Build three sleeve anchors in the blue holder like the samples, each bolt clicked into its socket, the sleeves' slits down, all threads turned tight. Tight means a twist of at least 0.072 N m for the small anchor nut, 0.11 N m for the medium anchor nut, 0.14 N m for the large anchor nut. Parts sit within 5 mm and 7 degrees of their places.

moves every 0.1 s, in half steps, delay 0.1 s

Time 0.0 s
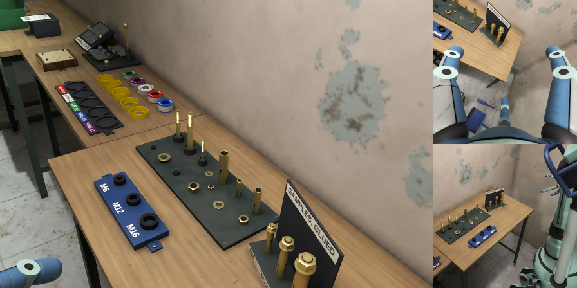C533 R480556280563558552560506421142t500418647i571541647m429541647e401475310

hold
B502503500
B507509500
B513517500
B519524500
B522528500
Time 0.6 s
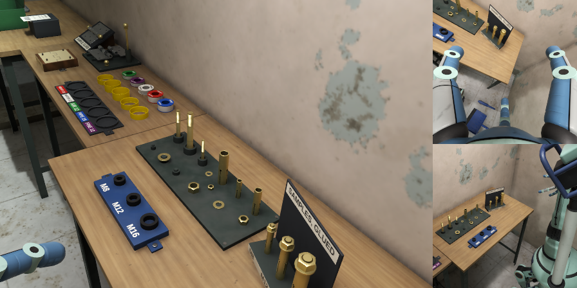C533 R478556288563558552561506421142t500418647i571541647m429541647e400475318

B522528500
B519525501
B514519501
B508510500
hold
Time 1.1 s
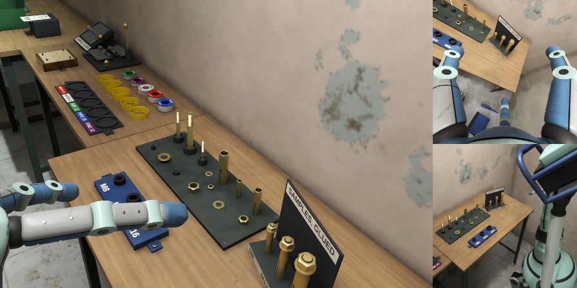C533 R476556303563558552561506421142t500418647i571541647m429541647e398475332

hold
hold
hold
hold
hold
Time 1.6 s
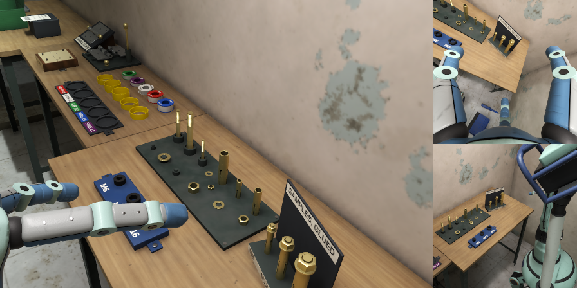C533 R476556302563558552561506421142t500418647i571541647m429541647e398475333

hold
R511500527489486496500t500512500i490494500m510494500
R523500555475472491500
R530500581465462487500t500510499i491495499m509495499
R530502593461456482500t500507499i491495499m509495499
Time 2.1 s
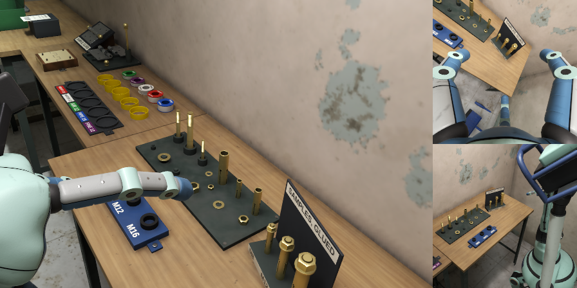C533 R479557310558562553571494430126t500429647i561535647m439535647e396475335

R528502600460452481500t500506500i490495500m510495500
R523504601460452481500t500506500i490494500m510494500
R522506602461452480500t500506500i489494500m511494500
R519506605463450478500t500507500i490494500m510494500
R516506604464448477500t500508500i490494500m510494500
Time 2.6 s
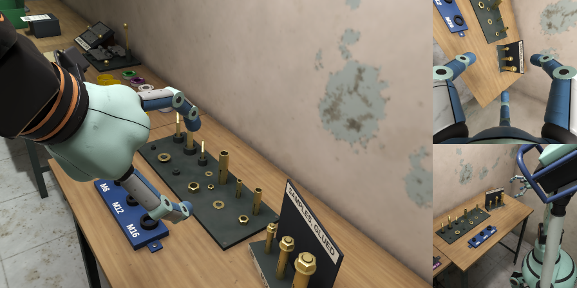C533 R487558338546573550589461475097t500439646i547527647m453527647e386475338

R513508604466448479500t500508500i490494500m510494500
R512508605466448479500t500509500i490494500m510494500
R510510604466448479500t500509500i496497500m504497500
R509512605468446479500t500511500i496497500m504497500
R507512606468446479500t500512500i497498500m503498500
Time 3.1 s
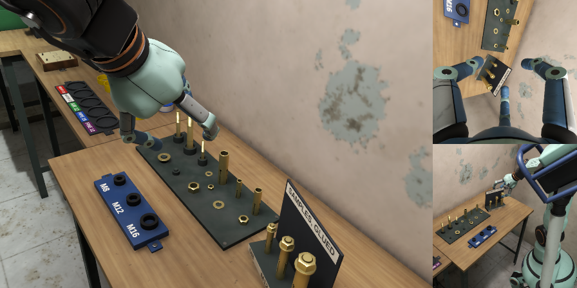C533 R490561366538581545577446533070t500452647i535520647m465520647e386474332

R506514605468446482500t500502500i494497499m506497499
R503516604468444482500t500508498i485492496m515492496
R503516604471444482500t500504499i496498499m504498499
R500518604470444485500t500513498i489494497m511494497
R499520602470444485500t500500501i508504502m492504502
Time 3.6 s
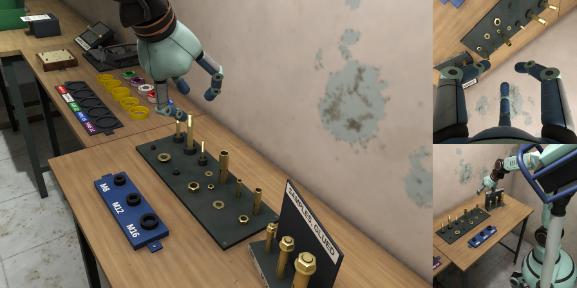C533 R491565397530589535534456583044t500466645i524514645m476514645e402476336

R499522605470444485500
R498522604472446487500i509505502m491505502
R498526604473450491500
R498530604477470506500
R498534604478490520500t500499500
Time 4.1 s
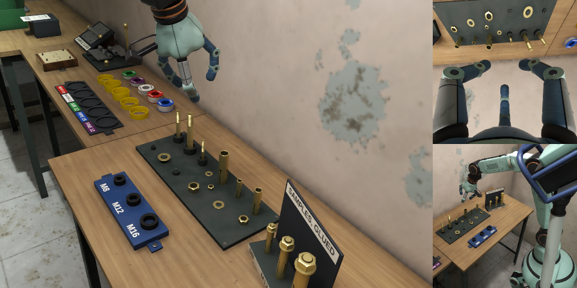C533 R491572425523595522490479597057t500464646i532518646m468518646e418485353

R498538598472498529500
R499540590468500533500
R499536564476500524500
R499532541487500513500
R499522521
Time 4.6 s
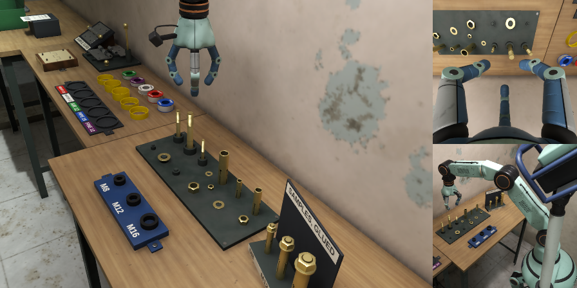C533 R490581443501600501492499600058t500463646i532518646m468518646e433505376

R500516510
R501510504
hold
R500500500
hold
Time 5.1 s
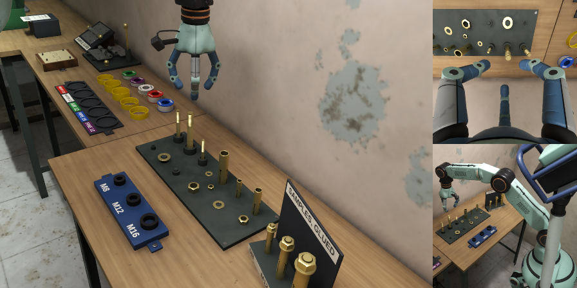C533 R490585445500600500492500600058t500463646i532518646m468518646e435510379

hold
hold
R497522502t500510500i491495500m509495500
R492544506t500511500i490495500m510495500
R491556507t500512500i490494500m510494500
R494554505t500512500i490494500m510494500
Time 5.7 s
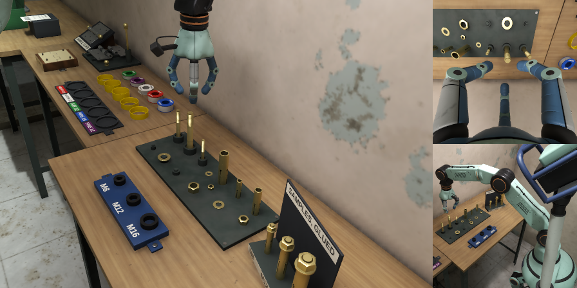C533 R489589446500600500492500600044t500470646i526515647m474515647e435511380

R497550502t500512500i490494500m510494500
R498544501t500504500i497498500m503498500
R500536500t500505498i492496497m508496497
R499532498t500503500i496498500m504498500
R500520500t500505498i493496497m507496497
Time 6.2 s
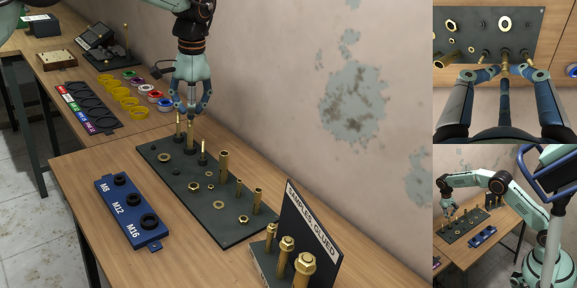C533 R488603447500600500492500600016t500484646i514508646m486508646e436515382

Rt500510495i488493493m512493493
Rt500515492i481489487m519489487
Ri482490488m518490488
Rt500513493
hold
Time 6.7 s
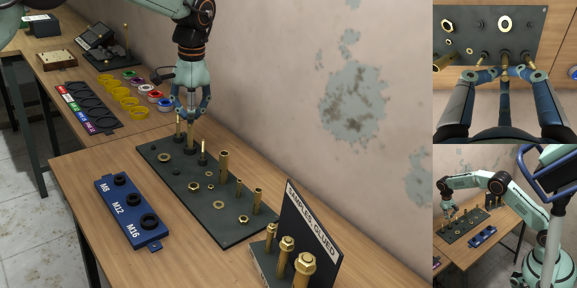C533 R488604447500600500492500600010t500487645i512507645m489506645e436515383

hold
R500476500
R498454494502500499500
R489454470509500493500
R478466443519500485500
R477478432524500479500
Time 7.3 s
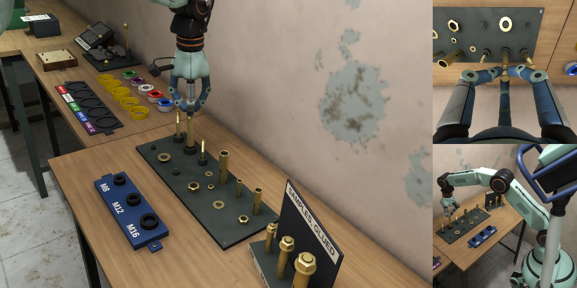C533 R487598445502600503492497600010t500487645i512507645m489506645e434509379

R480488432526500477500
R483494424526500477500
R486494411521502478500
R487494399509502485500
R487494393496500495500
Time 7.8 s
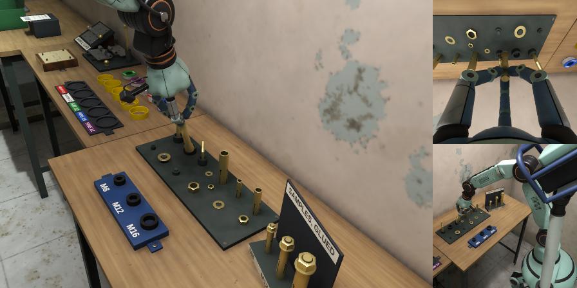C533 R483594425523594525489477597010t500487645i512507645m489506645e419487357

R491496395488500504500
R492498402483502514500
R491500418476502521500
R491502433473500527500
R489504440475500527500
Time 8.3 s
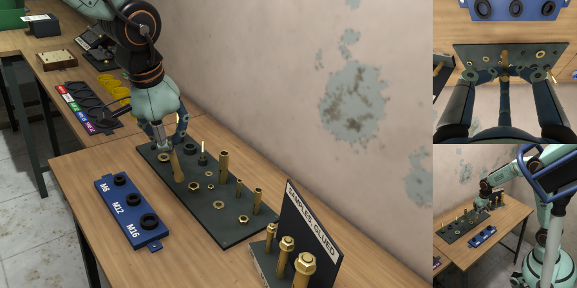C533 R479594397515598513491488599010t500487645i512507645m489506645e415481346

R487506441479500524500
R485506451485500517500
R484506467
R488506481497500502500
R493504491m518492489
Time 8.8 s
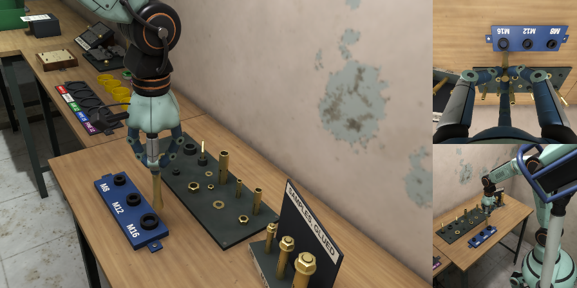C533 R475596384500600501492499600010t500487645i512507645m489506645e416482346

R496504495
hold
hold
hold
R499500498
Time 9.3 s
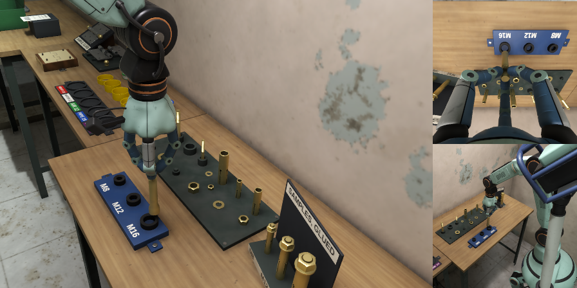C533 R474597383500600500492500600010t500487645i512507645m489507645e416481346

R495502497
R493504495
R493506495
R493506495
R493506495
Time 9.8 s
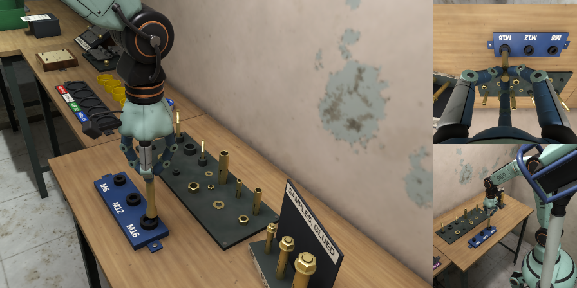C533 R473598382500600500492500600010t500487645i512507645m489507645e416481346

R495506497
R496506495
R498508497
R499508498
R498508501
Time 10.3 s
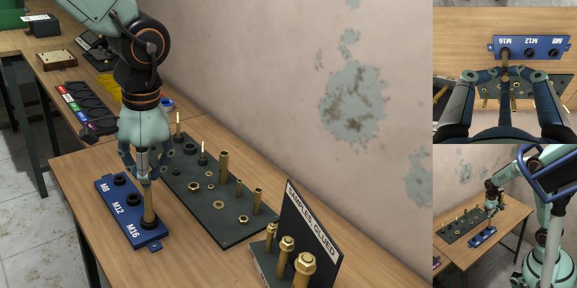C533 R472600381500600500492500600010t500487645i512507645m489507645e416481346

R500510500
R500510500
R500496500
hold
hold
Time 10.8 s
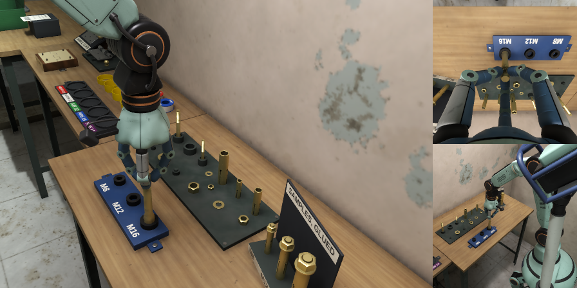C533 R472600381500600500492500600010t500488645i512507645m489507645e416482346

hold
R500500500
Ri482491489m517491489
Rt500518489i475487482m524487482
R500502500t500529479i464480466m535480466
R500506500t500531476i462479461m538479461
R499512498i462479460m538479461
R499516498
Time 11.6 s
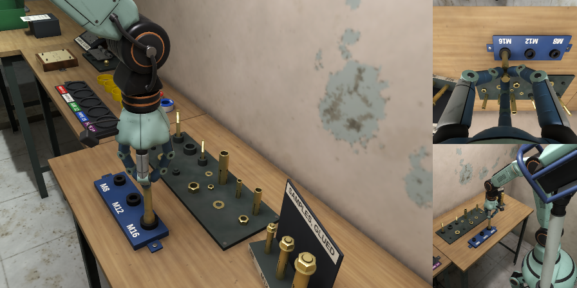C533 R472601381500600500492500600008t500489643i511507644m489507644e416482346

R500520500i462478461
R500520500t500529478
R500522500
R499524498t500530477i463477462m537478462
R500522500
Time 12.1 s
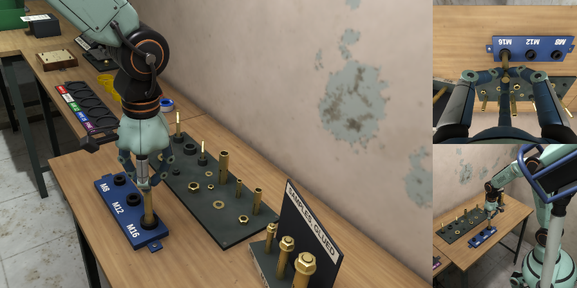C533 R472604381500600500492500600008t500489643i510508643m489506643e418482347

R500522500
hold
R500518500
R500512500
R500506500
R500502500
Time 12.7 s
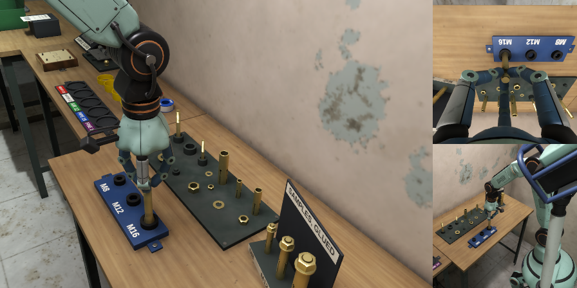C533 R472604381500600500492500600008t500489643i510507644m488505643e418482347

R500498500
R500498500
R500498500
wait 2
Rt500521486i473483478m528485478
R500496500t500505497i493495496m508496496
Rt500499500i501501500m499500500
R500492500t500497500i503502500m497501500
R500476500t500494500i505503500m495503500
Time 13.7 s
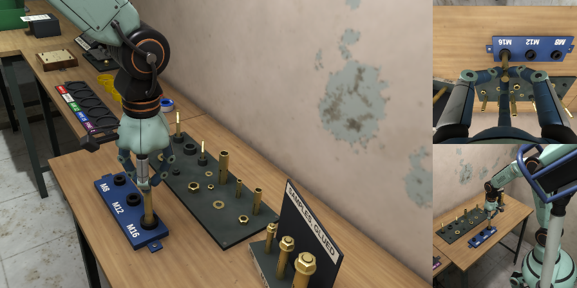C533 R472603381500600500492500600013t500487644i512508645m486506645e417482347

R501462504502500499500t500491501i508504501m493505501
R507462525507500492500t500491502i507503502
R513468549512500486500m496504502
R510480558517500479500i503501501
R505490562521500476500t500499501
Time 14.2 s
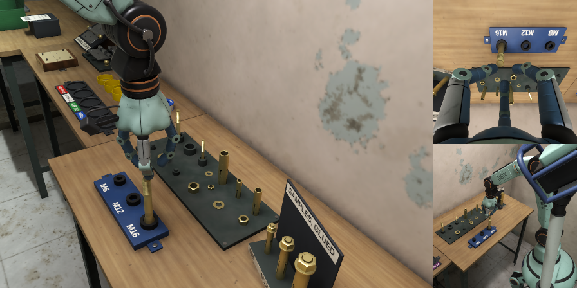C533 R474594388508600506492495600031t500476646i520512646m479512646e412480344

R503494566524500476500
R504496576524500479500
R502498587519500488500
R502500600512500496500
R502502603508498501500
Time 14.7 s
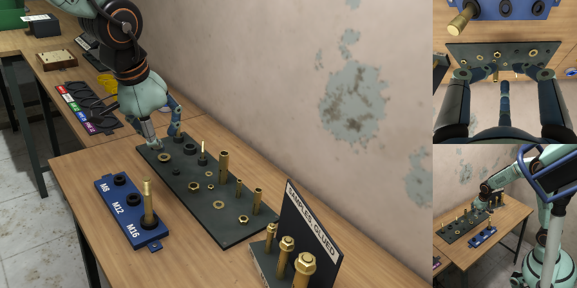C533 R475593409524594524490478597033t500475647i521513646m479512647e412481348

R500504604507498502500
R500506604505498503500
R501508601502498503500
R503510592493500511500
R507510581481500518500
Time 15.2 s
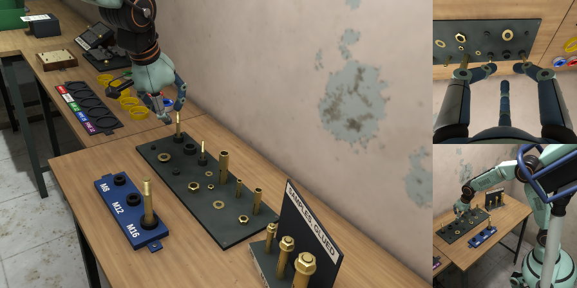C533 R476594437521594526489476596033t500475647i521513646m479512647e420490364

R509510569474500523500
R508512562473500521500
R510512555476500519500
R511516553481498515500
R509516541489498509500
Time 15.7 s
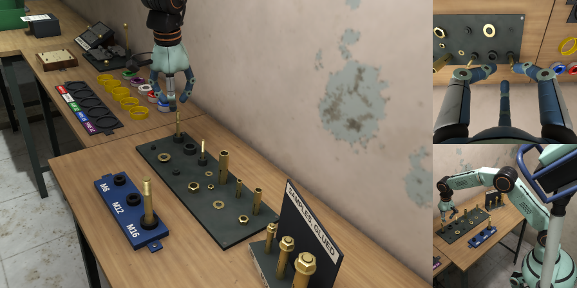C533 R478597454502600504493496600033t500475647i521513646m479512647e431512384

R508516527495500504500
R507512515
R503510508
hold
R500502500
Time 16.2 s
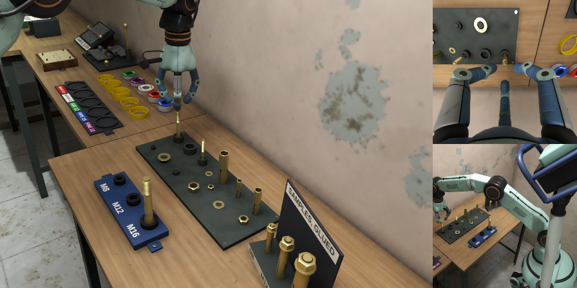C533 R479601459499600500492500600033t500475647i521513646m479512647e433520389

hold
hold
R503520500t500512500i490494500m510494500
R503538500
R503542500t500508500i490494500m510494500
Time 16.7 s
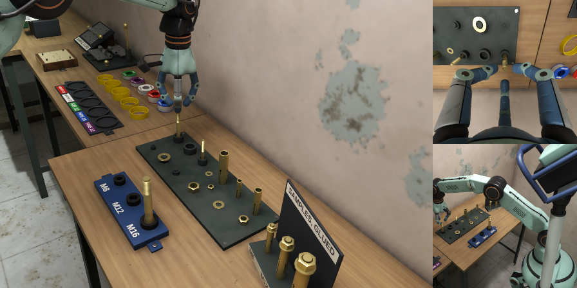C533 R480604459499600500492500600023t500481647i517510647m483510647e433520389

R500532500t500505498i494496497m507496497
R500518500t500502500i497498500m503498500
Rt500507497i493496496m508495496
Rt500513494i485492491m515491491
Rt500517491i480488486m520488486
R500502500t500516491m519489486
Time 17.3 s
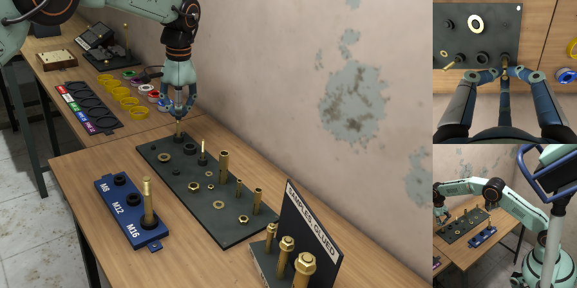C533 R480610459500600500492500600006t500489646i510506645m491505646e434522390

hold
R500498500
R500478500m518489487
R499456496502500499500
R492456471509500493500
R485468446519500485500
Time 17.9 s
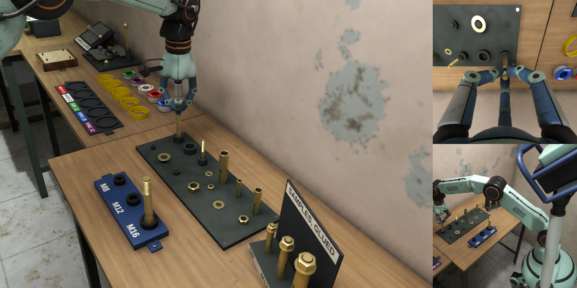C533 R480604459501600501492499600006t500489646i510506645m491505645e433520389

R482478432526500482500
R481486434528500481500
R480494426527500479500
R477496416524500479500
R475496403513502487500
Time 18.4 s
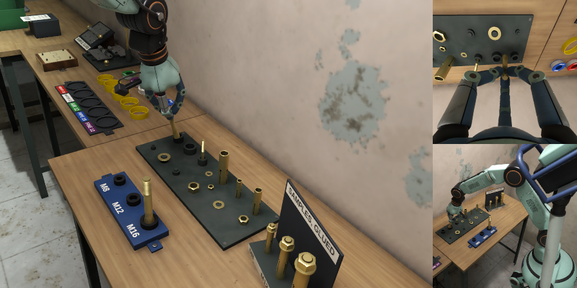C533 R475600441519595525490477597006t500489646i510506645m491505645e422494369

R474496399500502497500
R478498400488500507500
R480500409478500514500
R483500424472500519500
R485502436470500523500
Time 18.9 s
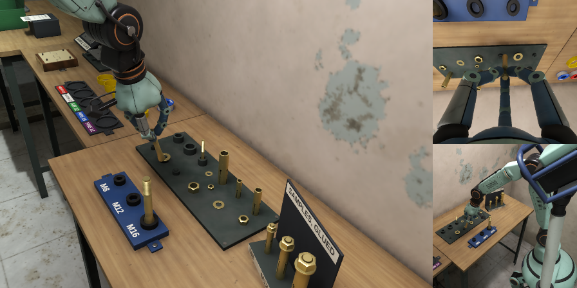C533 R469599415516597519491482598006t500489646i510506645m491505645e414483353

R487502441473500524500
R488506443476500521500
R489508453484500512500
R488508466492500506500
R490508480
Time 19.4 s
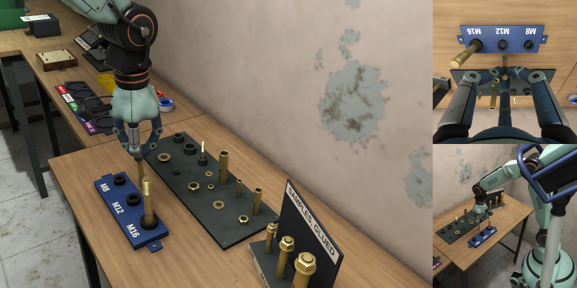C533 R465601400500600501492499600006t500489646i510506645m491505645e416484352

R494506489
R498504497
hold
Rm518490488
hold
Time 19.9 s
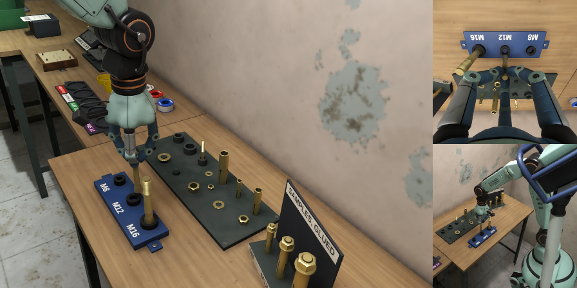C533 R463602398500600500492500600006t500489646i510506645m491505645e416483352

hold
R498502497
R495506497498500501500
R492506496
R492508496497500502500
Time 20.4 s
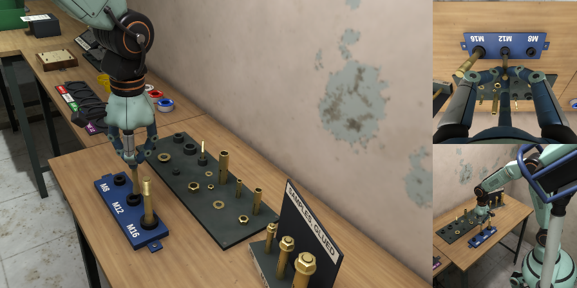C533 R463603398499600500492500600006t500489646i510506645m491506646e416483352

R495508497
R496508498
R498510497
R499512498
R500512500
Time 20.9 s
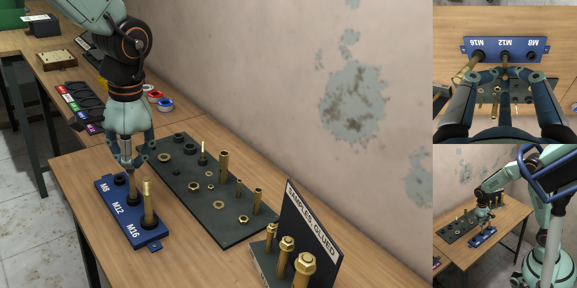C533 R461606397498600498492501600006t500489646i510506645m491506646e417484353

R500510500
R500498500
hold
hold
hold
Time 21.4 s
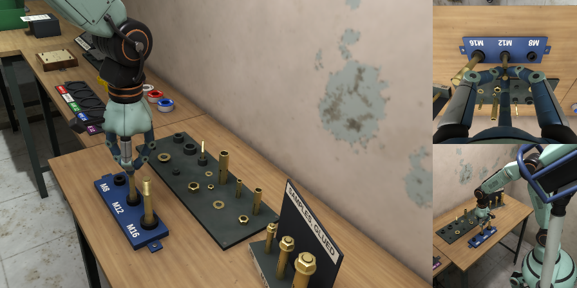C533 R461606397498600498492501600006t500489646i510506645m491506646e417484353

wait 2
R500504500
R500506500t501523484i473482477m527485478
R500510500t501529479i467479468m533481469
R499516498t501529478i466478466m533481468
R499520498i466478467
R500520500t501528479m532481470
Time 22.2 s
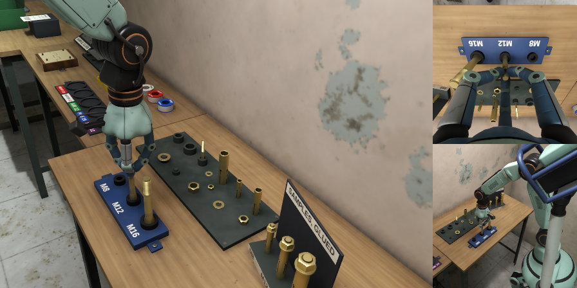C533 R461608397499600499492501600004t500490645i510507645m493506644e418485354

R500522500
R500524500t500528480i466479468m533479468
R500520500
R499522498
hold
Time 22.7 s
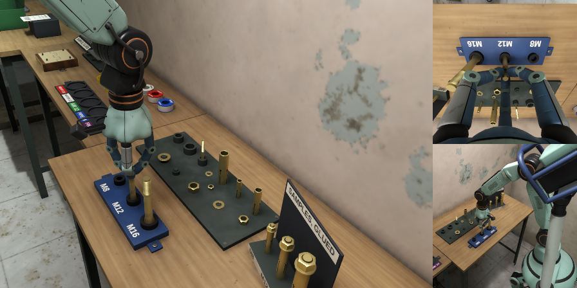C533 R461609397499600499492501600004t500490645i509507645m493506644e419485355

R500520500
R500514500
R500508500
R500502500
R500498500
R500498500
hold
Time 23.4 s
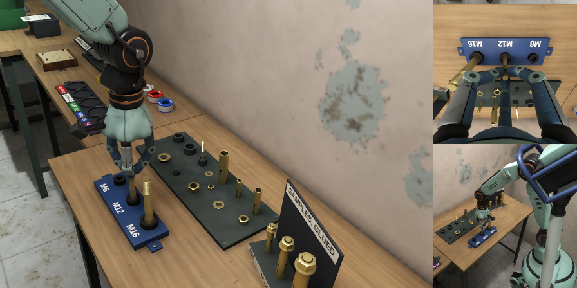C533 R461609397498600498492501600005t500490645i509507645m492505645e418485354

hold
R500498500t500515491i480488486m519488486
Rt500501500i499500500m501500500
R500496500t500498500i502501500m498501500
R500492500t500496500i503502500m497502500
R500478500t500491500i507504500m492505500
R502464503t500490500i509504500m490505500
R519466518507500492500t500493501i506503501m492504501
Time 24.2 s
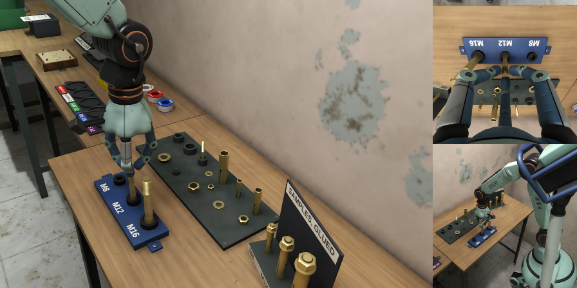C533 R462604397499600499492501600022t500480646i517510646m485510645e416484352

R535478531514500486500
R538488536519500482500m498500501
R537494534523500477500
R537498537526500475500
R537500544526500475500
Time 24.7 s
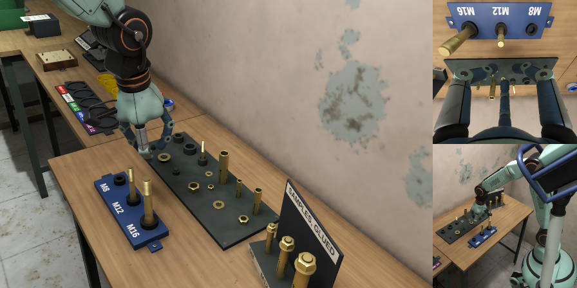C533 R471600406514598514491487599030t500477646i520512646m480511646e415483351

R545504561519500482500
R552508573
R554510572495500507500
R550512560481500518500
R544510549477500523500
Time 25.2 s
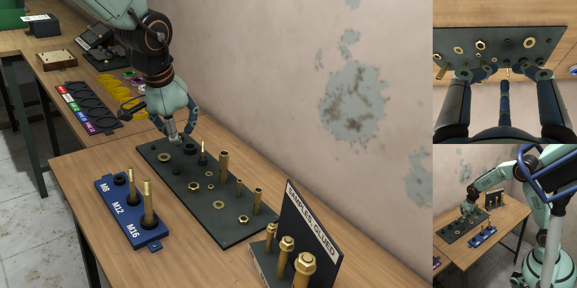C533 R485602424517597518491484598030t500477646i520512646m480511647e425491362

R539510543476500524500
R537510537478500520500
R536512536482500516500
R528512526492500509500
R521510517497500502500
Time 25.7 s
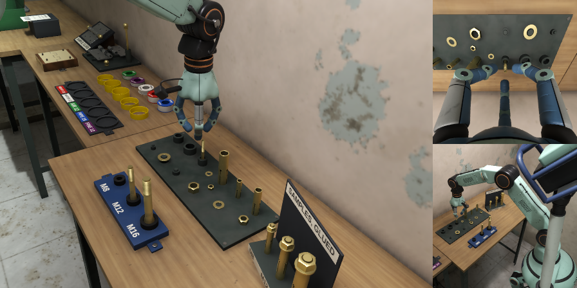C533 R495605433500600500492500600030t500477646i520512646m480511647e438509375

R513508510
R506508508
R502504503
hold
hold
hold
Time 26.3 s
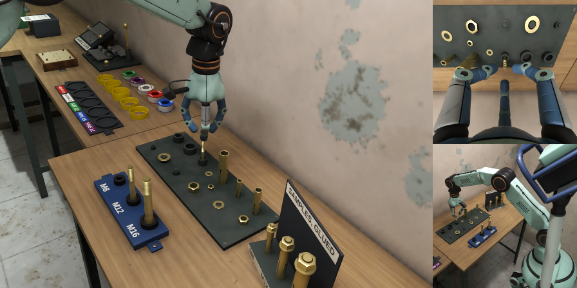C533 R496607434500600500492500600030t500477646i520512646m480511647e440512377

R500520500t500505500i496497500m504498500
R500538500
R500542500t500505500i496497500m504498500
R500532500t500505500i496497500m504498500
R500520500t500505500i496498500m504498500
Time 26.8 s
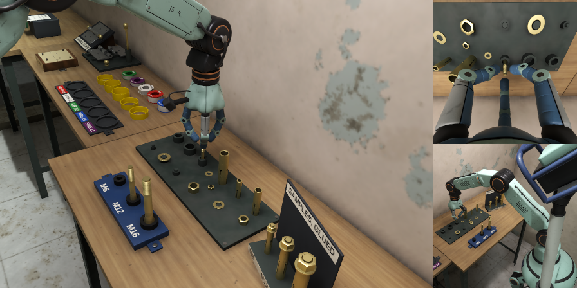C533 R496614434500600500492500600020t500483647i516509647m484509647e441515378

Rt500505500i496498500m504497500
Rt500505500i495498500m505497500
Ri496497500m505497500
Rt500502499i497498498m503498498
Rt500508496i490494494m510494494
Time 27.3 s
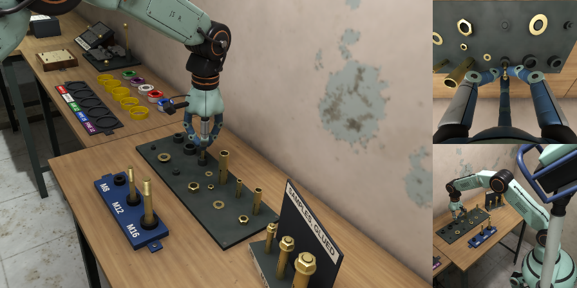C533 R496615434500600500492500600006t500490647i510506647m490506647e441516379

Rt500514493i483490489m517490489
Rt500516491i480489487m520489487
hold
Rm520489486
R500496500
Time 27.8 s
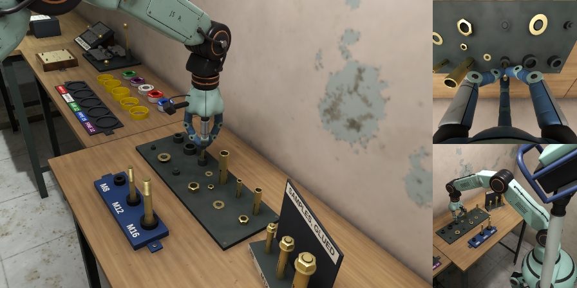C533 R496615434500600500492500600002t500492645i508504645m491505646e441516379

R500478500
R498462497502500499500
R480462488508500494500
R461472477513500487500
R453480473519500482500
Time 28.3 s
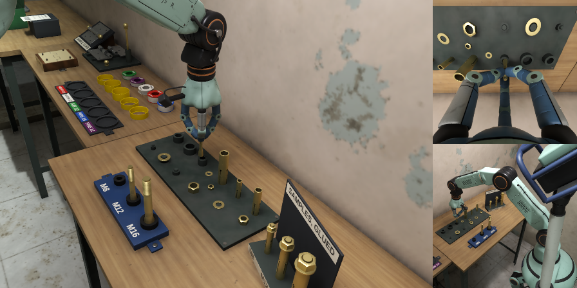C533 R494609433504600504492496600002t500492645i508504645m491505646e438510376

R453488473524500479500
R451492473526500477500
R444494470525500480500
R427494468517500489500
R416494467504500499500
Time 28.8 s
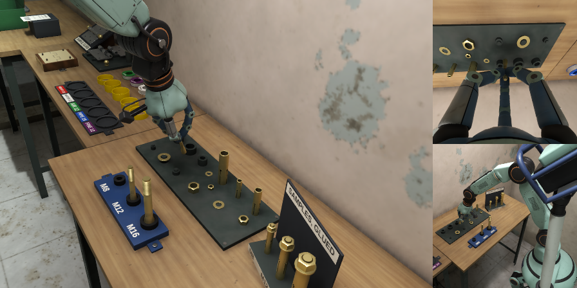C533 R478605425523594526490476596002t500492645i508504645m491505646e421489360

R424496471489500511500i481491487
R439500477478498520500
R451504480473498524500
R460504481473500524500
R461504480476500519500
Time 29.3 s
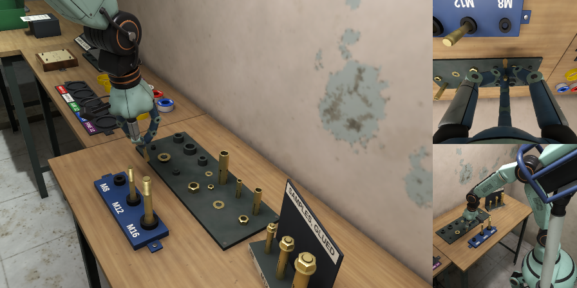C533 R461606418507599509492491599002t500492645i508504645m491505646e417487360

R461506480481500515500
R469508483487500510500
R477508487
R484506490
R492504493
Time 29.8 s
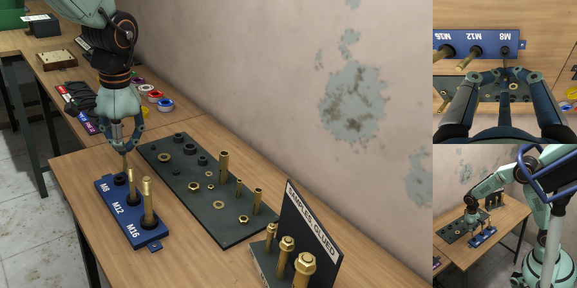C533 R453608414500600500492500600002t500492645i508504645m491505646e416487361

R498502497
hold
hold
R499502498i480492487
R496504498
R495506497
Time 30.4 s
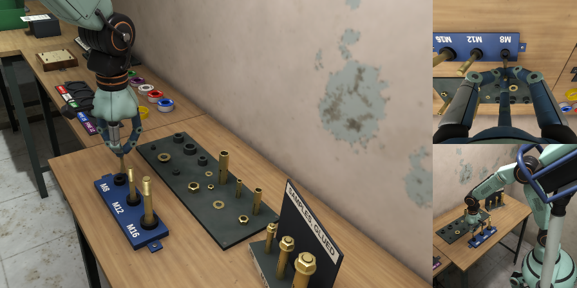C533 R452608413500600500492500600002t500492645i508505645m491505646e416487361

R493506495
R493506495
R495506497
R495508497
R496510498
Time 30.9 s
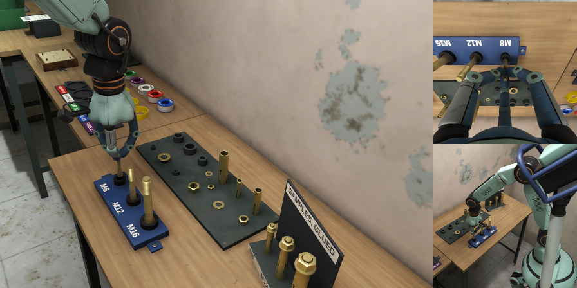C533 R451610412500600500492500600002t500492645i508505645m491505646e416487361

R497510500
R499508498
R500508500
R500510500
R500510500
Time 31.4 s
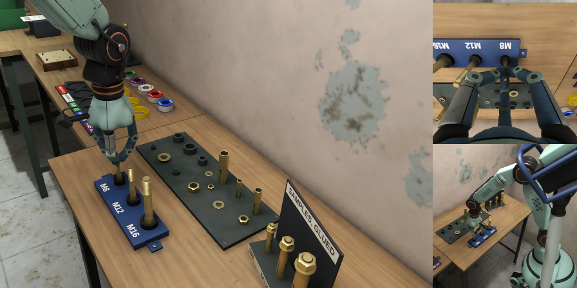C533 R450612412500600500492500600002t500492645i508505645m491505646e416488361

R500510500
R500508500
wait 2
Rt500511494i485493491m515492490
R500500500t500504498i495498497m506497497
R500498500t500499500i501501500m499500500
R500494500t500497500i503502500m497501500
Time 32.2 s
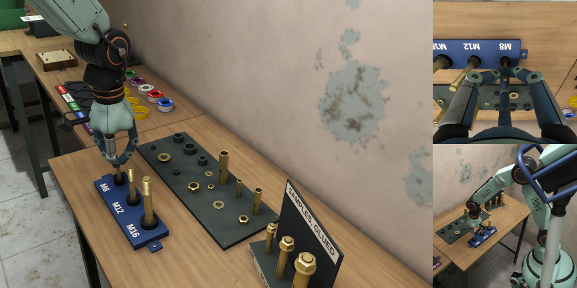C533 R450614412500600500492500600003t500492646i508505646m491505646e417488362

R500484500t500497500m498501500
R501474502
R501472502t500498500
R501476502t500498500i501500500m499501500
R500486500t500497501i502501501
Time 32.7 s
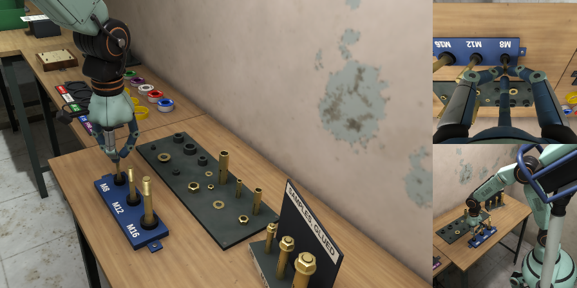C533 R450609412500600500492500600009t500488646i511507646m488506646e415486360

hold
Rm499501501
hold
Rt500505500i496498500m503498500
R498502501m504498500
R498504501t500505500i496497500m505497500
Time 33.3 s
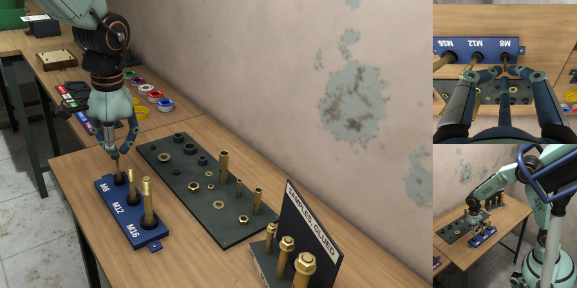C533 R450608412500600500492500600010t500488647i511507647m488507647e415486359

R500506500t500505500i496497500m504498500
Rt500505500i496497500m505497500
R500504500t500504500i496497500m505497500
R500506500t500503498i496498498m504498498
R500510500t500505497i494496496m506496496
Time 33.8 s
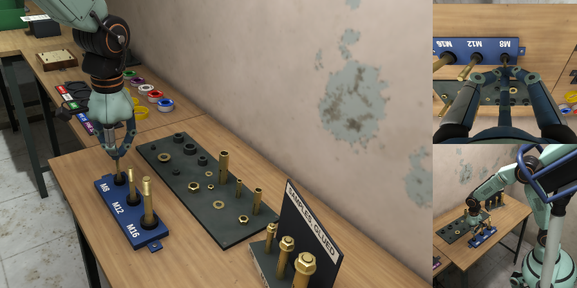C533 R450609412500600500492500600000t500494647i506504647m494503647e415487360

R500512500t500507497i492495495m508495495
R500516500m507496496
R500520500
R500522500m507496496
R498522501
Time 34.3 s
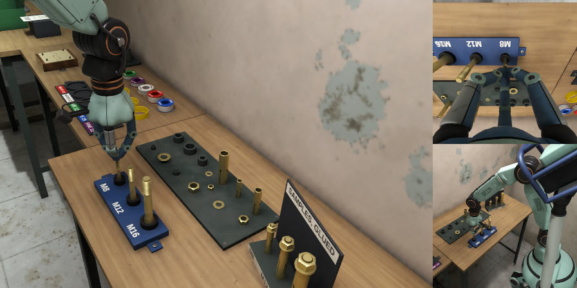C533 R450610412501600501492500600000t500495647i505503646m495503646e416487361

hold
R498520501
R498514501
R498504501
R498494501
R500486500
R500486500
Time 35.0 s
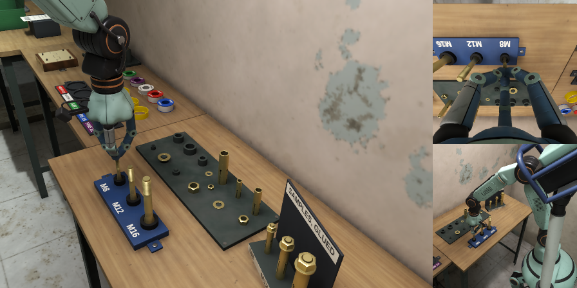C533 R450609412500600500492500600000t500494647i506504647m495503646e415487360

R500494500t500508496i491494495m508495496
Rt500509495i490494494m509494494
Rt500510494i488493493m511493493
R503498500
R519486505505500496500t500502497i496497496m504498496
R537474509509500493500t500488499i509505499m490506499
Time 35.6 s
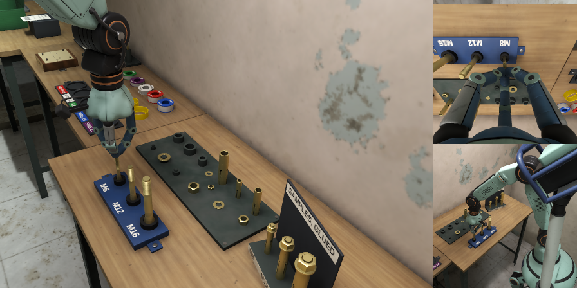C533 R451607413500600500492500600000t500493647i506504647m494503647e415486359

R552476508517500486500t500478500i519511500m481511500
R562484505525500480500t500479500i519511501m481511501
R565492502527500476500
R570494501526502475500
R585496502517502479500t500499500i502501500
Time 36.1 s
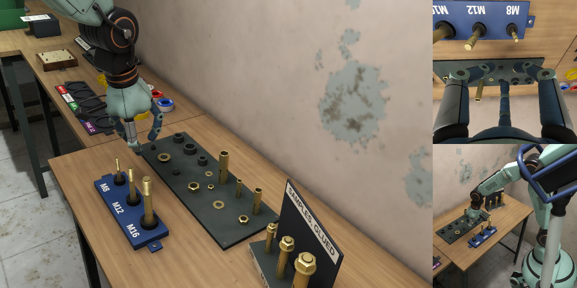C533 R465602414514597517491484598040t500471646i524514647m476514646e414484354

R601496502507500487500
R599498503493500501500
R592498504481502512500
R581500505476500519500
R569502507476500524500
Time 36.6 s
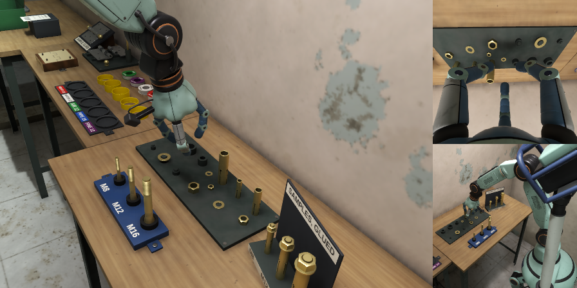C533 R492601415517597516491486599044t500470646i526515647m474515646e428492360

R563504509477500523500
R559506510482500519500
R546508510489500511500
R533508507
R519508505498500501500
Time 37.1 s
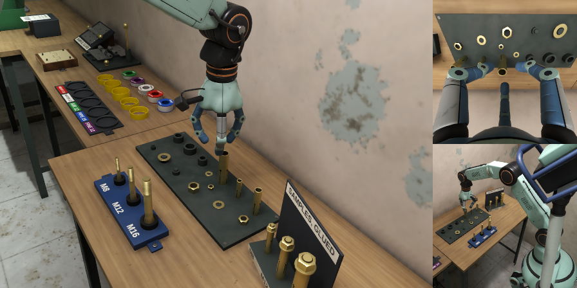C533 R505602416501600500492500600044t500470646i526515647m474515646e441506367

R511506504
hold
R501500502502500499500
hold
hold
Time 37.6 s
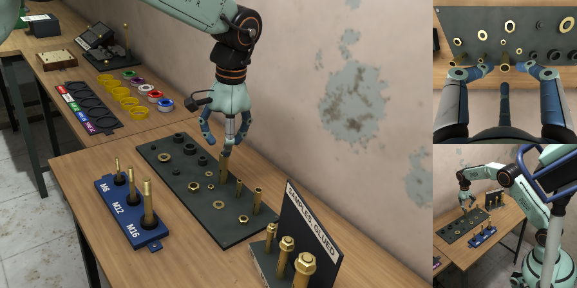C533 R508604417500600500492500600044t500470646i526515647m474515646e444509369

R500518500t500506500i494497500m505497500
R500536500t500512500i489494500m510494500
R500540500t500512500i489494500m510494500
R500534500t500501500i497498499m502499500
R500520500t500505498i492495496m507496497
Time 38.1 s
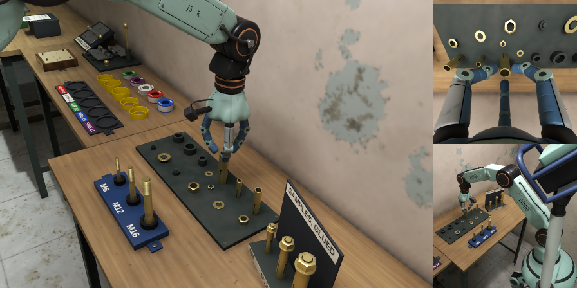C533 R508609417500600500492500600025t500480647i518510647m481511647e445511369

Rt500502499i497498499m502499499
Rt500507498i492496497m508496497
Rt500510496i488493494m512493494
Rt500511495i486492492m514492493
hold
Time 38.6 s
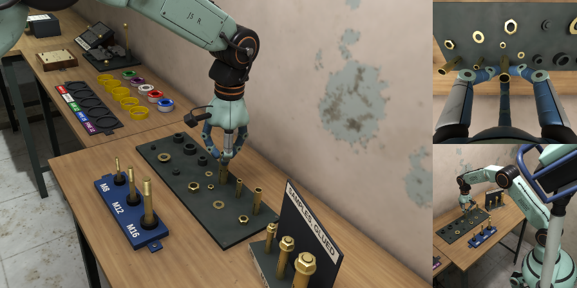C533 R508612417500600500492500600017t500483646i513508645m485509645e446512370

R500496500
R500478500
R499456498
R486444488505500493500
R474442477512500486500
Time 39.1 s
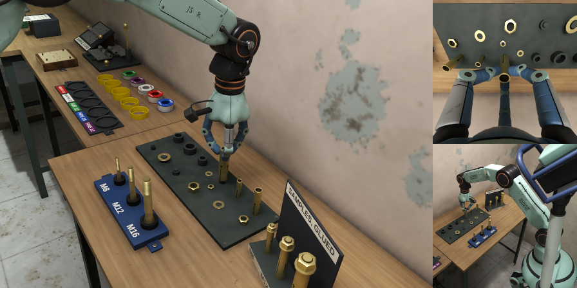C533 R508607417500600500492500600016t500483645i513508645m485508645e445510369

R467448470517500479500
R464458467520500474500
R462460464522500473500
R457454458520500474500
R452446449512500483500
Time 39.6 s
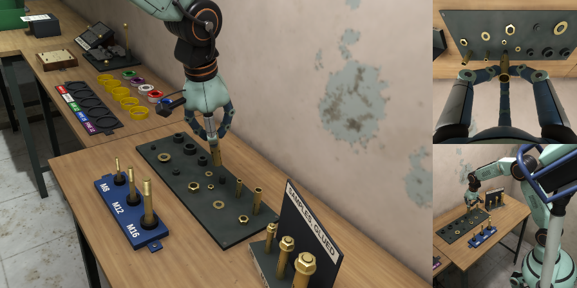C533 R499593409523596518490484598016t500483645i513508645m485508645e423486352

R451438441503500495500
R456444443491500512500
R458456447482500522500
R461472454477500529500
R463480460477500529500
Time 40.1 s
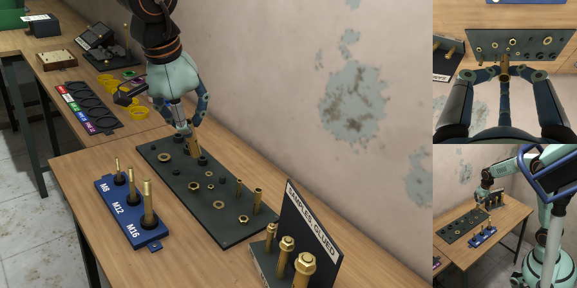C533 R488581395521596516490486598016t500483645i513508645m485508645e411479343

R462492464480500526500
R462498464483500524500
R467502470488500514500
R477502480495500507500
R483504488
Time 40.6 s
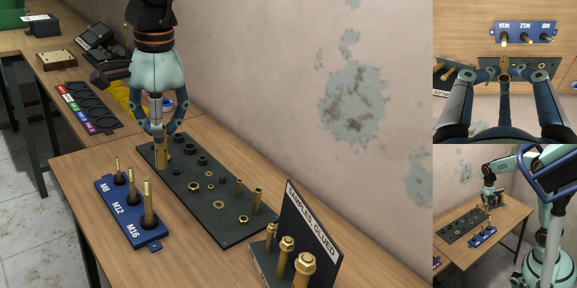C533 R476578385501600500492500600016t500483645i513508645m485508645e410479342

R491504492
hold
hold
hold
R497500500
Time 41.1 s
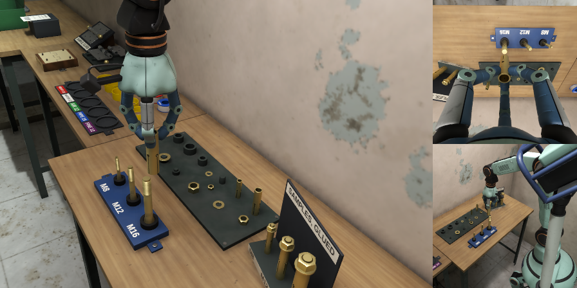C533 R475579383500600500492500600016t500483645i513508645m485508645e409478341

R493502498
R491504495499500498500
R492504493t500510496m513494494
R492504493
R491504495
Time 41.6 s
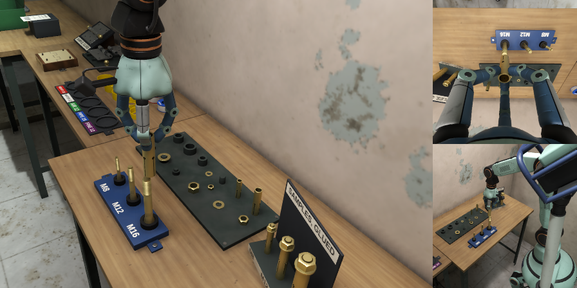C533 R473580382500600499492501600016t500484646i513508645m485509646e408478340

R492504496
R495508497
R499510498
R500510500
R500508500
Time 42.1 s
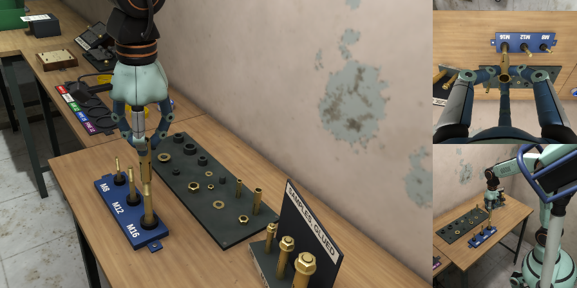C533 R471582381500600499492501600016t500484646i513508645m485509646e407478340

hold
hold
hold
R500520500
R500540500
R499548498
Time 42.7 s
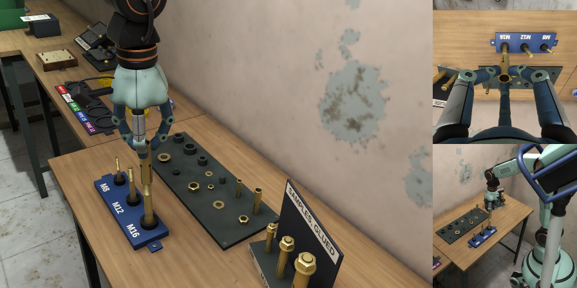C533 R471586381501600499492501600016t500484646i513508645m485509646e410479342

R499548498
R499550498
R500550500
R500548500
R499548498
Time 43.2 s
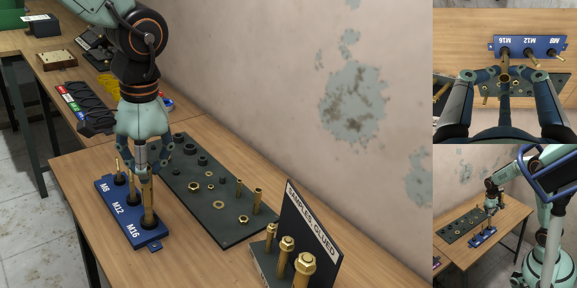C533 R471598381500600499492501600016t500484646i513508645m485509646e415481345

R499538498
R500526500
R500514500
hold
hold
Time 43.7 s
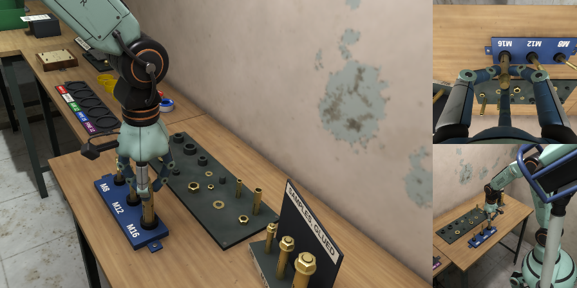C533 R471607381500600500492501600016t500484646i513508645m485509646e419483348

Rt500507497i490494495m510495495
R500494500t500502499i497498498m504498498
R500476500t500499500i501501500m499501500
R503456500t500497500i503502500m497502500
R508448501500500497500t500495500i504502500m496502500
R518450506502500496500t500491500i508505500m493504500
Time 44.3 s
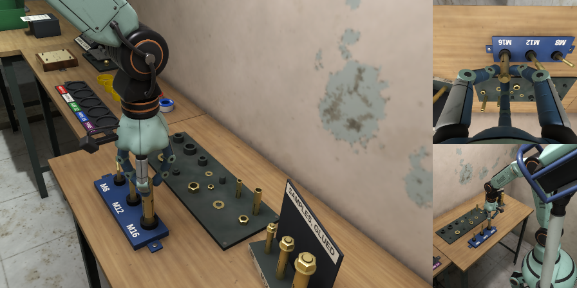C533 R472601381501600500492500600021t500481646i515509645m483510646e415481345

R541468513510500487500i507504501
R564488516517500476500m496502501
R570502514521500471500
R568506512521502468500
R580510514516502472500i501500500
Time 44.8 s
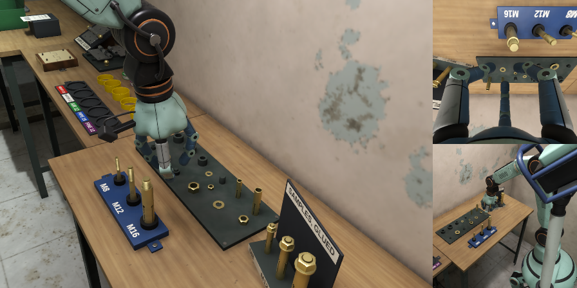C533 R486596385519598512491490599037t500473646i522513646m477513647e415481344

R594516513509500483500
R601522515499500498500
R595524517490500513500
R579522517484500522500
R567520514484500528500
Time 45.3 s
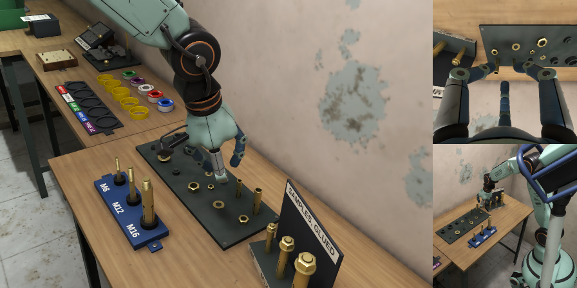C533 R508599388523596514491488599038t500473646i523513646m477513647e430489350

R560522514484500528500
R555526515486500524500
R541524513491500515500
R529520511495500507500
R515514506
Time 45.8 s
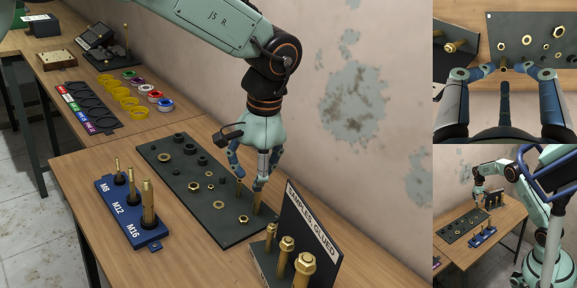C533 R523606391501600500492500600038t500473646i523513646m477513647e450508358

R507512502
hold
R500502500
hold
hold
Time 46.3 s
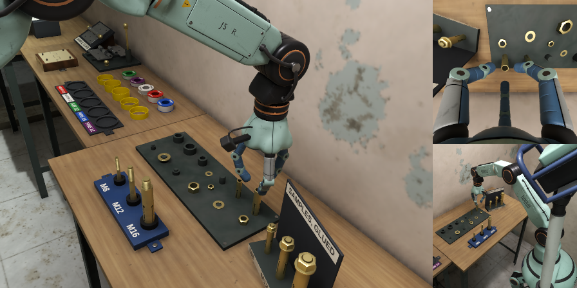C533 R525608392500600500492500600038t500473646i523513646m477513647e453511359

R501518502t500511500i490494500m511494500
R501536502
R501540502t500511500i490494500m510494499
R500532500t500503499i495498498m505497497
R500518500t500503500i497499500m502499500
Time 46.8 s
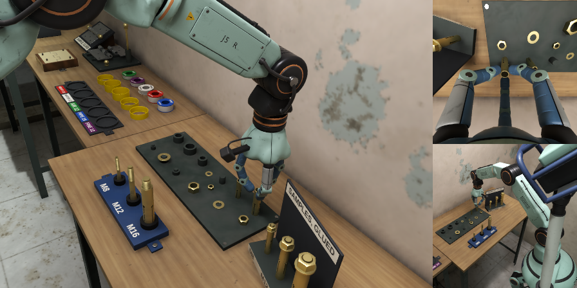C533 R526615392500600500492500600015t500484646i513508647m487508647e454514360

R500506500t500503499i495497498m505497498
Rt500508497i491494495m510494495
Rt500511494i486491491m515491491
Ri487492492m514492492
Rt500510495
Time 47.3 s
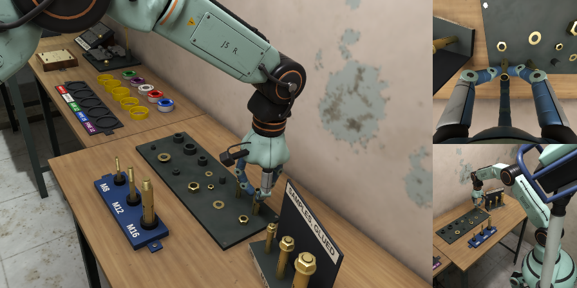C533 R526616392500600500492500600010t500486646i511506645m489506646e455515360

R500496500
R500478500m513492492
R497458500502500499500
R483446498505500493500
R466444496509500485500
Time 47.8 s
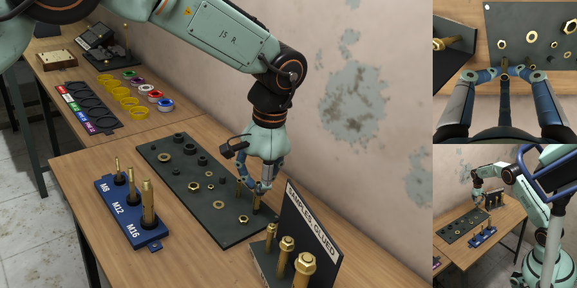C533 R524609392502600501492499600010t500486646i511506645m489506646e451510358

R453450496513500477500
R446462496516500472500
R442468500518500471500
R437470504517500474500
R422466508514500482500
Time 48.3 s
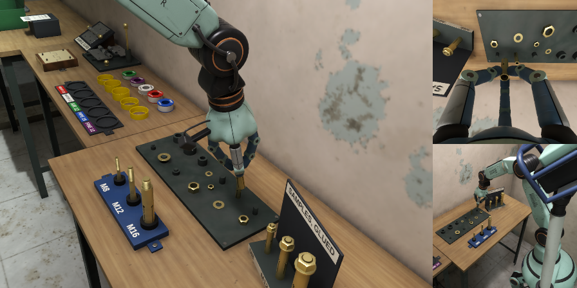C533 R512599392524596514491488599010t500486646i511506645m489506646e435493352

R410464512508500494500
R404464517504500502500
R405470519502498509500
R411476516495498517500
R421482516486500524500
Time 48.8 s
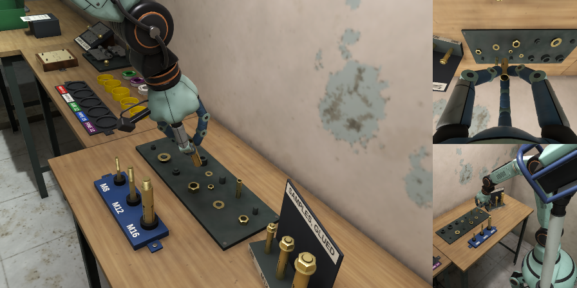C533 R486590397525595519490483598010t500486646i511506645m489506645e412480344

R431486513479500529500
R440490511478500530500
R444494506480500526500
R446498502482498522500
R455502497488498514500
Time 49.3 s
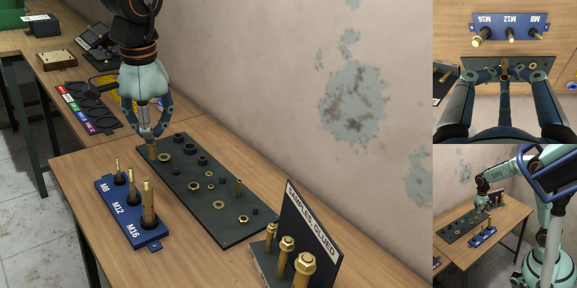C533 R468588399503600502492498600010t500486646i511506645m489506645e412481347

R469504496
R481504495
R489506496
R496504498
hold
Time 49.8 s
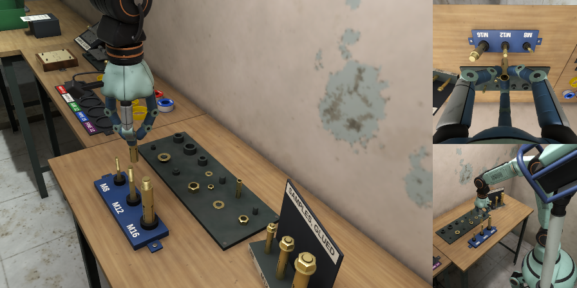C533 R463589398500600500492500600010t500486646i511506645m489506645e411480346

hold
hold
R496502498
R493504498
R493506498
R495506497
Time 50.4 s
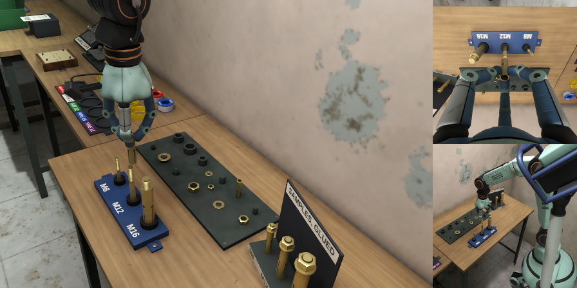C533 R462589398500600500492500600010t500486646i511506645m489506645e410480346

R495506497
R496506498
R496508498
R497508500
R500508500
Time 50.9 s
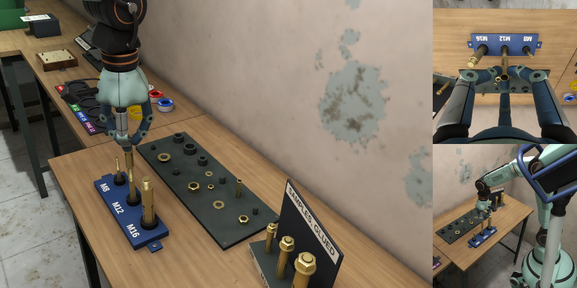C533 R461592397500600500492500600010t500486646i511506645m489506645e410480346

R500508500
R500506500
hold
Ri488493493m512491492
hold
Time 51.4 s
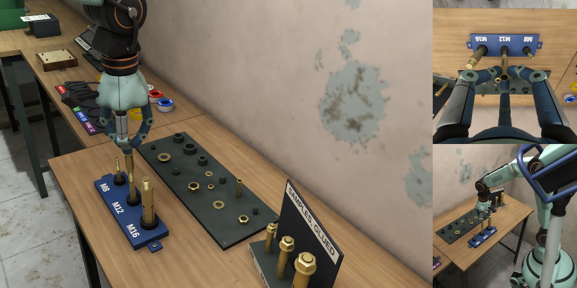C533 R461593397500600500492500600010t500486646i511506645m489506645e411480347

R500504500
R500520500
R500536500
R502546499499502498500
R502550499
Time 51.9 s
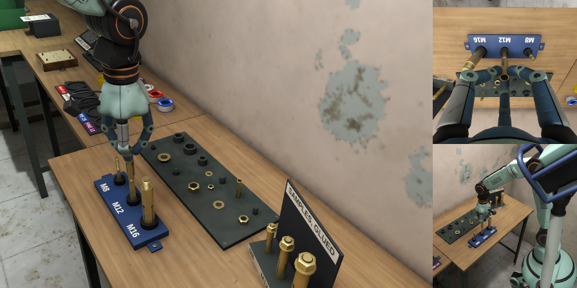C533 R461600397500600499492501600010t500486646i511506645m489506645e414482350

R500550500500500500500
R500548500
R500540500
R499530498
R499514498
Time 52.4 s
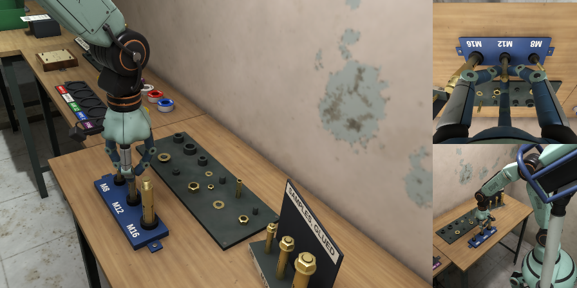C533 R461611397500600499492501600010t500486646i511506645m489506645e419486355

R500504500t500510495i489492494
hold
hold
R500498500t500508496i491494495m510494495
R500494500t500503499i497498499m503498499
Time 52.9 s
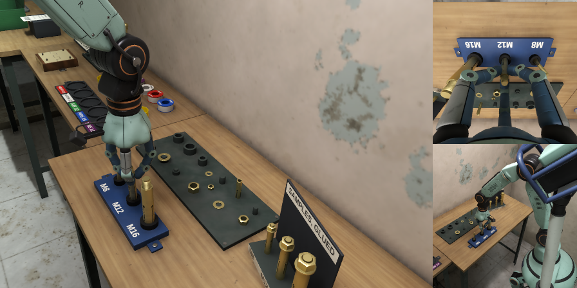C533 R461612397500600499492501600010t500486646i512506646m489506645e419486355

R500476500t500499500i501501500m499500500
R503458500t500497500i503502500m497501500
R512450503502500499500t500495499i504502499m496502499
R526454507505500496500t500490500i509505500m491506500
R547472511513500487500t500493501i509506500
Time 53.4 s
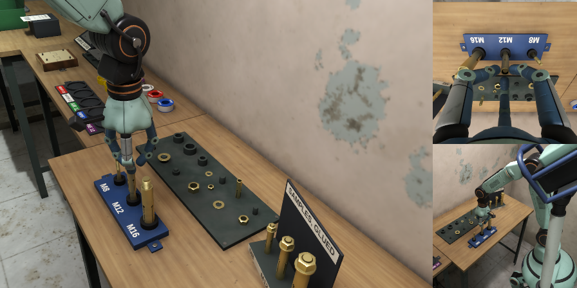C533 R463603397501600500492500600019t500481646i516508646m486507645e416483352

R564492511520500477500i506504501m494504501
R569502507523500471500i502501501
R569506507523500471500i499500500
R582510507519500475500
R597516507509500483500
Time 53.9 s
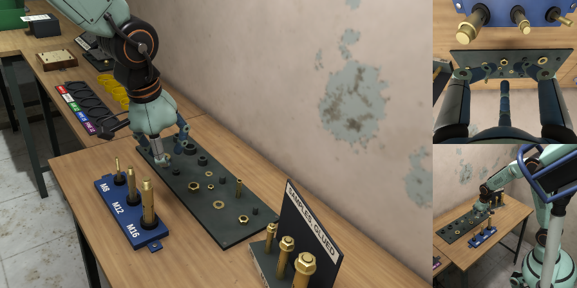C533 R481601400522596518490483598034t500475647i522513647m479512646e416482349

R601520509498500497500
R595520511487500513500
R580520511482500522500
R569520510480502526500
R560522511480500526500
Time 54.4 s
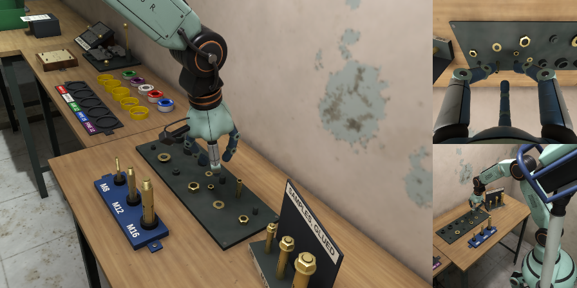C533 R505606402514598511491491599034t500475647i522513646m479512646e433493357

R555524512482500522500
R543522512490500513500
R529518508497500505500
R517514505
R508512504
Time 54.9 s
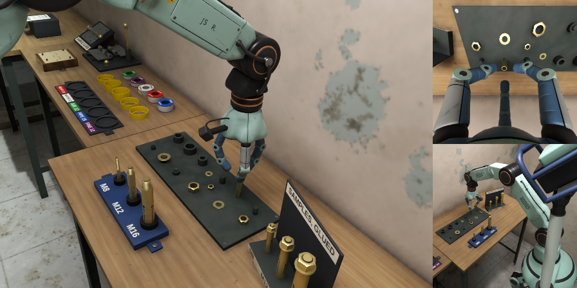C533 R516612404500600500492500600034t500475647i522513646m479512646e449511364

hold
hold
hold
R500518500t500506500i495497500m505497500
R500536500t500512500i490494500m510494500
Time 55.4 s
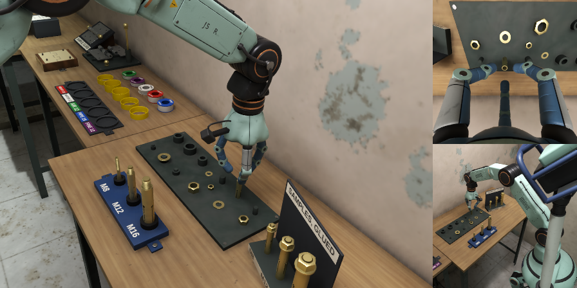C533 R517614405500600500492500600032t500477647i521512646m479512646e450513365

R500540500t500512500i490494500m510494500
R500530500t500503499i497498499m503498499
R499518498t500506497i492495496m508496496
Rt500502499i498499499m502499499
Rt500507498i493496497m507496497
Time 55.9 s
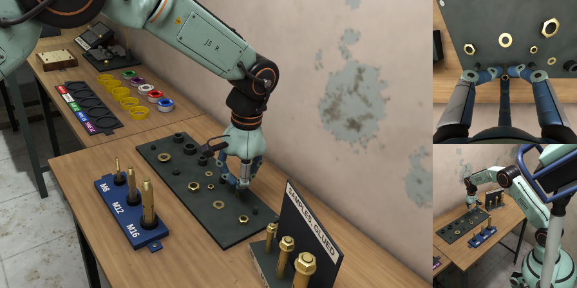C533 R517621404500600500492500600009t500488645i511506645m489506645e452515366

Rt500510496i489493494m511493494
Rt500511494i487492492m514492492
Rt500510495
R500496500
R500478500
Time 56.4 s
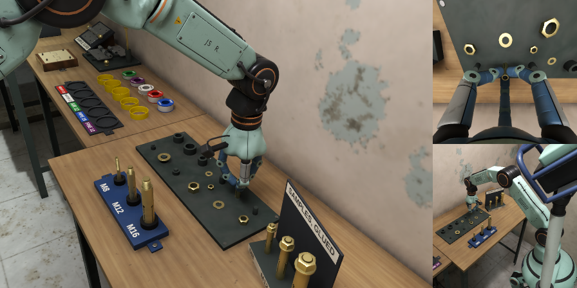C533 R517621404500600500492500600006t500489646i510506645m490506645e452515366

R497458500m512493493
R481448502505500493500
R462446504510500487500
R451454506516500478500
R447468504520500474500
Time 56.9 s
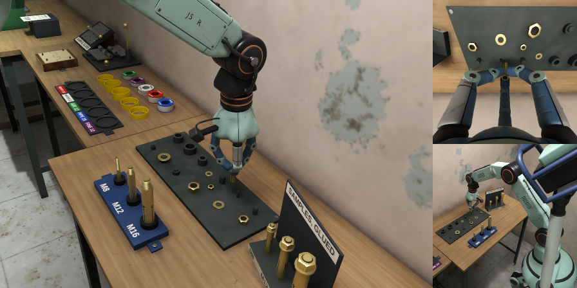C533 R512609405507600505492495600006t500489646i510506645m490506645e445506363

R440476504522500473500
R431478506521500476500
R417478507516500485500
R405476511509500495500
R399478513505500503500
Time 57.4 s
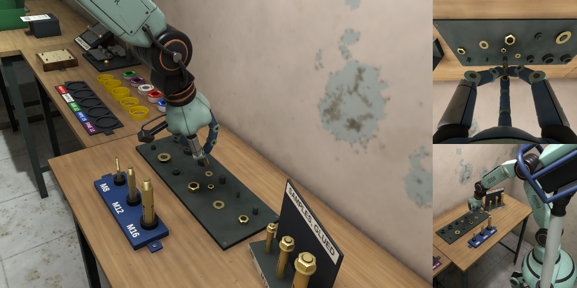C533 R493602408528594522489480597006t500489646i510506645m490506645e425488355

R401480514502498509500
R407484514492498516500
R417488514483500524500
R430492514477500526500
R439492513474498525500
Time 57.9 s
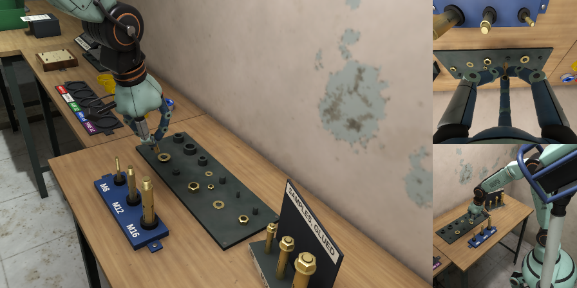C533 R468598412516597517491485598006t500489646i510506645m490506645e414482351

R443496512477498523500
R445500510479500519500
R457502506487500513500
R468506502
R480506498
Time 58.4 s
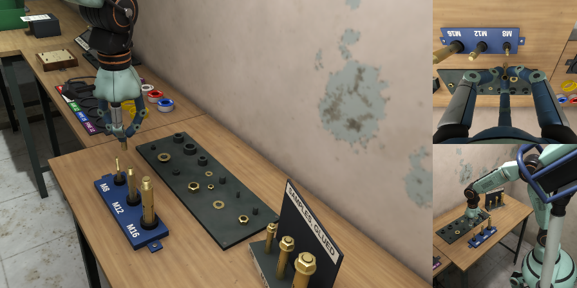C533 R453598414500600500492500600006t500489646i510506645m490506645e413484356

R489506496
hold
hold
hold
R500502500
R497504500497500500500
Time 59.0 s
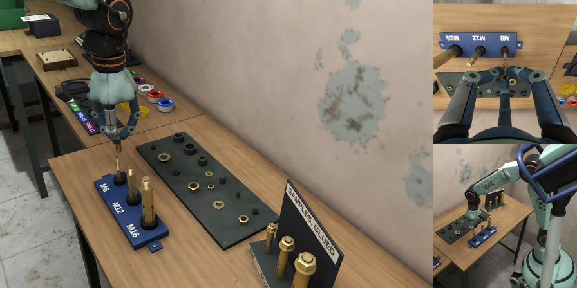C533 R452599413500600500492500600006t500489646i510506645m490506645e413484356

R496504498t500510495i488494493
R496504498497500500500
R495506497497500500500
R496508498496500498500
R497508500
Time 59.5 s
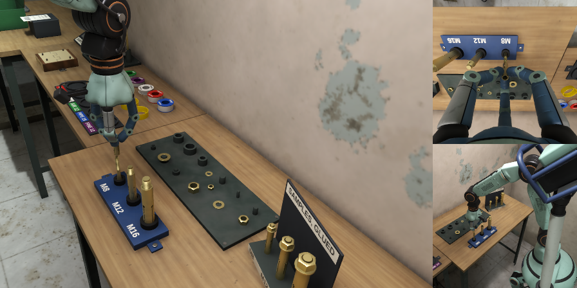C533 R451600412500600498492502600006t500489646i510506645m490506645e413484357

R497508500
R499508498
R502510499
R502508499
R500504500
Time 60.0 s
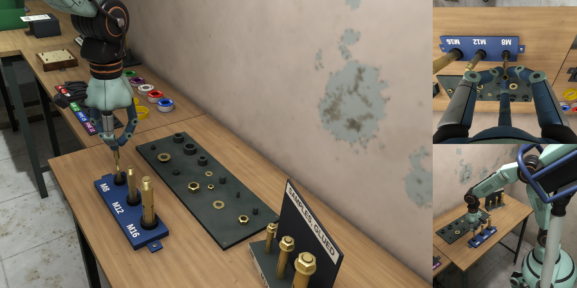C533 R451603412501600497492503600006t500489646i510506645m490506645e414485358

hold
hold
R500518500
R500538500
R500548500
R498548501
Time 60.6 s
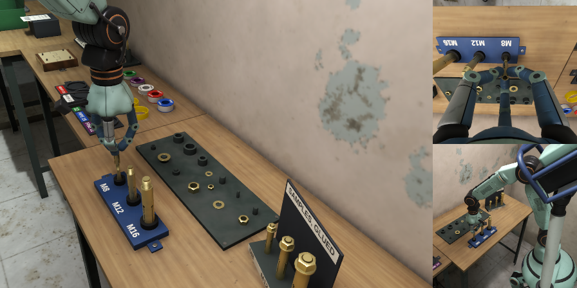C533 R450608412501600497492503600006t500489646i510506645m490506645e416487361

R500540500
R500528500
R499514498
hold
R500500500i488493494m513494493
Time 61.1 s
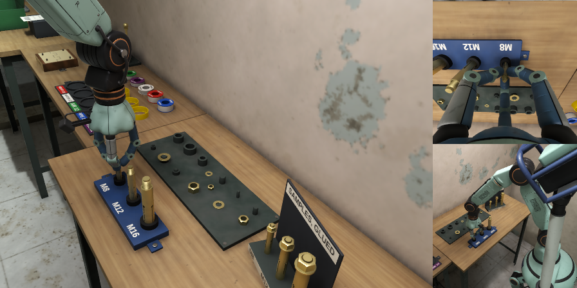C533 R450616412501600497492503600006t500489646i510506645m490506645e418490365

hold
Ri489493494
Rt500499501i498498499m503499499
Rt500475507i521512507m480512507
Rt500450506i541523506m455526506
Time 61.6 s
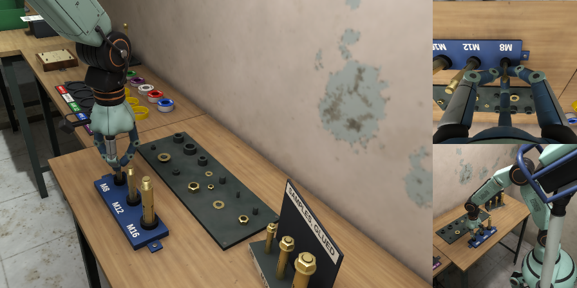C533 R450616412501600497492503600009t500487647i511506646m490506646e418490365

Rt500442501i549528503m447530502
Rt500458496m462521497
Rt500475494i527516494m475514494
Rt500490497i515509495
Rt500495498m493504497
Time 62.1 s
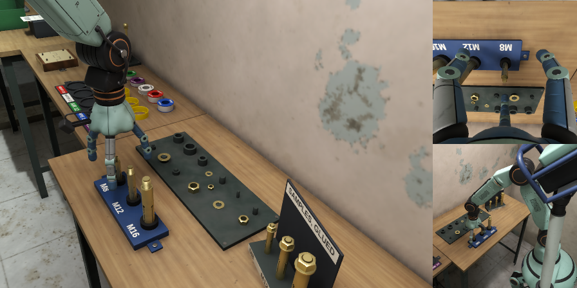C533 R450616412501600497492503600138t500422648i565538649m433539649e418490365

Rt500497499
hold
R500496500t500504500i495497500m505497500
R500478500t500513500i490494500m510494500
R500456500m510494500
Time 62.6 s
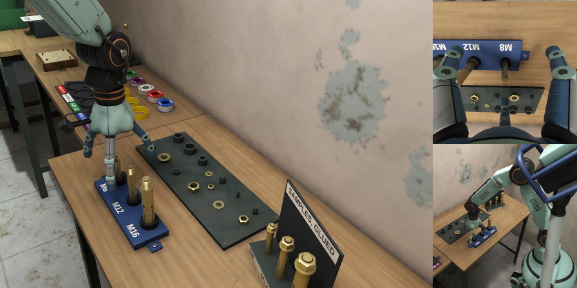C533 R450616412501600497492503600142t500419647i569540647m430540647e418490365

R500448500t500509499i492495499m509495499
R501452502502502499500t500506499i491495499m509495499
R504458505508504497500t500505500i491495500m509494500
R505464506511504494500t500505500i490494500m510494500
R509472508512504493500t500507500i490494500m511494500
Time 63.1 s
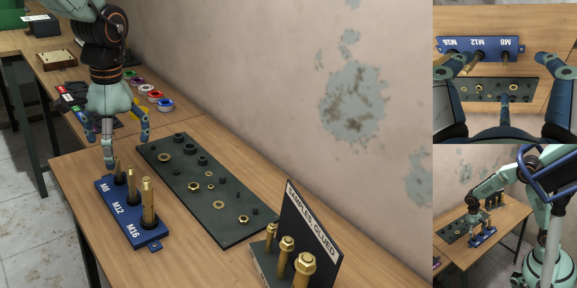C533 R451603413503600500494500600108t500436647i553530647m448530647e412484356

R510478510514504492500t500508500i490494500m510494500
R510484510514504492500t500508500i490494499m510494498
R510486513512504493500t500508500i490494495m510494494
R511490514512504493500t500508500i489494491m510494491
R514492514514504492500t500508500i488493487m512493488
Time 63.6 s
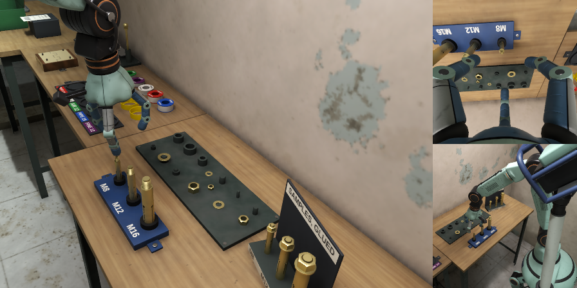C533 R453598416509599511497489599079t500446647i539522645m462522644e410482352

R514494514514504492500t500511495i490494491m511494492
R514496514512504493500t500512492i492496495m505497496
R515500516512504493500t500512489i497499498m502499498
R518502519512504493500t500513490i497499499m502499499
R521506524512506496500t500510494
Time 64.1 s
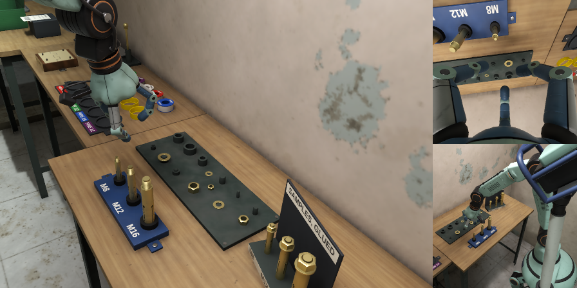C533 R458596420517596522499478597046t500464639i524514633m475514633e409481351

R524512527510508497500t500503501i497498499m503498499
R527518527507508499500i491494496m509495496
R525520529504508499500t500496501i500500501m501500500
R524524527501508502500t500501497i502501501m498501501
R523526526498508504500t500504497
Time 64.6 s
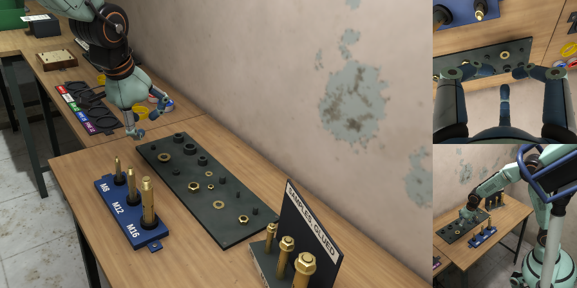C533 R465601428521594528506470595035t500469635i519511632m480512631e415485358

R520526522495508507500t500504498
R516526518492506509500i501501500
R511524514490506510500
R509520511489504509500
R509518511489504509500
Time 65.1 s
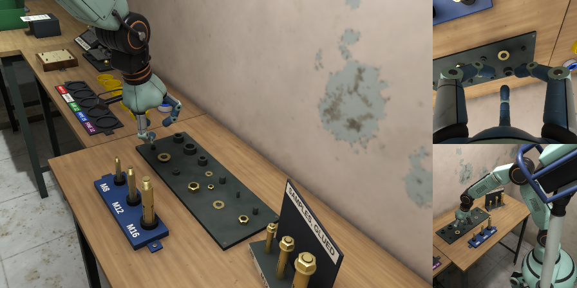C533 R469607433515597520514478596037t500474633i522513632m477513632e421492366

R507518509489504509500
R507520509489504509500
R506520508489504509500
R506522508489504509500
R508524507489504509500
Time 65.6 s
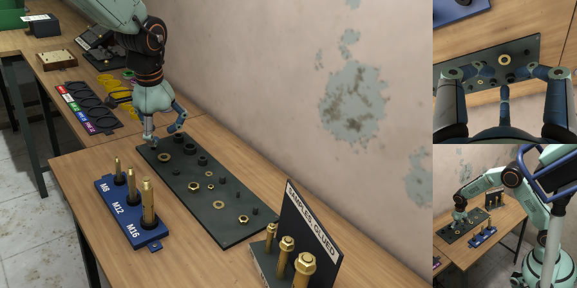C533 R471612435508599510519488598037t500474633i523513632m477513632e425498372

R508528507487504510500
R505532506489504509500
R504532505492504506500
R502530503
R501522502
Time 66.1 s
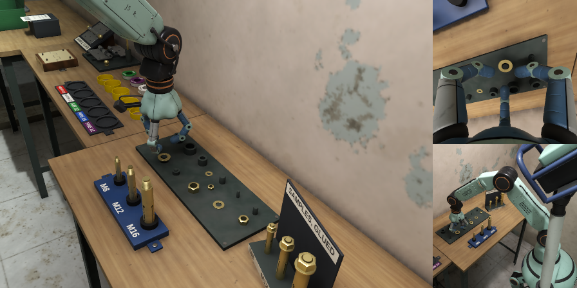C533 R472620436500600500523500597037t500474633i523513632m477513632e430507379

R500514500500500500500
R500506500
hold
hold
R500514500
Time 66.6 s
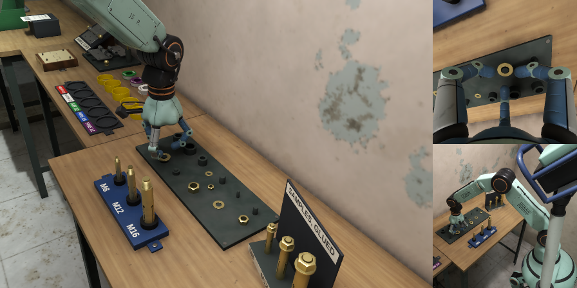C533 R472623436500600500523500597037t500474633i523513632m477513632e431509380

R501528502
R501532502
R501528502
R500516500
hold
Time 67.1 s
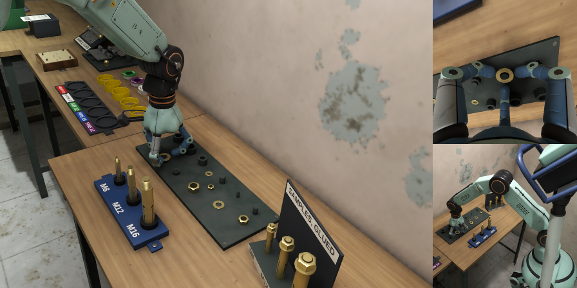C533 R473629437500600500523500597037t500474633i523513632m477513632e433512382

hold
hold
Rt500505500i496497500m504498500
hold
Rm504498500
Rt500503500i496498500m504498500
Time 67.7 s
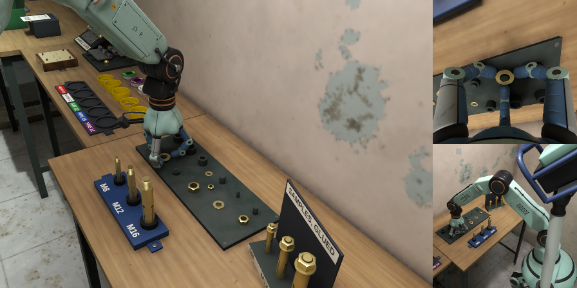C533 R473630437500600500523500597030t500477633i520512632m480512632e433512383

Rt500503500i496498500m504498500
Rt500499499i499500499m501499499
Rt500501498i497498497m503498497
Ri496498497m504498497
Rt500503499i495498498m505498498
Ri496498499m504498499
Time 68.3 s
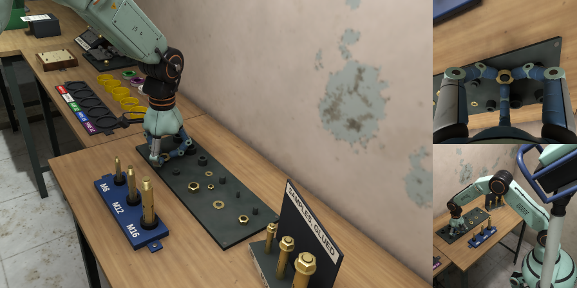C533 R473630437500600500523500597025t500479632i518510632m482510632e433512382

hold
Ri496498498
Rm504497498
R500490497
R501466494503498498500
R500446484509496493500
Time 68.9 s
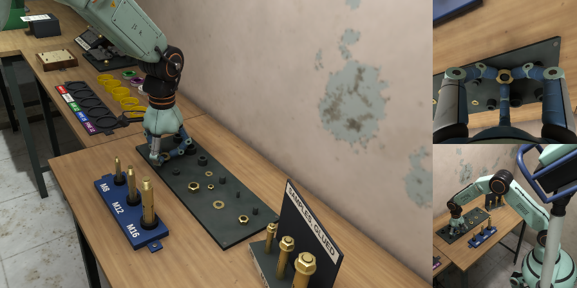C533 R473628436500600500523500597025t500479632i518509632m482510632e433511382

R501440472519494485500
R499448460524492481500
R500456454526492477500
R501460446523490477500
R504456434514488479500
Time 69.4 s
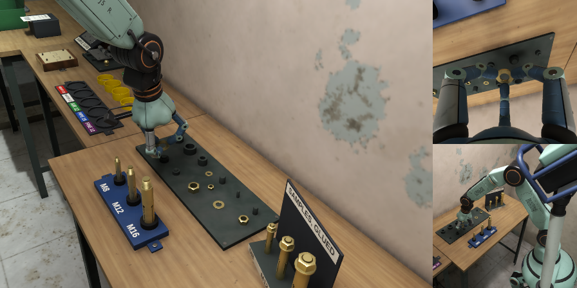C533 R473614427516597520515478596025t500479632i518509632m482510632e425495368

R505452419505486483500
R506452411497484490500
R508460413489486499500
R507468421479488509500
R508474433474488518500
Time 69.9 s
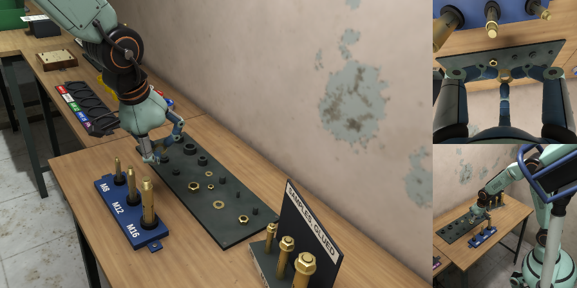C533 R474602403520596520499480598025t500479632i518509632m482510632e415482349

R510480441470490523500
R510484444473492524500
R507488444479494522500
R503494449487494515500
R500500462492496509500
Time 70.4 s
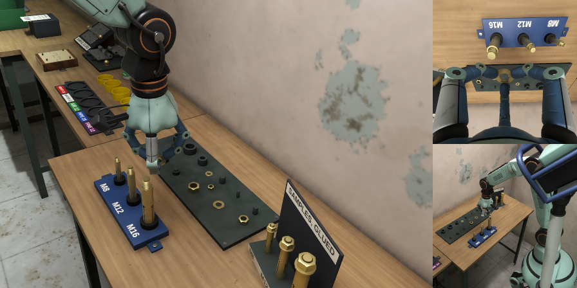C533 R475598389502600502494498600025t500479632i518509632m482510632e417483348

R497502477
R496506488
R497506492
hold
hold
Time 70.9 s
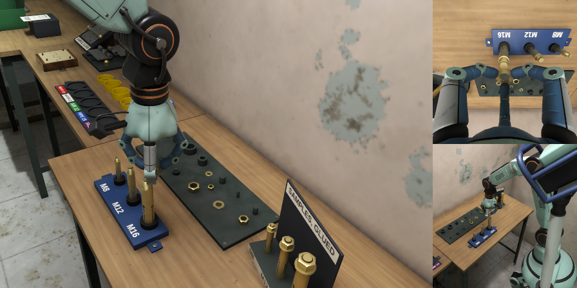C533 R475599384500600500492500600025t500479632i518509632m482510632e418482347

hold
R498500501499500498500
R496502498
R493502495499500496500
R493502495
R493502495499500496500
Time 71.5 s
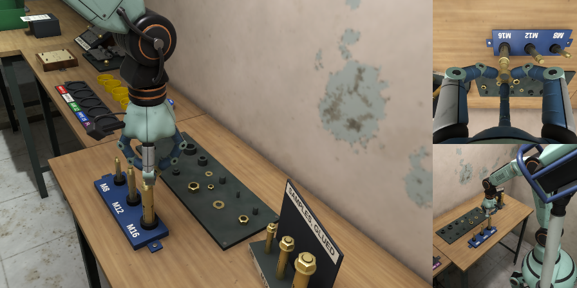C533 R474599383501600499493501600025t500479632i518509632m482510632e417482347

R493504495
R493504495499500496500
R493504495
R495504497499500498500
R496506498499500498500
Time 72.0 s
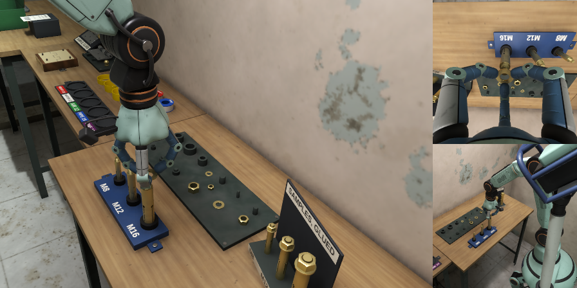C533 R472600382505600499493502600025t500479632i518509632m482510632e415481346

R496510498
R499510498
R500510500
R500510500
R500512500
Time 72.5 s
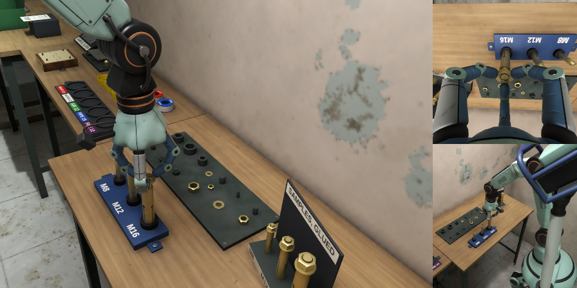C533 R472602381505600498493502600025t500479632i518509632m482510632e415481346

R500512500
R500510500
R500510500
R500508500
hold
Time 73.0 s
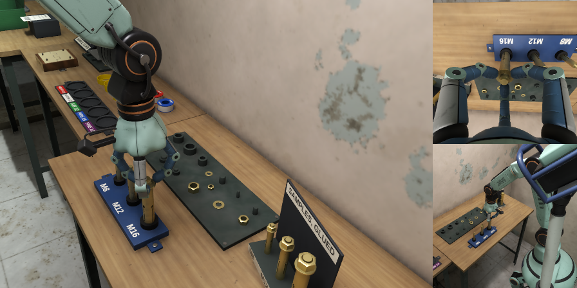C533 R472605381505600498493502600025t500479632i518509632m482510632e417482347

hold
R500500500t500502499i497499499m503497498
R500494500t500501500i499500500m501499500
R501476502500498500500t500499500i501501500m499501500
R509460505502496496500t500497500i503502500m497502500
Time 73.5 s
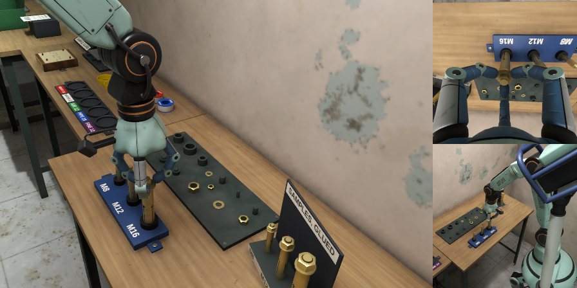C533 R472605381505600498492502600025t500479633i518509632m482510633e417482347

R529464518509492488500t500497500
R547480527516488482500
R554498526520486477500i501501500m499501500
R554512524520484474500
R557534521514480476500i501501500
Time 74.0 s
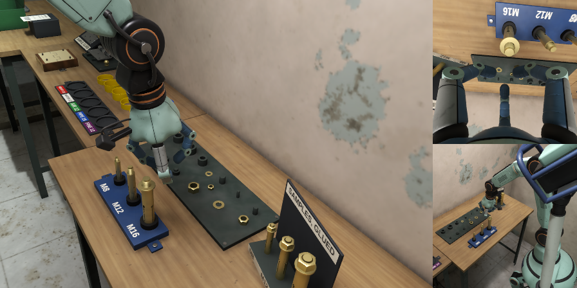C533 R482599387519597511482493598032t500476633i521511632m479512632e415481345

R563556522508476481500
R563564522496474495500
R556562522485476510500
R546552523480480520500
R537544522479486524500
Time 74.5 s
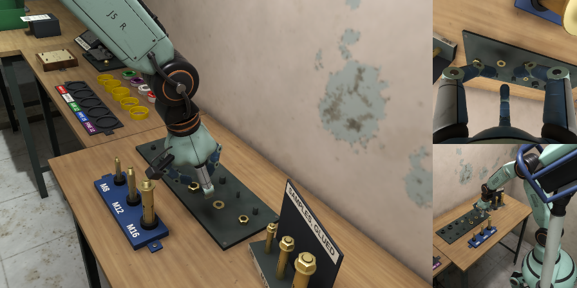C533 R498613393520597513461495592033t500475633i521512632m479512632e429490353

R533538520481488525500
R530538519484490522500
R524534514490492513500
R516528510495494507500
R508520507
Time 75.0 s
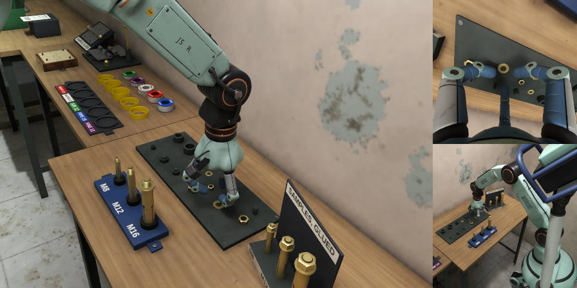C533 R505624397500600500452500588033t500475633i521512632m479512632e446507363

R504514502
hold
hold
hold
R500514500
R502526499
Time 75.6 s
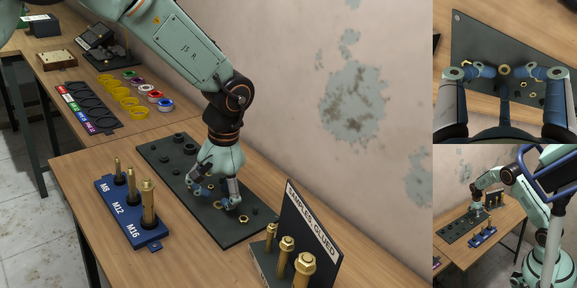C533 R506626398500600500452500588033t500475633i521512632m479512632e447509364

R503530500
R501524502
R498514501
hold
hold
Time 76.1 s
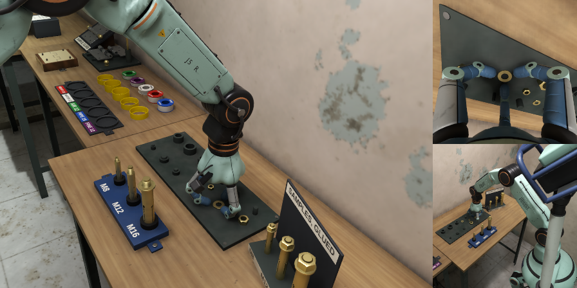C533 R506632398500600500452500588033t500476633i521512632m479512632e450512365

Rt500505500i496498500m504498500
hold
R500502500i496498500m504498500
Rt500503500i496498500m504498500
Rt500503500i496498500m504498500
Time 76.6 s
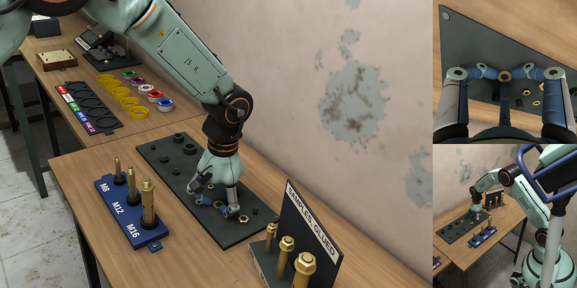C533 R506632398500600500452500588024t500480632i518510632m483510632e450512365

Rt500503500i496498500m504498500
R500502500t500503500i496498500m504498500
Rt500500499i499499499m501499499
Rt500502498i496498497m504497497
hold
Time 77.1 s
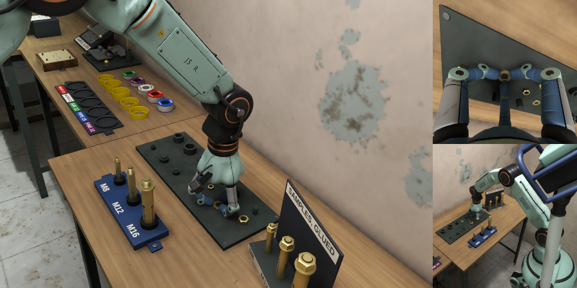C533 R506632398500600500452500588019t500482632i515508633m486508633e449512365

hold
hold
R499476498502502499500
R493454498503504495500
R482442494509508485500
R472444494514510479500
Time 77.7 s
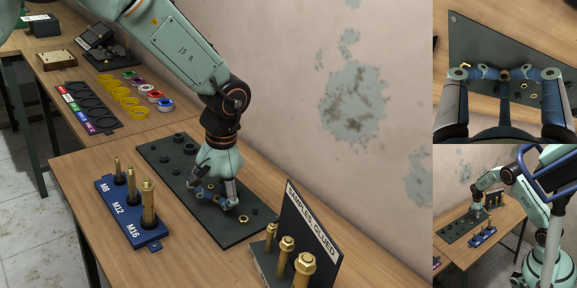C533 R505624397506600503455499589019t500482632i515508632m486508632e444505362

R468450495520512477500
R463454496521512476500
R456452496520514480500
R446448499519518485500
R432446505513520497500
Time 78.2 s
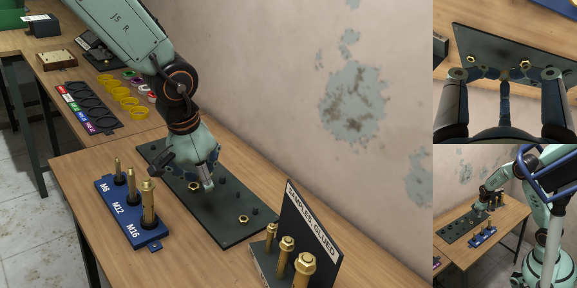C533 R496612397525595518465492593019t500482632i515508632m486508632e430491355

R425446511506522511500
R430458514496520521500
R441472513488516527500
R449484510482512529500
R449492507479510529500
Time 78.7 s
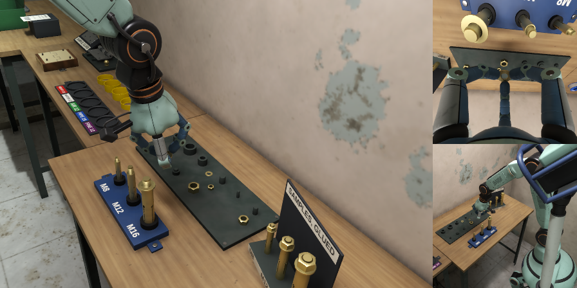C533 R477601399516598513483489598019t500482632i515508632m486508632e417483349

R450502501480510523500
R452510497485510517500
R463514496491506512500
R477516493
R488514494
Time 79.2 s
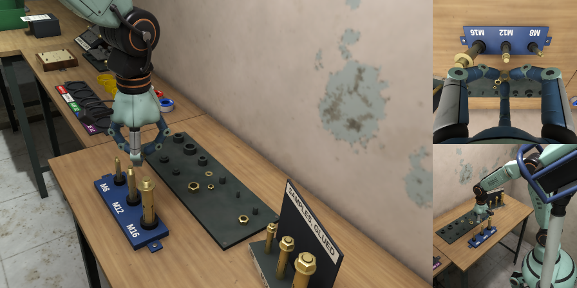C533 R465602399500600500492500600019t500482632i515508632m486508632e417484353

R492510496500500500500
hold
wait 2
R500502500
R496504498
R492504496
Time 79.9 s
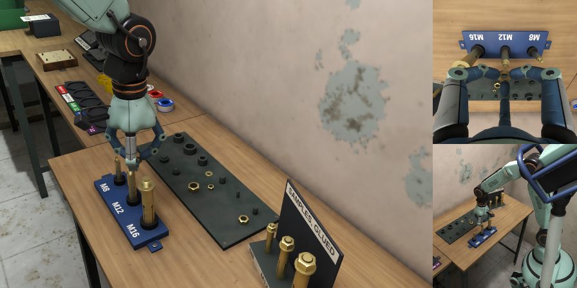C533 R464604398500600500492500600019t500482632i515508632m486508632e417484353

R492504496
R492506496
R493506495
R495508497i497497497m504497497
R496510498
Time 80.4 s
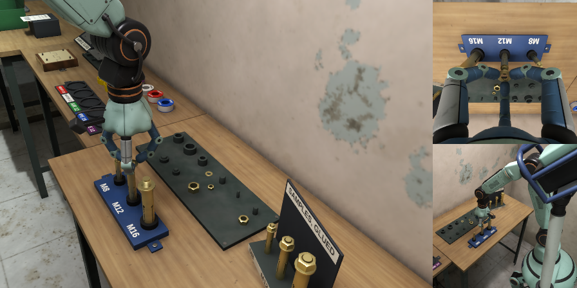C533 R462606397500600500492500600019t500482632i515508632m486508632e417484353

R499510498
R500510500
R500510500
R500510500
R500510500
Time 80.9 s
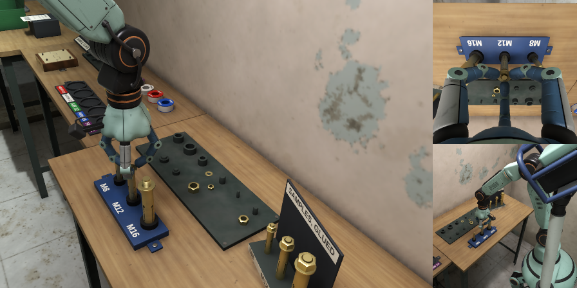C533 R461608397500600500492500600019t500482632i515508632m486508632e418485354

R500510500
R500508500
hold
hold
Rt500502499i497499499m503498498
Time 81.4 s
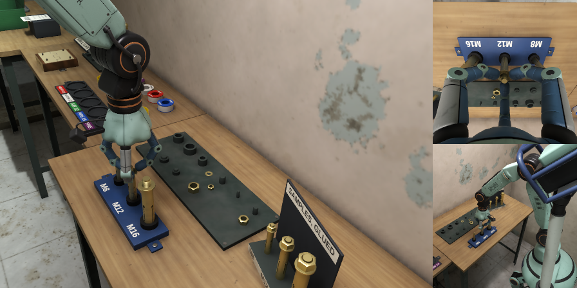C533 R461610397500600500492500600019t500482632i515508632m486508632e418485355

R501496502t500501500i499499500m501499500
R507480505500500497500t500499500i501501500m499501500
R516466510502500496500t500497500i502501500m497501500
R533474522511496489500
R549490533521494481500i502501500m497502500
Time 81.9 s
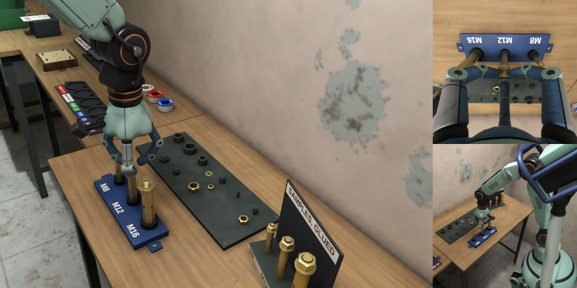C533 R463607398501600500492500600020t500481632i516508632m485508632e417484353

R551504536526494475500i501501500
R550510534525492473500i501501500
R557522540519490475500
R567536547512490480500
R572546550501488494500
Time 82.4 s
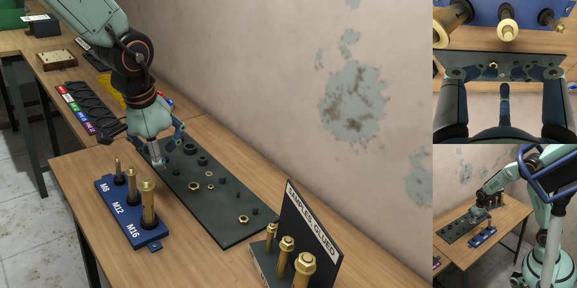C533 R477607408521596520483483597026t500479632i518510632m482510632e419486354

R568546548486488508500
R558540541478490517500
R547534534474492523500
R542532531477494523500
R538532529480496520500
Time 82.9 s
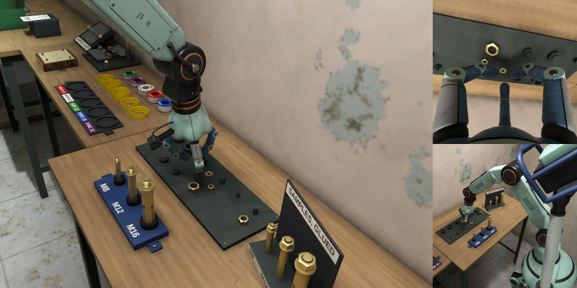C533 R494618419511599510474493596026t500479632i518510632m482510632e436502368

R530528522487496513500
R522522516
R512516509500498500500
R505512503
R503506500500500500500
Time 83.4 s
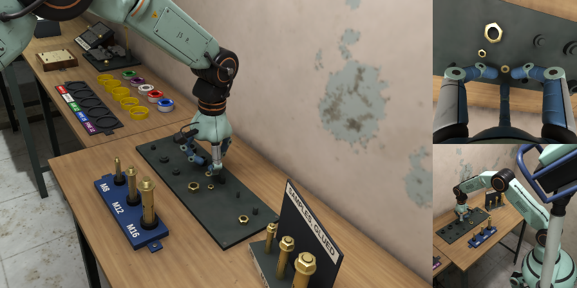C533 R501625424500600500472500596026t500479632i518510632m482510632e445517376

hold
R500500500
hold
R498502501
R498512501
R498524501
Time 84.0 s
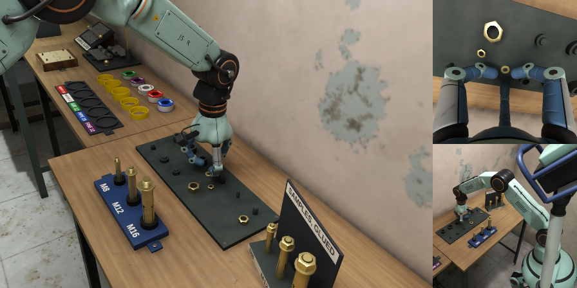C533 R501626424500600500472500596026t500479632i518510632m482510632e445517376

R500526500
R500522500
R500514500
hold
hold
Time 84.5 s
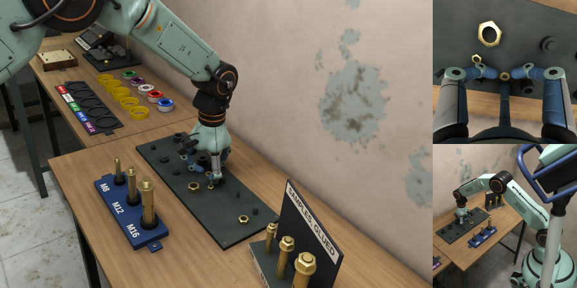C533 R501632424500600500472500596026t500479632i518510632m482510632e447520377

Rt500505500i496498500m504498500
hold
Rt500505500i496498500
Rt500504500i496498500m504498500
Rt500503500i496498500
Rt500504500i496498500m504498500
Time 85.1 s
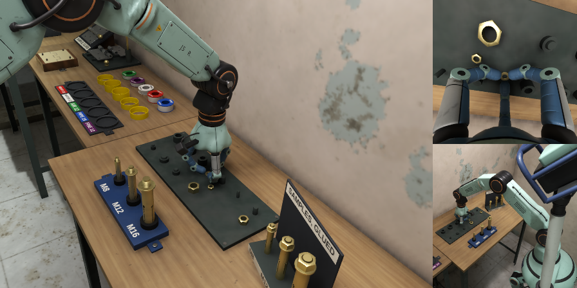C533 R501632424500600500472500596014t500485632i513507632m487508632e447520377

Rt500504500i496498500m504498500
Rt500500499i498499499m501499499
R500504500t500502497i496498496m504497496
Ri495497496
R500502500i496498497
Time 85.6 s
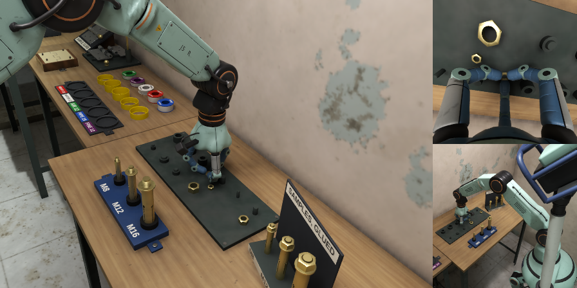C533 R501632424500600500472500596012t500486632i512506632m488507632e447520377

hold
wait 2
R492476496503502498500
R484452492506504495500
R467448488514504486500
R455458485521504478500
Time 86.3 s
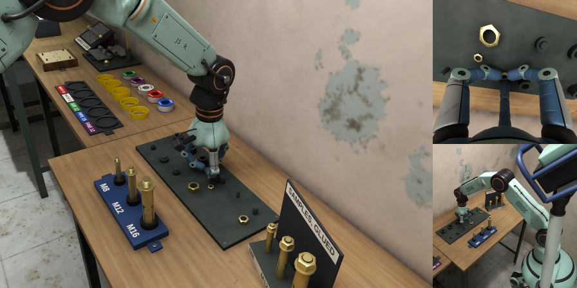C533 R499627424502600502473499596012t500486632i512506632m488507632e444515375

R448462482526506475500
R445466485527508476500
R431464483523510484500
R416460484515512496500
R410462486502512509500
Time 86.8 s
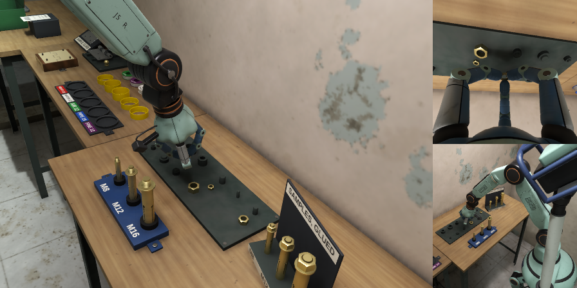C533 R485616420523595523477482596012t500486632i512506632m488507632e428494364

R416470490489510519500
R430478492479508524500
R443486492473506527500
R446492489474506525500
R446496486476506521500
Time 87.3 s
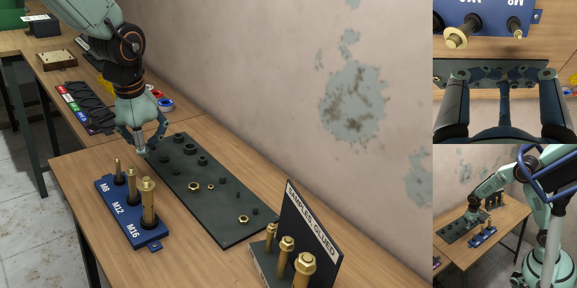C533 R464609417510599512488490599012t500486632i512506632m488507632e418488360

R455500487483504514500
R469506489492502506500
R480508490
R488506494
hold
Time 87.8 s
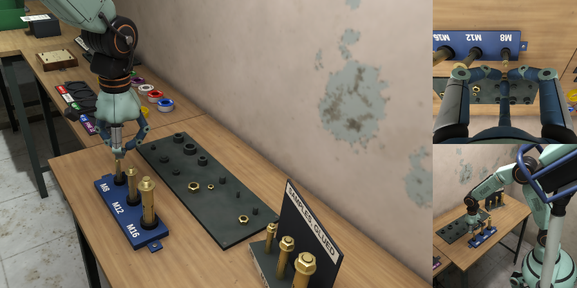C533 R453610414500600500492500600012t500486632i512506632m488507632e417488362

hold
hold
R499500498
R495504497
R493506498501500502500
R493504498
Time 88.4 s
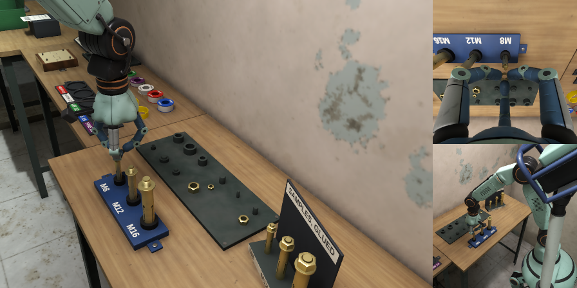C533 R452610413500600500492500600012t500486632i512506632m488507632e417488361

R495504497
R495506497
R495508497
R496510498
R500510500
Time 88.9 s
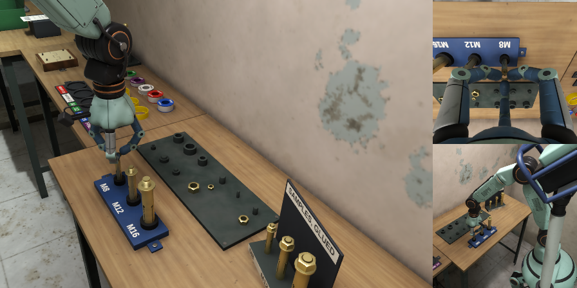C533 R450612412499600500492500600012t500486632i512506632m488507632e417488362

R500510500
R500510500
R500510500
R500506500
R500502500
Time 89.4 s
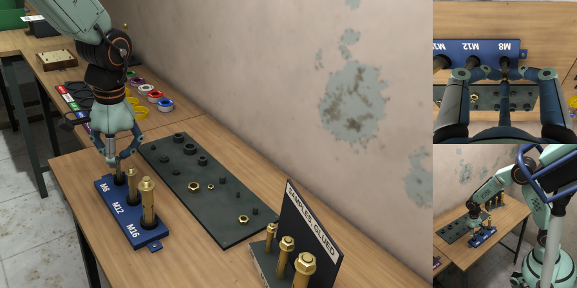C533 R450615412499600500492500600012t500486632i512506632m488507632e418489363

hold
hold
Rt500501500i498499499m502499499
R503496500t500501500i499500500m501500500
R507478502502494499500t500498500i502501500m498501500
R518460504506484495500t500496500i503502500m497502500
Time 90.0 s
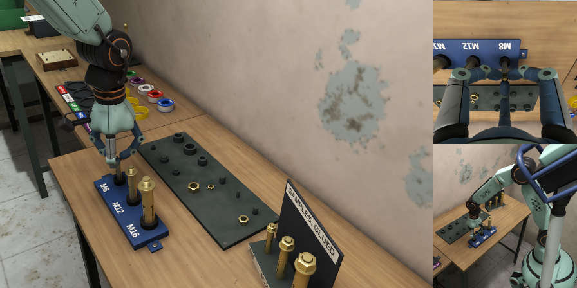C533 R451614412499600500492500600012t500486632i512507633m488507632e418489363

R550462502518462481500i504502500
R581474500528442468500
R596490496522426460500
R599506491511416456500
R600520488493412462500i500501500m499500500
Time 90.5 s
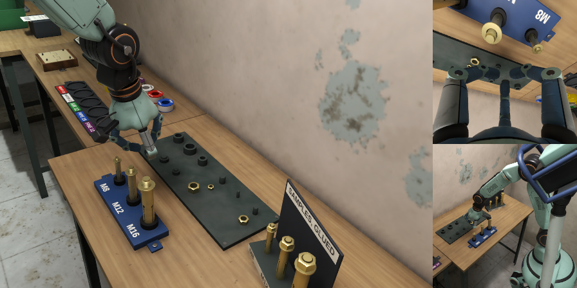C533 R469607413518596521445493583020t500482632i516509633m485509632e416485355

R603528488479412473500
R600540495466414496500
R597548500456418515500
R579552504460432521500
R561550506473448521500
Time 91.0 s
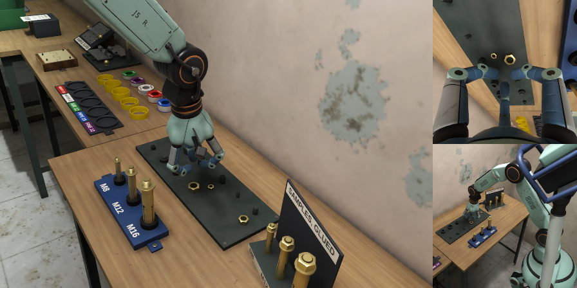C533 R495617410510599509402508518020t500482632i516509633m484509632e434497363

R537540504486468514500
R518530504494484505500
R507518502
R504512502
R501506502502500499500
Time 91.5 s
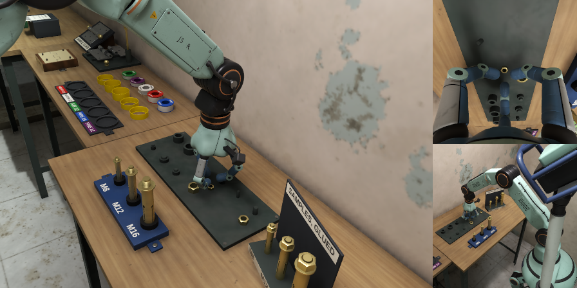C533 R502625411500600500400500496020t500482632i516509633m484509632e446512370

hold
hold
hold
R500510500
R500520500
R500524500
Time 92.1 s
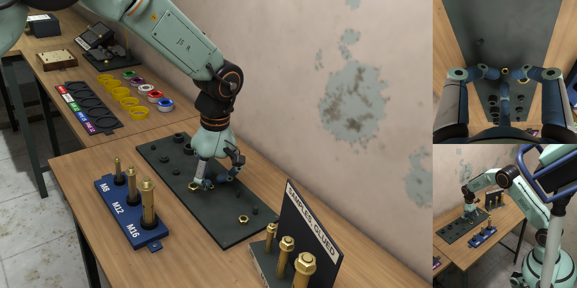C533 R502627411500600500400500496020t500482632i516509633m484509632e446513370

R500520500
hold
R500504500
hold
hold
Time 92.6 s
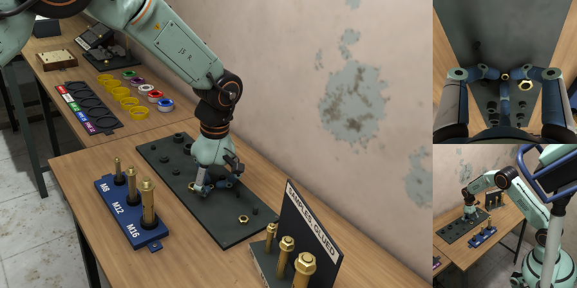C533 R502631411500600500400500496020t500482632i516509633m484509632e447514371

Rt500505500i496497500m504498500
hold
Rt500505500i496497500m504498500
Rt500504500i496498500m504498500
Rt500501499i498499498m502499499
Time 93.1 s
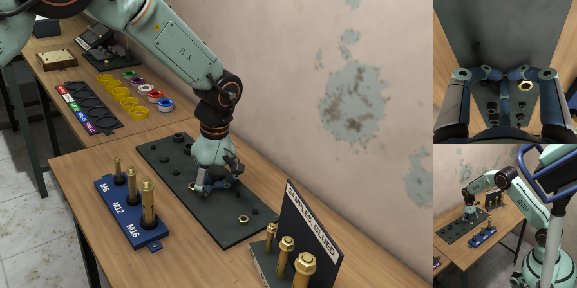C533 R502631411500600500400500496011t500487632i512507633m488507632e447514371

Rt500502498i495497497m505498497
Rt500502498m504498497
hold
Rt500503499m504498498
Rt500504498i495497497m505497497
hold
R497496500i494496496m506496496
R492476499503506498500
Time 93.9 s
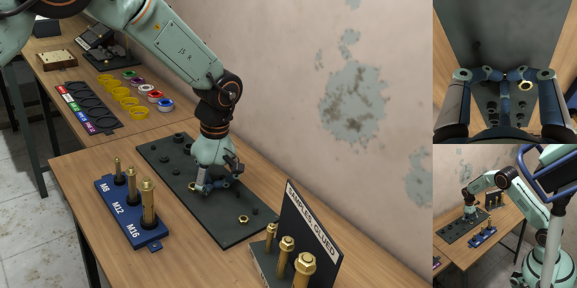C533 R502631411500600500400500496008t500488632i510506632m489506632e447514371

R485454497505510493500
R472450494512516486500
R462456494518520481500
R456464496522520480500
R456468499524520481500
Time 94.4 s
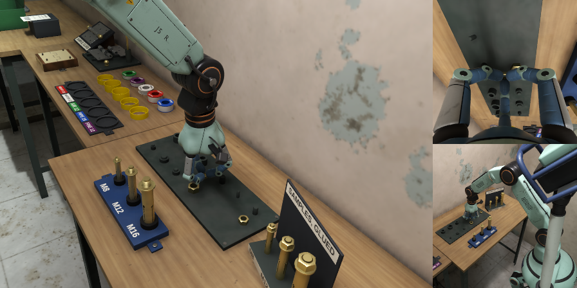C533 R496620411512599510401511509008t500488632i510505632m489506632e435499364

R453470501523524484500
R448470502523526490500
R442468507518530501500
R437470511512532509500
R436472512507532515500
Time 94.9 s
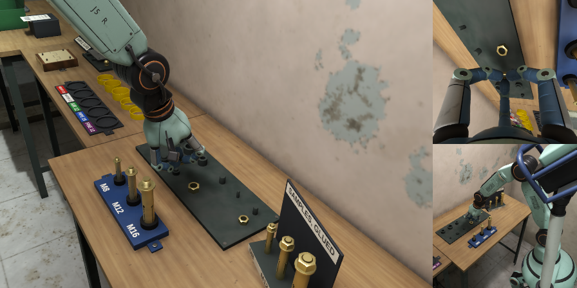C533 R484612412525594524407517533008t500488632i510505632m489506632e424489358

R439476513502530519500
R444482513494528522500
R449488512487524525500
R450492511481522525500
R451494508480520523500
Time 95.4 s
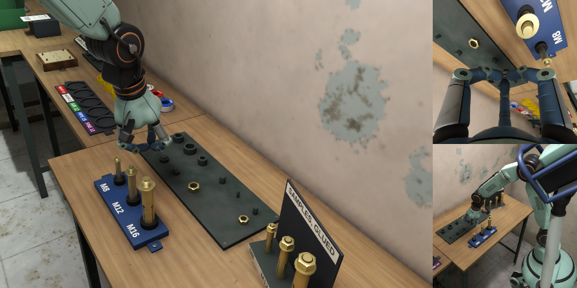C533 R467607415515597517418502557008t500488632i510505632m489506632e417486357

R450498504480520520500
R450504501484518515500
R460508498489512509500
R469510493494508505500
R482510494
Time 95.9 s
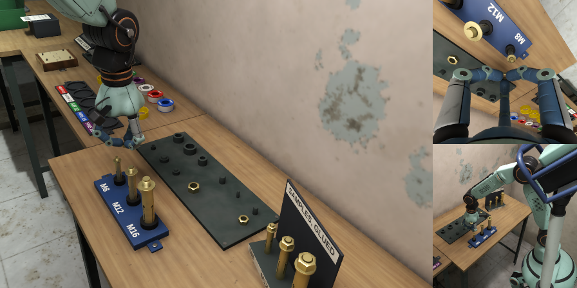C533 R453607415501600500429500571008t500488632i510505632m489506632e416487361

R489508496
hold
hold
hold
R500502497t500505496m506495495
R499506496
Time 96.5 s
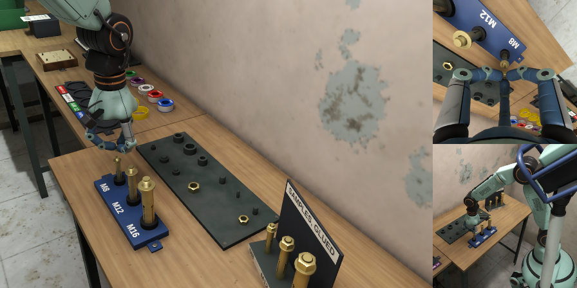C533 R451608415500600500430500571008t500488632i510505632m489506632e416487361

R497506492
R498506491
R498508491
R498510494
R499510498
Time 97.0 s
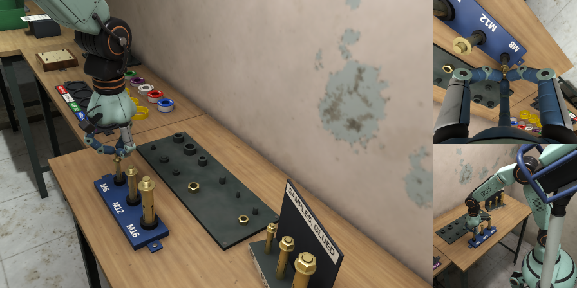C533 R451610413500600500430500571008t500488632i510505632m489506632e416487361

R500510500
R500508500
hold
R500500500
hold
hold
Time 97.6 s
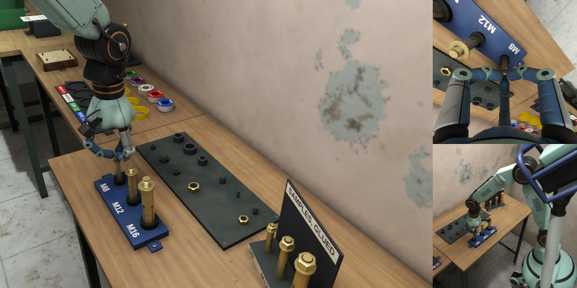C533 R450612412500600500430500571008t500488632i510505632m489505632e417488362

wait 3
R500500500500534500500
R500500500500570500500
R501500502499594498500
R501500502499610498500
R501500502500618500500
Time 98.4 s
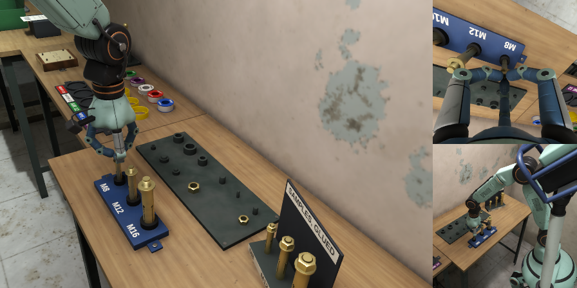C533 R450612412500600499466500594008t500488632i510505632m490505632e417488362

R502500499500618500500
R502500499500618500500
R501500502499618498500
R503500500499620498500
R502500499500618500500
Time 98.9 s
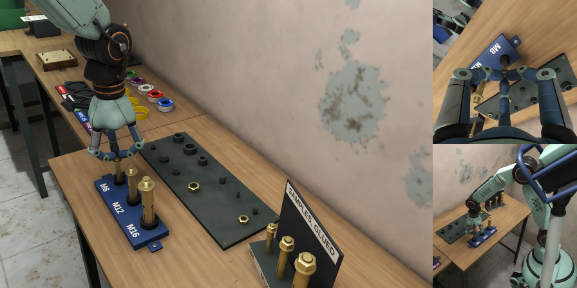C533 R451612413500600500569500573008t500488632i510505632m490505632e417488362

R502500499500618500500
R502500499500618500500
R500500500500618500500
R500500500500620500500
R502500499499618498500
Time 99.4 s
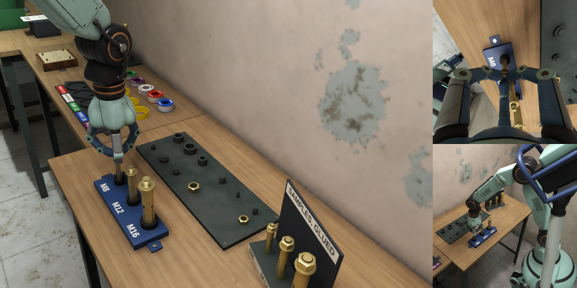C533 R451612412500600500596501471008t500488632i510505632m489505632e417488362

R502500499499618498500i495496496m505496496
R500500500500618500500
R500500500500620500500
R500500500500620500500
R500500500500608500500
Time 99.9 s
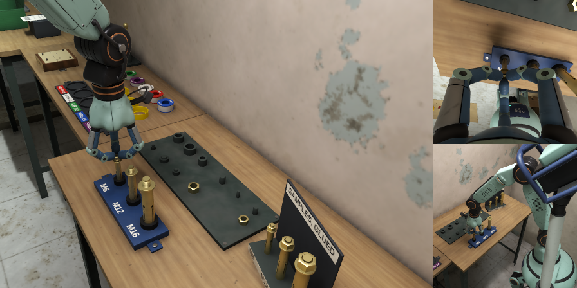C533 R450612412500600501507501400008t500487632i510505632m489505632e417488361

R500500500498570501500
hold
hold
hold
R503500500500490500500t500503498i497498498m503498498
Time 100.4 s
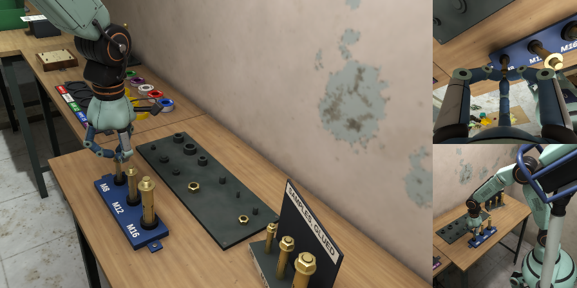C533 R450612412500600500465500406008t500488632i510505632m489505632e417488362

R503500500500474500500t500501500i499500500m501500500
R503500500500438500500t500498500i502501500m498501500
R502500499502402499500t500496500i503501500m497502500
R500502500502386499500t500497500
R500502500500382500500i503502500m499501500
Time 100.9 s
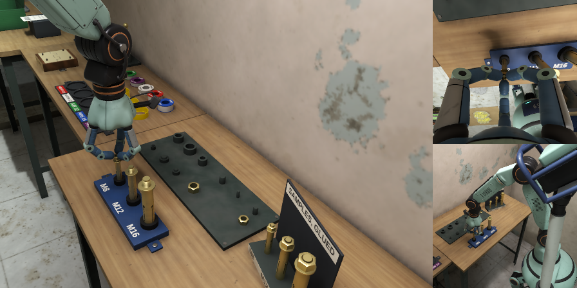C533 R451612412500600500519500402012t500485632i512506632m487506632e417488361

R501500502500382500500
R501500502501384502500m500501500
R500500500501384502500
R500500500500384500500
R500500500500384500500
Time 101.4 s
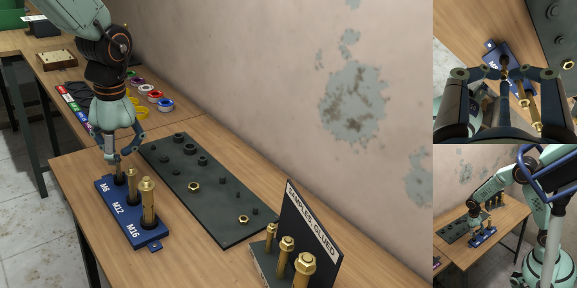C533 R451612412500600500596500472015t500484632i514507632m487507632e417488362

R498502501500384500500
R500502500500382500500
R500500500500382500500
R500500500501382502500
R498500501501382502500
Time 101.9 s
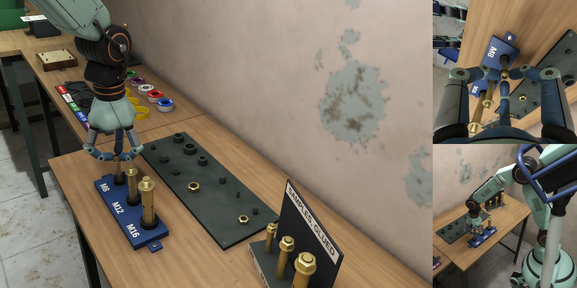C533 R451613412500600500577500563015t500484632i514507632m487508632e417488362

R498500501500384500500
R500500500500382500500
R500500500500382500500
R500500500500384500500
R500500500500384500500
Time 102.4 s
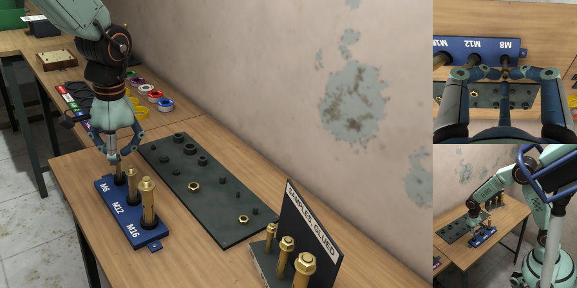C533 R451613412500600500478500598015t500484632i514507632m487508632e417488362

R500500500501384502500
R499500498501384502500
R499500498500382500500
R500500500502382499500
R500500500500390500500
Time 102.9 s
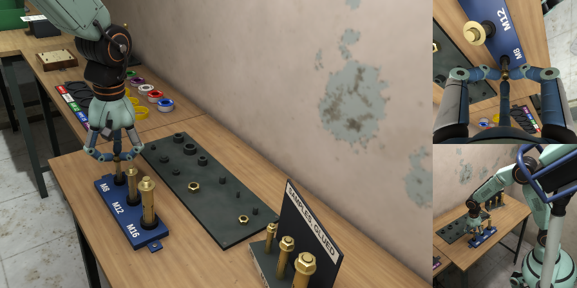C533 R451613412500600500404500527015t500484632i514507632m487508632e417488362

R500500500500430500500
R500500500
hold
hold
R500500500500504500500t500505500i496498500m504498500
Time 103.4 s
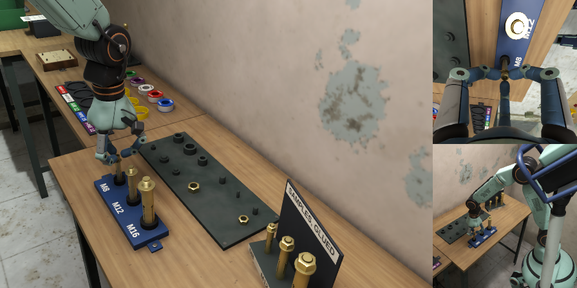C533 R451613412500600500403500474015t500484632i514507632m487508632e417488362

R500500500500508500500
R500500500500512500500i496498500
R500500500500520500500t500499500i496498500m499500500
R500500500500556500500t500500499i498500499m502499499
R500500500500596500500t500503498i496498497m505497497
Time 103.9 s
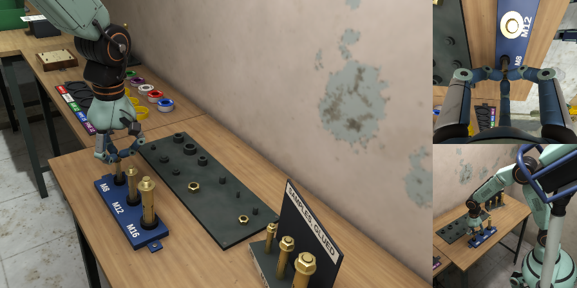C533 R451612412500600500401500484009t500488632i511506633m489507633e417488362

R501502502500614500500
R501502502500616500500i495498496
R501502502500618500500t500504498i494497496m506496496
R501502502498618501500
R501500502498618501500t500505497i493496495m507496495
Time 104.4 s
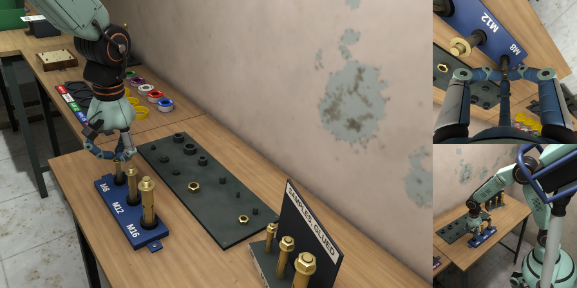C533 R450613412500600500433500574008t500488632i511506633m489506632e417488362

R501500502499616498500
R501502502499616498500
R501502502500618500500
R501502502500616500500
R503502500500616500500
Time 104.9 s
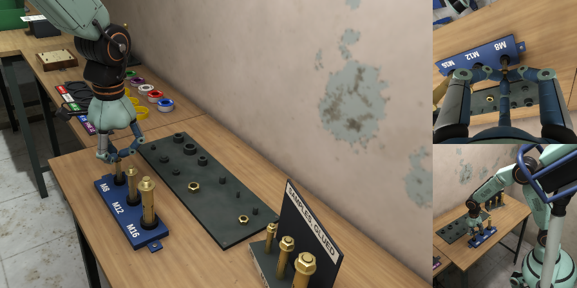C533 R451612412500600500545500589008t500488632i511506632m490505632e417488362

R503502500500616500500
R503502500500618500500i494495495m506498496
R503502500500616500500
R503502500499616498500
R503502500499616498500
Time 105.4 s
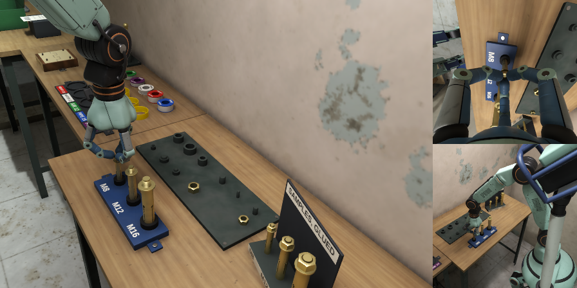C533 R451613412500600500600500502008t500488632i511506632m490505632e417488362

R503502500500618500500
R503502500500616500500
R503502500500618500500
R502502499499618498500
R502502499499616498500
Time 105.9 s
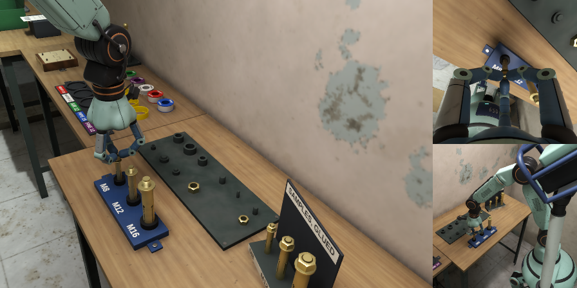C533 R450613412500600500557500418008t500488632i510506632m490505632e417488362

R502502499500616500500m507499496
R502502499500610500500
R502502499500570500500
R502502499500524500500
hold
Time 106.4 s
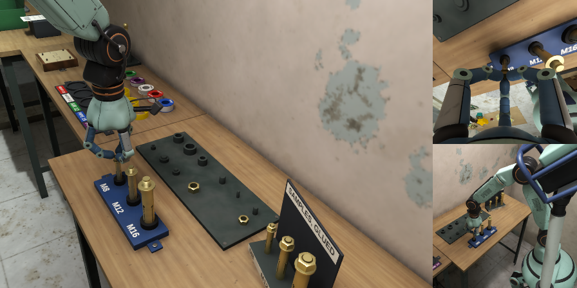C533 R450613412500600501465501406008t500488632i510506632m490506632e417488362

hold
R500500500500500500500
hold
Ri495494495m507499496
hold
Ri495495496m506499497
R502502499498490501500t500502499i498498499m502500499
R502502499498478501500t500499500i500501500m499500500
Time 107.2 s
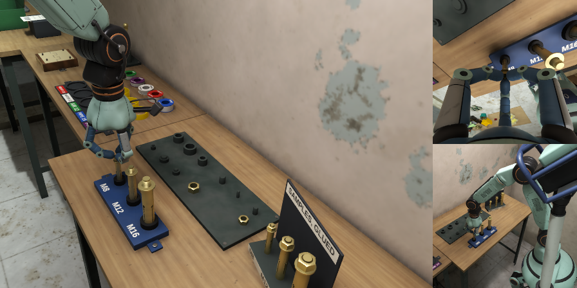C533 R450613412500600500467500406008t500488632i511506632m490506632e417488362

R502502499500446500500t500497500i503502500m497501500
R502502499500408500500t500496500
R502502499500388500500
R500500500501384502500t500499500m499501500
R500500500501382502500m499501500
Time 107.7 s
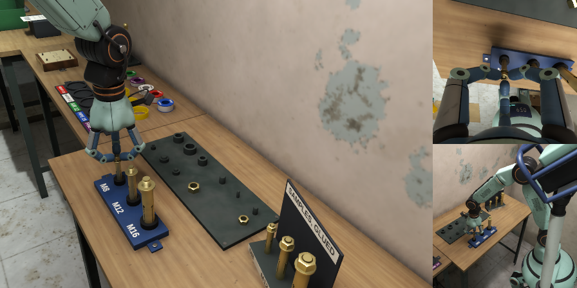C533 R451613412500600500546500411014t500484632i513507632m487507632e417488362

R501500502502384499500
R501500502502384499500
R500500500501382502500
R502500499501384502500
R500500500500384500500
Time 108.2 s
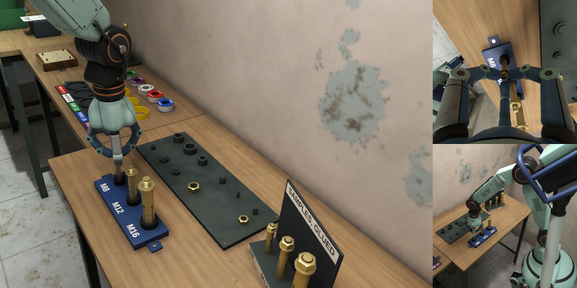C533 R451613412500600500599500488015t500485632i513508632m487508632e417488362

R500500500500382500500
R500500500500382500500
R500500500500382500500
R500500500500384500500
R500500500500384500500
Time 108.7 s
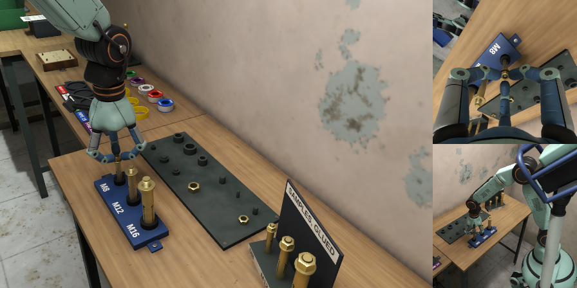C533 R451613412500600500547500588015t500485632i513508632m487508632e417488362

R501500502500382500500
R498500501501382502500
R498500501501384502500
R500500500500382500500
R500500500500384500500
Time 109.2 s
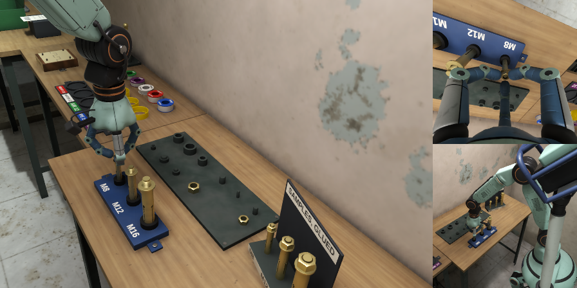C533 R451613412500600500453500588015t500485632i513508632m487508632e417488362

R500500500500382500500
R500500500500384500500
R500500500500382500500
R499500498500386500500
R499500498500420500500
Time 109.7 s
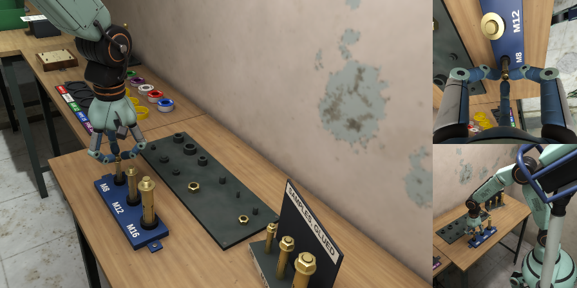C533 R451613412500600500400500498015t500485632i513508632m487508632e417488362

hold
R500500500501494502500
hold
hold
R500500500500504500500t500503500i497499500m503498500
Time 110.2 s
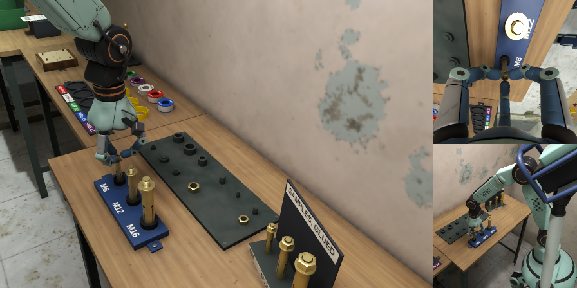C533 R451613412499600500403499474015t500485632i513508632m487508632e417488362

R500500500500508500500t500505500i496498500m504498500
R501500502499512498500i496498500m504498500
R501500502499522498500t500504500i496498500m499500500
R500502500500558500500t500499500i499499499m501499499
R500502500500596500500t500501499i496498497m504497497
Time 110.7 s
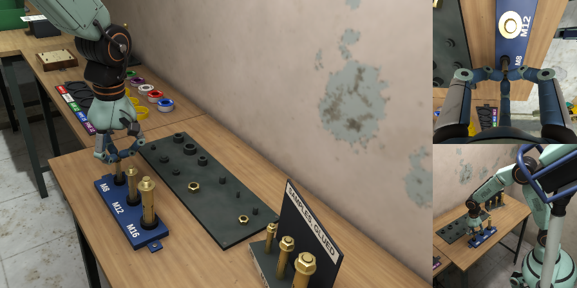C533 R451613412500600500401500490008t500489633i511506633m489507633e417488362

R500502500500614500500t500502498i495497496m505497497
R501502502500618500500
R501502502500618500500i495498497
R501502502499616498500i494498496m505497497
R501502502499616498500t500503498
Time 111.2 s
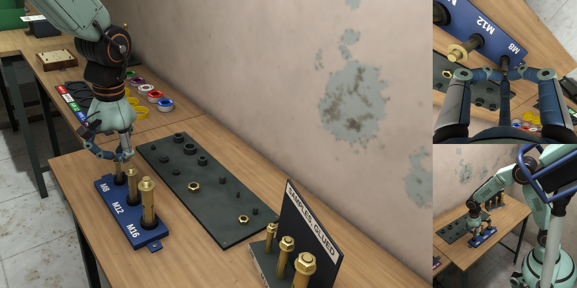C533 R451613412500600500442500581008t500489632i511506633m489506632e417488362

R503502500500618500500i493497496m506497497
R503502500500618500500
R503502500500616500500
R503502500500618500500
R503502500500616500500
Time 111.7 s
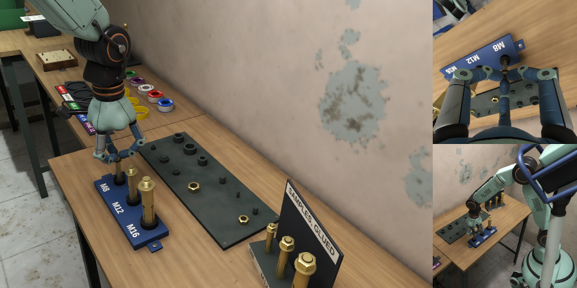C533 R451613412500600500555500583008t500488632i511506633m490505632e417488362

R503502500498616501500t500504497i492497494
R503502500500618500500
R503502500500620500500
R502502499500616500500
R502502499500616500500
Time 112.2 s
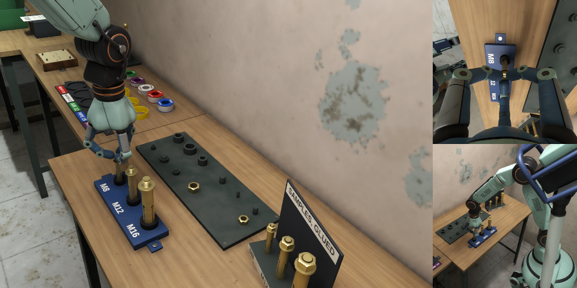C533 R451613412500600500600500490008t500488632i511505632m490505632e417488362

R502502499500618500500
R502502499500620500500
R502502499497620500500
R502502499497616500500
R502502499500616500500
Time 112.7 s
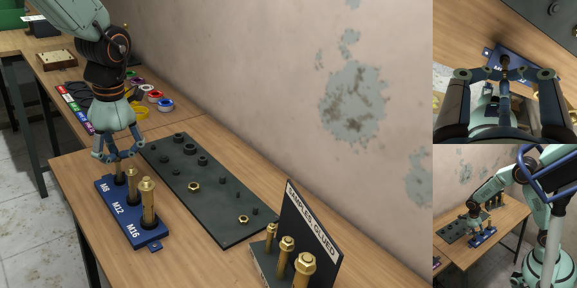C533 R450613412500600500536500407008t500488632i510505632m490505632e417488362

R502502499500616500500
R502502499499610498500
R502502499499568498500
R502502499500526500500t500505497i493496495m507499496
hold
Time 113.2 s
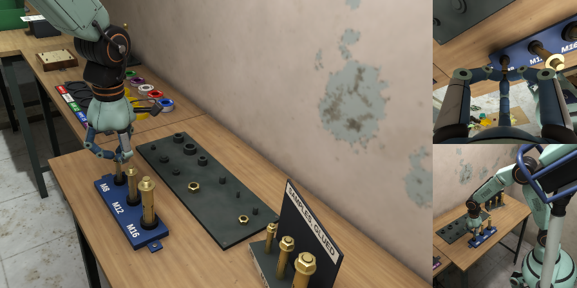C533 R450613412500600500464500407008t500488632i510506632m489505632e417488362

hold
R500500500500500500500
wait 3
R502502499500488500500t500504498i494496496m506499497
R502502499500472500500t500502499i498498498m503499499
R502502499500436500500t500499500i501500500m499500500
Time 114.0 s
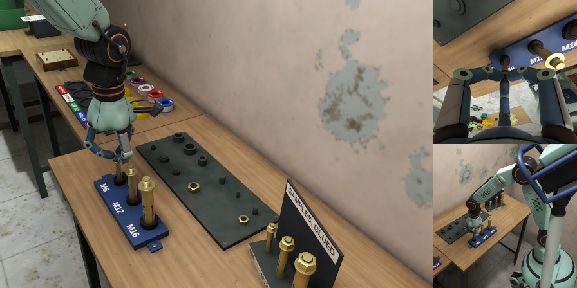C533 R450613412500600500466500406008t500488632i510506632m489505632e417488362

R502502499500402500500t500497500i503501500m498502500
R502502499500386500500t500497500i503502500m497502500
R502502499500382500500
R500502500501382502500t500499500
R500500500501384502500
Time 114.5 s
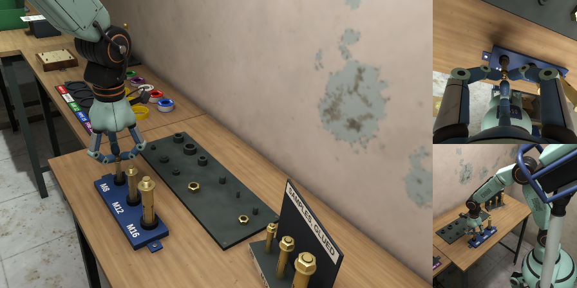C533 R451613412500600500549500413014t500485632i513507632m487507632e417488362

R502500499500382500500
R500500500500384500500
R500500500500384500500
R501500502501382502500
R501500502501382502500m500501500
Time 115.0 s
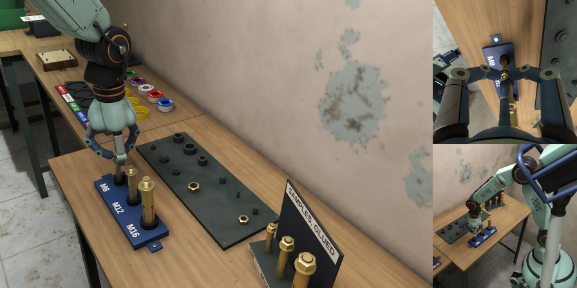C533 R451613412500600500600500502015t500485632i513508632m486507632e417488362

R500500500500382500500
R500500500500384500500
R500500500500384500500
R500500500500382500500t500499501i501500501
R498500501501382502500
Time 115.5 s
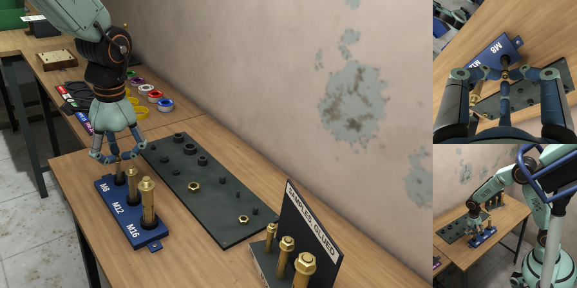C533 R451613412500600500534500594015t500485632i513508632m487508632e417488362

R498500501501384502500
R500500500500384500500
R500500500500382500500
R500500500500384500500
R500500500500382500500
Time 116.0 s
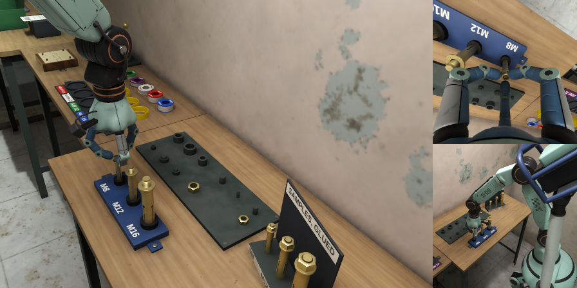C533 R451613412500600500433500574016t500484633i514508633m487508632e417488362

R500500500500382500500
R500500500501382502500
R500500500501390502500
R500500500500432500500
hold
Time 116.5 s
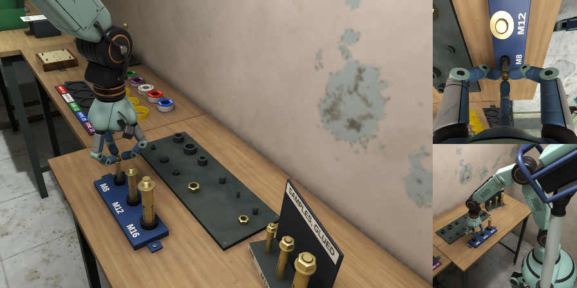C533 R451613412500600500401500487016t500484633i514508633m487508632e417488362

R500500500502496499500
hold
hold
R500500500498504501500t500505500i495498500m504497500
R500500500498508501500
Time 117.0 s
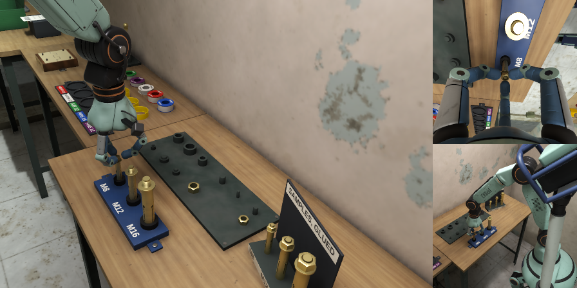C533 R451613412500600500403500476016t500484633i514508633m487508632e417488362

R500500500500512500500t500505500i495497500
R500500500502522499500t500505500i499500500m499500500
R500502500500558500500t500501498i497498497m503498498
R500502500500596500500t500503497i494497495m506497496
R500502500500612500500t500502497
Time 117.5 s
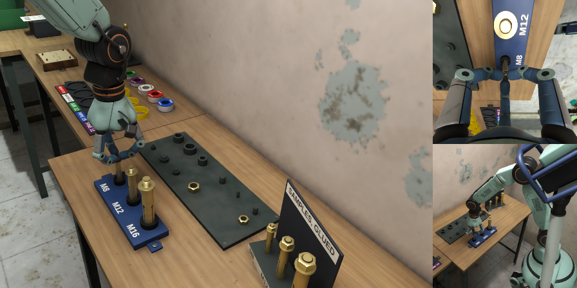C533 R451613412500600500400500499009t500489633i511506634m488507633e417488362

R500502500500616500500m505497497
R501502502498616501500m505497497
R501500502498618501500t500503498i493496495m506497496
R501500502499616498500t500504498i492496495m507497496
R503502500499618498500i491496494
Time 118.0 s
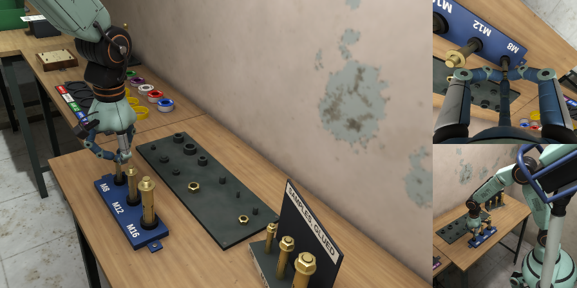C533 R451613412500600500451500587008t500489632i511506633m489506632e417488362

R503502500500618500500
R503502500500618500500
R503502500500616500500
R503502500500618500500
R503502500500618500500
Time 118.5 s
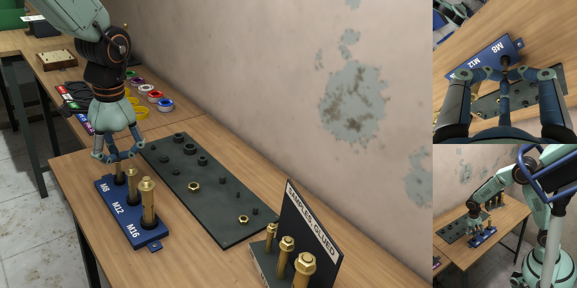C533 R450613412500600500555500584008t500489632i511506633m490505632e417488362

R503502500500616500500
R502502499500618500500
R502502499500618500500
R503502498499616498500
R503502498499618498500
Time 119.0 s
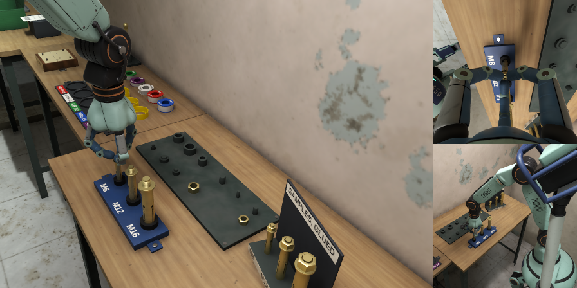C533 R450613412500600500598500480008t500488632i510506633m490505632e417488362

R502502499500618500500
R502502499500618500500
R502502499500618500500
R502502499500616500500
R502502499498616501500
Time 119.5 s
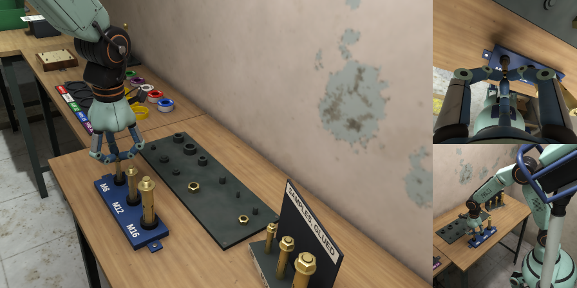C533 R450613412500600500537500407008t500488632i510506633m490505632e417488362

R502502499498610501500t500505497i493495494m507499496
R502502499499568498500
R502502499499526498500
hold
hold
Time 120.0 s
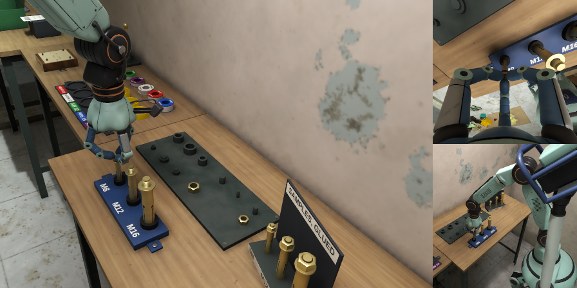C533 R450613412500600500464500407008t500488632i510506633m490505632e417488362

R500500500500500500500
hold
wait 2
R502502499500488500500t500504497i494495495m506499497
R502502499500472500500t500502499i497498498m503499499
R502502499500436500500t500499500i501500500m499500500
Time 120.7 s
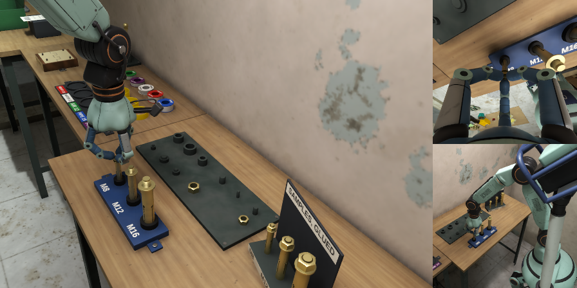C533 R450613412500600500473500404008t500488632i510506633m490506632e417488362

R502502499500402500500t500497500i503502500m497502500
R502502499501386502500t500496500i504502500m497502500
R502502499501382502500
R500502500500384500500
R500500500500384500500
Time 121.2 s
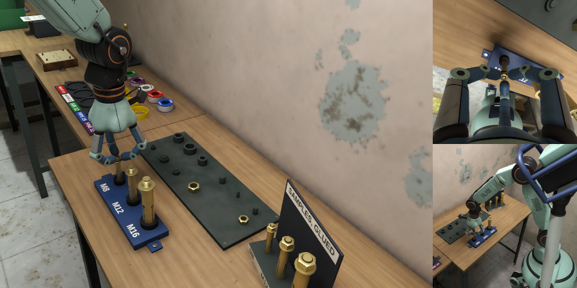C533 R451614412500600500558500419015t500484632i513508633m487507632e417488362

R500500500500382500500
R500500500501382502500
R500500500501384502500
R501500502500384500500m500501500
R501500502500382500500
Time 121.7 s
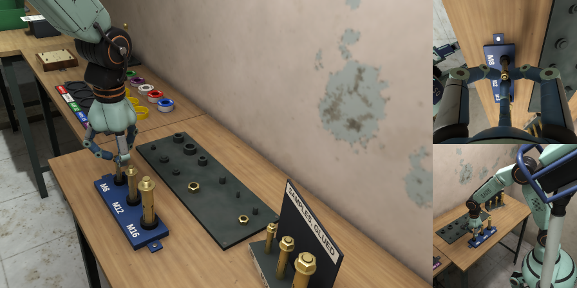C533 R451614412500600500597500524016t500484632i514508633m487507632e417488362

R500500500501382502500
R500500500501382502500
R500500500500382500500
R500500500500384500500
R500500500500382500500
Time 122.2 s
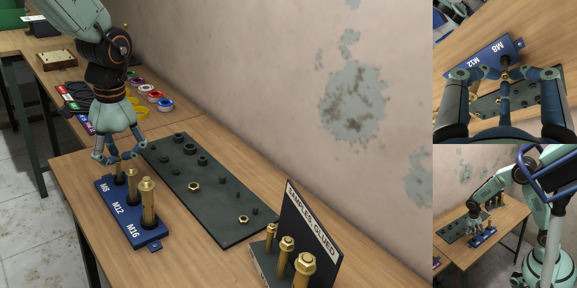C533 R451614412500600500523500597016t500484632i514508633m487508632e417488362

R500500500500382500500
R498500501501384502500
R498500501501384502500
R500500500500384500500
R500500500502382499500
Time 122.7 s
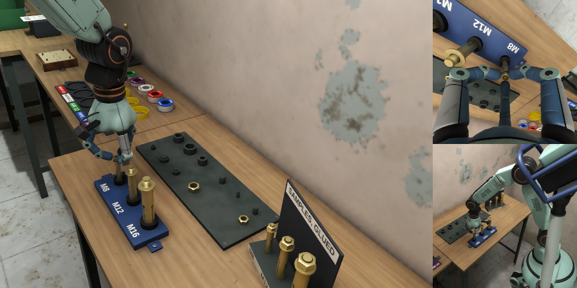C533 R451614412500600500431500573016t500484632i514508633m487508632e417488362

R500500500500384500500
R500500500500382500500
R500500500500390500500
R499500498500432500500
R499500498500474500500
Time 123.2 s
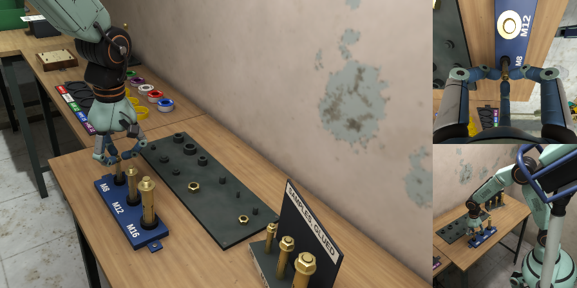C533 R451614412500600500402500480016t500484632i514508633m487508632e417488362

R500500500
hold
Rt500505500i495498500m504497500
R500500500500504500500
R500500500500508500500t500505500i495497500m504497500
R500500500500512500500t500499500i499499499m501499499
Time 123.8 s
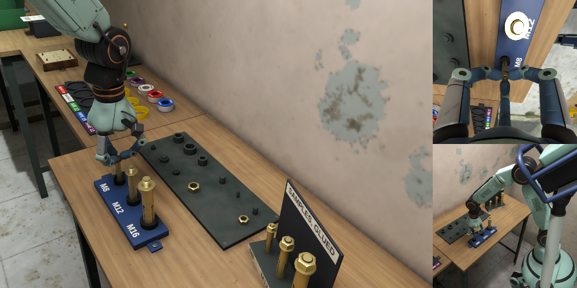C533 R451614412500600500403500477009t500488633i511507633m489507633e417488362

R500500500500522500500t500501498i497498497m503498497
R500502500500558500500t500503497i495497496m505497496
R500502500500594500500i496498497
R503500500500614500500t500503499
R503500500500616500500i495497497
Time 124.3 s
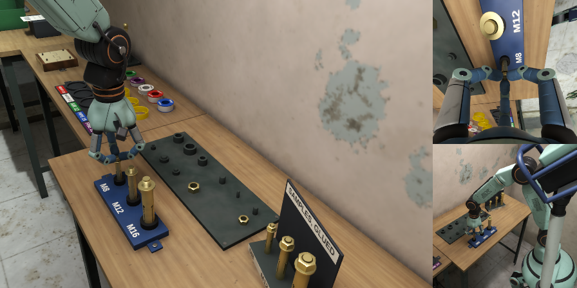C533 R450613412500600500402500519009t500488632i510506633m489506632e417488362

R501502502500618500500i494496496m506496496
R501502502500616500500t500503498i493496495
R503502500500616500500m507496495
R503502500500618500500t500504498
R502502499498618501500i493495495
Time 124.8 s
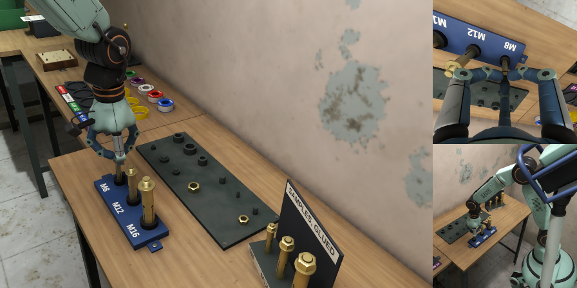C533 R451613412500600500470500595008t500488632i511507633m490506632e417488362

R502502499498616501500
R503502500500618500500
R503502500499618498500
R502502499499618498500
R502502499500618500500
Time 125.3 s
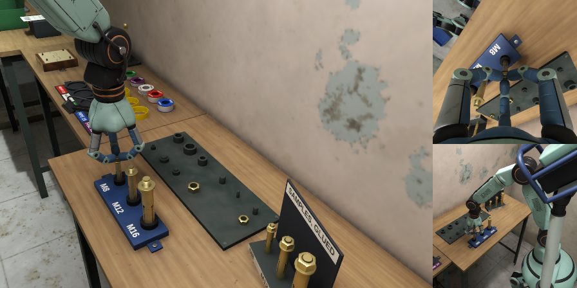C533 R451613412500600500571500570008t500488632i511506633m490505632e417488362

R502502499500618500500
R502502499500618500500
R502502499500616500500
R502502499500616500500
R502502499500618500500
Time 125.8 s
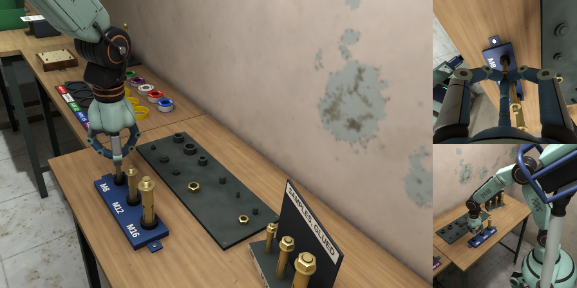C533 R450613412500600500595500469008t500488632i510506633m490505632e417488362

R502502499499618498500m506498496
R502502499497616500500
R502502499500616500500
R502502499500618500500
R502502499500610500500
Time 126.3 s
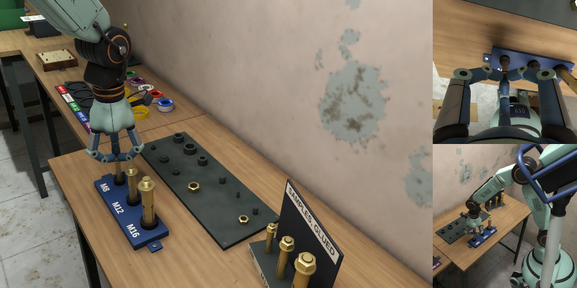C533 R450614412500600500517500401008t500488632i510506632m490505632e417488362

R502502499500570500500
hold
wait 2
R500500500500500500500
hold
hold
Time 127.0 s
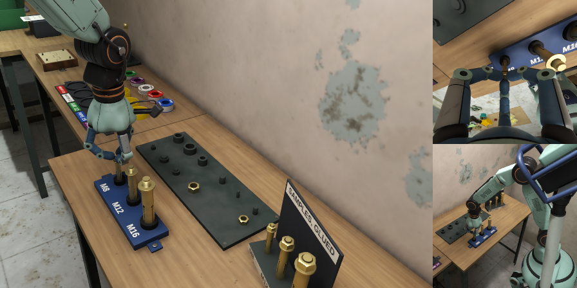C533 R450614412500600501464501407008t500488632i510506633m490505632e417488362

hold
R502502499498490501500t500503499i496497497m504499498
R502502499498472501500t500501500i499499500m501500500
R502502499500436500500t500498500i502501500m499501500
R502502499500402500500t500496500i503502500m497502500
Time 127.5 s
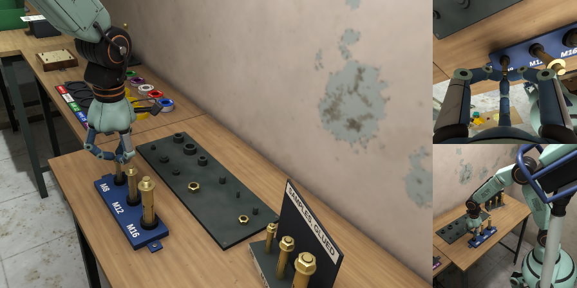C533 R450613412500600500488500401008t500488632i510506633m489506632e417488362

R502502499500386500500
R500502500500384500500i502501500
R500500500501382502500
R500500500501384502500i501500500
R502500499501384502500
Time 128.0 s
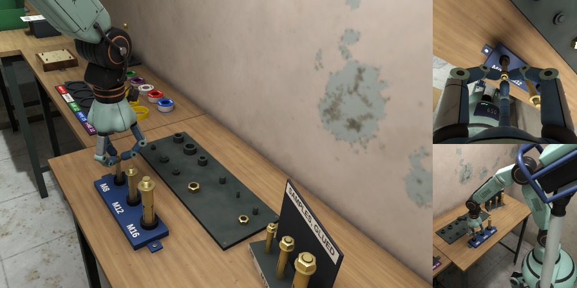C533 R451614412500600500581500442015t500484632i513508633m487507632e417488362

R500500500500382500500m500501500
R501500502502382499500
R501500502501382502500
R500500500501382502500
R500500500500384500500
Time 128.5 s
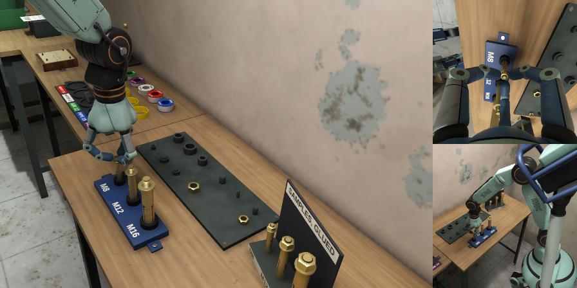C533 R451614412500600500593500536015t500484632i513508633m487508632e417488363

R500500500500384500500
R500500500500384500500
R500500500500384500500
R498500501501384502500
R498500501501382502500
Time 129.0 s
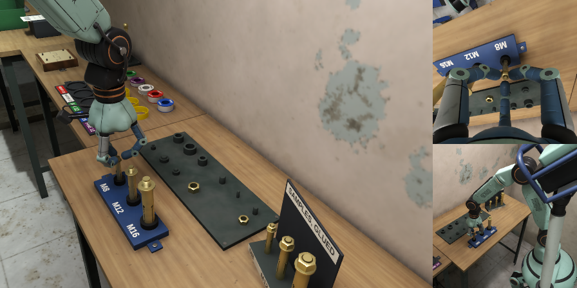C533 R451614412500600500512500599015t500484632i514508633m487508632e417488362

R500500500500382500500
R500500500500384500500
R500500500500384500500
R500500500500382500500
R500500500500382500500
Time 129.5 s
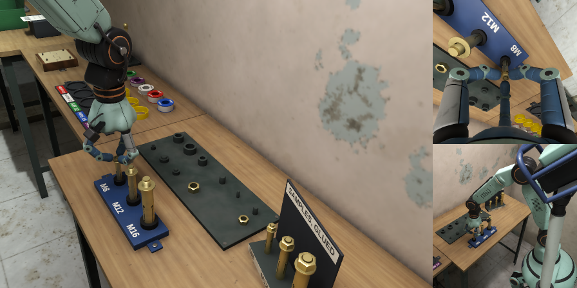C533 R451614412500600500417500556015t500484632i514508633m487508632e417488363

R500500500501384502500
R500500500501392502500
R499500498500430500500
hold
R500500500502496499500
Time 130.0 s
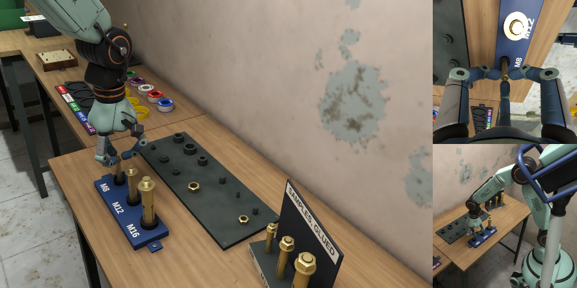C533 R451614412500600499403500475015t500484632i514508633m487508632e417488363

hold
hold
R500500500500504500500t500505500i496497500m504497500
R500500500500508500500
R500500500500512500500i496497500
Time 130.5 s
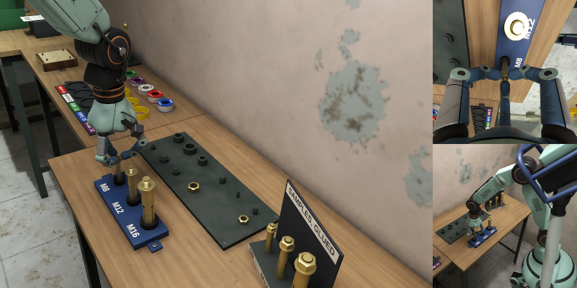C533 R451614412500600500403500476011t500487632i512507633m488507633e417488362

R500500500500520500500t500499500i499500499m501500499
R500502500498552501500t500502498i495498496m505497496
R500502500498586501500t500503498
R500500500500602500500i495498497
R501500502500606500500
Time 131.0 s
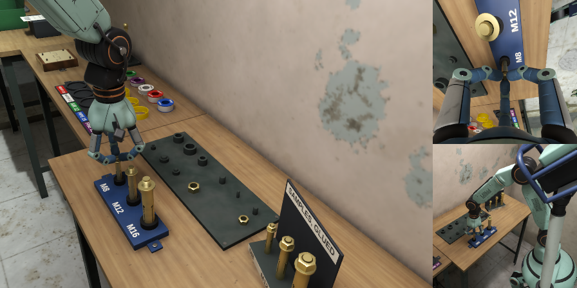C533 R450614412500600500403500524009t500488632i510506632m489507632e417488363

R501500502500606500500
R501502502499606498500t500503498i494497496m506496496
R501502502499606498500t500504498i494496496
R503502500500604500500i493496496m507496496
R503502500500604500500t500505497i492495495m507496495
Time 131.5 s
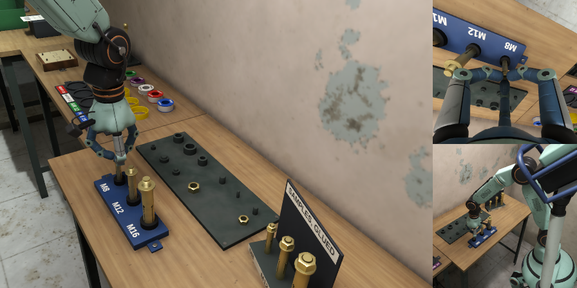C533 R450614412500600500475500597008t500488632i510506632m490506632e417488362

R502502499500606500500i492495494m508496495
R502502499500606500500t500506496i491494493m508495494
R503502500500604500500
R503502500500606500500t500507496i489493492m510495493
R502504499500606500500
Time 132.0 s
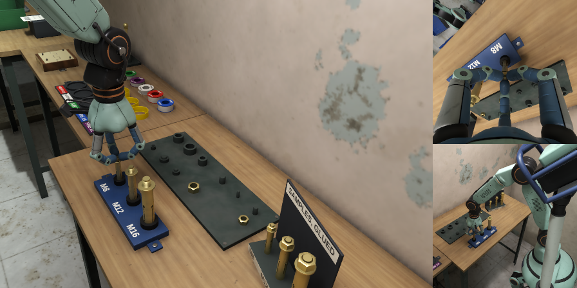C533 R450614412500600500559500581008t500488632i510506632m490505632e417488362

R502504499500606500500t500508495i488493491m511494492
R502504499498602501500t500509494i488492490m512494491
R502504499500588500500
R502506499500568500500t500510494i486491489m513493490
R502506499500552500500
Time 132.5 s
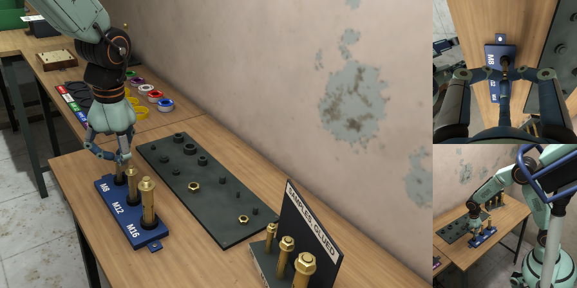C533 R450614412500600500600500505008t500488632i510506632m490506632e417488362

R502506499500542500500t500511493i485490488m514492489
R502506499500534500500
R502506499500532500500
R502506499498532501500
R502506499498532501500
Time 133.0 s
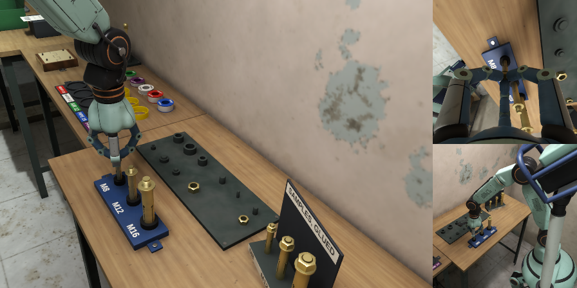C533 R450614412500600501595500469008t500488632i510506632m490505632e417488362

R502506499500532500500
R502506499499532498500
R502506499499532498500
R502506499500530500500
R502506499500522500500
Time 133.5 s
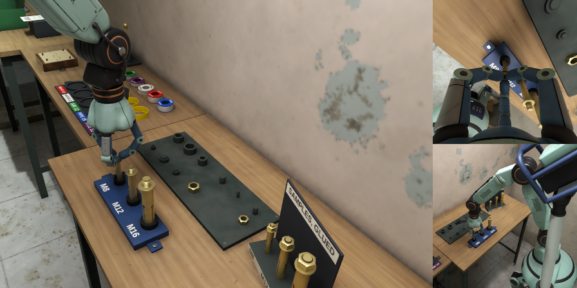C533 R450614412500600500581500442008t500488632i510506632m490505632e417488362

R502506499498516501500
R502506499498512501500
R500500500500496500500
hold
Rt500511492i485490487m515493488
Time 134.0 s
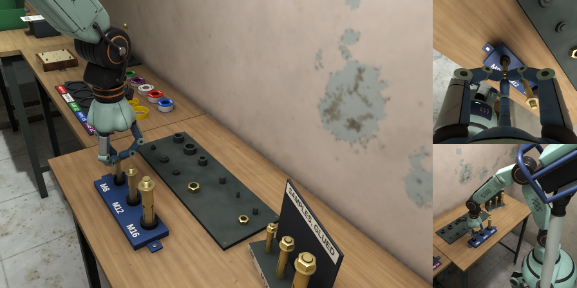C533 R450614412500600500577500436007t500488632i510506633m490505632e417488362

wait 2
Rt500508494i489492491m511495492
R502496499t500502499i497498498m503498498
R504474499502490499500t500499500i501501500m499501500
R510452497506476495500t500496500i503502500m497502500
R533444484516450482500t500491500i509505500m491505500
R556450474524424469500m492505500
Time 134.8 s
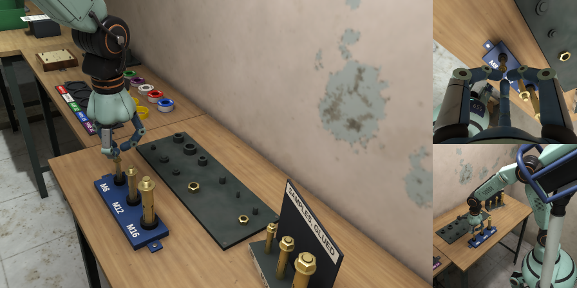C533 R452607412503600504585499447011t500486632i512507633m488506632e415486359

R571462467519410460500t500495500
R577478468509408457500
R576492471493404462500
R576498471478402466500
R576502473472402468500
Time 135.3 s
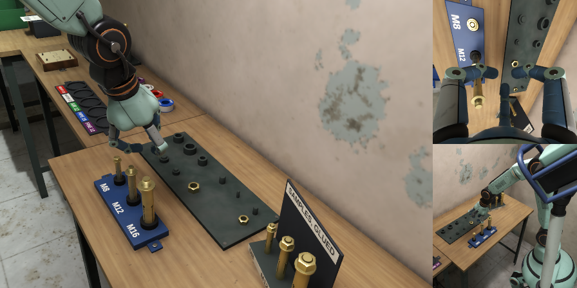C533 R472600404524594523592470527026t500479632i518510632m482511632e411480347

R573506473469402471500
R571510474469402473500
R573514473469400473500
R572520472468400472500
R570524473467402475500
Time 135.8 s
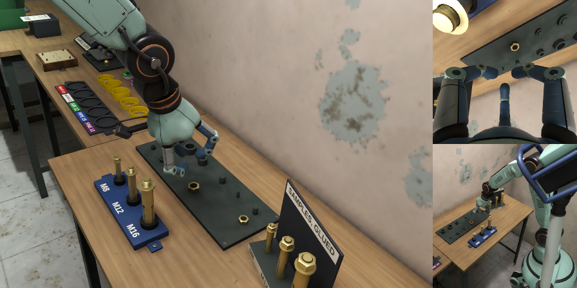C533 R492602396528594521524473593026t500479632i518510632m481511632e420484349

R571528474464400477500
R571534474465402484500
R570542476463404501500
R567550478461410518500
R558556483465418527500
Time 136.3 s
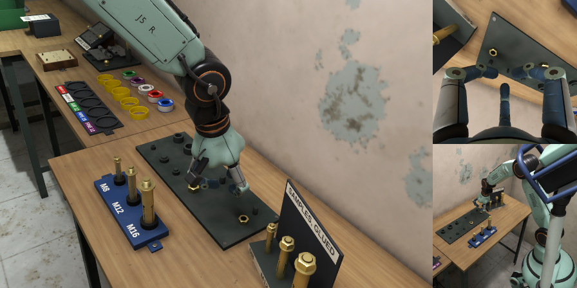C533 R513613388516598510431504573026t500479632i518510632m481511632e441497354

R546560487474430528500
R527550492485452517500
R512534496495474507500
R503520498498488501500
R502514499
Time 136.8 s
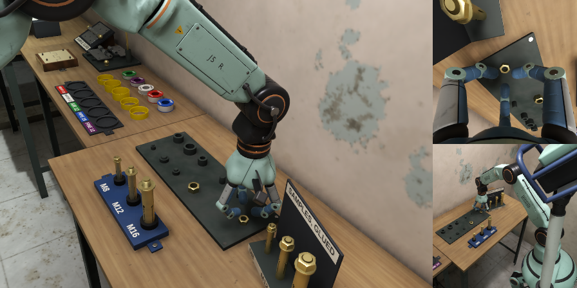C533 R519624386500600500409500541026t500479632i518510632m481511632e453511358

R501508502
hold
hold
hold
R499510498
R497520500
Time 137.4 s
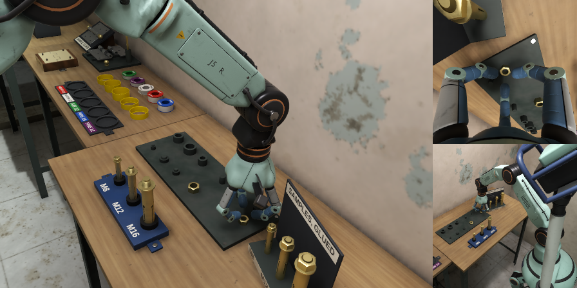C533 R519626386500600500408500540026t500479632i518510632m481511632e454512358

R498522501
R500518500
R500512500
hold
hold
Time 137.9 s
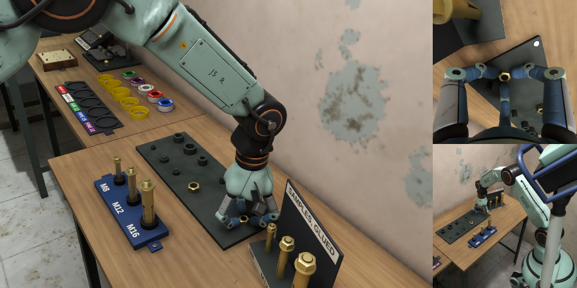C533 R519630386500600500408500540026t500479632i518510632m481511632e455515359

hold
Rt500506500i496498500m504498500
hold
Ri496498500
Rt500503500i496498500m504498500
Rt500500499i499500499m501499499
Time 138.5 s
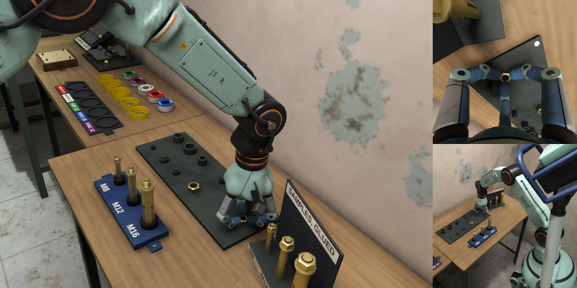C533 R519630386500600500408500540017t500485632i515508632m485509632e455515359

Rt500501499i496498498m504498498
Rt500502498i496498497
Rm504498498
hold
hold
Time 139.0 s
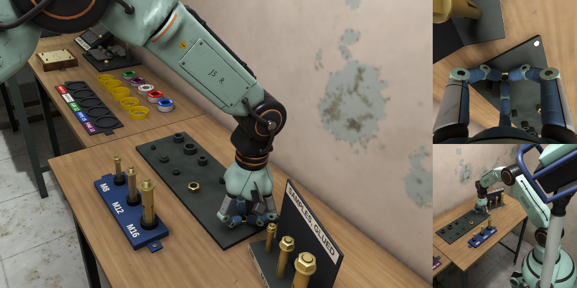C533 R519630386500600500408500540014t500485631i513507631m487508632e455515359

R493474498502502496500
R486448498507506489500
R472438499512508480500t500503499i496498498m503497498
R462444500516508472500
R454450503518508471500t500504498i495498497m504496497
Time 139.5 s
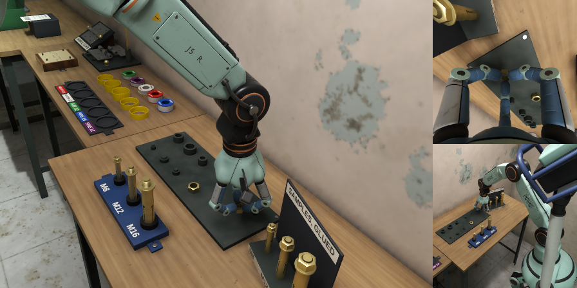C533 R515620386511599506411507544014t500485632i513507631m487508632e448505356

R448454508519510472500i494497496m505496496
R436450515518514481500
R420444522515516493500
R411446529512518503500
R408454534510518510500
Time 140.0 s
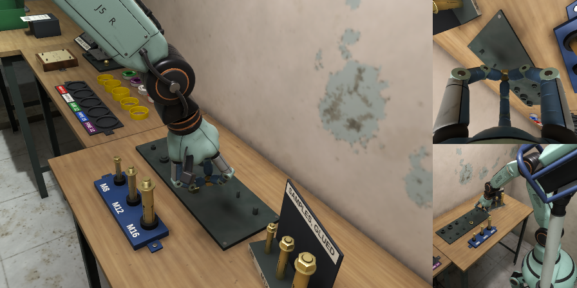C533 R495605391530594519420514558014t500486632i513507632m487507632e423485349

R412462536502516519500
R418472534494514525500
R428484528487512528500
R437492524481510530500
R442502517479510529500
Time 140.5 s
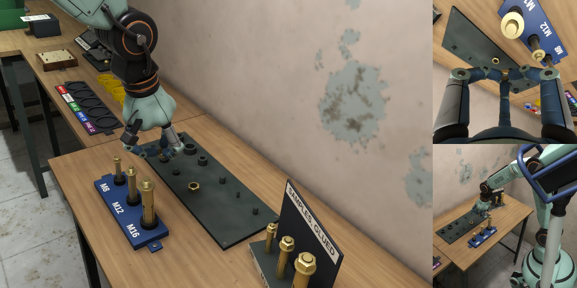C533 R475598399515598512426503567014t500486632i513507632m487507632e414481347

R443508512481508525500
R452514504487504516500
R466516499493502508500
R482514496
R492510496
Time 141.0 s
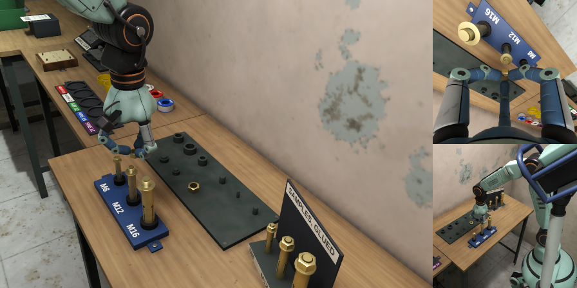C533 R462601400500600500430500571014t500486632i513507632m487507632e416483352

hold
hold
R500500500
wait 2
R500502497
R499506493
R498506491t500505497i495497497m506497497
R498506491499502498500
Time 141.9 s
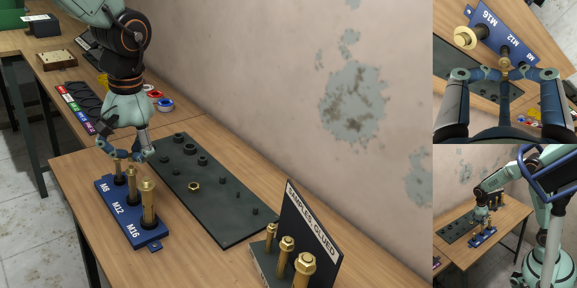C533 R462603399500600500430500571014t500486632i513507632m487507632e416483352

R498506491
R498508491
R501508494
R500510497
R499510498
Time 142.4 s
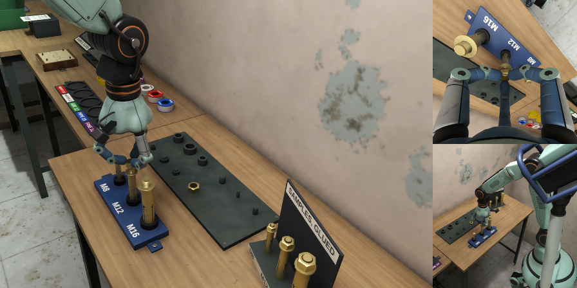C533 R462605397501600500430501572014t500486632i513507632m487507632e416484352

R499510498
R500506500
R500500500
hold
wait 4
R500500500500532500500
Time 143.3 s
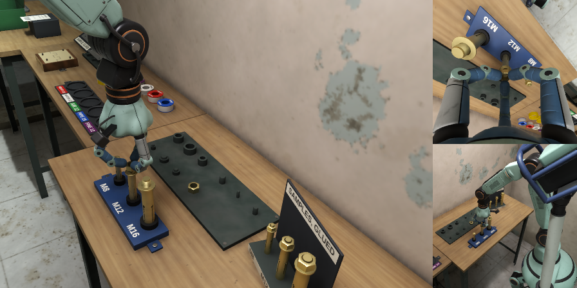C533 R461606397501600500430501572014t500486632i513507632m487507632e416484352

R498500501500568500500
R498500501500592500500
R498500501499604498500
R500500500499610498500
R500500500500612500500
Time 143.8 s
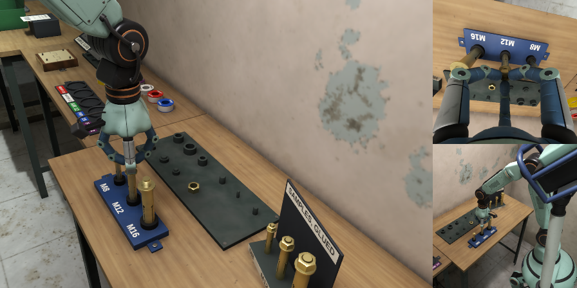C533 R461606397501600499486501599013t500486632i513507632m487507632e416484353

R500500500500612500500
R500500500500610500500
R500500500500612500500
R500500500500612500500
R500500500500612500500
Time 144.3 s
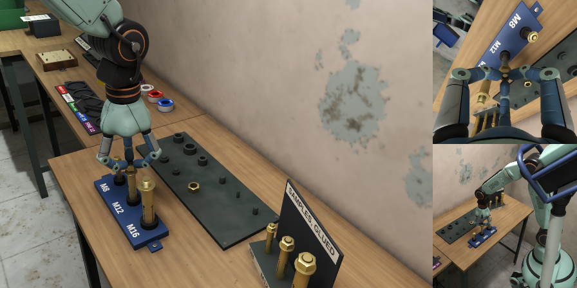C533 R461606397500600499578500562013t500486632i513507632m487507632e416484353

R500500500500612500500
R499500498500612500500
R499500498500612500500
R500500500500612500500
R500500500500614500500
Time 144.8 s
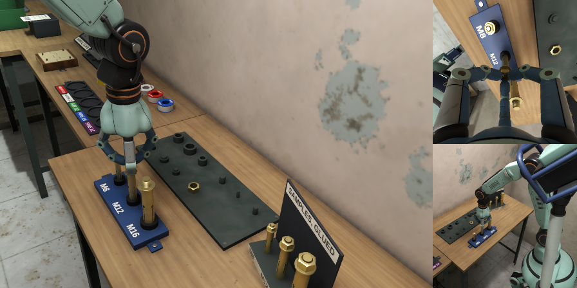C533 R461606397499600500593501464013t500486632i513507632m487507632e416484353

R500500500500612500500
R500500500498612501500
R500500500498610501500
R500500500499610498500
R500500500499612498500
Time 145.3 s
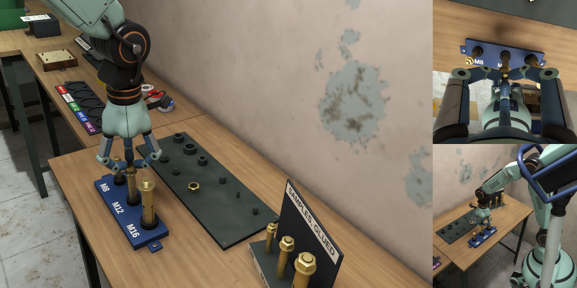C533 R461606397499600501515501401013t500486632i513507632m487507632e417484352

R500500500500606500500
R500500500500564500500
R500500500500524500500
hold
hold
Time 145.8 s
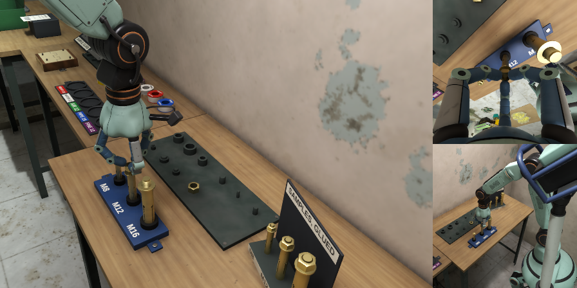C533 R461606397500600501447501415013t500486632i513507632m487507632e416484352

R500500500500490500500t500502499i497498499m503499498
R500500500500474500500t500499500i499500500m501500500
R500500500500438500500t500498500i502501500m498501500
R500500500500402500500t500496500i504502500m496502500
R500500500500386500500m497502500
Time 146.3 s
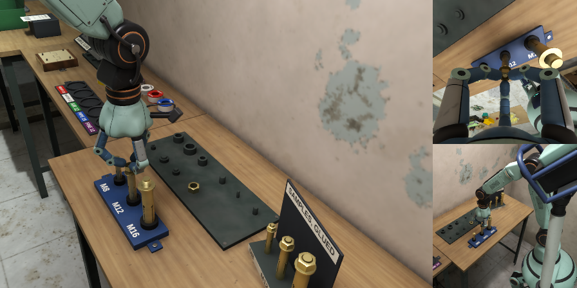C533 R461606397500600501469501405015t500485632i513508632m487508632e416484352

R500500500500384500500t500497500i502501500
R500502500500384500500
R499502498500382500500
R499500498501382502500
R500500500503384500500
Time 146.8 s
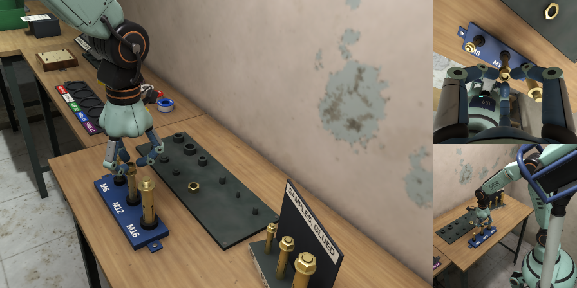C533 R461606397500600499569500427022t500481632i516509632m484509632e417484353

R500500500502382499500
R500500500500382500500
R500500500500382500500
R500500500501384502500
R500500500501384502500
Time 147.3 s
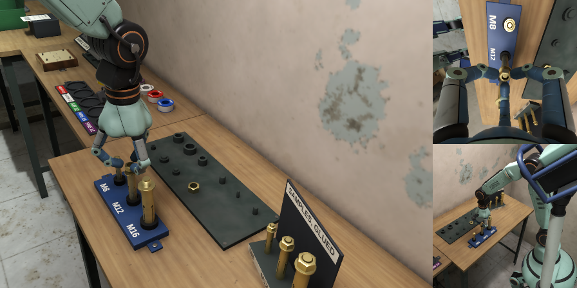C533 R461606397500600500596500527022t500481632i516509632m484510632e416484353

R502500499500384500500
R502500499500382500500
R500500500500382500500
R501500502501384502500
R501500502501384502500
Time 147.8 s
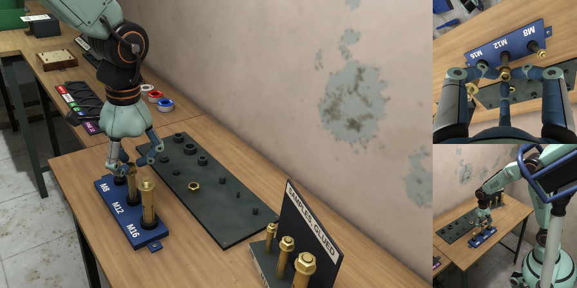C533 R461606397500600500509500600022t500481632i516509632m484510632e416484353

R500500500502384499500
R500500500502382499500
R498500501500382500500
R500500500500384500500
R500500500500384500500
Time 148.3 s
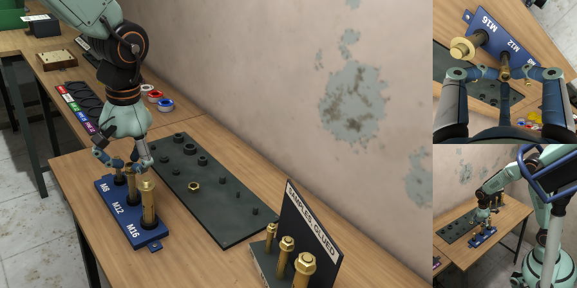C533 R461606397500600500422500563022t500481632i516509632m484510632e416484353

R500500500500390500500
R500500500500432500500
R500500500500476500500
R500500500500496500500
hold
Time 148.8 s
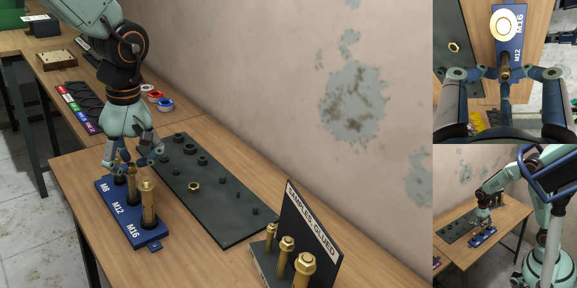C533 R461606397500600500400500494022t500481632i516509632m484510632e416484353

hold
R500500500500504500500t500505500i496498500m504498500
R500500500500508500500
R500500500500512500500t500505500i496498500m504498500
R500500500500522500500t500504500i496498500m504497500
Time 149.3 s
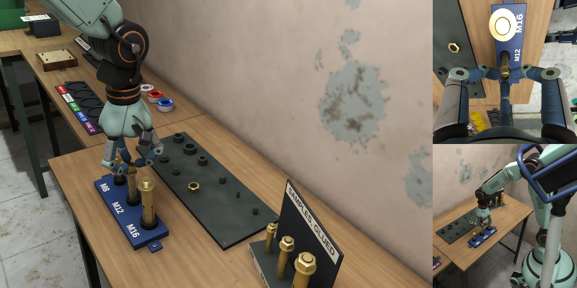C533 R461606397500600500400500497016t500484632i514508632m486508633e416484353

R500502500500558500500t500499500i499500500m500499500
R500502500500596500500t500501498i497498497m503498497
R500502500500614500500t500502497i495497496m505497496
R500502500500616500500t500503498
R500500500500618500500
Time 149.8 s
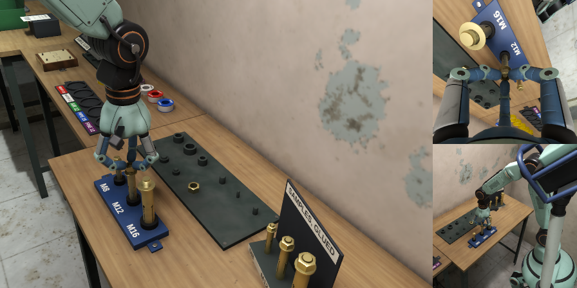C533 R461606397500600500417500556014t500485632i513507632m487507632e416484353

R500500500498618501500t500504498i494497496m506497496
R500502500498616501500i494496496m507497496
R500502500499618498500i494496496
R500500500499618498500
R500502500500618500500
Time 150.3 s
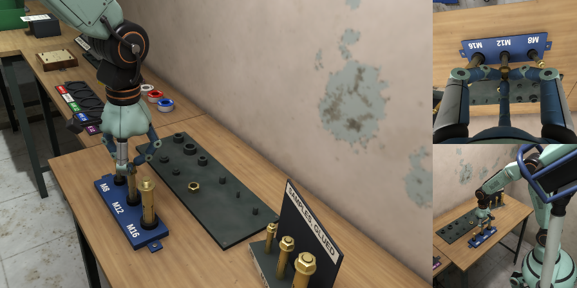C533 R461606397500600500512500599014t500485632i513507632m487507632e416484353

R500502500500618500500t500505497
R500502500500618500500
R500502500500616500500
R500502500500616500500
R500502500500618500500
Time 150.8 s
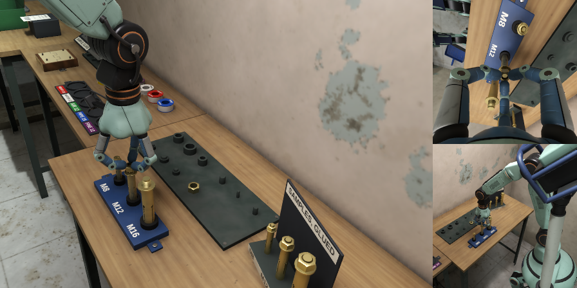C533 R461606397500600500593500536014t500485632i513507632m487507632e416484353

R500500500500616500500
R500500500500618500500
R500502500500618500500
R500502500500618500500
R500500500500616500500
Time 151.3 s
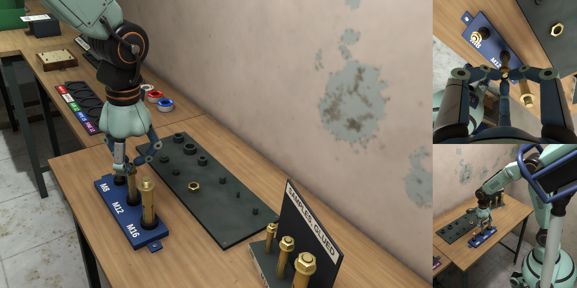C533 R461606397500600500566500425013t500485632i513507632m487507632e416484353

R500500500497616500500
R500502500497618500500
R500502500500618500500
R500500500500610500500
R500500500500570500500
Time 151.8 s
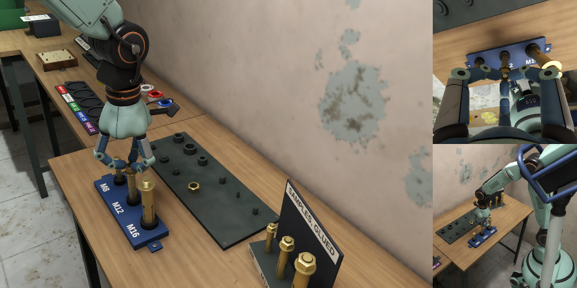C533 R461607397500600500465500406013t500485632i513507632m487507632e417484353

hold
Rt500504497i496495496m507498496
Rt500503498i497496497m505499497
Rt500502499i497497498m504499498
R500500500500490500500t500501499i499499499m501500499
R500500500500474500500t500499500i501501500m499500500
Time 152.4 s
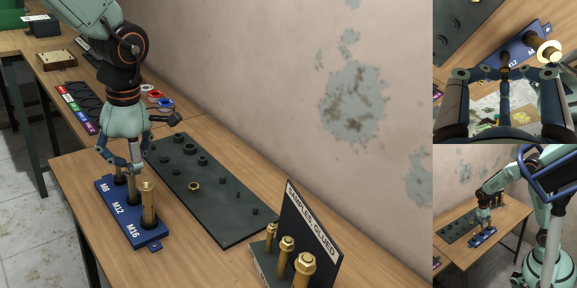C533 R461607397500600500447500415013t500485632i513507632m487507632e417484353

R500502500500438500500t500497500i503502500m497502500
R500502500500402500500t500496500m496502500
R500500500500386500500i503502500
R500500500500384500500m498501500
R500500500500382500500
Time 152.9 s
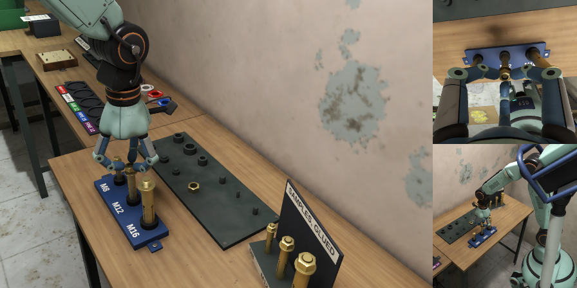C533 R461607397500600500509500400021t500481632i516509632m484509632e417484353

R500500500501382502500
R500500500501382502500m500501500
R500500500503384500500
R500500500500384500500
R500500500500384500500
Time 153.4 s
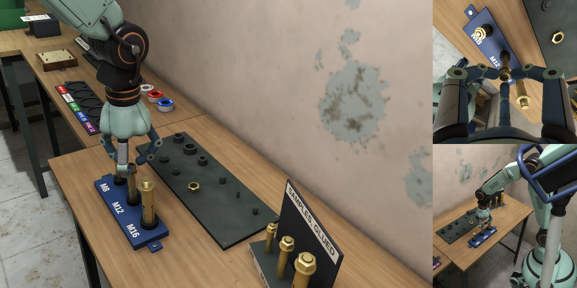C533 R461607397500600500596500472023t500481632i517510632m483510632e416484353

R500502500501384502500
R502502499501382502500
R502500499500382500500
R501500502500384500500
R498500501500382500500
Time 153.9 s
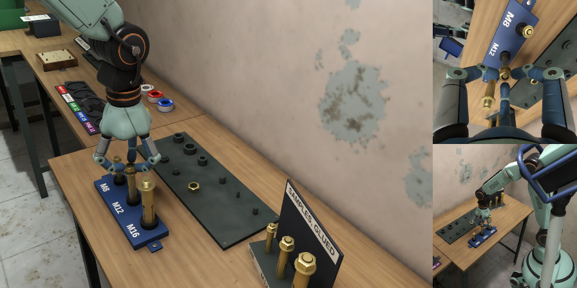C533 R461607397500600500576500564023t500481632i517510632m483510632e417484353

R500500500500384500500
R500500500501382502500
R500500500501384502500
R500500500500382500500
R500500500502382499500
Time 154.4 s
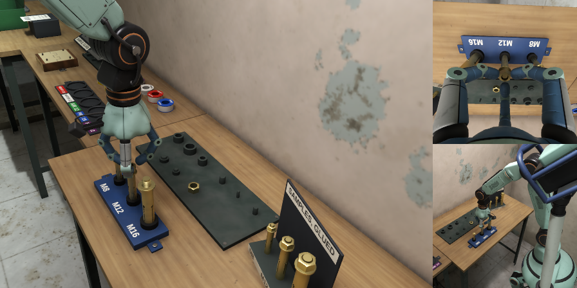C533 R461607397500600500468500595023t500481632i517510632m483510632e417484353

R500500500502382499500
R500500500500384500500
R500500500500382500500
R500500500500392500500
R500500500500432500500
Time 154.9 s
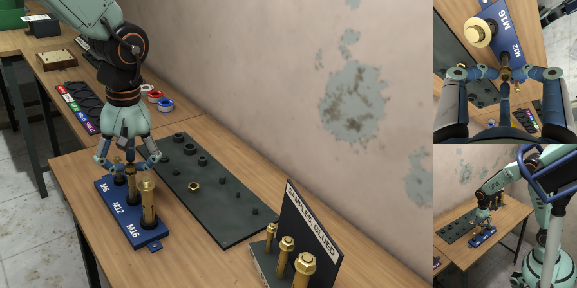C533 R461607397500600500403500526023t500481632i517510632m483510632e417484353

R498500501500474500500
hold
hold
R502500499500504500500t500505500i496498500m504497500
R502500499500508500500
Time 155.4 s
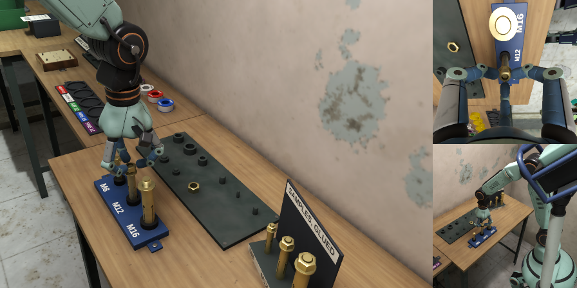C533 R461607397500600500400500495023t500481632i517510632m483510632e417484353

R500500500500512500500i496498500
R500500500500522500500t500504500i496497500m504498500
R500500500500558500500t500500499i499499499m501499499
R500500500500596500500t500501498i496498497m504498497
R500502500500614500500t500502498m504497496
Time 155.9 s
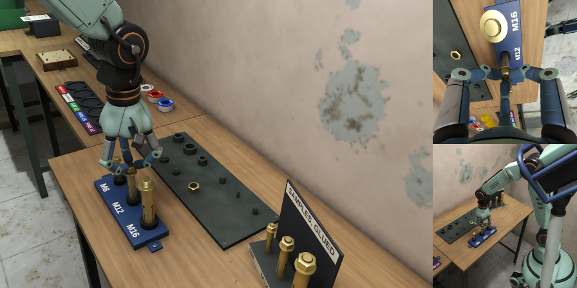C533 R461607397500600500404500528015t500485632i514508633m487508633e417484353

R500502500500618500500
R500500500498616501500i495498497m505497497
R500500500498618501500t500503498i494497496
R500502500500618500500t500504498m506497496
R500502500500618500500
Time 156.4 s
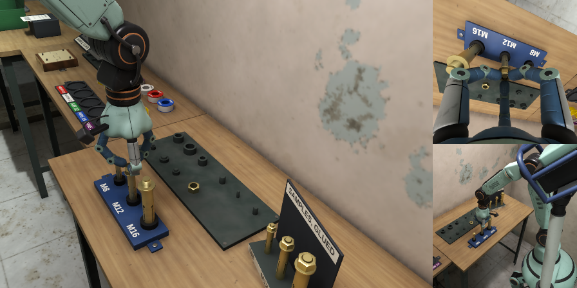C533 R461607397500600500480500598014t500485632i513508632m487507632e417484353

R500500500500616500500i494496496
R500500500499616498500
R500500500499616498500
R500502500500616500500
R500502500500618500500
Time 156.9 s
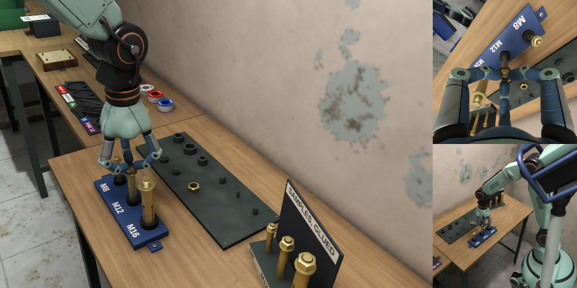C533 R461607397501600500570500571014t500485632i513508632m487507632e417484353

R500500500500618500500
R500500500500618500500
R500502500500618500500
R500502500500618500500
R500500500500618500500
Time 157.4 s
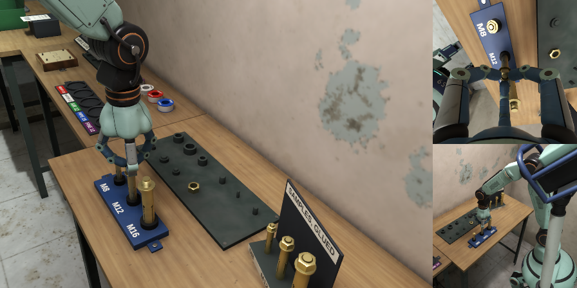C533 R461607397500600500592500460014t500485632i513508632m487507632e417484353

R500500500500616500500
R500502500499616498500
R500500500499616498500
R500500500500616500500
R500502500500616500500
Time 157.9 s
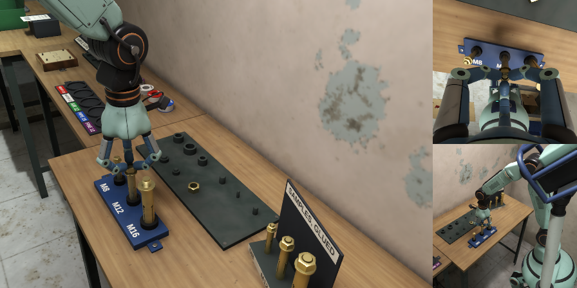C533 R461607397500600500518500402014t500485632i513508632m487507632e417484353

R500500500500610500500
R500500500500570500500
R500500500498526501500
hold
R500500500500500500500
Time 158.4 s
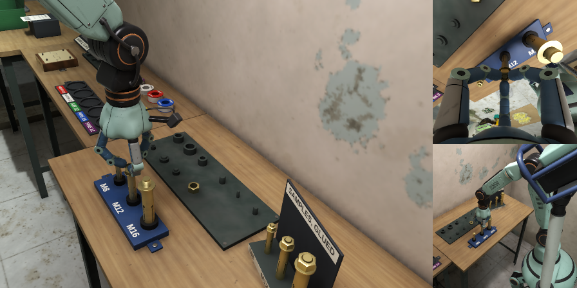C533 R461607397500600500446500416014t500485632i513508632m487507632e417484353

hold
hold
R500500500500490500500t500503498i496496497m505498497
R500500500500474500500t500501499i499499499m502499499
R500500500500438500500t500499500i501501500m499501500
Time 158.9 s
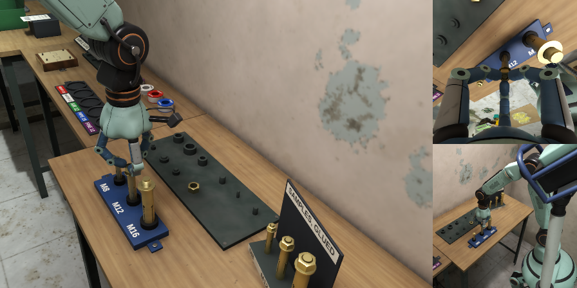C533 R461607397500600500449500414014t500485632i513508632m487507632e417484353

R500500500500402500500t500497500i503502500m497502500
R500502500500384500500t500496500
R500502500500384500500
R500500500501384502500i502501500m498501500
R500500500501384502500t500499501
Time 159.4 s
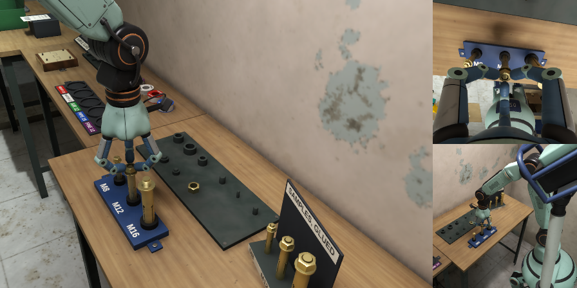C533 R461607397500600500540500409021t500481632i515510632m484508632e417484353

R500500500500382500500
R500500500500382500500i501500501m500501501
R500500500501382502500
R500500500501384502500
R500500500501384502500
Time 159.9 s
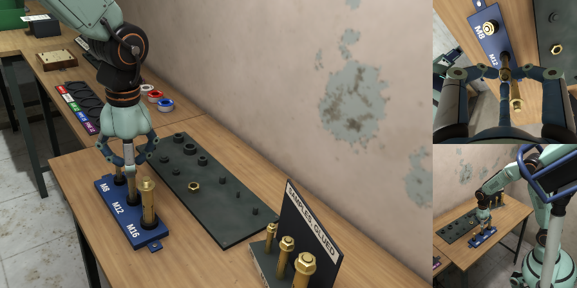C533 R461607397500600500599500483023t500480633i517510633m483510633e417484353

R500500500500382500500
R500500500502384499500
R500500500501384502500
R502500499500382500500
R501500502500382500500
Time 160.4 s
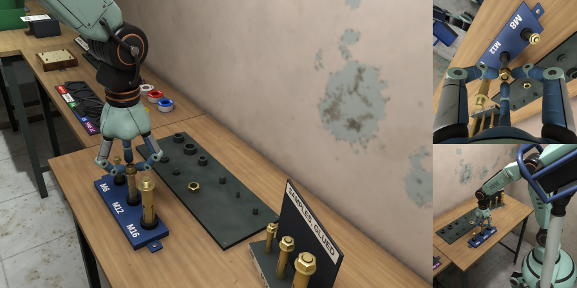C533 R461607397500600500561500579023t500480633i517510633m483510633e417484353

R500500500500382500500
R500500500500382500500
R500500500501382502500
R500500500501384502500
R500500500500382500500
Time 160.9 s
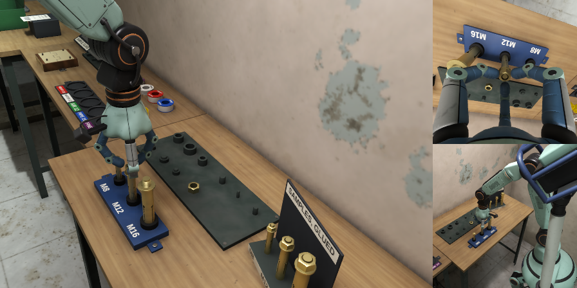C533 R461607397500600500457500591023t500480633i517510633m483510633e417484353

R500500500502382499500
R498500501502384499500
R500500500500392500500
R500500500500430500500
R500500500500474500500
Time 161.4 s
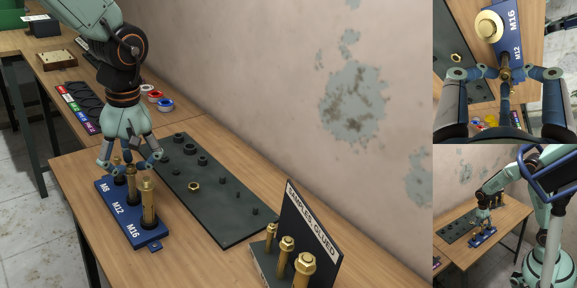C533 R461607397500600500400500506023t500480633i517510633m483510633e417484353

hold
hold
R500500500500504500500t500505500i495497500m505497500
R500500500500508500500
R500500500500512500500t500505500i495497500m505497500
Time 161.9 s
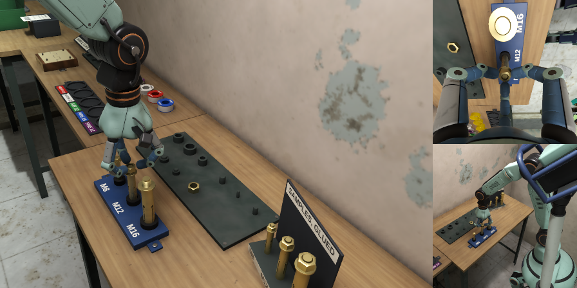C533 R461607397500600500400500496021t500482633i516510633m484509633e417484353

R500500500500522500500t500502500i499499500m505497500
R500502500500558500500t500501498i497498497m503498497
R500502500500596500500t500503497i494497496m505497496
R500502500500612500500
R502500499498616501500
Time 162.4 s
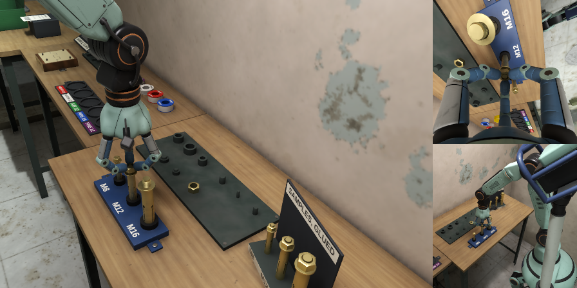C533 R461607397500600500408500539015t500484633i514507633m487507633e417484353

R500500500498618501500i494497496m505497496
R500500500500618500500t500504497m506497495
R500500500499618498500t500505497i493496495m507496495
R500502500500618500500
R500502500500618500500
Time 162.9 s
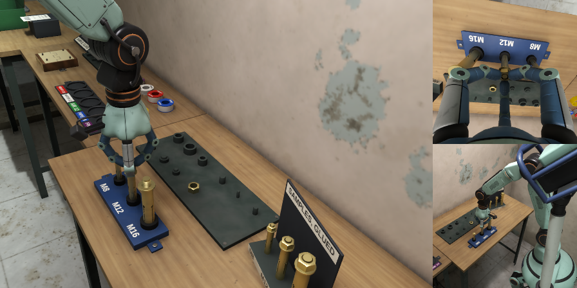C533 R461607397500600500501500600014t500485632i513508632m487506632e417484353

R500502500500618500500i494495496
R500502500498616501500
R500502500500618500500
R500502500500618500500
R500502500500618500500
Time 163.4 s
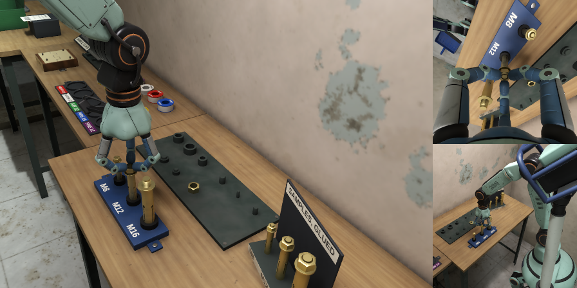C533 R461607397500600500584500554014t500485632i513508632m487506632e417484353

R500502500500616500500
R500502500500616500500
R500502500500618500500
R500502500497618500500
R500502500497618500500
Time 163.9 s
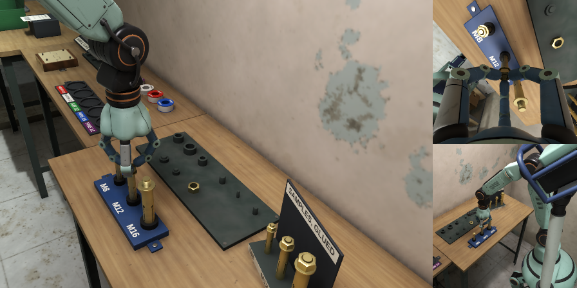C533 R461607397500600500587500450013t500485632i513508632m487506632e417484353

R500502500500618500500
R500502500500618500500i495494495m508498495
R501502502500616500500
R501502502499618498500
R500500500499610498500
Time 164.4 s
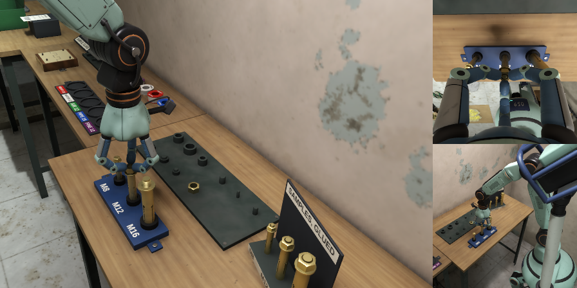C533 R461607397500600500496500400014t500485632i513508632m488507632e417484353

R500500500500570500500
hold
hold
hold
R500502500500490500500t500502499i497497498m504499498
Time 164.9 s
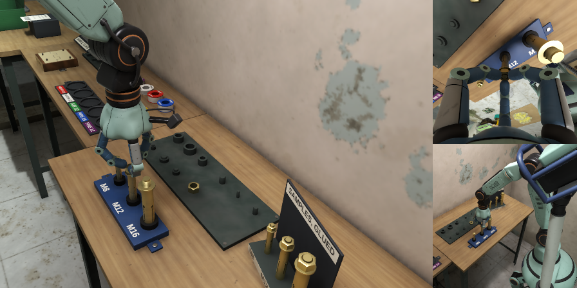C533 R461607397500600500446500416014t500485632i513507632m488507632e417484353

R500502500500474500500t500499500i499500500m501500500
R500500500500438500500t500498500i502501500m498501500
R500502500500402500500t500496500i504502500m497502500
R500502500500386500500t500497500m497502500
R500500500500384500500i502501500
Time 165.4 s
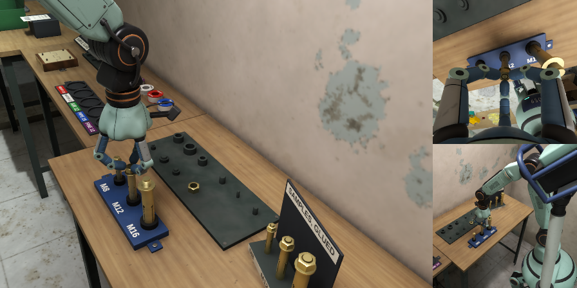C533 R461608397500600500498500400019t500482632i515509632m486508632e417484353

R500500500500384500500m498501500
R502500499501384502500
R502500499501382502500m499501500
R501500502500384500500
R500500500500382500500
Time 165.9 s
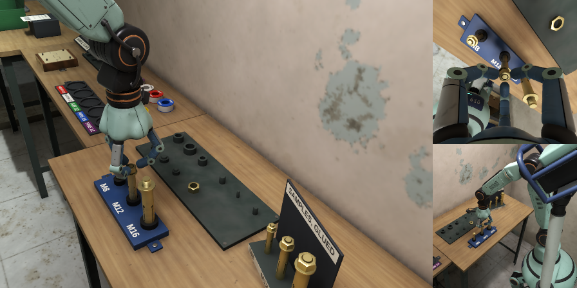C533 R461608397500600500582500442022t500481632i516509632m484509632e417484353

R500500500501382502500
R500500500501384502500
R501500502500384500500
R501500502500382500500
R500500500501382502500
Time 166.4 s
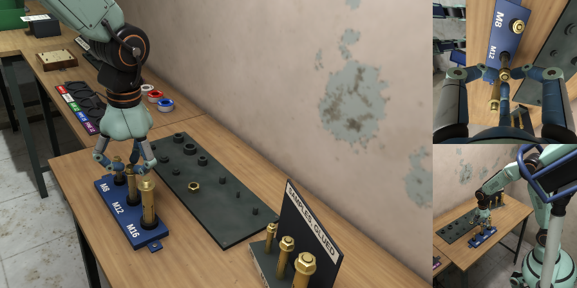C533 R461608397500600500589500546022t500481632i516509632m483510632e417484353

R500500500501382502500
R500500500502384499500
R500500500502382499500
R498500501500382500500
R500500500500384500500
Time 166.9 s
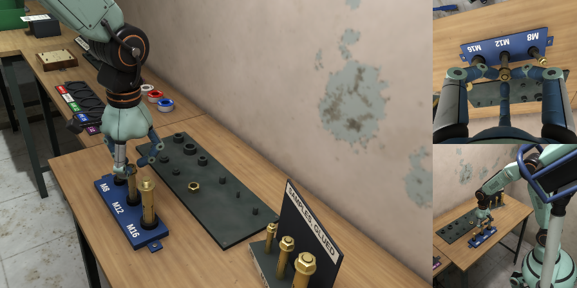C533 R461608397500600500500500600022t500481632i516509632m483510632e417484353

R500500500500382500500
R500500500500382500500
R498500501500382500500
R498500501500384500500
R500500500500390500500
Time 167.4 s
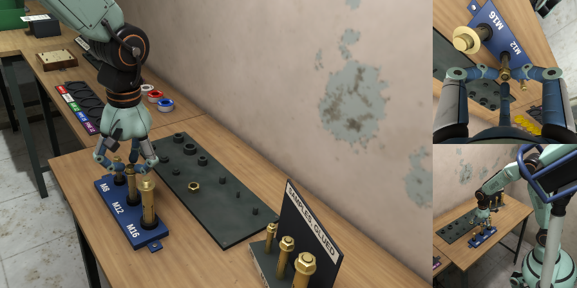C533 R461608397500600500411500546022t500481632i516509632m483510632e417484353

R500500500500432500500
R500500500500476500500
hold
hold
R499500498500504500500t500505500i496498500m504498500
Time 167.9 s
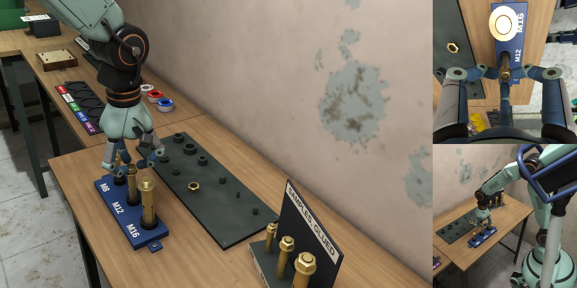C533 R461608397500600500400500495022t500481632i516509632m483510632e417484353

R499500498500508500500
R500500500500512500500i496498500m504498500
R500500500500522500500t500499500i496498500m504497500
R500502500500556500500i501500500m502499500
R501502502500594500500t500501499i497498498m502498498
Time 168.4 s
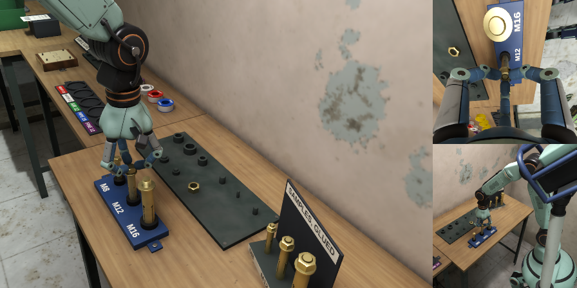C533 R461607397500600500400500506015t500484632i514508633m487508633e417484353

R503502500500614500500t500504498i495498496m504497496
R502502499500618500500m504497497
R500502500500616500500
R500500500500618500500t500504498i494496496m506497496
R500500500498616501500m507496495
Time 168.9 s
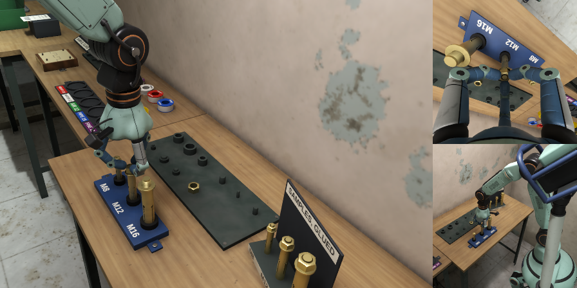C533 R461608397500600500450500587015t500484632i513508632m487507633e417484353

R500502500498618501500t500505497i493495496m508496495
R502502499500618500500
R502502499499616498500
R500502500500618500500
R500502500500616500500
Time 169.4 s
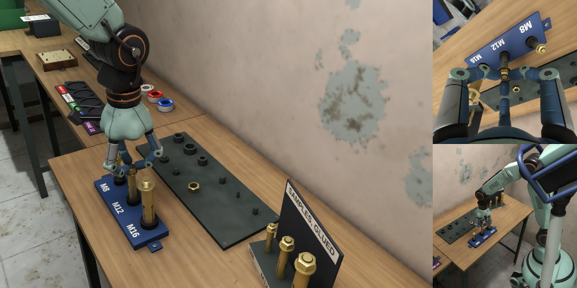C533 R461608397500600500562500579014t500484632i512508632m487507632e417484353

R500502500500618500500
R500502500500618500500
R500502500500616500500
R500502500498618501500i495495495m508498495
R500502500498618501500
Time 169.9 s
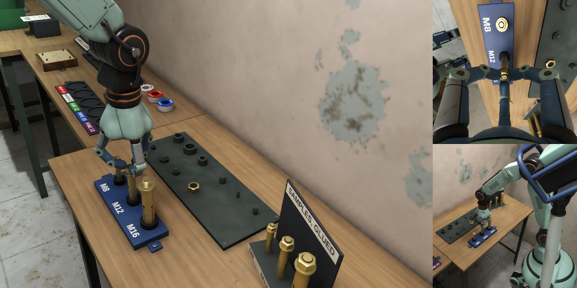C533 R461608397500600500600500492014t500484632i512508632m487507632e417484353

R500502500499618498500
R498502501499616498500
R498502501500618500500
R500502500500618500500
R500500500499618498500
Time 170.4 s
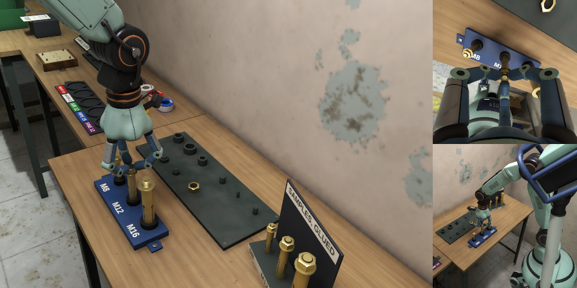C533 R461608397500600500539500408014t500485632i513508632m487507632e417484353

R500500500499618498500
R500502500500610500500
R500502500500568500500
Ri495494497m508499496
hold
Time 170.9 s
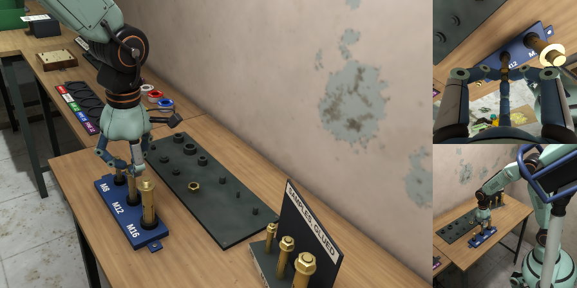C533 R461608397500600500448500414014t500485632i513508632m487507632e417484353

R500500500500500500500
hold
R500502500500498500500t500504498i496496497m505498497
R500502500500488500500t500501499i499499499m502499499
R500502500500474500500t500499500i501501500m499500500
R500502500500438500500t500497500i503502500m497502500
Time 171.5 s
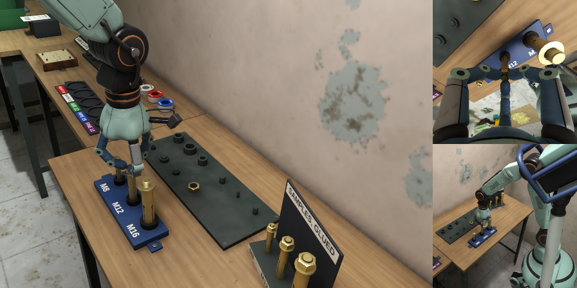C533 R461608397500600500449500414014t500484632i513507632m488508632e417484353

R500502500500402500500t500496500
R502500499500386500500
R502500499501384502500t500499500i502501500m498501500
R501500502501382502500m498501500
R501500502500384500500
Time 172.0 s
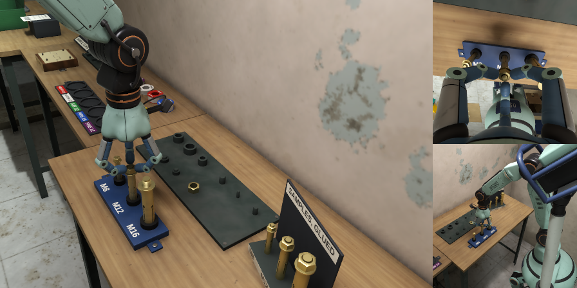C533 R461608397500600500531500405021t500481632i516509632m485509632e417484353

R500500500500382500500t500500501
R500500500501382502500
R502500499501382502500
R502500499502384499500
R500500500502382499500
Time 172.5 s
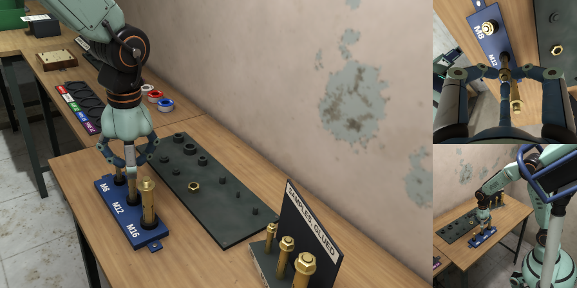C533 R461608397500600500599500484023t500481633i517510632m484510632e417484353

R500500503500384500500
R501500502500382500500
R501500502500382500500
R500500500500384500500
R498500501500384500500
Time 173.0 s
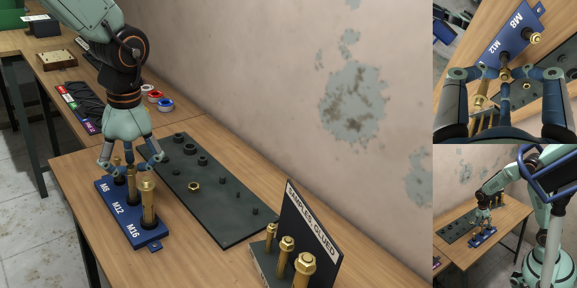C533 R462608397501600500560500580023t500481633i517510632m484510632e417484353

R498500501500382500500
R500500500500382500500
R500500500500382500500
R500500500500382500500
R498500501500382500500
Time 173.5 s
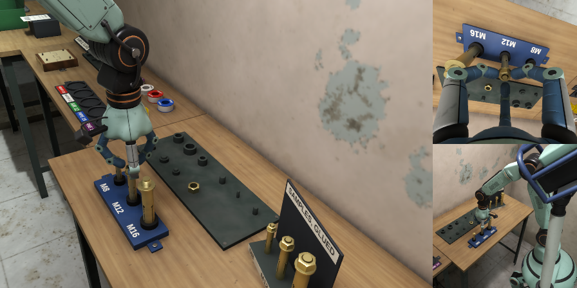C533 R461608397500600500457500590023t500481633i517510632m484510632e417484353

R500500500500382500500
R500500500500384500500
R499500498500390500500
R499500498500430500500
R500500500
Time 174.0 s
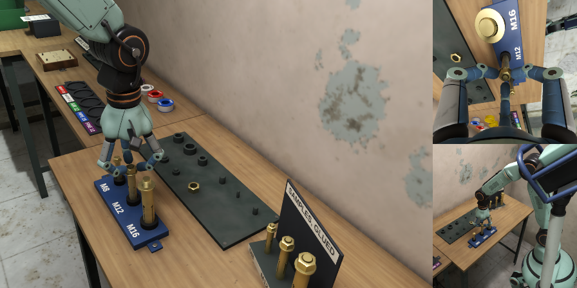C533 R461608397500600500400500499023t500481633i517510632m484510632e417484353

hold
hold
R500500500500504500500t500505500i496498501m503497501
R500500500500508500500
R500500500500512500500t500505500i496498500m504497500
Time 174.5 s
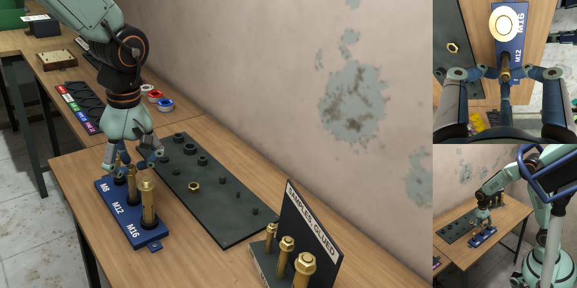C533 R461608397500600500400500496019t500483633i515509633m485509633e417484353

R500500500500520500500t500499500m505497500
R500500500500556500500i500500499
R500502500500594500500t500503498i495497497m504498497
R500502500498610501500t500505497i494497496m504497496
R500502500498616501500i494497497
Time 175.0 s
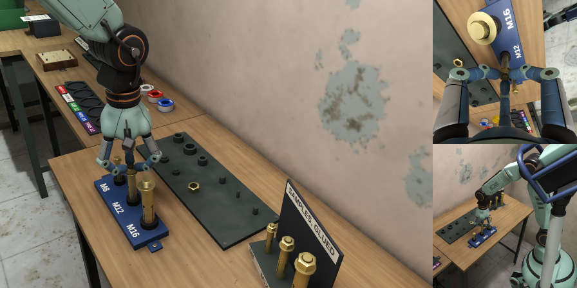C533 R461608397500600500412500547015t500484633i514508633m488507633e417484353

R500502500500616500500
R500502500500616500500i494496496m505497496
R502502499500614500500t500505497m506497496
R503502500499614498500
R503500500497614500500t500506497i493495496m507497495
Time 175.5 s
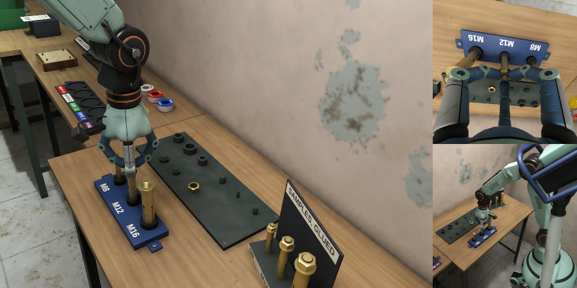C533 R461608397500600500488500599014t500484632i513508632m487507633e417484353

R500502500500616500500
R500504500500616500500t500507496i492494494m508496494
R500506500500614500500
R500508500500616500500t500508496i491493494m510496494
R500508500500612500500t500508495i491492493m511496493
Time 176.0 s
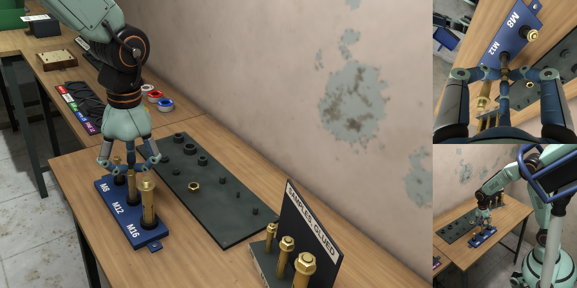C533 R461608397500600500581500558014t500485632i512508632m487507632e417485354

R500510500500592500500
R500512500500570500500t500509495i490491492m512495492
R500514500500552500500
R500516500498542501500t500510494i489490491m514494491
R500516500498536501500i487491491m514493491
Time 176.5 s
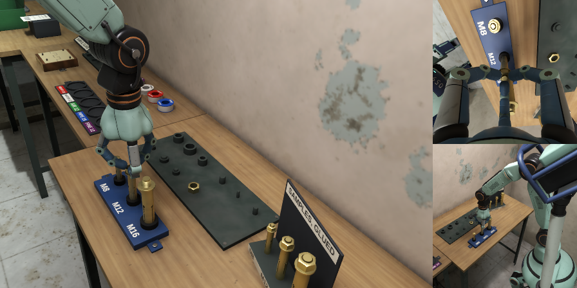C533 R461608397500600500599500484014t500485632i512509632m487507632e418485354

R500516500500532500500t500511494i486491490m514492490
R499514498500532500500
R499514498500530500500t500512493i485490489m516492489
R500514500498524501500
R500514500498516501500t500513492i484489487m517491487
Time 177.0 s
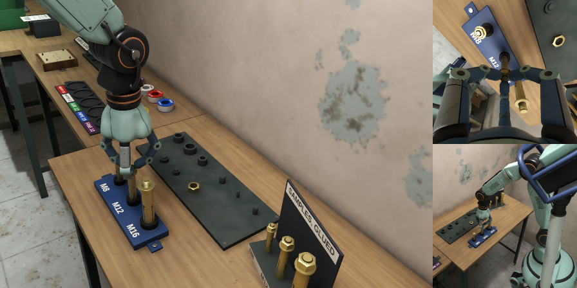C533 R461608397500600501589500455014t500485632i512509632m487507631e417485353

R500514500500512500500
R501500502500496500500
hold
R501502502
hold
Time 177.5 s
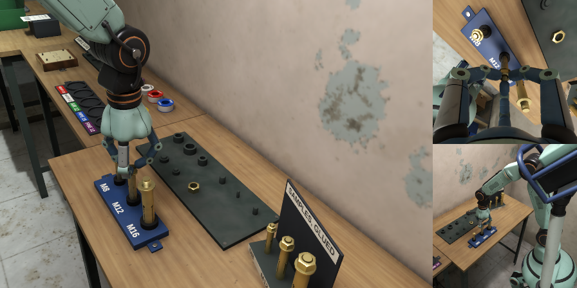C533 R461608397500600500587500450014t500485632i512509632m487507632e417485354

hold
Rt500507496i491494494m509495494
R500496500500496500500t500501500i499500500m501500500
R504478502502486499500t500498500i502501500m498501500
R509460505503470495500t500495500i504502500m496502500
R524456511510444484500t500492500i508504500m493504500
R539464518516420472500t500493500m494504500
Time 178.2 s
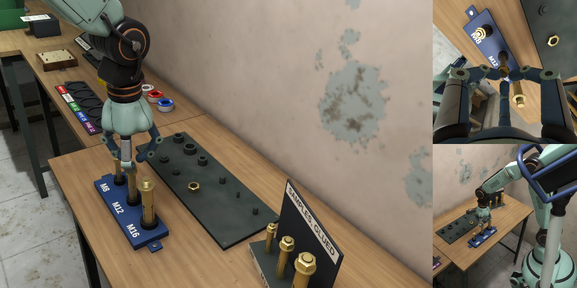C533 R463603398503600502594498465019t500482632i514510632m485508632e414482350

R548482519516408465500
R550498519510406461500
R549512517500406462500i501500501m499501501
R546522517490404465500
R542532515481402472500
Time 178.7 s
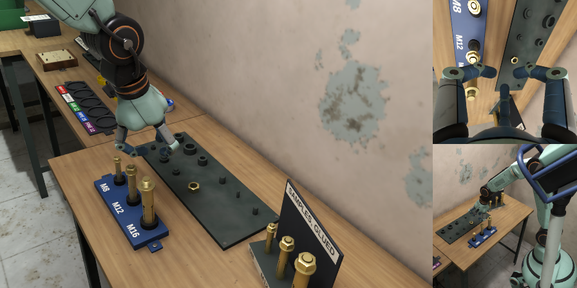C533 R475600403523595521588471538031t500476632i520512632m480511632e413481348

R541536513476402476500
R537540514470402485500
R534544514465402494500
R532546515464404506500
R534548517463406514500
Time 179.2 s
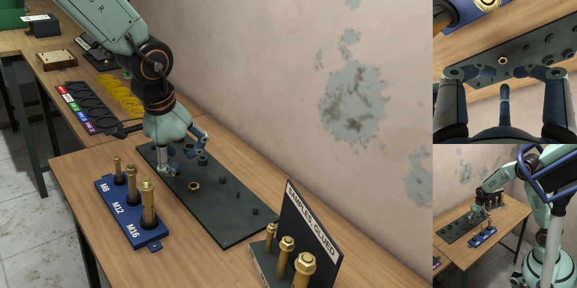C533 R486611407517597516509482598031t500476632i520512633m479512633e428492359

R530548515470418516500
R521546511478434514500
R513538507487454510500
R507528505495474504500
R502518503
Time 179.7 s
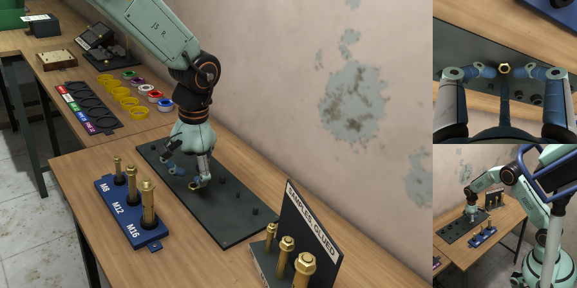C533 R492622409500600500453500588031t500476632i520512633m479512633e439504368

R500512500500498500500
hold
R500502500
hold
hold
R500510500
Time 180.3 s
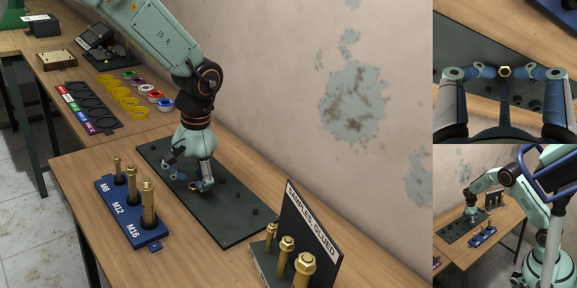C533 R492625409500600500449500586031t500476632i520512633m479512633e441506369

R500520500
R500522500
R500518500
R500512500
hold
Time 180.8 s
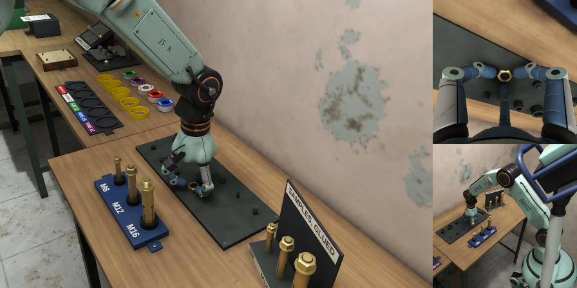C533 R492630409500600500449500586031t500476632i520512633m479512633e442508370

hold
hold
Rt500505501i496497500m505497500
hold
Rt500505500i496497499
Rt500504500i496498500m504498500
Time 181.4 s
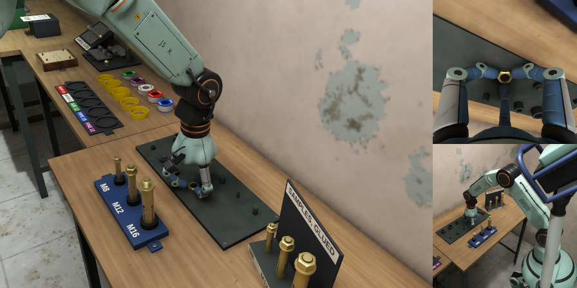C533 R492630409500600500449500586023t500480633i517510633m483509633e442508370

Rt500500499i498499499m502499499
Rt500501498i496497497m505497497
Rt500503497i493496495m507496495
Rt500504497m507496495
Rt500502499i497499499m503499498
hold
Rm503498498
Rm502498498
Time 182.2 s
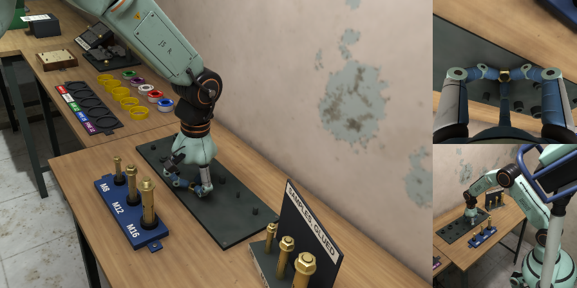C533 R492630409500600500449500586019t500482632i515508632m486508632e442508370

hold
R499488498503498498500
R498464497505496493500
R495446494509496488500i497498498m503498498
R491444489515494480500t500504498i495497497m505497498
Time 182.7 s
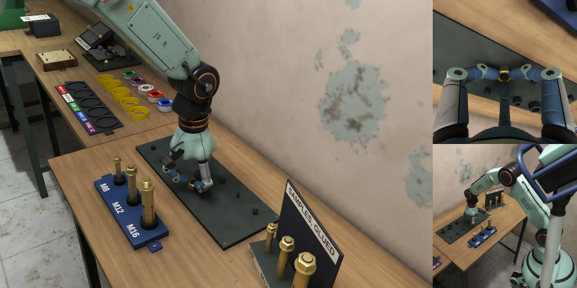C533 R492624409503600502448500585019t500482632i515508632m485508632e440505368

R486448483521492476500i495496497m506497497
R483448478522492473500t500505498i494496497m506496497
R477444470516490478500i494496496
R469434461508486484500
R466432453498486494500t500505497
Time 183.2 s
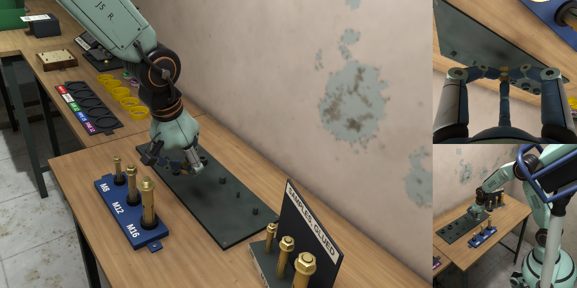C533 R487607402524595520439499579018t500482633i515508632m486508632e422486353

R466440453486488508500
R469454458479488522500
R474466464475490527500
R476474466477492526500
R474482464482494522500
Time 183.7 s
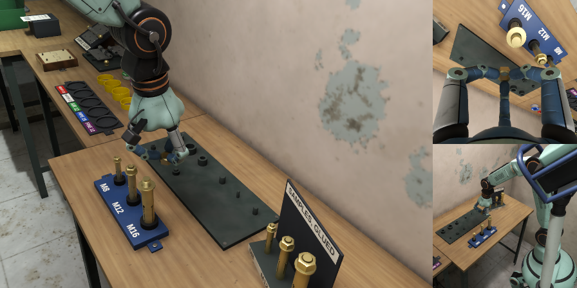C533 R478596391508599506432501573018t500482633i515508632m486508632e416482347

R474492467485496517500
R480504475492498509500
R486510486
R491510492498498501500
R496508495
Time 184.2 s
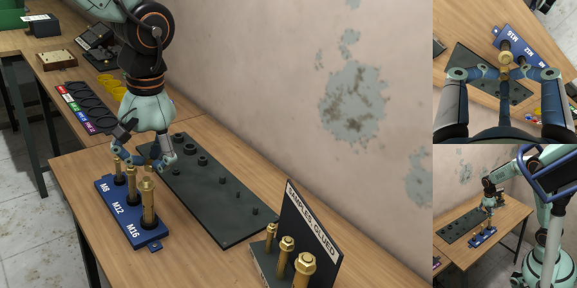C533 R473596385500600500430500571018t500482633i515508632m486508632e415481346

hold
R500500500
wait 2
R499500498i494495496
R498502494
R498504491
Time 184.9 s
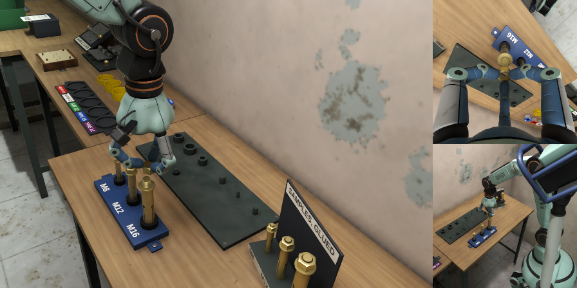C533 R472596385500600500429500571018t500482633i515508632m486508632e415481346

R497504490
R495506491497500500500
R495506491
R498508494
R500508497
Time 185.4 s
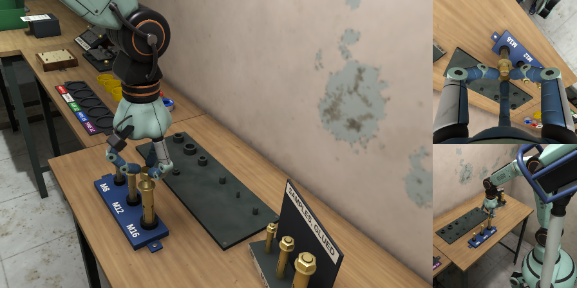C533 R471598382500600498429501571018t500482633i515508632m486507632e415481346

R500510500
R500512500
R500510500
hold
R500500500
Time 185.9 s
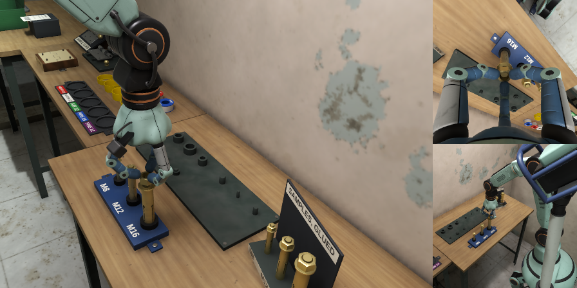C533 R471600382500600498429501571018t500482632i515508632m486507632e416482346

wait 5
R500500500500534500500
R500500500500570500500t500506497i495494496m505496497
R502500499500596500500
R502500499500610500500
R502500499500614500500
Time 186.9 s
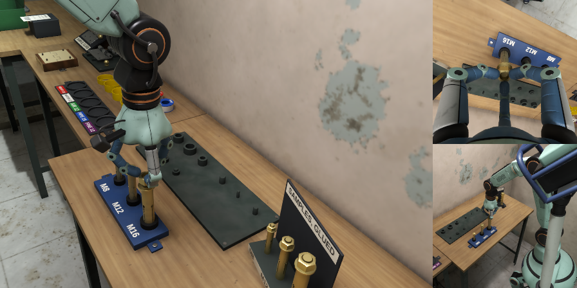C533 R472600382499600499476501597018t500482633i515507632m486507632e416482346

R502500499498618501500
R502500499498618501500
R502500499499618498500
R502500499499618498500
R502500499500618500500
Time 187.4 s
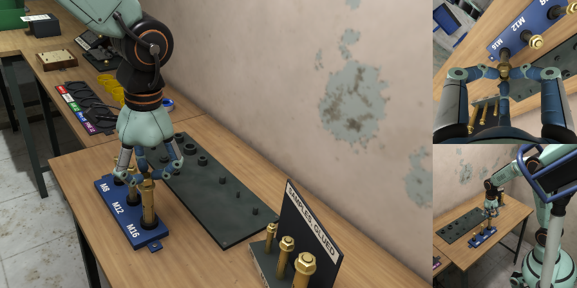C533 R472600381499600500568501574018t500481633i515507632m486507633e417482346

R499500498500616500500
R499500498500616500500
R499500498500618500500
R499500498500618500500
R499500498498618501500
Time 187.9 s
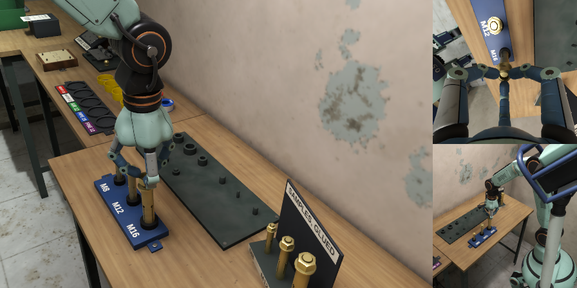C533 R472600381499600501596501474018t500481633i515507632m486507633e416481345

R499500498498618501500
R500500500499618498500
R498500501499618498500
R498500501500618500500
R498500501500616500500
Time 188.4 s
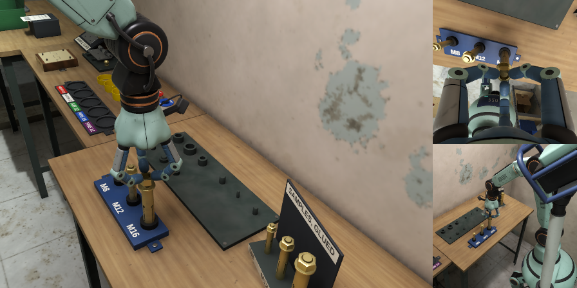C533 R472600381501600501520501402018t500482633i515507632m486507633e415481345

R498500501500618500500t500506496i494496496m504495497
R498500501498610501500
R500500500498570501500
R500500500499526498500
hold
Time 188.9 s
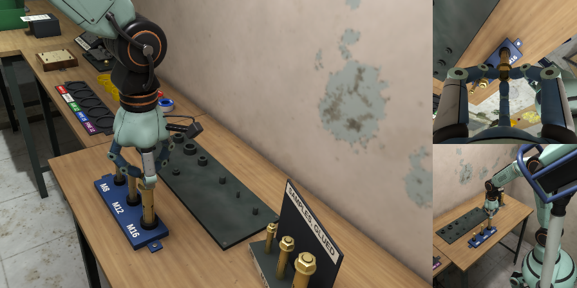C533 R471600381501600500431501427018t500482633i515507632m485507633e415481345

R500500500500500500500
hold
R500500500500498500500t500505497i495497497m503497498
R500500500500490500500t500502499i498499499m501499499
R500500500500474500500t500499500i501500500m499501500
R502500499500438500500t500496500i503502500m497502500
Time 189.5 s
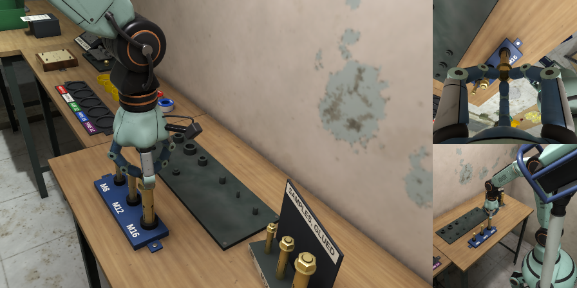C533 R471600381501600500433501426018t500482633i515507632m485507633e415481345

R502500499500404500500t500495500i505502500m496503500
R502502499500386500500i504502500
R502502499501382502500t500499500i502502500m497502500
R500500500501384502500i501502500m498502500
R501500502500384500500
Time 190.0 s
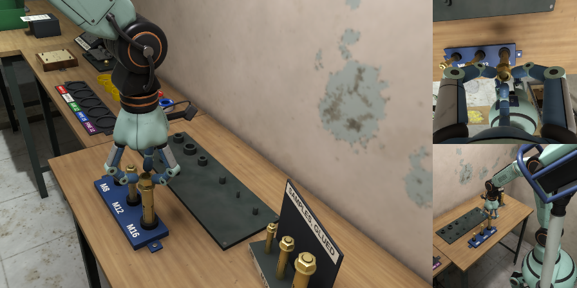C533 R472601381500600501522501402028t500477633i519510632m481510633e416481345

R501500502500382500500i500501500m500501500
R501500502500382500500
R501500502500382500500
R501502502500384500500
R501502502500384500500
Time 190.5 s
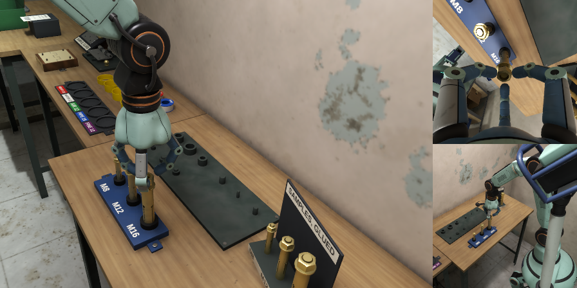C533 R472601381500600500597500474029t500477633i519511632m480511633e416482346

R501500502500382500500
R498500501500384500500
R498500501500382500500
R498500501500382500500
R500500500500382500500
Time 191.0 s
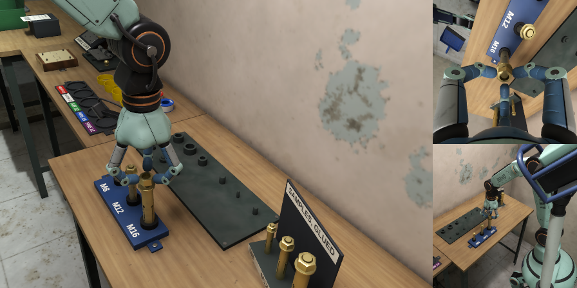C533 R472601381500600500567500574029t500477633i519511632m480511633e416482346

R500500500501384502500
R498500501501384502500
R498500501500384500500
R497500500500384500500
R499500498500384500500
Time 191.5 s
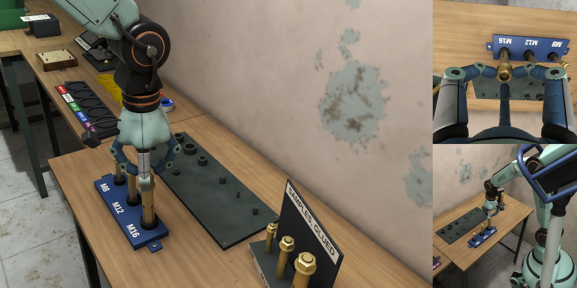C533 R472601382500600500465500594029t500477633i519511632m480511633e416482346

R499500498502382499500
R499500498501384502500
R499500498500390500500
R500500500500432500500
hold
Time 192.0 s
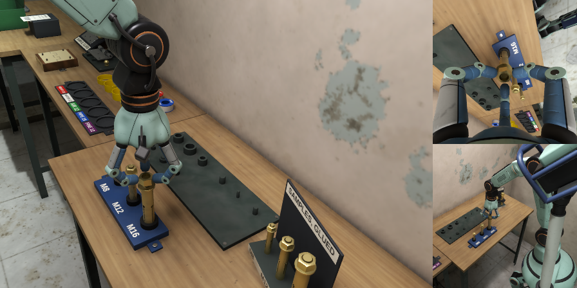C533 R471601381500600500403500525029t500477633i519511632m480511633e416482346

R500500500500496500500
hold
hold
R500500500500504500500t500506500i496498500m505498500
R500500500500508500500
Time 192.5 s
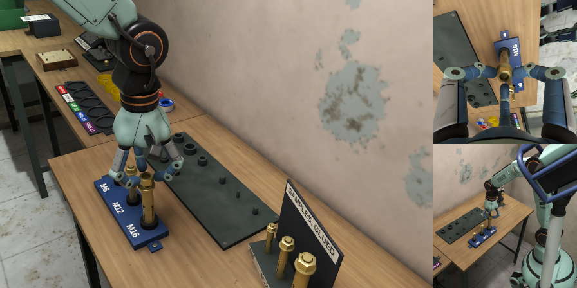C533 R471601381500600500401500514029t500477633i519511632m480511633e416482346

R500500500500512500500i496498500m505497500
R500500500500522500500t500499500i496498500m504497500
R500500500500558500500t500498499i496498500m502498500
R501500502500596500500t500501498i498499498m502498498
R501502502500612500500t500505497i496499497m504497496
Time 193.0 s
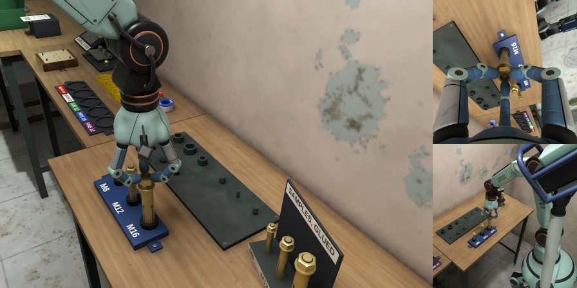C533 R471601381500600500407500538020t500480633i515508633m485509633e416481346

R501502502500618500500i496498497
R501500502500618500500i495497497m505497496
R503500500498618501500m506496496
R503500500498618501500t500505498i494496496m507496496
R503500500499616498500t500506497
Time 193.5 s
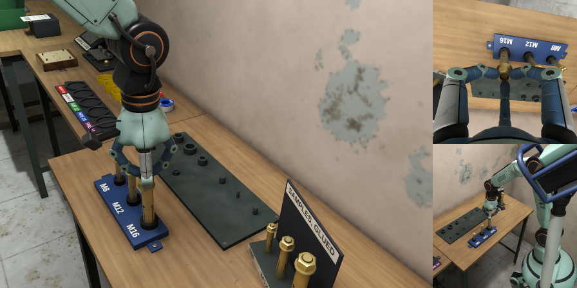C533 R472601382500600500490500599019t500481632i515509632m485509632e416482346

R502500499499618498500
R502502499500618500500
R502502499500618500500
R502502499500616500500
R499502498500618500500
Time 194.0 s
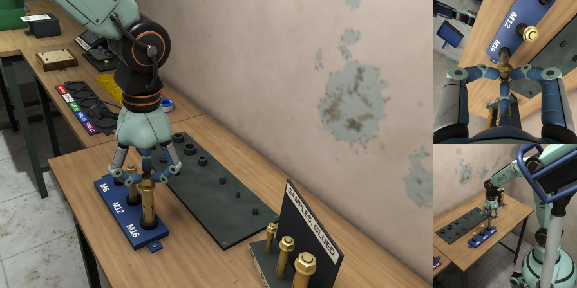C533 R472601381500600500583500555019t500482632i515509632m486508633e416482346

R499502498500620500500
R499500498500618500500
R499500498500618500500i494495496m508497495
R499502498499618498500
R499502498499618498500
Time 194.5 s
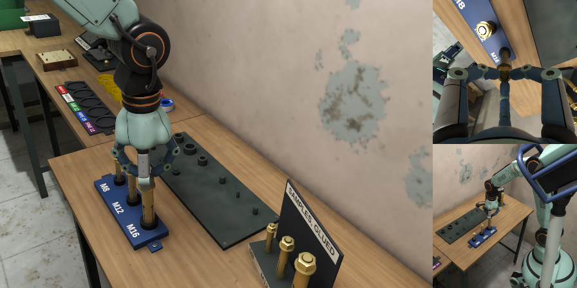C533 R472601381500600500587500451019t500482632i515509632m486508633e416482346

R499500498500618500500
R499500498500616500500
R500502500498616501500
R498502501498618501500
R498500501500618500500
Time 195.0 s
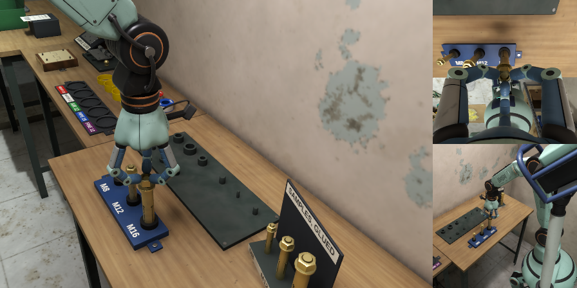C533 R472601381500600500497500400019t500482632i515509632m486508633e416482346

R498500501499610498500
R498500501499568498500i494494496m508498496
R500500500500526500500
hold
hold
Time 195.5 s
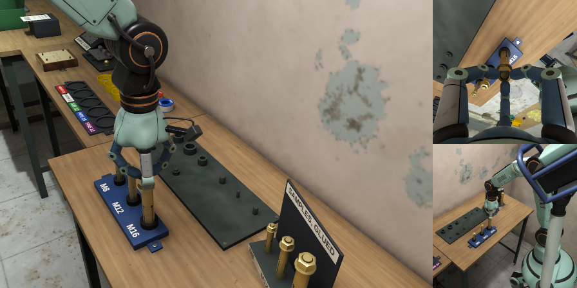C533 R471601381500600500429500430019t500482632i515509632m486509633e416481346

R500502500500488500500t500504498i496496497m506498497
R500502500500472500500t500501499i498499499m502499499
R500502500500438500500t500499500i501501500m499501500
R500502500500404500500t500496500i503502500m497502500
R502502499500384500500t500495500i504502500m496503500
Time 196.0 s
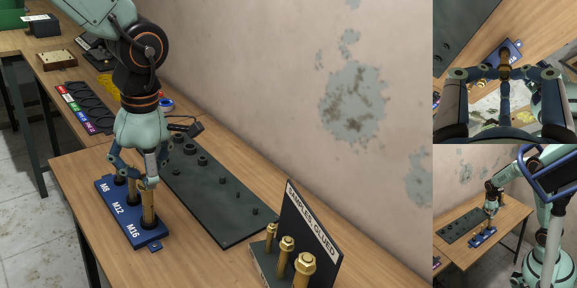C533 R471601381500600500447500415019t500482632i515509632m486509633e416481346

R502500499500382500500
R502500499501382502500t500499500i502501500m497502500
R503500500501384502500m498501500
R503500500500384500500i501500500
R501500502502384499500m499500500
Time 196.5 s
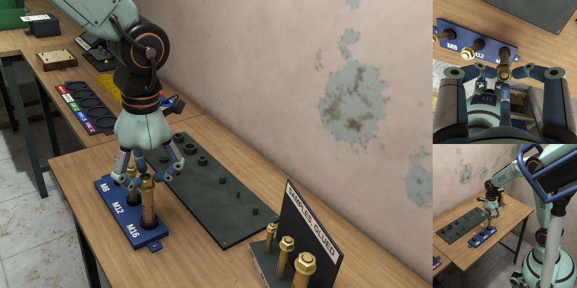C533 R472601381500600500550500414028t500477632i519511632m481512633e416482346

R500500500501382502500
R500500500501382502500
R501500502500384500500
R501500502500384500500
R500500503500382500500
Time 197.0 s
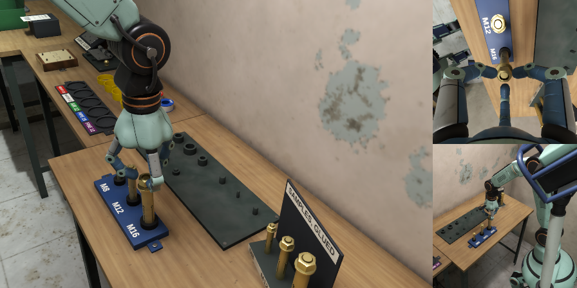C533 R472601381500600500600500504029t500477632i519511632m480512633e416482346

R498500501501382502500
R498500501501382502500
R500500500500382500500
R500500500500382500500
R498500501500382500500
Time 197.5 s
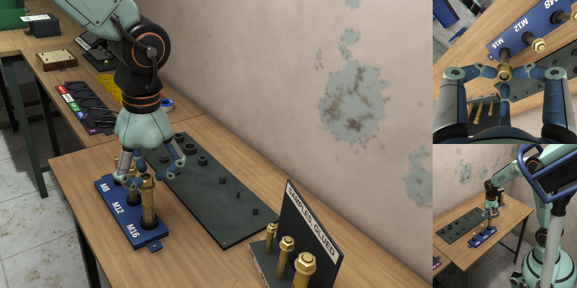C533 R472601381500600500532500595029t500477632i519511632m480512633e416482346

R498500501501384502500
R498500501501382502500
R500500500502384499500
R499500498502384499500
R499500498500382500500
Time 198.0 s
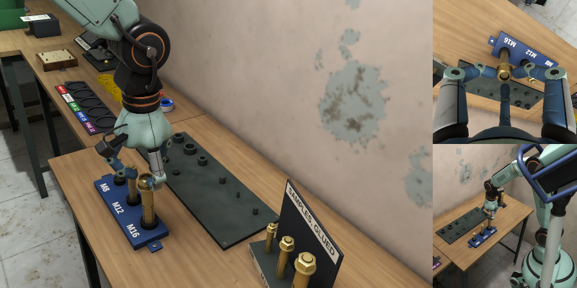C533 R472601382500600500439500579029t500477632i519511632m480512633e416482346

R499500498500390500500
R500500500500430500500
R500500500
R500500500500496500500
hold
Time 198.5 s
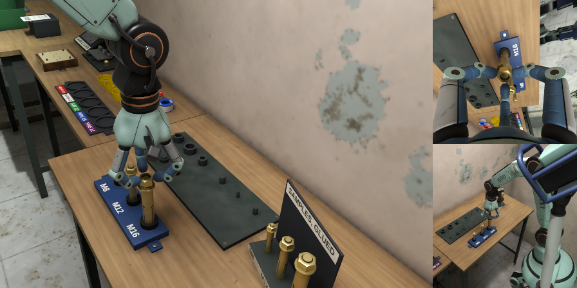C533 R471601381500600500401500517029t500477632i519511632m480512633e416482346

hold
R500500500500504500500t500505500i496498500m504497500
R500500500500508500500
R500500500500512500500i496498500m504497500
R500500500500522500500t500499500i496498500m505497500
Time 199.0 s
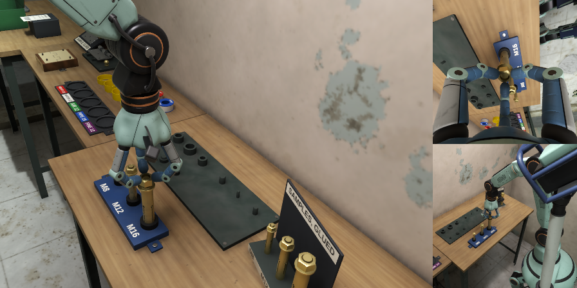C533 R471601381500600500402500522021t500481632i516509633m484509633e416482346

R500502500500558500500i500499500
R501502502500594500500t500500499i499499499m501499499
R501502502500614500500t500503499i496498497m504498497
R501502502500618500500t500504498i494498496m505497496
R500502500498618501500i493497496
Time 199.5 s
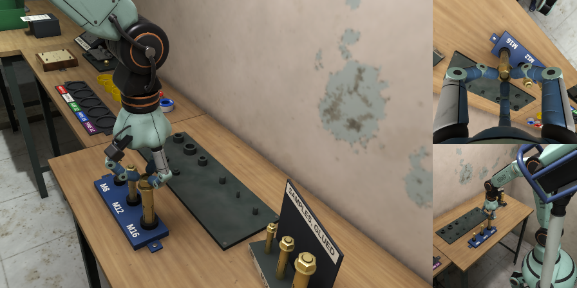C533 R472601381500600500450500587021t500481632i516508632m485508633e416482346

R500502500498616501500t500505498m506497496
R502500499500618500500i493496496m508497495
R502500499499616498500t500505497
R502500499500616500500
R502500499500618500500
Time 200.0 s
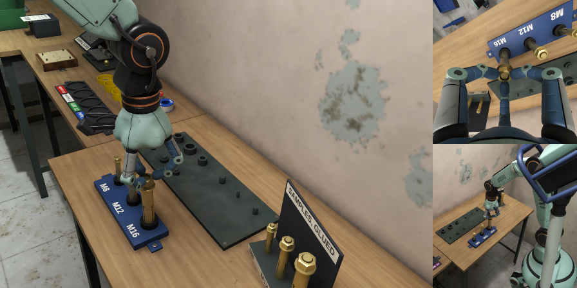C533 R472601381500600500553500585020t500481632i516509632m485508633e416482346

R502500499500618500500
R500502500500618500500
R500502500500618500500
R500500500498616501500
R499500498498618501500
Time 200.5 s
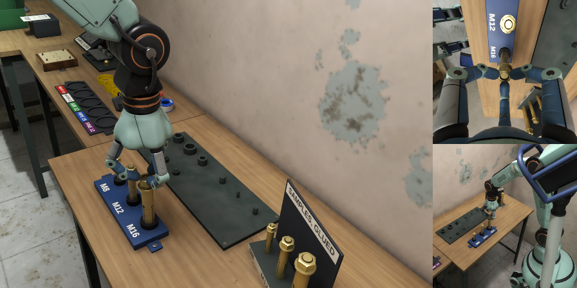C533 R472601381500600500600500503019t500481632i515509632m485508632e416482346

R499502498499618498500
R499502498499618498500t500505497i494494495
R499500498500616500500
R500500500500618500500
R500500500500618500500
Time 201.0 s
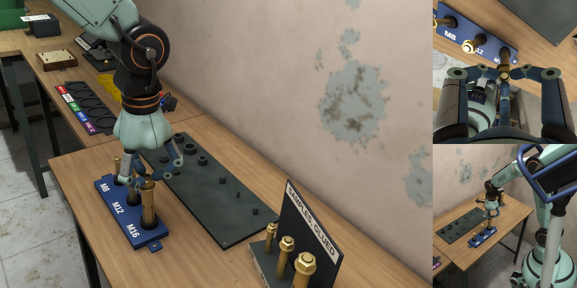C533 R472601381500600500549500413019t500481632i515509632m486508632e416482346

R498500501499618498500
R498500501499616498500
R498502501500618500500
R500500500500610500500
R500500500500568500500i494494496m507498497
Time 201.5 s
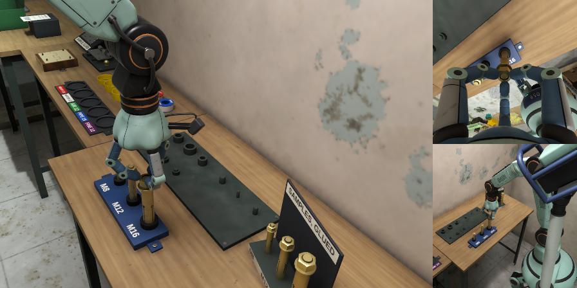C533 R471602381500600500437500422019t500481632i515508632m485508632e416482346

R500500500500524500500
Ri496495497m506499498
Rt500504498i497496498m505500498
R500502500500498500500t500503498i497497498m503500498
R500502500500490500500t500501499i499499499m501500499
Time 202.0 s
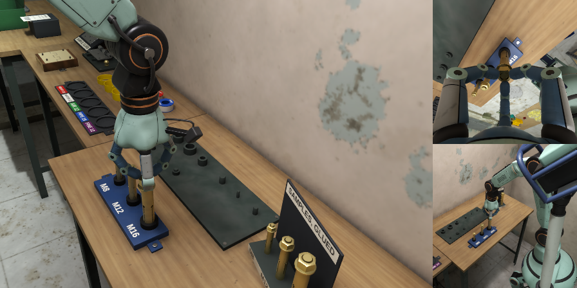C533 R471601381500600500430500429019t500481632i515508632m486508632e416482346

R500502500500474500500t500499500i501501500m499500500
R500500500500438500500t500496500i503502500m497501500
R500500500500402500500t500495500i504502500m496502500
R502500499500384500500t500497500i503502500m496502500
R502502499500380500500
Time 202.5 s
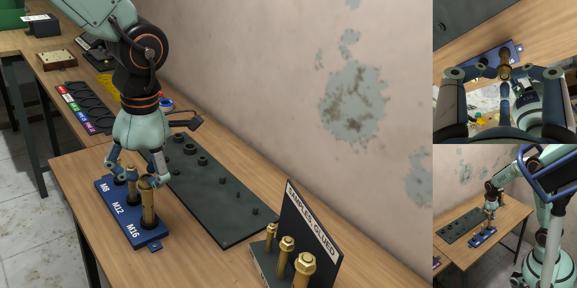C533 R471602381500600500488500401027t500477632i518510632m482510632e416482346

R503502500500380500500t500501501i501501501m498501501
R501500502501382502500i501501501
R501500502501380502500
R502500499500380500500
R500500500502382499500
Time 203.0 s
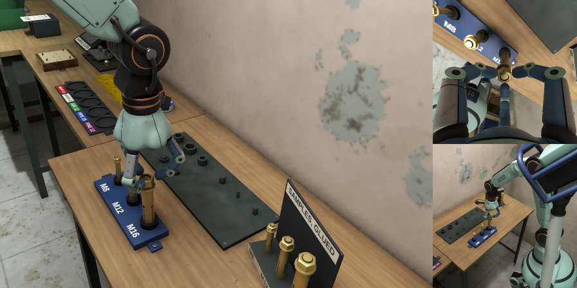C533 R472602381500600500577500436028t500478633i520511633m481511633e417482346

R501500502501384502500
R501500502501380502500
R501500502500380500500
R498500501500380500500
R498500501500384500500
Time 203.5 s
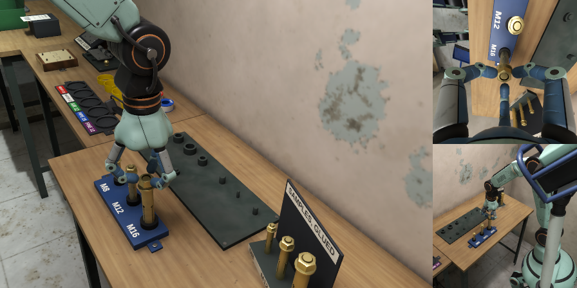C533 R472602381500600500592500540028t500478633i520511633m481511633e417482346

R500500500501382502500
R500500500501380502500
R498500501500380500500
R498500501500382500500
R498500501500380500500
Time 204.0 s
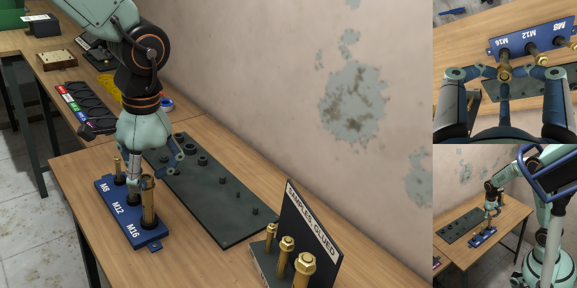C533 R472602382500600500495500600028t500478633i520511633m481511633e417482346

R500500500500380500500
R499500498501382502500
R499500498501382502500
R499500498502382499500
R500500500502390499500
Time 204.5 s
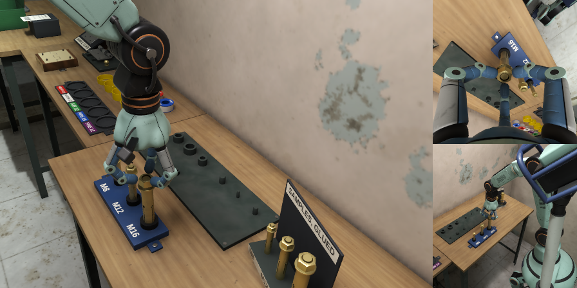C533 R471602381500600500413500550028t500478633i520511633m481511633e417482346

R500500500500430500500
hold
R500500500500496500500
hold
hold
R500500500500504500500t500505500i495498500m505498500
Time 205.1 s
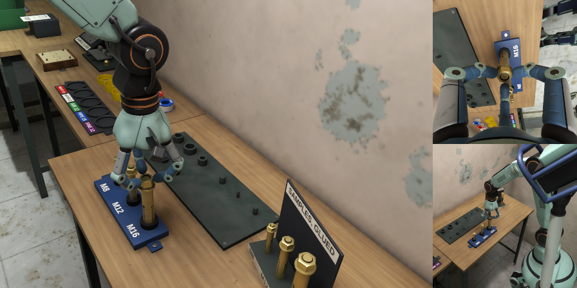C533 R471602381500600500400500510028t500478633i520511633m481511633e416482346

R500500500500508500500
R500500500500512500500t500505500i495498500m505497500
R500500500500522500500t500499500i495497500m505497500
R498500501500558500500t500500499i498499499m501499499
R500502500500596500500t500502498i496498497m504498497
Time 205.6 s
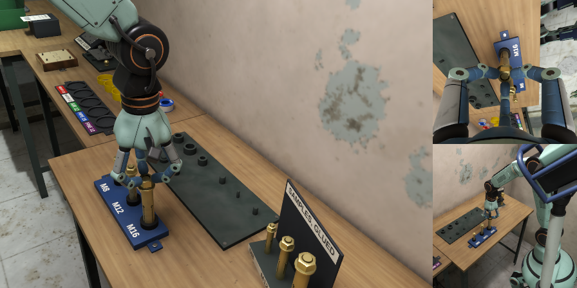C533 R471602381500600500402500520020t500482633i516509634m485509634e416482346

R501502502500614500500t500504497i495498496m504497496
R501502502498618501500t500504498
R501502502498618501500
R503500500499620498500
R502500499499620498500i496498498
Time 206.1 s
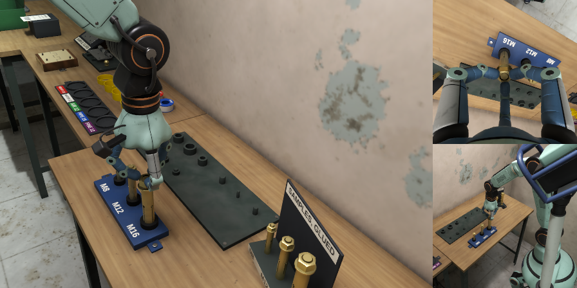C533 R471602381500600500464500593019t500481632i515508632m486509632e417482346

R502502499500620500500
R502502499500618500500i495497497m505496497
R502502499500618500500
R502502499500620500500t500505498i494496496m506495496
R502502499500618500500
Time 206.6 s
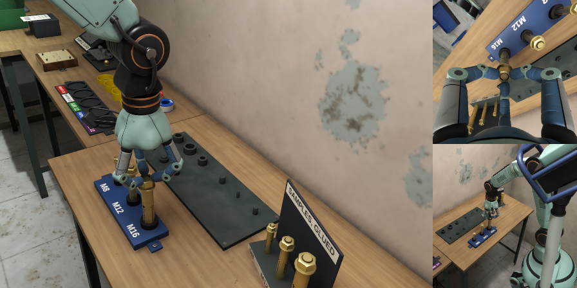C533 R472602381500600500567500574019t500481632i514508632m485508632e417482346

R500502497500620500500
R499502498500618500500
R499502498500620500500
R499502498500620500500
R499502498498618501500
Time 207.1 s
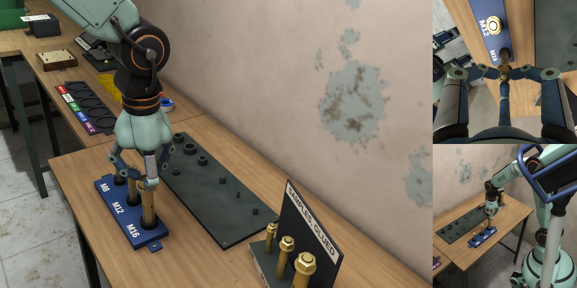C533 R472602381500600500596500473019t500482632i514509632m485508633e417482346

R499502498498618501500
R497502500499620498500
R497502500499620498500
R498502501500620500500
R498502501500620500500
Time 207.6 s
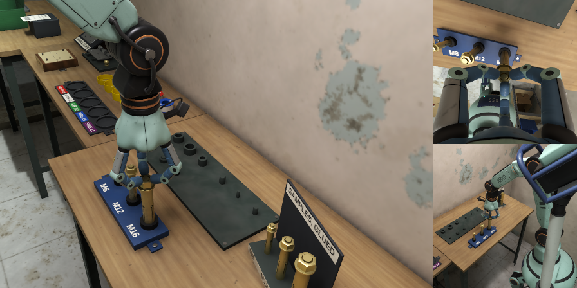C533 R471602381500600500508500400018t500482632i514508632m485508633e416482346

R498502501499618498500
R498502501497610500500
R498502501498572501500
hold
hold
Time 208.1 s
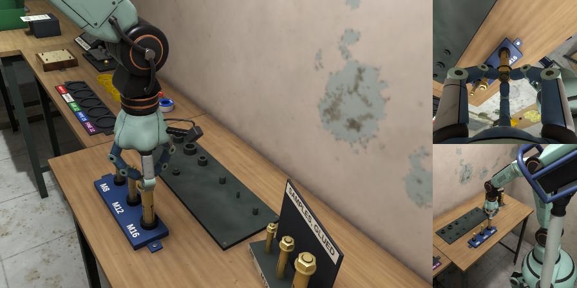C533 R471602381500600500430500428018t500482632i514508632m485508633e416482346

Ri495495496m507496495
R500502500500498500500t500503498i496496497m505497496
R500502500500490500500t500501499i499499499m502499499
R500500500500474500500t500499500i501501500m499501500
R500500500500436500500t500497500i503502500m497502500
R502502499500400500500t500495500i504502500m496503500
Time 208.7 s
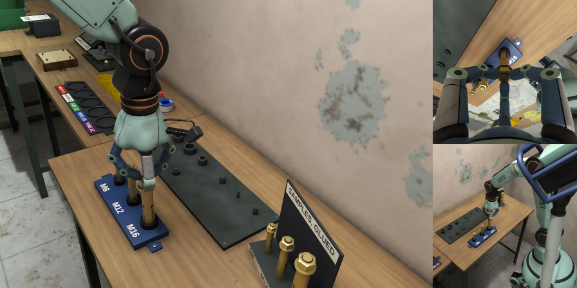C533 R471602381500600500435500424019t500481632i514509632m485508632e416482346

R502502499500386500500
R503500500501384502500t500498500m498501500
R501500502501382502500t500501500i502501500m498501500
R500500500503384500500t500501500m499501500
R500500500502384499500
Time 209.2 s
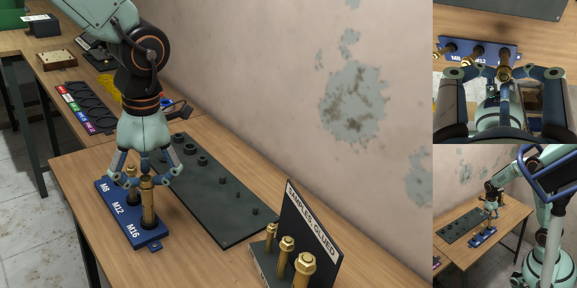C533 R472602381500600500531500405028t500477632i518511632m481511632e417482346

R501500502500384500500
R501500502500384500500
R501500502501384502500
R500500500501382502500
R500500500500382500500
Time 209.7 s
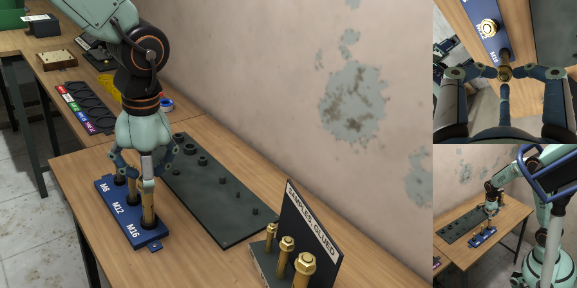C533 R472602381500600500600500494029t500478632i519511632m481511632e417482346

R500500500500382500500
R500500503500382500500
R500500503500384500500
R498500501501384502500
R499500498501384502500
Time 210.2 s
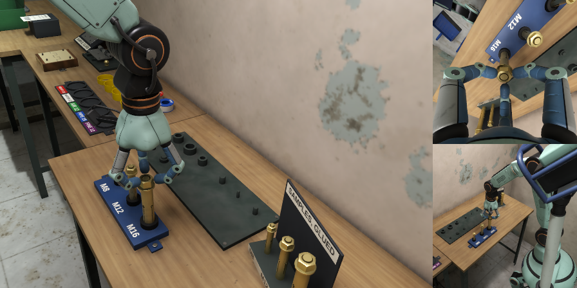C533 R472602382500600500560500580029t500478632i519511632m481511632e417482347

R499500498500382500500
R500500500500382500500
R498500501500384500500
R500500500500384500500
R499500498501382502500
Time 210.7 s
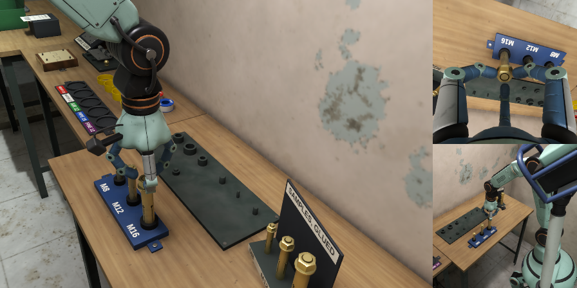C533 R471602382500600500448500585029t500478632i519511632m481511632e417482347

R499500498501382502500
R499500498502392499500
R500500500502432499500
R500500500500476500500
hold
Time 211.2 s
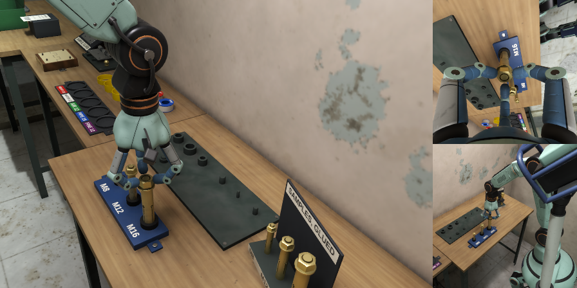C533 R471602381500600500402500517029t500478632i519511632m481511632e417482346

R500500500500500500500
hold
Rt500505500i496498500m504498500
R500500500500504500500
R500500500500508500500i496498500m504498500
R500500500500512500500t500498500i496498500m504497500
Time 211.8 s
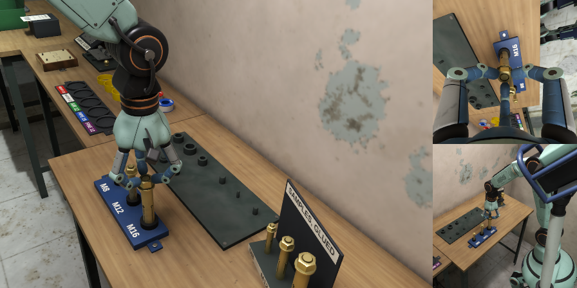C533 R471602381500600500402500520021t500481632i516510632m484510632e417482346

R500500500500520500500t500498500i496497500m504497500
R500500500500556500500t500499500i500499500m500499500
R501502502500594500500t500503499i498499498m503499497
R501502502500614500500t500504498i496499497m504498496
R501502502498618501500m504497497
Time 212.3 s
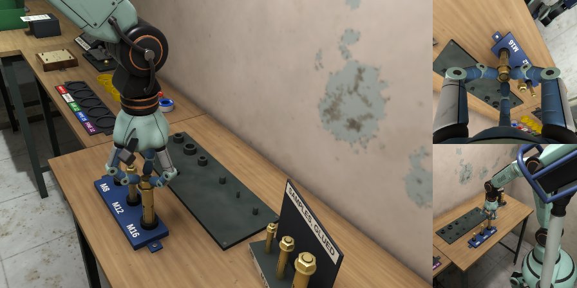C533 R471602381500600500424500565020t500480632i515508632m485509632e416482346

R501500502498616501500i495498497m505496497
R501500502499616498500t500504498
R502500499499618498500t500505498i494497496m506496496
R502500499500616500500
R502502499500618500500
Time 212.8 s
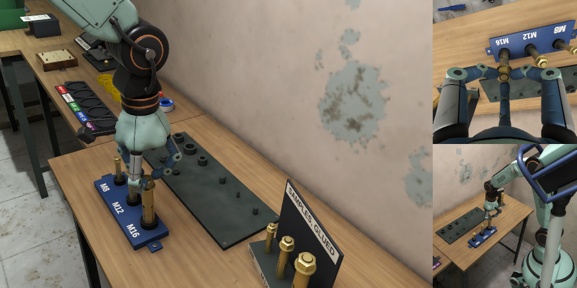C533 R472602381500600500523500597019t500481632i514509632m485509632e417482347

R502502499500618500500
R502500499500618500500
R502500499500618500500i495495496m507496495
R499502498500618500500
R499502498500616500500
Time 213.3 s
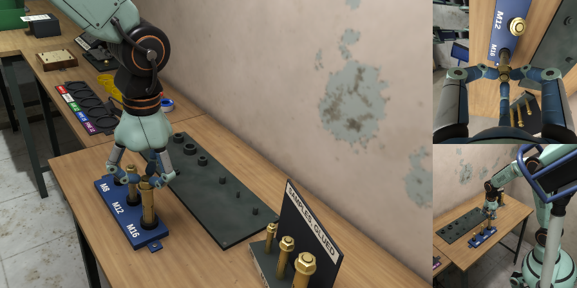C533 R472602381500600500597500524019t500481632i514509632m485508632e417482346

R499500498500616500500
R499502498500616500500t500505497m507497496
R499502498499616498500
R499500498497618500500
R499500498500618500500
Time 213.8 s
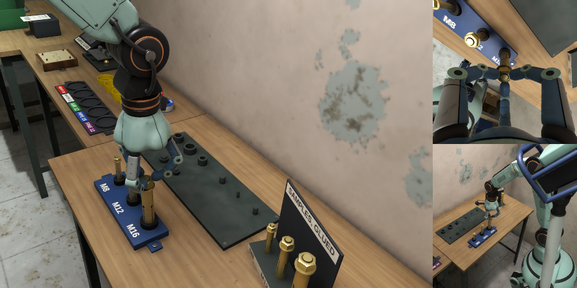C533 R472602381500600500558500419019t500481632i514509632m485509632e417482346

R500502500500618500500
R498502501500616500500
R498500501500616500500
R498500501499618498500
R498502501497610500500m508498496
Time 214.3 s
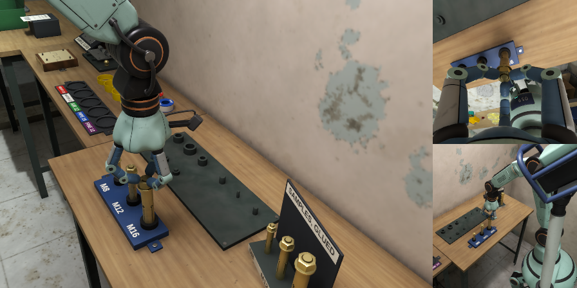C533 R471602381500600500465500406019t500482632i514509632m485508632e417482346

R498500501500570500500
R500500500500526500500
R500500500500504500500
hold
R500500500500498500500t500503498i496496497m505499497
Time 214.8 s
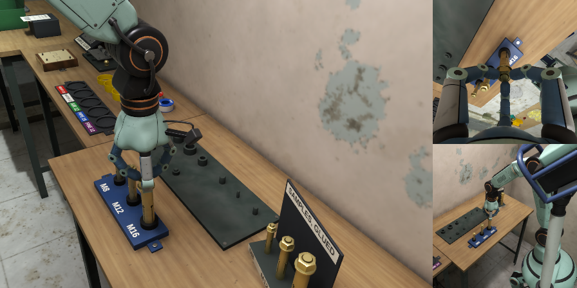C533 R471602381500600500429500429019t500482632i515509632m486509632e417482346

R500502500500490500500t500501499i498499499m502499499
R500502500500474500500t500499500i501501500m499500500
R500500500500438500500t500496500i503502500m497502500
R502500499500402500500i504502500m496502500
R502500499500386500500m496502500
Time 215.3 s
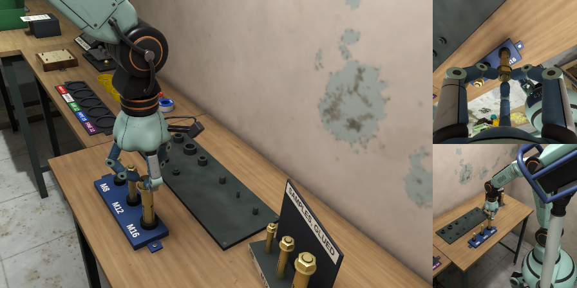C533 R471602381500600500466500406024t500478632i517510632m484510632e417482346

R502502499500382500500t500499501i502501501
R501500502501382502500i502501501
R501500502501380502500
R501500502500382500500i501500500
R500500500500382500500
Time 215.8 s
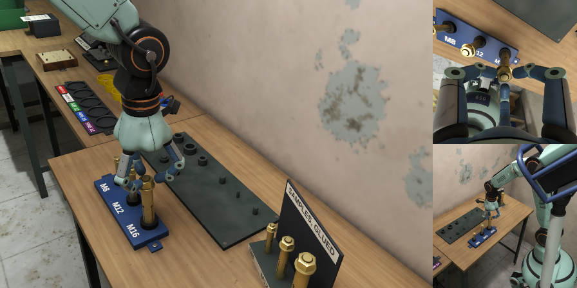C533 R472603381500600500569500427029t500477633i519511633m481511632e417482347

R500500500501380502500
R501500502501382502500
R501500502500382500500
R500500500500382500500
R500500500501382502500
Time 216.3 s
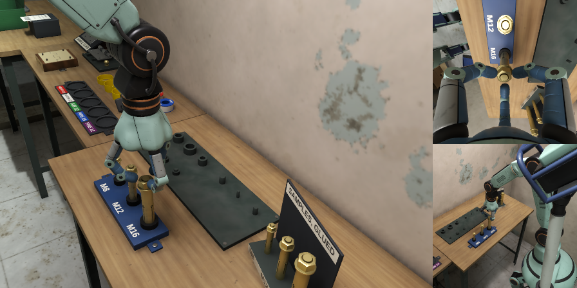C533 R472603381500600499598500518029t500477633i519511632m481511632e417482347

R500500500501382502500
R498500501500382500500
R498500501500380500500
R498500501501382502500
R500500500501382502500
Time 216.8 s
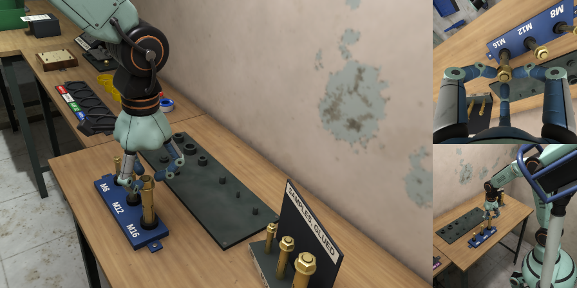C533 R471603381500600500518500598029t500477633i519511632m481511632e417482347

R500500500502380499500
R500500500502380499500
R497500500500382500500
R499500498500382500500
R499500498500382500500
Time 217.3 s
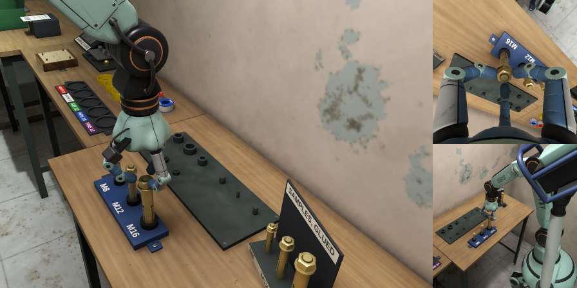C533 R471603381500600500420500560029t500477633i519511632m481511632e417482346

R499500498500388500500
R500500500500430500500
R500500500500474500500
hold
hold
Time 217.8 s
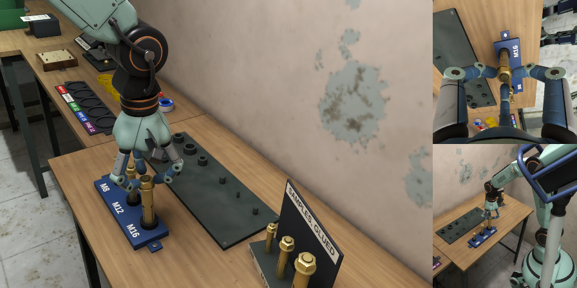C533 R471603381500600500401500511029t500477633i519511632m481511632e417482346

R500500500500504500500t500505500i496498500m504498500
R500500500500508500500
R500500500500512500500t500505500i496498500
R500500500500520500500t500499500i496498500m504498500
R500502500500554500500i496498500m504498500
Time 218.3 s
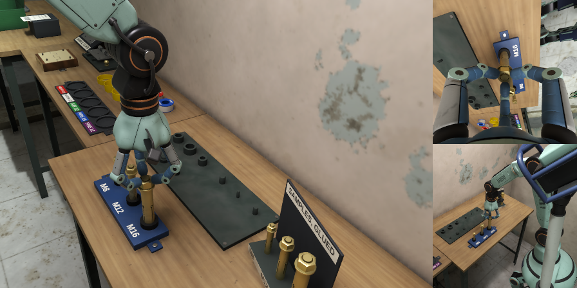C533 R471602381500600500402500518020t500482633i516509632m485509632e417482346

R500502500500590500500t500500499i499500500m500499500
R501502502500606500500t500505497i496498497m503497497
R501502502500608500500t500505498
R501502502500608500500
R501502502498610501500t500505498i496497497m505496497
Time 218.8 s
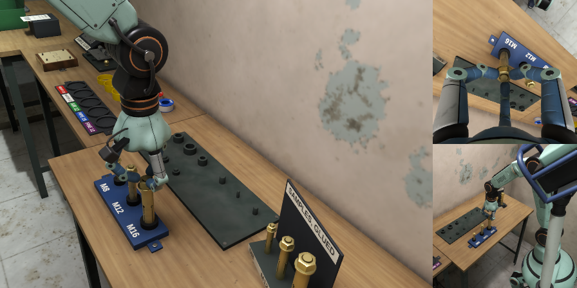C533 R471603381500600500457500590019t500481632i514508632m485509632e417482346

R500502500498610501500i495497497m506496496
R502502499500608500500t500506498i495496497m507495496
R502502499500608500500t500506497i494496496m507495495
R502502499500608500500t500506497i493495496m508494495
R500504500500608500500t500507496i492495495m509493494
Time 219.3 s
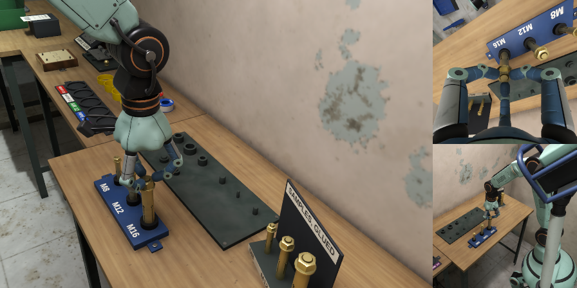C533 R471603381500600500545500589019t500482633i514509632m485509632e417482347

R500504500500608500500
R502506499498610501500t500508496i492494494m511493493
R500508497498606501500
R499510498499588498500
R499512498499568498500i491493494m511493492
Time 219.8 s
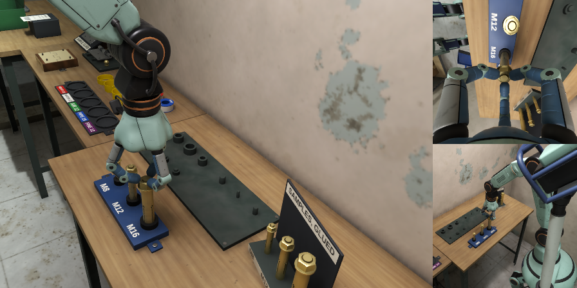C533 R472603381500600500600500504019t500482632i513509632m485509632e417482347

R499514498500550500500i491492493m512492491
R499514498500542500500t500509495i490492493m513492491
R499514498500536500500t500510495i488492492
R499514498498532501500
R499514498498532501500t500511494i487491491m515492490
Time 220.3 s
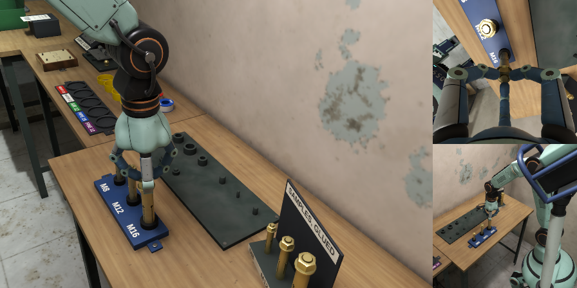C533 R472603381501600500594499466019t500482632i514509631m485509632e417482347

R499514498500530500500
R499514498500524500500t500512493i486491489m516491489
R499514498498516501500
R501500502500498500500t500513493i484490488m517490488
hold
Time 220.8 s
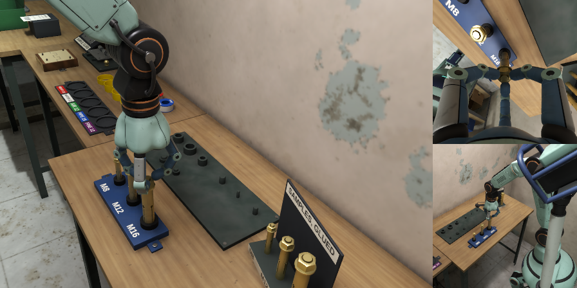C533 R472603381501600500587499452019t500482632i514509632m485509632e417482347

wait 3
Rt500510494i488492491m514492490
R500496500t500503498i495497497m505497497
R500478500t500499500i501500500m499500500
R500456500503500498500t500497500i503502500m497502500
R499444498507500489500t500491501i509505501m491505501
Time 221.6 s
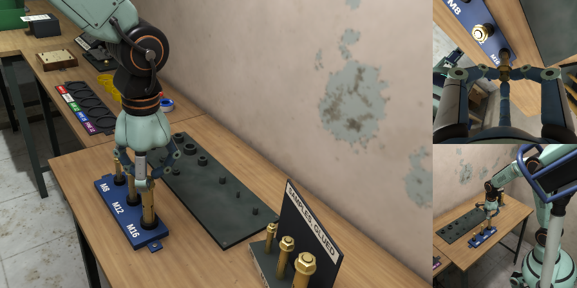C533 R472601381501600500588499453017t500483632i513508631m486508632e416482346

R498444497510500484500t500486502i514508502m487508502
R499448498514500482500
R499452498515500480500t500493501i508504501
R499460498514500482500
R499470498510498487500
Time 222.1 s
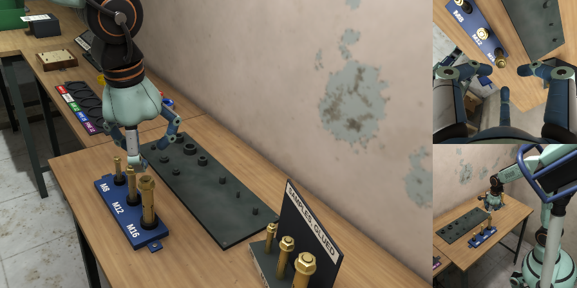C533 R472587381515598510588492452047t500468634i527516633m473516634e402476336

R500484500
R501496502502500499500
hold
hold
R499500498
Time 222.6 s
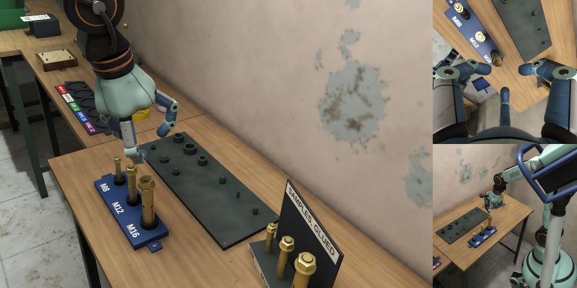C533 R472582381521597515587489452050t500467634i528517633m472516634e397475333

hold
hold
hold
hold
hold
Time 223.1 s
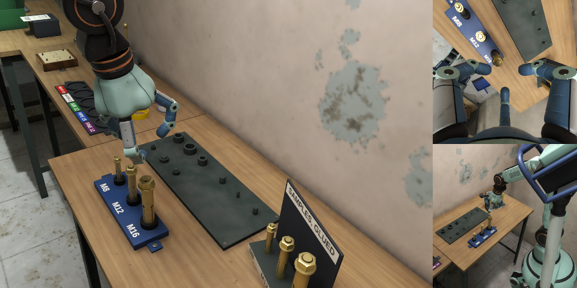C533 R472582381521597515587489452050t500467634i528517633m472516634e397475333

hold
hold
hold
hold
hold
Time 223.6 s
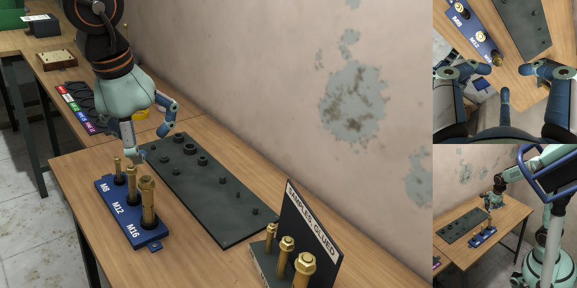C533 R472582381521597515587489452050t500467634i528517633m472516634e397475333

done
